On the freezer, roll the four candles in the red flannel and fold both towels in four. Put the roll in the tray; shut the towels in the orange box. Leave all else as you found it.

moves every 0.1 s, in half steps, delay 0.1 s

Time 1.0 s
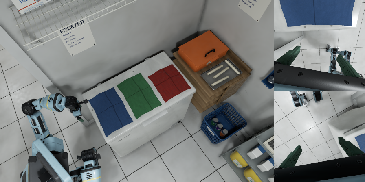C562 R407856306501600500474500597110e417818230 L373841387500600500526500403110e297800386

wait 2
B501498502
B501495504
B502493506
B503491507
B504489509
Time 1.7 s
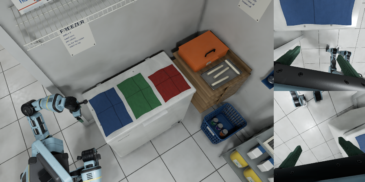C562 R408856305501600500472500596110e419818230 L372841385500600500527500404110e297800384

B504486511
B504484513
B505483514
B506481516
B507479518
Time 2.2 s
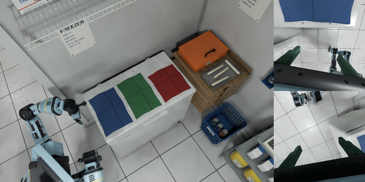C562 R411856302501600500467500595110e426818228 L371841381500600500532500405110e295800375

B508477519
B508475520
B508473522
B509471524
B510470525
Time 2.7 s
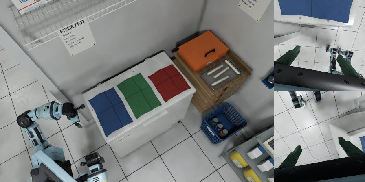C562 R415856298501600500460500592110e436818225 L369841373500600500540500408110e294801361

B510469526
B510468527
B511466528
B512465529
B512464530
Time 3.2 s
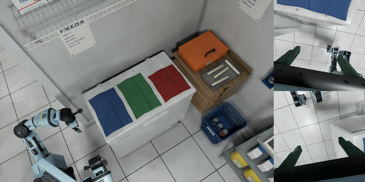C562 R421856293501600500451500587110e450818223 L368841363500600500549500413110e295801344

B512463531
B512463531
B512462532
B513461532
B513461533
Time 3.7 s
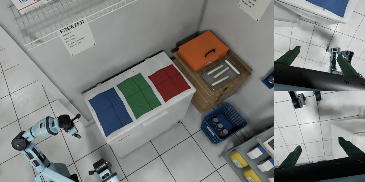C562 R429856289501600500440500580110e466818222 L368841351500600500559500420110e297801324

B513461533
B513460533
B513460533
B513460533
B513461532
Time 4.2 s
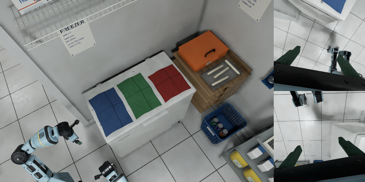C562 R438856285501600501431500572110e483818224 L369841339500600500569500428110e303801303

B513461532
B512462532
B512462532
B512462532
B512463530
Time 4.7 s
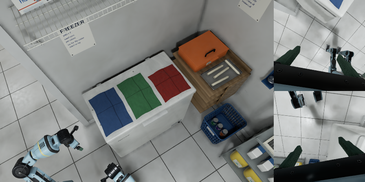C562 R447856283501600501422500563110e499818227 L372841328500600500577500437110e310801284

B512465529
B512466529
B511467528
B510468526
B509469525
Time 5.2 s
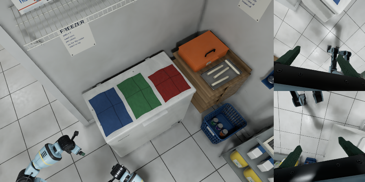C562 R455856282500600501416500554110e513818232 L375841318500600500584500445110e319801268

B509471525
B509472523
B508474521
B508476520
B507478519
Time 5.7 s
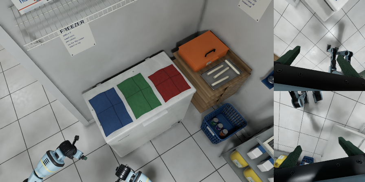C562 R462856281500600501412500547110e523818237 L379841311500600500588500453110e327801256

B506480517
B506481515
B505483514
B504485512
B504488510
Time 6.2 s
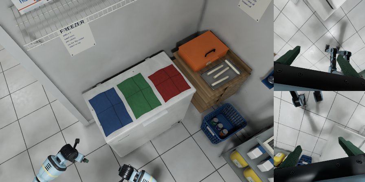C562 R466856281500600501409500542110e530818240 L382841306500600500591500458110e333800248

B504490508
B503492507
B501494505
B501497503
B500499501
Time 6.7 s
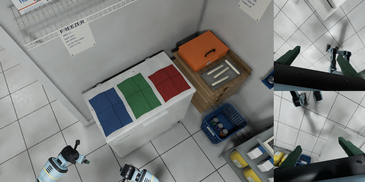C562 R467856281500600501408500540110e533819242 L383841304500600500592500460110e336800245

B501499501
B502497502
B504495504
B505492506
B507490507
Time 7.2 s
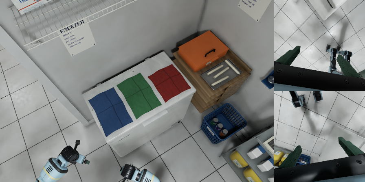C562 R469856282500600501408500539110e534818244 L384841304500600500592500461110e337800244

B508489508
B510487510
B512485512
B513483513
B514481514
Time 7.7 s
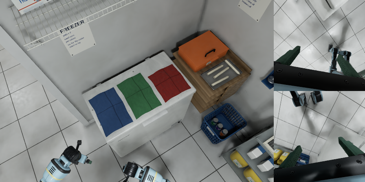C562 R473856286500600501406500535110e541818250 L388841304500600500594500465110e344801243

B515479516
B517478517
B518476518
B520474520
B521473521
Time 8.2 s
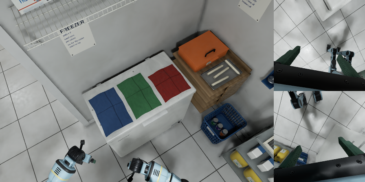C562 R481856291500600501404500528110e551818260 L394841304500600500596500471110e355801240

B521472521
B522470523
B524469524
B525468525
B526467525
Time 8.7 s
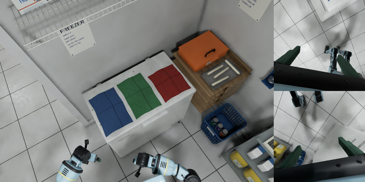C562 R491856300500600501402500520110e563818275 L404841305500600500598500480110e370801237

B527466527
B527465528
B528463528
B528463528
B529462529
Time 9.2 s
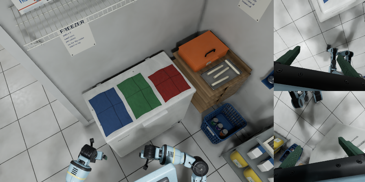C562 R502856312500600501400500509110e576818295 L414841307500600500600500491110e388801236

B530462529
B530462530
B530461530
B530461530
B530461530
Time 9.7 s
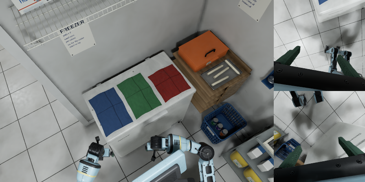C562 R512856325500600501400500498110e587818317 L425841311500600500600500502110e407801237

B531460531
B531460531
B531461530
B530462529
B530461530
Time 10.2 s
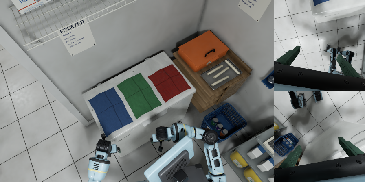C562 R520856340500600501401500486110e596818341 L436841316500600500599500514110e426801241

B529462530
B529462529
B528463528
B528464528
B527465527
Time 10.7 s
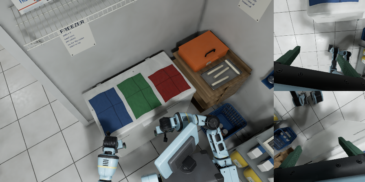C562 R526856355500600501403500475110e602818364 L445841321500600500597500525110e444801246

B526467526
B525467525
B525468524
B524470523
B522471523
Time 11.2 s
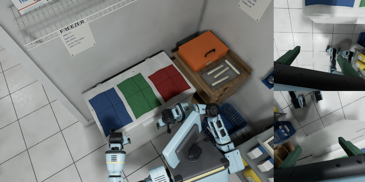C562 R531856369500600501406500466110e605818385 L453841328500600500594500534110e459801252

B521472522
B520473521
B519475519
B518477518
B516479516
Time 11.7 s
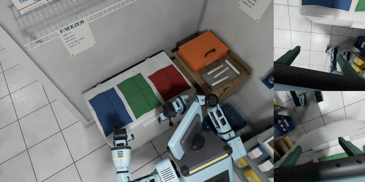C562 R533856380500600501409500459110e606818401 L459841333500600500591500541110e471801258

B515480515
B513482514
B512484512
B511486510
B509487509
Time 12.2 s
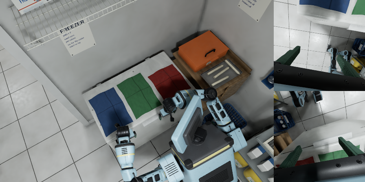C562 R534856387500600501411500455110e606818412 L462841336500600500589500545110e478800262

B508489508
B506492507
B504494505
B503496503
hold
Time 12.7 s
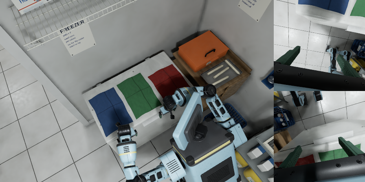C562 R534856390500600501412500452110e606819417 L464841338500600500588500547110e481800264

hold
hold
hold
hold
hold
R500496500e500502502 L500496500
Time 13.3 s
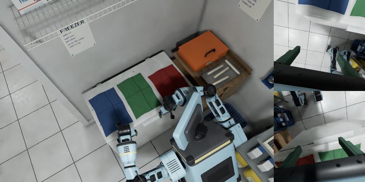C562 R534856390500600501412500452110e605819417 L464841338500600500588500547110e481800264

R500482498e491510504 L500484498e490496498
R500468498502500500500e486508505 L500468498e484488496
R500458500e487496501 L500456498e488474497
R500448500e487486495 L500448498e494464501
R500450500e489482493 L500450500e496464501
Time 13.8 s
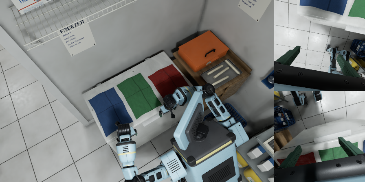C562 R534848390499600501412500453110e602818417 L464833338500600500588500547110e479795264

R498458500e493480494 L500458502502500500500e498466500
R498462500e495478495 L500462502e498466500
R500462500e495478497 L500462500500500500500e498464500
R500458500e493476494 L500458500e498462501
R500458500e493476494 L500458500e500462502
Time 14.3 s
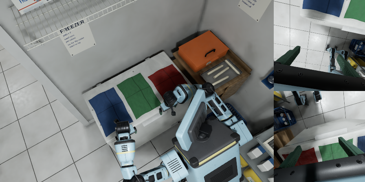C562 R534835390499600501412500453110e600812416 L464821338500600500588500547110e478785264

R500462500e495476495 L500462500e500464502
R498462501e497472495 L500462500e498464501
R500468502e501470496 L500470502e494466501
R500484502e504478501 L500484502498500500500e494476501
L500498502e495492503
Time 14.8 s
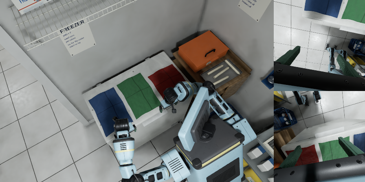C562 R534825390500600501412500453110e600804415 L464811338500600500588500547110e477776265

R500502500
hold
hold
R500498500
R503500503500496500500
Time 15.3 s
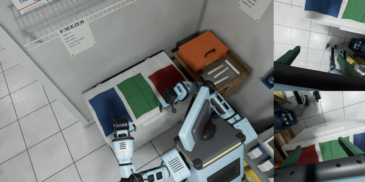C562 R534826390500600501412500453110e600805415 L464812338500600499588500547110e477776265

R515502508500490500500e514496510
R526504512500484500494e531490518
R536506519500476500500e543492525
R546508523498472500494e553486527
R552510525498470500500e563482528
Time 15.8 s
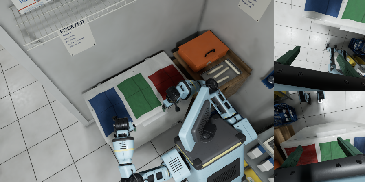C562 R541827393499600501420500440099e609803420 L464811338500600499588500547110e477776265

R554510525498468500495e566478524
R554510525498466500500e567478520
R551508527500466500495e568474515
R551510527500466500500e567480512
R552510525500466500496e563488511
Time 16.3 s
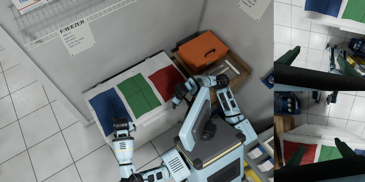C562 R555830401499600501443500418089e628797425 L464812338500600499588500547110e477776265

R554510525498466500500e560488508
R553510527498468500495e559504512
R553510527500468500500e551514512
R551510527500466500495
R551508527500466500500
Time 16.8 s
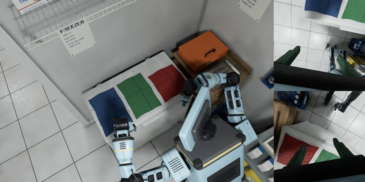C562 R569833408499600500471500404075e644799428 L464811338500600499588500547110e477776265

R553510527500466500495e554512505
R552510525500466500500e555508501
R552510525500466500495e556510499
R551510527500466500500e557506495
R551508527500466500495e557506493
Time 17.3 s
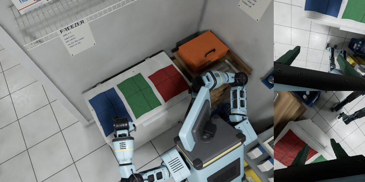C562 R584835416499600500504500400065e660802429 L464812338500600499588500547110e477776265

R552510525500468500500e553514494
R551512527500468500495
R551510527500466500500
R549508526500468498497
R544508523500472498500
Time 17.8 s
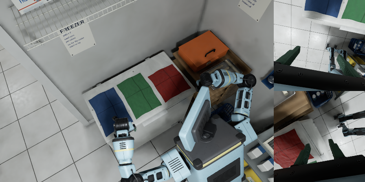C562 R598838423499600500535500406051e674808427 L464811338500600499588500547110e477776265

R535508517500476500500
R528506513500482500500
R516502510500488500500
hold
R502500500500500500497
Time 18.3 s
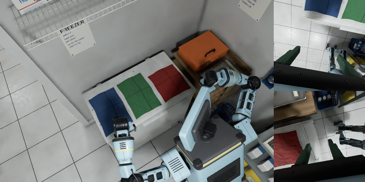C562 R606840427500600500551500414052e679811426 L464811338500600499588500547110e477776265

R500500500500502500497
R500500500
hold
hold
B503499499
B511497497
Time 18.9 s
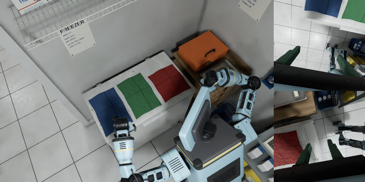C562 R606840427500600500550500413049e680811426 L464811338500600499588500547110e477776266

B524493494
B538488492
B548484489
B554482487
B556482487
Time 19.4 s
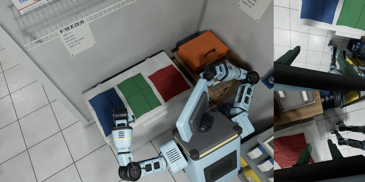C562 R606840446500600500547500412049e680811445 L461812361500600499589500545110e472776291

B556482487
B551484488
B543487490
B532490493
B520494495
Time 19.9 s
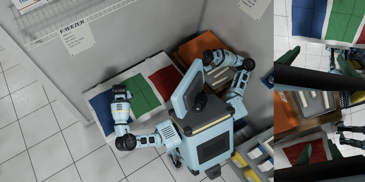C562 R607840474500600499543499410049e681811468 L459812396500600499591501541110e466776323

hold
hold
hold
hold
hold
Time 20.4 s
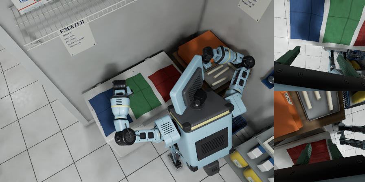C562 R607839476500600500543500410049e681811469 L459811399500600500592500540110e466776325

hold
hold
hold
hold
hold
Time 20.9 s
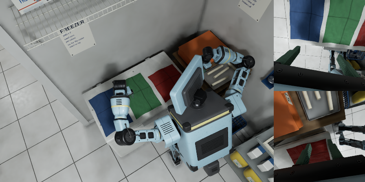C562 R607840477500600500543500410049e681811469 L459811399500600499592500540110e466776326

R516504504
R535508509500498500500
R554510513
R567514514500498500500
R576516517500496500500
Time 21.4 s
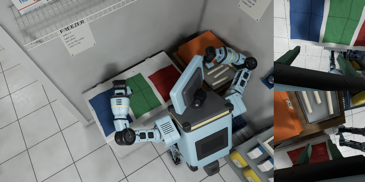C562 R616841479500600500544500410049e690815465 L459811399500600499592500540110e466776326

R580518519500496500497
R582518520500496500500
R584518520
R583516522502498500500
R583518522502496500500
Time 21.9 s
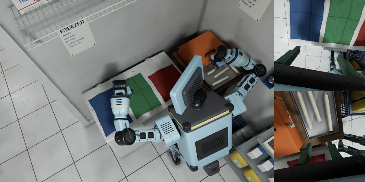C562 R639846484500600500547500412046e706821452 L459811399500600499592500540110e466776326

R582518520
R582518520500498498500
R573516520500496500500
R564514518
R549510512
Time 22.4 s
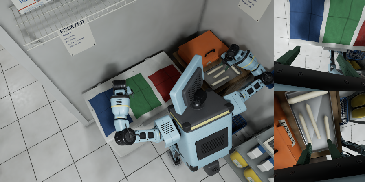C562 R661851490499600500550500413046e715825439 L459811399500600499592500540110e466776326

R533506508
R517504504
hold
hold
hold
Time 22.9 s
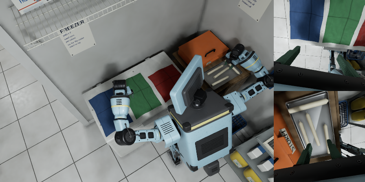C562 R667852491500600500550500413046e716826437 L459811399500600499592500540110e466776326

R496510493
R492520484
R488532472
R486542466500502500500
R482548463500504500500
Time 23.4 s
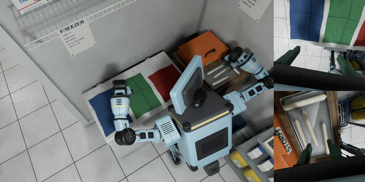C562 R665859486500600500549500413046e718827433 L459811399500600499592500540110e466776326

R481550460500504500500
R482546463e509510482
R485540468498502500500e508510485
R490530475e505506489 Le500502500
R492520484500502502500
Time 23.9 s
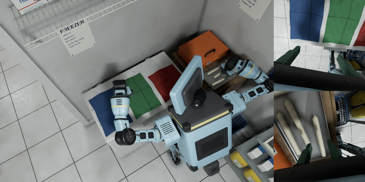C562 R660871477501600500547500412046e720828429 L459811399500600499592500540110e466777326

R496510493
R499504498
hold
hold
R500508500
R500518502
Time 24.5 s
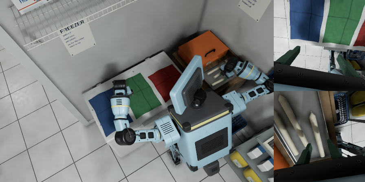C562 R660872476500600500547500411046e721828428 L459811399500600499592501540110e466777326

R500530502
R497538503
R497542503
R497540503
R500530502
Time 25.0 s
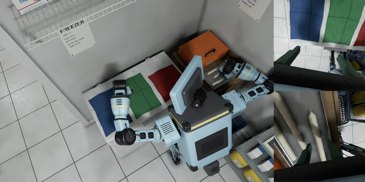C562 R659882477500600500547500412046e720829428 L459811399500600499592500540110e466777326

R500518502
R500508500
hold
hold
hold
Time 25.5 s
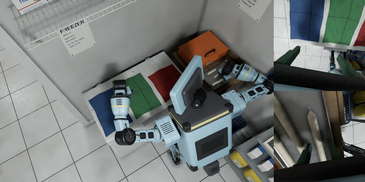C562 R659885477500600500547500412046e720829428 L459811399500600499592500540110e466777326

R500500500500500500497
hold
hold
R500500500500500500497
hold
R500500500500500500497
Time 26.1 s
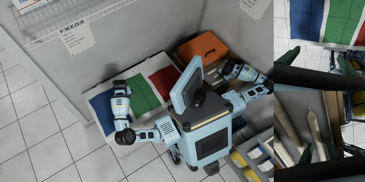C562 R659885477500600500547500412040e720829428 L459811399500600499592500540110e466777326

hold
R500500500500500500497
hold
R500500500500500500497
hold
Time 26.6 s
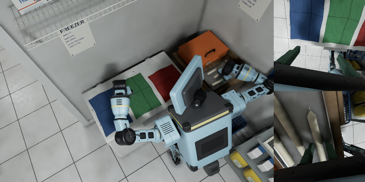C562 R659885477500600500547500412031e720829428 L459811399500600499592501540110e466777326

R500500500500500500497
hold
R500500500500500500497
hold
R500500500500500500497
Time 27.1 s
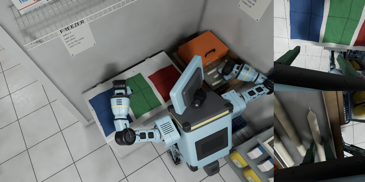C562 R659885477500600500547500412025e720829428 L459811399500600499592501540110e466777326

hold
R500500500500500500497
hold
R500500500500500500497
hold
R500500500500500500497
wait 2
R498482501
R496464501
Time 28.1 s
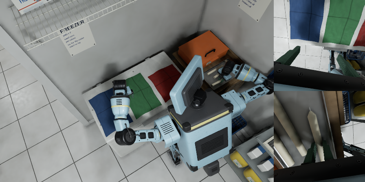C562 R659885477500600500547500412020e720829429 L459811399500600499592501540110e466777326

R488448499
R476440498
R454450495
R431466489500498498500
R419482486e458488572
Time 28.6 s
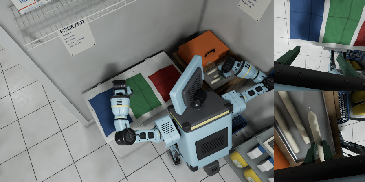C562 R651872476500600500547500412020e716828438 L459811399500600499592501540110e466777326

R415492487498498500500e454482571 Le500492498
R415496487
R416496488500498500500
R417496486
R415496487500498500500
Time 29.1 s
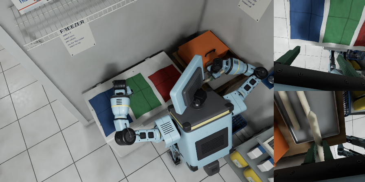C562 R627869473500600500548500413020e701824457 L459811399500600499592501540110e466776326

R414496489e423484562
R414498489500498500500e421482555
R413498493e418486550
R412500497
R414504500
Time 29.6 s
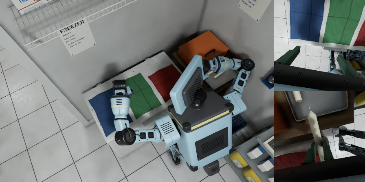C562 R603869470500600500550500413020e678821472 L459811399500600499592501540110e466776325

R413504503
R412504505
R412506505e415492520
R414506506
R414506506
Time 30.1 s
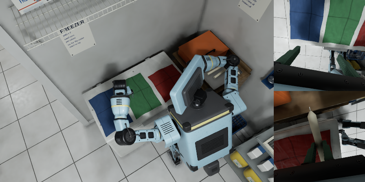C562 R579870471500600500550500413020e654820479 L459812399500600499592501540110e466776326

R412506505
R412506505
R422504506
R433504504
R450502504e452492493
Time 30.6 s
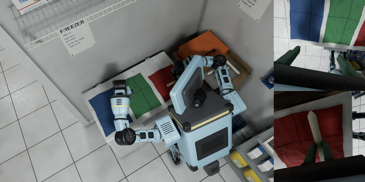C562 R556872472500600499550499413020e632821479 L458811399500600499592501540110e466776326

R465502502e465492493
R481500502
hold
hold
hold
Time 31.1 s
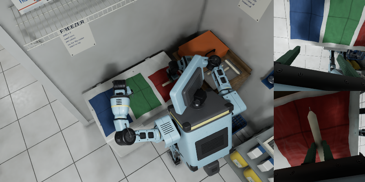C562 R549872472500600500550500413020e627820479 L459811399500600499592500540110e466776326

R502506500
R502514499
R502522499
R504526499
R504530499
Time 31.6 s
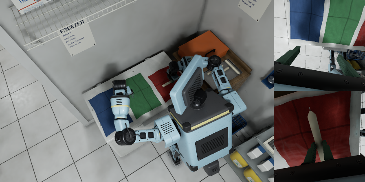C562 R550876472500600500550500413020e628823479 L459811399500600499592500540110e466776326

R504530499
R502522499
R502512500
R500506500
hold
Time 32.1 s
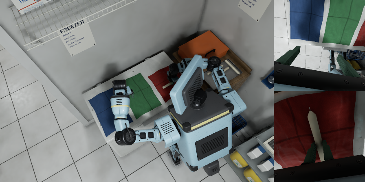C562 R551882472500600500550500413020e629826479 L459811399500600499592500540110e466776326

hold
hold
R500502500
R500506500
R500512500
R500514500
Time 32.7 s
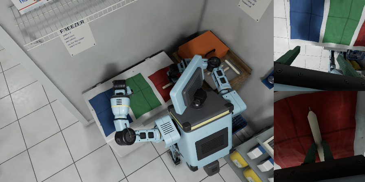C562 R551883472500600500550500413020e629827479 L459811399500600499592500540110e466776326

R500516500
R500516500
R500510500
R500506500
hold
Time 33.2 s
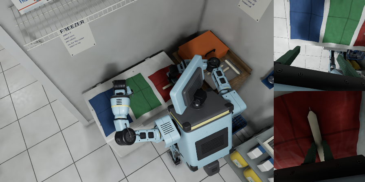C562 R550886472500600500550500413020e629828479 L459811399500600499592500540110e466776326

hold
R500504500500500498519
hold
hold
hold
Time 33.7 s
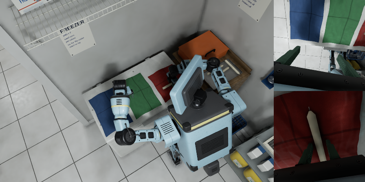C562 R550887472500600500550500413039e628829479 L459811399500600499592500540110e466776326

hold
hold
R500490500
R502482500
R504470501
R508464500
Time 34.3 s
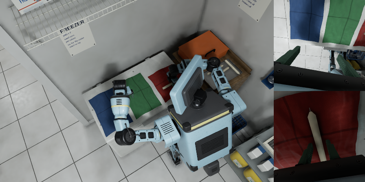C562 R551883472500600500550500413039e629827479 L459811399500600499592500540110e466776326

R514462501e516476502
R520464503e518476502
R518474502e516484502
R512484503e510490500
R504492501
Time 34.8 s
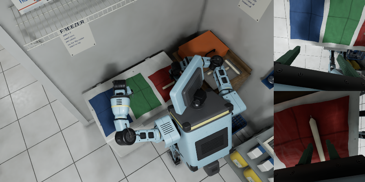C562 R555875473500600500550500413039e633822480 L459811399500600499592501540110e466776326

hold
hold
R500500500
R504498501
R516498500
R533496498
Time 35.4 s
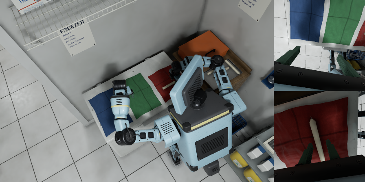C562 R556875473500600500550500413039e634822480 L458811399500600499592500540110e466776326

R554494499
R570490499
R579488497
R585488496
R587490498e589494489
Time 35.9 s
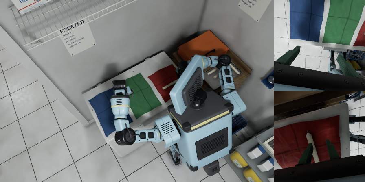C562 R573872472500600500550500413039e653822480 L459811399500600499592500540110e466776326

R585490498e586494484
R585488496e590494479
R585488498
R585492504498498500500
R585494513
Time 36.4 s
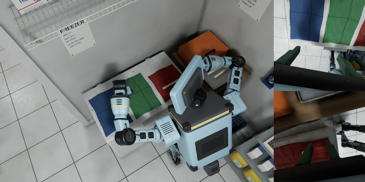C562 R597869472500600501550500413039e677821473 L459811399500600499592500540110e466776326

R582496518500498500500
R581498524500498500500
R579498530500496500500
R578500533
R580500534500496500500
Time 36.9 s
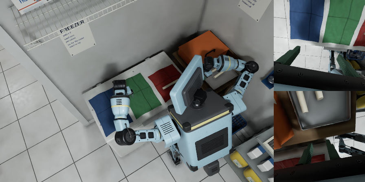C562 R620868478500600500552500415039e697824460 L459811399500600499592500540110e466776326

R580500534
R578500533500498500500
R578500535502496500500
R580500536
R578500533500496500500
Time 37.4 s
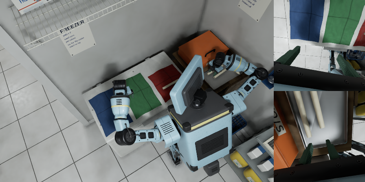C562 R642868488499600500555500416039e710826447 L459811399500600499592500540110e466776326

R578502533
R578504535500498498500
R567512531502498499500
R554522525502498500500
R535526519
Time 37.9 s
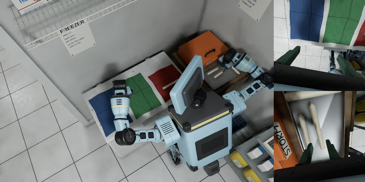C562 R663870496500600500557500418039e715828439 L459811399500600499592500540110e466776326

R518526513
R505516505
hold
hold
R500506500
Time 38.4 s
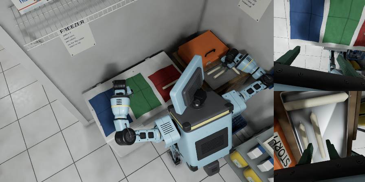C562 R666875498500600500557500418039e716828438 L459811399500600499592500540110e466776326

R500516500
R500526500
R502530500
R501532502
R500532502
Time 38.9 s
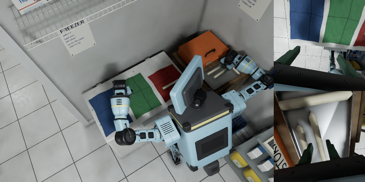C562 R667881499500600500557500418039e716829438 L459811399500600499592500540110e466776326

R500526500
R500516500
R500506500
hold
R500500500
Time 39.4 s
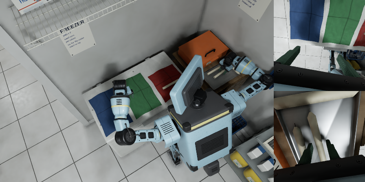C562 R667885499500600500557500418039e716829438 L459811399500600499592500540110e466776326

hold
R500500500500500500497
hold
R500500500500500500497
hold
R500500500500500500497
hold
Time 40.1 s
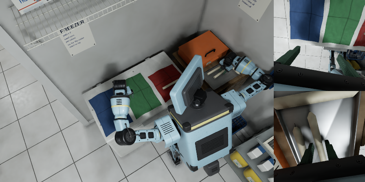C562 R667886499500600500557500418030e716829438 L459811399500600499592500540110e466776326

R500500500500500500497
hold
R500500500500500500497
hold
R500500500500500500497
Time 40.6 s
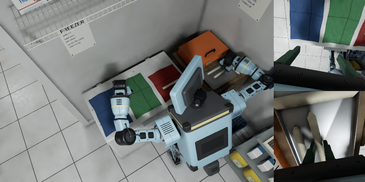C562 R667886499500600500557500418024e716829438 L459811399500600499592500540110e466776326

hold
R500500500500500500497
hold
R500500500500500500497
hold
R500500500500500500497
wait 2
R500484500
R499464498
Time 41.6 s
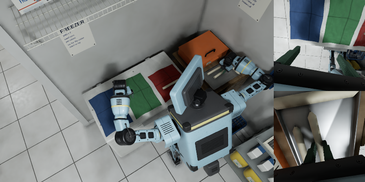C562 R667885499500600500557500418020e716829438 L459811399500600499592500540110e466776326

R493446494
R484438490
R461446482
R439462473498502500500
R426480467
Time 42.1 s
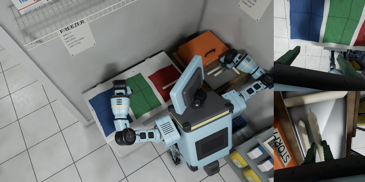C562 R660871496500600500557500418020e714828441 L459811399500600499592501540110e466776326

R422492467500504500500
R420496466
R422498467498502500500
R420500466498502500500e464492547
R422500467500504500500e458490545
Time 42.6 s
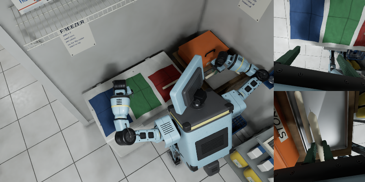C562 R638869486500600500555500416020e706827452 L459811399500600499592501540110e466776326

R422496467500504500500
R420498466
R420498466500502500500
R421498468500504500500
R421498470
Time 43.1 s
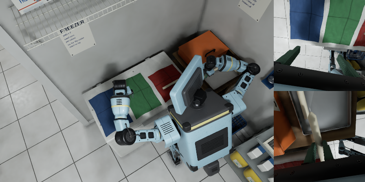C562 R616869477500600500552500415020e690826466 L459811399500600499592501540110e466776326

R420500472498502500500
R416500480500502500500
R414500489500502500500e413492536
R415500502e412492530
R413500510e416494525
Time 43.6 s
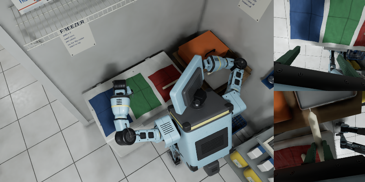C562 R593869472500600500550500413020e667825477 L459811399500600499592501540110e466776326

R414502514e417496519
R415502518
R415502520
R413502520
R415502518502500500500
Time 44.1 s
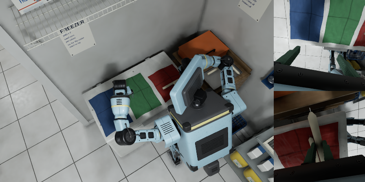C562 R569869476500600499550499413020e644825480 L459811399500600499592501540110e466776326

R413504518
R417510519
R422520518e427504488
R448538512501500502500e455510491
R474550506
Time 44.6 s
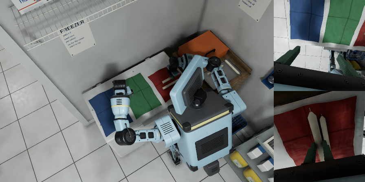C562 R547873481501600499550499413020e624826478 L458812399500600499592501540110e466776326

R491548504
R500536502
R502518500
hold
hold
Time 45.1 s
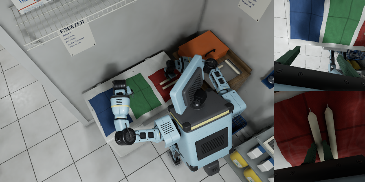C562 R545882481500600500550500413020e623830478 L459811399500600499592501540110e466776326

hold
R500500500
R500504500
R500510500
R500512500
R500512500
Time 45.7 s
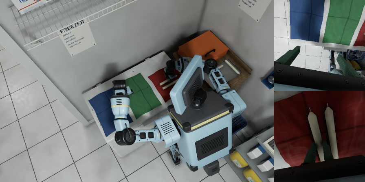C562 R545884481500600500550500413020e623831478 L459811399500600499592500540110e466776326

R500512500
R500510500
R500506500
hold
hold
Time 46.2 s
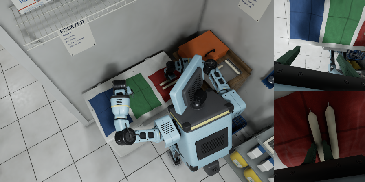C562 R545886481500600500550500413020e623833478 L459811399500600499592500540110e466776326

R500500500500500500512
hold
hold
hold
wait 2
R500484500
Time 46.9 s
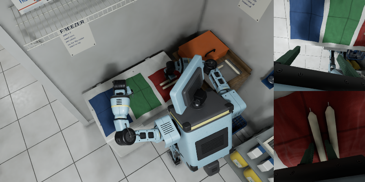C562 R545886481500600500550500413032e623833478 L459811399500600499592500540110e466776326

R500464500
R502444500
R509434498500500500505e508462502
R534442494e529468507
R560458490500500500505e559476510
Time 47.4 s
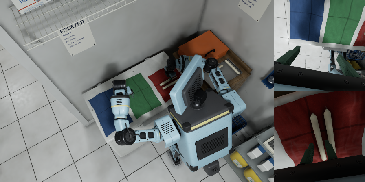C562 R547874481500600500550500413037e626825479 L458811399500600499592500540110e466776326

R579478488e578488511
R584492485498500500506
R587500482
R586498484499500498506
R588498484
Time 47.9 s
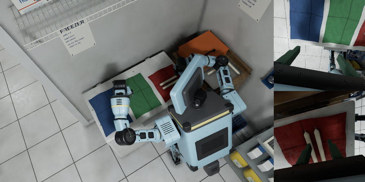C562 R569869477500600500550500413054e649825480 L459811399500600499592500540110e466776326

R588498484500500500505
R586498484
R586498486498500500506
R585500488
R586500492498500500504e586498467
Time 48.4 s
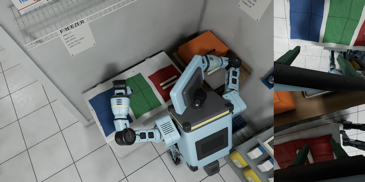C562 R593869474499600500550500413065e672826475 L459811399500600499592500540110e466776326

R583498504e583496463
R582498518500500500503e576500459
R579500532e570502457
R577500537500500500504
R576500541
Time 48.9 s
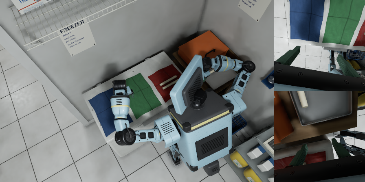C562 R616869478499600500550500413076e694826463 L459811399500600499592500540110e466776326

R576500541500498500504
R576500541
R577500539500500498503
R577500539
R574500541502500500504
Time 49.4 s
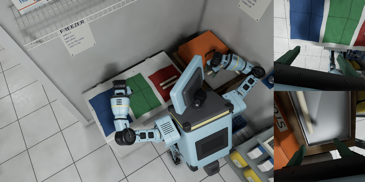C562 R637868489500600499551500414083e706827452 L459811399500600499592500540110e466776325

R576502541
R573506538
R558522533
R542536523
R524538512
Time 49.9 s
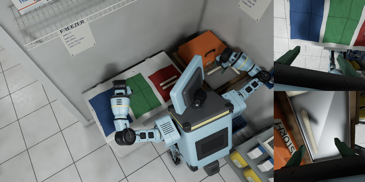C562 R656872498500600500551500414087e712828444 L459811399500600499592500540110e466776326

R509532504
R501518502
hold
hold
hold
R500504500
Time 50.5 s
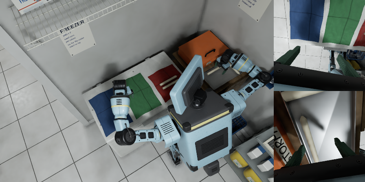C562 R658877500500600500551500414087e712829444 L459811399500600499592500540110e466776326

R500510500
R500518500
R500524500
R500528500
R500526500
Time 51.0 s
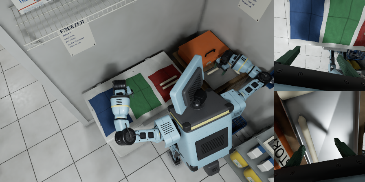C562 R658883500500600500551500414087e712830443 L459811399500600499592500540110e466776326

R500518500
R500512502
hold
hold
hold
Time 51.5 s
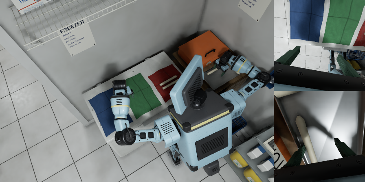C562 R658886500500600500551500414087e712830444 L459811399500600499592500540110e466776326

R500500500500500500497
hold
R500500500500500500497
hold
R500500500500500500497
hold
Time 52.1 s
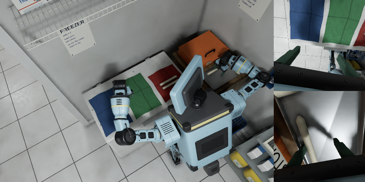C562 R658886500500600500551500414079e712830444 L459811399500600499592500540110e466776326

R500500500500500500497
hold
R500500500500500500497
hold
R500500500500500500497
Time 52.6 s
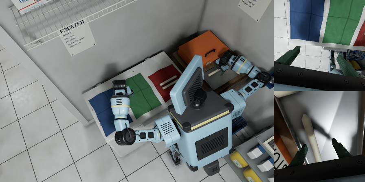C562 R658886500500600500551500414073e712830444 L459811399500600499592500540110e466776326

hold
R500500500500500500497
hold
R500500500500500500497
hold
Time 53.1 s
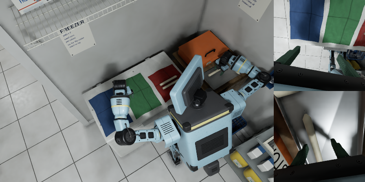C562 R658886500500600500551500414064e712830444 L459811399500600499592500540110e466776326

R500500500500500500497
hold
R500500500500500500497
hold
R500500500500500500497
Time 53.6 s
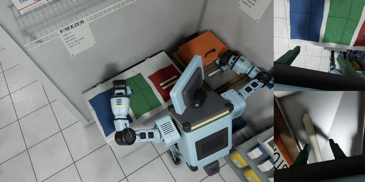C562 R658886500500600500551500414058e712830444 L459811399500600499592500540110e466776326

hold
R500500500500500500497
hold
R500500500500500500497
hold
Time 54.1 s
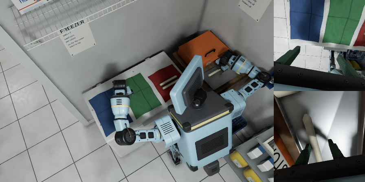C562 R658886500500600500551500414049e712830444 L459811399500600499592500540110e466776326

R500500500500500500497
hold
R500500500500500500497
hold
R500500500500500500497
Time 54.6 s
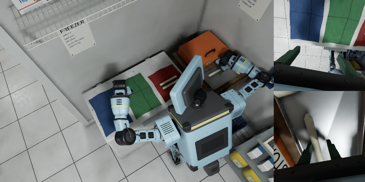C562 R658886500500600500551500414043e712830444 L459811399500600499592500540110e466776326

hold
R500500500500500500497
hold
R500500500500500500497
hold
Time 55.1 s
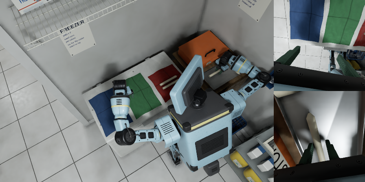C562 R658886500500600500551500414034e712830444 L459811399500600499592500540110e466776326

R500500500500500500497
hold
R500500500500500500497
hold
R500500500500500500497
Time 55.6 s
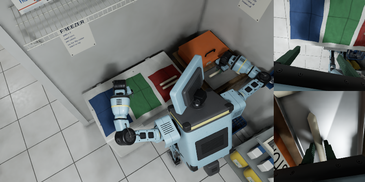C562 R658886500500600500551500414028e712830444 L459811399500600499592500540110e466776326

hold
R500500500500500500497
hold
R500500500500500500497
hold
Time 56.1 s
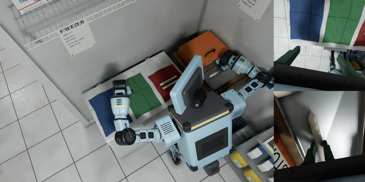C562 R658886500500600500551500414020e712830444 L459811399500600499592500540110e466776326

R500500500500500500497
hold
R500500498500500500497
hold
R500500500
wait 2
R498484500
R497466497
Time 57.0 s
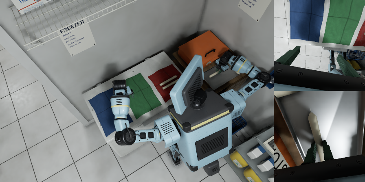C562 R658885500500600500551500414020e712830444 L459811399500600499592500540110e466776326

R493448494
R486438488
R466444479
R444462470e484490525
R430478465e480490530
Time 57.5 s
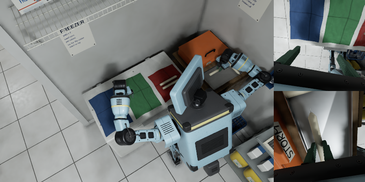C562 R652871496500600500551500414020e710828446 L459811399500600499592501540110e466776325

R427490464
R425498461498500500500
R427498462
R427500464
R427498464
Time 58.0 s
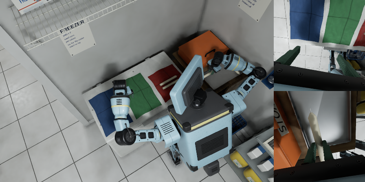C562 R632869486500600500551500414020e701827457 L459811399500600499592501540110e466776326

R425498463
R425498463500500500500e444492544
R425498463e440492543
R424498465e434492542
R423498471498502500500
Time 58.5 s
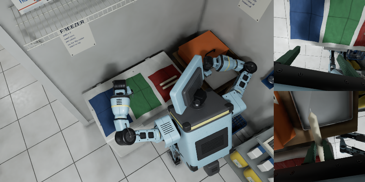C562 R611869476500600500551500414020e685826469 L459811399500600499592501540110e466776326

R421498477
R419500484500500500500
R417500496
R415500504
R416500508e415492518
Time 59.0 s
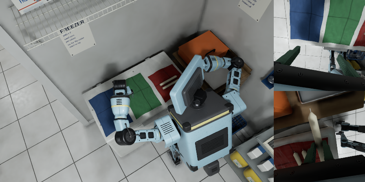C562 R588869472500600500550500413020e662826478 L459811399500600499592501540110e466776326

R417500511e419492513
R417498513e418496509
R417500513e417498504
R419500513e422494500
R417502513
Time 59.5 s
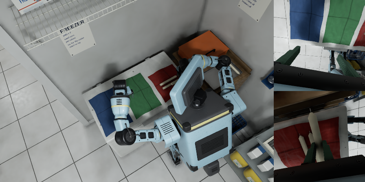C562 R565869475500600499550499413020e640824480 L459811399500600499592501540110e466776326

R419508511502500500500
R436522509
R457534506
R481538504
R496530501
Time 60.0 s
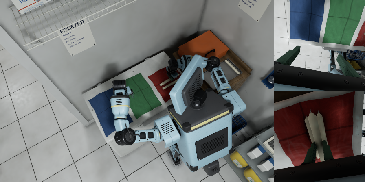C562 R548874477501600500550499413020e625827479 L458812399500600499592501540110e466776326

R500516500
R500504500
hold
hold
R500502500
R500506500
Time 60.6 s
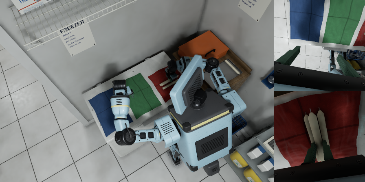C562 R548877477500600500550500413020e625828479 L459811399500600499592500540110e466776326

R500512500
R500514500
R500514500
R502514499
R502512499
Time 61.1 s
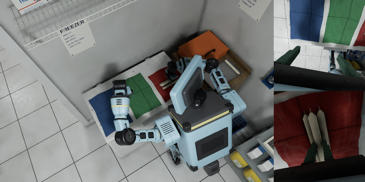C562 R548881477500600500550500413020e626830479 L459811399500600499592500540110e466776326

R500508500
hold
hold
hold
R500500500500500500508
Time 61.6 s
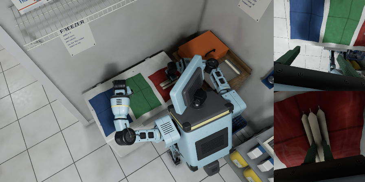C562 R548882477500600500550500413020e626831479 L459811399500600499592500540110e466776326

hold
hold
hold
hold
hold
R500490500e502488500
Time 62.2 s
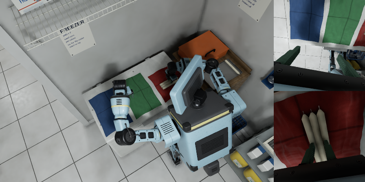C562 R548882477500600500550500413028e626831479 L459811399500600499592500540110e466776326

R502480500500500500505
R510470500
R518466500500500500508
R526464502
R531470501500500500503
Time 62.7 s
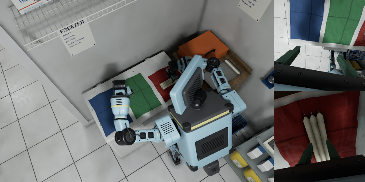C562 R551875477500600500550500413041e629827479 L459811399500600499592500540110e466776326

R525480500
R516488500
hold
R502498500
hold
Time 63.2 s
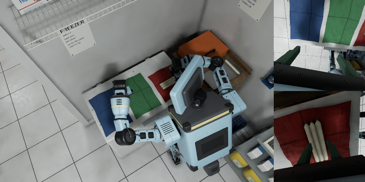C562 R555871477500600500550500413044e633825480 L459811399500600499592500540110e466776326

hold
R516498500500506500500
R536496496500510500500
R557492495500516500500
R572490493498522500500e567494502
R582490491498524500500e579494499
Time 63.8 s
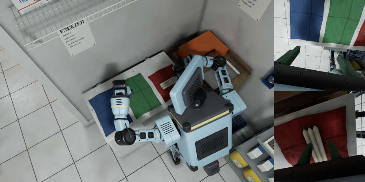C562 R565870476500600500541500409044e644825480 L459811399500600499592500540110e466776326

R586490492500526500500e584496494
R588490493500526500500e585494488
R589490491498526500500
R588490493498526500500
R588490495499528498500
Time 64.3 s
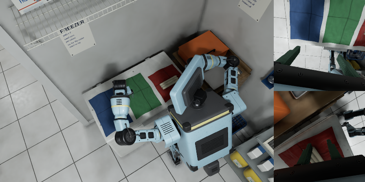C562 R589867474499600500518500402044e669824476 L459811399500600499592500540110e466776326

R587490498500528498500
R587492505500528500500
R585494513498530500500
R584494520499532498500
R584496527500532498500
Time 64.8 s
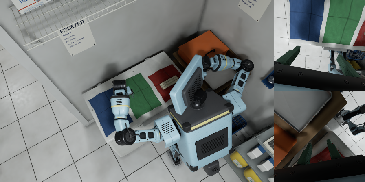C562 R613865476500600500490500401044e691825465 L459811399500600499592500540110e466776326

R584498529500532500500
R583498531500534500500
R583498531500534500500
R583498531500532500500
R583496531500532498500
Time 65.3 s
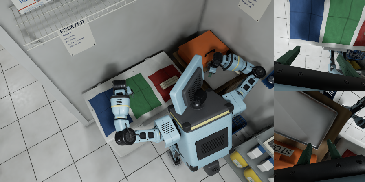C562 R636864484499600500459500409044e707826450 L459811399500600499592500540110e466776326

R583496532500532498500
R581498532500532500500
R583498531500532500500
R583498531500532498500
R583498532500532498500
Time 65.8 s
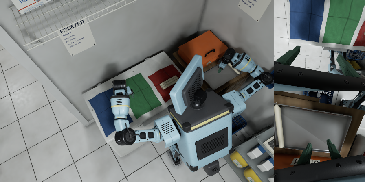C562 R660863492499600500433499425044e715827439 L459811399500600499592500540110e466776326

R581498532500532500500
R575498529500530500500
R566498524500526498500
R547498518502518499500
R534498512502514499500
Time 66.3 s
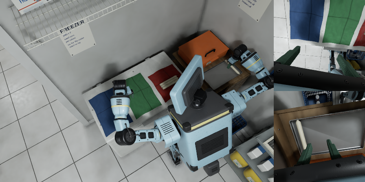C562 R680863499500600499416499446044e718827433 L459811399500600499592500540110e466776326

R517498506
R503500503
hold
hold
R505508505
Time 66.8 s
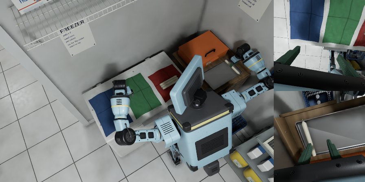C562 R683862501500600500413500450044e718826433 L459811399500600499592500540110e466776326

R513518515500500500497
R521530526
R525540533500500500497
R528546536500500500497
R527542533
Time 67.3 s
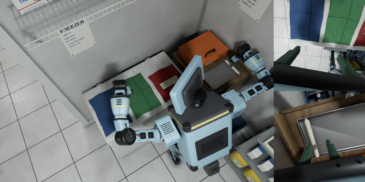C562 R688870507500600500413500450038e717827436 L459811399500600499592500540110e466776326

R519532525500500500496
R513520515
hold
hold
R500500500
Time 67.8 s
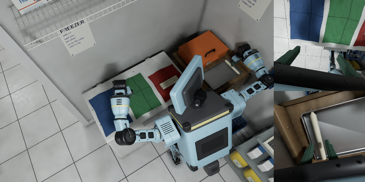C562 R692876511500600499413500450034e716828437 L459811399500600499592500540110e466776326

hold
hold
R500506500
R500512500
R500520500
R500526500
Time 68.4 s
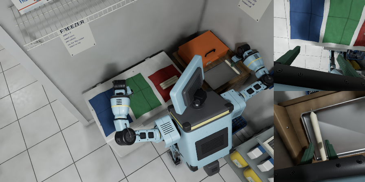C562 R692878511500600500413500450034e716828437 L459811399500600499592500540110e466776326

R500530500
R500530500
R500522500
R500512500
R500506500
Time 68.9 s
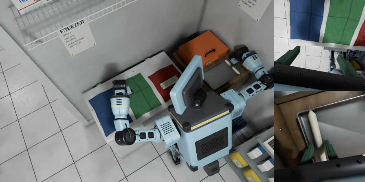C562 R692885511500600499413500450034e716829437 L459811399500600499592500540110e466776326

hold
hold
hold
R500500500500500500497
hold
R500500500500500500497
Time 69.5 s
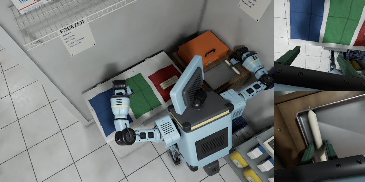C562 R692886511500600500414500450031e716829437 L459811399500600499592500540110e466776326

R500500500500500500497
hold
R500500500500500500497
hold
R500500500500500500497
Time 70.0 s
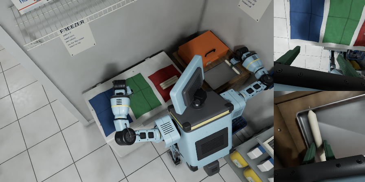C562 R692886511500600500414500450025e716829437 L459811399500600499592500540110e466776326

hold
R500498500500500500497
hold
R500500500502500500497
hold
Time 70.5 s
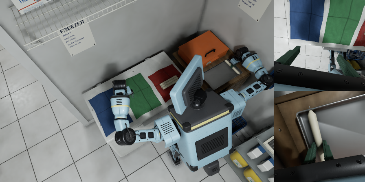C562 R692886511500600500414500450020e716829437 L459811399500600499592500540110e466776326

R500500500
R500500500500500500497
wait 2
R500484500
R499464498
R494448490
R486442482498498500500
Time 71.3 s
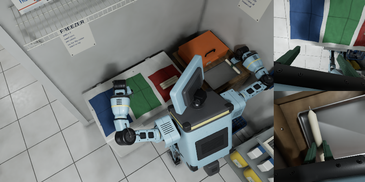C562 R692881511500600500414500450020e717828436 L459811399500600499592501540110e466776326

R470448472498488500500
R454460462500476500500
R442470451500472500500
R435478447500470502500
R432484449500470502500
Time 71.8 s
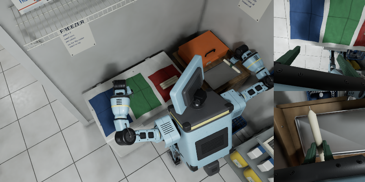C562 R680869501500600500423500436020e718826433 L459811399500600499592501540110e466776326

R429488452498470500500
R426492457498468500500
R423494463500468502500
R422498467500468502500
R419500468498468500500
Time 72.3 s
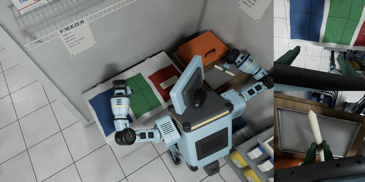C562 R660866490500600500446500416020e716827438 L459811399500600499592501540110e466776326

R419500468498468500500
R421500468500468502500e471500544
R423498469500468502500e468496546
R421498468500468500500e459498552
R421500468500466500500
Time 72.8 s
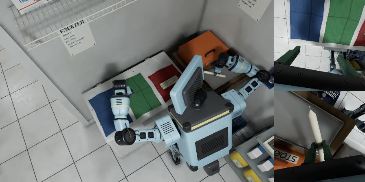C562 R638866481500600500474500404020e706828452 L459812399500600499592501540110e466776326

R421500470500468500500
R421500470500468500500
R423500471500468502500
R423500471500468502500e430500549
R420500472500468500500e422496549
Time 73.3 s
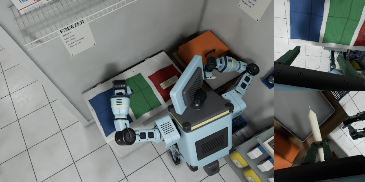C562 R616866473500600500505500400020e689829467 L459811399500600499592501540110e466776326

R419500478500470500500e417496546
R417500484500472500500e416500541
R417500494500478500500e417500535
R415500502500484502500e413498528
R416502508500486502500e414502522
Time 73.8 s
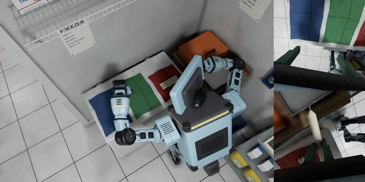C562 R593866468500600500530500404020e666828477 L459811399500600499592501540110e466776326

R415502512500488500500e413500518
R414502514500488500500e417496513
R414502514501488502500
R417502513501488502500
R417502513502488500500
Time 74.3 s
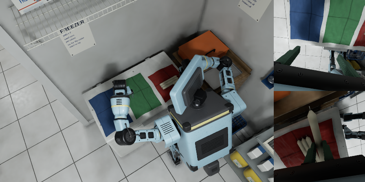C562 R569867472500600500541500409020e643828480 L459811399500600499592501540110e466776326

R414508514500486500500
R421516514500486502500
R442534509501492502500
R470548505e474516496
R489546502
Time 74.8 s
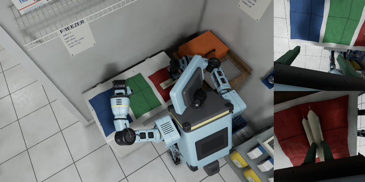C562 R550873474500600500550500413020e626830479 L458812399500600499592501540110e466776326

R498530501
R500516500
hold
hold
hold
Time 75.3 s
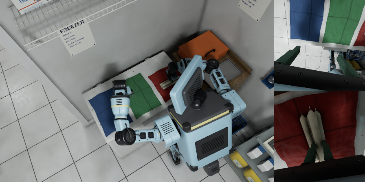C562 R549878474500600500550500413020e627833479 L459811399500600499592501540110e466776326

R500502500
R500504500
R500508500
R500510500
R500510500
R500508500
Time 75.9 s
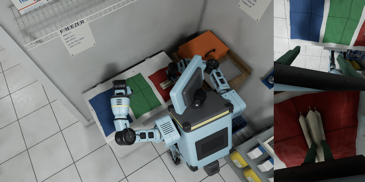C562 R549881474500600500550500413020e627834479 L459811399500600499592500540110e466776326

R500508498
hold
R500502500
hold
hold
R500500500500498500508
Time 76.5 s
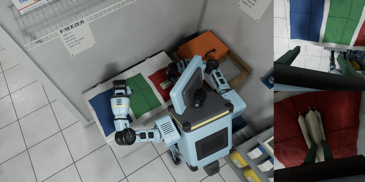C562 R549882474500600500550500413020e627834479 L459811399500600499592500540110e466776326

hold
hold
hold
hold
hold
R500490500
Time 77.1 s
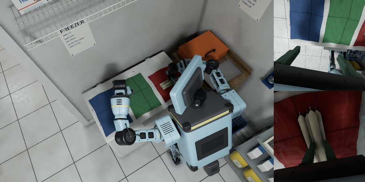C562 R549882474500600500550500414028e627834479 L459811399500600499592500540110e466776326

R502480499500500500503
R509470498
R516466500500500500506
R529468499
R540474497498500500505
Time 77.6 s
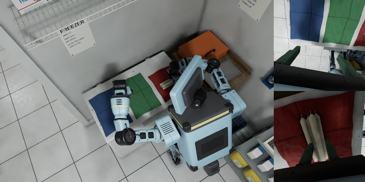C562 R553874474500600500550500414037e630831479 L458811399500600499592500540110e466776326

R542478498
R535482498
R527488498
R519492498
hold
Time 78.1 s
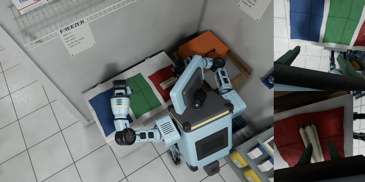C562 R561870474500600500550500414042e638830480 L459811399500600499592500540110e466776326

R502498500500500500503
hold
hold
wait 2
R504500499502494500500
R509500498504488501500e508492500
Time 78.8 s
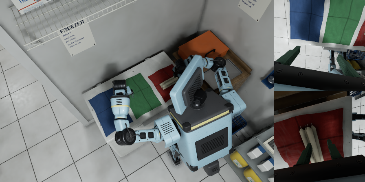C562 R562870474500600500551500414045e639830480 L459811399500600499592500540110e466776326

R513500497504480501500
R515500497506474499500
R517502496506470499500
R519500496506468501500
R521500497508466502500
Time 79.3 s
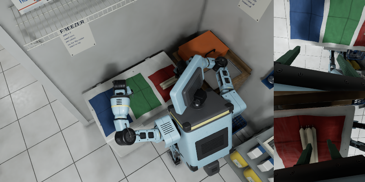C562 R566870473499600505569505428045e643829480 L458811399500600499592500540110e466776326

R519502496508466502500
R517502496508468502500
R518500494506468501500
R520500495506468501500
R518502494508468502500e525494498
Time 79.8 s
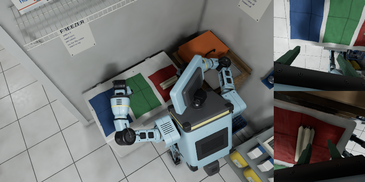C562 R571870472495599511588510453045e650829480 L459811399500600499592500540110e466776326

R518504494508466500500
R518504492508466500500
R518506492509468498500
R520506493509468498497
R520506493509468496500
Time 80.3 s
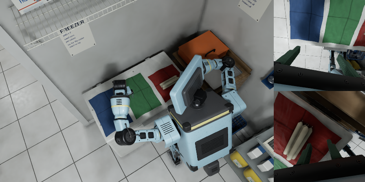C562 R576871470491598517598512484045e657829479 L459811399500600499592500540110e466776326

R519506490509468496500
R519508490509468496500
R519510490509468496500
R517510490511470497500
R517508490511468497500
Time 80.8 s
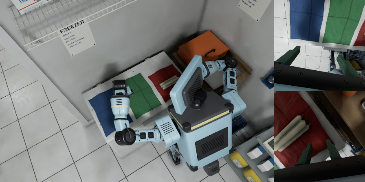C562 R581873467488597523599508515042e662830478 L459811399500600499592500540110e466776326

R517508488509468496500
R517510490509470496500e524496495
R517510490509472498500
R514506491507476498500
R510506494505482497500
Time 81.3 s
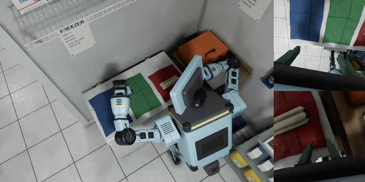C562 R586875465484595528590502543042e667830477 L459811399500600499592500540110e466776326

R507504498504486499500
hold
R500500498
hold
hold
hold
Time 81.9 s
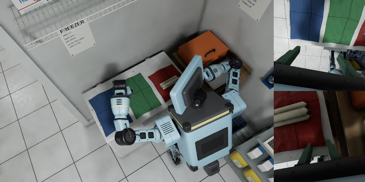C562 R587876464483594529587500550042e669830476 L459811399500600499592500540110e466776326

L499500498
L495504495500502500500
L492510490502504499500
L489514487503506497500e494516484
L484518482503508497500e493520480
L483524477503510495500e487528476
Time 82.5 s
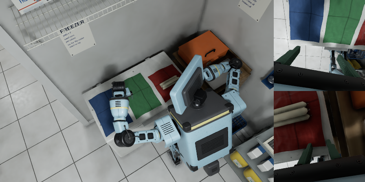C562 R587876464483594529587500550042e669830476 L456814397501600501593498537110e465779322

L481532475504514493500e484536471
L479538476506516493500e482544471
L483544477506520493500e480552472
L486550480506524491500e479556474
L491558486508528492500e477566476
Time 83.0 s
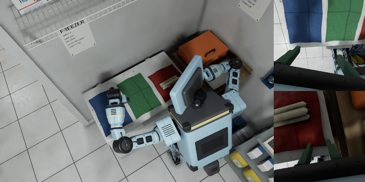C562 R587876464483594529587500550042e669830476 L452824391509600505597491521110e459792314

L498564491510532492500e476572482
L504568499511538490500e476576490
L514570510513544491500
L524570520514548493500
L535568533516552494500e474584522
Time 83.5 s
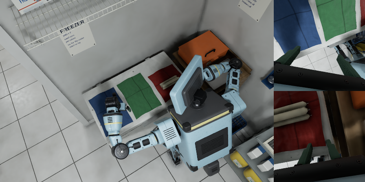C562 R587876464483594529587500550042e669830476 L453842391520597511597482484110e453813313

L545564542515558496500e472586538
L557560553517564498500e473582551
L566552559519564498500e478572558
L575542566520564501500e482562574
L580530567521562505500e486550583
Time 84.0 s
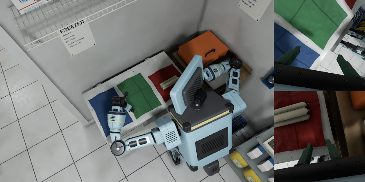C562 R587876464483594529587500550042e669830476 L469858404530595512571486431110e446835328

L582522567521558507500e490534584
L587516566519556507500e493524589
L588508561518554509500e498512592
L590502555519554513500e502500591
L589500548519554517500e506488592
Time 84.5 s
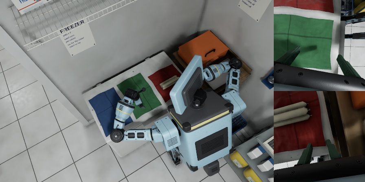C562 R587876464483594530587500550042e669830476 L492862422529595513524506403110e445840353

L589498542518554521500e512478595
L582498534515552522500e517468591
L578498527515550522500e519460581
L571498519515550524500e521454573
L563500513512548526500e528452571
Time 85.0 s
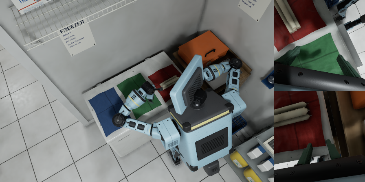C562 R587876464483594529587500550042e669830476 L515862431517597516471520406110e450831377

L555502511512544526500e532446563
L548504507510540525500e532448555
L538504503508536525500e532450547
L533504502508534525500e533450543
L525504500506530524500e533450535
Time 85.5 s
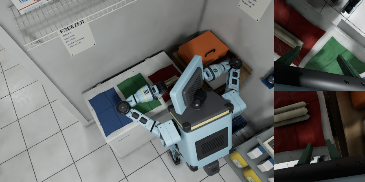C562 R587876464483594530587500550042e669830476 L529863433499598522433516428110e459817392

L518506500505528522500e530456528
L515506499504524519500e527464523
L510502500504518517500e524466518
L506502499503514515500e519468513
L504502499502512511500
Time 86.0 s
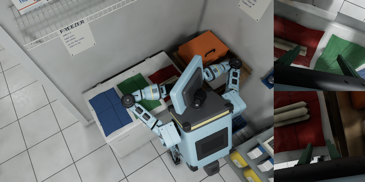C562 R587876464483594529587500550042e669830476 L533864433486595528416504446110e466806398

L502502500501508506500
L500502500501504504500e504488501
Le506492501
hold
hold
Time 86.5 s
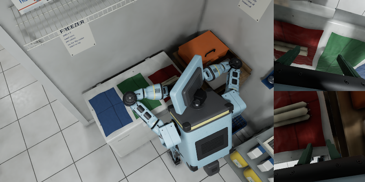C562 R587876464483594529587500550042e669830476 L533865433483594530413500450110e468804399

hold
L502506500500500500491
L505512503500500500473
L509520506
L513524507500500500472
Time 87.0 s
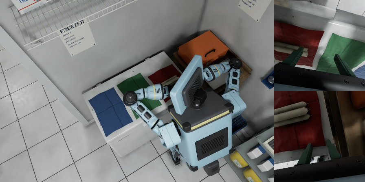C562 R587876464483594529587500550042e669830476 L534867434483594530413500450083e469806400

L515526508
L515528508500500500479
L510528509
L511524507500500500491
L509518504
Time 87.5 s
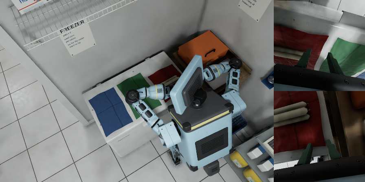C562 R587876464483594529587500550042e669830476 L538874436483594529413500450040e472810405

L505510503
L501506502
L500502500
hold
hold
R500506500 L500506498
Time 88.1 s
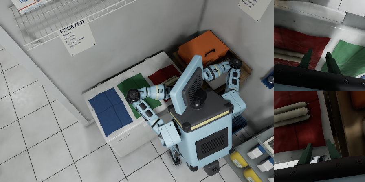C562 R587876464483594529587500550042e669830476 L539876436483594530413500450040e473811406

R499512498 L503512497
R497518495 L503520495
R495524495 L504528493
R495526495 L502532490
R495524497 L502528490
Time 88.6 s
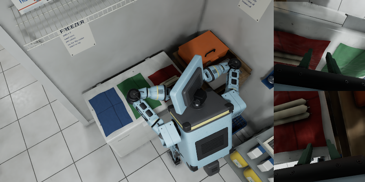C562 R586881463483594529587500550042e667833477 L539881434483594530413500450040e474815408

R497520497 L502520492
R499512498 L503514497
R500504500
L500502500
hold
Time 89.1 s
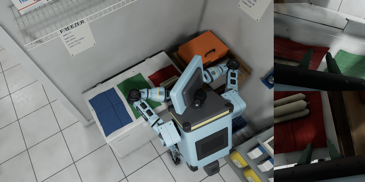C562 R585884463483594530587500550042e667835477 L540885433483594530413500450040e474817409

hold
R500502500 L500502500
R500504500
R500506500 L500506500
R500508500 L500508500
R500508500 L500508500e501496502
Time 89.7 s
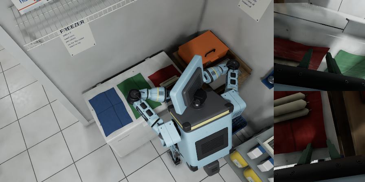C562 R585885463483594530587500550042e667836477 L540886433483594530413500450040e474818409

R500508500e500500500 L500508500
R500504498
R500502500 L500502500
hold
hold
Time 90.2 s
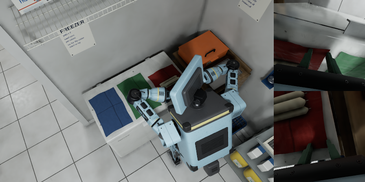C562 R585887462483594530587500550042e667836477 L540888433483594529413500450040e474817409

hold
R496502499 L501502502
R495506497 L503506503
hold
hold
R500500500500500500497
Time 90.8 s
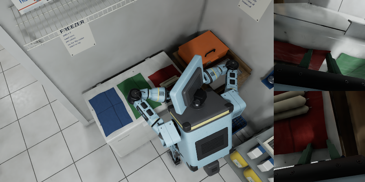C562 R585888462483594530587500550042e666837477 L540889433483594529413500450040e475817410

R500500500500500500496
R500500500500500500508
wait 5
R500502500 L500502500
R500504500 L500504500
L500504500
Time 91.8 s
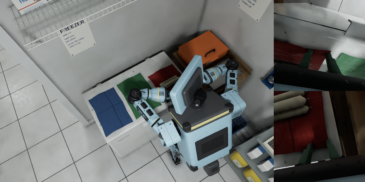C562 R585888462483594530587500550040e666837477 L540889433483594530413500450040e475818410

hold
hold
R498502500500500500495 L502502500500500500495
R496502499 L503502503
R496502499500500500495 L505502503500500500494
R495502497 L505502503
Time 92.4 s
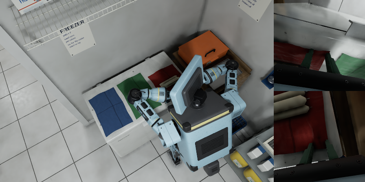C562 R584888462483594530587500550030e665837477 L541889434483594530413500450030e476818410

R495502497500500500495 L503502503500500500495
L503502503
R496502499500500500494 L505502503500500500495
R495502497 L505502503
R497502497500500500495 L504502501498500500495
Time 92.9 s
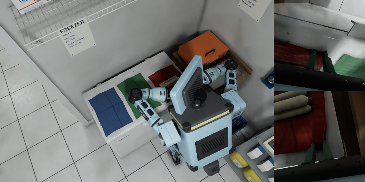C562 R583888461483594530587500550019e663837478 L542889434483594530413500450020e477818411

R496502499 L506502501
R496502499498500500495 L505502503500500500495
R495502497 L505502503
R495502497500500500497 L503502503500500500497
L503502503
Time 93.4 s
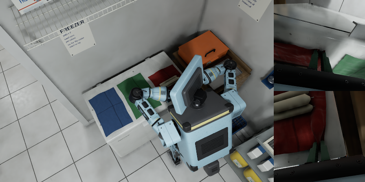C562 R582888460482594529587501550003e661837478 L543889435483594529413500450007e478818412

R498502500500500500497 L503502503500502500497
R498502500 L503502503
L501502502500500500500
R498502500500500500504
hold
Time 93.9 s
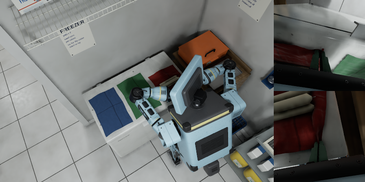C562 R581888460482594530587501550002e661837478 L544889435483594529413500450006e478818412

L500502500500500500504
hold
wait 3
R499496504497500497500 L500494502499500498500
R497488505495500497500 L499486506495500495500
R494478507493500496500 L496478509491500494500
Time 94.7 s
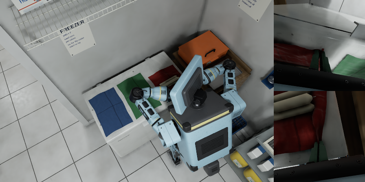C562 R581887460484595528587500550002e661836478 L544888436484594529413500450006e477817411

R494472509489500493500 L495472511489500493500
R490468514487500493500 L492468515487500493500
R487468519487500493500 L489470518487500493500
R487472521486500490500 L489472520486500490500
R486474523484500490500 L487474521484500490500
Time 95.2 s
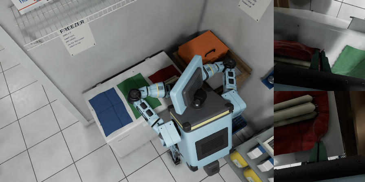C562 R579879464490598517587500550002e658832479 L542880440490598518413500450006e473815408

R486474525485500492500 L486474523484500490500
R486476525485500492500 L486476525486500490500
R483478527486500490500 L485480527485500492500
R483480529486500490500 L483482527483500492500
R482486531485500492500 L483486527484500490500
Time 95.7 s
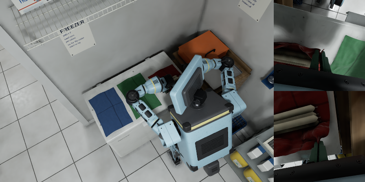C562 R574873471498600503586500550002e651829480 L538874447499600503413500450006e472816406

R482488533485500492500 L483488529486500490500
R482490533486500490500 L482490533486500490500
R482492531486500490500e463490501 L482492531485500492500
R483494529487500493500e467490500 L483494527487500493500e510502511
R486494525489500493500e471494499 L486496523489500493500e510500509
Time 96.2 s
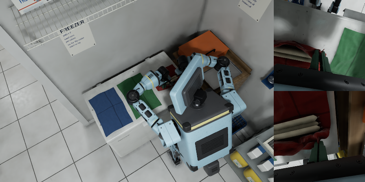C562 R570870479507599488586500550002e642827480 L533871455507599488413500450006e473818408

R489496518493500496500e480490499 L489496518491500494500
R493498513495502497500e486490499 L493498513495500497500
R496500507e490494500
L500500502500500500500
R500500500
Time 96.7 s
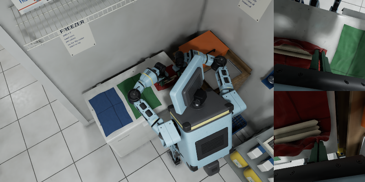C562 R568869483510598482587500550002e639825480 L531870459511598482413500450006e475818410

hold
hold
hold
hold
hold
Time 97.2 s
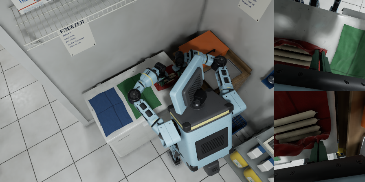C562 R568869483510598482587500550002e639825480 L531870459511598482413500450006e475818410

hold
hold
hold
hold
R497502503498500500500 L497502503498500500500
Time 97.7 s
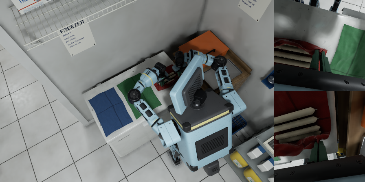C562 R568869483510598482587500550002e639825480 L531870459511598482413500450006e475818410

R496504509 L494504509496500499500
R493506513497500497500 L493506513497500497500
R490506514497500497500 L492506515497500497500
R490506516497500497500e482496498 L490506516497500497500
R489508520497500497500e480492497 L489508518495500497500
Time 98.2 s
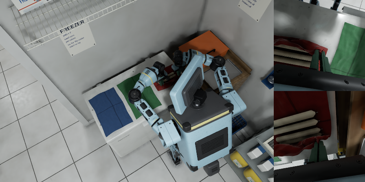C562 R566870486512597479587500550002e635826480 L529871462512597479413500450006e476820411

R488508522494500499500e474490498 L489510520495500497500
R488508522494500499500e476490496 L489510520494500499500
R489506520497500497500 L489506518496500499500
R489510518497500497500 L489508518497500497500
R487510519497500497500 L487510518497500497500
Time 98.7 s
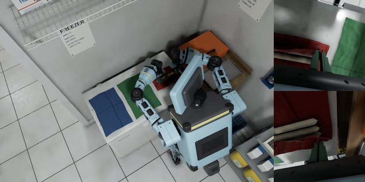C562 R563873491515596475587500550002e628824479 L526874467515596475413500450006e480822414

R487510519497500497500 L489510518497500497500
R489510520 L489510518497500497500
R489510520498500500500 L489510520496500499500
R489510520496500499500 L489510520496500499500
R489510520497500497500 L489512518
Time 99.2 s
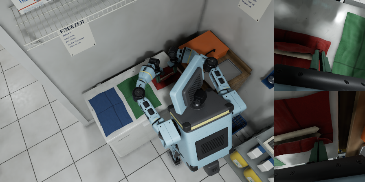C562 R560875496516594471587500550002e620826477 L523876472517594471413500450006e484825417

R489510520499500498500 L489512518499500498500
R489510518499500498500 L489510518497500497500
R490510516 L492508517
R490508514498500500500 L493508513498500500500
R493506513 L493508511
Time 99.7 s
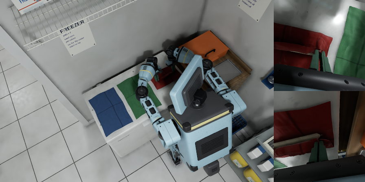C562 R557878501518593469587500550002e611828474 L521879477519593468413500450006e489827420

R496504509 L494506507
L497502503500500500500
hold
R500500500
R500500500498500500500
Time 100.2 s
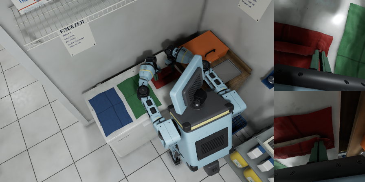C562 R556879502518593468587500550002e608828473 L520880478519593468413500450006e491827421

hold
hold
R503500503500500500510 L496500499498500500510
R507498506500500500520 L492500498498500500516
R508498508 L491498496500500500500
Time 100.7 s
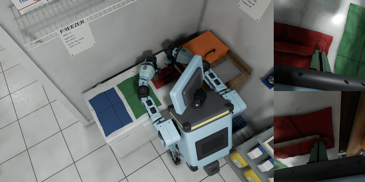C562 R557879503518593467587500550012e608828473 L519880478519593467413500450018e491828421

R508498508500500500514 L489498495500500500511
R509498506 L489498495
R509498506 L491498496
L494500499
L498500500
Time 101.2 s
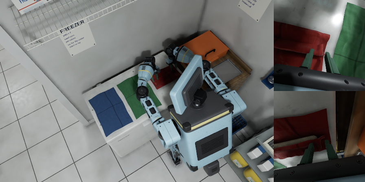C562 R559878505518593467587500550033e609828473 L516879477519593467413500450033e489827420

hold
hold
R500496502504500501500 L500496502504500501500
R500490502505500503500 L499490504507500504500
R499484504509500506500 L497482505509500506500e489480493
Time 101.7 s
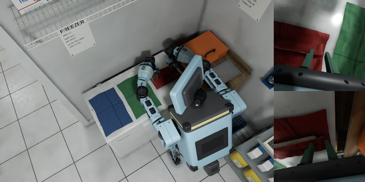C562 R559878505518593469587500550033e611827474 L516879477518593469413500450033e487827419

R497480505513500507500e530480511 L497478505513500507500e484474490
R496476507515500508500 L497476505515500508500
R494476507515500508500 L496476507515500508500
R497486503509500506500 L497484505509500506500
R498488501505500505500 L497490505505500503500
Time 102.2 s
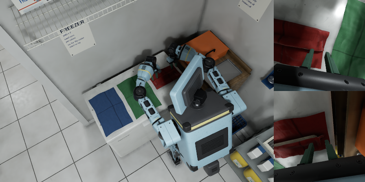C562 R558872506512597480587500550033e618822476 L515873479512597480413500450033e484821416

L498494501
L500498500
hold
hold
R504502493504500501500 L507500496503500503500
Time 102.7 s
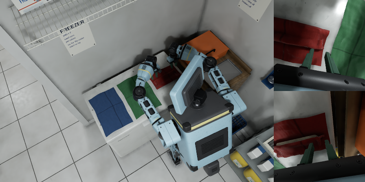C562 R558871507510598482587501550033e619822477 L515872479511598482413500450033e484821416

R507502481507500504503 L515500489507500504503
R510500469509500504500 L523500481511500507500
R509502461511500507500 L530502478513500507504
R510502457512500509500 L533502475515500508500
R513504454514500510500e554492507 L535504474514500510506e482484487
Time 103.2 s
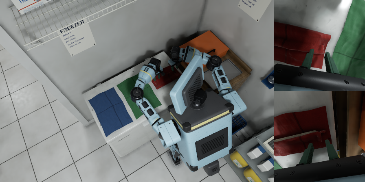C562 R560872499505600492587500550036e632822479 L522873474505600492413500451036e478819413

R512514458513500507500 L532514477512500509500e492488492
R509526465509500506503 L527526482511500507500
R505536481505500503500 L514534491
R501538494 L503538497
R500530500 L498532500500500500500
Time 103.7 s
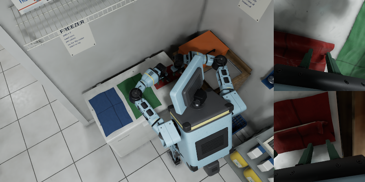C562 R562879492500600500587500550039e639824480 L527880470500600500413500450039e477820411

R500520500 L500522500
R500510500
hold
L500500500
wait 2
R497502503 L497500503
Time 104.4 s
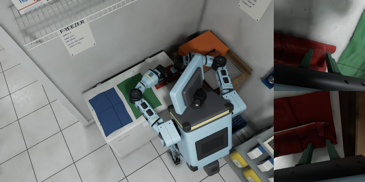C562 R562881492500600500587500550039e639826480 L527883470500600500413500451039e477822412

R494502509 L494502509
R492502515 L492502515
R491502518 L489502518
R488502522 L489502520
R487500521 L488500522
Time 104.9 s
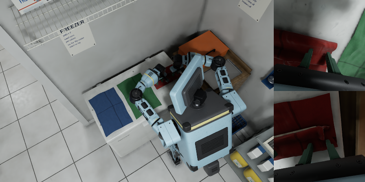C562 R560882495500600500587500550039e636827480 L525883473500600500413500451039e478823413

R487500521 L487500521
R486500523 L487500521e507496504
R486500523 L487500521e509498506
R486498523 L486500523e512500509
R486498523 L486502523e511502507
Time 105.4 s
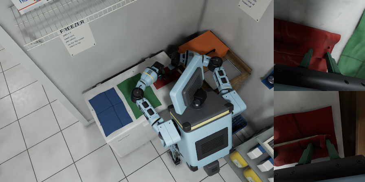C562 R556882501500600499587500550039e631827480 L522883479500600500413500451039e481823415

R486498523 L487500521
R489502520502500500497 L489502518
R489500518502500500509 L491498518
R493500513 L493500513
R494500509 L494500509
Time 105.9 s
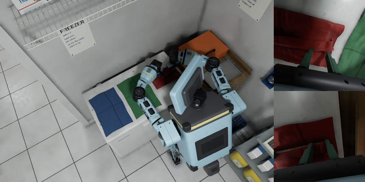C562 R553882506500600500586500550038e626827479 L519883485500600500413500451039e483823416

L497500505
hold
hold
hold
hold
R500490500 L500490500
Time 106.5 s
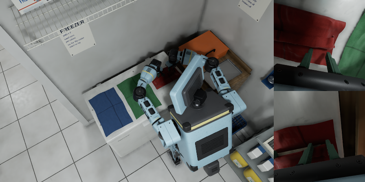C562 R553882507500600500586500550038e625827479 L518883486500600500413500451039e484823417

R500482498 L500482498
R507478489 L507478489
R513480481e522480503 L511480480
R520486470e530482505 L518484469
R522494460 L522492462
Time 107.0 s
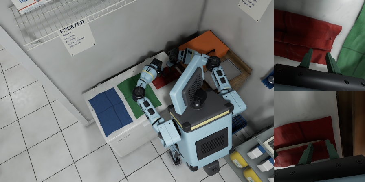C562 R555877503500600500586500550038e629823479 L521878482500600500413500450039e481821415

R525500457 L524500459
R524500461 L522502460e484492488
R518510467498500500500 L518510469
R512518478 L513518481
R507522489 L507522489
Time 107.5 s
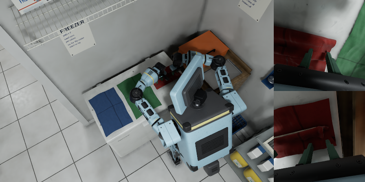C562 R560879494500600500586500550038e637824480 L526880472500600500413500451039e478820412

R502518499 L500516498
R500510500 L500510500
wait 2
R500500500
hold
R500504500 L500502500
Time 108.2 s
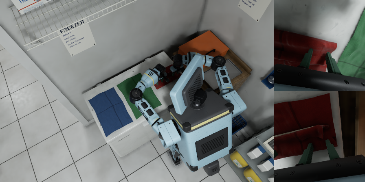C562 R560881494500600500586500550038e638826480 L526882472500600500413500450039e477822412

R500508500 L500506500
L500506500
hold
hold
R500502500 L500502500
R500504500 L500504500
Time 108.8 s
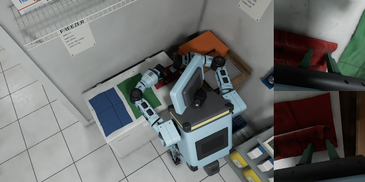C562 R560882494500600500586500550038e638826480 L526883472500600500413500451039e477822412

R500504500 L500504500
hold
hold
R500502500 L500502500
R500504500 L500506500
R500504500
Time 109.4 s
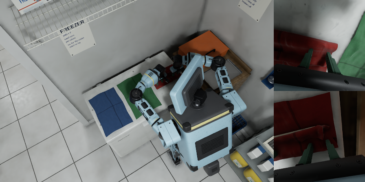C562 R560883494500600500586500550038e638827480 L526884472500600500413500451039e477823412

hold
hold
R500502500 L500502500
R500504500 L500504500
R500504500
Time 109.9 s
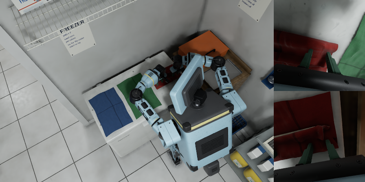C562 R560884494500600500586500550038e638827480 L526885472500600500413500451039e477823412

hold
hold
R497504503 L497504503
R497504505 L496504507
R494504509 L493504511
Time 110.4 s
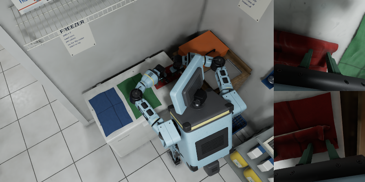C562 R560884494500600500587500550038e637827480 L526885473500600500413500451039e478823412

R493504513 L493504513
R492504517 L492504515
R492502517 L490504516
R490502516 L490504516
R490504516 L490504516
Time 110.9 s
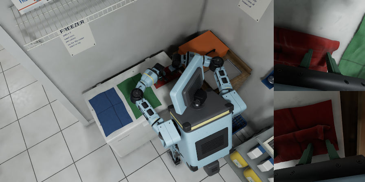C562 R558884498500600500586500550038e634827480 L524885477501600500413501451039e479824413

R492504517 L490504514
R492502515 L493504513
R495502511 L494504509
R496504507 L496504507
L497504503
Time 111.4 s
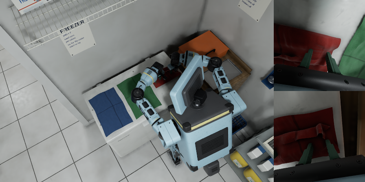C562 R556884501500600500586500550038e631828480 L522885480500600500413501451039e480824414

hold
hold
hold
hold
hold
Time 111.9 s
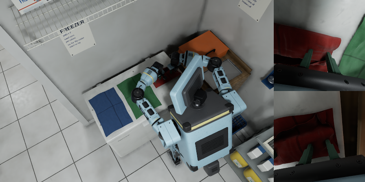C562 R556884501500600500586500550038e631828480 L522885480500600500413501451039e480824414

hold
hold
hold
hold
hold
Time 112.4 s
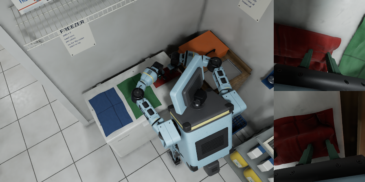C562 R556884501500600500586500550038e631828480 L522885480500600500413501451039e480824414

hold
R503502497 L501504496
R506502493 L504504493
R507504489 L505504489e497490497
R510504486 L508504485e497490497
R511502482 L510504484e493498494
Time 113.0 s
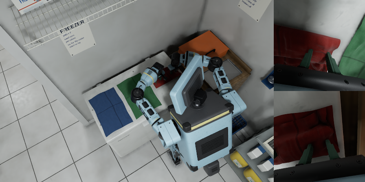C562 R557884499500600500587500550038e633828480 L523885477500600500413500451039e479823414

R511504482e516496502 L511504482
R513504482e516494502 L509504480
R513502481 L509504480
R511504480 L509504482
R511504482 L511504482
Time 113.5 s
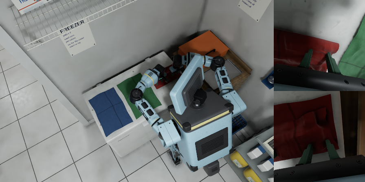C562 R560884494500600500586500550038e637827480 L526885472501600500413501451039e477823412

R511504482 L511504482
R513504482 L509504482
R513504482 L508504483
R510504484 L508504485
R507504489 L505504489
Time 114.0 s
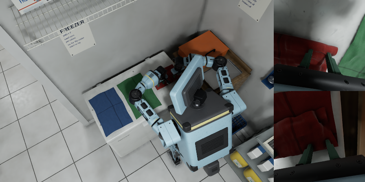C562 R563884489499600500586500550038e641827480 L529885468501600500413501451039e476823411

R506504493 L502504492
hold
hold
hold
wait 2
R500504502 L497504503
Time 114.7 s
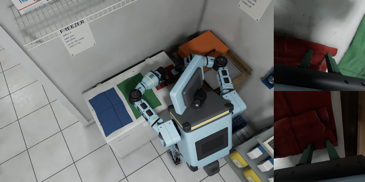C562 R563884488499600500586500550038e642827480 L529885467501600500413501451039e476823411

R497504505 L495504505
R495504511 L494504509
R493504513 L491504512
R492504515 L490504514
R492504515 L490504514
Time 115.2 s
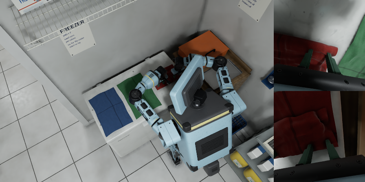C562 R562884490500600500587500550038e640827480 L528885469501600500413501451039e476823411

R492504517 L490504514
R492504517 L490504514
R492504517 L490504514
R492504517 L490504514
R492502515 L490504514
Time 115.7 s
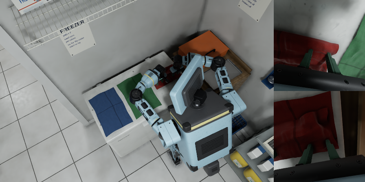C562 R560884494500600500586500550038e637828480 L526885473501600500413501451039e478824412

R493502513 L493504513e504494501
R496504509 L494504509
R496504507 L497504505
L498504501
L498504501
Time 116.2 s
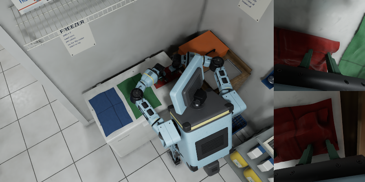C562 R558884497500600500587500550038e635828480 L524885475500600500413501451039e478823413

hold
hold
hold
R503502497 L501504496
R506502493 L504504493
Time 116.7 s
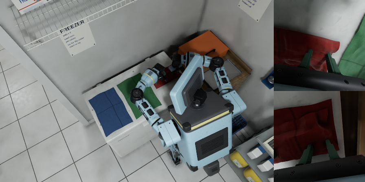C562 R558884497500600500587500550038e635828480 L524885475500600500413501451039e478823413

R507504489 L505504489
R507504487e510494500 L507504487
R510504484 L508504485
R511504482 L508504483
R511504482 L509504482
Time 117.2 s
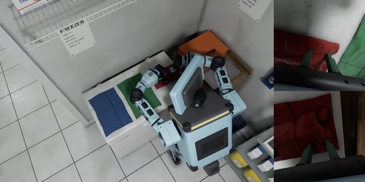C562 R560884493500600500586500550038e638827480 L526885472501600500413501451039e477823412

R511504482 L509504482
R511504482 L508504483
R510504484 L508504483
R510504484 L508504483
R513504482 L508504483
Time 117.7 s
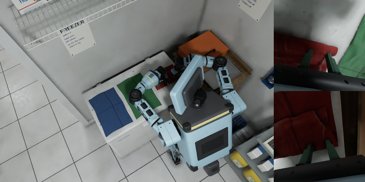C562 R563884489499600500586500550038e641827480 L529885467501600500413501451039e476822411

R513504482 L509504482
R511504482 L509504482
R510504484 L508502485
R509504488 L507504487
R507504489 L504504491
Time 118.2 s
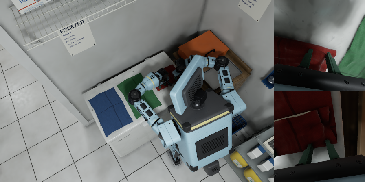C562 R566884484499600500586500550038e644827480 L532885463501600500413501451039e475822410

R504504493 L502504492
R503504497
hold
hold
R500486500 L498486500
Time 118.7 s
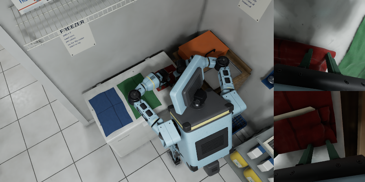C562 R566884483499600500587500550038e645827480 L532885461501600500413501451039e474822410

R500470502 L498470501e502474499
R496460507500506500500 L496458507500494500500e502474499
R495460513500514500500 L493460513500486500500e504482501
R491472518500522500500e490482500 L487474518500478500500e506484501
R488482524500530500500e488484499 L487482521500470500500e506488501
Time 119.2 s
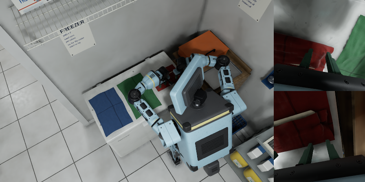C562 R566875485499600500590500544038e644823480 L531877463500600500417500444039e475817410

R489490526500532498500 L486490523500468500500
R489492526500532498500 L484492525500468500500
R487492528500532500500 L484494525500468500500
R487492528500532500500 L484492525500466500500
R487492528500532500500 L484492525500466500500
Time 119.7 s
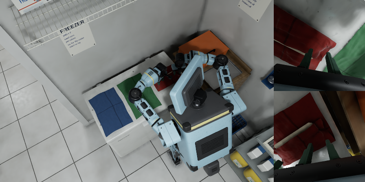C562 R563873492500600500599500515038e639821480 L527874470501600500437500422039e477816411

R487492528500534500500 L484492525500468500500
R487492528500534500500 L484494525500468500500
R487494528502532500500 L486494525500468500500e510490509
R487496528502532500500 L486496525500468500500
R488498526500532500500e480494497 L486498525500468502497
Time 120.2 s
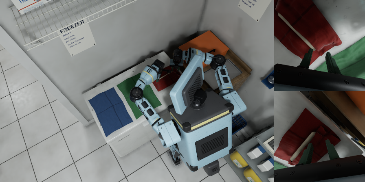C562 R559871500500600500599500483038e634821480 L522872477501600500465500406039e480815413

R488502526500532500500e480496497 L484504523500466500500
R488506524500532500497e480498497 L487506521500468500500
R487510521500532500500 L487510519500468500500
R486508523500532500500 L488510522500468500500
R488512524500532500500 L487512521500468500500
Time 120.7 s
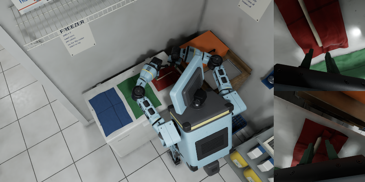C562 R556872506500600500589500454035e628821479 L519873483501600500496500400036e483817415

R488510524502534500500 L487510521500468500497
R487510521502534500500 L487512521500466500500
R487510521500532500497 L488512522500466502497
R486512523500532500500 L488512522500468502500
R487512521500532498500 L487510521500468500500
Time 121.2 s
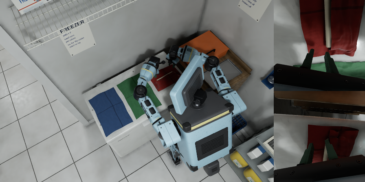C562 R552875512499600500570500429032e621823477 L515876489500600500527500404032e487819418

R489510520500528498500 L487508518500472500500
R489508518500524500500 L490508516500476500500e515502508
R493504513502520500500 L495508513500482500500e513498505
R496504509502514500500 L496504509500486500500
hold
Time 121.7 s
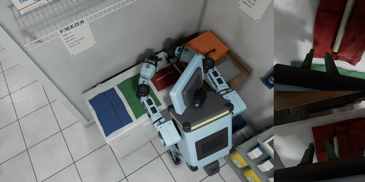C562 R550877517500600500551500414032e616824476 L513879494500600500548499412032e490820420

hold
hold
hold
R500504500 L500506500
R500510500 L500512500
R500518498 L500518500
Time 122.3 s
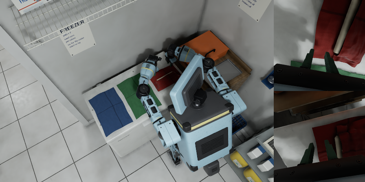C562 R550878517500600500550500414032e616825476 L513879494500600500550499413032e490821420

R501524496 L500522500
R503526497 L500526498
R503526497e503504503 L500526498
R501524496e501506502 L500524500
R500520498e504512501 L500520500
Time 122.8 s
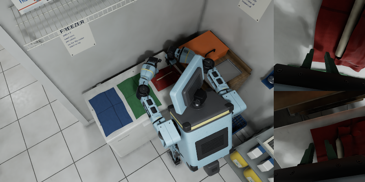C562 R550884516500600500550500414032e617827476 L513886494500600500550499413032e490824420

R500516498e500508502 L500514500
R500512498 L500512500
R500506500
hold
hold
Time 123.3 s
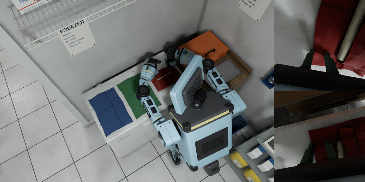C562 R550888516500600500550500414032e617829476 L513889494500600500550499413032e490826420

hold
R500504498 L500504500
R500508498 L500508500
hold
hold
R500500502
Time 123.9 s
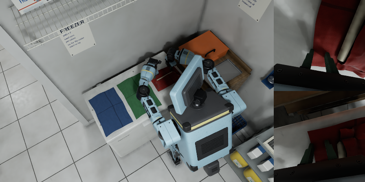C562 R550889516500600500550500414032e617829476 L513890494500600500550499413032e490826420

hold
hold
R500502500 L500504500
R500504500
hold
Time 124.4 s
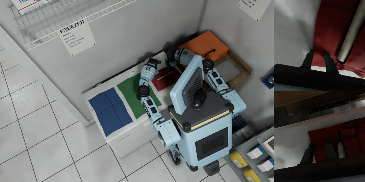C562 R550889516500600500550500414032e617829476 L513890494500600500550500413032e490826420

R500502500498500500497 L500506500
R500502500498500500496 L500506500500500500500
hold
R500502500500500500503 L500504500500500500497
hold
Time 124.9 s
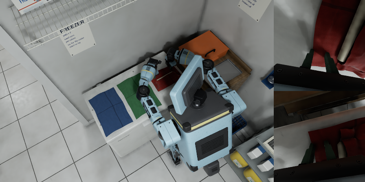C562 R550889516500600500550500414031e617829476 L513890494500600500550500413031e490826420

L500504500500500500490
hold
L500504500498500500510
hold
hold
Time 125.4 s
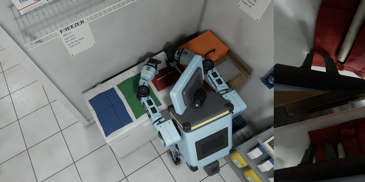C562 R550889516500600500550500414031e617829476 L513890494500600500550500413031e490826420

R500504500
hold
R500506500
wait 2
R500506498500500500494 L500504498500500500494
R503506497 L503504497
R503506495500500500495 L503504495500500500493
R503506495 L503504495
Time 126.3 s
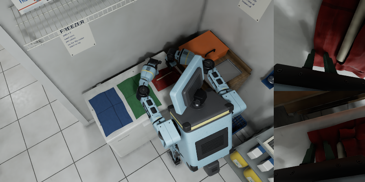C562 R550889515500600501550501414020e618829477 L513890493500600500550500413020e489826420

R503506495498500500495 L501504494498500500494
R503506495 L503504495
R503506495500500500495 L503504495500500500495
R503504495 L503504495
R503504495498500500497 L501504494500500500497
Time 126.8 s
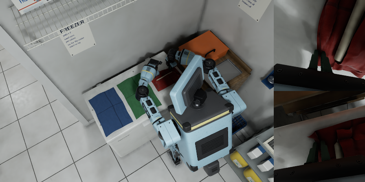C562 R551889514500600501550501414010e620829477 L514890492500600500550500413009e488826419

R505504495 L503504497
R505506497500500500497 L501504496498500500497
R502506499 L503504497
R502506499
hold
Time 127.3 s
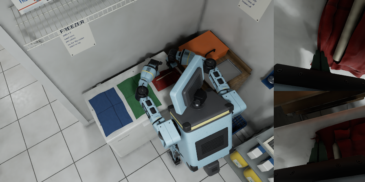C562 R552889513499600500550501414002e621829478 L515890491500600500550500413002e488826419

hold
R500506500498500500504 L500504500500502500504
hold
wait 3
R500502500 L500502498
R502498499 L500498498
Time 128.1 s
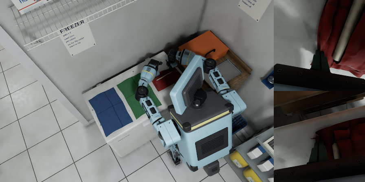C562 R552889513499600500550500413002e621829478 L515890491500600500549500413002e487826419

R502494499 L500492498
R500488498 L500488498
R500484498 L500486498
R500484498 L502484499
R503484497 L503484497e499484498
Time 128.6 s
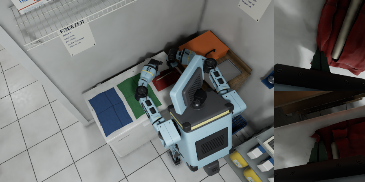C562 R552886513500600500550500413002e622828478 L515887490500600500549500413002e487824419

R503484495 L503484497
R503486495502500500500 L503486495
R504488493 L504488493502500500500
R504486493504500501500 L504486493504498501500
R504486493505500503500 L504486493505500503500
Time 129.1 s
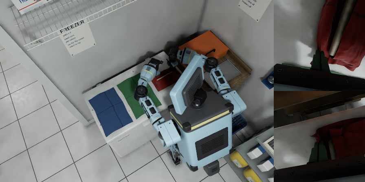C562 R553882511499600501550501414002e625826478 L516883489500600501550501413002e485821417

R504488491 L504488493505500503500
R506490491503500503500 L506488493503500503500
R504490491503500503500 L506488491503500503500
R506488491503500503500 L506488491505500503500
R505488489505500503500 L504490491506500501500
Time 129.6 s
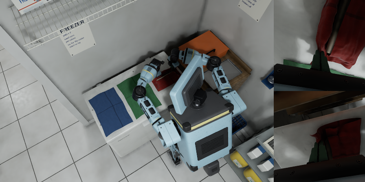C562 R554879509496600505550506414002e630824479 L517880487497600506550507413002e482818415

R505488489e516486502 L504490491504500501500
R506488491504500501500 L504488491503500503500
R506488491503500503500 L504488491505500503500
R504490493503500503500 L506488493e495484495
R504492493504500501500 L506492493503500503500
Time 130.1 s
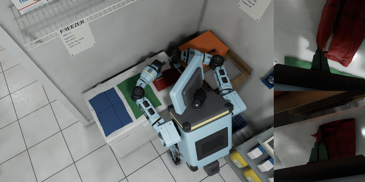C562 R556875506494599510550512414002e635821480 L518877484495599510549512414002e480815413

R503496495504500501500 L503494495
R503498497 L501496496
L500496500
hold
hold
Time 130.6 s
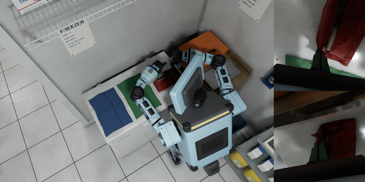C562 R556874505493599512550514414002e636820480 L519875483493599511549513414002e480814413

hold
R503500497501500502500 L503500497504500501500
R504500493505500503500 L504500493505500503500
R507500489507500504500 L505500489507500504500
R508500485509500504500 L507500487509500504500
R510500486509500506500 L508500485511500507500
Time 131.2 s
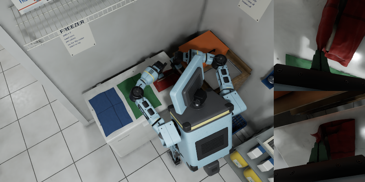C562 R557874504491598516549519415002e640820480 L520875481491598516549518415002e478813411

R510500484511500507500 L510500484511500507500
R510502484511500507500 L510500484511500507500
R508502483511500507500 L508500483511500507500
R510502484509500506500 L508502485511500507500
R511502482511500507500 L510502486511500507500e499488496
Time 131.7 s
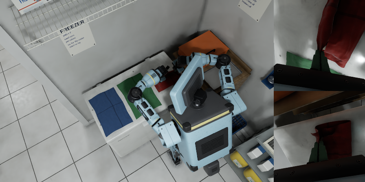C562 R560874499484595526548530418002e647820480 L522875477485595527547530417002e476811409

R510504484511500505500 L510502486511500507500e501486496
R508504483511500507500 L510504484511500507500
R510504484513500507500e517498498 L508506483511498507500
R510506484513500507500e515498497 L508504485513498507500
R510506486511500507500e517500498 L508506485512500509500
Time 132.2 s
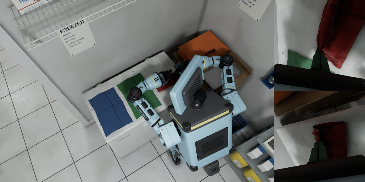C562 R562875495479590537545543422002e652820480 L525876473479591536546542421002e476808408

R510508486511500507500 L510506486512500509500
R508508483513500507500 L510508486513500507500
R508506483513500507500 L510506486511500507500
R510506486511500507500 L508506483511500507500
R510506486511500507500 L510506486513500507500
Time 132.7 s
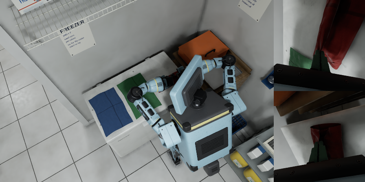C562 R564877491473584547542554427002e656822479 L527878469473584547542554427002e477808409

R510506484511500507500 L510506486513500507500
R510506484513500507500 L508506485511500507500
R510506486513500505500 L508506485510500509500
R508506485511500505500 L510506484512500509500
R508506485511500507500 L508506485511500507500
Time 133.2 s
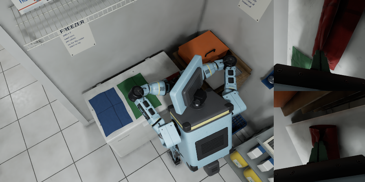C562 R567878487468576556539565434002e659825479 L530880465468576556538565434002e480808411

R507506487509500506500 L507504489509500504500
R504504491507500504500 L506502491507500504500
R503502495 L503502495505500503500
R503500497502500500500
hold
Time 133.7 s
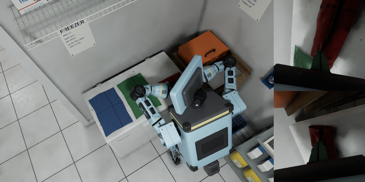C562 R568879484465571561536570439002e659827479 L531881462465571561535570438002e482809413

hold
hold
R500498500500500500512 L500496500500500500512
R500496500 L500494500
R500496500
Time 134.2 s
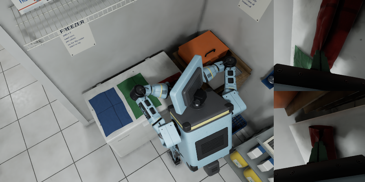C562 R569879484465571561536570439011e660827479 L531880462465571561535570438011e482809413

hold
hold
hold
hold
hold
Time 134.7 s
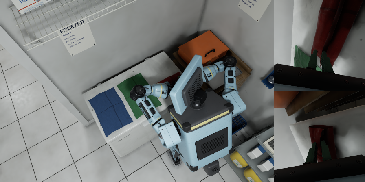C562 R569879484465571561536570439014e660827479 L531880462465571561535570438014e482809413

hold
R501498496 L501500494
R504498491498500500500 L505498489498500500500e506494501
R508496485496500499500 L510496486497500497500e502488499
R513496482495500497500e502490499 L513496482495500497500
R513496479493500494500e500486500 L513498479491500496500
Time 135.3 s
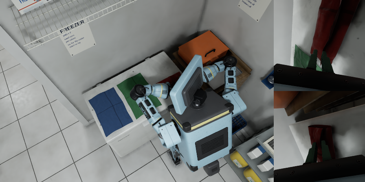C562 R570879482465572559536569437014e660826479 L532879460466573560536569437014e482807413

R513494479491500494500e500488498 L513496479491500494500
R514500475487500493500e502492499 L514498475487500493500
R514498477485500492500 L514496477485500492500
R514500477485500492500 L513500479486500490500
R511496480487500493500 L511498480488500491500
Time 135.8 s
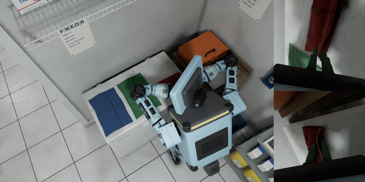C562 R574878475470580551540559430014e661823478 L536878453471581551540559430014e481806411

R508498485491500494500 L508500483489500493500
R504500491493500496500 L507500489493500496500
hold
hold
R500500500
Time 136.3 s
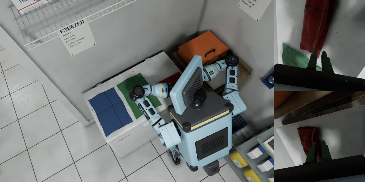C562 R575877472473585546542553427014e661822478 L538878450474585546542553426014e480807411

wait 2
R500500500504500501500 L500500500503500503500
R500500500509500504505 L500502500509500506505
R500504502516500510500 L500502502516500510500
R501504502520500511504 L500502502522500512504
R500504502522500512500 L500502502521500513500
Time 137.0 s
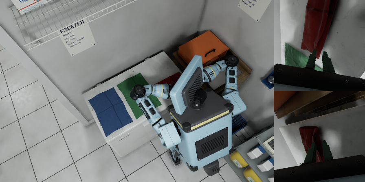C562 R575878473469579553540561432023e661824478 L538879450470579553539561432023e483807413

R498502501521500513500 L500502502521500513500
R498502501516500510500 L500502500516500510500
R500502502511500507500e494504501 L500502500511500507500
R498500501505500503500
L498500500
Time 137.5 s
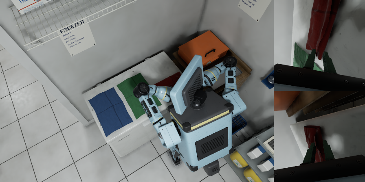C562 R575878473463567564533574442023e660827479 L538879451463567564533574442023e489808417

hold
hold
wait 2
L500502502
R500502502 L497502505
R496502507498500500500 L494504509498500500500
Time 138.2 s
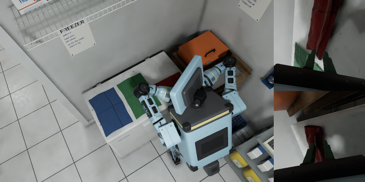C562 R575878473463567564533574442023e660827479 L537879451463567564533574442023e488808416

R495502511 L493504511
R493502511498500500500 L493504511499500498500
R493504513499500498500 L493504513499500498500
R491504512 L493504513
R491504512498500500500 L493504513498500500500e497496497
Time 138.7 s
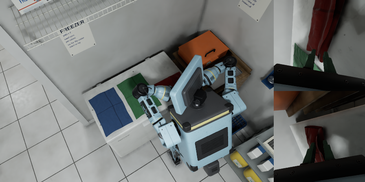C562 R573879477464568563534573441023e660827479 L535880454464569563534573440023e486808415

R493504513 L493504513e497494497
R495504513498500500500 L493504513498500500500
R493504513 L491504512
R493504513 L491504512
R493504511 L493504511
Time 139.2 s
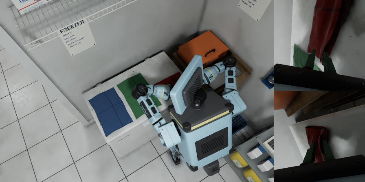C562 R571880480464569562535572440023e660827479 L533882458464570562535572440023e485808414

R494504509 L496504509
R494502507 L496502507
R497502505 L497500505
L499500504
hold
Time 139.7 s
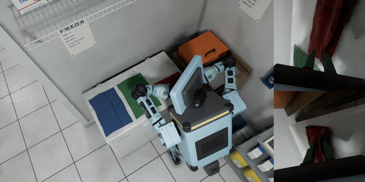C562 R570881482464569562535572440023e659827479 L532882460464570562534572440023e484808414

hold
hold
R500500500500500500495 L500500500500500500495
hold
hold
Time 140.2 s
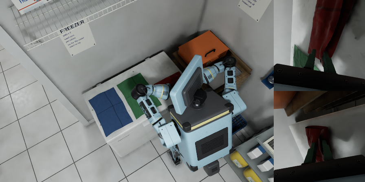C562 R570881482464569562535572440018e659827479 L532882460464570562534572440018e484809414

hold
R500500502500500500494 L500500502500500500494
hold
hold
hold
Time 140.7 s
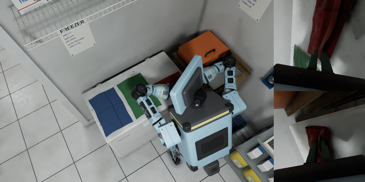C562 R570881482464569562535572440012e659827479 L532882460464570562534572440012e484809414

R500500500500500500496 L500502500500500500496
hold
R500502502
hold
R500500500500500500497 L500500502500500500497
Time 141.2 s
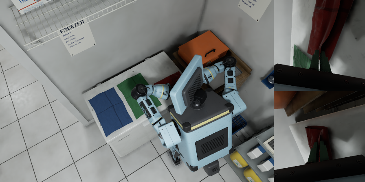C562 R570881482464569562535572440006e660828479 L532882460464570562534572440006e484809414

hold
hold
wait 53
R498498501498500500500 L498496501499500498500
R497496503495500497500 L497494503495500497500
R496492507493500494500 L497492505493500496500
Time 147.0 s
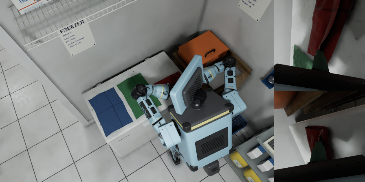C562 R569881483464570561535571439000e659827479 L532882461465571562535571439000e483808413

R496490507491500494500 L494490507491500494500
R496488509489500493500 L494488509487500493500
R494486509487500493500 L494486509487500493500
R493486511487500493500 L496486509487500493500
R494486509487500495500 L496486509488500491500
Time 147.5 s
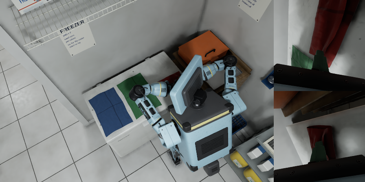C562 R568878485469578554539562432000e658823479 L531879463469578554539562432000e479806410

R496488507489500495500 L494488509489500493500
R496488507491500494500 L496488507491500494500e494486490
R494490507493500496500 L499490506493500494500e498488493
R497494503495500497500 L497494503495500497500
R500498502
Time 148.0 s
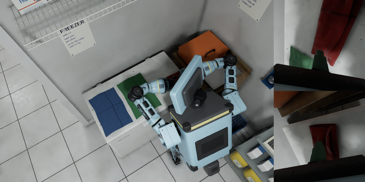C562 R567875487473584546542554427000e657820479 L530876465474584547542553427000e478804408

hold
hold
R500502500495500497507 L502502500495500497507
R499502498489500493511e494488501 L504502499489500493511
R495502497484500490500 L506502499482500489500
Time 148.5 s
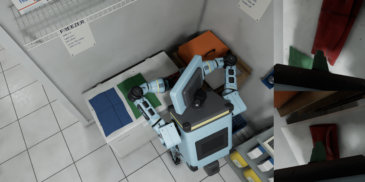C562 R567875487475587543543550425006e656819479 L530876465475587544543550425007e477804408

R493504494478500488508 L508504502479500487508
R494504492475500486500 L510506500475502486500
R495502495473500485508 L512504501473502483508
R493502494473500485500 L510504500473500483500
R494504492473500483509 L510504500473500483509
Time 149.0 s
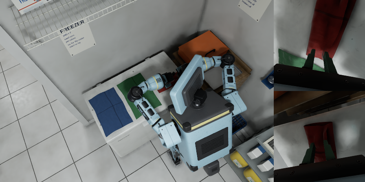C562 R565876485486596523548527417027e650818480 L532877465487597523548526416027e477808409

R496502493473500483500 L511504498473500483500
R498504493473500485506 L509504498473500485506
R496506493477500486500 L508506500475500486500
R495510495482500489500 L508510500480500489500
R495516497489500493500 L504518499489500493500
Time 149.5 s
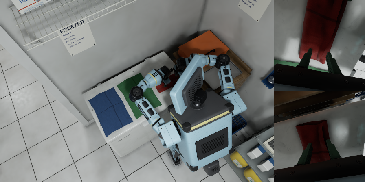C562 R564877483500600499550499414042e641821480 L535878465501600498550498413042e479814412

R498520500 L502520500
R500518500 L500518500e501502502
R500512500e502502500 L500512502
R500506500e498492500 L500506500
R500500500500500500500e498494500
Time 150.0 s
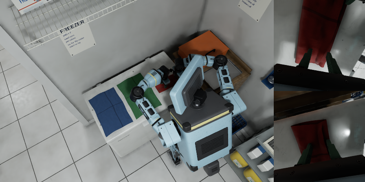C562 R564881483502600496550495414042e640822480 L535882465503600495550495413042e480816413

L500502500
hold
hold
R500504500 L500502500
R500506500 L500504500
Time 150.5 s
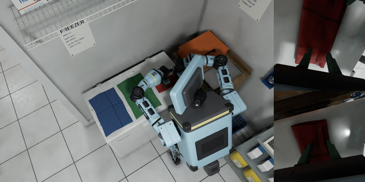C562 R564882483502600496550495414042e640822480 L535883465503600496550495413042e480816413

L500504500
hold
hold
R500502500 L500502498
R500504498 L500504498
hold
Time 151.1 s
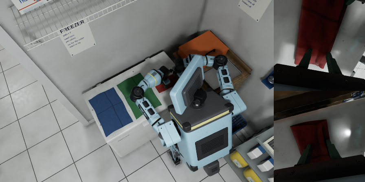C562 R564883483502600496550495414042e640823480 L535884465503600496550495413042e480816413

hold
hold
R500502500 L500502500
hold
R500502500 L500502500
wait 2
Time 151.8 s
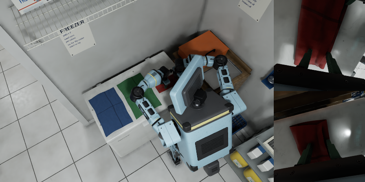C562 R564883482502600496550495414042e640823480 L535884465503600496550495413042e480817413

hold
L500502500
L500504500
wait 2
R500502502500500500495 L500502502500500500495
R497502503 L497502503
R497502503498500500493 L497502503498500500494
R499502504
R499502504500500500493 L499502504500500500495
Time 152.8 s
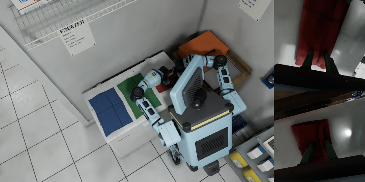C562 R563883483502600495550495414033e640823480 L535884465503600495550495413031e480817413

R497502503
R497502503500500500495 L497502503500500500494
L497502503
R499500504500500500495 L499502504500500500495
R497500503 L499502504
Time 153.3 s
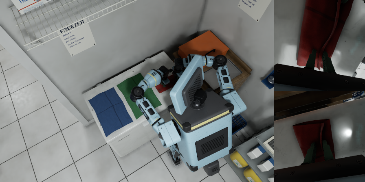C562 R563883484502600496550495414016e639823480 L534884466503600496550495413015e480817413

R497500503500500500494 L497502503500500500495
hold
R499500504500500500497 L499502504498500500497
R497500503 L499502504
R497500503500500500497 L500502502500500500497
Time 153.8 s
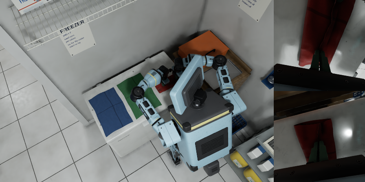C562 R562883485502600496550495414003e639823480 L534884467503600495550494413003e480817414

L498502501
hold
hold
hold
R500502502500500500504 L500502500500500500504
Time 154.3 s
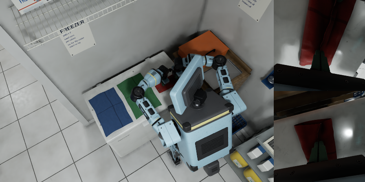C562 R562883485502600496550495414001e639823480 L534884467503600495550495413001e480817414

hold
R500500500
hold
hold
hold
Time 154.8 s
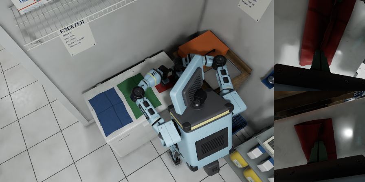C562 R562883485502600496550495414002e639823480 L534884467503600495550495413002e480817414

hold
hold
R500496502 L500498502
R499492504 L499492504
R497488505 L497488505
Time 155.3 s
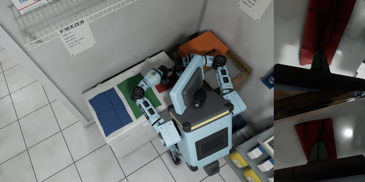C562 R562882485502600496550495414002e639823480 L534884468503600495550495413002e480817414

R497484505 L497484505
R497482505 L497480505
R496482507 L497480505
R496482507 L497482505
R497484505 L497486505
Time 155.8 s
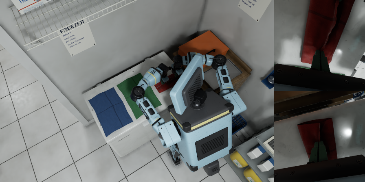C562 R561878487502600496550495414002e637821480 L533879469503600495550495413002e481815414

R497488503 L497488503
R498494501 L499492504
R498496501 L500496502
hold
R500500500
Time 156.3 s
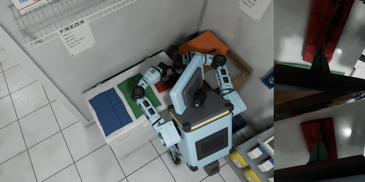C562 R561876488502600496550495414002e637820480 L532877470503600495550495413002e481815414

hold
L500500502
R499498506 L497498505
R495496511 L494496509
R490494516 L490494514
R487494519e482492498 L489492520
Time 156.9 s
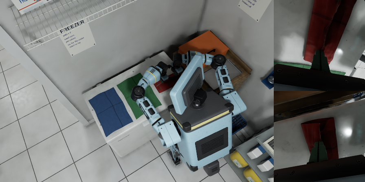C562 R560875490502600495550495414002e635820480 L531876472503600495550495413002e481815414

R486494523e480492497 L486494523
R485496527e480496497 L486496525
R485502527 L486502525e511500507
R484506525 L486506525e511500507
R484510525 L486510525
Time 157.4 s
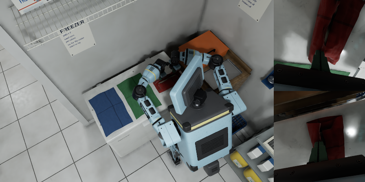C562 R556875497503600495550494414002e630819479 L527876479503600495550495413002e484815416

R486514523 L486514523
R488512522 L487514519
R489510518 L490512516
R492508515502500500500 L493508513
R495506511 L495506511
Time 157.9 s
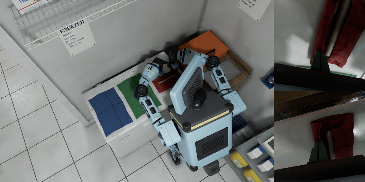C562 R553878502503600495550495414002e625822478 L524879484503600495550495413002e487818418

hold
hold
hold
hold
R497504503 L497504503
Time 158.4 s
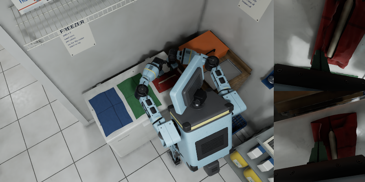C562 R552878502503600496550495414002e624822478 L524879485502600495550495413002e488818418

R494508507 L494508507
R493514511 L493514511
R492518515 L492518515
R492522517 L492522517
R490522516 L490522514
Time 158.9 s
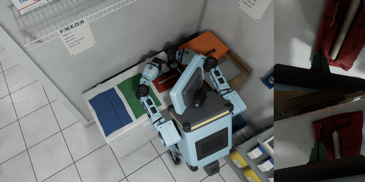C562 R550882505503600495550495414002e621824477 L522883488502600495550495413002e490821420

R493522513 L491522510
R494520509 L494520509
R497516505 L499516506
R497510503 L499512504
R500506502
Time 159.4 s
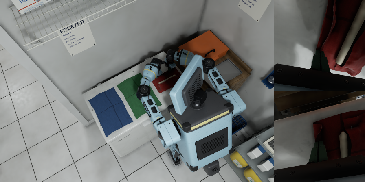C562 R549887508503600495550495414002e618827477 L521888490502600495550495413002e491824421

hold
hold
hold
hold
R500498500500500500512 L500500500500500498512
L500498500
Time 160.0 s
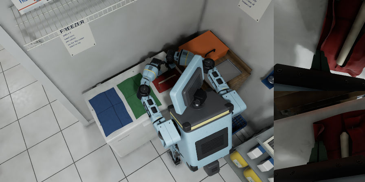C562 R549887508503600495550495414002e618827477 L521888490503600495550495413002e491825421

L500498500500500500500
hold
hold
hold
hold
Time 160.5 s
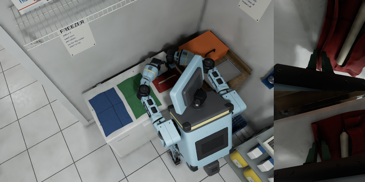C562 R549887508503600496550495414014e618827477 L521888490503600496550495413014e491824421

hold
hold
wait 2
R497498505 L497500503
R493498511 L494500509
R490498514501500502500 L492500515502500500500
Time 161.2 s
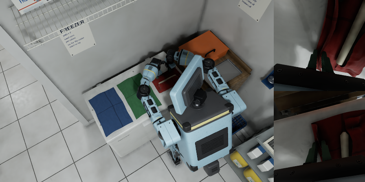C562 R549887509503600495550495414014e616827476 L520888491503600496550495413014e492825421

R489498518 L489498518
R488496522504500501500 L487496521501500502500
R486494523504500501500 L487494521503500503500
R487492521503500503500 L489492520503500503500
R490492516503500503500 L490492516504500501500
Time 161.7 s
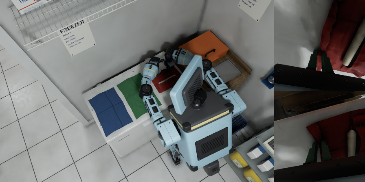C562 R546886514501600497550497413014e611828474 L517887496501600498550497413014e496825423

R493494513504500501500 L495494513504500501500
R494494509504500501500 L494496509
L497496505501500502500
hold
hold
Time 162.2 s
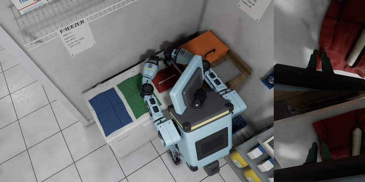C562 R544884516500600500550500414014e609827473 L516886499500600500550500413014e497825424

hold
R502490500500500500508 L500490498500500500508e499486498
R503480497500500500524 L503480497500500500524
R504468491 L504468493
R508466485500500500508e523476508 L508466485500500500508
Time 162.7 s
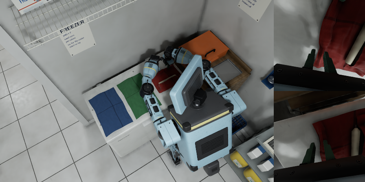C562 R545881516500600500550500414037e611825474 L516883498500600500550500413037e497822423

R514474475e540472512 L514470475
R522484462e552484517 L523484464502500500500
R527494457501500502500e559488519 L524492459
R527500455e556492516 L525500455502500500500
R528502453 L525500457
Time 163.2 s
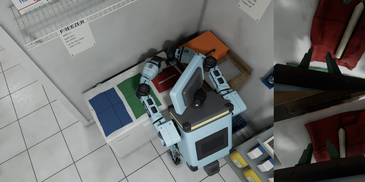C562 R550876507499600502550502414040e624820478 L521877489499600502550502413040e487816418

R526502453500500500500 L525500455502500500500
R528500453 L527500455
R528500453502500500500 L527500457501500502500
R527500455 L525500457e487484486
R525504457500500502500 L524504459e490484489
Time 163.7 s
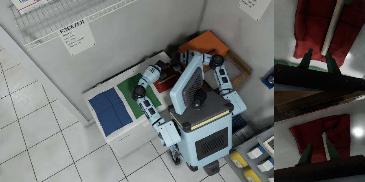C562 R557876495498600504550505414040e636819480 L528877477498600504550505413040e481813414

R519514465 L518514467500500500500
R514522477500500500500e512500501 L514522477
R509524488e508500500 L507524487
R503518495e502504500 L503518495500500500500
Re502506500 L502512499
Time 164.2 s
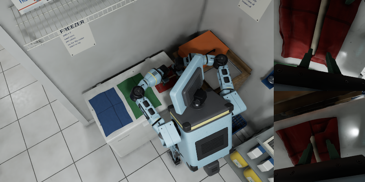C562 R561880488497600505550505414040e640820480 L532882470498600504550505413040e480814413

R500504498
hold
hold
R498500501497500497503 L500500502497500497503
R495500503493500496508 L501500504493500496508
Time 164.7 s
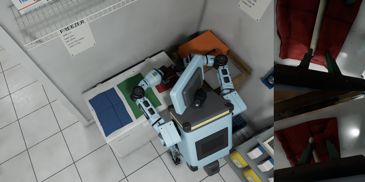C562 R561881488497600504550505414040e640821480 L532883470498600504550505413040e480814413

R493500504487500493500 L502500507487500493500
R493500504486500490507 L502500507484500490515
R493502504484500490500 L501502506482500489500
R493504504482500489500 L502504507482500489500
R495506505 L502506507489500493500
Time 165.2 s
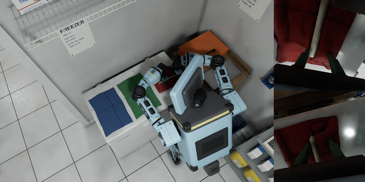C562 R559882488505599491550489414055e632823480 L533883472506599490550489414055e484819416

R497508503497500497500 L501510504
R500508500 L500508500
R500506500 L500506500
L500504500
hold
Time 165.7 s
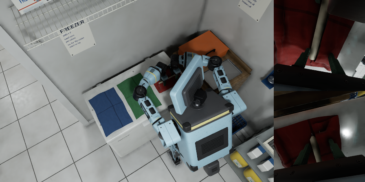C562 R559884489508599487550485414055e631824479 L533885472507599487549485414055e484820417

R500500500
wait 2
R500502500 L500502500
R500504500
L500502500
hold
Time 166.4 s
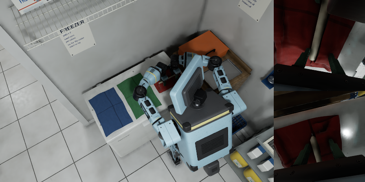C562 R559884489508599487550485414055e631824479 L533885472507599487549485414055e484820417

hold
R500502500 L500502500
L500504500
R500502500
hold
hold
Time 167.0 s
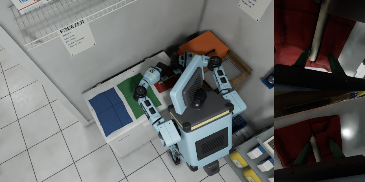C562 R559885489508599487550485414055e631825479 L533886472507599487549485414055e484821417

R500502500 L500502500
hold
R500502500 L500502500
hold
hold
R500502500 L500504500
R500504500 L500506500
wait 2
R500504502500500500496 L500506502500500500496
R497504503 L497504503
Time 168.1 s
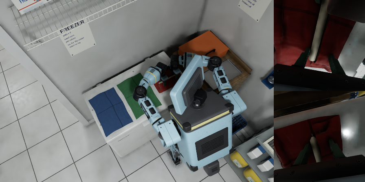C562 R559885489508599487550485414053e630825479 L533886472508599487549485414051e485821417

R497502503500500502496 L497504503500500500496
R497502503500500502496 L497504503
R497502503500500500496 L497504503502500500496
R497502503502500500496 L497504505
R497502503502500500496 L497502505500500500496
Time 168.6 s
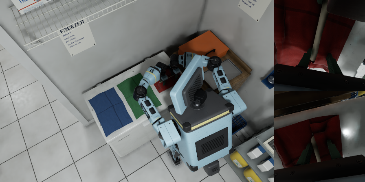C562 R558885490507599487550485415043e630825479 L532886473508599487549485414044e485821417

R499502506500500500496
R499502506500500500496 L497502503502500500496
R497500503500500500496 L497502503
R498502501500500500496 L497502503500500500497
hold
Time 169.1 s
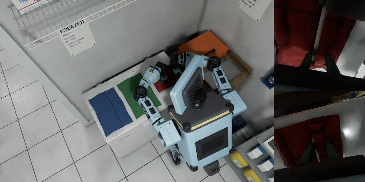C562 R557884491507599487550485414033e629825479 L532886474508599487549485414034e485821417

R500504500
hold
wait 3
R500502500 L500502500
R500500500 L500500502
R500494502 L498496501
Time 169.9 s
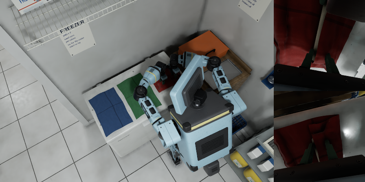C562 R557884491507599487550485414033e629825479 L532886474508599487549485414033e485821417

R500490502 L498490501
R500488502 L500488502
R500488502 L500488502
R500492502 L500492502
R500494500 L500494502
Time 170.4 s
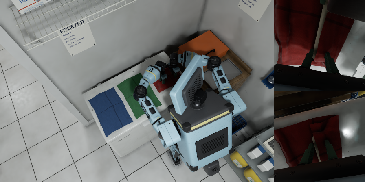C562 R557882491507599487550485414033e629824479 L532883475508599487549485414033e485820417

L500498500
hold
hold
R502496507504500501500 L492494500503500503500
R504488515505500503500 L483486502505500503500
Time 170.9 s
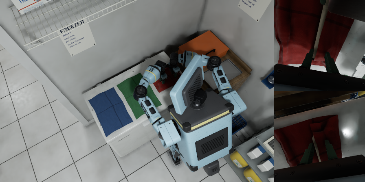C562 R557881492507599488550486414033e629823479 L531882475507599488549486414033e485820417

R505482524507500506500 L473480510507500504500
R501482531509500506500e508484500 L469482517509500504500e491480494
R490488541507500504500e488486497 L468488529507500504500
R478494546505500503500 L468494539505500505500
R472500549505500503500 L470500546505500503500
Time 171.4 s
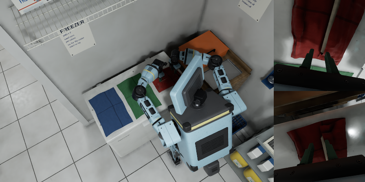C562 R556877501503600494550494414033e628821479 L523878481503600495550494414033e484817416

R472502549507500504500 L472502547505500503500
R472500549507500504500 L472500547505500503500
R473500545505500503500 L475504543505500503500
R478510538506500501500 L479514536505500503500
R486522525 L486522523
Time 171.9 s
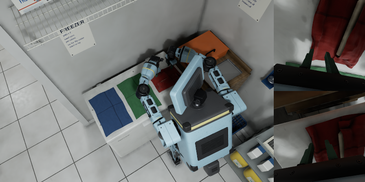C562 R549878513500600499550499414033e617823476 L516880493501600499550499413033e491820420

R493524513 L493522513
R497518503 L499518504
R500510500501500502500 L500510500
hold
hold
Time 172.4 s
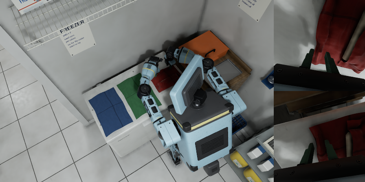C562 R548882515500600500550500414033e616825476 L515883495500600500550499413033e492822421

hold
R500504500 L500504500
R500508500 L500508500
R500514500 L500514500
R500518502 L500518502
R500518502 L500520502
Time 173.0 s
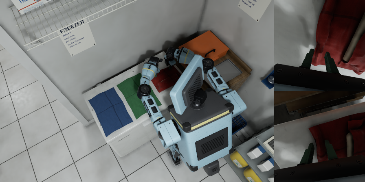C562 R548885515500600500550500414033e616827476 L515886495500600500550499413033e492824421

R498518500 L500518500e500500498
R498514500 L500512500e502496500
R500508500e496496499 L500506500e500502502
L500504500
R500500500
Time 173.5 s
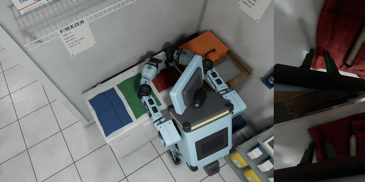C562 R548888515500600500550500414033e615827476 L515889495500600500550499413033e493825422

hold
hold
R500502500 L500502500
R500504500 L500506500
R500506500 L500508500
R500506500 L500506500
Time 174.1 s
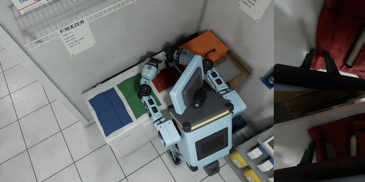C562 R548889515499600500550500414033e615828476 L515890495500600500550499413033e493825422

hold
hold
R500504498500500500494 L500506498500500500493
R503504497 L503506497
R503504497500500500494 L503506495
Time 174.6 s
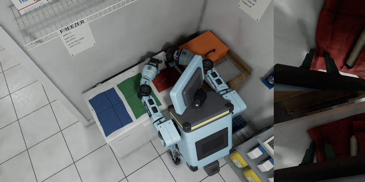C562 R548889514499600500550500414027e616828476 L515890494500600500550499413026e492825421

R503504497 L503506497500500500493
R503504497500500500494 L501506496
R503504495 L501506494500500500493
R503504495500500500495 L503506495
R503504495 L503506497500500500496
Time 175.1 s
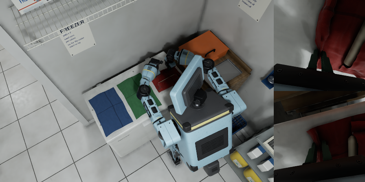C562 R549889513499600500550500414010e618828477 L516890493500600500550500413012e491825421

R503504497500500500497 L503506495
R503504497 L501506494500500500497
R503504497500502500497 L501506496
R503504497 L500506498
hold
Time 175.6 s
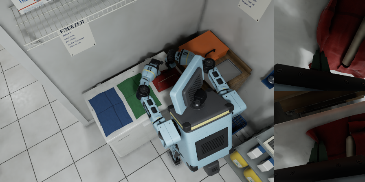C562 R550889512499600500550501413002e619828477 L517890492500600500550500413002e490824420

L500506498500500500497
hold
R500504500498500500504
L500506500500500500504
hold
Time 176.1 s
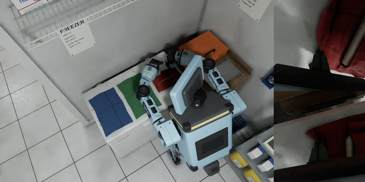C562 R550889512499600500550500413002e619828477 L517890492500600500550500413002e490824420

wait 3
R500498498 L500500498
R500492498 L501494496
R503482497 L501484496
R503476495 L503476497
R504474493502500500500 L506474493
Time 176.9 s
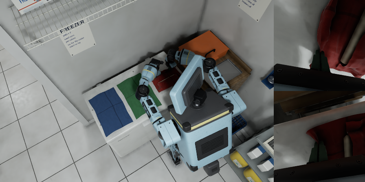C562 R550886511499600500550500413002e620826477 L517887491500600500550500413002e489823420

R506476491 L507474489502500500500
R508478485504500501500 L507476487505500503500
R509478482507500504500 L508478485507500504500
R511480482507500506500 L508480483507500504500e483472486
R511482482507500506500 L511482482507500504500e486472488
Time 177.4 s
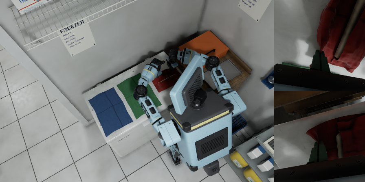C562 R552879507497600505550506413002e627822479 L519881487498600505550506413002e485817417

R511482482507500504500 L510482484507500506500e486482488
R511484482507500504500 L511482482507500504500e488482489
R511486480507498504500 L511484482509500504500e485482486
R513486481509498506500 L511486480509500506500e485482484
R513490479511500507500e537484501 L513490481511500507500
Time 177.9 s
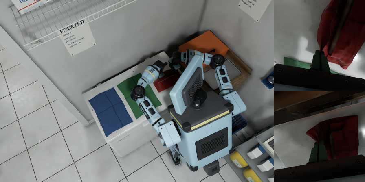C562 R555875503492599513550515415002e636819480 L522876482493599513549515414002e481812413

R513496479513500507500 L513494481514500510500
R512496478514500510500 L513496481516500510500
R514500477514500510500 L512498478514500510500
R513498479515500508500 L512496478515500508500
R512500478515500508500 L512498478515500508500
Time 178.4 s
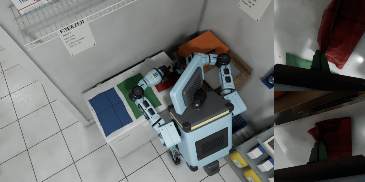C562 R558874497484595527548531418002e645816480 L526875477485595527547531417002e478807410

R512502478516500510500 L511502480516500510500
R513506479518500511500 L513506481518500511500
R513510481518500511500 L513508482518500511500
R513512482518500511500 L511510482518498513500
R511512482518500511500 L511510482519498513500
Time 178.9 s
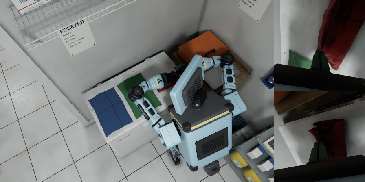C562 R562875491475587542544549425002e652818479 L529876471476587542544549424002e479805409

R511512482518500511500e511506498 L511512482520500511500
R511514482518500511500 L510514484518500511500e514498510
R510514484518500509500 L508514483518500513500
R510512486517502508500 L509510488518500513500
R509514488515500508500 L507514487514500510500
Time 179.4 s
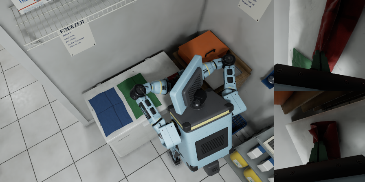C562 R564879487468576557538565434002e655821479 L531880467467575557537566435002e483805412

R504508491511500507500 L504510491511500507500
R503506495507500506500 L501508494507500504500
R501504496 L503504497
hold
hold
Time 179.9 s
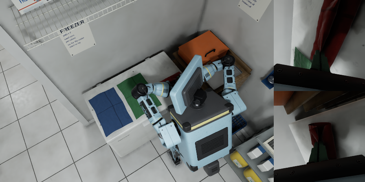C562 R565880485464571561535571439002e655823479 L532881465465571561535571439002e485806414

hold
hold
hold
hold
R500498500500500500512 L500498502500500500512
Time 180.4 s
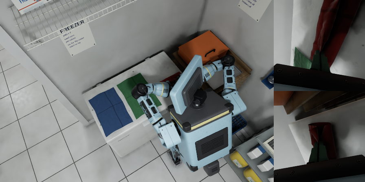C562 R565880485464571561535571438002e655823479 L532881465465571561535570438002e485806414

R500496500 L500496500
L500496500
hold
hold
hold
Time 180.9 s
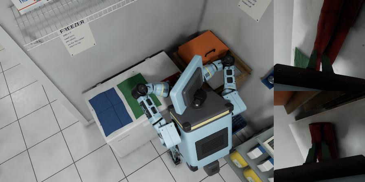C562 R565880485464571561535571438014e656823479 L532881465465571561535570438014e485806414

hold
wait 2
R503500497 L501500494
R506500491499500498500 L504500491498500500500
R510500486497500497500 L510500486497500497500
R511498482495500497500 L513500482495500497500
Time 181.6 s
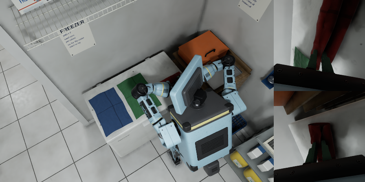C562 R566880483465572560536569438014e656823479 L533881463466572560536569438014e485806414

R512498478491500494500 L513500479491500496500
R512498474489500493500 L514500477487500493500
R514498475485500492500 L514500475484500490500
R514500477482500489500 L514500475482500489500e492490492
R513500479484500490500 L514498477484500490500
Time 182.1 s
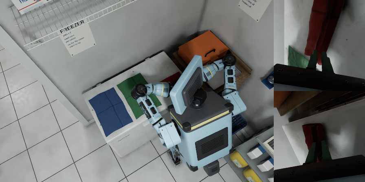C562 R570879477470581551541559430014e657821479 L537880457471581551540558430014e484805413

R513498481485500492500 L511498480486500490500
R510498486489500493500 L508500485489500493500
R505498489493500496500 L506500491493500496500
L503500495
R502500499498500500500
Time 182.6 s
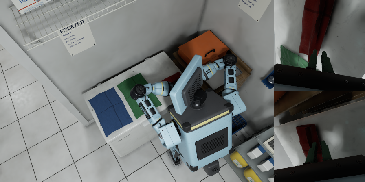C562 R572879473474586543543551425014e657819479 L539880453475587543543550425014e482804412

hold
hold
R496496501495502497500 L503496503495500497500
R492490500489502493500e485482501 L506490508489500493500
R486484499484500490500 L510486511482500489500
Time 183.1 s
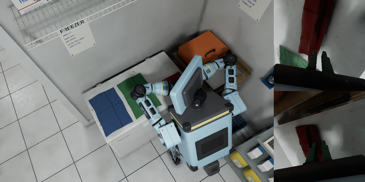C562 R571878473477589540544546423014e656818479 L540879454477589540544546423014e482804411

R484484498481498487500 L509484513478500488500
R483486504475500486500 L506486518475500486500
R481490512473500485500 L501490523473500483500
R480496522473500485500 L492496525473500483500
R481502526475500486500 L487502528475500484500
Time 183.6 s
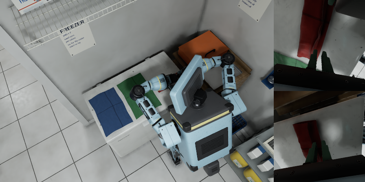C562 R566875475490598518549521415014e649815479 L540876459490598518549520415014e480807411

R484504525477500486500 L486506525477500484500
R486504523480500489500 L487506521481500487500
R489502518485500492500 L490504516485500492500e505508505
R493502511491500494500e482498500 L493502511489500493500
R497500505
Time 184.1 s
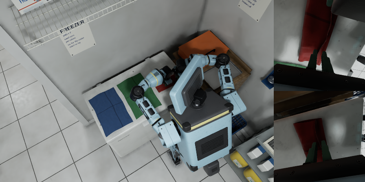C562 R563876481500600500550500413014e642817480 L537877464500600500550500413014e480812413

R499498504500500500500 L500500502
R502502500
hold
R500500500500500500496 L500500502500500500496
R497502505 L497502503
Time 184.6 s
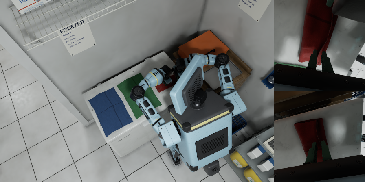C562 R563876481500600500550500413010e642817480 L537877465501600500550500413010e480812413

R493504511500500500497 L494504507500500500497
R490508516 L493506511
R489510518500500500497 L493510513500500502497
R490516516 L493516511
R493522511 L496522507
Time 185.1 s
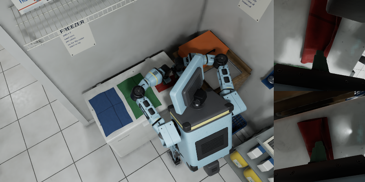C562 R561878485500600500550500413000e639819480 L536880467500600500550500413000e481814414

R500524500 L500524500
R507520489 L506522491
R511512482 L511512482
R514506477 L512504476
R514502477 L512500476
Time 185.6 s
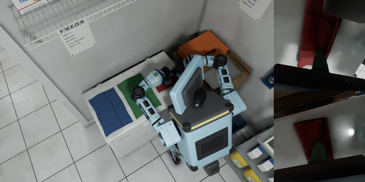C562 R563883482500600500550500413000e641821480 L537884464500600500550500413000e480816414

R513500479 L513500481
R510500484 L510500486
R507500489 L507502489
hold
hold
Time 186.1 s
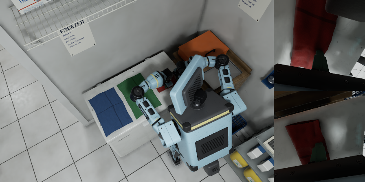C562 R565883478499600500550500413000e643821480 L540884461500600500550500413000e480816413

L500500500
hold
hold
R500502500 L500502500
R500504500 L500504500
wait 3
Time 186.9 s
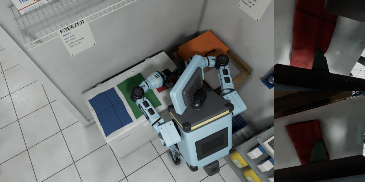C562 R565883478500600500550500413000e643821480 L540885461500600500550500413000e480816413

R500504500e498494500 L500502500
L500504500
hold
R500506500
hold
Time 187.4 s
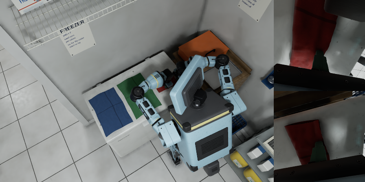C562 R565883478500600500550500413000e643821480 L540885461500600500550500413000e480816413

hold
R497506503 L497504503
R494504507 L496504507
R493504511 L493504511
R492504515 L492504515
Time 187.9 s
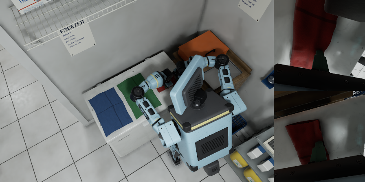C562 R564883479500600500550500414000e642821480 L539885462500600500550500413000e480816413

R490504516 L490504516
R489504518 L490504516e502496500
R489504518 L489504518
R489504518 L489504518
R489504518 L490504516
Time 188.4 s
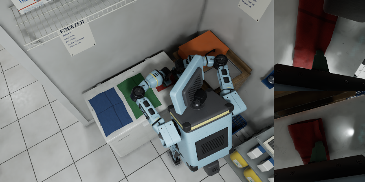C562 R562883483500600500550500413000e639821480 L537885466500600500550500413000e481816414

R489504518 L490504516
R489504518 L489504518
R489504518 L489504518
R489504518 L487504518
R489504518 L490504516
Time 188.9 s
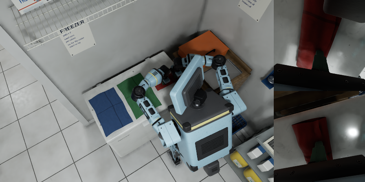C562 R559883488500600500550500413000e636822480 L534885471500600500550500413000e482818415

R490504516 L490504514
R492504515 L491504512
R493504513 L493504511
R494504509 L496504507
L497504503
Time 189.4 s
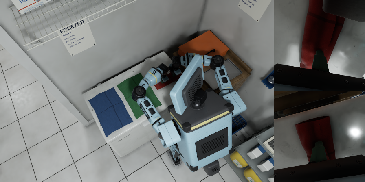C562 R557883492500600500550500413000e634823480 L532885474500600500550500413000e483818416

hold
hold
R500488502 L500488500
R500470500e500476498 L498472500
R498456491502504500500 L491456502500504498500
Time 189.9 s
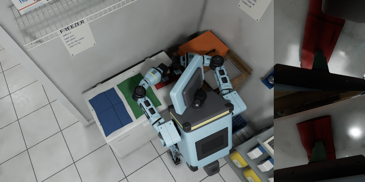C562 R557882492500600500550500413000e634820480 L532883475500600500550500413000e483817415

R495456478500510500510 L484454500500510498510
R492468467500520500507e500490498 L479468501500520500507e492480490
R490482458500530500500e492488498 L479482501500528500504
R489492452498534500505e490486498 L479490503500532500500
R489496446499536498507e484488496 L477492503500534500503
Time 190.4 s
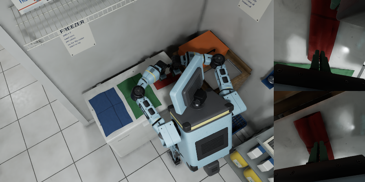C562 R555873484500600500534500406006e633816479 L527874475501600500534500406007e480813413

R487496445500534498500e483490496 L475494502500534500500
R487496445500534500503e483490496 L472496504500532500504
R487496445500536500500e483492496 L470496503500532500500
R487496445498536500503e481486493 L473494502502534500503
R487496445498534500500e481486493 L473496502502534500500
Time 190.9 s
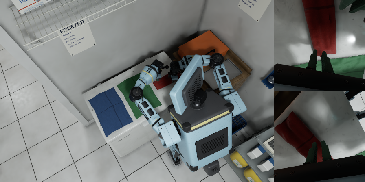C562 R551872469500600500501500400017e628812478 L520873476501600500503500400017e477814411

R486496447500534500503 L471496501500532500503
R482494448500534500500 L473492502500532500500
R480500448499534498503 L476500498500534500503
R473498448500534498500 L476498498500534500500
R471500450500534500503 L476500498500534500500
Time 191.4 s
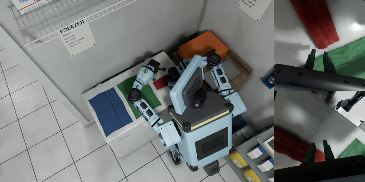C562 R546871454500600500469500405023e620810475 L513872476500600500471500404023e474815408

R469500451500534500500 L478498499502534500500e490498489
R469500451500534500500 L478500497502536500505e490496491
R469500451500534500500 L476500496500536500500e490500491
R469500449500534500505 L476502496500534500503e490504491
R469500451500534500500 L478500497500534500500e490502491
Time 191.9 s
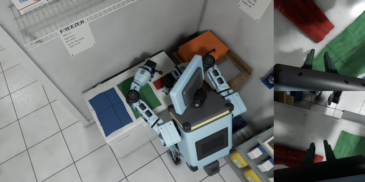C562 R537871440500600500440500420031e608807469 L506871475500600500441500419031e471816406

R469500451500534500503 L479500495500534500503
R469500451500534500500 L476500496500534500500
R469500451500532500500 L476500496500534500500
R470500456500530500500 L478500497500532500500
R475500461500526500503 L482500498500528500503
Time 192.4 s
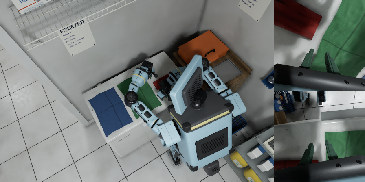C562 R529871426500600500418500442034e596806462 L500871474500600500419500442034e468817403

R482500471500518500500 L488500499500520500500
R488500481500512500500 L492500498502514500500
R494498490500508500500 L496500499
hold
R500500500
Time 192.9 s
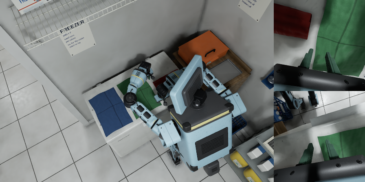C562 R525871420500600500411500454037e592805459 L497871474500600500411500454037e467817402

hold
hold
Re502514507
Re498534510
R500502500500498500500e497546512
Re498542510
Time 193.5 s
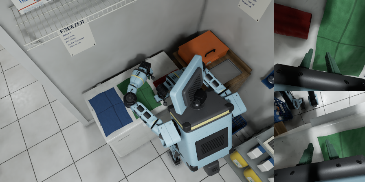C562 R525871420500600500411500454037e592811461 L497871474500600500411500454037e467818402

hold
hold
hold
hold
B500501500
B501504501
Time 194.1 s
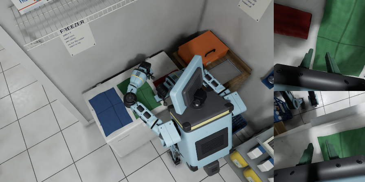C562 R525871421500600500411500454037e592814461 L497871474500600500411500454037e467817402

B502506501
B501505500
hold
B500501500
B501502501
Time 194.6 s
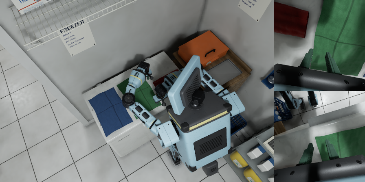C562 R523871420500600500412500453037e589814461 L495871473500600500411500454037e465817402

B501503501
B501504500
B501504500
B501505501
B502506501
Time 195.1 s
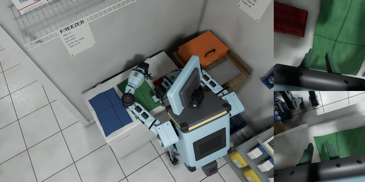C562 R521871420500600500412500453037e587814460 L493871473500600500411500454037e463817401

B502507501
B502508501
B502508501
B502508501
B502509501
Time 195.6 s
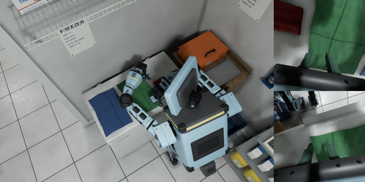C562 R516871419500600500412500453037e582814460 L488871472500600500412500453037e458817400

B503509501
B503510501
B503510501
B502510501
B502510502
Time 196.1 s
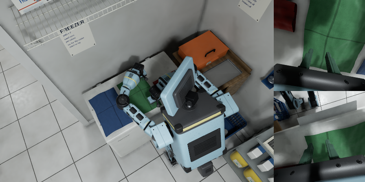C562 R511871418500600500412500453037e576814459 L482871471500600500412500453037e453817399

B503511502
B503511501
B503510501
B503509501
B502509501
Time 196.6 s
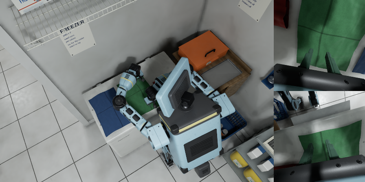C562 R504871416500600500412500452037e570814458 L476871469500600500412500452037e447817397

B502509501
B502509502
B502509501
B502508501
B502507501
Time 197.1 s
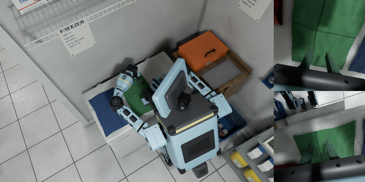C562 R499871415500600500412500452037e565814457 L471871468500600500412500452037e442817395

L500500500 B502506501
B502506501
B501505501
B501504500
B501503500
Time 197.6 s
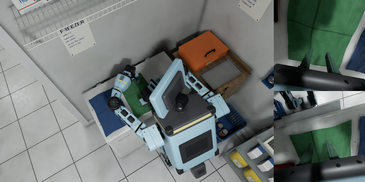C562 R496871414500600500413500451037e561814456 L467871467500600500412500452037e438817394

B501502500
B500501500
hold
hold
hold
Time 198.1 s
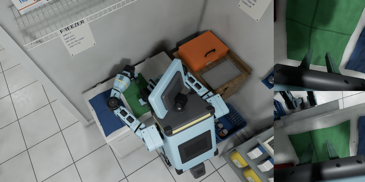C562 R495871414500600500413500451037e561814456 L466871467500600500412500452037e438817394

hold
hold
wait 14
R508502508 L508502508
R519506517 L518506519
R529508526 L529510532
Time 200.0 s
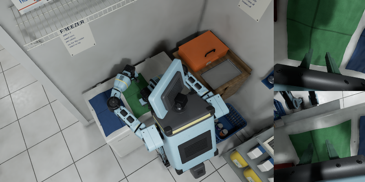C562 R497872416500600500413500451037e563814458 L468872468500600500412500452037e440818396

R536510531500500500497 L536512540500498500497
R540512537 L541512543
R544514540500498500500 L542512545
R546514540 L544514548500500500500
R544514538 L544516548e561508546
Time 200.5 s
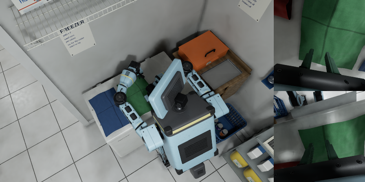C562 R508875426500600500413500451034e575817466 L479875480500600500413500451034e452821408

R540520537e544504523 L542522545500498500500e562506540
R537528534 L538530540
R524538520 L522540526
R510546509 L509546513
R501538502 L501538504
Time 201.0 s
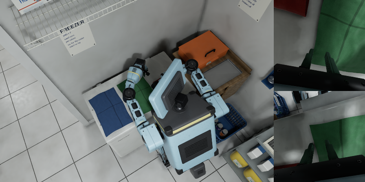C562 R516884433500600500413500451034e584821471 L487884489500600500413500450034e465825415

R500526500 L498526500
R500512498498500500500 L500512500
hold
hold
hold
R498500500 L497502497
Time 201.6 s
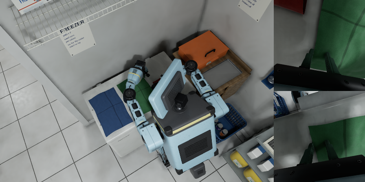C562 R516887433500600500413500450034e584823471 L487888489500600500413500450034e465827415

R496502499 L493502496
L495502497
hold
hold
hold
R498502500 L500502500
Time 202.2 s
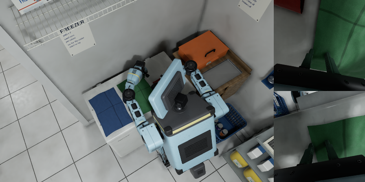C562 R515887433500600500413500451034e583823471 L486888488500600500413500450034e464828415

R498504500
L500502500
hold
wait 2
R500502500 L500502500
R500504500 L500504500
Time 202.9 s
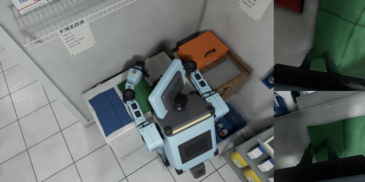C562 R515888432500600500413500451034e583824471 L486889488500600500413500450034e464828415

hold
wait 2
R500502500 L500502500
R500504500 L500504500
hold
R500502500500500500497
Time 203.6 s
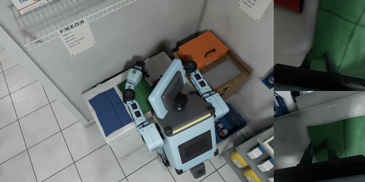C562 R515889432500600500413500451034e583824471 L486890488500600500413500450034e464828415

R500502500500500500496 L500500500500500500497
hold
R500502500500500500503
hold
hold
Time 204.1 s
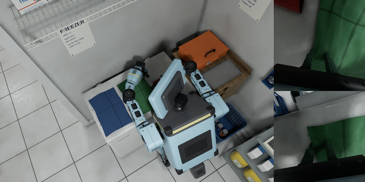C562 R515889432500600500413500451033e583824471 L486890488500600500413500450031e464828415

L500502500
L500504500
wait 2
R499502498500500500494 L498504500500500500496
R497502497 L496504499500500500493
R495502497500500500494 L495504497
R495502497 L493504496500500502493
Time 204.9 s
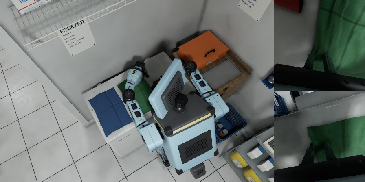C562 R515889432500600500413500451021e582824470 L486890488500600500413500450024e463828414

R495502497500498500495 L493504496
R495502497 L493504496500500500493
R494502499500500500494 L493504496
R495502497 L492504498500500500496
R495504497498500500497 L492504498
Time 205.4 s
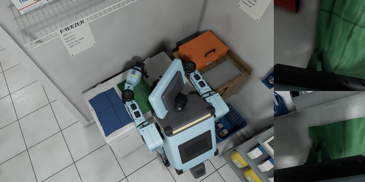C562 R513889431500600501413500450011e580824470 L484890487500600500413500450009e461828413

R495504497 L492504498498500500497
R495502497500500500497 L494504499
L496504499500500500497
R498504500 L496504499
hold
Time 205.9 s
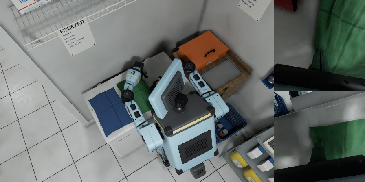C562 R512889431500600501413500450000e579824469 L483890487501600500413500451002e461828413

L498504500500498502504
hold
L498504500500500500500
hold
hold
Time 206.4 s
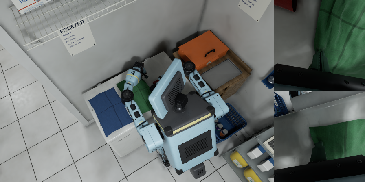C562 R512889431500600501413500450000e579824469 L483890487500600500413500450002e460828413

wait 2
R503504503
R509504504
R515504508
R517504508
R517504508
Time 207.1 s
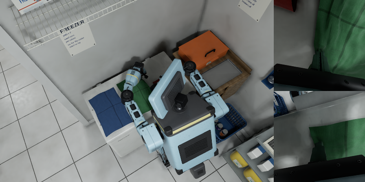C562 R514889432500600501413500450000e582824470 L483890487500600500413500450002e460828413

R515502508e515492506
R511502507
R507502504
R504492501
R502482500500500498521
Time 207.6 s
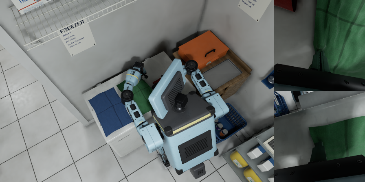C562 R517888433500600500413500450000e584823471 L483890487500600500413500450002e460828413

R496482499
R491490496500500500540
R487498495500500500527
R487504495
R493508496
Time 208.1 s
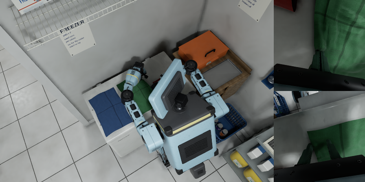C562 R515886432501600501413501450042e582822470 L483890487500600500413500450002e460828413

R497510497
hold
hold
hold
R501502502
R501504502
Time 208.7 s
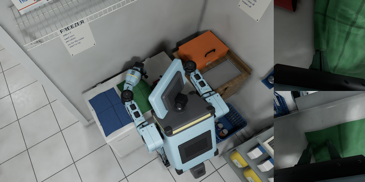C562 R514887432501600501413501450042e581823470 L483890487500600500413500450002e460828413

R502506500
R502506500
R501506502
R501506502
R502506500
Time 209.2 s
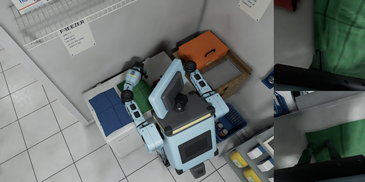C562 R515889432500600501413501450042e582823470 L483890487500600500413500450002e460828413

hold
hold
R498504500499500498494
R496504499
R495506497500500500493
R495506497500500500493
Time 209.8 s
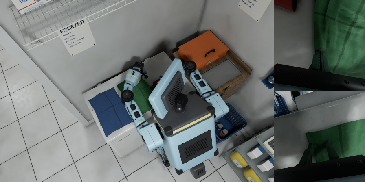C562 R514889432501600500413501450034e581824470 L483890487500600500413500450002e460828413

hold
R495504497500500500493
R495506497
R495506497500500498493
R495504497
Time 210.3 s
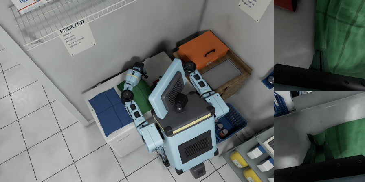C562 R513889431500600501413501450016e580824469 L483890487500600500413500450002e460828413

R495506497500500500495
R494506499
R495506497498500500497
R493506496
R495506497500500500497
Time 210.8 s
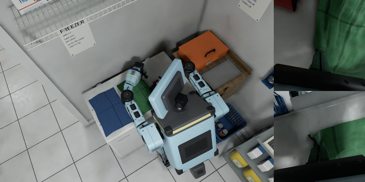C562 R512889430501600500413501450005e579824469 L483890487500600500413500450002e460828413

R495506497
hold
hold
hold
R498506500498500500504
hold
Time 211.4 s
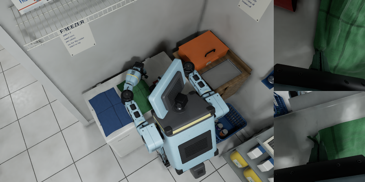C562 R511889430500600501413501450002e578824469 L483890487500600500413500450002e460828413

hold
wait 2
R497500497 L494498499
R494494492 L490492498
R490484489 L487482495
R486476488 L485476492
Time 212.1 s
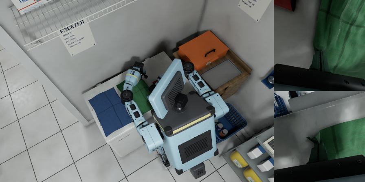C562 R510888429501600500413501450002e577823468 L482889486500600500413500450002e459827412

R485474486500500502500 L483474492
R483474484 L480474491
R481474485e481478487 L478474490
R479476485 L478476488e481480485
R481478483 L478478488
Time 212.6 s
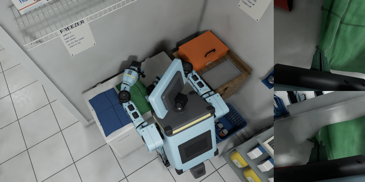C562 R505881425500600500413500450002e572819465 L477882484500600500413500450002e454823409

R485480486 L482480491
R490486489 L487488495
R492492492 L490490498
R495496495
hold
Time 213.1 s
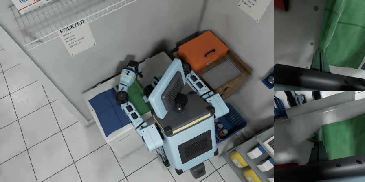C562 R502876422500600500413500451002e569817463 L473877482500600500413500450002e452821407

hold
hold
B500502500
B499508500
B498516500
B497523500
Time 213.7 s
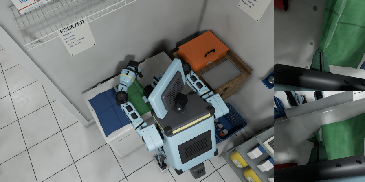C562 R500876422499600500413499451002e566817461 L472877481500600499413500450002e449821406

B496528500
B496530500
B496528500
B497524500
B498517500
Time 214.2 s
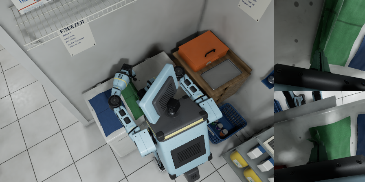C562 R487876413500600500413500450002e553817453 L458877472500600500413500450002e436821397

B499509500
hold
hold
hold
hold
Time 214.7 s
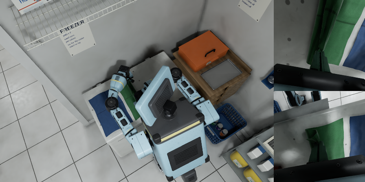C562 R485876411500600500413500451002e551817452 L456877470500600500413500450002e434821396

hold
hold
L500500502
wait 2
R500500500 L500500500500500500500
Re498520501
Re499534504
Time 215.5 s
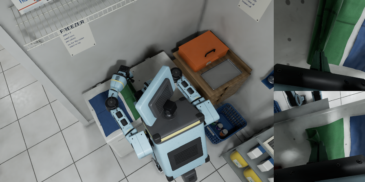C562 R484876411500600500413500450002e551819452 L456877470500600499413500450002e434821396

R500502498500500500500e501536504
R499502498e494528499 L496502499
R497506497500500498500 L493506496502500499500
R493510496503500497500 L487508495503500497500
R489512493503498495500 L482508491503500497500
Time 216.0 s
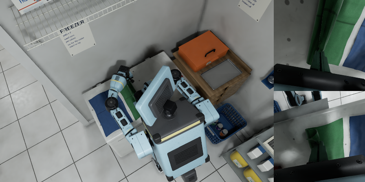C562 R484877411501600500413501451002e550824451 L455878470501600500413501450002e432822395

R487514493503498495500 L478512490503500495500
R487516493501500494500 L476514490505500495500
R486516490501500494500 L476516488505500495500
R486518490503500495500 L476516488503500495500
R485520492503500495500 L476516490503500495500
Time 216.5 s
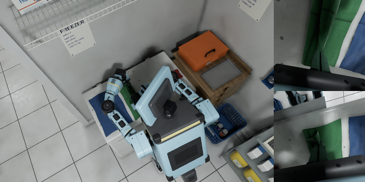C562 R480880409506600503413506450002e543826447 L449882467506600503413507450002e425825389

R485520492504500493500 L480518491503500495500
R485518492503500495500 L482520491503500495500
R487516493503500495500 L482518491503500495500
R491514496 L485512492503500497500
R493510496501500496500 L489510495503500497500
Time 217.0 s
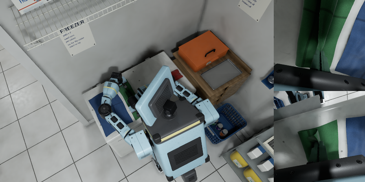C562 R476885407511599506414513451002e538827442 L443886464511599506414513451002e421828385

R497506497500500498500
L498502500
hold
hold
R500500500500500500513 L500500502500498500513
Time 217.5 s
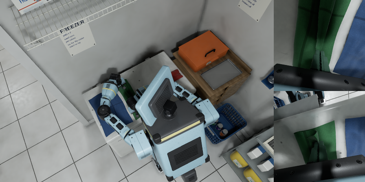C562 R475886407512599507414514451002e537828441 L442887463512599507414514451002e420829384

hold
hold
hold
hold
hold
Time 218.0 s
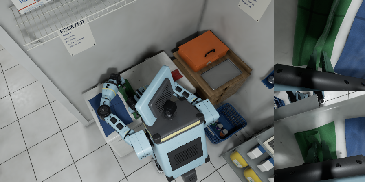C562 R475886407512599507414514451015e537828441 L442887464512599507414514450015e420829384

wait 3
R499496498500500502505 L497494497500500502505
R495488497497500505514 L495488497497500505514
R491482496494500509500 L493482496496500507500
R491478496493500511506 L493478496496500509507e505478505
R489476495493500513500 L489476493494502509500e505474503
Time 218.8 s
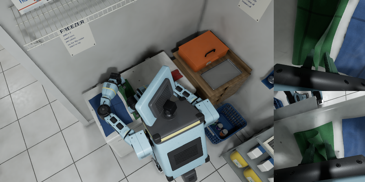C562 R474883406507600504414508450035e539827442 L441884463508600505414510450035e421826384

R485474492492500515504 L488472491494502509504
R485476492493500513500 L489474493496500507500
R489478495493500511500 L491480494497500505500
R492484498496500507500 L493486496497500503500
R494490499497500505500 L495488497497500503500
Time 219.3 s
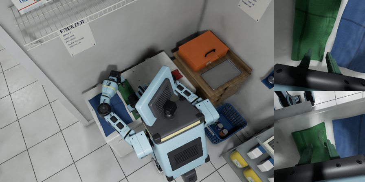C562 R471877404496600498413495450039e541826445 L438878461501600501413502450040e421822385

R497496497
R499498498500500502503 L498498500
R500500500500500500500
hold
hold
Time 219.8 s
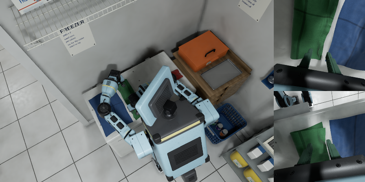C562 R470876404494600497414493450042e541826445 L437877461500600500413500450040e422821385

hold
R511498507 L506498493500494500503
R525494516500500498500e520490517 L512496486500486500500
R539490526 L515492479500478500500
R548488530503500497500 L521488474500472500500
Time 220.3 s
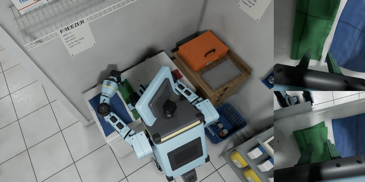C562 R474875407495600497413494450042e546825448 L439876459500600500417500444043e420821383

R555488536503500495500 L524486469500468500500
R557486537 L526488467500466500500
R561486537501500496500 L525488465500466500500e485486478
R561488537501500494500 L527490465500466500503e488482483
R555490536 L529492464498464500500
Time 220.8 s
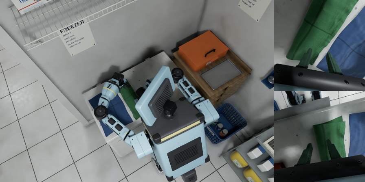C562 R489871417498600499413497450042e559823457 L446873450500600501438500421043e416817377

R550492533501500496500 L530496462498464500500
R543492527e545486517 L530496460500466500500
R538496522e540490514 L533498459500466500500
R535498519 L533500457498466500500
R535498519 L535506457498464500500
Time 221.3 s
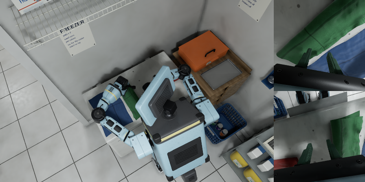C562 R502870424500600500413499450042e572822462 L454872439499600501467500406046e413815372

R534498521 L535506457500464500500
R534498521 L536504455500466500500
R535498519 L536504455499466498500
R535498519 L535506457499464498503
R534498521 L533506457500464500500e499488494
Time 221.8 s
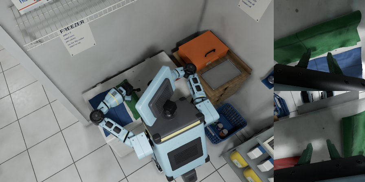C562 R511869430500600500413500450042e582822464 L464873426500600500500500400046e411815369

R534498521 L533506457500466500500
R535498519 L533508459498466500500
R533500518 L532512461498466500500
R525500514 L532520461500468500500
R516500510 L533528459500472500500
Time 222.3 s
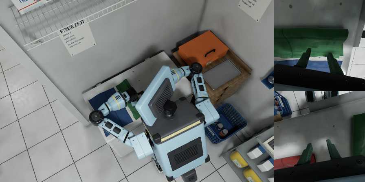C562 R520869435500600500413500450042e593823465 L473876415500600500532500405049e411814369

R509498504 L530538460500478500500
L525546467500482500500
R500500500 L518540476498486500500
L512526486498490500500e504504509
L506514493e500500502
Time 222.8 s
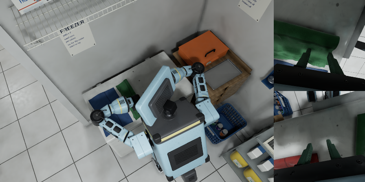C562 R522868436500600500413500450042e594823465 L479886406500600500549500413049e411818371

hold
L500500500
L500502500500500500500
hold
hold
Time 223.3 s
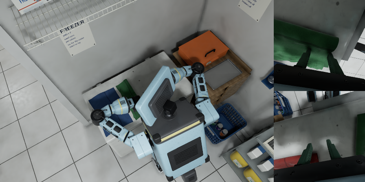C562 R522869436500600500413500450042e594823465 L480887405500600500550500413049e411819371

L500502500
L500506502
L500510502
L501510502
L501508502
L500506502
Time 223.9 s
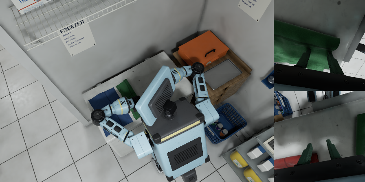C562 R522869436500600500413500450042e594823465 L480889406500600500550500413049e412820372

hold
hold
L500504500
L500506500
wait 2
L500504502500500500494
L497504505
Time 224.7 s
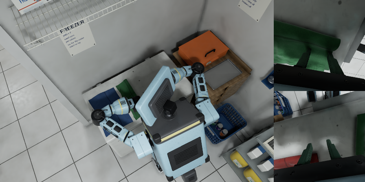C562 R522869436500600500413500450042e594823465 L480889406500600500550500413047e412820372

L497504505502500500493
L497504505502500500493
L497504505500500500493
L497504505500500500493
L497504505500500500494
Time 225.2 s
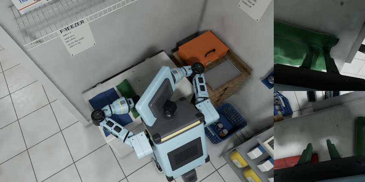C562 R522869436500600500413500450042e594823465 L479889407501600500550500413030e412820372

L496504507500500502493
L496504507
L497504505502500500493
L495504505
L495504505500500500494
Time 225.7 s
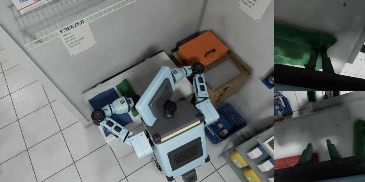C562 R522868436500600500413500450042e594823465 L478889409500600500550500413016e412820372

L497504505
L497504505500500500497
L497504505
L497504505500500500497
L497504503
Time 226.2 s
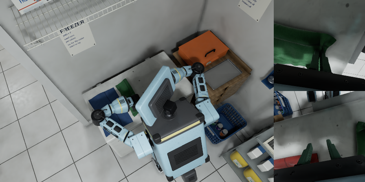C562 R522868436500600500413500450042e594823465 L478889410500600500550500413002e412821372

L497504503
hold
hold
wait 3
L501504496500500500510
L504504493500500500515
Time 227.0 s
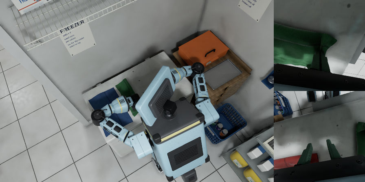C562 R522868436500600500413500450042e594823465 L477889410500600500550500413003e411821372

L504504491
L504504491500500500509
L504504491
L506504491500500500508
L506506491
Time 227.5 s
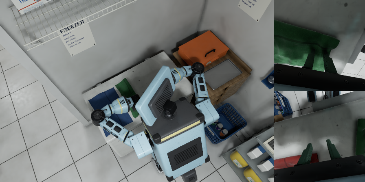C562 R522869436500600500413500450042e594823465 L478889409500600500550500413032e411821372

L505506489500500502509
L505504489
L504506491500500500509
L504506491
L504504491
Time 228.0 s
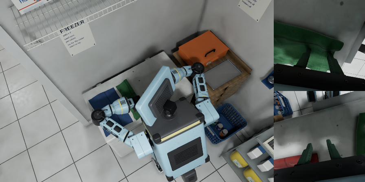C562 R522869436500600500413500450042e594823465 L480889406500600500550500413051e412821372

L504506493
hold
hold
hold
L500506498498500500500
L500508498496500499500
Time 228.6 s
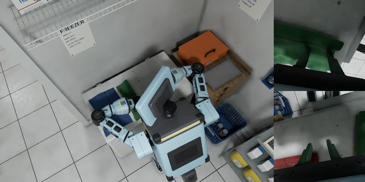C562 R522869436500600500413500450042e594823465 L480889405500600500550500413051e412821372

hold
hold
L498508500498500500495
L498508501498500500492
L497508503500500500494
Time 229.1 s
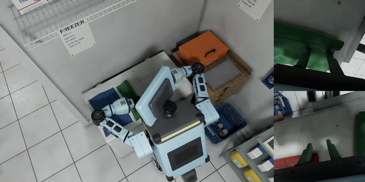C562 R522868436500600500413500450042e594823465 L480889406501600499550499413043e412821372

L497508503500500500492
L497508503e500496500
L497508505498500500495
L497508505
L497508505500500500495
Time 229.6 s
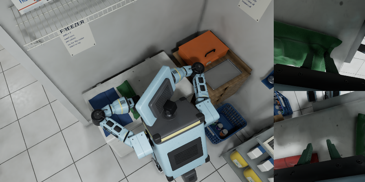C562 R522868436500600500413500450042e594823465 L480889407501600499550498413030e412820372

L495508505
L495508505500500500494
L497508505
L497508505500500500495
L497508505
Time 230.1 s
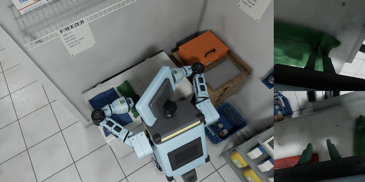C562 R522868436500600500413500450042e594823465 L479889408501600499550499413015e412820372

L495508505500500500495
L495508505
L497508505500498500495
L497508505
L497508505
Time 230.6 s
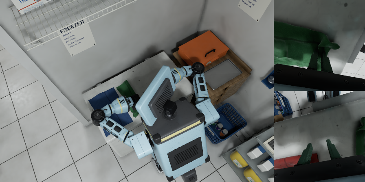C562 R522868436500600500413500450042e594823465 L478889409501600499550498414011e412820372

L497508505
L497508503500500500496
hold
L498508501
hold
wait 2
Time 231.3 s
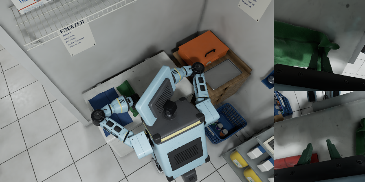C562 R522868436500600500413500450042e594823465 L478890410501600499550498413010e412821372

L495500505
L494492509501500502500
L492480515
L489470518
R500500500 L487464521502500500492
L486464523
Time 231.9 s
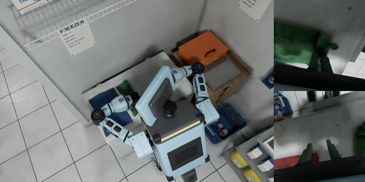C562 R522868436500600500413500450042e594823465 L476885413500600499550499413009e412818371

L485466527
L485468529
L485468529
L483470529e507480504
L485472529498500500500
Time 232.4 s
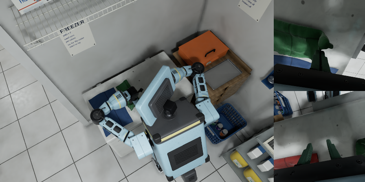C562 R522869436500600500413500450042e594823465 L471875421500600500550500413003e412813371

L484470531
L482472533499500498500
L480474532499500498500
L480476532497500497500
L482478533
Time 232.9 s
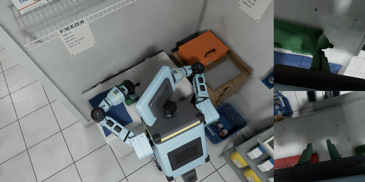C562 R522868436500600500413500450042e594823465 L466868430501600498550498414003e414811373

L481484536498500500500
L478490538496500499500
L478498538497500497500
L478506538497500497500e514504520
L481514536495500497500e516502520
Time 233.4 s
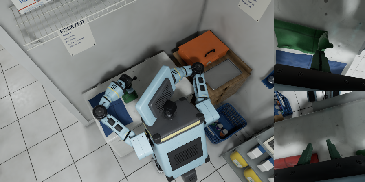C562 R522869436500600500413500450042e594823465 L461865440504600495550494414003e418812378

L481520535e515508522
L482524533496500499500
L482524531495500497500
L485524529
L486520525498500500500
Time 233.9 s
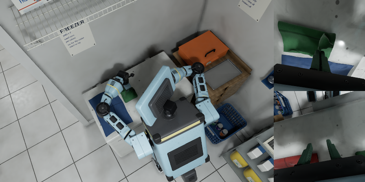C562 R522869436500600500413500450042e594823465 L456871449506599490550488414003e422816384

L489514518498500500500
L493510513
L496504507498500500500
hold
hold
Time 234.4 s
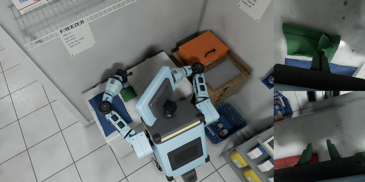C562 R522869436500600500413500450042e594823465 L454873453507599488550486414003e424817387

hold
hold
L497504505
L493510511499500498500
L492514517497500497500
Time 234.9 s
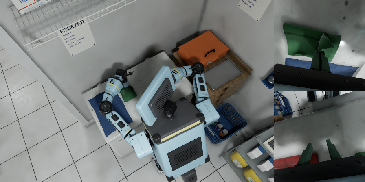C562 R522869436500600500413500450042e594823465 L453874454507599488550486414003e425818388

L489516520497500497500
L487520521497500497500
L486522523495500497500
L486524523494500499500
L488524522494500499500
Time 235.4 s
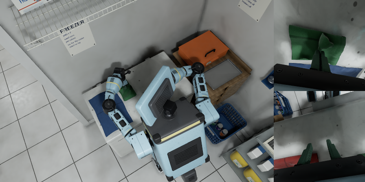C562 R522869436500600500413500450042e594823465 L450880460510598483549480415003e431823394

L489524518495500497500
L490522514497500497500
L493518511
L496512507498500500500
L497506503
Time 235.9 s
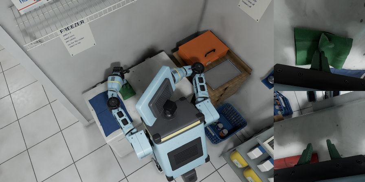C562 R522868436500600500413500450042e594823465 L447885464512597480549476416003e437827398

hold
hold
hold
L500502500500500500514
hold
hold
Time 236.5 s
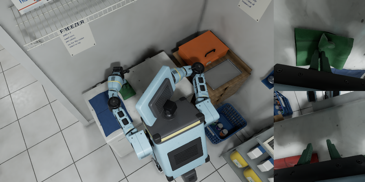C562 R522869436500600500413500450042e594823465 L447885464512597479549476416017e438827399

hold
L500496500500500500511
L500492502
L499490504502500500505
L499488506505500503500
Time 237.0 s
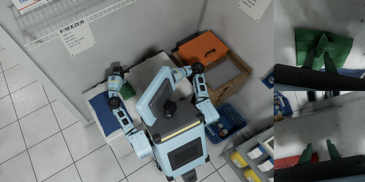C562 R522869436500600500413500450042e594823465 L447884465512597480549476416033e438826399

L497482505509500504507
L496474507511500507500
L494470509515500508506e481470487
L494466509516500510500
L494466507514500510504
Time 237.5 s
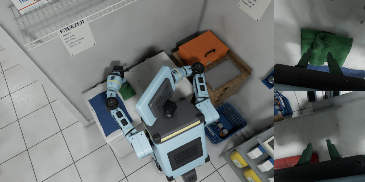C562 R522869436500600500413500450042e594823465 L446877467505599491550490414046e433820395

L496468507513500507500
L496476507511500505500
L497484505507500504500
L499490504503500503500
hold
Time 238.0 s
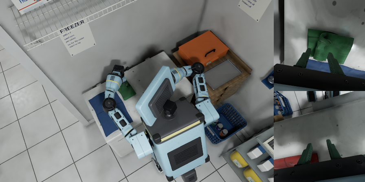C562 R522869436500600500413500450042e594823465 L445871468500600500550500413050e430816392

L500498500
hold
hold
L502506500504500501512
L502512500505500503532
L502516500505500503500
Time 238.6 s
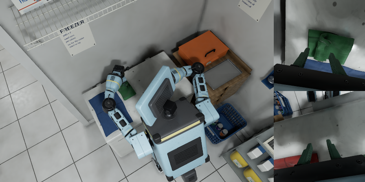C562 R522869436500600500413500450042e594823465 L446872468499600502550502413073e429817392

L501520502507500506532
L503526503509500506500
L503528503511500507511
L501532502509500504500
L502534500
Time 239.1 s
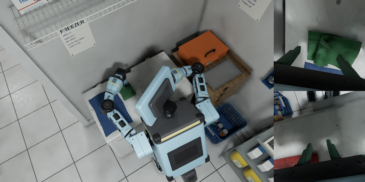C562 R522869436500600500413500450042e594823465 L446879469494599510550512414107e427819390

L502532500502500500500e500508502
L501526502503500503500
L501520502
L502514500
L500508500
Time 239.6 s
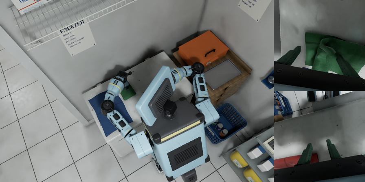C562 R522869436500600500413500450042e594823465 L447886469493599512549514414107e426821390

hold
hold
hold
L499498504
L498498508502500500500
L499500514
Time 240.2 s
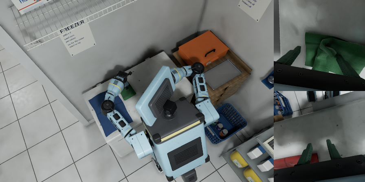C562 R522869436500600500413500450042e594823465 L446886470493599512549514414107e427822390

L498500516502500500500
L496498517503500503500
L493496519505500503500
L491496520507500504500
L491496520507500504500
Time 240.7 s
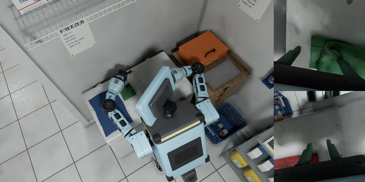C562 R522869436500600500413500450042e594823465 L445885475491598516549519415107e429822392

L491496518507500504500
L492496517505500503500
L493496511503500503500
L494498507503500503500
hold
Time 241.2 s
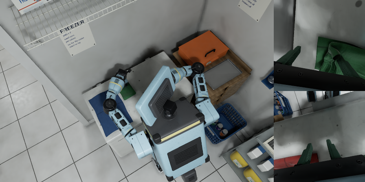C562 R522869436500600500413500450042e594823465 L443884479488597521548524416107e430822393

hold
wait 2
L497498505502500500500
L493494513505500503500
L489492518509500504500
L485490521511500507500
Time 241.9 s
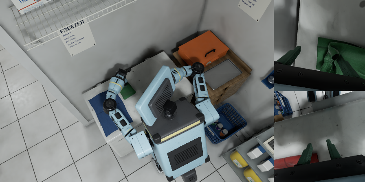C562 R522869436500600500413500450042e594823465 L442883481486596525548528417107e430822393

L482490522511500507500
L483490527511500507500e506494501
L483488527513500507500e504492501
L482486524511500507496e505490503
L486482515e505494503
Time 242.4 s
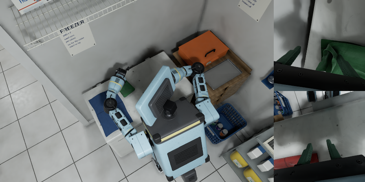C562 R522869436500600500413500450042e594823465 L437880488480592535546540420106e431821394

L495474505499500498492
L500470498493500496492
L503470495491500496492
L503476495493500494500
L503478495493500494500
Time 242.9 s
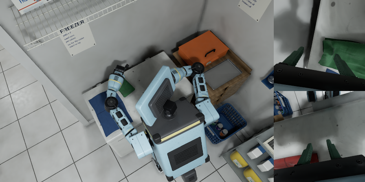C562 R522869436500600500413500450042e594823465 L437873488483594530547534419090e433818395

L501484496495500497500
L500488498496500499500
L500494498498500500500
L502498500500500500497
L500500500
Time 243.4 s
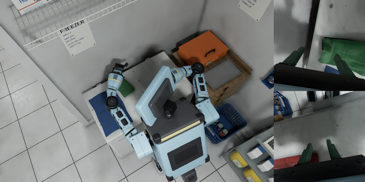C562 R522869436500600500413500450042e594823465 L437870487485595527547531418087e435817396

hold
hold
hold
L502500500500500500492
L504502499
L509504498500500500492
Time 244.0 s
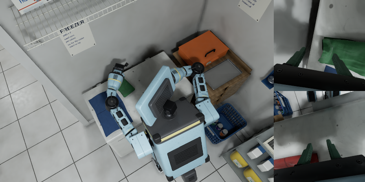C562 R522869436500600500413500450042e594823465 L437870487485595527547531418079e435817396

L509506498
L509514498500500500492
L508524500
L506534501500500500492
L504540501
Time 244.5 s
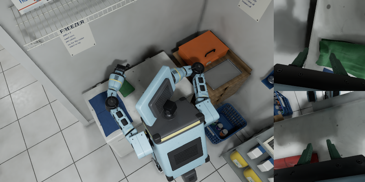C562 R522869436500600500413500450042e594823465 L440875487485595527547531418055e434820396

L501542502500500500492
L500542502e504514507
L500538502500500500492
L499530504
L500524502500500500492
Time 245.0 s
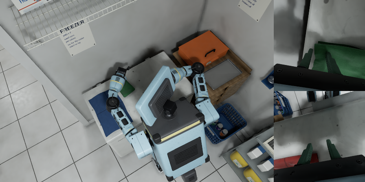C562 R522869436500600500413500450042e594823465 L440886488485595527547531418039e435824397

L498516500
L498508500500500500492
hold
L500504502500500500492
hold
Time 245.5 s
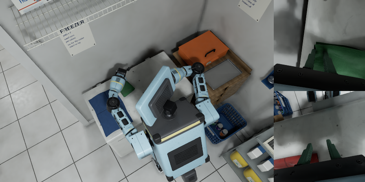C562 R522869436500600500413500450042e594823465 L440888488485595527547531417015e435826397

L500502500500500500493
hold
L498502500500500500497
hold
L500502500500500500497
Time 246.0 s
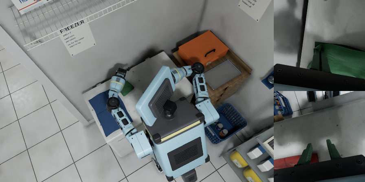C562 R522869436500600500413500450042e594823465 L440888488485595527547531418003e435826397

hold
hold
L500502500498500500513
hold
hold
hold
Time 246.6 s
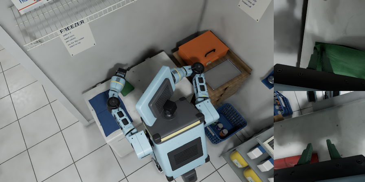C562 R522869436500600500413500450042e594823465 L440888488485595527547531417015e436826397

L500502498500500500509
hold
L498500500
R494500499 L500490498498502500503
R487500493 L504476493496504499507
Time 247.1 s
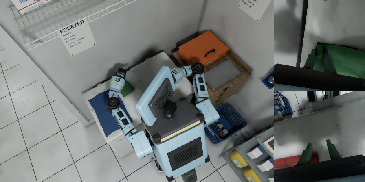C562 R522869436500600500413500450042e593823465 L440887488485595527547531417027e436825397

R479500487 L507458487494506499500
R471500485 L512446484492510498500
R471500485 L518450484490518498500
R477502486500500500497 L520464484488526499504
R480502489500500500497 L522476487488530499500
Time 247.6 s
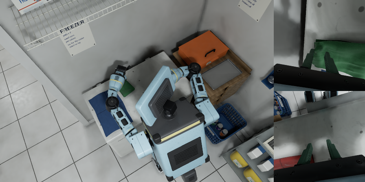C562 R515869433500600500413500450041e585823465 L443876484488597521537524410035e435819396

R484502490e483492496 L523482489490534500500e504484501
R485500492 L524486487492534500500
R485500492 L524488487489534502500
R485502492 L524490487490534500500
R485502492 L524490487490536500503
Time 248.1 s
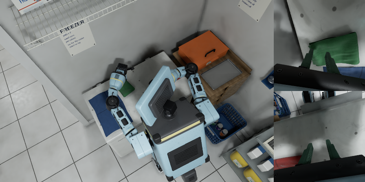C562 R511869430500600500413500450039e580822464 L449871480493599514507514401035e437817397

R486502490 L524492487490536500500
R486502490 L527492490490534500500
R485500492 L527494492492534500500
R485500492 L524496495494536501500
R485502492 L521498497496536501500
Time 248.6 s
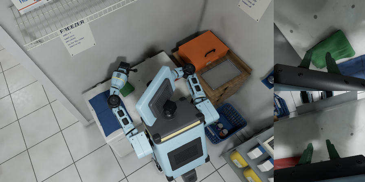C562 R507869428500600500413500450039e576822463 L456869477497600507474506404038e439817399

R485502492 L521498497496536501500e511492505
R485500492 L521500497496536499500
R487500493 L522500501496534499500
R488502491 L522504501496536499500
R485502492 L522502501498536500500
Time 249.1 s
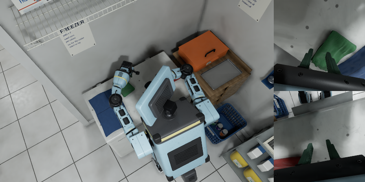C562 R503869425500600500413500450039e572822461 L462869477499600503443502418038e443817401

R485500492 L520502501498536500500
R485500492 L522502501498536500500
R487500493 L520502503498532500500
R489502493 L518502502496530499500
R491502496 L514502501498522500500
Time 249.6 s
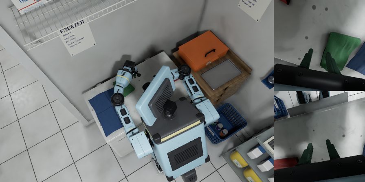C562 R499870423500600500413500450039e568822460 L467870477500600501419501441038e446818403

R495500497 L510500500498516500500
R497500497 L506500499500510500500
hold
L500500500500500500500
hold
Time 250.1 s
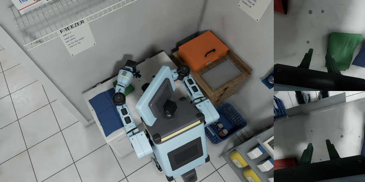C562 R498870423500600500413500450039e567822460 L470870477500600500413500450038e447818403

hold
B500502500
B500506500
L498500500 B499511500
R498500500 B498517500
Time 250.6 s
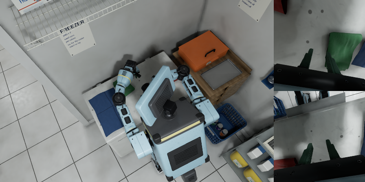C562 R497870422500600499413500450039e565822459 L468870477500600500413500450038e445818402

B498522500
B498526500
B498530500
B498532500
B497534500
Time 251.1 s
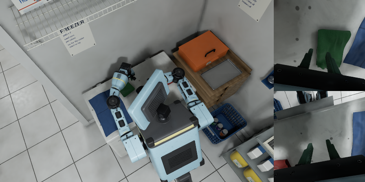C562 R485870415500600499413500450039e552822451 L456870470500600500413500450038e433818395

B497536500
B497536500
B497536500
B497534500
B497532500
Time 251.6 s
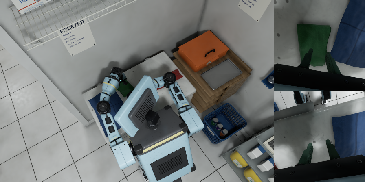C562 R468870405500600500413500450039e535822441 L439870460500600500413500450038e416818385

B498529500
B498525500
B498521500
B499516500
B500511500
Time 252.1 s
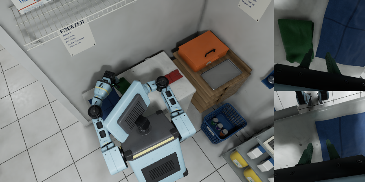C562 R455870398500600500413500450039e524822435 L427870453500600500413500450038e404818378

B500505500
hold
hold
hold
hold
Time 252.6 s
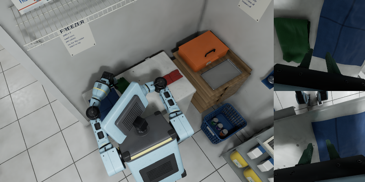C562 R454870397500600500413500450039e523822434 L425870452500600500413500450038e403818378

R498502500 L498502500
R500512500 L500512500
R500524498 L498526501
R499540496 L496544501
R499552494 L494556501
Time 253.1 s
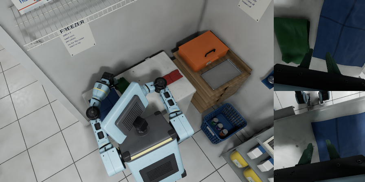C562 R454874397500600500413500450039e522825435 L425874452500600500413500450038e403821378

R499558496500500498500 L493562502
R499554496 L493560502
R499540496 L496546501
R499526496 L498528500
R500512498 L500512500
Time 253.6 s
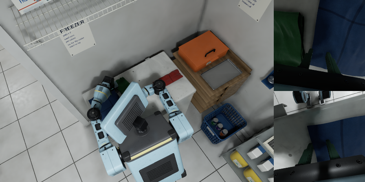C562 R453887396501600500413501450039e521832434 L423888453500600500413500450038e402829378

R500504500
hold
hold
R500502500 L500502500
R500506500 L500504500
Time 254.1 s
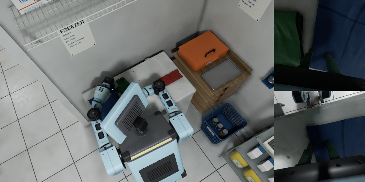C562 R453888396501600500413501450039e521833434 L423889453500600500413500450038e402829378

R500508500 L500506500
R498506500 L500508500
hold
R500506500
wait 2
R498506500500500498495 L498506500500500500496
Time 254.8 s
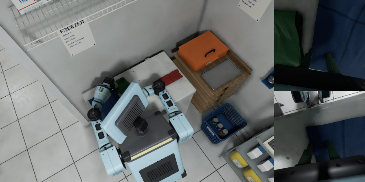C562 R453889396500600500413500450039e521833434 L423890453500600500413500450038e402830378

R497506497 L497506497500500500493
R495506497500498500493 L495506497500498500495
R494506499500498500493 L495506497500498500493
R496506499500500500494 L495506497e494498499
R497506497500500500493e494496499 L493506496498500500495e498496500
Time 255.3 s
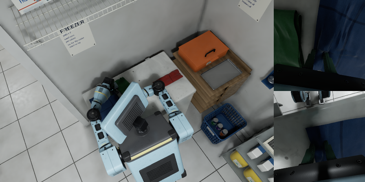C562 R452889395500600500414501450025e520833433 L423890452500600501414501450024e401829378

R497506497 L493506496
R495506497500500498493 L492506498500500500494
R495506497 L492506498
R495506497498500500495 L490506498500500500496
R494506499 L491506496
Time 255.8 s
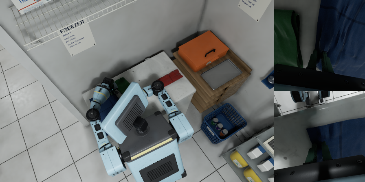C562 R451889394501600501414501450010e518832433 L422890451500600501413501450010e400829377

R495506497500500500497 L493506496500500500497
L492506498
R497506497498500500497 L492506498500500500497
R497506497
L494506499
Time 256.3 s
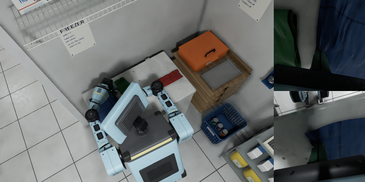C562 R450889394500600501413501450002e517832432 L420890450501600501413501450002e398829376

R499508498
hold
R500506498500500498504 L496506501500498500504
hold
R500508500498500500500
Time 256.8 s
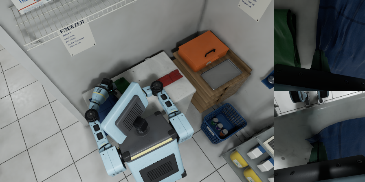C562 R449889394501600501413501450002e517832432 L420890450501600501413501450002e398829376

L496506501500500502500
hold
hold
hold
hold
R497502497 L494500499
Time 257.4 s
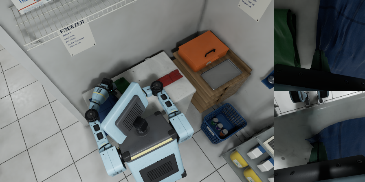C562 R449889394500600501413501450002e517832432 L420890450500600501413501450002e398829376

R493494494 L491494496
R489486493 L487484495
R485478492 L485476492
R484474490500500502500 L484474490
R481474487 L480474489
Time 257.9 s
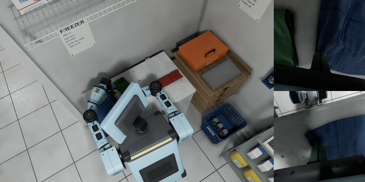C562 R446884392500600500413500450002e514830431 L417885448500600501413500450002e395826374

R478474488 L480474489498500500500
R480474489 L480474489
R482478489 L482478489
R484482490 L484480490
R486486490 L485486492
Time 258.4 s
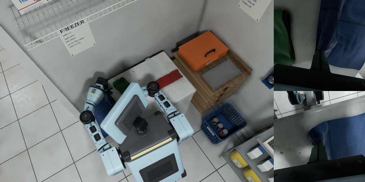C562 R441878389500600500413500450002e509827428 L412879446500600500414500450002e390823371

R491490496 L491490496e494484492
R496496499 Le499490498
L498498500
hold
hold
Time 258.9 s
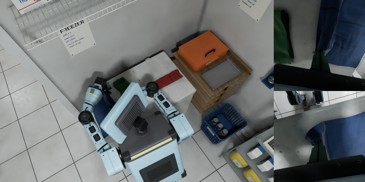C562 R440876388500600500413500450002e507826427 L410877445500600500413500450002e390822370

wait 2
B500504500
B499512500
B498520500
B498527500
B498530500
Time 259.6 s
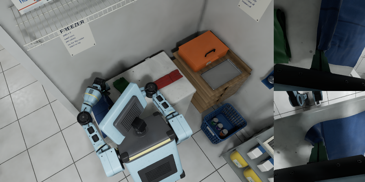C562 R435877385500600500413500450002e501826423 L405877442500600500413500450002e383822367

B498529500
R500500500 B498526500
B499521500
B499513500
hold
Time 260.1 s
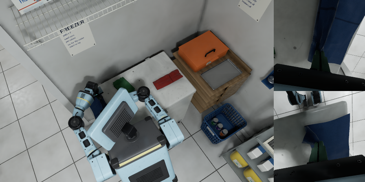C562 R422877378500600500413500450002e489826417 L392877435500600500414500450002e372822360

hold
hold
hold
hold
hold
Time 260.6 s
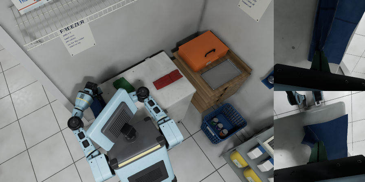C562 R422876378500600500413500450002e490826417 L393877435500600500413500450002e372822360

hold
hold
hold
hold
B500503501
B499509502
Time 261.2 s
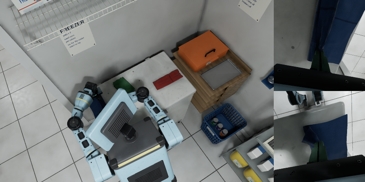C562 R422877378500600500413500450002e489826417 L392877435500600500414500450002e371822360

B497516503
B497519504
B498516504
B499508502
hold
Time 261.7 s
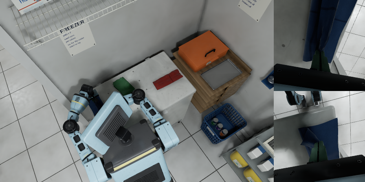C562 R414877372500600500414500449002e481826413 L383877429501600500414500449002e364822354

hold
hold
hold
hold
hold
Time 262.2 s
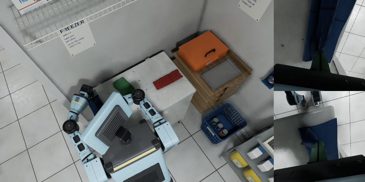C562 R414877373500600500414500449002e482826413 L384877429500600500414500449002e365822355

hold
Re500512500
Re497536497
Re495556495
R498500500e492564490
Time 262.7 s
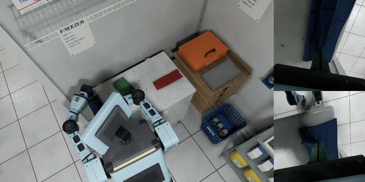C562 R415876373500600500414500449002e481833412 L384877429500600500414500449002e365822355

R498500500502498500500e493560488
Re492556484
Re494550484
R497504497501500496500 L498504500503500495500
R494510499504502493500e487494493 L496510499507500489500
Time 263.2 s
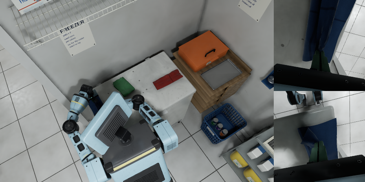C562 R415877373500600500414500449002e479846408 L384877429501600500414501449002e364822354

R492514498506502491500e485478494 L494512501511500482500
R491516496507500489500e480476489 L494514501513502479500
R489518495508500485500e475478484 L494516501516502475500
R489522495508502485500e468480478 L492520498516500475500
R489522495510502486500e472482479 L491522496516500475500
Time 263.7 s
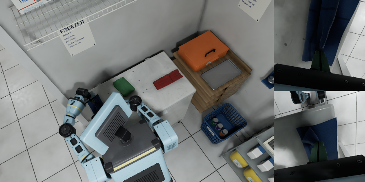C562 R412881372511599506414513450002e472840405 L383881429519597511416522451002e355829346

R489518495509500488500e473484477 L491520496516500477500
R491516496507500489500e475490477 L493520496513500479500
R493514496504500491500 L494514499511500482500
R497512497504500493500 L495512497508500485500
R497508497503500495500 L496508499504500491500
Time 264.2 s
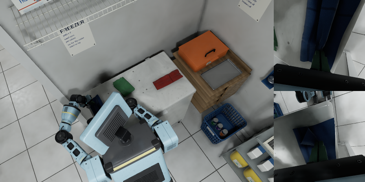C562 R410886370522597513416525451002e466838399 L381886428538590522422544455002e348836339

L498506500
hold
L500504500500500500500
hold
R500500500
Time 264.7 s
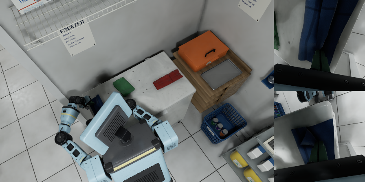C562 R409886370524596514417527452002e466838398 L380887428541588523424547456002e348837338

hold
R500500500500500500513 L500500500500500500512
hold
R500498500 L500498500
hold
hold
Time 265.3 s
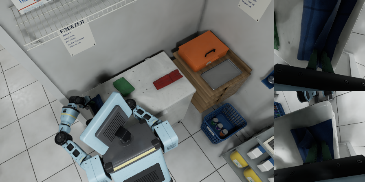C562 R409886370524596514417527452015e466838398 L380887428541588524424547456014e348837338

R498500500498500501500 L497500497500500502500
R495500497497500505500e506488508 L489500495497500503500
R493498494493500511500e509484513 L482498491496500507500
R490496491492500515504e513488515 L478496490494500509503
R488492491489500518500e514486518 L472496487490500514500
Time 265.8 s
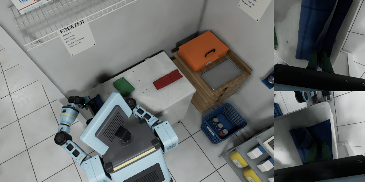C562 R408886369518598510415521451015e467836401 L377886427537590522422543455014e348835338

R486488488487500521505e521480524 L471496485487500521507
R487482493487502521500e525484525 L476484488486500523500
R495478497489500518504 L486478490486500523505
R500474502493500513500 L495472495489500520500
R503474503494500509504 L500472498489500518504
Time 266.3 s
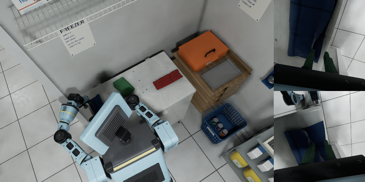C562 R405881368500600501414500450028e473833406 L371883423519598511416522451027e350828341

R503476503496500507500 L500472498490502514500
R503480505497500505500 L500476498493500513500
R501484502497500505500 L500482498493500511500
R500488502 L502486500496500507500
R500494502
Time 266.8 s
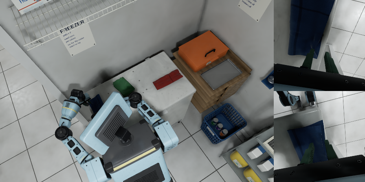C562 R406876368494600497414493450032e476832409 L371876423507600504414508450031e353823345

R500498500 L500498500500500500503
hold
hold
hold
hold
R510498509500494500504 L506498493498494501500
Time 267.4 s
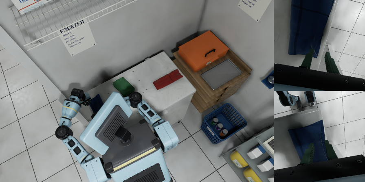C562 R406875369494600497414493450032e476831409 L372876423506600504414507450034e354823345

R525494516500488500510 L512496486498486501500
R539490526500480498500 L519492480498480501500
R548488532503476497507 L525490475497474503503e489484485
R553486538503472497500 L526490471497468503500e489480485
R556484540503470497507 L528490468495466503500
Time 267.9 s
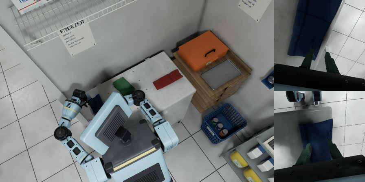C562 R415873375496600497423495437049e486831415 L376874418504600503424505435037e351820342

R558484543503468497500 L531490466495466503500
R558486543503468497507e554488525 L531494464495466503503
R553488544503470497500e554488523 L531494464497464503500
R545490542503470497505e547492518 L532494462498464501500
R538492538500466498500e542496514 L535498459498466500500
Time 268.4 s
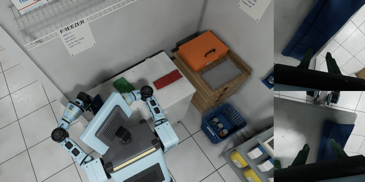C562 R430869387499600500445499417068e500828422 L384872408500600501449501414040e349817339

R531494532500466500506 L537502458498466500500
R527496531500466500500 L540504456498464500500
R527496531500466500506e537490509 L540502456500464500500
R527498531500466500500e535484507 L540506454500466500500
R525496533500466500505 L540508454498466500503
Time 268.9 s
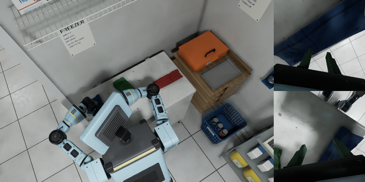C562 R439868396499600500475500403080e511827425 L395873396500600501480501402040e346817335

R524496535500466500500 L540508454498464500500
R524498535500468500506 L540508456498464500500e499494498
R524496535500466500500 L540506456500466500500e500492498
R523496532500466500506 L540506454500466500500e502494500
R522498530500466500500 L538510456498464500500e500494500
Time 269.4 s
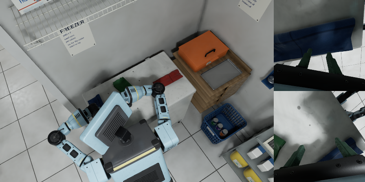C562 R446867405500600500507500400096e520827426 L406875384500600500513500401043e346815334

R520498529500466500506 L534512461498466500500
R521498534500466500500 L535520459498468500500
R522498538500468500505 L535530457498472500500
R518498537500470500500 L532538461498476500500
R513500532500474500500 L526544467498480500500
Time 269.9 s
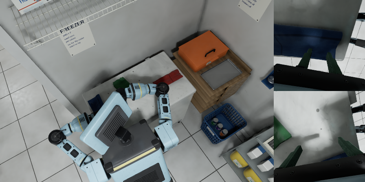C562 R451866415500600500537500407108e527828426 L415880372500600499541499409043e347817336

R506500524502480500500 L518538478499486498500
R504500515502486500500 L512528484498492500500
R502500509 L506514491500496500500
R501500502500498500500
hold
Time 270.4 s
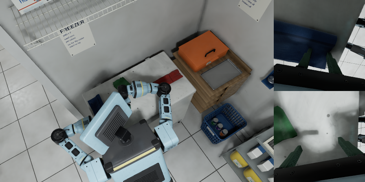C562 R453866420500600500550500413108e529828426 L419888367501600499550498413043e348821338

hold
L500502502
L500506502
L498510501
L498512501
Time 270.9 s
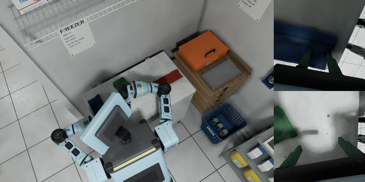C562 R453866420500600500550500414108e529828426 L419889367501600499550498413043e348821338

L500510500
L500506500
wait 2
L498506501498500500495
L497506503498500500492
L497508505
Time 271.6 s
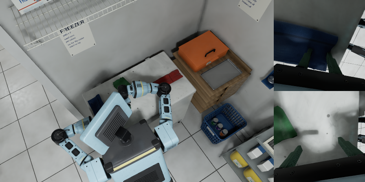C562 R453866419500600500550500414108e529828426 L418889368501600499550498413035e348822338

L497508505500500500492
L497508505
L495506505500500500494
L494508507
L495508505500500500494
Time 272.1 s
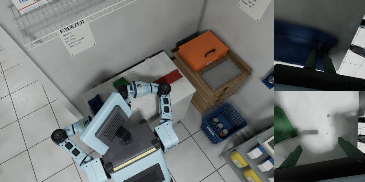C562 R453866419500600500550500414108e529828426 L418889369501600499550498413022e348822338

R498500501 L497506505
L495508505500500500494
L494508507
L494506507500498502497
hold
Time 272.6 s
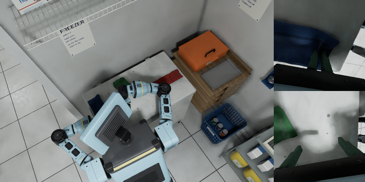C562 R453866419500600500550500414108e529828426 L417890370501600499550498413007e347822338

L497508505500500500497
L495508505
hold
L497508503
L498506501500500500497
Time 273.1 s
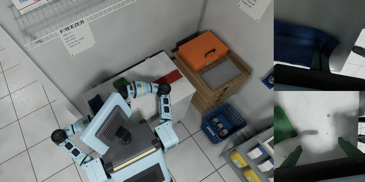C562 R453866419500600500550500414108e529828426 L417890371501600499550498413002e347822338

hold
hold
hold
L500508498500500502510
L501508494498500501517e505496505
L504508491
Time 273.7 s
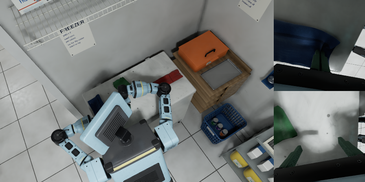C562 R453866419500600500550500414108e529828426 L417890371501600499550499413011e348822338

L504508491500500500510
L505508489
L504508491500500500510
L505508489498500500500
L505508489498500500510
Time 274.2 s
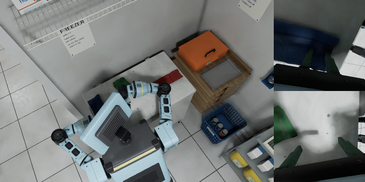C562 R453866420500600500550500414108e529828426 L418889369501600499550499413037e348821338

L505508487
L504508491
L502508492
hold
hold
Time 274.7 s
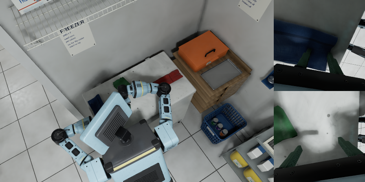C562 R453866420500600500550500414108e529828426 L419889367501600499550499413047e348821338

L500500498500500500500
L499496498500500502500
L497496503
L498498508500500500500
L499504506
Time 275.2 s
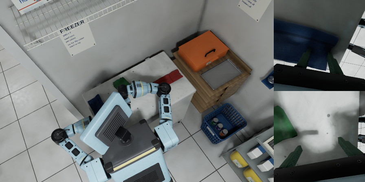C562 R453866420500600500550500414108e529828426 L418889368500600499550499413047e348821338

L500508502
L500510500
L500512500
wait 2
L498512501500500500494
L497512503500500500490
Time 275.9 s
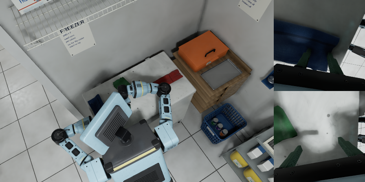C562 R453866419500600500550500414108e529828426 L418890368500600499550499413047e348822338

L497512505
L497512505500500500493
L494512507
L494512507500500502494
L494512507
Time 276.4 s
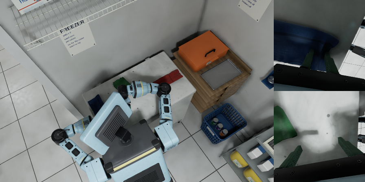C562 R453866419500600500550500414108e529828426 L418890369501600499550499413027e348822338

L495512505502500500494
L495512505
L494512507500500500493
L494512507
L494512507500500502495
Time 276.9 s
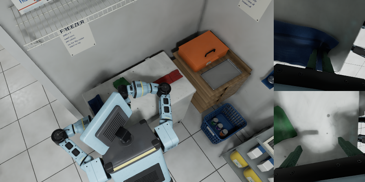C562 R453866419500600500550500414108e529828426 L417890371501600499550499413015e348822338

L494512507
L494512507502498500496
L492512506
L492512506
L495512505500500502500
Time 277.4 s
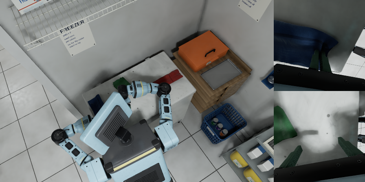C562 R453866419500600500550500414108e529828426 L416890372501600500550499414006e348822338

L495512503
hold
hold
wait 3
L495506503
L495498505
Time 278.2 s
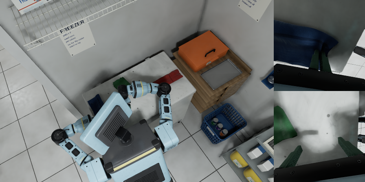C562 R453866419500600500550500414108e529828426 L416889372500600500550499413006e348822338

L494488507500500500495
L496480509e500480498
L495474513502500500500
L492474515
L492478515
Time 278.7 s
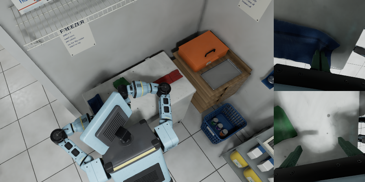C562 R453866420500600500550500413108e529828426 L414884375500600500550500413002e348818337

L492482515
L493486511
L496490507
hold
hold
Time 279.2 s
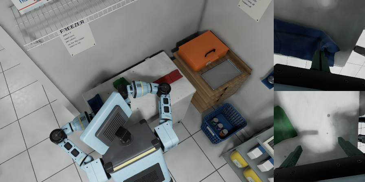C562 R453866420500600500550500414108e529828426 L413881378500600500550500413002e348817337

L500500500
hold
L500498502
L497494505
L493488513
L489480520
L488474526
L487470530
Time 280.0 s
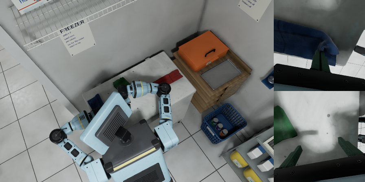C562 R453866420500600500550500414108e529828426 L411877381500600500550500414002e348815337

L484468533
L481470535500500500500
L483472535498500500500
L483474535
L483474535499500498500e510488509
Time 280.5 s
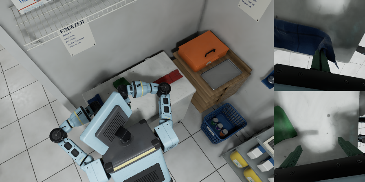C562 R453866420500600500550500414108e529828426 L407869391500600499550499414002e350813339

Re504494499 L481476536e513486507
L480478538498500500500
L480484540498500500500
L479492542
L477500542499500498500
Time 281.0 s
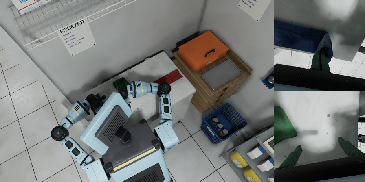C562 R453866420500600500550500414108e529827426 L402864401502600497550497414002e353811342

L478508540497500497500
L480516540
L480522538498500500500
L481524536498500500500
L481524536498500500500e520512521
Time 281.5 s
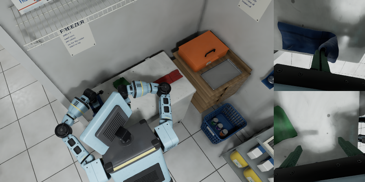C562 R453866420500600500550500414108e529827426 L396867412503600494550493414002e358815348

L484522533498500500500e519508517
L487518528e518508519
L490514522498500500500
L492510515
L496506507
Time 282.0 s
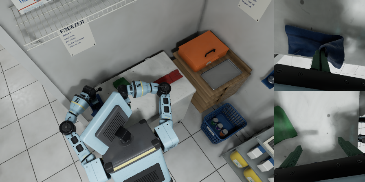C562 R453866420500600500550500414108e529827426 L392872420504600492550491414002e362817352

hold
hold
hold
L497504505
L493508511
L492514517
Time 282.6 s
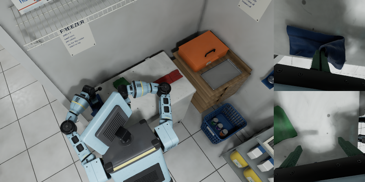C562 R453866420500600500550500414108e529827426 L392873421504600492550491414002e363818353

L488518522
L488522526
L488524526
L488526524
L486526523
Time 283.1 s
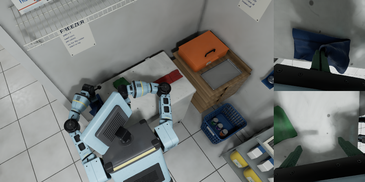C562 R453866420500600500550500414108e529827426 L389879428504600492550491414002e368822357

L489526520
L492522517
L493518513
L496512507
L499506504
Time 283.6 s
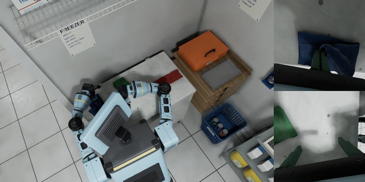C562 R453866420500600500550500414108e529827426 L386885432504600492550491414002e373826360

L500502502500500498500
hold
hold
hold
L500502500500500500512
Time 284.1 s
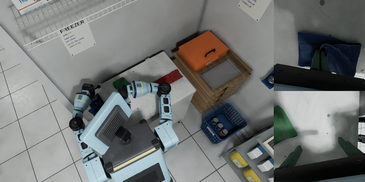C562 R453866420500600500550500414108e529827426 L386885433505600492550491414002e373826360

hold
L500502500
hold
L496502507505500503500
L490502516511500507500
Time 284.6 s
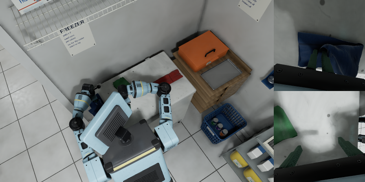C562 R453866420500600500550500414108e529827426 L386886433505600493550492414014e373827360

L483500527516500510500
L479500534519500513503e497490497
L476498537525500514500e489486495
L477492536527500515507
L482480524518500511500
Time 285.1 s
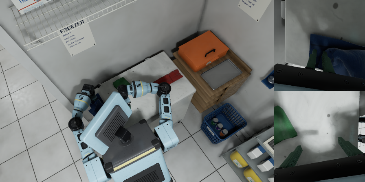C562 R453866420500600500550500414108e529827426 L381886441494599511549513414021e370824359

L489470512507500504503
L498462501498500500500
L501462494493500496505
L505462487491500496500
L507464481491500496505
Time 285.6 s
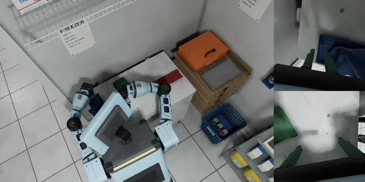C562 R453866420500600500550500414108e529827426 L379877443492599514549516414029e371820359

L508468475489500493500
L510474469486500490504
L512476466486500490500
L514476466485500492504
L512478468487500493500
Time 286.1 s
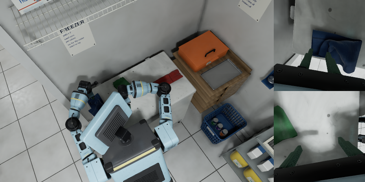C562 R453866420500600500550500414108e529827426 L382869435499600502550503413042e370817357

L511482474489500493500e495486495
L507486479491500494500
L506490485495500497500
L502496492496500499500
L500500498
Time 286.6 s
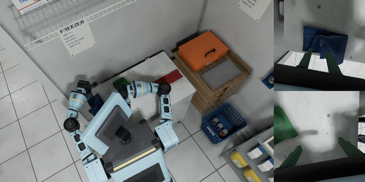C562 R453866420500600500550500414108e529827426 L384865429503600494550493414042e368815356

hold
hold
L495508503502500500507
L491518504505500503516
L486530507509500504500
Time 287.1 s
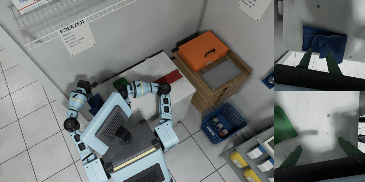C562 R453866420500600500550500414108e529827426 L383866429503600495550494414050e368815356

L481536510511500507511
L479540511511500507500
L481542512513500507508
L481546510513500507500
L482546508511500507500e486512490
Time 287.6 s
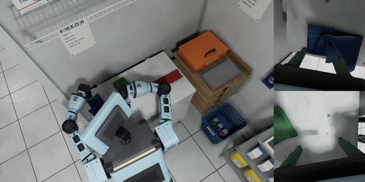C562 R453866420500600500550500414108e529827426 L378876432497600506550506413077e363821353

L488544505509500506500e491512496
L495536505
L500528502504500501500
L500520500
L500510500
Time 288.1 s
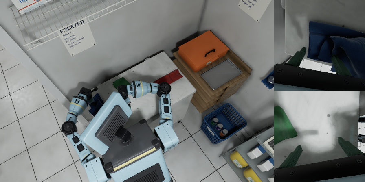C562 R453866420500600500550500414108e529827426 L376887433494599512549513414077e361824352

hold
hold
L499498504501500502500
L496498509503500503500
L494498515505500503500
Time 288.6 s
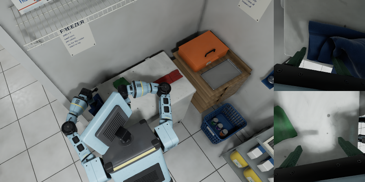C562 R453866420500600500550500414108e529827426 L376887434492599513549515414077e362824352

L493496519505500503500
L494496523505498503500
L496496524507498504500
L500496525509500504500
L500494525509500504500
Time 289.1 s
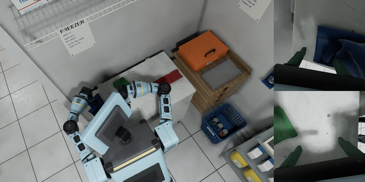C562 R453866420500600500550500414108e529827426 L375886440489598519549522416077e364825355

L502494525509500506500
L502494525509500506500
L506494524507500504500
L507494522507500504500
L509496523507500504500
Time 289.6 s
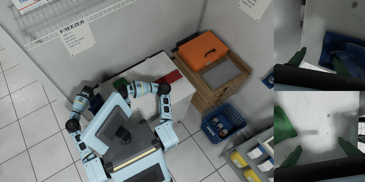C562 R453866420500600500550500414108e529827426 L376884447485595526548530418077e368825357

L509496523507500504500
L505496520507500504500
L506496518505500503500
L505496514503500503500
L504498509503500503500
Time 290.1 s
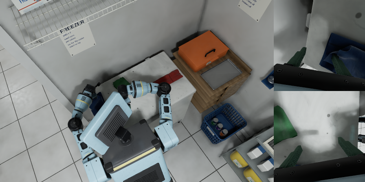C562 R453866420500600500550500414108e529827426 L378883452482593531547536419077e372825360

hold
L500500502
hold
hold
L506498508503502497500
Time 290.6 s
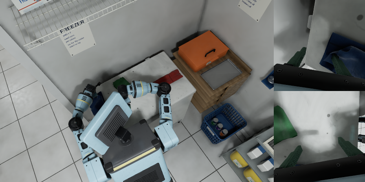C562 R453866420500600500550500414108e529827426 L378883453481593532546537420077e372825360

L513498515506504493500
L517498523509506490500
L522496530511506488500e511502507
L527492533512508484500
L529488534513508482500
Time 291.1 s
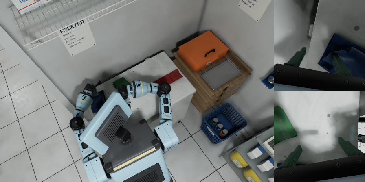C562 R453866420500600500550500414108e529828426 L384882459493591541546539420077e374826361

L530484528510508484500
L528478519506508485494
L520472503496504491500
L513466489489500495494
L511462480484498498500
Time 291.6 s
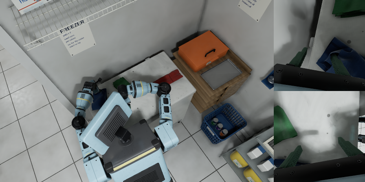C562 R453866420500600500550500414108e529827426 L390875462505591541547534418067e378825363

L506464475484496498497
L506472468484498500500
L503476464481498502500
L502480459481498502500
L502482457481498502496
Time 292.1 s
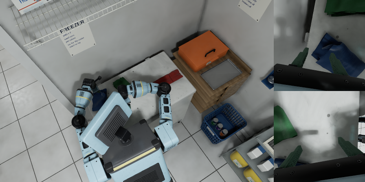C562 R453866420500600500550500414108e529827426 L391868454503597526549521415064e379820363

L503484455481500502500
L502486457481500502500e494478492
L502484457481498502500
L502482457483498502496
L503486462483498502500
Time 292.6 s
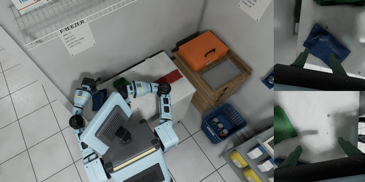C562 R453866420500600500550500414108e529827426 L392863442501600509549507413056e376815361

L502488467485500501500
L502490476489500502500
L500494484492500500500
L500498492
L501500496
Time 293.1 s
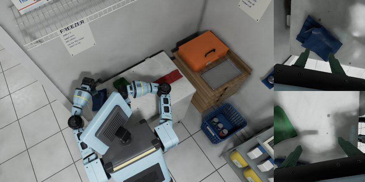C562 R453866420500600500550500414108e529827426 L392861436500600500550500413056e376813360

hold
hold
L499502504501506502500
L500504508503514505500
L501506513503522505500
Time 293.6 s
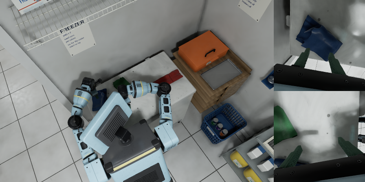C562 R453866420500600500550500414108e529827426 L392861436499600501545501411056e376814361

L501506515503528505497
L500508516505532505500
L500508516506534508500
L500508516506536508500
L502508517506536508500
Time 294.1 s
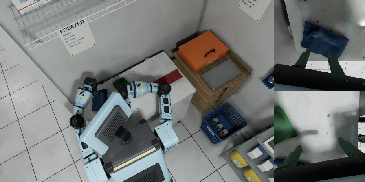C562 R453866420500600500550500414108e529827426 L392863441494600506516507402053e379815362

L502508519506536508500
L502508519507536506497
L500510518507534506497e500500500
L500512516504534507500e504500501
L500510516504536509500e505504503
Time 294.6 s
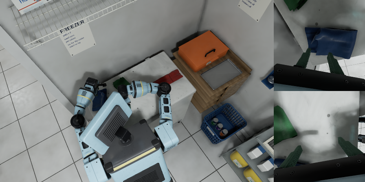C562 R453866420500600500550500414108e529828426 L392866446491599514482512402050e380816363

L500510516504536509500e504502501
L501512515503534511500e505506505
L501514515503534511500e505508505
L501518515502534511500
L500512516502534511497
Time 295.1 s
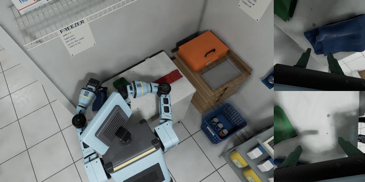C562 R453866420500600500550500414108e529827426 L392869450487597521449511415050e381817363

L499520514501534513497
L498514516501534513500
L501516515501534513500
L501516513502534511500
L499514512502532511500
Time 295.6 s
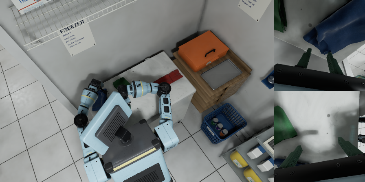C562 R453866420500600500550500414108e529827426 L393874454484595526423504436047e383821364

L499512512502526509500
L500510508501520506500
L499506506501514504500
hold
L500500500500502500500
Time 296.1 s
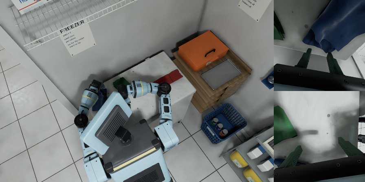C562 R453866420500600500550500414108e529827426 L392876456483594530414500450047e383822365

hold
L500500500
L500502500500500500497
L502508500
L502514500500500500497
L502524500
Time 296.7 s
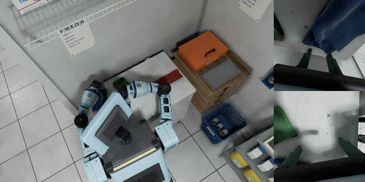C562 R453866420500600500550500414108e529827426 L393878456484594530413500450041e383823365

L502532499500500500497e500510502
L502538499e500512502
L504534499
L504526499
L502516500
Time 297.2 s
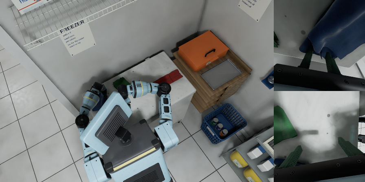C562 R453866420500600500550500414108e529828426 L394886456484594530413501450038e383827365

L500508500
hold
hold
L500500500500500500494
L498500500
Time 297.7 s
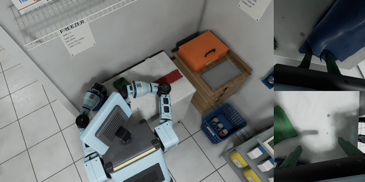C562 R453866420500600500550500414108e529828426 L394887456484594530413500450031e383827365

L498500500500500502494
hold
hold
L500500500500498500494
hold
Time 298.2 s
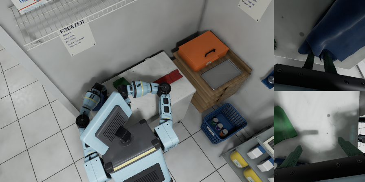C562 R453866420500600500550500414108e529828426 L393887456483594529414500450019e383827365

L498500500500500500494
hold
L500500500500500498497
hold
L500500500500500500500
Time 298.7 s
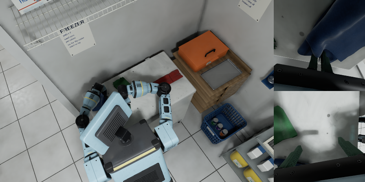C562 R453866420500600500550500414108e529828426 L393887455483594529414500450010e383827365

L500500500500500500497
hold
L498500500500500500497
hold
hold
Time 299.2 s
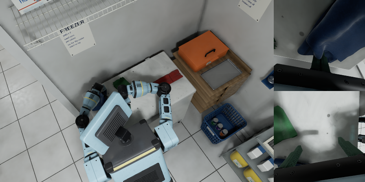C562 R453866420500600500550500414108e529828426 L393887455483594529414500450002e383827365

hold
hold
L500500500500500500504
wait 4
L496498499
L492496500501500502500
L485496503503500503500
L483496504504500501500
L479494503504500501500
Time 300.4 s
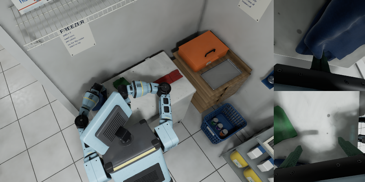C562 R453866420500600500550500414108e529828426 L390887456482593531414500450002e381827364

L477494503505500503500
L477496503505500503500
L477496501503500503500
L477498501503500503500
L475500500505500503500
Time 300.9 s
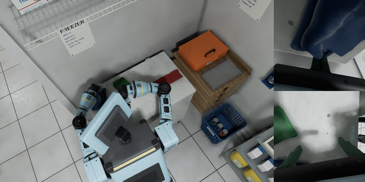C562 R453866420500600500550500414108e529828426 L384885456480591535413500450002e377826362

L478502499
L482500500504500501500
L487500501
L492500500501500502500
L496500499
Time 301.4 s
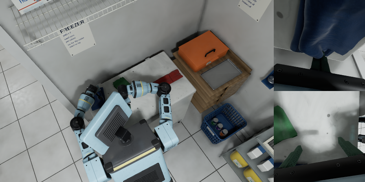C562 R453866420500600500550500414108e529828426 L380886456478590538413500450002e374827361

L498500500
hold
hold
R491500510501500504494 L500500500501502494500
R479500520504500509500 L500500500504504491500
R466500529505500514493 L498500501505508487500
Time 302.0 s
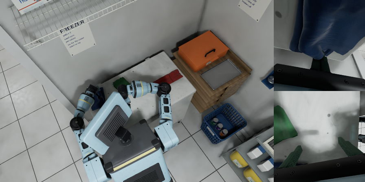C562 R452866421498600501550502414102e529828426 L379886456481590539413503451002e372827360

R458500537508498516493 L500500502509510482500e473502485
R454500544510498519500 L500500500510510478500
R450500545509498521493 L500500500508510477500
R446502544509498523500 L500500500508510477500
R444504544509498523493 L500498500510512478500
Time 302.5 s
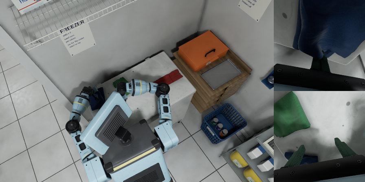C562 R440866432481598508550517415088e526830426 L380886456501589546411522459002e365830355

R445508540510498519500e480506499 L500498500509510480500
R443510538508498516493 L498500500508508483500
R443512531507498514500 L500500500507506487500
R443514529505498514493 L500502500505504489500
R441516529505498514500 L500500500505504489500
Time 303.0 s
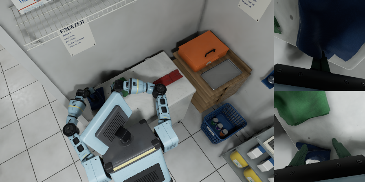C562 R424869442466593514548530418067e518833425 L379885456519584551413538468002e360834351

R442516527507498514493 L500500500505506489500
R447514524507498514500 L498500500507506489500
R456512522505498512493 L500500500504504491500
R467508517504498509500 L500500500504502493500
R477506511503498505493
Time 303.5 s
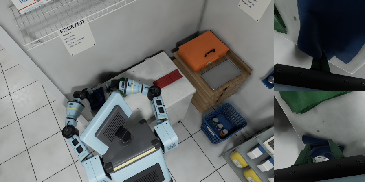C562 R410873449456588518546539420053e510837424 L379885456529580553416548474002e359838350

R488504505501500502500 L500500500500502498500
R498502501500500502493
R500500500
R500500500500500500493
hold
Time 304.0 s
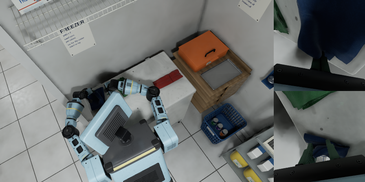C562 R408874450454587518546541421032e509838424 L379885456530579554417549475002e359838350

R500500500500500500493
hold
R500500500500500500493
hold
R500500500500500500493
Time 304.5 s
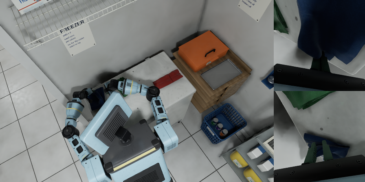C562 R408874450454587518546541421018e509838424 L379885456530579554417549475002e359838350

hold
R500500500500500500496
hold
R498500500500500500497
R493500496500500502500 L500500500500500498500
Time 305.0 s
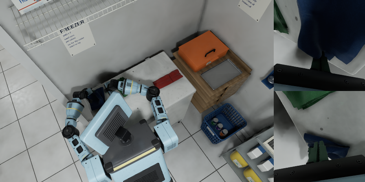C562 R408874450454587518546541421000e509838424 L379885456530579554417549475002e359838350

R485500494499498504500 L500500500503500497500
R478500490497496505500 L498502500503502495500
R472500489497496505500 L498502500501504494500
R470502489496498507500e483500496 L498500500501502494500
R466502486496496509500 L500500500504502493500
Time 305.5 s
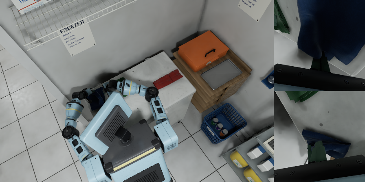C562 R402874448450585515546541421000e505839422 L379885456534577554418553477002e359840349

R466500486496496509500 L500500500504504493500
R466502488494496507500 L498500500504504493500
R469510490496496507500 L498500500501502494500
R477520494497498505500 L496502499501502496500
R490528500
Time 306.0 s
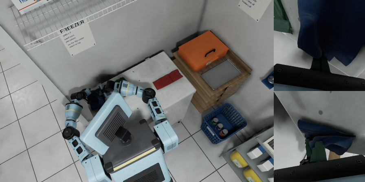C562 R394876444443582509546541421000e500842420 L378885456540573555421558480002e359842349

R501530506500500502500 L498500500500500498500
R510530511 L498500500
R517526514 L496502499
R519520515
R518516511
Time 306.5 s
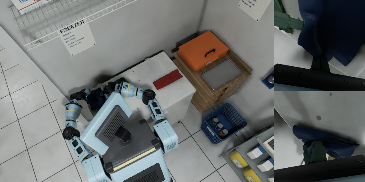C562 R396883447443581509546541421000e502846420 L378885456541573555422559480002e358842348

R513512507 L498502500
R509508506
hold
hold
R500498500500498500510
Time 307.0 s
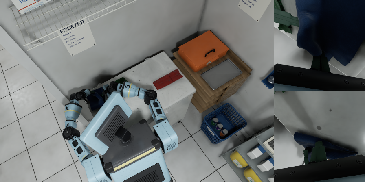C562 R398886448442581509546541421000e504847421 L378886456541573555422559480002e358842348

R505494503504494499507
R511490505509490498510
R515484506513482499500
R519478507517476498507
R520474509519474496500
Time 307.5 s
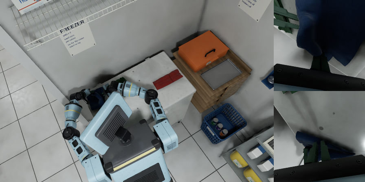C562 R401883450442581509554546429016e507845422 L378886456541573555422559480002e358842348

R520474509519472496506e518478509
R516476510519470496500
R510478509521470499505
R505486505521470497500
R501490504521472497505
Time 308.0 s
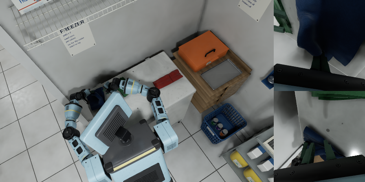C562 R405876452442581509571555457027e510841423 L378886456541573555422559480002e358842348

R497492503521472497500
R497492503521470497504
R496492501519470496500
R495492503519472498505
R495492503521472499500
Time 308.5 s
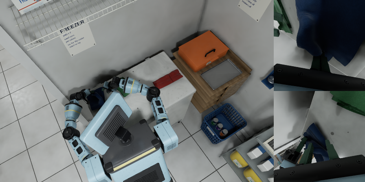C562 R404874453443582508581558489041e509839423 L378886456541573555422559480002e358842348

R493494502521472497505
R491494502521472497500
R491492502521470497504e492486500
R493492502521470497500
R493492502521472497505
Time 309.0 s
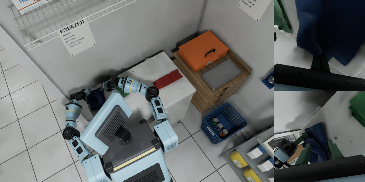C562 R402872453443581509581554524050e507837423 L378886456541573555422559480002e358842348

R493494502519472496500
R493494502519472498503
R494494501519474498500
R494494501517478498500
R496496501513482499500
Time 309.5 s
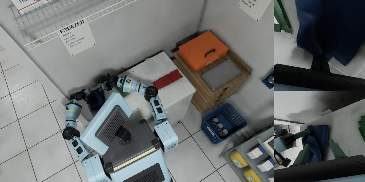C562 R401870454442581509572545553058e505836423 L378886456541573555422559480002e358842348

R496498501509488498500
hold
R500498500500498500503
R502500500
hold
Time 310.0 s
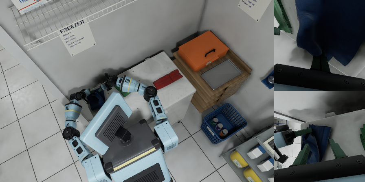C562 R400870454442581508568542561061e504836423 L378886456541573555422559480002e358842348

hold
hold
L500500500500500500520
hold
hold
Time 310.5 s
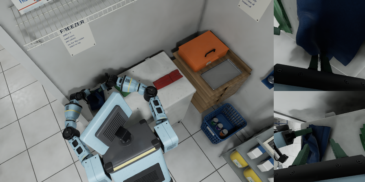C562 R400870454442581508568542561061e504836423 L378885456541573555422559480021e358842348

hold
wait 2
L496498499500500500503
L493492496500500502500
L488484491499498504506
L484476488497498505500
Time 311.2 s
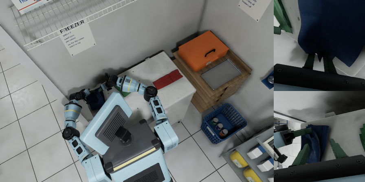C562 R400870454442581508568542561061e504836423 L377885455540573555421558480030e357841347

L481470483494496507504
L480470479493496511500e480464483
L481470477493496513500
L482470473491494512500
L484474473489494512503
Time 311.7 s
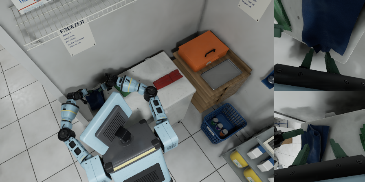C562 R400870454442581508568542561061e504836423 L372877450531579553417549474034e352833343

L485476476491494510500
L488480481494496509500
L491486486494498507500
L496492491
L499498496498500501500
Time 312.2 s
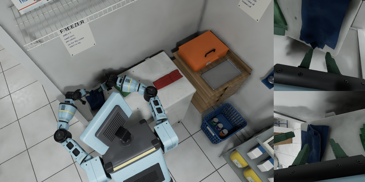C562 R400870454442581508568542561061e504836423 L368871445522585548414540468037e350828341

hold
hold
hold
R492502500
R484506500502500500505
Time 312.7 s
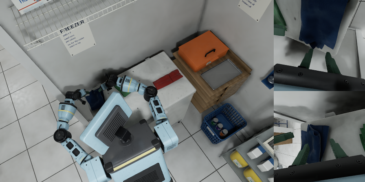C562 R399870454442581508568542561061e503836422 L368871444521585548414540467037e350828341

R475508500504500501500
R471512501503500503505
R469514501
R468518503503502503500
R469520501
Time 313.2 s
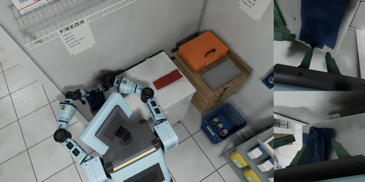C562 R392873454441580511567541562070e496837420 L368871444521585548414540467037e350828341

R471526499
R473524500
R480522499
R485516501
R490512500
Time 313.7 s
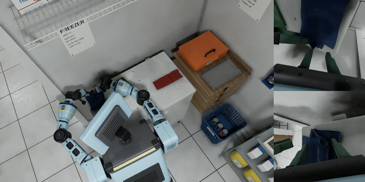C562 R386880454441580511567541561070e489839416 L368871444521585548414540467037e350828341

hold
hold
hold
R503502503500500500496
R505502505
R505502505500500500496
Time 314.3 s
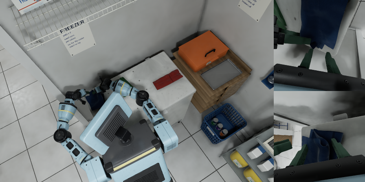C562 R385881454441580511567541562066e489840416 L368871444521585548414540467037e350828341

R505504505500500500496
R505504505500500500496
R505504505500500500496
R505502503500500500496
R505502503500500500496
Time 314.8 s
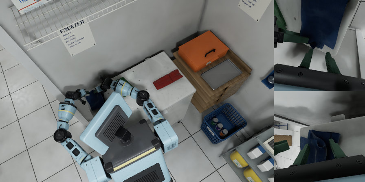C562 R387881455441580511567541562056e490840416 L368871444521585548414540467037e350828341

R505504505500500500496
R505504505500500500496
R503502503500500500496
R503502503500500500496
R501502502500500500496
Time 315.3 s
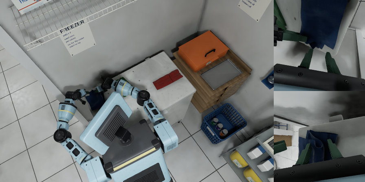C562 R388882456441580511567541562046e490841417 L368871444521585548414540467037e350828341

R500500500500500500496
R500500498500500500496
R500500500500500500496
R500500502500500500496
R500500500500500500496
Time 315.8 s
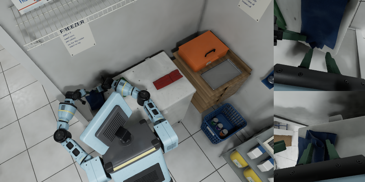C562 R388882457441580511567541562036e490841417 L368871444521585548414540467037e350828341

R500500500500500500496
R500500500500500500496
R500500500500500500496
R500500500500500500496
R500500500500500500496
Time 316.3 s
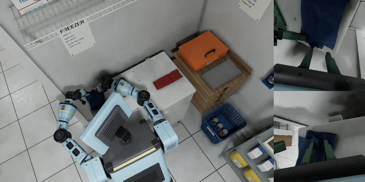C562 R388882457441580511567541562026e490841417 L368871444521585548414540467037e350828341

R500500500500500500496
R502500500498500500496
R503500505498500501496
R506500510497500505496
R509500513494500507496
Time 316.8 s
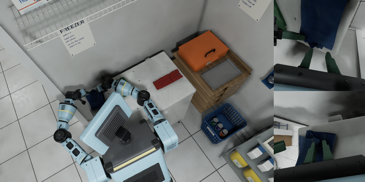C562 R388882457440579510567542561016e491842417 L368871444521585548414540467037e350828341

R509502514494500507496
R509502514492500508496
R509504513492500508497
R509506513492500508497
R508506510492502506500
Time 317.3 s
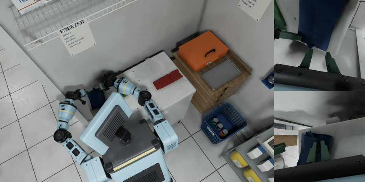C562 R391883461435575505563551558006e493844417 L368871444521585548414540467037e350828341

R504504507495502505497
R501502502
hold
hold
hold
R500500500500500500505 L502502507504500499497
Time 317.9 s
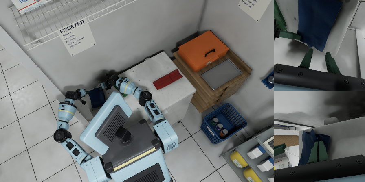C562 R392884462432574503562555556003e494845417 L368871444521585548414540467037e350828341

L506504516506502499500
L508508525509504498494
L511510530511504497500
L513512532512504495494
L514512536514504495500
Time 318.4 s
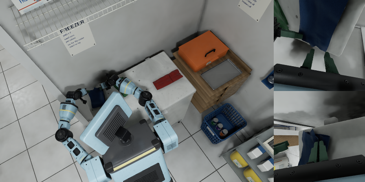C562 R392884462432574503562555556003e494845417 L370873450525581553414544473025e352831344

L516514537515504496494
L514512536515506496500
L514514536514506495494
L514512536514504495500
L516516535511504497496
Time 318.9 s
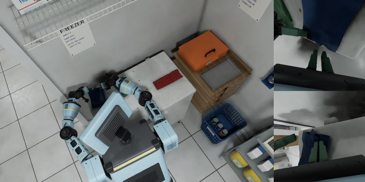C562 R392884462432574503562555556003e494845417 L374877460532572562416551483012e358838349

L515520530509502498500
L516522529504500499497
L515526524
L512526517500500500500
L507526512
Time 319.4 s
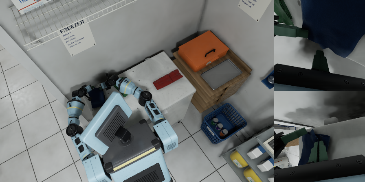C562 R392884462432574503562555556003e494845417 L379882468534568565416553487000e367842355

L502520507
L502516500e510524502
Re501492502 L498510500
L498504500
hold
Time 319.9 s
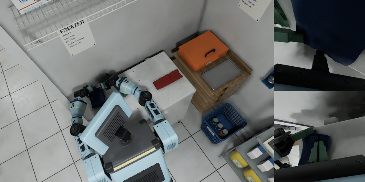C562 R392884462432573503562555556003e494844418 L379887469534568565416553487000e370845356

hold
L500502498498496500500
L500504498497494497500
R500500500
L500502500498498500500
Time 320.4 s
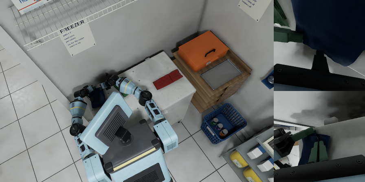C562 R392884462432573503562555556003e494844418 L379887468533569565417554484000e370846356

hold
hold
L500504500
hold
hold
L500506500
L500508500
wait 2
R500502502500500500512
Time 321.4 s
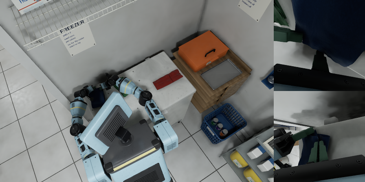C562 R392884462432573503562555556003e494844418 L379887468532569565417554484000e370846356

hold
hold
hold
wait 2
L499508498
L495508497
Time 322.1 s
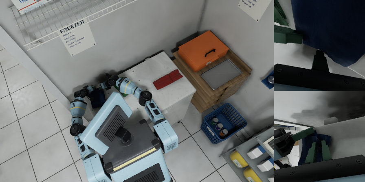C562 R392884462432573503562555556015e494844418 L379887468532569565417554484000e370846356

R500500500 L489508493
L484508490
L480508489
L480508489
L480508489
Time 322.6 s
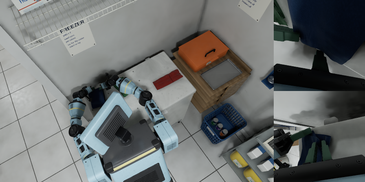C562 R392884462432573503562555556015e494844418 L376887466532569565418554484000e367846354

L478508488
L480508489
L485508492
L489508495
hold
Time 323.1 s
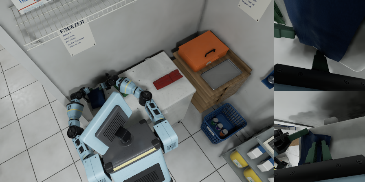C562 R392884462432573503562555556015e494844418 L372887464532569565418554484000e365847352

hold
hold
R500500500498500500504 L497502497
R502498500498500500512 L497494497
R506496501 L499486496
R510492500500500500503 L504476493
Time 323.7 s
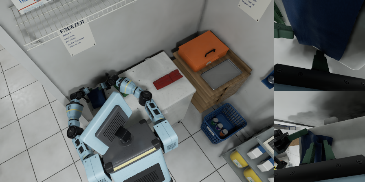C562 R392884462432574502562556555027e495844418 L371886464532569565417554483000e364846352

R515486499 L505464481
R521480499 L504456468
R523474497 L504454460
R526472496500500500503 L507454456
R528472494499504498500 L507458456498496500500e459478459
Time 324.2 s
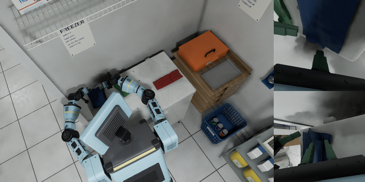C562 R397878462432573503562555555033e502843421 L373876456532569565417554483000e353843342

R529474493495508495500 L506464458495492497500
R529476491492516492500 L505472462489484495500
R530478489490522491500 L504478466483476494500
R530476487490524489500 L504480466483472494500
R530478487488524489500 L504480466483472494500
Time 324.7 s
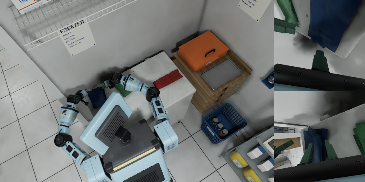C562 R405871460437577507572554543033e511838424 L374867446525574562423554466000e346837335

R530476487488526489500 L502480466481472493500
R530478485489526487500 L504482468481474493500
R532476485489526487500 L504480466483474494500
R530478485488524489500 L505480464483472494500
R530476487488524489500e512470503 L504480466481472493500
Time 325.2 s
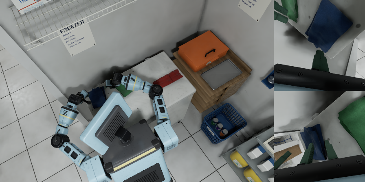C562 R414864456449585513585549518033e515832425 L375862436514583555438551439000e344831333

R530476487489526487500 L506480466481472493500
R532476485489526487500 L507480465481472493500
R530476485488526489500 L505480464483474494500e500472500
R530476485488526489500 L505480464483474494500
R530476485488524489500 L507480465483474494500
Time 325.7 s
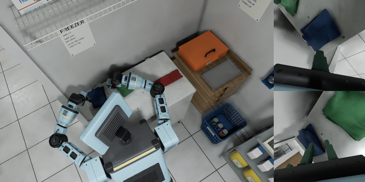C562 R422857452461591515591540491033e517825426 L376856426506590543460541418000e344824333

R528478486490522489500 L506482468483476494500
R523480489492520492500 L504484474485478494500
R519486490494514492500 L505490481488484497500
R512492495495510495500 L503492486492490498500
R505496497
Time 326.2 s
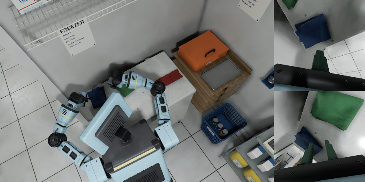C562 R429852449471595514591532472033e518821425 L377852419502595532479531407000e345821334

hold
L500500500500500500500
hold
L500500500500498500500
R500500500 L501504506501494496500
L501510515500490492507
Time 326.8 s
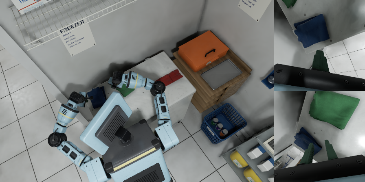C562 R429852448472595514590531470033e518821425 L377852419502595531482531407000e345821334

L503514521499484487500
L506516528499478485509
L505518532502476484500
L502520533502474482503
L502522535501472480500
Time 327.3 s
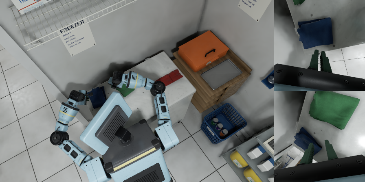C562 R429852448472595514590531470033e518821425 L378856426509594532503532405011e348825338

L504522536501472480503
L506520536501472480500
L504518536500472482503
L502520535502474482500e511510513
L502520535502474482504
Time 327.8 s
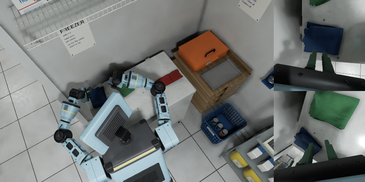C562 R429852448472595514590531470033e518821425 L379862436518592536534528410017e351829343

R500500500 L502522535500472482500
L503522538501472480503
L503520538501472480500
L504518536500472482503
L504518536502474482500
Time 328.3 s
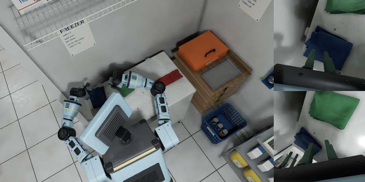C562 R429852448472595514590531470033e518821425 L380867446525587542561520423027e356833348

L501520537502474482503
L501522537500472482500
L502520535500472482504
L502518535503472480500
L502518535503472480500
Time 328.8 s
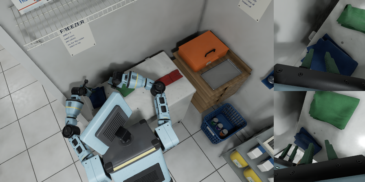C562 R429852448472595514590531470033e518821425 L381873456528582549581507442034e362837352

L502518533500476484500
L501514529499480485503
L501512521500484490500
L501508515502488492500
L500504508501494496500
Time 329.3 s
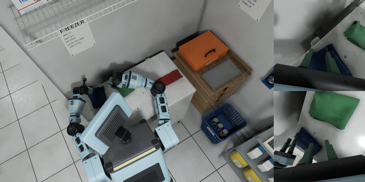C562 R429852448472595514590531470033e518821425 L381877463529578555591495459037e368840356

hold
hold
hold
L500506500500498500500
L500512500
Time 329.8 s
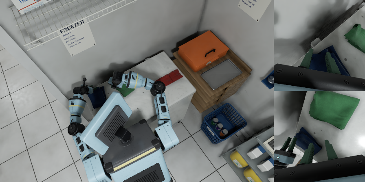C562 R429852448472595514590531470033e518821425 L381877464529578556592494460037e368840356

L500518500500496500500
L500520502500494500503
L501524502500492500500
L501526502500492502500e499506498
L502524500500494502500
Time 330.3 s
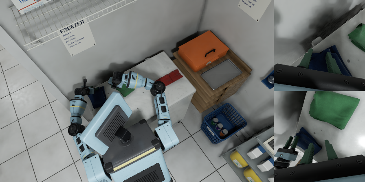C562 R429852448472595514590531470033e518821425 L382883464526578557594494465040e368842356

L501518502500496500500
L502518500500496500500
L500512500
L500506500500498500500
hold
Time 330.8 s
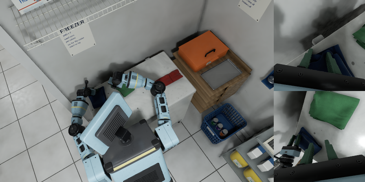C562 R429852448472595514590531470033e518821425 L382887465524578558595495469040e368844355

hold
hold
L500504502
hold
L500504500
hold
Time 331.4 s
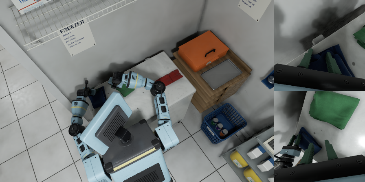C562 R429852448472595514590531470033e518821425 L382887465523578558595495469040e368844355

hold
L500506500
hold
L500506500
hold
hold
L500508500
L500510500
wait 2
L501510502498492501505
L503510503498486501510
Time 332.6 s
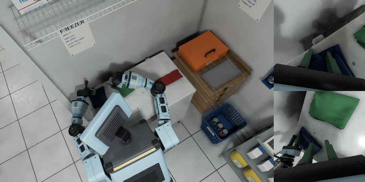C562 R429852448472595514590531470033e518821425 L382887465523577559595495470042e368844355

L505510503497484503500
L505510503497484503504
L507510504498486501500
L507508504496486501505
L505508503495486503500
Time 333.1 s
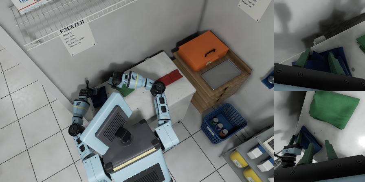C562 R429852448472595514590531470033e518821425 L383887466514578561599495484058e368844356

L505508503497488503505
L505508503498490501500
L507508504496490501505
L507508504495490503500
L505508503497492503500
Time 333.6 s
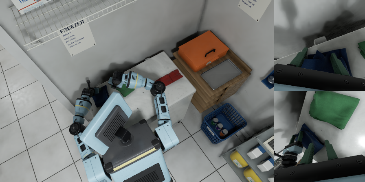C562 R429852448472595514590531470033e518821425 L384888466507580559600496494068e370842357

hold
L502508500498498501500
hold
hold
hold
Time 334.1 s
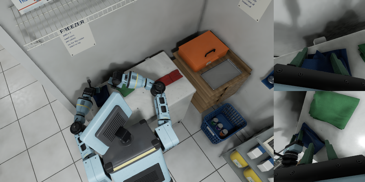C562 R429852448472595514590531470033e518821425 L385888467505581559600496497068e371842358

R496508507500496502497 L500500500
R490516514502488507493 L500490500
R485524521504482509495 L500478502
R479526526505478512494 L500466502500500500496e496476501
R475528527509474514500 L498466501501498496500
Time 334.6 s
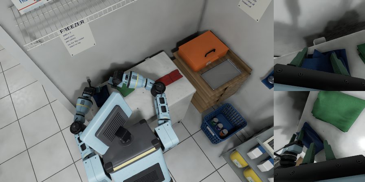C562 R427856452466593512591536480020e518825426 L385884467504581559600496497068e371839358

R471528528511472515497 L496472501500496490493
R467526527511474515500 L496480501502492484500
R463524526513474514496e488518497 L495486503503490480493
R461522525515474514500e486516497 L495492503501490478500
R461522524515472514497 L495492503501490478493
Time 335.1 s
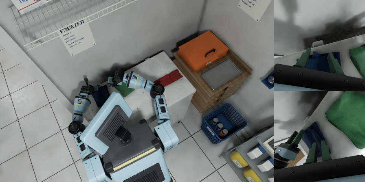C562 R418863459451587511587548508013e515831425 L384878467511579560599483503050e369838357

R463522524515472514500 L495494503501490478500
R463518526515474514500 L493492502501490478493
R462520522513474514500 L495494503501490478500
R465522518513476514497 L497496503501490480493
R468524513508486508500 L497500505501494488500
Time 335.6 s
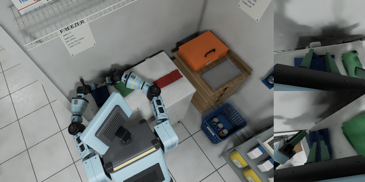C562 R407869465439579507575556536004e508838423 L383876468522575562592463513030e369840357

R474522506503496503497 L499504506501498496493
R479520501 L501506506
R484520500 L501506504500500500493
R486516499 L501506504
R490512500 L501504502500500500494
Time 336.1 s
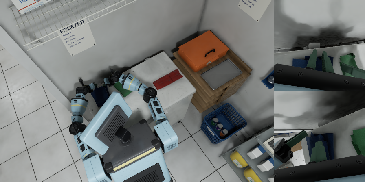C562 R401875466436577507572556540000e502840421 L382877469523574563590460514015e371841358

L500502502
L500500500500500500497
L500500500
L500500500500500500497
hold
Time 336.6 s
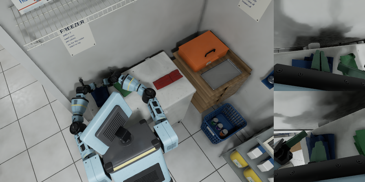C562 R400876466436577507572556540000e501840421 L382878470523574563590459514000e371841358

R498504500 L500504498
R499510498 L501508496
R499516496 L499514496
R499518496 L497518495
R497518495 L499522494
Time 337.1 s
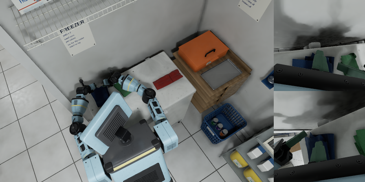C562 R400878466436577507572556540000e501842421 L382880469523574563590459514000e370842357

R496520493 L500520492
R496520493 L499518494
R497518495 L499516496
R499512498 L501514496
R499508498 L499508496
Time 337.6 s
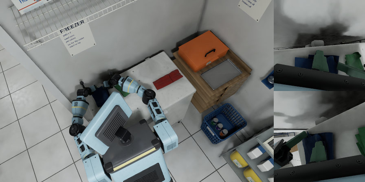C562 R399884464436577507572556540000e501845420 L382885467524574563590459514000e369846355

L499504498
hold
hold
hold
R500504500 L502504500
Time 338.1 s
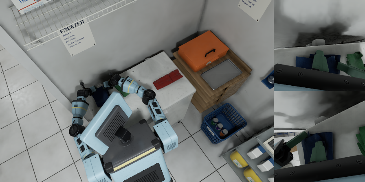C562 R399884464436577507572556540000e501845420 L382886467524574563590459514000e368846355

R500506500 L503506503
L503506503
hold
hold
R500504500 L498504500
hold
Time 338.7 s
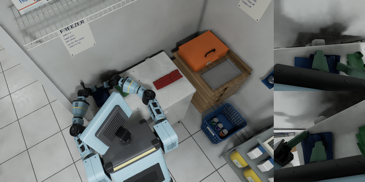C562 R399885464436577507572556540000e501845420 L383887467524574563590459514000e369846355

L500504500
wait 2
R500504500 L500506500
L500508500
R500504502
hold
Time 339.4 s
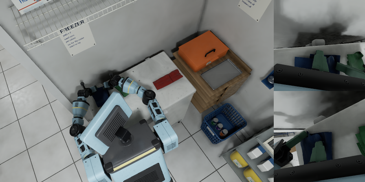C562 R399886464436577507572556540000e501846420 L383887467524574563590459514000e369847355

hold
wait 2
R500502500 L500510500
R500504500 L500512500
hold
hold
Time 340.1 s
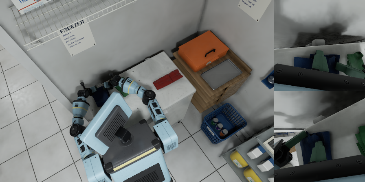C562 R399886464436577507572556540000e501846420 L383887467524574563590459514000e369847355

hold
hold
hold
R497502503
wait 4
R500504502
R500506502
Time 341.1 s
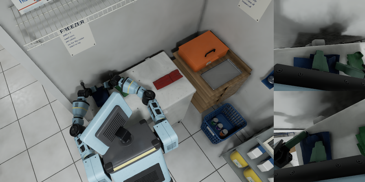C562 R399886464436577507572556540000e500846420 L383887467524574563590459514000e369847355

hold
hold
hold
R502504500
R506504501
R510504502e511494507
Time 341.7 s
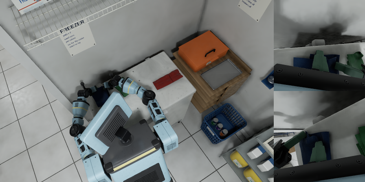C562 R400887464436577507572556540000e501847420 L383887467524574563590459514000e369847355

R510502502
R512502501
R514502501
R516502502
R516502502
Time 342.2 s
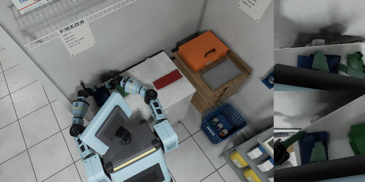C562 R403887464436577507572556540000e505846421 L383887467524574563590459514000e369847355

R514502501
R512502501 L498512500498500501500
R508500500
R506500501
hold
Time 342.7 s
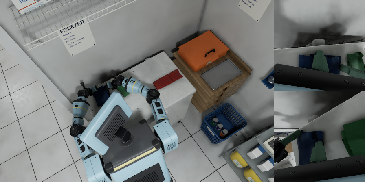C562 R406887464436577507572556540000e509847422 L383887467523574563590460514000e369847355

hold
hold
R500492502
R498484501
R494474501
R488470497
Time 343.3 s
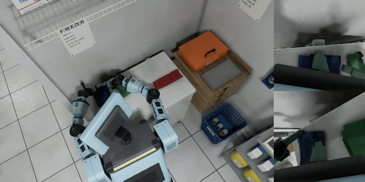C562 R406884464436577507572556540000e509845422 L383887467523574563590460514000e369847355

R478476497
R466488496
R460498494
R462508495
R476520498
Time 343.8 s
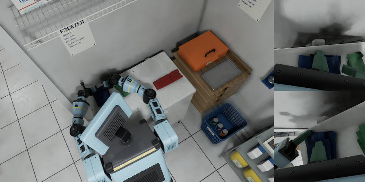C562 R398881463436577507572556540000e500843420 L383887467523574563590460514000e369847355

R490528500
R500528502
R500520502
R500510502
hold
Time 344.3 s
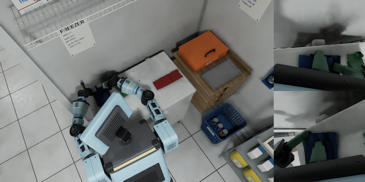C562 R396886462436577507572556540000e498845419 L383887467523574563590460514000e369847355

hold
R500504500
hold
R500504502
hold
hold
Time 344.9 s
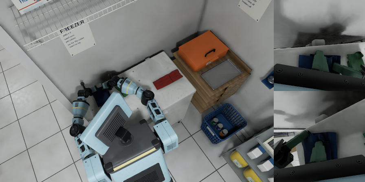C562 R397887462436577507572556540000e498846419 L383887467523574563590460514000e369847355

hold
R500504502
hold
R500504500
hold
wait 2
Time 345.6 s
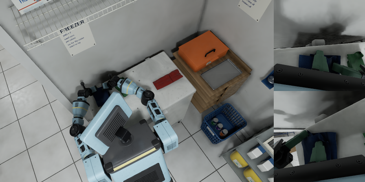C562 R397887462436577507572556540000e498846419 L383887467523574563590460514000e369847355

R500504502
R500506502
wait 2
R502504500
R506506501
R508506502
R512504503
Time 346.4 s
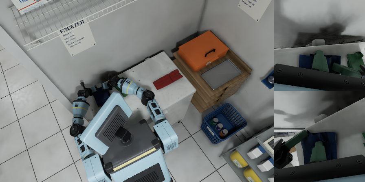C562 R397887462436577507572556540000e499846419 L383887467523574563590460514000e369847355

R514506501
R516506502
R516506504
R516506504
R516506504
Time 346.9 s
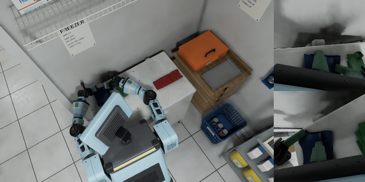C562 R400887463436576507572557540000e504847421 L383887467523574563590460514000e369847355

R514506501
R510506502
R507506504e505494503
hold
hold
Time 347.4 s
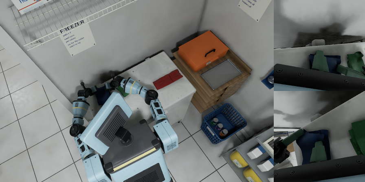C562 R403887463436576507572557540000e506847421 L383887467523574563590460514000e369847355

hold
R501496502 L500496500
R504484501499500498510 L500476500498500500510
R507468498497504497507 L499454494500502502506
R511456490493510494514 L499442479499506504511e470470487
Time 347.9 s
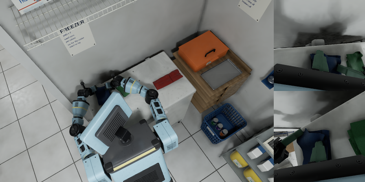C562 R404885463437577507573556539009e507845422 L383883467524574563590460514007e367844355

R517452481490518491500 L499444463498512508500e459468476
R521452480485524486520 L496448450500516510511
R526452478483528486500 L498450442497518512500
R525452473483528486510 L497450437497518512506
R526460471483528486500 L497454436500520510500
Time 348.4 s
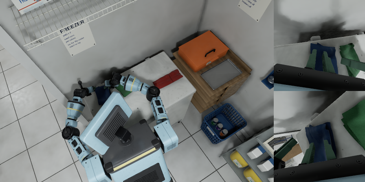C562 R409871458446584509584552517035e510835424 L382869455524577559595468503024e355838346

R524468469485530486509 L496460433500524510505
R522476468487530486500 L496466433500528510500
R518482467489530487509 L496472431502528511506
R518486467489532487500e500474500 L497474429502528511500
R519486465489532487508 L494476431500530510505
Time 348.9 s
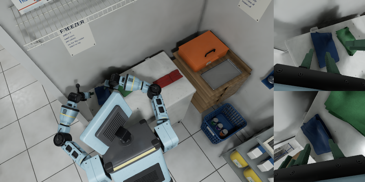C562 R415864449460591512590541485056e511828425 L381859436529579553596479480035e344835333

R519486465489532487500 L494474431500530510500e472486454
R519488464489532487509 L495474429502528511505e473484452
R520486462489530487500 L495474429502528511500
R520486462487532486509 L495474429502530511505
R519486464489532487500 L494474431500530510500
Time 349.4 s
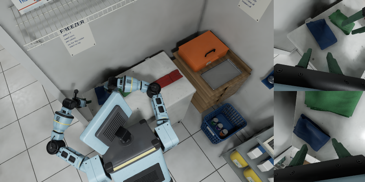C562 R420860439475596512585528455080e509823424 L379852416534582546588489454050e337832320

R519486464489532487509 L494474431500528510505
R520486462489532487500 L495474429502528511500
R518486461489532487509 L493474428502530511505
R518484461489530487500 L493474428502530511500
R519486464489530487507 L492476430502528511504e488486456
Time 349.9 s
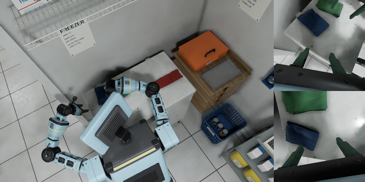C562 R425856429489599507569513429100e507820423 L377845397536585537573499432060e333830309

R518488467491528487500e493482496 L495478437500524508500e491484461
R513488470492524490503e497474495 L497480446500522508500
R510490478494518492500e495482497 L495484460501518506500
R508496483495514495500e498490500 L496492472499512504500
R504500493497508497500e496502499 L497498485
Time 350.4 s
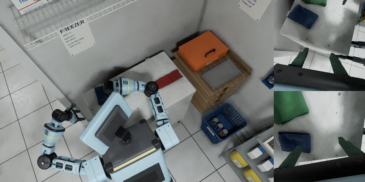C562 R429853421499600501552501414110e505816422 L375840382537588531558504418064e331827301

Re498500500
hold
hold
hold
hold
hold
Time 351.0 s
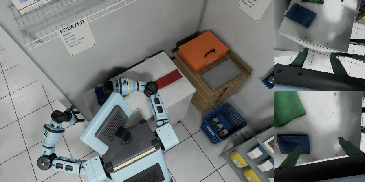C562 R429852420500600500550500413110e505816422 L375839381537588530557504418064e331827300

B500498500
B500495500
R502500500 B501492500
B501489500
B501486500
B501484500
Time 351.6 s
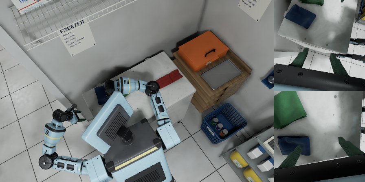C562 R433852422500600500550500413110e509816425 L378839383537588530557504418064e335827303

B501482500
B501480500
B502478500
B502475500
B502473500
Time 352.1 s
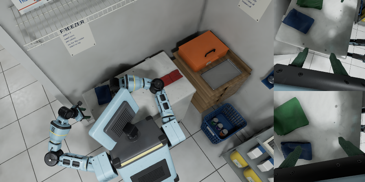C562 R442852428500600500550500413110e519816431 L388839388537588530557504418064e345827308

B502471500
B502470500
B502468500
B502466500
B502465500
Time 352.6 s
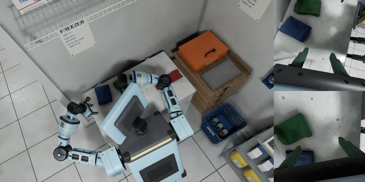C562 R456852436500600500550500413110e534816439 L402839397537588530557504418064e360827317

B502464500
B503463500
B503462500
B503462500
B503461500
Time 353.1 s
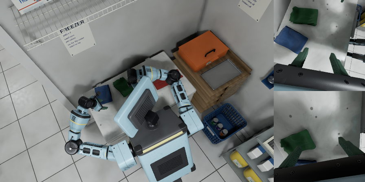C562 R474852446500600500550500413110e552816449 L420839407537588530557504418064e378827327

B503460501
B502461501
B502461500
B503461500
B503461500
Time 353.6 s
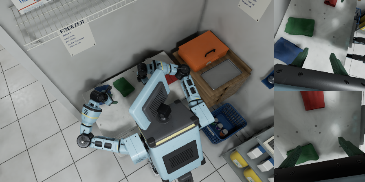C562 R493852457500600500550500413110e571816460 L439839417537588530557504418064e397827338

B503461500
B502462500
B502464500
B502465500
B503466500
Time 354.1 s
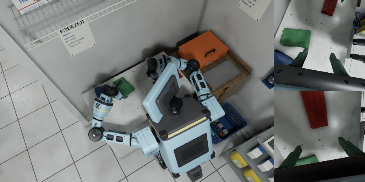C562 R511852467500600500550500413110e589816470 L457839428537588530557504418064e415827348

B503467500
B502469500
B501471500
B502473500
B502474500
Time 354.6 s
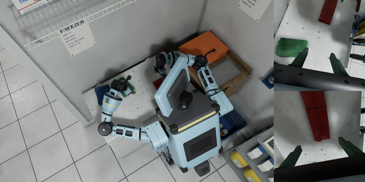C562 R526852476500600500550500413110e603816479 L472839437537588530557504418064e429827357

L500500502 B502477500
B501479500
B501481500
B501484500
B501486500
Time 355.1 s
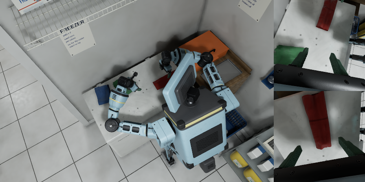C562 R536852482500600500550500413110e613816485 L482839442537588530557504418064e439827362

B501489500
B501491500
B500494500
B500496500
hold
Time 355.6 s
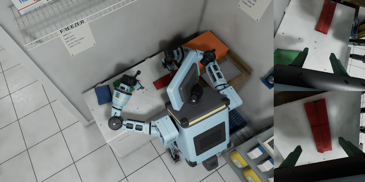C562 R541852485500600500550500413110e617816487 L487839445537588530557504418064e443827364

hold
hold
hold
hold
R504514499
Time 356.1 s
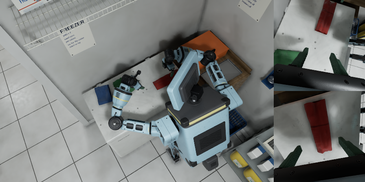C562 R541852485500600500550500413110e617816487 L487839445537588530557504418064e443827364

R506530499
R509546498500502500500
R511556497500504500500
R513566497
R513568499500502500500
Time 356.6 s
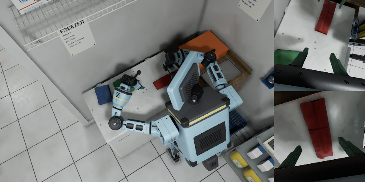C562 R543865484500600500548500413110e620823488 L487839445537588530557504418064e443827364

R509564498
R504556499e508522502
R502542500
R500528500
R500516500
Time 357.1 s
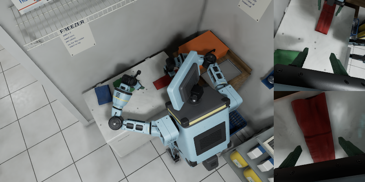C562 R545879484500600500548500412110e622830489 L487839445537588530557504418064e443827364

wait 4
R500498498
hold
hold
hold
R500506502
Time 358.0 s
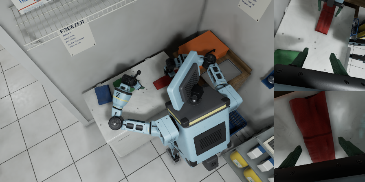C562 R545879484500600500548500412110e623830489 L487839445537588530557504418064e443827364

R500512502
R500520502
R498526500
R500528500
R500528500
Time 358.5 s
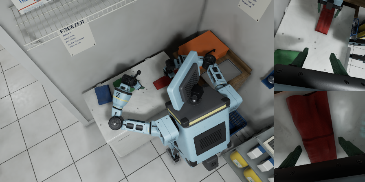C562 R544885484500600500548500412110e622833489 L487839445537588530557504418064e443827364

R500520500
R500514500
hold
hold
hold
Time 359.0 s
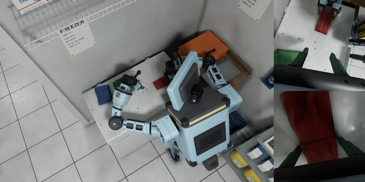C562 R544888484500600500548500412110e623835489 L487839445537588530557504418064e443827364

R500500500500500500497
hold
hold
R500500500498500500497
hold
hold
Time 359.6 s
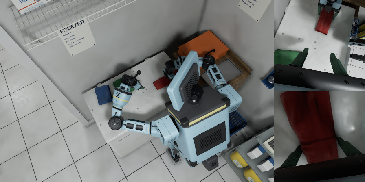C562 R544888484500600500548500412104e622835489 L487839445537588530557504418064e443827364

hold
R500500500500500500497
R500500500500500500496
R500500500500500500497
hold
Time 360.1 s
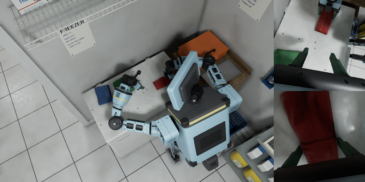C562 R544888484500600499548500412098e622835489 L487839445537588530557504418064e443827364

R500500500502500500497
hold
R500500500500500500497
hold
R500500500500500500497
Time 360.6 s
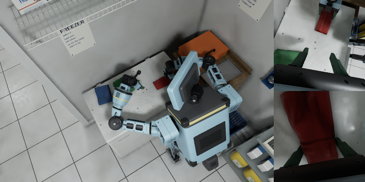C562 R544888484500600500548500412092e622835489 L487839445537588530557504418064e443827364

hold
R500500500500500500497
hold
R500500500
hold
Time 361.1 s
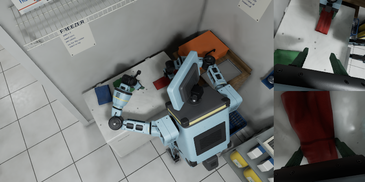C562 R544888484500600500548500412086e622835489 L487839445537588530557504418064e443827364

R500500500500500500497
R500500500500500500496
R500502500500500500508
R500502500500500500497
R500500500
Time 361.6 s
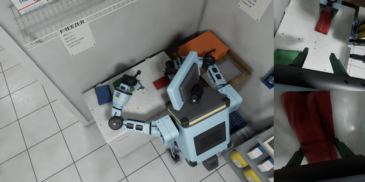C562 R544888484500600500548500412082e623835489 L487839445537588530557504418064e443827364

hold
R500500500500500500497
hold
hold
hold
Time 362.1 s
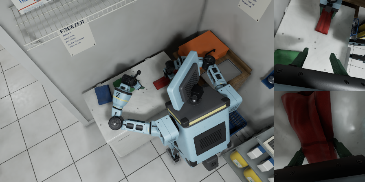C562 R544888484500600500548500412077e623835489 L487839445537588530557504418064e443827364

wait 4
R500500500500500500497
R500500500500500500496
R500500500500500500497
hold
R500500500500500500497
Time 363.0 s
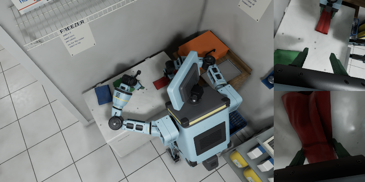C562 R544888484500600500548500412071e623835489 L487839445537588530557504418064e443827364

hold
R500500500500500500497
hold
R500500500500500500497
hold
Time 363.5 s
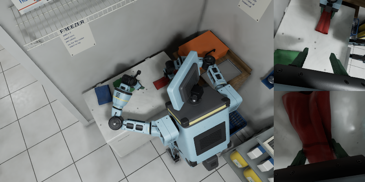C562 R544888484500600500548500412065e623835489 L487839445537588530557504418064e443827364

hold
hold
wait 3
R500502500
hold
hold
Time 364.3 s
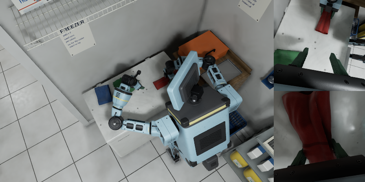C562 R544888484500600500548500412065e623835489 L487839445537588530557504418064e443827364

R500502500500500500497
R500500500
hold
hold
R500498500
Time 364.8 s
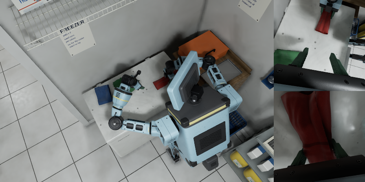C562 R544888484499600500548501412064e623835489 L487839445537588530557504418064e443827364

R500496500
R500494500
R500494500
R500494500
R500494500498500500497
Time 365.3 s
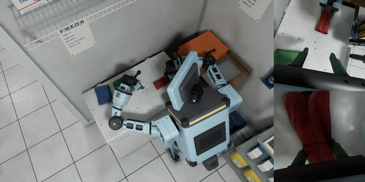C562 R544887484500600500548501412064e623834489 L487839445537588530557504418064e443827364

R500494500
R500494500500500500497
R500494500500500500497
R500494500500500500497
R500494500500500500497
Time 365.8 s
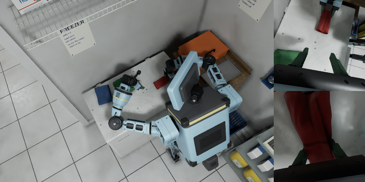C562 R544885484500600500548500412059e622834489 L487839445537588530557504418064e443827364

R500496500500500500497
R500498500500500500497
R500500500500500500497
R500500500500500498497
R500500500500500498497
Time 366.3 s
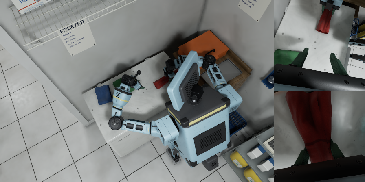C562 R544884484500600500548500412051e622833489 L487839445537588530557504418064e443827364

R500500500500500500497
R500500500500500500497
R500500500500500500497
R500500500500500500497
R500502500500500500497
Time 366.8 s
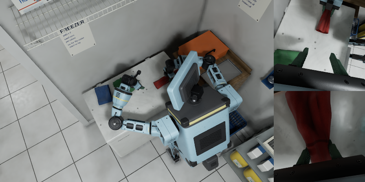C562 R544884484500600500548500412045e622833489 L487839445537588530557504418064e443827364

hold
R500500500500500500497
hold
R500498500500500500497
hold
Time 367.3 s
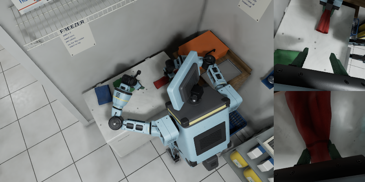C562 R544884484500600500548500412043e622833489 L487839445537588530557504418064e443827364

R500498500500500500496
R500498500
R500496500500500500496
R500494500
R500492500500500500496
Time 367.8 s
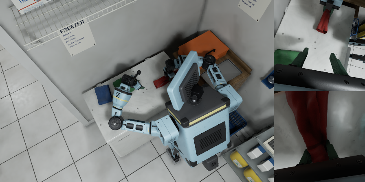C562 R544883484500600500548500412036e622833489 L487839445537588530557504418064e443827364

R500490500
R500488500500500500496
R500488500
R500490500500500500496
R500490500
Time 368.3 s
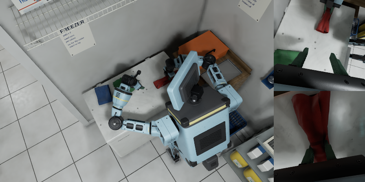C562 R544880484500600500548500412024e622831489 L487839445537588530557504418064e443827364

R500490500500500500497
R500490500e502488500
R500490500
hold
hold
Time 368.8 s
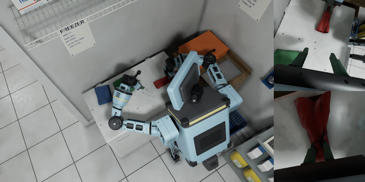C562 R544878484500600500548500412021e622829489 L487839445537588530557504418064e443827364

hold
R500500500
R500500500500500500523
hold
R500500502500498500540
R500500502500498500531
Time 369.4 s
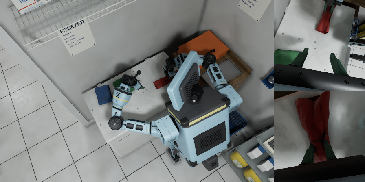C562 R544878484500600500548500412042e622829489 L487839445537588530557504418064e443827364

hold
hold
R500500500500500500520
hold
hold
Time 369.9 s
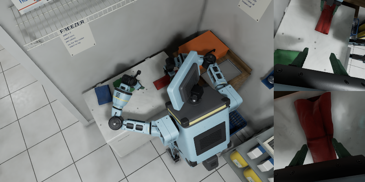C562 R544878484500600500549500413086e622829489 L487839445537588530557504418064e443827364

hold
R500500500500500500511
R500502500
R500504500
R500510498
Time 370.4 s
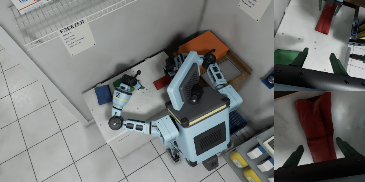C562 R544878484500600500549500413097e622830489 L487839445537588530557504418064e443827364

R500516498
R500522500
R500526502
R500526500
R500526500
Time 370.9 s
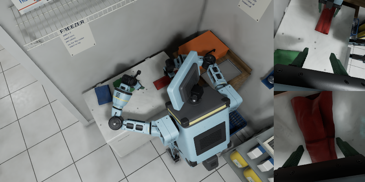C562 R544883484500600500549500413097e622833489 L487839445537588530557504418064e443827364

R500522500
R500518500
R500512500
R500508500
hold
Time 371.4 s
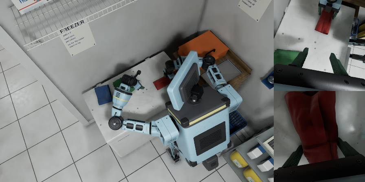C562 R544888484500600500549500413097e622835489 L487839445537588530557504418064e443827364

hold
hold
R500498500500500500497
R500500500500500500496
R500500500
R500500500500500500497
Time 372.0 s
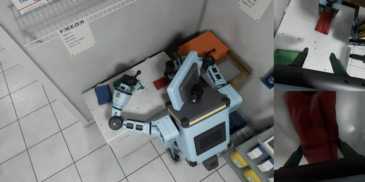C562 R544889484500600500549500413093e622835489 L487839445537588530557504418064e443827364

hold
R500500500500500500497
hold
R500500500500500500497
hold
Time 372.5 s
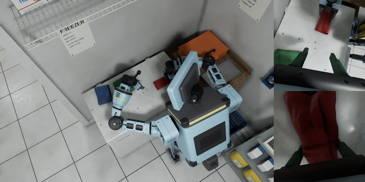C562 R544889484500600500549500413084e622835489 L487839445537588530557504418064e443827364

R500500500500500500497
hold
R500500500500500500497
hold
R500500500500500500497
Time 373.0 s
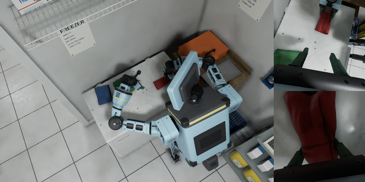C562 R544889484500600500549500413078e622835489 L487839445537588530557504418064e443827364

hold
R500500500500500500497
hold
R500500500500500500497
hold
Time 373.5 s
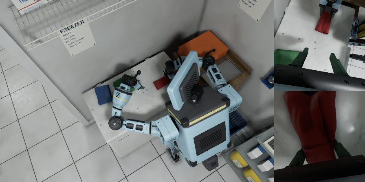C562 R544889484500600500549500413069e622835489 L487839445537588530557504418064e443827364

R500500500500500500497
hold
R500500500500500500497
hold
hold
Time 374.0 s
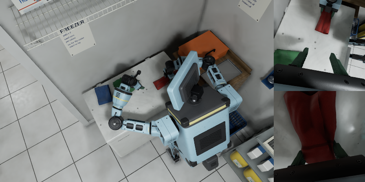C562 R544888484500600500549500413064e622835489 L487839445537588530557504418064e443827364

hold
hold
R500500500500500500494
hold
R500500500500500500494
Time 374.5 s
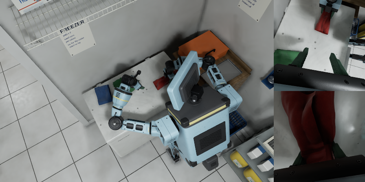C562 R544888484500600500549500413058e622835489 L487839445537588530557504418064e443827364

hold
R500498500500500500494
R500496500
R500494500500500500494
R500494500
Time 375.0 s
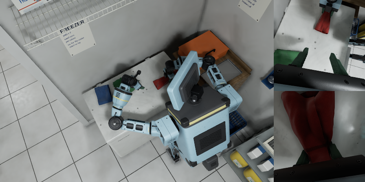C562 R544888484500600500549500413043e622835489 L487839445537588530557504418064e443827364

R500494500500500500494
R500492500
R500492500
R500492500
R498492500
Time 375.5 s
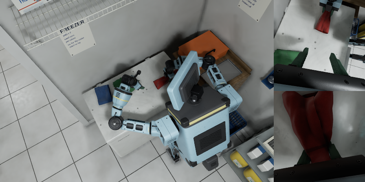C562 R544886484500600500549500413043e622834489 L487839445537588530557504418064e443827364

hold
R500498500
hold
hold
hold
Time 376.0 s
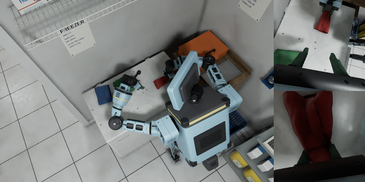C562 R544886484500600500549500413043e622834489 L487839445537588530557504418064e443827364

R500496500
R500494500
R500492500
R500488500
R500486500
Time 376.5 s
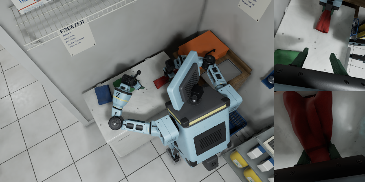C562 R544884484500600500549500413043e622833489 L487839445537588530557504418064e443827364

R500486500
R500486500
R500486500
R500486500
R500488500
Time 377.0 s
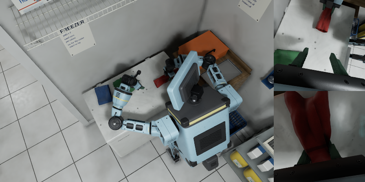C562 R544881484500600500549500413043e622832489 L487839445537588530557504418064e443827364

hold
hold
hold
hold
hold
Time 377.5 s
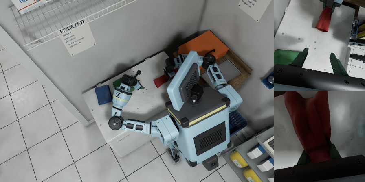C562 R544880484500600500549500413043e622831489 L487839445537588530557504418064e443827364

hold
hold
hold
hold
hold
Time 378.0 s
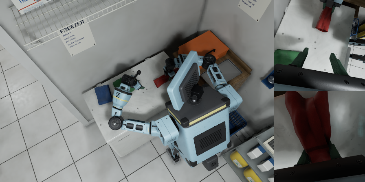C562 R544880484500600500549500413043e622832489 L487839445537588530557504418064e443827364

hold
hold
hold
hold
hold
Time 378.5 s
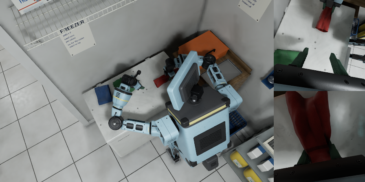C562 R544880484500600500549500413043e622832489 L487839445537588530557504418064e443827364

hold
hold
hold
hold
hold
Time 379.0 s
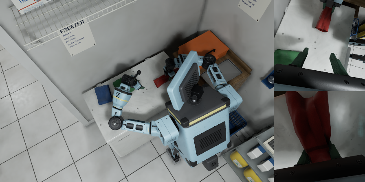C562 R544880484500600500549500413043e622832489 L487839445537588530557504418064e443827364

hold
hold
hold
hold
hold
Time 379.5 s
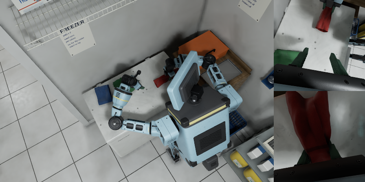C562 R544880484500600500549500413043e622832489 L487839445537588530557504418064e443827364

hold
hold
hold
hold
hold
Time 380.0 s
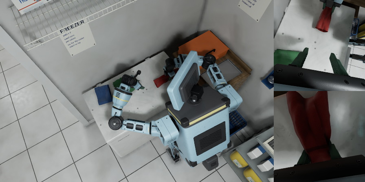C562 R544880484500600500549500413043e622832489 L487839445537588530557504418064e443827364

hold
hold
R500498500500500500504
hold
hold
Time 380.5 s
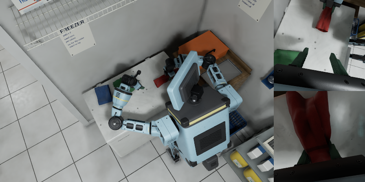C562 R544880484500600500549500413043e622831489 L487839445537588530557504418064e443827364

hold
hold
hold
hold
hold
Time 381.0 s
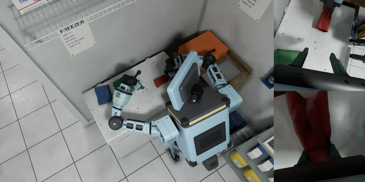C562 R544880484500600500549500413043e622831489 L487839445537588530557504418064e443827364

hold
hold
hold
hold
hold
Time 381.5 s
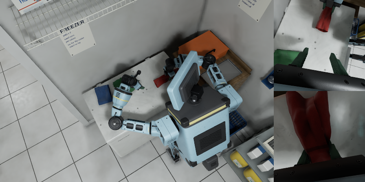C562 R544880484500600500549500413043e622831489 L487839445537588530557504418064e443827364

hold
R500498498500500500494
R500494498
R501486496e502486500
R503478495500500500494
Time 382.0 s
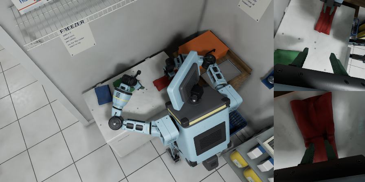C562 R544878484500600500549500413031e622830489 L487839445537588530557504418064e443827364

R505484497
R502496499500500500494
hold
R500500500500500500494
hold
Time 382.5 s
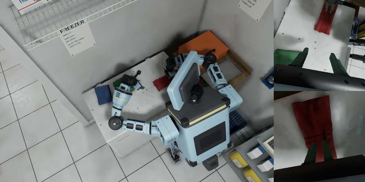C562 R545876483500600500549500413013e623829489 L487839445537588530557504418064e443827364

R500500500500500500496
hold
R500500500500500500497
hold
R500500500500500500524
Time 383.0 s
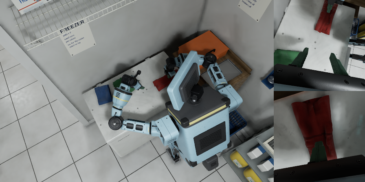C562 R545876483500600500549500413000e623829489 L487839445537588530557504418064e443827364

hold
R496500501501498502540
R494500499501498502528
R497500497500500500538
R496500499
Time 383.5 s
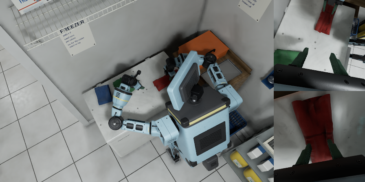C562 R544876483499600501549501413062e622829489 L487839445537588530557504418064e443827364

R496500499500500500532
R497502497
R498504500500500500516
R500510500
R500516500
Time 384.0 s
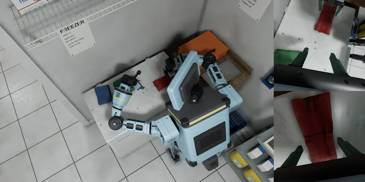C562 R543877483499600500549501413103e621829489 L487839445537588530557504418064e443827364

R500522500
R500522500500500500496
R500518500
R500514500
R500508500
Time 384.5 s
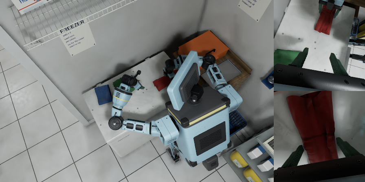C562 R543883483500600500549501413099e622832489 L487839445537588530557504418064e443827364

hold
R500500500500500500492
hold
R500500500500500500491
hold
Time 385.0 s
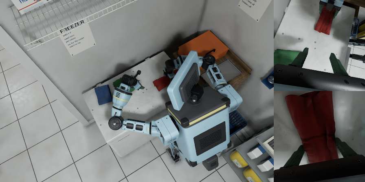C562 R543883483500600500549501413082e622833489 L487839445537588530557504418064e443827364

R500500500500500500491
hold
hold
hold
hold
hold
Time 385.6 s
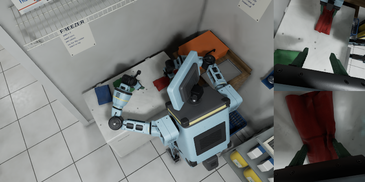C562 R543883483500600500549501413073e622833489 L487839445537588530557504418064e443827364

R500502500500500500496
R500504500500500500493
R500504500
R500504500
R500504500500500500496
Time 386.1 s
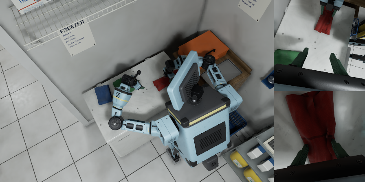C562 R543883483499600501549501413066e622833489 L487839445537588530557504418064e443827364

hold
R502506500
hold
hold
R500506500500500500493
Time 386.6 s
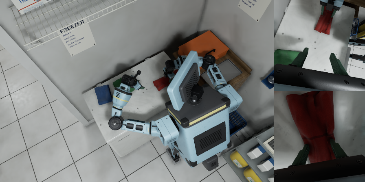C562 R543883483499600501549501413062e622833489 L487839445537588530557504418064e443827364

hold
hold
hold
R500506498498500500493
hold
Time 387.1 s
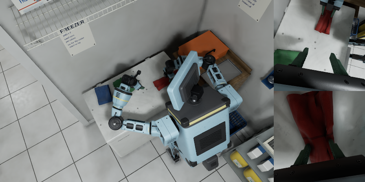C562 R543883483499600501549502413048e622833489 L487839445537588530557504418064e443827364

hold
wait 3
R502506500499500498492
hold
hold
R500506500500500500500
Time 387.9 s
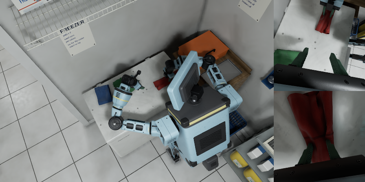C562 R543883483499600501549501413040e622833489 L487839445537588530557504418064e443827364

R500506500500500500492
hold
hold
hold
R500504498498500500492
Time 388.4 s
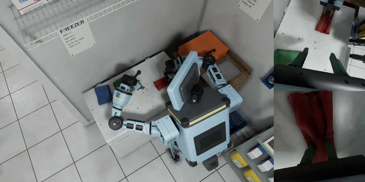C562 R543883483499600501549502413032e622833489 L487839445537588530557504418064e443827364

hold
hold
hold
R500504500500500500492
hold
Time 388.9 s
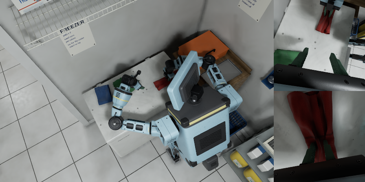C562 R543883483499600501549501413018e622833489 L487839445537588530557504418064e443827364

hold
hold
R502504500500500500493
hold
hold
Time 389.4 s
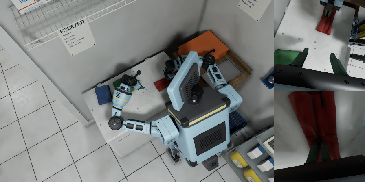C562 R544883483499600501549501413010e622833489 L487839445537588530557504418064e443827364

hold
R500504498500500498495
hold
R500504500498500500504
hold
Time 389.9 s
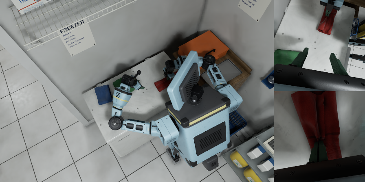C562 R544883483499600501549501413002e622833489 L487839445537588530557504418064e443827364

R500504500500500500495
hold
hold
hold
hold
hold
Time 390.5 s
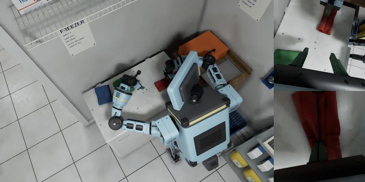C562 R544883483499600501549501413002e622833489 L487839445537588530557504418064e443827364

R500500498
R503494495
R504492491
R507494489
R507498487
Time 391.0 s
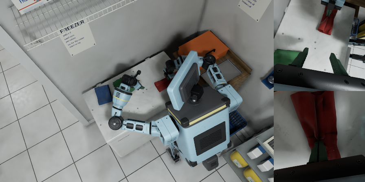C562 R545882481499600501549501413002e623832489 L487839445537588530557504418064e443827364

R507500487
R507502489
R506504491500500500510
R504506491500500500508
R504504491500500500511
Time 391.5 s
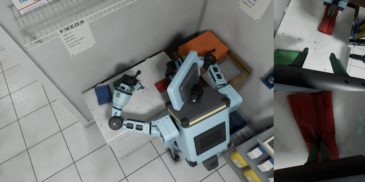C562 R546883479499600501549501413010e624833489 L487839445537588530557504418064e443827364

R506502491
R507500489498500500516
R507500489
R504500491500500500507
R504500491
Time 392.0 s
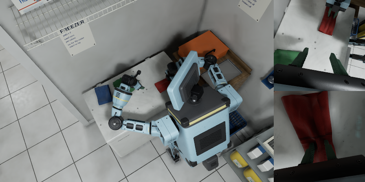C562 R548883476499600501549501413037e625834489 L487839445537588530557504418064e443827364

R504498493500500500505e502492500
R503492497
R500484500500500500519
R496476507
R493470513500500500527
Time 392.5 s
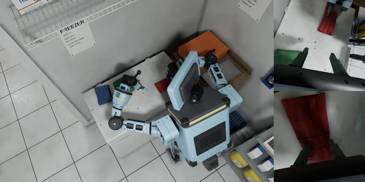C562 R548880476499600501549501413061e625831489 L487839445537588530557504418064e443826364

R491474512
R493480511500498500530
R496488509
R496494507
R498498501
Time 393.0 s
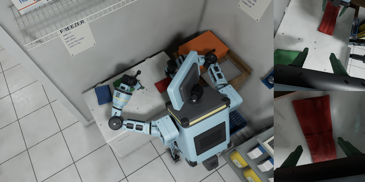C562 R546875478499600501550501413105e624829489 L487839445537588530557504418064e443826364

hold
R500500500
hold
R500500500500502500497
R503502497502500500500
R506506491505500503494
R507508487507500504500
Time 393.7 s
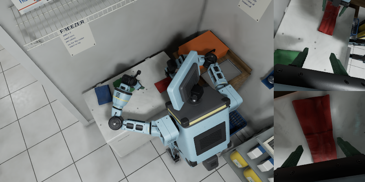C562 R547875478499600502550502413096e624829489 L487839445537588530557504418064e443826364

R510510484509500504493
R511512482511500507500
R513512482513500507493
R513512481513498507500
R511514480511498507494
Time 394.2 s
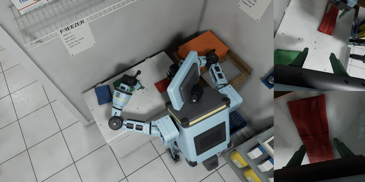C562 R549878473493599512549514414082e628830490 L487839445537588530557504418064e443826364

R511518482509500504500
R510520486509500504496e506502501
R506520491
R503518495503500503500
R500516498
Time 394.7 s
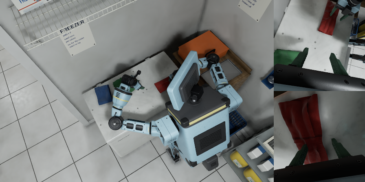C562 R551883469488597520549523416072e629832490 L487839445537588530557504418064e443827364

R500512498
hold
R500502500
hold
R500500500
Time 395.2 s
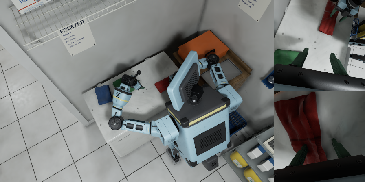C562 R552885469488597520549524416072e630833490 L487839445537588530557504418064e443827364

R500500500500500500497
R500504498
R500506498500500500494
R500506498
R500506498502500500494
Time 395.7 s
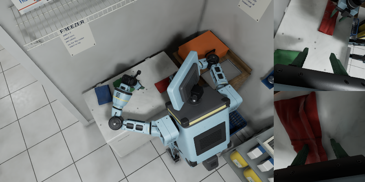C562 R552885469487597521548525416065e630833490 L487839445537588530557504418064e443827364

R503506497
R503506495502500500494
R503506495503500503500
R504506493505500503494
R505504495505500503500
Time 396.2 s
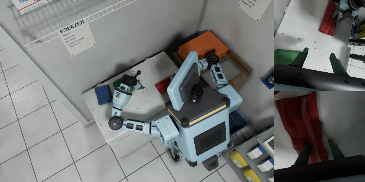C562 R552885468485596525547530417047e630833490 L487839445537588530557504418064e443827364

R505504495507498504495
R503502495507500504500
R503502495507500504497
R503502495507500504500
R503500497507500504500
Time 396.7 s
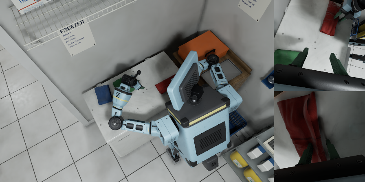C562 R553886466481593532546537420039e630834490 L487839445537588530557504418064e443827364

hold
R500500500502500500500
hold
hold
hold
R498500501500500500495
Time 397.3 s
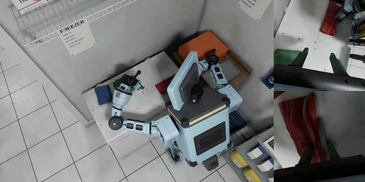C562 R553886466480592534546539420039e630834490 L487839445537588530557504418064e443827364

R497502503502500500488
R497502505507500504500
R497502503511500507495
R499500504514500510500
R499500506516500510494
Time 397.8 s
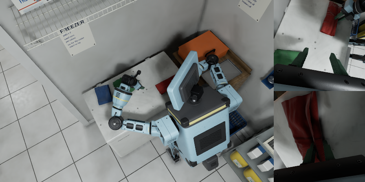C562 R553886467476588541544548424023e629834490 L487839445537588530557504418064e443827364

R499500506518500511500
R497500505516500510490
R497498503507500504500e494494499
R497496503497500497490e498488500
R497496503
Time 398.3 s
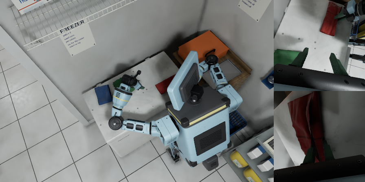C562 R552885468472583549541556428022e628833490 L487839445537588530557504418064e443826364

R499496504
R499496504
R499496504
hold
hold
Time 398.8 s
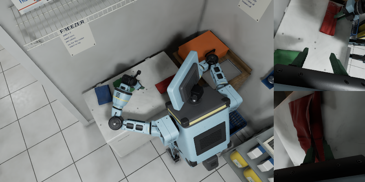C562 R552884469472583548541556428022e629833490 L487839445537588530557504418064e443827364

hold
R498496500499500498500
R498492501495500497500
R497486503493500496500
R499484506491500496500
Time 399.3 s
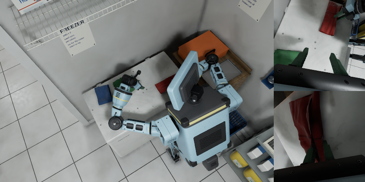C562 R551883469474585545543552426022e629832490 L487839445537588530557504418064e443827364

R497482505489500493500
R497482505487500493500
R494482507485500492500
R494484509486500490500
R494484509486500490500
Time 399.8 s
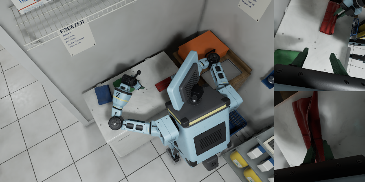C562 R550878471480592534546539420022e630829490 L487839445537588530557504418064e443827364

R494484509485500492500
R493482511483500492500
R493482511483500492500
R494482509486500490500
R496482507486500490500
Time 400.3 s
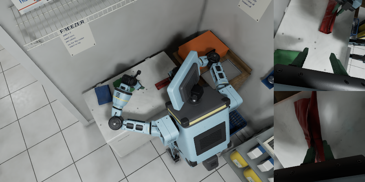C562 R549874474488597520549523416022e628827490 L487839445537588530557504418064e443827364

R496480507485500492500
R497480505487500493500
R497478503487500493500
R497478503487500493500
R497480505487500493500
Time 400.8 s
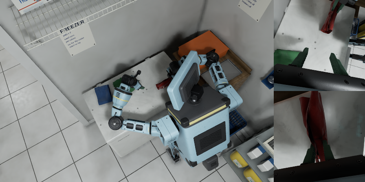C562 R548869475496600506550508414022e626825490 L487839445537588530557504418064e443827364

R497480503489500493500e490486498
R498484501493500496500
R500490502497500497500
hold
hold
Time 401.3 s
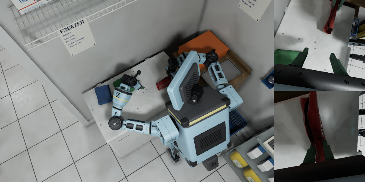C562 R548866476500600500551500414022e624823489 L487839445537588530557504418064e443826364

hold
R500498500
hold
hold
hold
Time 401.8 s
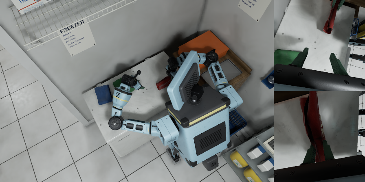C562 R548865476500600500551500414022e624823489 L487839445537588530557504418064e443826364

hold
hold
hold
hold
hold
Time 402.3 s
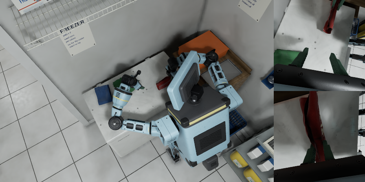C562 R548865476500600500551500414022e624823489 L487839445537588530557504418064e443826364

hold
hold
hold
hold
hold
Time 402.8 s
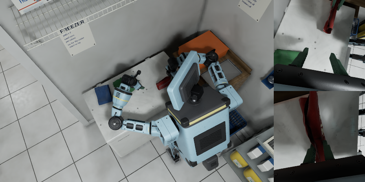C562 R548865476500600500551500414022e624823489 L487839445537588530557504418064e443826364

hold
hold
hold
L512504493500496500506
L526506486498490500515
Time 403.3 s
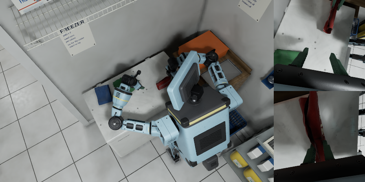C562 R548865476500600500551500414022e624823489 L488839445536588530558504418070e443827364

L539508476498484500500
L548510473498482500510
L555514468498480500500
L560516465496478499510
L562514464497476497500
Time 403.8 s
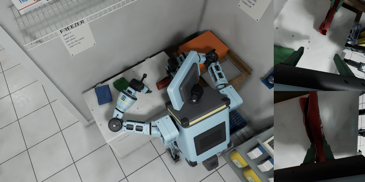C562 R548865476500600500550500414022e624823489 L501843437531589534571502430099e443826361

L560514465499476498507
L556514466498480500500
L548512471496482499504
L536508480496486499500
L524506487498492500500e502490511
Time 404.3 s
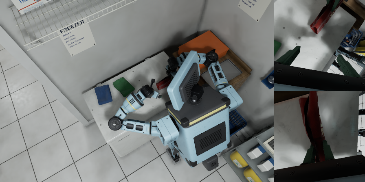C562 R548865476500600500550500414022e624823489 L515846428525589538583501445110e443824364

L512504493500496498500e502492500
L505500497
hold
L500500500
hold
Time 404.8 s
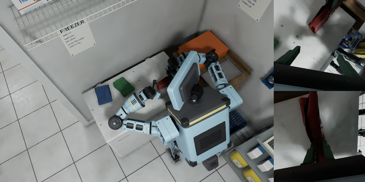C562 R548865476500600500551500414022e624823489 L516846427525589539584500446110e443823364

R500496500
R502492499
R505486497
R507482496
R515476489
R524470485498500500500
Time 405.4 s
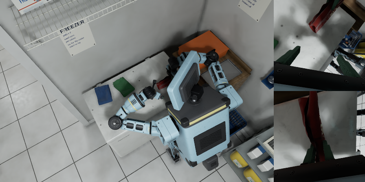C562 R549863475500600500550500414022e625821489 L516846427525589539584500446110e443823364

R537472482
R548480479
R553488478
R552490480
R554492480
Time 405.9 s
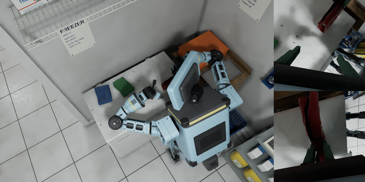C562 R561857470499600500550500414022e635820490 L516846427525589539584500446110e443823364

R556494483
R555494487
R556496491e550494496
R557496495
R556496499
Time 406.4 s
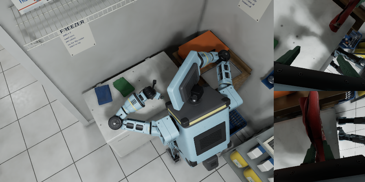C562 R576856466499600500550500414022e650819489 L516846427525589539584500446110e443824364

R555496503
R556496507
R555498511
R554498513
R552498515
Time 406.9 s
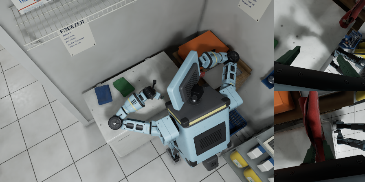C562 R591855468500600500550500414022e666821486 L516846427525589539584500446110e443823364

R551498519
R553498519
R553498519
R551500521
R551500521e555502468
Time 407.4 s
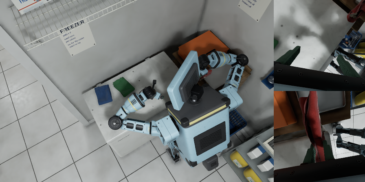C562 R606855473500600500550500414022e682823478 L516846427525589539584500446110e443823364

R551498521e554498466
R553498521
R553500521
R551500521
R551500521
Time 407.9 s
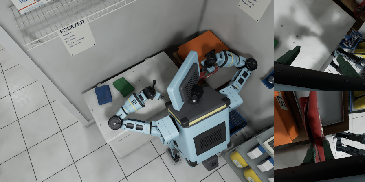C562 R621855479500600500550500414022e695824468 L516846427525589539584500446110e443824364

R550498522
R550498522
R551500521500500502500
R551502521
R552500523
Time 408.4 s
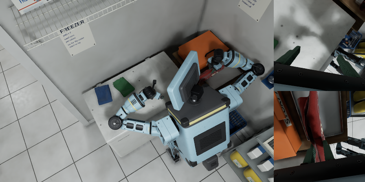C562 R635856485500600499550500414022e705825458 L516846427525589539584500446110e443824364

R552500523
R550500522
R550500522
R552500523
R550500522
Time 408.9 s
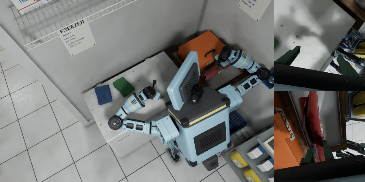C562 R649856491500600499550499414022e711825449 L516846427525589539584500446110e443824364

R549500520502500500500
R545500519
R539500518
R528500513
R517500506
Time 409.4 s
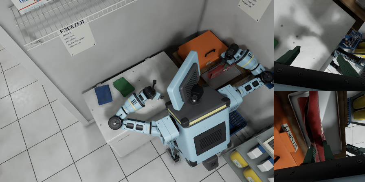C562 R662857496500600500550500414022e714825443 L516846427525589539584500446110e443824364

R509498504
R505498503
hold
hold
hold
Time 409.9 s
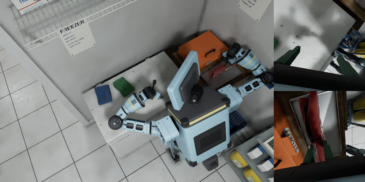C562 R664857497500600500550500414022e714825442 L516846427525589539584500446110e443824364

hold
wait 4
R500504498
R502508499
R502512499
R501516496
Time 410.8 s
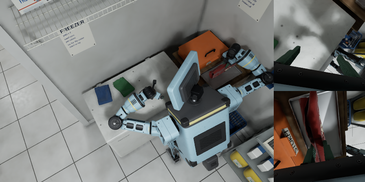C562 R664859497500600500550500414022e715825441 L516846427525589539584500446110e443824364

R501520496
R501522496501500502500
R501522496507500504500e509506482
R501522496509502506500
R501520496511502507500
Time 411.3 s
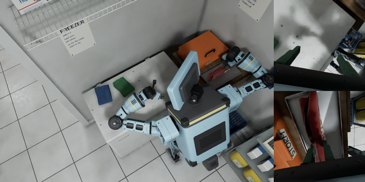C562 R664865496497600504550505413022e717826437 L516846427525589539584500446110e443824364

R501522494511500507500
R501520494511500507500
R503520495513500507500
R504518493514500510500
R504516491516500510500
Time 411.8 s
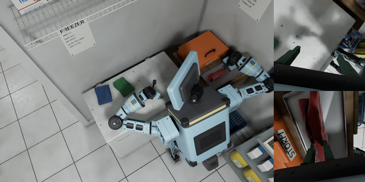C562 R665871495491598515549518415022e720825426 L516846427525589539584500446110e443824364

R505516489516500510500
R503516488516500510500
R504514491516500510500
R504514491516500510500
R504516491516502510500e505512444
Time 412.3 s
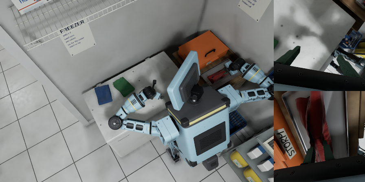C562 R667875492482594530547535419022e722825412 L516846427525589539584500446110e443824364

R505516489516502510500
R504514491516500510500
R504514491516500510500
R504514491514500510500
R504512493513500507500
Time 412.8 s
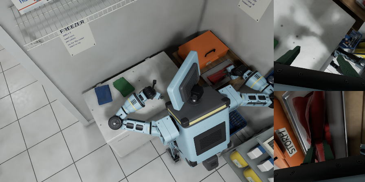C562 R668880489474586544543551426022e722828398 L516846427525589539584500446110e443824364

R503508495509500504500
R503506497505500503500
R500502498503500503500
hold
hold
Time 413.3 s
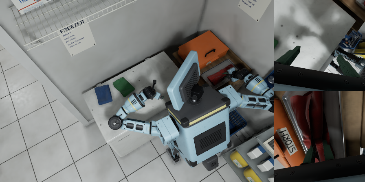C562 R669881488472583548542556428022e721829393 L516846427525589539584500446110e443824364

hold
R500504500498500500500
R500508500497500497500
R500510500495500497500
R500510500
R500506500498500500500
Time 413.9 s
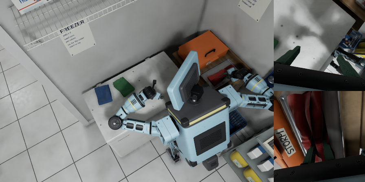C562 R669883488473585546542553427022e721829395 L516846427525589539584500446110e443824364

R500504500
hold
hold
hold
hold
R500500500500500500510
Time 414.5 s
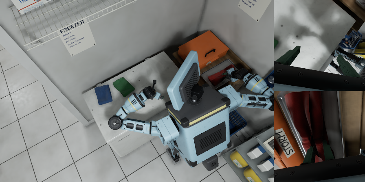C562 R669884488473585546542553427022e721828396 L516846427525589539584500446110e443824364

hold
R500500500500500500506
hold
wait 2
R500498500498500500505
R502496499497500497500
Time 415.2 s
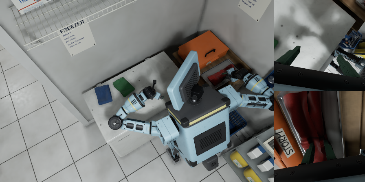C562 R669883488473585546542553427029e721828396 L516846427525589539584500446110e443824364

R503494497497500497500e499504504
R501490496495500497500
R503486497491500494500
R503482495485500492500
R506478493482500489504
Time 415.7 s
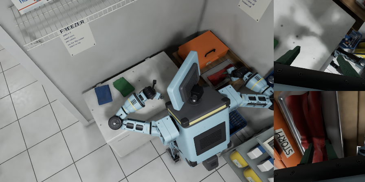C562 R669880487477589540544546423033e722827399 L516846427525589539584500446110e443824364

R505474495479498487500
R502466499477498486511
R499458506473500483500e500494574
R494448515471500483514e493496595
R488438526471500483500e486498610
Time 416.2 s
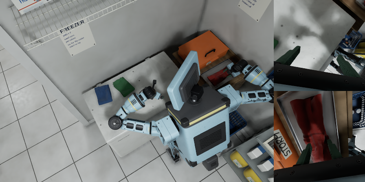C562 R670871487489597520549523416053e722824417 L516846427525589539584500446110e443823364

R485438529475498484517
R485440529481498487500
R488452524486500490513
R491466518491500494500
R493480511
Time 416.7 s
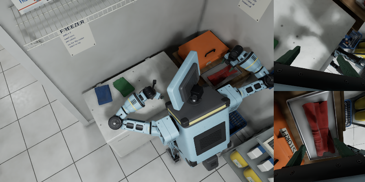C562 R665855494499600501550501413087e715824440 L516846427525589539584500446110e443824364

hold
hold
R502500500
hold
R499500504502500500497
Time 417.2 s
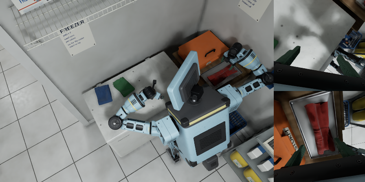C562 R665854495500600500550500413087e715825441 L516846427525589539584500446110e443824364

R494502507507502504500
R491504512513502507500
R490504516518502511495
R487504519522504512489
R484504523523504514500
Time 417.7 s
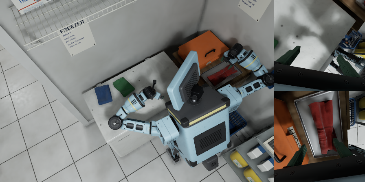C562 R663854498494599511548512413074e717824437 L516846427525589539584500446110e443824364

R484504525525504514494
R484504523525504514500
R485504521525504514494
R487504521525506514500
R487508521525506514494e510508467
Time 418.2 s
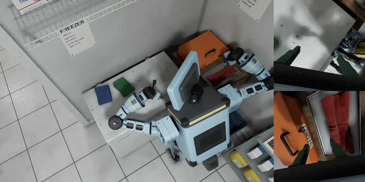C562 R659855505483592535542539418061e719824429 L516846427525589539584500446110e443824364

R487510521526504512500
R487512521526504512495
R485514519526506512500
R486514517528506513495
R487514518526504512500
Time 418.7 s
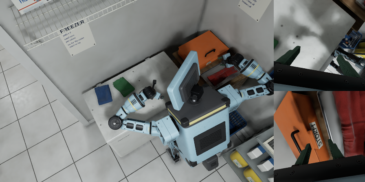C562 R655859511475578557532562429045e721825421 L516846427525589539584500446110e443824364

R490514516524504512496
R490512514522504512500
R491510510518504509500
R494506509513502505500
R497504505507500504500
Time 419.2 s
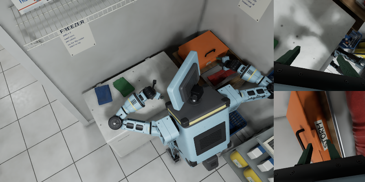C562 R653862515471562572524578442041e722826417 L516846427525589539584500446110e443824364

hold
hold
hold
R499502506
R495506511
R494508517
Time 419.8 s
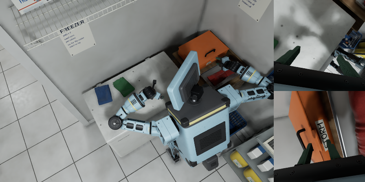C562 R652862516470560574523580444041e721826418 L516846427525589539584500446110e443824364

R493510521
R490512522
R490512524
R492510525
R491510520
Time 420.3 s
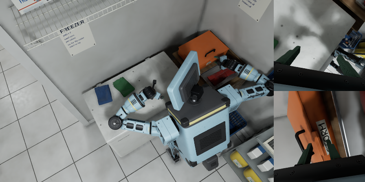C562 R650865522469560574523580444041e720826426 L516846427525589539584500446110e443824364

R494508515
R496504509
R499502504
hold
hold
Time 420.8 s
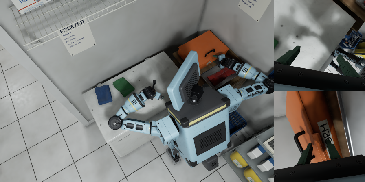C562 R648867525470560574523580444041e719827429 L516846427525589539584500446110e443824364

hold
R500496500e500508500
R500492500
R500490502
R500492500
R500492500
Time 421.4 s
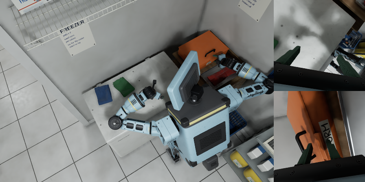C562 R648865525470560574523580444041e719827429 L516846427525589539584500446110e443824364

R500490500
R500488500
R500486500
hold
hold
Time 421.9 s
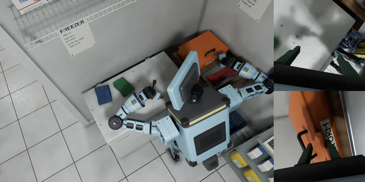C562 R648863525470561574523580444042e719827428 L516846427525589539584500446110e443824364

hold
R500502500 L504500507497494497497
R500504500 L509502514496488493491
R500508502 L515502522495484488500
R498508500 L518504527494478484493
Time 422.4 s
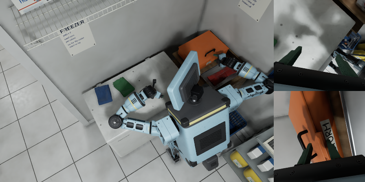C562 R648864525470560574523580444042e719827428 L518847430526589538587496451101e444824368

R498508500 L521504532494474482500
R500508500 L523504534492474482493
R500510500 L522502536492472482500
R500510500 L524502537493472480494
L522502536493472480500
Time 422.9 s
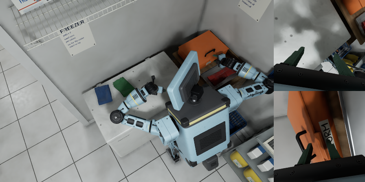C562 R648866525470560574523580444041e719827429 L524847439531587539594477475081e446825378

L523504534493472480493
L522504536492472482500
L522504536492472482493e510500527
L522502536495472480500
L523502534495472480493
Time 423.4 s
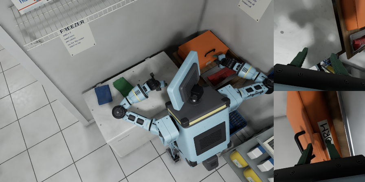C562 R648866525470560574523580444041e719827429 L530848449537583541591459503067e449826385

L523504534492472482500
L522502536492472482493
L522502536493474480500
L522504536493474480493
L522504536492472482500
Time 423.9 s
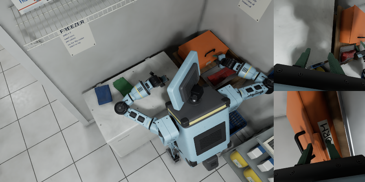C562 R648866525470560574523580444041e719827429 L537849458541580545578444529047e453829393

L522504536492472482493
L523506534495472480500
L523506534495472480494
L523506534492472482500
L525510539494476482494
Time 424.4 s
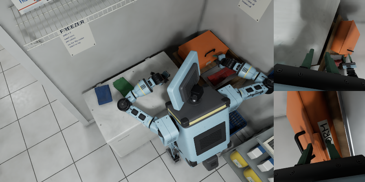C562 R648866525470560574523580444041e719827429 L543850468542575550556435551033e458832401

L539516551502486484500e527516533
L550522564509498488495
L556526567513504491500
L558532568513504491494
L558532566513504489500
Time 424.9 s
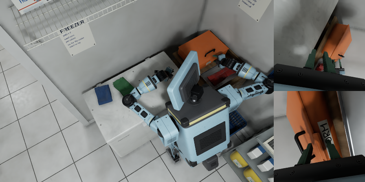C562 R648866525470560574523580444041e719827429 L556856483548568556543426552016e469840412

L558530566513504489495e547534534
L558532566514504491500e550530533
L559532564514504491496e556534532
L557532563513504489500e557536528
L557530563513504489495e559532527
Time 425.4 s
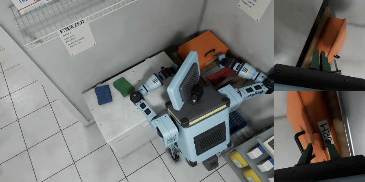C562 R648866525470560574523580444041e719827429 L572865501556556561537417542004e483849421

L559528564513504491500e564528526
L561526564513502491500e570522527
L556522559
L548516549504500499500
L537510536
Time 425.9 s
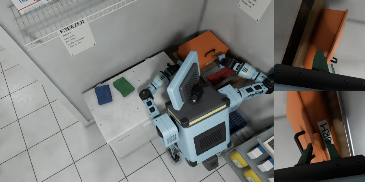C562 R648866525470560574523580444041e719827429 L588871518561546564531411533000e502853428

L525506525
L511502513
hold
hold
hold
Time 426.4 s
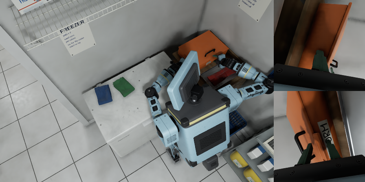C562 R648866525470560574523580444041e719827429 L592873522561545565531411533000e507853429

L502500500
R502500500 L505500503
L507500504
R503500503 L509500506
R503500503 L509500506
R503500503 L513500507
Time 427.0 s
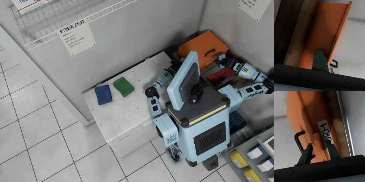C562 R649866525470560574523580444041e719827429 L594873523561545565531411533000e509852430

R503500503 L513502507
R504500501 L515502508
R504502501 L514502510
R503502503 L514502510
R503502503 L513502507e513490505
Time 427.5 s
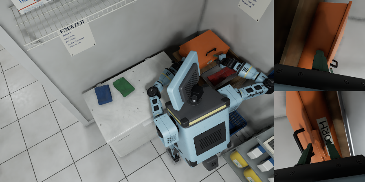C562 R650866526470560574523580444041e719827428 L596873525561545565531411533000e513852431

R503500503 L511502505
L509502506
L507502504
hold
hold
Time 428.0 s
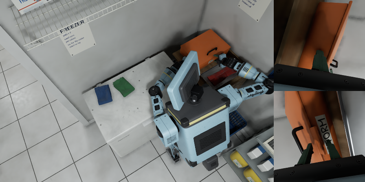C562 R650866526470560574523580444041e719827428 L599873526561545565531411533000e515851431

hold
R503500503 L505502503
R507500506 L509502504
L507502504
hold
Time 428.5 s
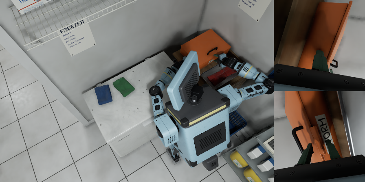C562 R651866527470560574523580444041e719827428 L599873526561545565531411533000e516850432

hold
R503500503 L507502504
R507500504 L511502507
L511502505
L512502503500502500500
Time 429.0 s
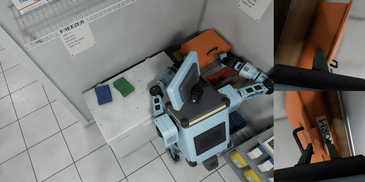C562 R651866527470560574523580444041e720827428 L600873527561545565531411533000e517850432

R501502502
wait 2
R502502500
R504502501
hold
R504502501
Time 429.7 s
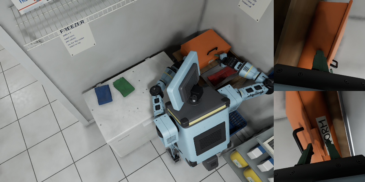C562 R652866527470560574523580444041e720827428 L600873527561545565531411533000e517850432

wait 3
R503500503
R505500503 L512502503
R505500503 L514502503
R507498504
R507494506 L516504502
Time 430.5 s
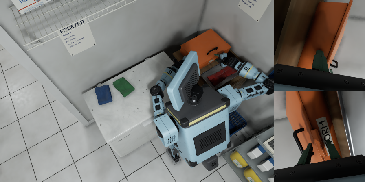C562 R652866527470561574523580444041e720827427 L600873527561545565532411533000e518850432

R505494503
R503494503
R502492500 L514500503
R502492500
R502494500
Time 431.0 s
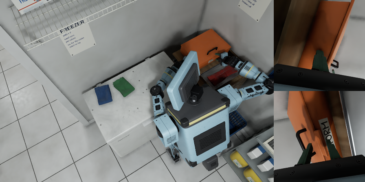C562 R653864528470561574523580444041e720826427 L600874527561546565532411533000e518850432

R501496502
hold
R501498502
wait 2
R501496502
hold
R501494502
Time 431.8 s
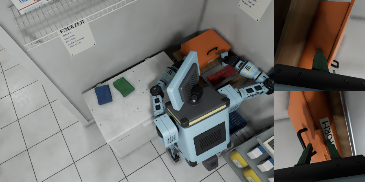C562 R653863528470561573523579444042e720826427 L600874527561546565532411533000e518850432

R501494502
R502492500
R502492500
hold
hold
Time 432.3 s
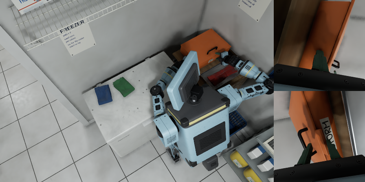C562 R653861528470561573523579444042e720826427 L600874527561546565532411533000e518850432

hold
R502498500
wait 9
R502502500
R502506500
R502510500
R502516500
R501518502e502508499
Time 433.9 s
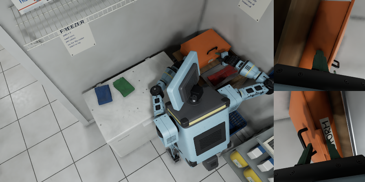C562 R653863528470560574523580444041e720826427 L600874527561546565532411533000e518850432

R502518500
R499514498
R493510494
R491506496
R493504496
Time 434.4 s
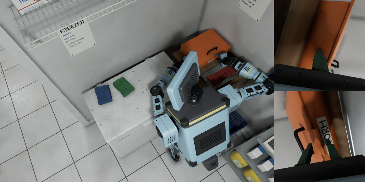C562 R652866527470560574523580444041e720827428 L600874527561546565532411533000e518850432

R495502497
R495502497
hold
hold
hold
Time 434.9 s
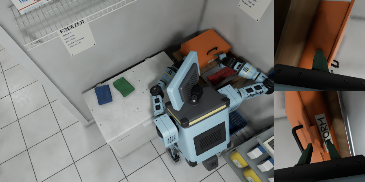C562 R650866526470560574523580444041e719827428 L600874527561546565532411533000e518850432

hold
L509496496502502500500
L501494486505502503500
L494492476509504504500
L488488466511504507510
L486490466516506512509
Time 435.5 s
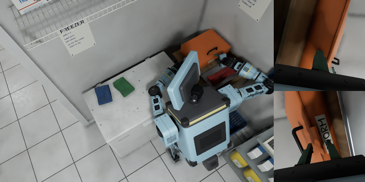C562 R651866526470560574523580444041e720827428 L599872522561545566536411527000e512852431

L496490466519508515518
L506490468522508518500
L510488469524508520528e483498496
L513490470522508520500
L513490470522510520526
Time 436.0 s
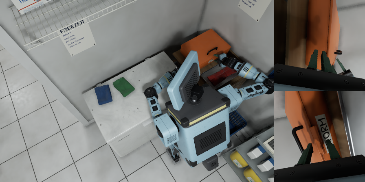C562 R650866526470560574523580444041e720827428 L600869513559540570552415506026e505852429

L513490470524510520500
L513488470524508520510
L515490471522508520500
L517490473522510518515
L521492480522510518500e503494503
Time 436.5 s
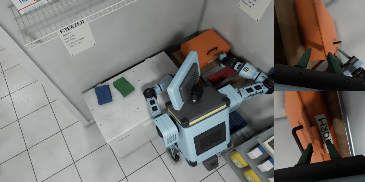C562 R650866526470560574523580444041e720827428 L604866505558535573566427482062e504854428

L526494488522508520517e511490507
L531494493524508520500e518492509
L533496500522508518503
L531498508514506512500
L530500513
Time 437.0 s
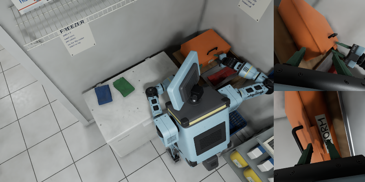C562 R650866526470560574523580444041e720827428 L612865504559529575574443464080e509852430

L523500514502500500500
L518500511
L509500506500500500500
hold
hold
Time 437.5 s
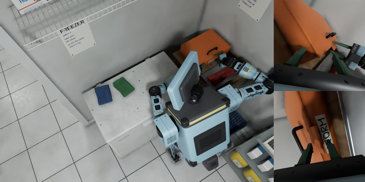C562 R650866526470560574523580444041e720827428 L616865506559529576574444464080e514851431

hold
L502500500
L503500503
L505500503
L507500504
L507500504
L507500506
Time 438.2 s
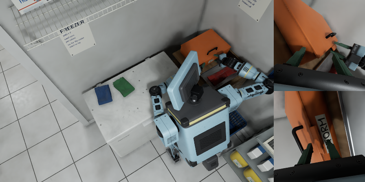C562 R650866526470560574523580444041e720827428 L617865507559529576574444464080e515851431

L507500506
L509500506
L509502506
L513502505
L517502506e514492503
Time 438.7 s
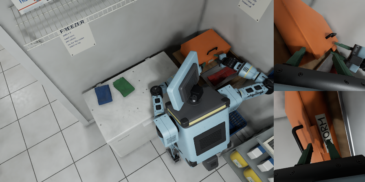C562 R650866526470560574523580444041e719827428 L617866509557530576575444465080e517851432

L519500505e514494503
L522498503
L522498503
hold
hold
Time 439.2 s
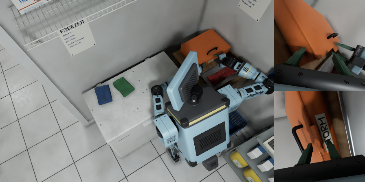C562 R650866526470560574523580444041e719827428 L618866509555531577577445467081e518850432

R504500501
R504498501
R503494503
R503494503
R503492503
R504492501
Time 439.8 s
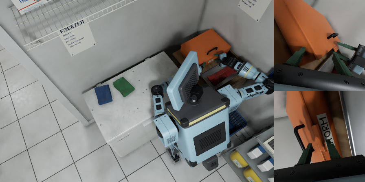C562 R650864526470560574523580444041e720827428 L618866509555531577577445467081e518850432

R504492501
R501490502
R501488502
R501488502502500500500
R501490502
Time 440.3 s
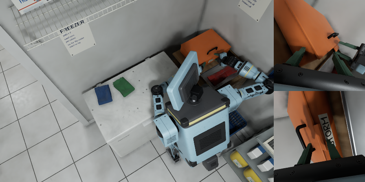C562 R650862526470561573523579444042e720827428 L618866509555532577577445467081e518850432

R501492502
hold
hold
hold
R501500502
R501504502 L520496503
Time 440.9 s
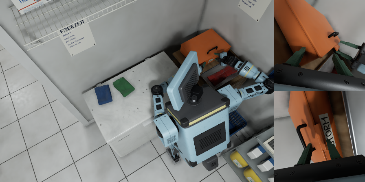C562 R650861526470561574523580444042e720827428 L618866509555532577577445467081e518849432

R501508502 L516496500
R501512502 L515496499
R504514501 L513496499
R504520501 L509496498
R502516500 L505496497
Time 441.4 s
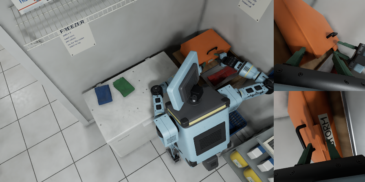C562 R650864526470560574523580444041e720827428 L618866508557531577576445466080e517850432

R502510499 L499496494
R502508499 L494496492
R502508499 L488498491
R500506498 L488498491
R500504498 L489498493
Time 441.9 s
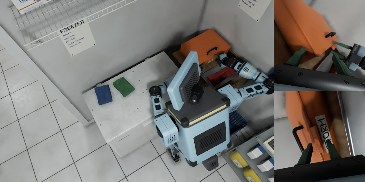C562 R651866526470560574523580444041e720827428 L616865506558529576575444464080e514851431

R500504500 L493498494
R500504500 L495498497
hold
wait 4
R498498500
hold
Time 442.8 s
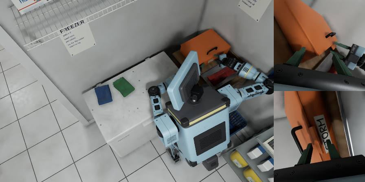C562 R651867526470560574523580444041e720827428 L615864506559529576574444464080e512851431

hold
hold
R506496493498500500500
R510490484496498499500
R516484477495498497500e506500475
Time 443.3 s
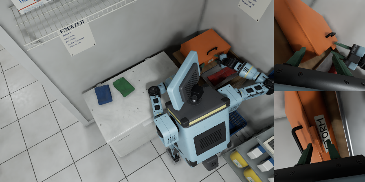C562 R652865524470561573523579443041e720826426 L615865506559529576574444464080e512851431

R517478480491496496497e505500479
R514472491483494492500e499500504
R509466504476494488500e492494533
R501462515474492488500e487496552
R497464520474492488497
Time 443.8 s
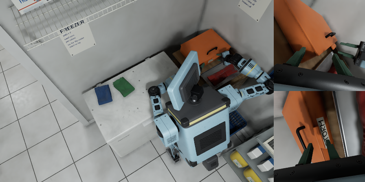C562 R655857523472575560532566432038e719826430 L615865506559529576574444464080e512851431

R493468527477492486500
R490478535479494487500
R484490539480494489500
R481498543482496489500
R481502543484496490500
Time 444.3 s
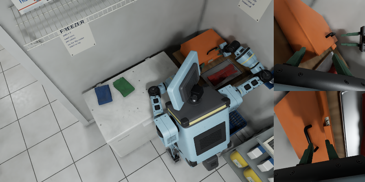C562 R651852532477588541543547422035e710826450 L615865506558529576575444464080e512851431

R482502541484496490500
R486512534489498493500
R488520526495498497500
R492522515
R496518509
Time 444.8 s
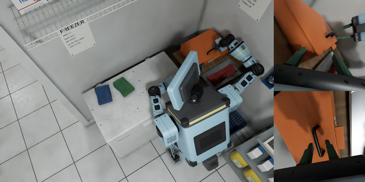C562 R647856540481593532547537420035e702827462 L615865506559529576575444464080e512851431

R499510504
hold
hold
hold
R500502502500500500497
hold
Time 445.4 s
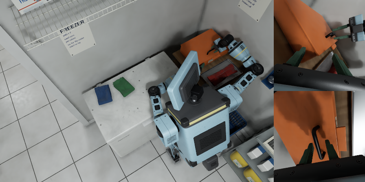C562 R647858540481593532547537420032e702827462 L615864506559529576574444464080e512851431

R497506503
R497508505
R495510505
R495510505
R497508503
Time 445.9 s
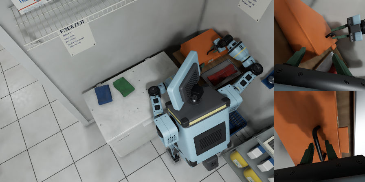C562 R646860542481593532547537420032e701827463 L615864506559529576574444464080e512851431

R500506502
hold
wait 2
R500500500500500500467
hold
hold
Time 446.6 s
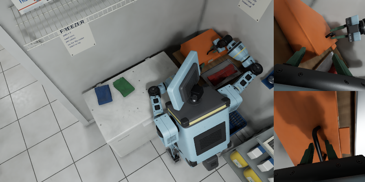C562 R646860542481593532547537420024e701828463 L615864506559529576574444464080e512851431

hold
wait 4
R500498500
R500496500499500498500
R500492500497500497500
R500488502495500497500
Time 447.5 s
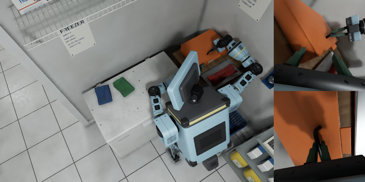C562 R646860542482593531547536419011e700828463 L615865506559529576574444464080e512851431

R500484502495500497500
R500482502495500497500
R500482502497500497500
R500484500497500497500
R500488500
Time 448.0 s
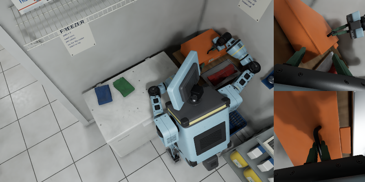C562 R645857542485595526548530418011e697827467 L615865506559529576575444464080e512851431

R500490500498500500500
hold
hold
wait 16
R500498498502500500500
R500502498504500501500
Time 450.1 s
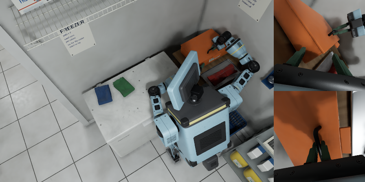C562 R645856542485596525548529417011e696827467 L615865506559529576574444464080e512851431

R500504498503500503500
R500504498503500503500
R500506498505500503500
R500508498505500503500
R500508498505500503500
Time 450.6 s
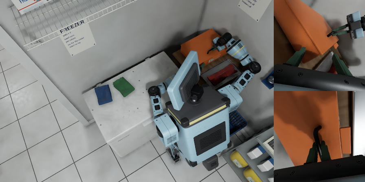C562 R646859542483594529547534418011e699827465 L615865506559529576574444464080e512851431

R500508498505500503500
R500508498
R500508498502500500500
R500512498
R500516498
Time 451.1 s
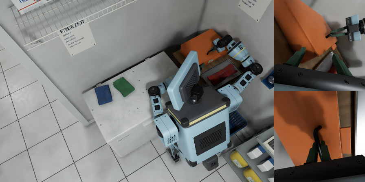C562 R646860542481593533546538420011e701828463 L615864506559529576574444464080e512851431

R500518498
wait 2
R501520496
hold
R504520493
R504520491
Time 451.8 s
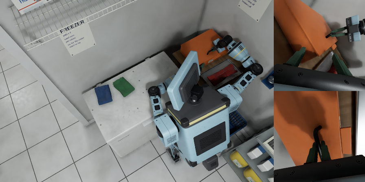C562 R646860542480592534546539420011e701828462 L614864505559529576574444464080e512851431

R507520489
R507520489
R507520489
R506520491
R506520491
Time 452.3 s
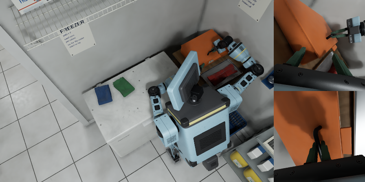C562 R646860540480592534546539420011e703828461 L614864505559529576574444464080e512851431

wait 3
R505516497
R505514497
R502508499
R501504502
R498502508
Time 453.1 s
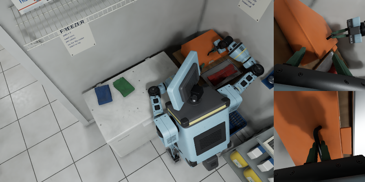C562 R647860540481592533546538420011e702828461 L615864505559529576574444464080e512851431

R495502511
R493500511
hold
R497500505
hold
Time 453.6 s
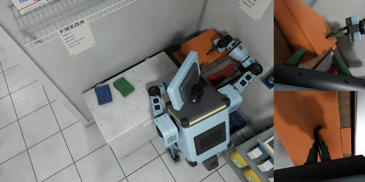C562 R646860542481593532547537420011e701828463 L615864506559529576574444464080e512851431

hold
hold
L499506498496500499493
L497514497492498498479
L497522497488496497500
L499528498486496497493e502506499
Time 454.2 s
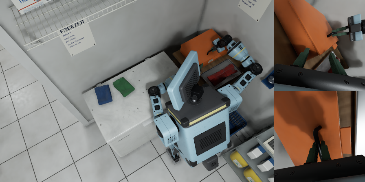C562 R646860542481593532547537420011e701828463 L614867505558532575574441468059e512852431

L502528500488496497500e506502499
L503528505490496498500e510504500
L504520507492498498500
L503514505
L501504502498500500500
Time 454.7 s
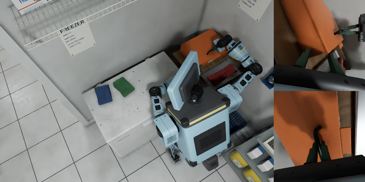C562 R646860542481593532547537420011e701828463 L615873506557537573574437475052e515853431

L500502500498500500497
hold
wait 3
L501500502
hold
L505500503
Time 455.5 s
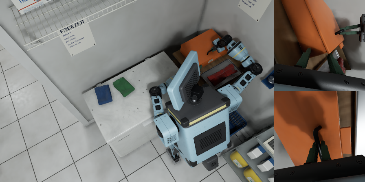C562 R646860542481593532547537420011e701828463 L615874506557538573574437475049e515853431

L507500506
L506500508
L504500509
L506502508
L510502509
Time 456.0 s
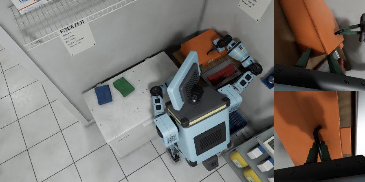C562 R645860542481593532546537420011e700828463 L616874507557538573574437475050e517852431

L514502510
L518500511
L522500512
L524500512
L526500512
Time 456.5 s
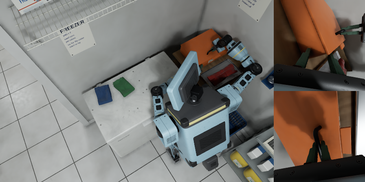C562 R645860542481593532546537420011e700828463 L617874508555539574575438477052e518852431

L526500512503504495500
L526498512
hold
hold
hold
R500496498498500500500
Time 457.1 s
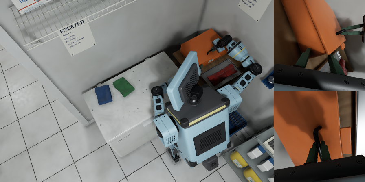C562 R645860542481593532546537420011e701828463 L617874508554540574576439478052e519852431

R500494498496500499500
R500490500494500499500
R498486500e494488509
R498484501496500499500
R500484500
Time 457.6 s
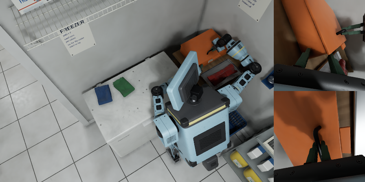C562 R645860543484594529547533418011e699827465 L617874508554540574576439478052e519852431

R500484500498498500500
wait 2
R500486498
hold
R500486498501500502500
R500488498
R500490498503500503500
R500492498
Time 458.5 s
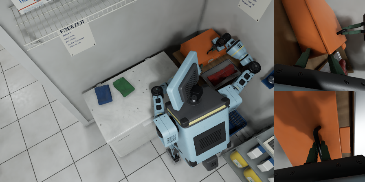C562 R645859543484595528548532418011e698827466 L616874508553540574576439478052e519852431

R501496496505500503500
R501500496505500505500
R501504494503500505500
R504506493503500505500
R504508491
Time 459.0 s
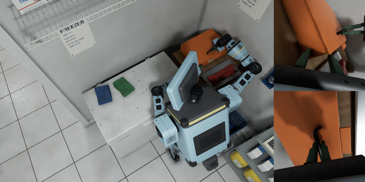C562 R645860543482593532546537419011e700827463 L616875508553540574576439478052e519852431

R505508489
R508506485
R508506483
R509506480
R509506480 L525494516504504493508
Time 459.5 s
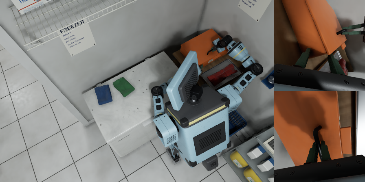C562 R646860542481592534546539420011e702827462 L617875507554540574576439478052e519852431

R509506480
R509506480
hold
R509508482
L519494523
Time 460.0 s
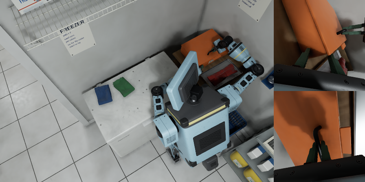C562 R647860541481592535546539420011e703827460 L618875506554541573576439477054e519852431

hold
R508508485494498499500
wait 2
R507508487 L519494525504506493500
R505506489 L519494525504508493500
R504506493 L519494523504510493500
R503506497 L519494523504514491500e505486503
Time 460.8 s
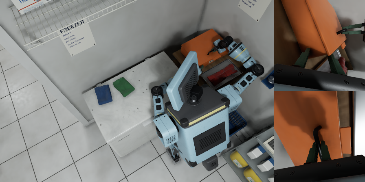C562 R647860540481592534546539420011e703827461 L617875506556541572576439476055e518851432

R504504501 L519494523504518491500e503482505
R503504505 L520494521504518491500e503480505
R502502507 L522496520504518491500
R502500509 L524496518504518493500
R504500507 L531496518504514493500
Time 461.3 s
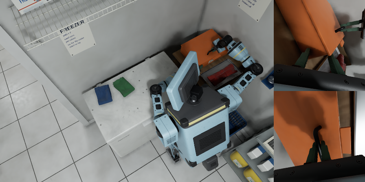C562 R646860542482593532547537420011e701827463 L616875507564540566572439468054e515845433

R506500508 L535496519504512493500
L539498518
L542498521
L544498521
hold
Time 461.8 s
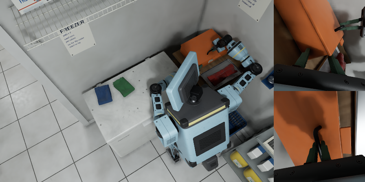C562 R646860542482593532547537420011e700827463 L616874508565541564572439466054e515843433

R507502506 L544500521
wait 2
R508500508 L546500522
R508498508
R508496508498500500500
R506494508497500497500
R506492508497500497500
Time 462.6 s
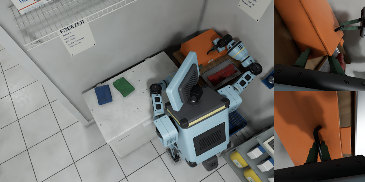C562 R646859542482593531547536419011e700827464 L616874508564541565572439467055e516844433

R509488506496500499500
R509486506496500499500
R509484506497500497500
R509484506497500497500
R511500505
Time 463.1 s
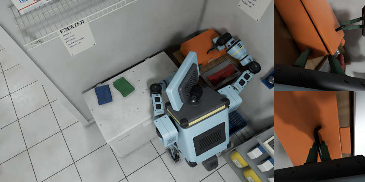C562 R645856543484595528547532418011e697826467 L615874508564541565573440467054e516843433

R512506503496500499500
R512506503
hold
hold
hold
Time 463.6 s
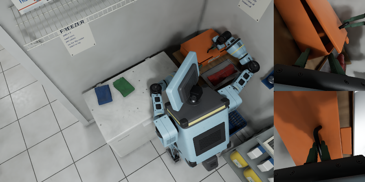C562 R645855543485595527548531418011e696826467 L615874508564541565573439467054e516843433

L546500515
R512508503496500499500 L544500515
R510506502 L538500511
R510506500 L535500509
R510506500496500499500 L531500508
R508504500 L526500504
R508504500494500499500 L522500501
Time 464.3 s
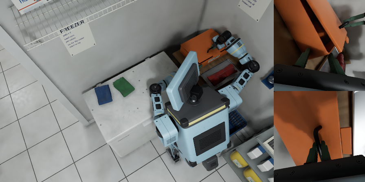C562 R645854543486595526548530417011e696826468 L615874508565540564571439466053e514844433

R506504499 L516498500
R506502499 L513498497
R506502499496500499500 L508496494
R506500499495500497500 L504496493
R506498501495500497500 L498498493
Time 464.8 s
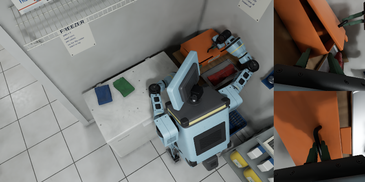C562 R645854543486596524548528417011e694825469 L615874507568538563569437463050e512845432

R505498503495500497500 L491498494
R505500503 L490498491
R505502503497500497500 L491498494
R503502503497500497500 L493498494
R503502503 L495498497
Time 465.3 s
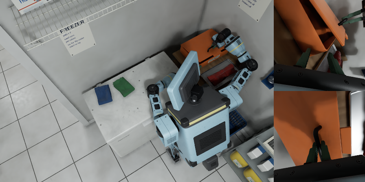C562 R644852543488597521549524416011e692825471 L613873505569537562568437462050e509845432

L496500499
R504504501 L498500500
hold
hold
R503502503499500498500 L496496499500500500491
R503498505 L490492498500500500475
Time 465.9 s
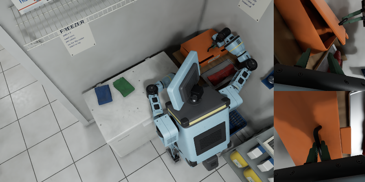C562 R644851544488597520549523416011e691824472 L612872504569537562568437462050e507845431

R503496505497500497500 L484488498
R501494506 L484486498500500500478
R500492508499500498500 L484480500e484476500
R501490506499500498500 L483476502500500500496e484470500
R502492507499500498500 L488474505
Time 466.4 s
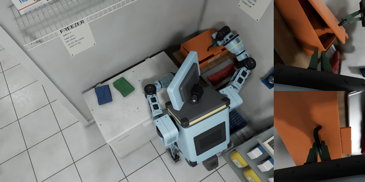C562 R644849544490598517549520415011e688823474 L608868504569537562568437462005e503840431

R502494507497500497500 L494474509500500500495
R502496507497500497500 L497474512
R502496507 L499474512
R503500505498500500500 L500486508e500498500
Le500528498
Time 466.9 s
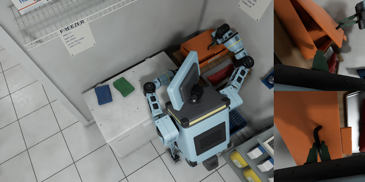C562 R643846545492599514549516415011e685822476 L606861506569537562568437462000e503835432

L500502500498500500500e501544496
L502500500e505544495
L505500505e511534497
R505504503 L513496514
L520496519
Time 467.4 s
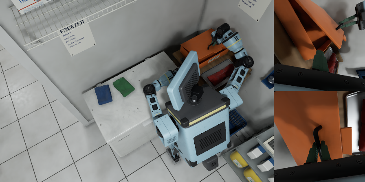C562 R643846545492599514549516415011e685821476 L607861507569537562568437463000e505843431

L523498522
L524500520
L524500520
L522500520
L520500517
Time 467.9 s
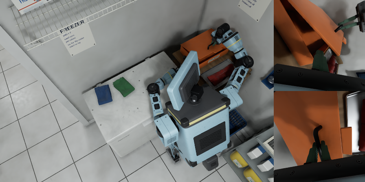C562 R643846545492599514549516415011e685821476 L613860513569537562568437463000e513841433

L515500514
L512500509
L507502506
L503502503
hold
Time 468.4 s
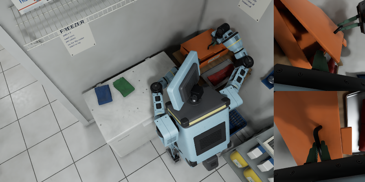C562 R643846545492599514549516415011e685821476 L616860515569537562568437463000e517841434

hold
R505506503
hold
L501502502
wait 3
R506508501
R506512501502500500500
R506514499504500501500
R506512501
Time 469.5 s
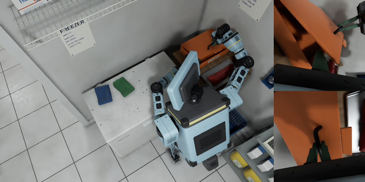C562 R643847545491598515549518415011e687822475 L616860515569537562568437463000e517841434

R506510501
hold
hold
hold
R505508503500500500522
hold
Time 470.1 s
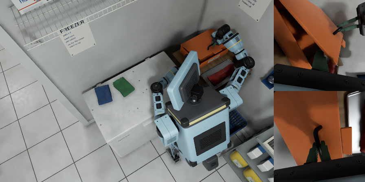C562 R643847545490598516549519415012e687822475 L616860515569537562568437463000e517841434

R502506500
hold
hold
hold
hold
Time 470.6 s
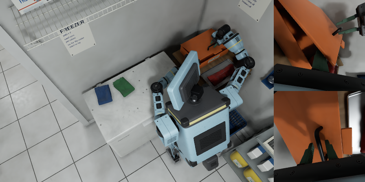C562 R644848545490598516549519415033e687823475 L616860516569537562568437463000e517841434

hold
R502490499
R503476495
R503464488
R503458480500500500503
R500462467507500504500
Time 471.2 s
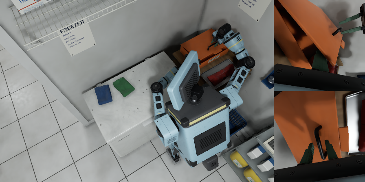C562 R644842543490598516549519415033e687821474 L616860516569537562568437463000e517841434

R499470454517502508504
R499476446520504511500
R497480444518502513500
R495484443518502513500
R495488445518502511504
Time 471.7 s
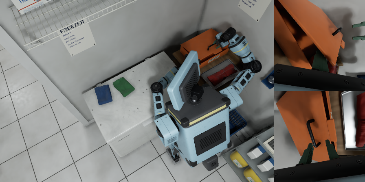C562 R644834531483593532545536418037e701822463 L616860515569537562568437463000e517841434

R490500448521502513500
R484514457523504514500
R477530466523504514500
R473540475523502514503
R476542480521502513500
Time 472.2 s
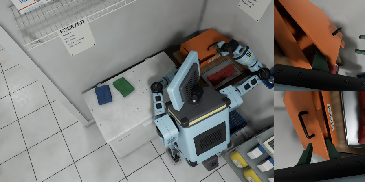C562 R640838519474581552537558428044e712825446 L616860515569537562568437463000e517841434

R480536483518502511500
R485528486513502507500e515506473
R490518491509500506500e508508483
R495508497505500503500
hold
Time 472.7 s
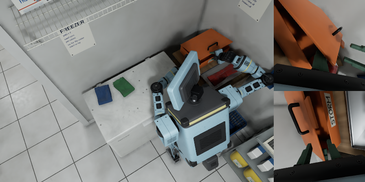C562 R635845516469571563531571436044e716826439 L616860515569537562568437463000e517841434

hold
hold
R497506505
R491510512
R485516521
R481520526
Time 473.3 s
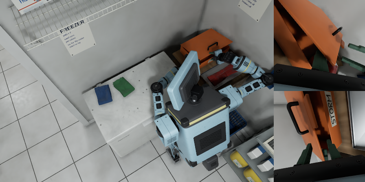C562 R634847518469571564531571437044e714826442 L616860515569537562568437463000e517841434

R478522530
R476518531
R481498528
R486474523
R489458518
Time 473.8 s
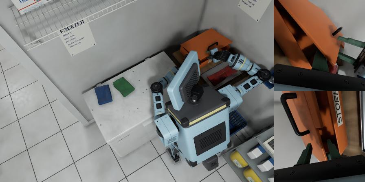C562 R628849525469571563531571436044e710826451 L616860516569537562568437463000e517841434

R490454516500500500497
R492456515
R492456517
R491456518502500500500
R489456518
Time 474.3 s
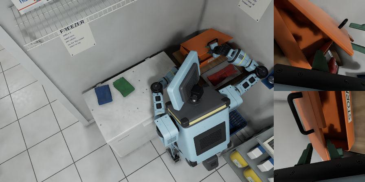C562 R626837529469571563531570436042e705825457 L616860515569537562568437463000e517841434

R487458521
R486462525
R485462527
R485464527e473484524
R485464527
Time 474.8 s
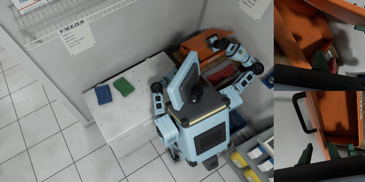C562 R623826535468571563531571436042e699822465 L616860515569537562568437463000e517841434

R485464529
R482468533
R479472534
R479474536
R481476536
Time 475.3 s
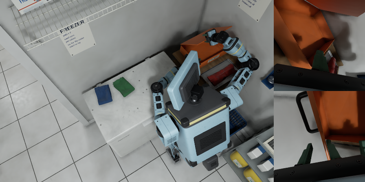C562 R618818544468571563531570436042e689818473 L616860515569537562568437463000e518840434

R482478533502500499500
R485482527
R488486522
R492490515
R494494507
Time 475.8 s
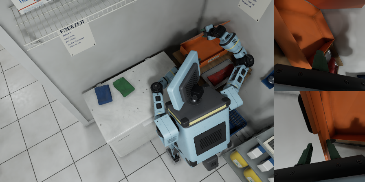C562 R614813551469571563532570436041e683816477 L616860515569537562568437463000e518840434

hold
hold
R500500500
Re503492497 L499500498
R499500504 L488494489
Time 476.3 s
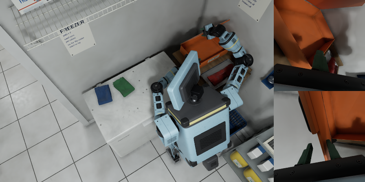C562 R613812552469571563532570437041e683815477 L616860515569537562568437463000e517841434

R499498506500502500500 L477488478e462498495
R494494509 L463480464e445496491
R493494513500502500500 L454478454e433500486
R490496514 L445476446500500502500e426498482
R492496515500502500500 L442476441499502506500
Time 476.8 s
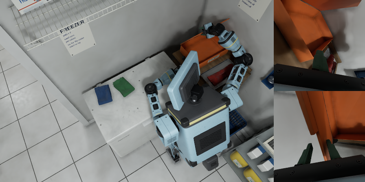C562 R612811554470571564531570436041e680814478 L606855505568538563569437463000e502841431

R493496511 L439482438497504512500
R496494509502502500500 L437484437496506516500
R496496509 L435490437495508519500e431452471
R496496509 L435490437495508519500e436446468
R496498509500502500500 L435492437497508520500e437450462
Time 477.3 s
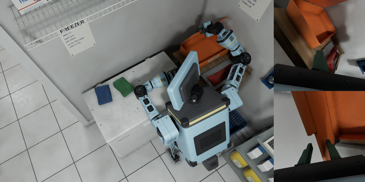C562 R610810557470571564530571436041e677813480 L588851488565549558575447461000e482831423

R496498509 L437494439495508521500e443452462
R494498509 L435492439495506521500e446454458
R494498509 L435492437495506521500e447460454
R496496507 L433492436495508519500e449458448
R496498507500502500500 L433496438495508519500
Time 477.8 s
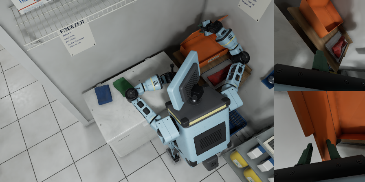C562 R609809559471571564529571436041e675813481 L570850471558563553582460458000e467820411

R496496507 L432494440495508521500
R496498507500502500500 L430496442495508521500
R496498507 L430496442495506521500
R496498507 L430496440495506519500e462478435
R496498507500502500500 L430496440495508519500e464476429
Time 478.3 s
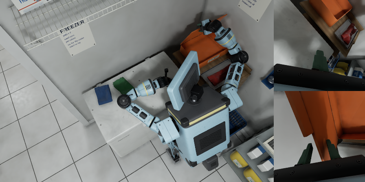C562 R608809561472571565528570435041e673812482 L550848455547574547585475454000e455813394

R496498507 L428496439495508521500
R496498507 L430498440495506521500
R496498507 L430496442495506519500
R496498507502502500500 L430494442495508519500
R496498507 L430496442495508521500e481498427
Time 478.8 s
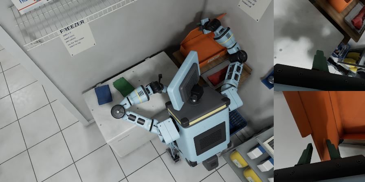C562 R607808563473571565527571435041e671811482 L531847439535584542586489449000e447811374

R497500505500502500500 L437496448495506519500e486494431
R497500505 L445496456496504516500
R497500505 L457498465497504512500
L471498476498504508500
R500500502 L486498488499502506500
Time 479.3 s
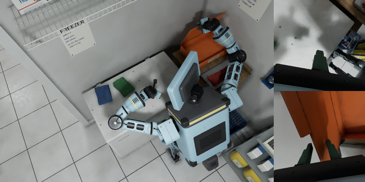C562 R606808564473571565527571435041e669811483 L517847428526589539584499446000e444812359

hold
hold
hold
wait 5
R502500500 L498500500
R506500499500502500500 B500500502
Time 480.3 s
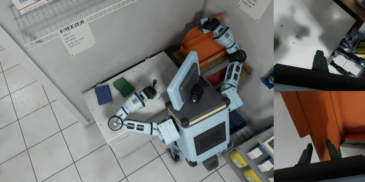C562 R606808564473571565527571435041e669811483 L517846427524589538584500446000e444812359

R511500498 B500500503
R515500499500502500500 B500501505
R521500499 B500501507
R525500498500504500500 L500500500 B500501509
R531500499500506500500 B500502510
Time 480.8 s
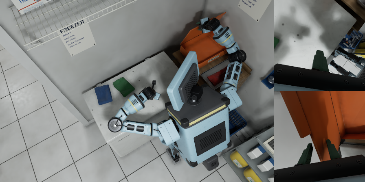C562 R606808564473571566527571435041e669811483 L515846426524589539585500448000e444812355

R537500499 B500502512
R540500497500504500500 B500502513
R546500499500506500500 B500502515
R550500498500508500500 B501502516
R552500496500508500500 B501502517
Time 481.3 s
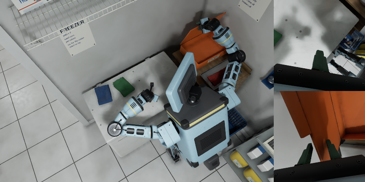C562 R607808564474571566527571435041e669813484 L511846421521589540588500452000e443812347

R556502497500508500500 B500502518
R558502498500508500500 B500503519
R563500497500508500500 B500503521
R565498495500508500500e540504479 B500503522
R565500495500508500500e543502475 B500503522
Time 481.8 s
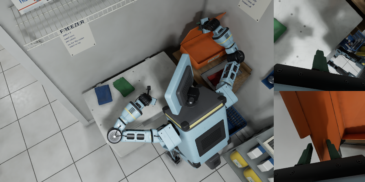C562 R607808564474571566526571435041e668815485 L505846414518589541591500459000e444812335

R569500496500508500500 B501503522
R571500497498510500500 B501503523
R571500497498510500500 B500503524
R571500495500510500500 B500503524
R576500494502510500500 B500503524
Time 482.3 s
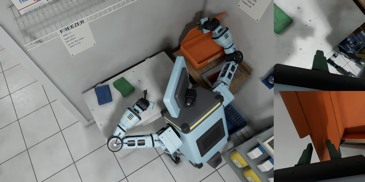C562 R607808564474571565526571434041e666817486 L499846406515589543594500467000e445812322

R575500496500510500500 B500503524
R573502497498510500500 B500503524
R571500497500510500500 B501503524
R569500496500508500500 B501504523
R569500496500508500500 B500504523
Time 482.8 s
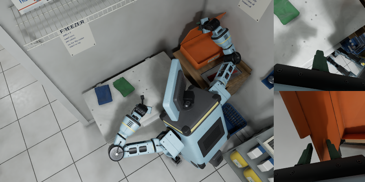C562 R607808564473571565526571434041e663820486 L494846397511589544597500476000e448812308

R567500496500510500500 B500503523
R565498495500510500500 B500502522
R562500499500508500500 B500502520
R560502498500508500500 B500503519
R556500497500508500500 B501503518
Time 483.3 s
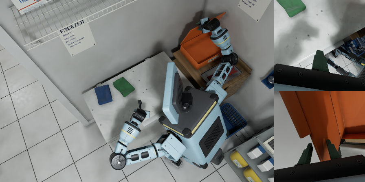C562 R607808564473571565526571434041e659823486 L490846388507589545599500484000e451812296

R552498496500506500500 B501503518
R546500499500506500500 B500502517
R544502498500506500500 B500502515
R542500498500506500500 B500502513
R535500498500506500500 B500502512
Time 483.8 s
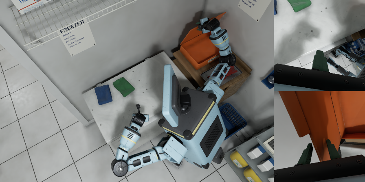C562 R606808564473571565526571434041e656825486 L488846382504589545599500490000e454812287

R529500499 B500501510
R525500500500502500500 B500501508
R520500501500502500500 B500501507
R516500500500502500500 B500501506
R510500500500502500500 B500500504
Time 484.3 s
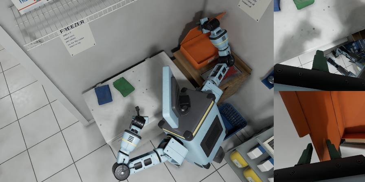C562 R606808564473571565527571434041e654826486 L487846378503589545600500493000e456812283

hold
hold
R500500500
hold
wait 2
R497500505
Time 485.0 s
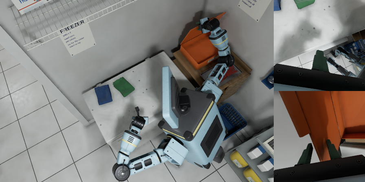C562 R606808564473571565527571434041e654826486 L487846378503589545600500493000e457812283

R493498513
R487498518498502500500
R484498523
R483496527500502498500
R483496529500504498500
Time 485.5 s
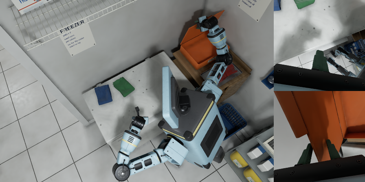C562 R603807569474572565526570433041e649824489 L487846378503589545600500493000e457812283

R481496528
R481496528498502500500
R483496529498502500500
R483496529500504500500
R483498529500504500500
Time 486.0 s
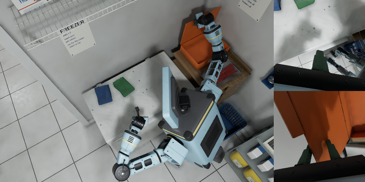C562 R598806577476573564525568432042e641821494 L487846378503589545600500493000e457812283

R481500528498502500503
R481502528496504499500
R482504531496504499503
R485504527498504500500
R488504522498504500500
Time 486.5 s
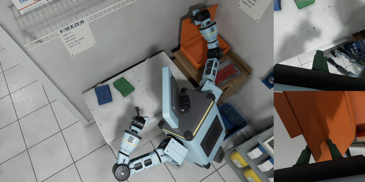C562 R593807584479576562524565428048e630817498 L487846378503589545600500493000e457812283

R492504517
R493504513500502500500
R496504509
hold
hold
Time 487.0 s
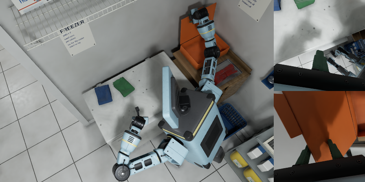C562 R592808586480577560524563427049e626815499 L487846378503589545600500493000e457812283

R497504505502502500500
R496504509
R495506511
R495506513501502502503
R492508515
R492508517502502500500
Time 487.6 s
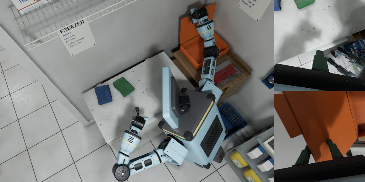C562 R591808588481578559524562426052e624814500 L487846378503589545600500493000e457812283

R494506515500502500500
R492506515498502500503
R494508515
R493504513
R496502509
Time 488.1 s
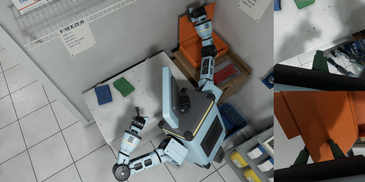C562 R589810592482579559524562425056e619813500 L487846378503589545600500493000e457812283

R497500505
R499500504500500500500
hold
hold
hold
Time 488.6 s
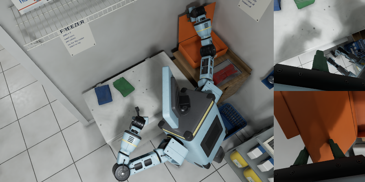C562 R589810593482579559524561425056e618812500 L487846378503589545600500493000e457812283

R502486492500500500504
R505472481500500500510
R505460462500498500500
R501458445498496500500e529494493
R488476429494492499500
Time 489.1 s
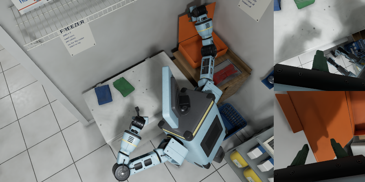C562 R589802585481579558525561425066e622811499 L487846378503589545600500493000e457812283

R477498416492488498500
R470512410491486496500
R469518408491486496500
R466518409491484496500
R466516409488484497500
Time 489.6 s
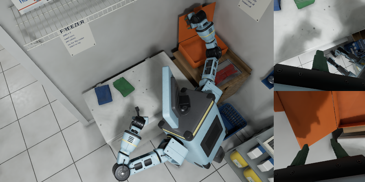C562 R582803561477583551536556425066e631816498 L487846378503589545600500493000e457812283

R466518411488486497500
R464520413491486496500
R453524421491490496500
R445528429491494496500
R440530434491496496500
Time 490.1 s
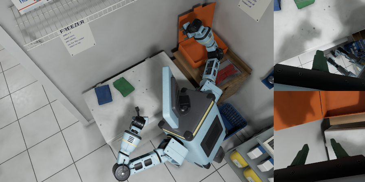C562 R570809540475587542545549425066e633819497 L487846378503589545600500493000e457812283

R438532435491496494500e480494505
R437532437493496494500e473492508
R439528438493496496500e465494510
R439530438493498496500e465498510
R439532438493498494500e463496509
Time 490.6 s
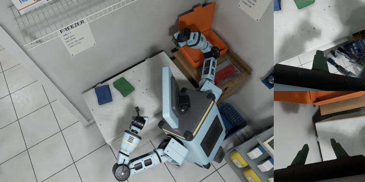C562 R553817522479591536549542424066e625817500 L487846378503589545600500493000e457812283

R439530438493496494500e461486507
R439530438493496496500e460480505
R439530438493498496500e460476503
R440530440493498496500e456476502
R440530440493496496500e452478501
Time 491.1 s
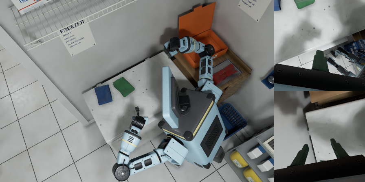C562 R536825506482594530553535423066e613812501 L487846378503589545600500493000e457812283

R439530438493496494500e447478499
R439530438495498495500e439474496
R439528440495498497500
R440528440493496496500
R440530440493496494500
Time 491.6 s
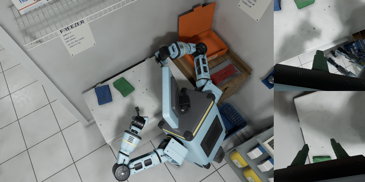C562 R519833489485596525557528423066e596807500 L487846378503589545600500493000e457812283

R438532444495498497500
R434534449497498497500e430498485
R433536453497498497500e429498481
R431538454e429504479
R430538456498498500500e431510477
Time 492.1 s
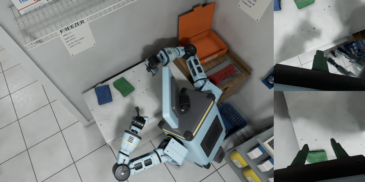C562 R500843474488597521559524423066e576807496 L487846378503589545600500493000e457812283

R430538456496498499500e432510473
R430538456
R428538456498498500500
R430538456498498500500
R430538456498498500500
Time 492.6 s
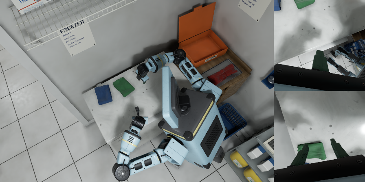C562 R481854462490598518560521423066e556811487 L487846378503589545600500493000e457812283

R430538456496500499500
R430538456496500499500e439514448
R437534462498498500500
R446528466
R459524476
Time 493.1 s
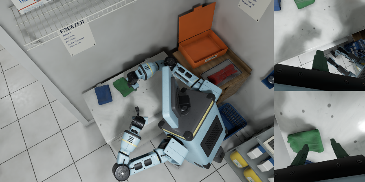C562 R464864451491598516561518423066e540816473 L487846378503589545600500493000e457812283

R473514483
R485508492498500500500
hold
hold
hold
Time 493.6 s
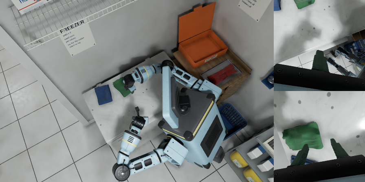C562 R460866449492599515561517423066e537817469 L487846378503589545600500493000e457812283

R498504501
R495512503500500500495
R492520506498500500500
R490524508498500501493
R487528509496500501500
R487530509496498499497
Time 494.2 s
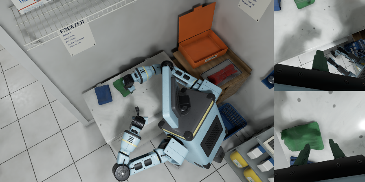C562 R458871450491599513561516423056e536821469 L487846378503589545600500493000e457812283

R487530509
R492534508498500501500
R495534505
R497534503
R500532502e498508500
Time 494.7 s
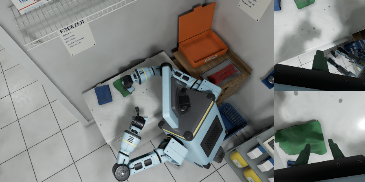C562 R456880452491599511562514423053e535826468 L487846378503589545600500493000e457812283

R500526502
R500518502
R500514500
R500508500
hold
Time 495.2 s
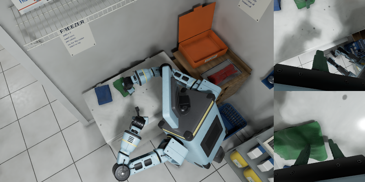C562 R455885453491599511562514423053e535828468 L487846378503589545600500493000e457812283

hold
R500502500
R500504500
hold
hold
hold
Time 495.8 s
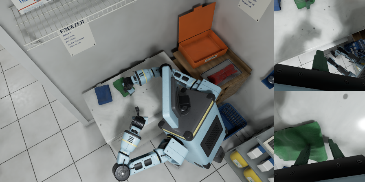C562 R455886453491599511562514423053e535828468 L487846378503589545600500493000e457812283

R500502500
hold
R500502500
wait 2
R500502500
R500504500
hold
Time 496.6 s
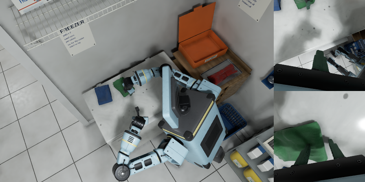C562 R455887452491599511562514423053e535829468 L487846378503589545600500493000e457812283

hold
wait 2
R500502500
R500504500
hold
hold
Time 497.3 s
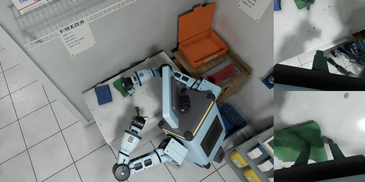C562 R455887453491599511562514423053e535829468 L487846378503589545600500493000e457812283

hold
R500500500500500500494
R498500501
R498500501500500500494
R498502501
R500502502500500500494
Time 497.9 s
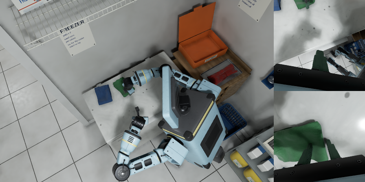C562 R455888453491599511562514423041e535829468 L487846378503589545600500493000e457812283

R500500502
R500500502500500500494
R498500501
R498500501500500500494
R498500501
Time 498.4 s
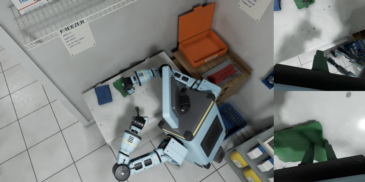C562 R455888453491599511562514423023e535829468 L487846378503589545600500493000e457812283

R498502501500500500494
R500502502
R500500502500500500494
R499500504
R498502501500500500496
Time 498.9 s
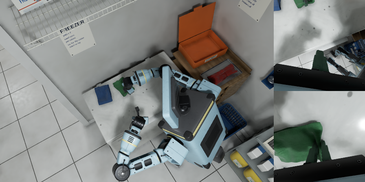C562 R454888454491599511562514423012e535829468 L487846378503589545600500493000e457812283

R498502501
hold
hold
R500504500500500500497
hold
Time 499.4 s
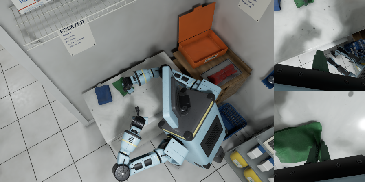C562 R454887454491599511562514423007e535829467 L487846378503589545600500493000e457812283

R500504502500500498497
hold
hold
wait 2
R502510500498500500504
hold
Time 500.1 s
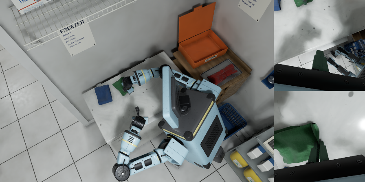C562 R454887454491599511562515423005e534829467 L487846378503589545600500493000e457812283

hold
hold
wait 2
R500502500
R500494500
R500484500
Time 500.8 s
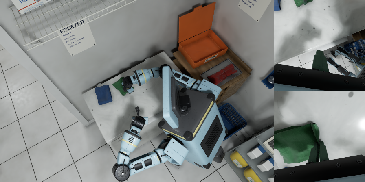C562 R454886454491599511562514423004e534829467 L487846378503589545600500493000e457812283

R500474500
R498466501
R497464503
R497464505
R497464505
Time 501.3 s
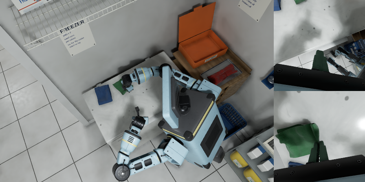C562 R453878455491599510562514423004e534825467 L487846378503589545600500493000e457812283

R497464505
R496466507
R497468505
R497472503
R497478503
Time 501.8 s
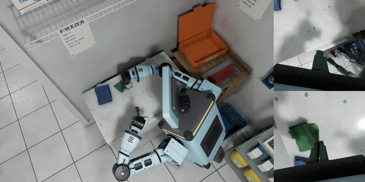C562 R453869456492599510562513422004e534821465 L487846378503589545600500493000e457812283

R498486501502500500500e499484496
R500494502
hold
hold
hold
R502486500
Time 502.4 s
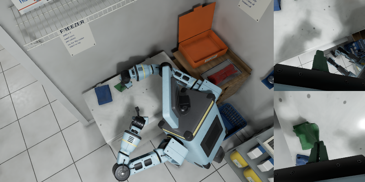C562 R452867457491599511562514423004e534818465 L487846378503589545600500493000e457812283

R503470503501500502500
R505454503503500503500
R507444504503500503500
R509436506503500503500
R512432511503500503500
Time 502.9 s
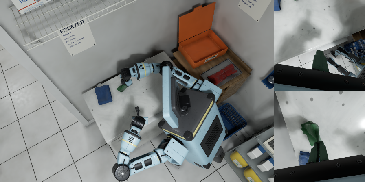C562 R454856458489599513561517423004e536812466 L487846378503589545600500493000e457812283

R519434515505500503500
R528440519505500503500e528460521
R537446525505502503500e538468532
R544452531505502503500e540474537
R547460534505502503500
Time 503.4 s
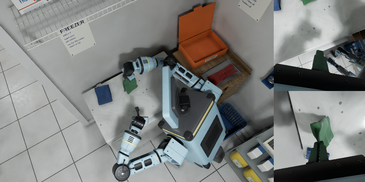C562 R461839463486597518560523423004e544803473 L487846378503589545600500493000e457812283

R551466535505502503500
R553466536505502503500
R553468538503502503500
R553470538503502503500
R555474538505502503500
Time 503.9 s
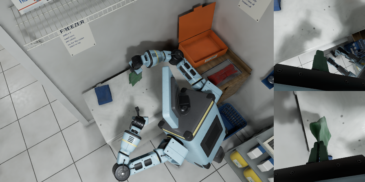C562 R475829473482596523558529424004e557800484 L487846378503589545600500493000e457812283

R555478538e554490532
R554480540502502500500e553490527
R556482540502504500500e555498528
R558488541504504501500e555504528
R556486542e558500524
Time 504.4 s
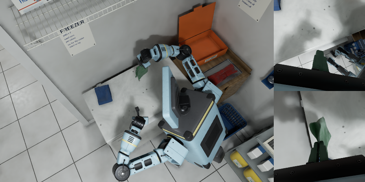C562 R490824484481595526555533423004e573799492 L487846378503589545600500493000e457812283

R556488542502502500500
R556488540503502503500
R556488540
R556486540502502500500
R556486540502502500500
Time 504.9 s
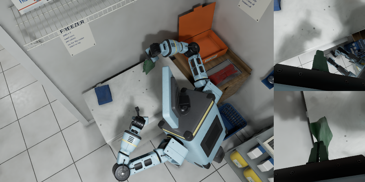C562 R506820495480593529553536423004e588801497 L487846378503589545600500493000e457812283

R556486540503502503500
R558488543503502503500
R556488542502502500500e556504505
R556488540502502500500
R556486540504502501500
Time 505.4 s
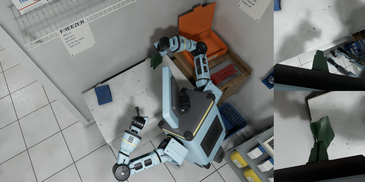C562 R522816507479592532551538423004e603803499 L487846378503589545600500493000e457812283

R556488540504504501500
R556490542
R556492542501502502500
R556494542501502502500
R556498542502502500500
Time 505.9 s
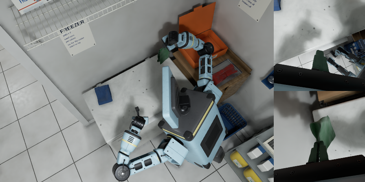C562 R538814518478591534549540423004e616807500 L487846378503589545600500493000e457812283

R556500542502502500500
R558500543502502500500
R558498543502502500500
R556498542502504500500e539508491
R556500542
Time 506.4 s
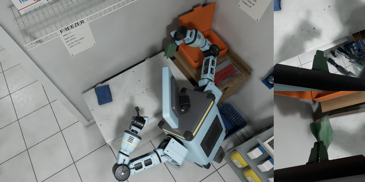C562 R554813530478591535547541422004e627812498 L487846378503589545600500493000e457812283

R556500542
R557500545502502500500
R557500545
R555500544502504500500
R556500542
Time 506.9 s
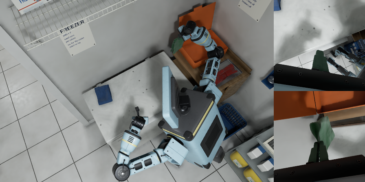C562 R569814542479591537546542422004e635816496 L487846378503589545600500493000e457812283

R556498542502502500500
R557498545502502500500
R557498545502504500500
R558500543
R558500543502502500500
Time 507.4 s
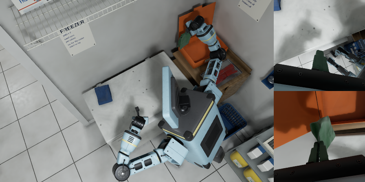C562 R585814554480590538543543421004e639818495 L487846378503589545600500493000e457812283

R555498544502502500500
R552498541502502500500
R543498533502502500500
R533500525502502500500
R522500518
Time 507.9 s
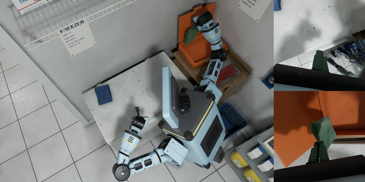C562 R599813564479590538542543420004e639818494 L487846378503589545600500493000e457812283

R512500509
hold
hold
R500500500500502500500
R500500500
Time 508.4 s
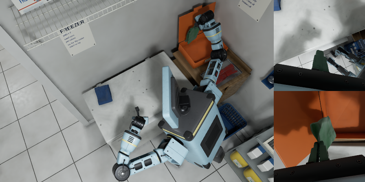C562 R601814566480590539542544420004e639818494 L487846378503589545600500493000e457812283

hold
hold
hold
hold
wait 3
R500508498
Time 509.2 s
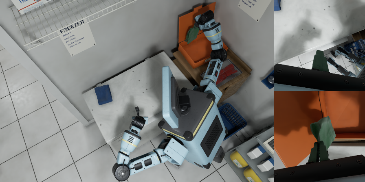C562 R601814566480590539542544420004e639818494 L487846378503589545600500493000e457812283

R501518496
R503526497
R503532497
R503540495
R503542497
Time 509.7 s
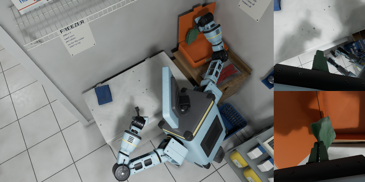C562 R602820565480590539542544420004e644822492 L487846378503589545600500493000e457812283

R500544498
R498542501500500502500
R497542505
R497542505
R498542501
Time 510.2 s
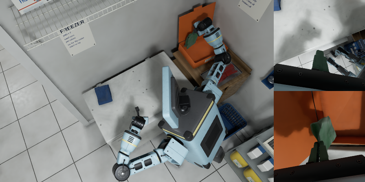C562 R601832565480590539541544420004e649826490 L487846378503589545600500493000e457812283

R501542496498500500500
R505538487
R511536480498500500500
R512534474496500499500
R513534472e521520482 Le500500500
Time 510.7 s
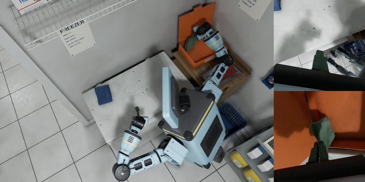C562 R603843563480590538542543420004e655829485 L487846378503589545600500493000e457812283

R512532474496500499500
R512532474494500499500
R515534473493498496500
R515534473491500496500
R515532473491500496500
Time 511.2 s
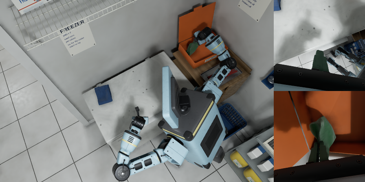C562 R607852555482593533543538418004e660833480 L487846378503589545600500493000e457812283

R513532472493500496500
R513532472493500496500
R513534470491500496500
R515534473491500496500
R515532473491500496500
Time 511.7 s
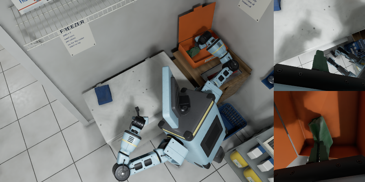C562 R610861548486596526544529415004e665835476 L487846378503589545600500493000e457812283

R513532472491500496500e512514484
R513534472491500496500
R512534474493500496500
R514532475493500496500
R515532473491500496500
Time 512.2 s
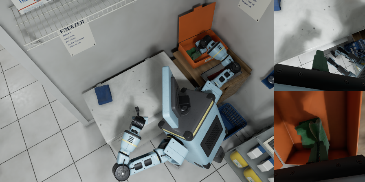C562 R614870541490598519545521413004e668837472 L487846378503589545600500493000e457812283

R515534473491500496500
R512534474493500496500
R512532474493500496500
R512530476493500496500
R511526480493500496500e507508489
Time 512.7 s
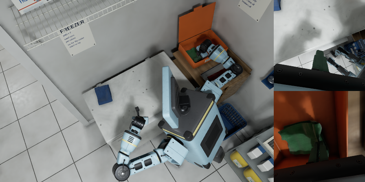C562 R618879533494599511546513412004e671837468 L487846378503589545600500493000e457812283

R508518483
R505512489496500499500
R503508495
hold
hold
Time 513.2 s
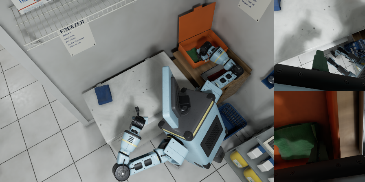C562 R620883530496600508546509412004e672838467 L487846378503589545600500493000e457812283

hold
R500500500500500500520
hold
hold
hold
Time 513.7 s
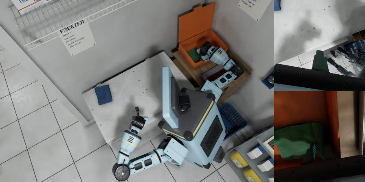C562 R620883530496600508546509412024e672838467 L487846378503589545600500493000e457812283

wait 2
R500492498
R502484499
R503478497
R503472497
R500468498
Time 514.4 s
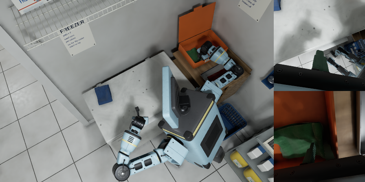C562 R620879530496600508546509412024e672838466 L487846378503589545600500493000e457812283

R500464500
R500464502e494500509
R497466503500500498503
R495466505
R490466506500502500505e492478515
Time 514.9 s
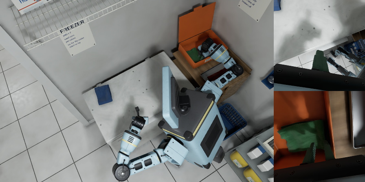C562 R620869530496600508546509412027e670837469 L487846378503589545600500493000e457812283

R486468507
R484470508500502500504
R483470510502502500500
R483470510502502500504e488478516 Le500500500
R483470510
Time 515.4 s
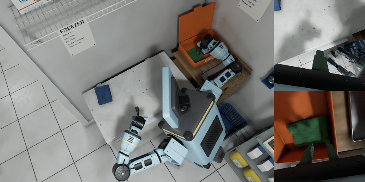C562 R616861532495600509545510411039e667832473 L487846378503589545600500493000e457812283

R483470510500502500503
R485472511
R488478507
R490484506502502500500
R493488504
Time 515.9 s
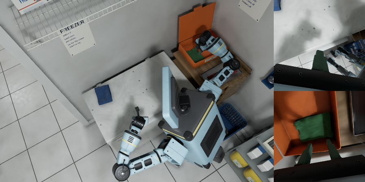C562 R611854534495600509543510411042e663829478 L487846378503589545600500493000e457812283

hold
hold
R500500500
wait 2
B501503500
B503508500
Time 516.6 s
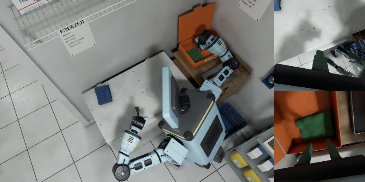C562 R611852535495599509543511410042e663829478 L487846378503589545600500493000e456812282

B506513500
B509518500
B511523500
B512527500
B513530500
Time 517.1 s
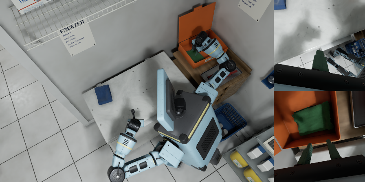C562 R600852529495599509543511410042e653829472 L476846372503589545600500493000e446812277

B514533500
B516535500
B516536500
B516536500
B516535500
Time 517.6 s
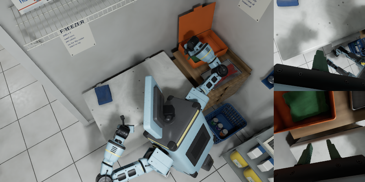C562 R582852518495599510543511410042e635829461 L458846361503589545600500493000e428812266

B515534500
B514532500
B513529500
B512525500
B510521500
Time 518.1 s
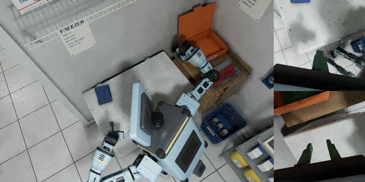C562 R566852508495599510543511410042e619829452 L442846351503589545600500493000e413812256

B507516500
B505511500
B503506500
hold
hold
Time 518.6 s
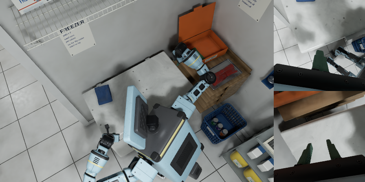C562 R561852505495599510543511410042e614829449 L437846349503589545600500493000e408812253

hold
hold
hold
R483498492
R467498482500500500503
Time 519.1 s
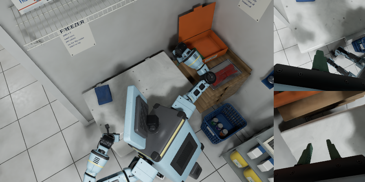C562 R560852505495599510543511410042e614829449 L438846349503589545600500493000e408812253

R451496472
R439496464502502500500
R427494460
R424494457
R422494456
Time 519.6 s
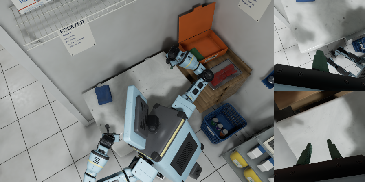C562 R543851495495599511542512410045e608827454 L438846349503589545600500493000e408812253

R420494456500502500503
R420494456502502500500
R422494456
R424494457
R422494456500502500500
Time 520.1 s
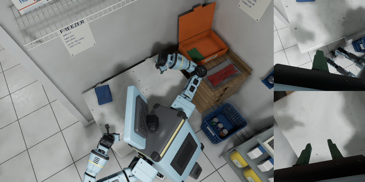C562 R521849483495599512541513410048e594825463 L438846349503589545600500493000e408812253

R422494458502502500500
R422492458501500502503e432484527 Le500500498
R422492458501500502500e430482524
R422492458502502500504e423484522
R422496458e420484517
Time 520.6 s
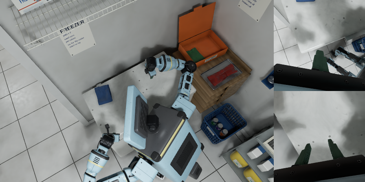C562 R499847472494599514540515409052e574821471 L438846349503589545600500493000e408811253

R422496458
R422494456501500502500
R422492458501502502500
R420496458502502500503e416478498
R422502458e422466491
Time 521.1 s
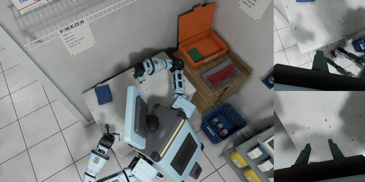C562 R477846460494599515538517409055e551817473 L438846349503589545600500493000e408812253

R422506458
R422510458500502502500
R424518459
R423522461500502500500
R423524461500502500500
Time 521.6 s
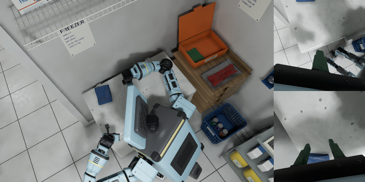C562 R455849448494599515537516409055e529814469 L438846349503589545600500493000e408811253

R422526458500502500500e423500469
R424528459498502500500e428500466
R423526461
R423526461500502502500
R423524461500502502500
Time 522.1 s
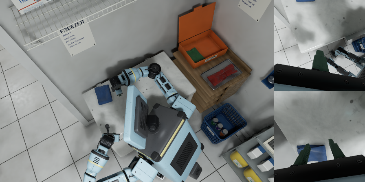C562 R434857437495599514535515408055e508815459 L438846349503589545600500493000e408812253

R423526461
R423526461500502500503
R430524465
R442520469500502502500e451506449
R456514477e466502461
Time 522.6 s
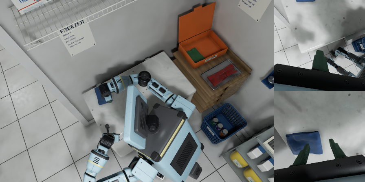C562 R415864427496599514534514407058e491818444 L437846349503589545600500493000e408812253

R469508484e475498469
R483504494
hold
hold
hold
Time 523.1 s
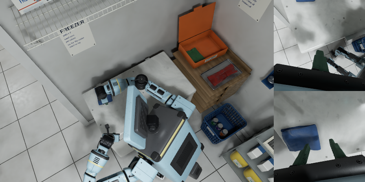C562 R411865425495599514534514407058e487818440 L438846349503589545600500493000e408812253

R497506503
R494514507
R491520510498502500500
R488524514
R486530517
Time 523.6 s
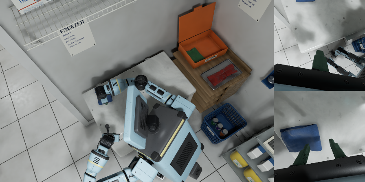C562 R409869427496599513533513406058e487821439 L438846349503589545600500493000e408812253

R485532519498500500503
R486532517
R488534516500502500500
R490536514
R493538511
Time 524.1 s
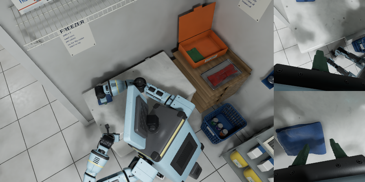C562 R406879431496599512532512406061e484826436 L438846349503589545600500493000e408812253

R496534507
R497530503
R500522502
R500514502
R500508502
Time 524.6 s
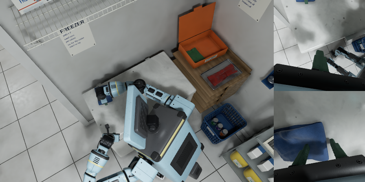C562 R405886433496599512532513406061e484830436 L438846349503589545600500493000e408812253

R500504500
hold
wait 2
R500502500
R500504500
R500506500
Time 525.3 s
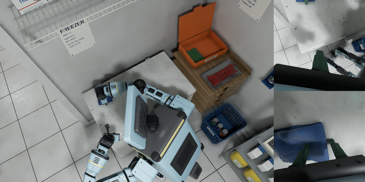C562 R405887433496599512532513406061e484830436 L438846349503589545600500493000e408812253

R500506500
R500506500
hold
R500502500
hold
hold
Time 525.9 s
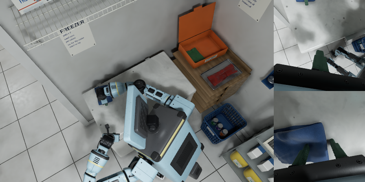C562 R405888433496599512532513406061e484831436 L438846349503589545600500493000e408812253

hold
R500500500500500500494
R500500502
R499500504500500500493
R500500502500500500493
R500500502
R500500502500500500493
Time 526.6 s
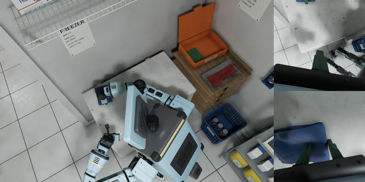C562 R405888433496599512532513406048e484831436 L438846349503589545600500493000e408812253

R498500501
R498500501500500500493
R500500502
R499500504500500500493
hold
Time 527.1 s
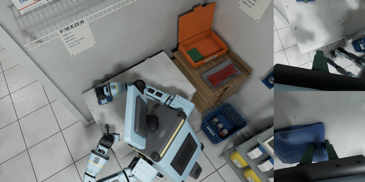C562 R404888434496599512532513406028e484831435 L438846349503589545600500493000e408812253

R500500502500500500493
hold
R500500502500500500493
R499500504
R499500504500500500495
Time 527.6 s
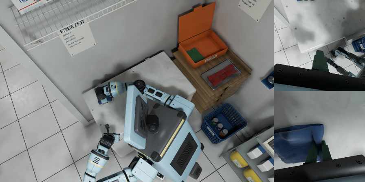C562 R404888434496599512532512406014e484831435 L438846349503589545600500493000e408812253

hold
R500500502500500500497
hold
R500504502
hold
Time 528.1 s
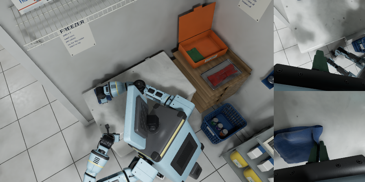C562 R404887435496599512532512406005e484831435 L438846349503589545600500493000e408812253

R500504502500500500497
hold
hold
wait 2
R502502500498500500504
R502496500
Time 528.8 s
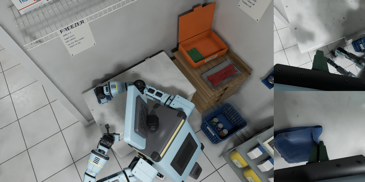C562 R404887435496599512532513406004e484831435 L438846349503589545600500493000e408812253

R501488502
R500482500
R500476500
R500472500e498478500
R500472502
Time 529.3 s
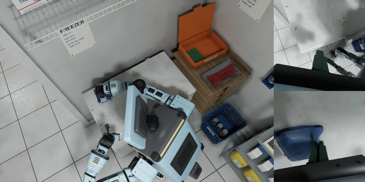C562 R404882435496599511532512406003e484827435 L438846349503589545600500493000e408812253

R497472503
R497472503
R499474504
R499476504
R497478503
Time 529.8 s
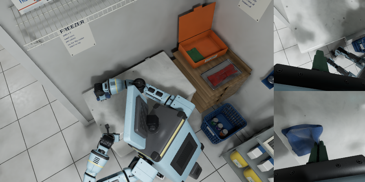C562 R404875436496599511532512406003e483824435 L438846349503589545600500493000e408812253

R498484501
R500490500502500500500
R500494500
hold
hold
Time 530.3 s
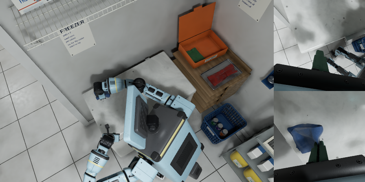C562 R403871436496599512532513406003e483822434 L438846349503589545600500493000e408812253

R503496503500498500500
R507490506502496500500
R510484509502492500500
R514482510504490501500
R518480511504490501500
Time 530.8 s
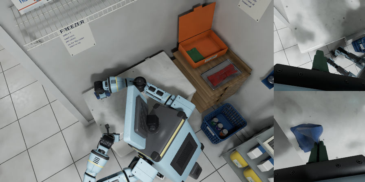C562 R405868438495599513537515408003e486821438 L438846349503589545600500493000e408812253

R519478513504490501500
R519480515502490500500
R521482513502490500500
R523482514502490500500
R521482513502492500500
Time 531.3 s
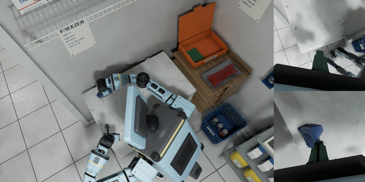C562 R411863442492598516545518413003e492818445 L438846349503589545600500493000e408812253

R519484513502492500500e523484522
R516488510502492500500
R514490510
R509492506500496500500
R505498503
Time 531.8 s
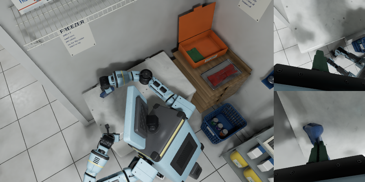C562 R415859444491598516550519415003e496816449 L438846349503589545600500493000e408812253

hold
hold
R501488502502500500500
R505474503503500503500
R509458504503498503500
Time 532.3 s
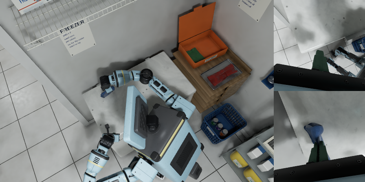C562 R416857445490598517550520416003e497814450 L437846349503589545600500493000e408812253

R513446507503498503500
R516442510505498503500
R521442513507498504500
R531444518506498501500
R538450522505498503500e538474522
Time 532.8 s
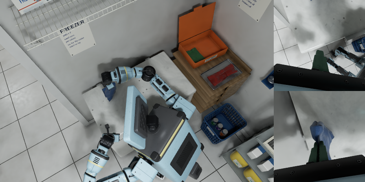C562 R421841448487597522551526418003e503807453 L438846349503589545600500493000e408812253

R546460523e543474525
R551466527504498501500
R553470529504498501500
R553472529503498503500
R553472527503498503500
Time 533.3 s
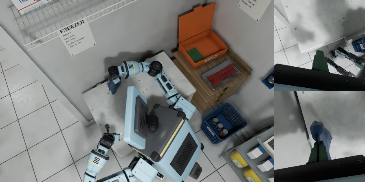C562 R435832456483595526552530420003e516803460 L438846349503589545600500493000e408812253

R553472527504498501500
R555472530504498501500
R553474529503498503500
R553474529503498503500
R553472529504498501500e552490513
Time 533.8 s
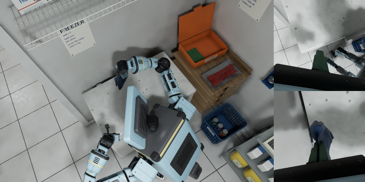C562 R450824464481594529552535422003e530802466 L438846349503589545600500493000e408812253

R547474526504498501500
R540478520503498503500
R531484516
R520490511502500500500
R511496507
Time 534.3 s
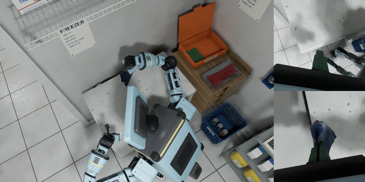C562 R460819469479593531553537424003e540801468 L438846349503589545600500493000e408812253

hold
hold
hold
hold
B500499500
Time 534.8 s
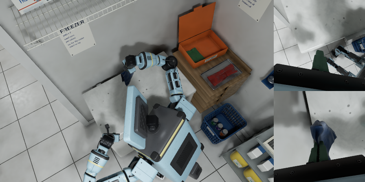C562 R460819469479593531553538424003e541801468 L438846349503589545600500493000e408812253

B499497499
B497493498
B496488496
B494484494
R501500502 B492479493
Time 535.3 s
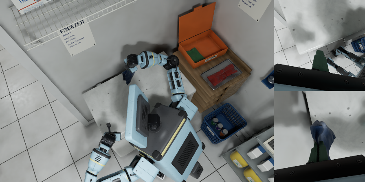C562 R466819473479593531552538423003e546801471 L442846353503589545600500492000e411812258

B491476492
B490472491
B489469489
B488467489
B487465488
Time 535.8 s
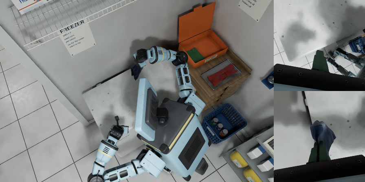C562 R485819485481593532549537421003e565801480 L457846366505589545599500489000e422812272

B486464488
B486463487
B486463487
B487464488
B487465488
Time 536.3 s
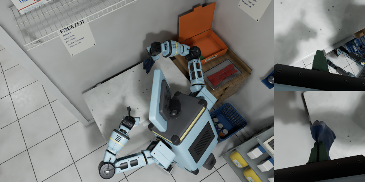C562 R510819499482593533545537419003e590801490 L476846381507589545599500484000e437812289

B487466488
B488469489
B490472491
B491475492
B492478493
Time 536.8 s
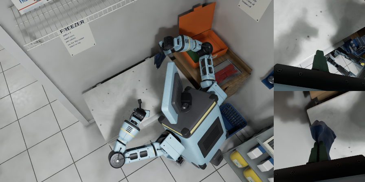C562 R532819510483593534542537417003e611801498 L493846393509589544598500480000e450812303

B494482494
B495486495
B497491497
B498496499
hold
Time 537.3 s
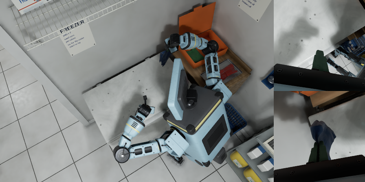C562 R540819514484593534541537417003e619801500 L500846398509589544598500479000e456812308

hold
hold
hold
hold
hold
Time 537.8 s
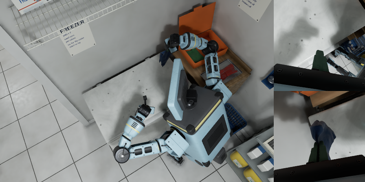C562 R540819514484593534541537417003e619801500 L500846398509589544598500479000e456812308

hold
hold
hold
R510498509
R522496518
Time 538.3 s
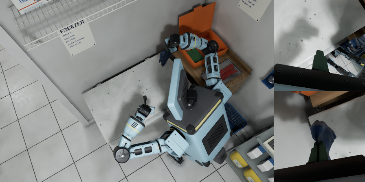C562 R541818514484593534541537417003e620802500 L500846398509589544598500479000e456812308

R535494527501498502500
R543492535
R550490541
R551488543502500500500
R553488544504498501500
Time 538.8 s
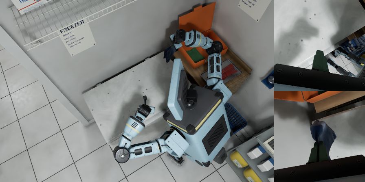C562 R553816524483592534541539417003e630805501 L500846398509589544598500479000e456812308

R553490544e547506495
R555490544502498500500
R556492542502498500500
R554494542504500501500
R556494542
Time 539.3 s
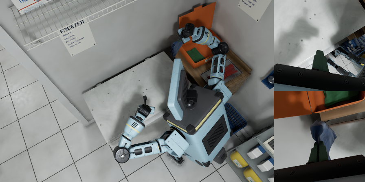C562 R568814536481591536542541419003e641807500 L500846398509589544598500479000e456812308

R556496540501500502500
R558498541
R558500541502500500500
R558500541
R558500541502500500500
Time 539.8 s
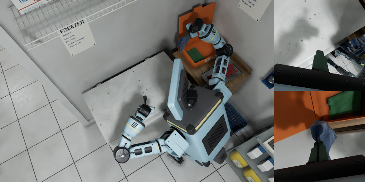C562 R584813547481591537542542419003e650811498 L500846398509589544598500479000e456812308

R558500539e530504489
R558500539502500500500
R558498541504500501500
R556500540
R558502539
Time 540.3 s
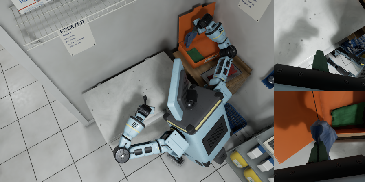C562 R600813558480590538542543420003e656813496 L500846398509589544598500479000e456812308

R558502539502500500500
R558506539
R558510541504502501500
R558514541
R557516538504500501500
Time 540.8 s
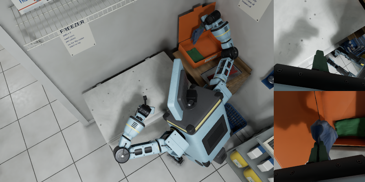C562 R616816568480590539541544421003e659815495 L500846398509589544598500479000e456812308

R557518537
R557520537504500501500
R555522536
R552520533
R544516529502502500500e505494495
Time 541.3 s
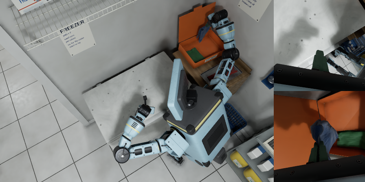C562 R632822578479589541541546421003e661817494 L500846398509589544598500479000e456812308

R532510522e503494497
R521506513502500500500
R511506507
hold
hold
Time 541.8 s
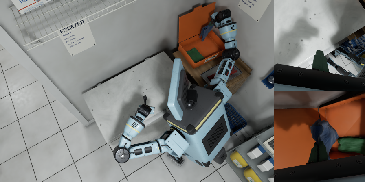C562 R637824581479588542541547422003e662816494 L500846398509589544598500479000e456812308

R500498500
hold
hold
hold
hold
hold
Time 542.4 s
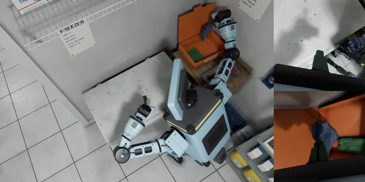C562 R637823581479588542541547422003e661816494 L500846398509589544598500479000e456812308

hold
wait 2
R503508497500502502500
R503518495500504502500
R508526492498506500500
R509532490498508500500
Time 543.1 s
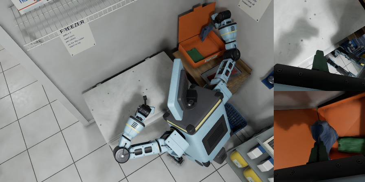C562 R638827580480589542539546420003e664819492 L500846398509589544598500479000e456812308

R507540496498508500500
R504544501
R499544504
R499544506
R502542500498500500500
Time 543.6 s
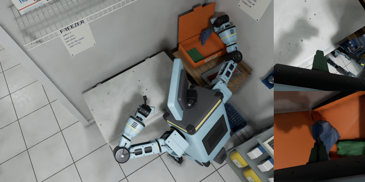C562 R639838581482589542536546419003e669823490 L500846398509589544598500479000e456812308

R508540492496500499500
R513538482496498499500
R514538477494498499500
R512536474494498499500
R512534474495498497500
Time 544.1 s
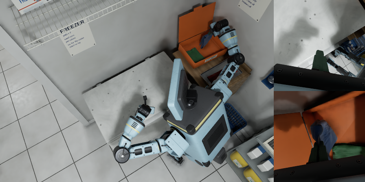C562 R642849576482591538538542417003e674827486 L500846398509589544598500479000e456812308

R515536473493498496500
R515536471491498496500
R515534471491498496500
R515534473491498496500
R515534473489498495500
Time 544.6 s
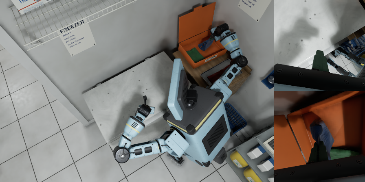C562 R646858569486594531541534415003e679829482 L500846398509589544598500479000e456812308

R513536470489498495500
R515536471491498496500e514512485
R515534471491498496500e512514486 Le499504504
R515534473489498495500
R512532474490498498500
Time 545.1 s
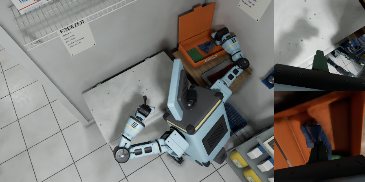C562 R650868561490597521543524413003e683832478 L500846398509589544598500479000e456813308

R515536473491498496500
R515536471491498496500
R513534470491498496500
R513534472491500496500
R512532476491500496500
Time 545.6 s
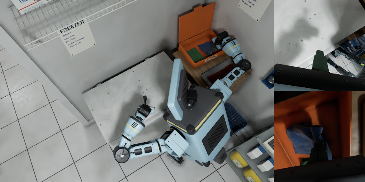C562 R654878553493599513545514412003e686833474 L500846398509589544598500479000e456813308

R511526480493500496500
R508520483495500497500
R505514489497498497500
R503506495
R502502499498500500500
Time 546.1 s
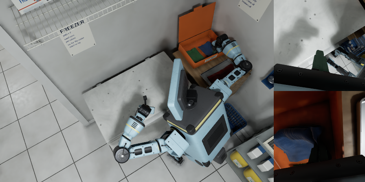C562 R656882550496600509547509412003e687833473 L500846398509589544598500479000e456813308

R500500500
hold
hold
hold
R500500500500500500521
hold
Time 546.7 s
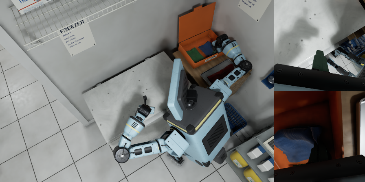C562 R656882550496600508546509412013e687833473 L500846398509589544598500479000e456813308

hold
hold
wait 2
R500494498
R501486496
R503476497
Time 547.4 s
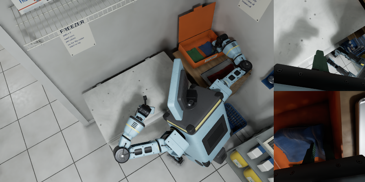C562 R656881549496600508546509412024e687833473 L500846398509589544598500479000e456813308

R503470497
R502466499
R500464502
R499464504e492502508
R499464504500500500503e492504508
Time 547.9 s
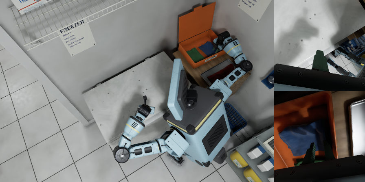C562 R656872549496600508546509412024e687833473 L500846398509589544598500479000e456813308

R496464507502500500500
R493466513502500500503
R492470517502500500500
R489470518504500501503
R491470520
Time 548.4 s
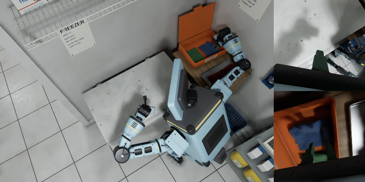C562 R654863552495599510546511412033e684831477 L500846398509589544598500479000e456813308

R491470520502500500503
R491468520504502501500
R489468518504502501503
R489468518503500503500
R491470520503500503503
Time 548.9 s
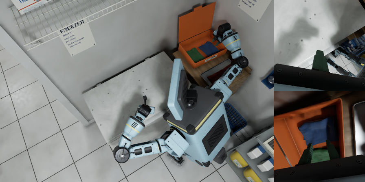C562 R652854557493599512545514412039e679829482 L500846398509589544598500479000e456813308

R491470520
R489470518504500501503
R490472516
R494476515502502500500
R495482513
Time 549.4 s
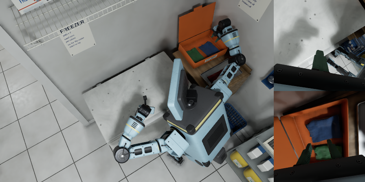C562 R649846562492599515544517412045e674826487 L500846398509589544598500479000e456813308

R496488509502500500500
R497494503
R500498500
hold
hold
R491488502504500501500
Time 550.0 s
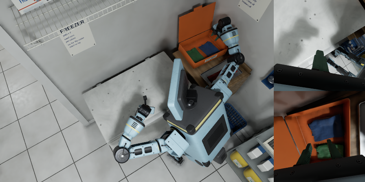C562 R648845563492598515544518412045e672825487 L500846398509589544598500479000e456813308

R478476505507502504503
R465462508511502505500
R457452508513502505500
R451444509515502508500
R450440510515502508504
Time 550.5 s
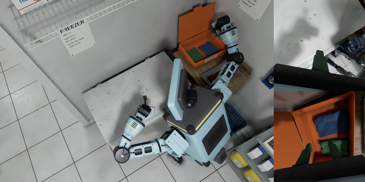C562 R640835565488596524542527413048e670823489 L500846398509589544598500479000e456813308

R447440514517502508500
R445440515517502508500
R442444519517502508500
R441448523515502508500e470474511
R440454529515502506500
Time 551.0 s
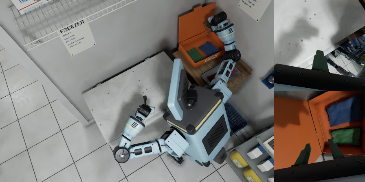C562 R625819569482590539538543418052e662817494 L500846398509589544598500479000e456813308

R439456532515502506500
R438462534513502505500
R438462534513502507500
R436460534515502508500
R438460534515502506500
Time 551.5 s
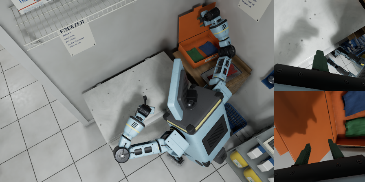C562 R608808578478583550533555424052e649810498 L500846398509589544598500479000e456813308

R445464532513502505500
R452468527511502505500
R464476520507502504500
R474484512506502501500
R488492507
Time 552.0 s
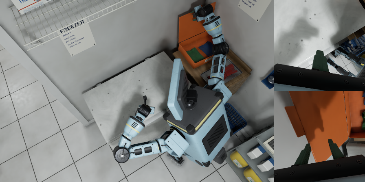C562 R595800585475577558530563429052e638805500 L500846398509589544598500479000e456813308

R497498503502500500500
hold
hold
R499500504500500500503
R495500511
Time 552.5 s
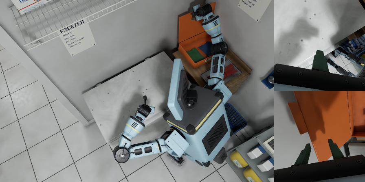C562 R594799586475576559529564429053e638805500 L500846398509589544598500479000e456813308

R492504517
R491510518
R493516519
R493520519
R494520515
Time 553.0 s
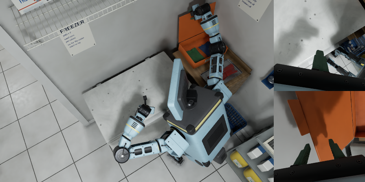C562 R592802590475577559530564429055e633805501 L500846398509589544598500479000e456813308

R495516513
R496512509
R496510507
hold
hold
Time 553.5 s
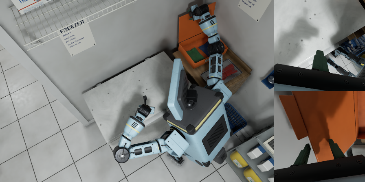C562 R591806593475577559530564429055e632806501 L500846398509589544598500479000e456813308

hold
hold
R504498493502500500497
R508498483502500500492
R515498473501498502500e549514493
R517496465503496503497
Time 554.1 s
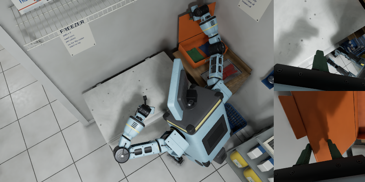C562 R592805591475576560529565430047e638808501 L500846398509589544598500479000e456813308

R522498460
R522504460502498500500
R522508460504498501500
R523508458503498503496
R523508458501498502500
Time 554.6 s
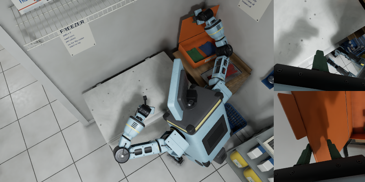C562 R598805580472572563530569434041e653814497 L500846398509589544598500479000e456813308

R523506458501498502500
R521508458
R523510458502498500500
R522512460
R522516460
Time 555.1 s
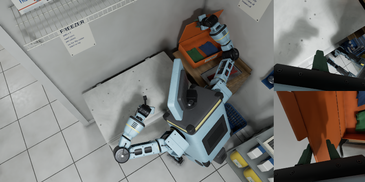C562 R604807569470570565530571436041e665820492 L500846398509589544598500479000e456813308

R520516460498498500500
R520516460
R520518462
R522520462500498500500
R522522462
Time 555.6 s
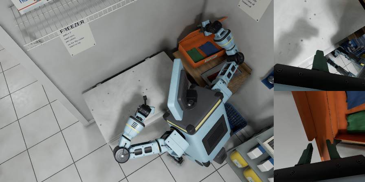C562 R610811558470570564530571436041e674825486 L500846398509589544598500479000e456813308

R519526464
R517528465498500501500
R519528465
R519528465e527522472
R519528465e526524471 Le500498498
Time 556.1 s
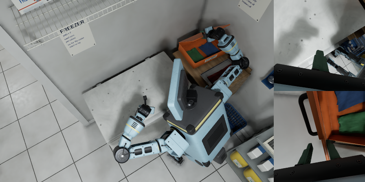C562 R615818548469570564530571436041e683830478 L500846398509589544598500479000e456813308

R516530469
R515534471
R513540472
R512538474
R512538474
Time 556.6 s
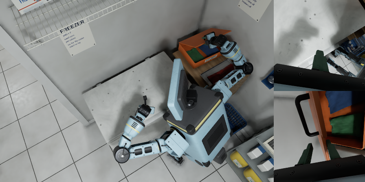C562 R620828540470570564530571436041e690835469 L500846398509589544598500479000e456813308

R514540475e521524464
R512540476
R512542478
R509544480
R508542483
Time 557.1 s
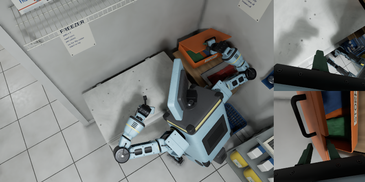C562 R623839534470570564530571437041e695840458 L500846398509589544598500479000e456813308

R508544485498498501500e512518468
R508544485e510520469
R505540487500500500500
R505534489
R504526491
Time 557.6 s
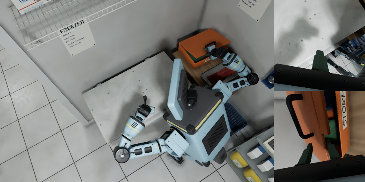C562 R625851530470571564531571436041e698844450 L500846398509589544598500479000e456812308

R504518493
hold
hold
hold
R500502500
R500504498
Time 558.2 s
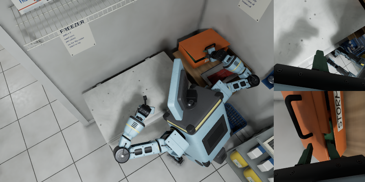C562 R626854529470571564531571436041e699844448 L500846398509589544598500479000e456812308

R500508498
R500510498
R501510496
R501510496
R503512497
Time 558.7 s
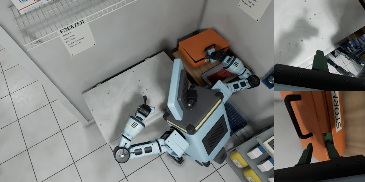C562 R626856528470571564531571436041e699845446 L500846398509589544598500479000e456812308

R503512497e502510490
R503512497
R501510496
R501510496
R503510495
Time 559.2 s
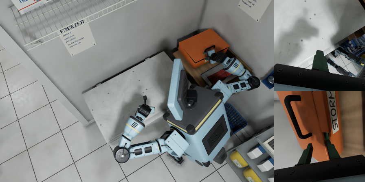C562 R627859527470571564531571436041e700846444 L500846398509589544598500479000e456812308

R503510495500500502500
R504508493
R504506491
R504504491
R506500491
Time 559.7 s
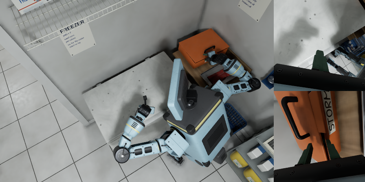C562 R628862525469571564530571436041e701847441 L500846398509589544598500479000e456812308

R507498489
R507498489e501510488
R504498493
R503498495
hold
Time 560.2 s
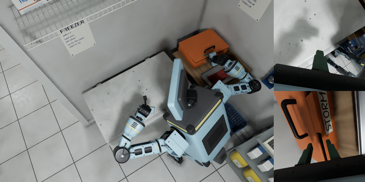C562 R629861523469571564530571436041e701848438 L500846398509589544598500479000e456812308

R500500498
hold
hold
R504490501499500498500
R506478499495500497497
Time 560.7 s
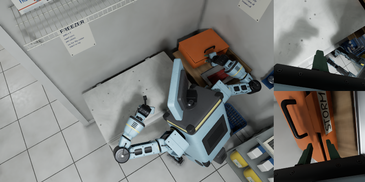C562 R630860522470571563531570436041e701848438 L500846398509589544598500479000e456812308

R508468500493500496500
R510460500491500494500e497484528
R515456508487500493500e492478541
R517456514485500492500e491476547
R520468528483498492500
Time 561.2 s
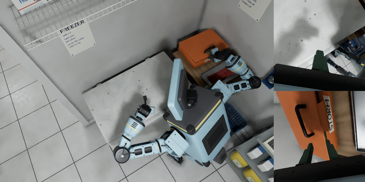C562 R633850523473579556534562429038e700842447 L500846398509589544598500479000e456813308

R521482542482498489500
R521490548482500489500
R521492550482500489500
R521492548482498489500
R519496548484498490500
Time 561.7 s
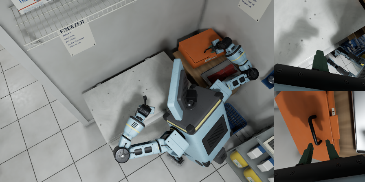C562 R638846536480590540540544420038e694834462 L500846398509589544598500479000e456813308

R513506540487500493500
R507518531493500496500
R502520519
R498518510
R497510503
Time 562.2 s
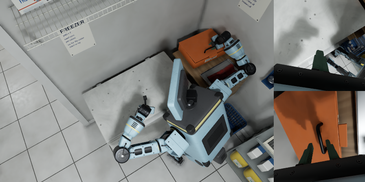C562 R640850543483593534542538417038e691832467 L500846398509589544598500479000e456813308

R500504500
hold
hold
R500504502500500500497
R501508502
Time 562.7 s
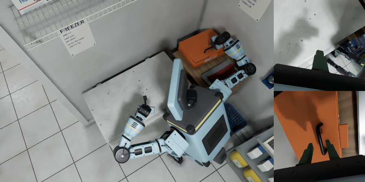C562 R640851543483593534542538417038e691832467 L500846398509589544598500479000e456813308

R501516504e500506502
R501520506e502506500
R501522506e502504499
R502520507500500500497
R501516504
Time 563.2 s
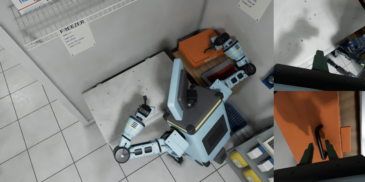C562 R640856545483593534542538417032e692833466 L500846398509589544598500479000e456812308

R500510502
R500504502
hold
R500500500
hold
R500500500500500500468
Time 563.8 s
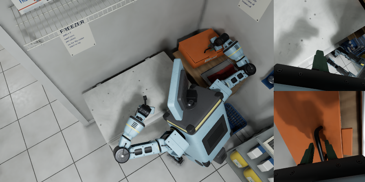C562 R640857545483593534542538417032e692833466 L500846398509589544598500479000e456812308

hold
hold
R500500500
R500500500500500500500
hold
hold
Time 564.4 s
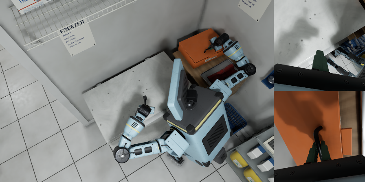C562 R640857545483593534541538417011e692833466 L500846398509589544598500479000e456812308

R500502500
R500504500
R500506500
R500510498
R500512498
R500514498
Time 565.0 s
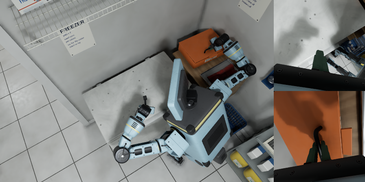C562 R640858545483592535541539417011e692833465 L500846398509589544598500479000e456812308

R500518498
R500520498
R501522496
R501524496
R501524496
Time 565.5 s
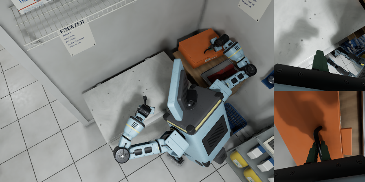C562 R641859545482592535541540418011e693833465 L500846398509589544598500479000e456812308

hold
R500518498
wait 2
R500514498
R500512498
R500508498
R500506498
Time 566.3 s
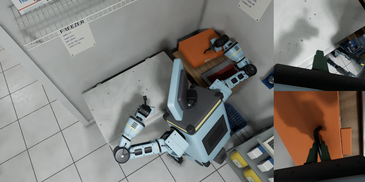C562 R641860545483592535541539417011e693833465 L500846398509589544598500479000e456812308

R500500500
R500496500
R500494500
R500490500
R498490500
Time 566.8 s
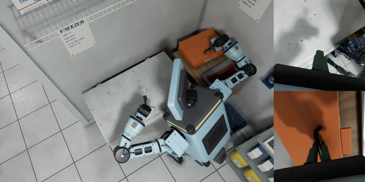C562 R641859545483593533541537417011e692832465 L500846398509589544598500479000e456812308

R498490500
hold
hold
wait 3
R499492498
hold
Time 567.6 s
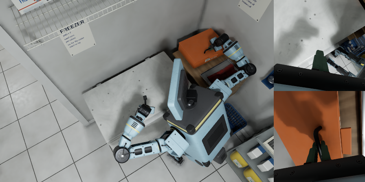C562 R640858545483593533541537417011e692832466 L500846398509589544598500479000e456812308

hold
R500494498
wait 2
R500498498
R501500496
R501504494
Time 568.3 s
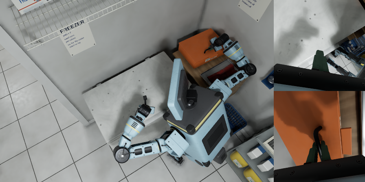C562 R640858545483593534541538417011e692832465 L500846398509589544598500479000e456812308

R502504492
R501504488498496500500
R499500485498494500500
R500498484500494500500
R500496484500494500500e506508491
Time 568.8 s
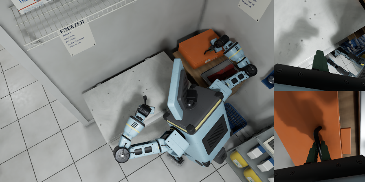C562 R641860542482593533543538418011e694833463 L500846398509589544598500479000e456812308

R500498484500492500500e506508493
R500498484e502508490
R500498484500494500500
R499498485500494500500
R500498490500494500500
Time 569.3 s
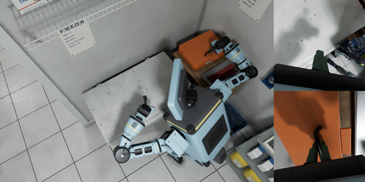C562 R641860538481593532546537420011e695834461 L500846398509589544598500479000e456812308

R500498492
R499498494
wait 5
R500500500
hold
hold
R500500500500496498522
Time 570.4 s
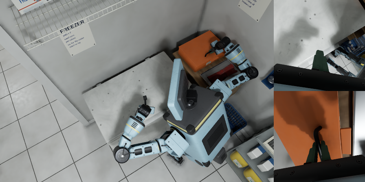C562 R641860537480593532547538420011e695835460 L500846398509589544598500479000e456812308

hold
R500500500500498500500
hold
hold
hold
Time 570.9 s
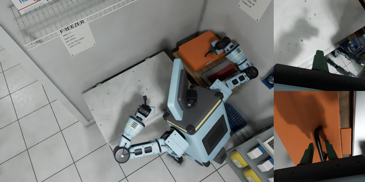C562 R641860537480593532548537421033e695835460 L500846398509589544598500479000e456812308

hold
hold
R500502500
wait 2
R503490497500500500503
R504478493500500500507
R507466487
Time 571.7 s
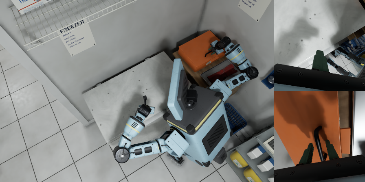C562 R641858536480593532548537421040e695834460 L500846398509589544598500479000e456812308

R508458483502500500508
R503454478
R494454472502498500510e500502500
R486458466504498501500e500504500
R478462462504498501510e500504500
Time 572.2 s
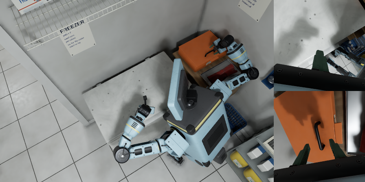C562 R641846529479592534548540422058e696834459 L500846398509589544598500479000e456812308

R475466461503498503500e502504499
R475468461503500503509e500502502
R475466459505500503500e497500503
R475466461505498503507
R477472466503498503500
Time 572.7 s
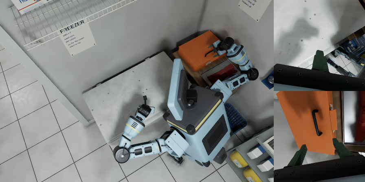C562 R634836519477589538548545424084e695835459 L500846398509589544598500479000e456812308

R481476469501498502504e502484499 Le500502500
R485480476501500502500e503482495
R490486483502500500500e503488497
Re503494497
R498500500
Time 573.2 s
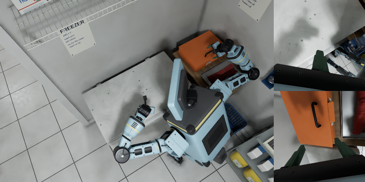C562 R630831513475588540548547426088e696832459 L500846398509589544598500479000e456812308

hold
hold
R490498491500498502500 L500500500500500500510
R478498480500498500504 L500500500500500500522
R466496471500496500500
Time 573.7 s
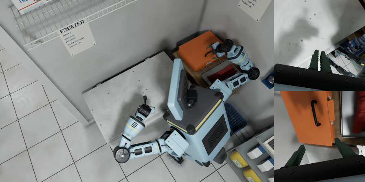C562 R628831511474588540548547426092e695831460 L500846398509589544598500479021e456812308

R456494462500494500504 L500500500500500500518
R450494459500494500500
R447494456500496500503e474490541 L500500500500500500521
R445494454498494500500e468490548
R445494454498494500504e465488549 L500500500500500500520
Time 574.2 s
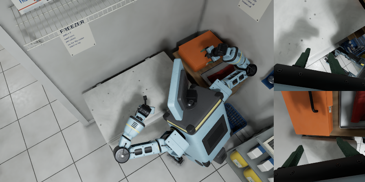C562 R614829500472588538552547429099e690829469 L500846398509589544598500479057e456812308

R445494454500494500500
R445494454500494500503 L500500500500500500520
R445494456500494500500
R445494456500494500503 L500500500500500500516
R450494459500494500500
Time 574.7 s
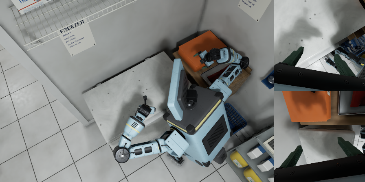C562 R599827487470588537555548432109e676824484 L500846398509589544598500479104e456812308

R459494465 L500500500500500500506
R469496474498498500500
R480498483498498500500
R490498491500498500500
R497498497
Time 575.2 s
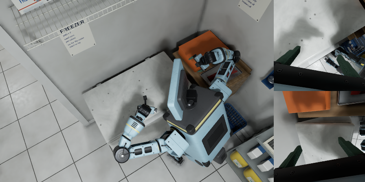C562 R591826481469588536557547433109e665821493 L500846398509589544598500479110e456812308

hold
hold
hold
hold
hold
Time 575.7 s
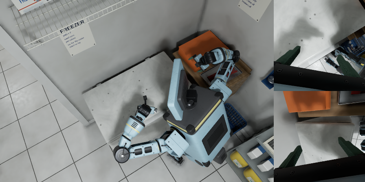C562 R591826481469588536557547433109e664821493 L500846398509589544598500479110e456812308

hold
hold
hold
hold
hold
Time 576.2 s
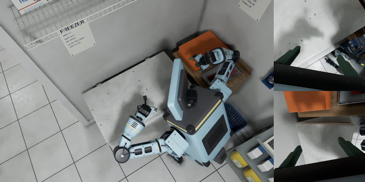C562 R591826481469588536557547433109e664821493 L500846398509589544598500479110e456812308

done
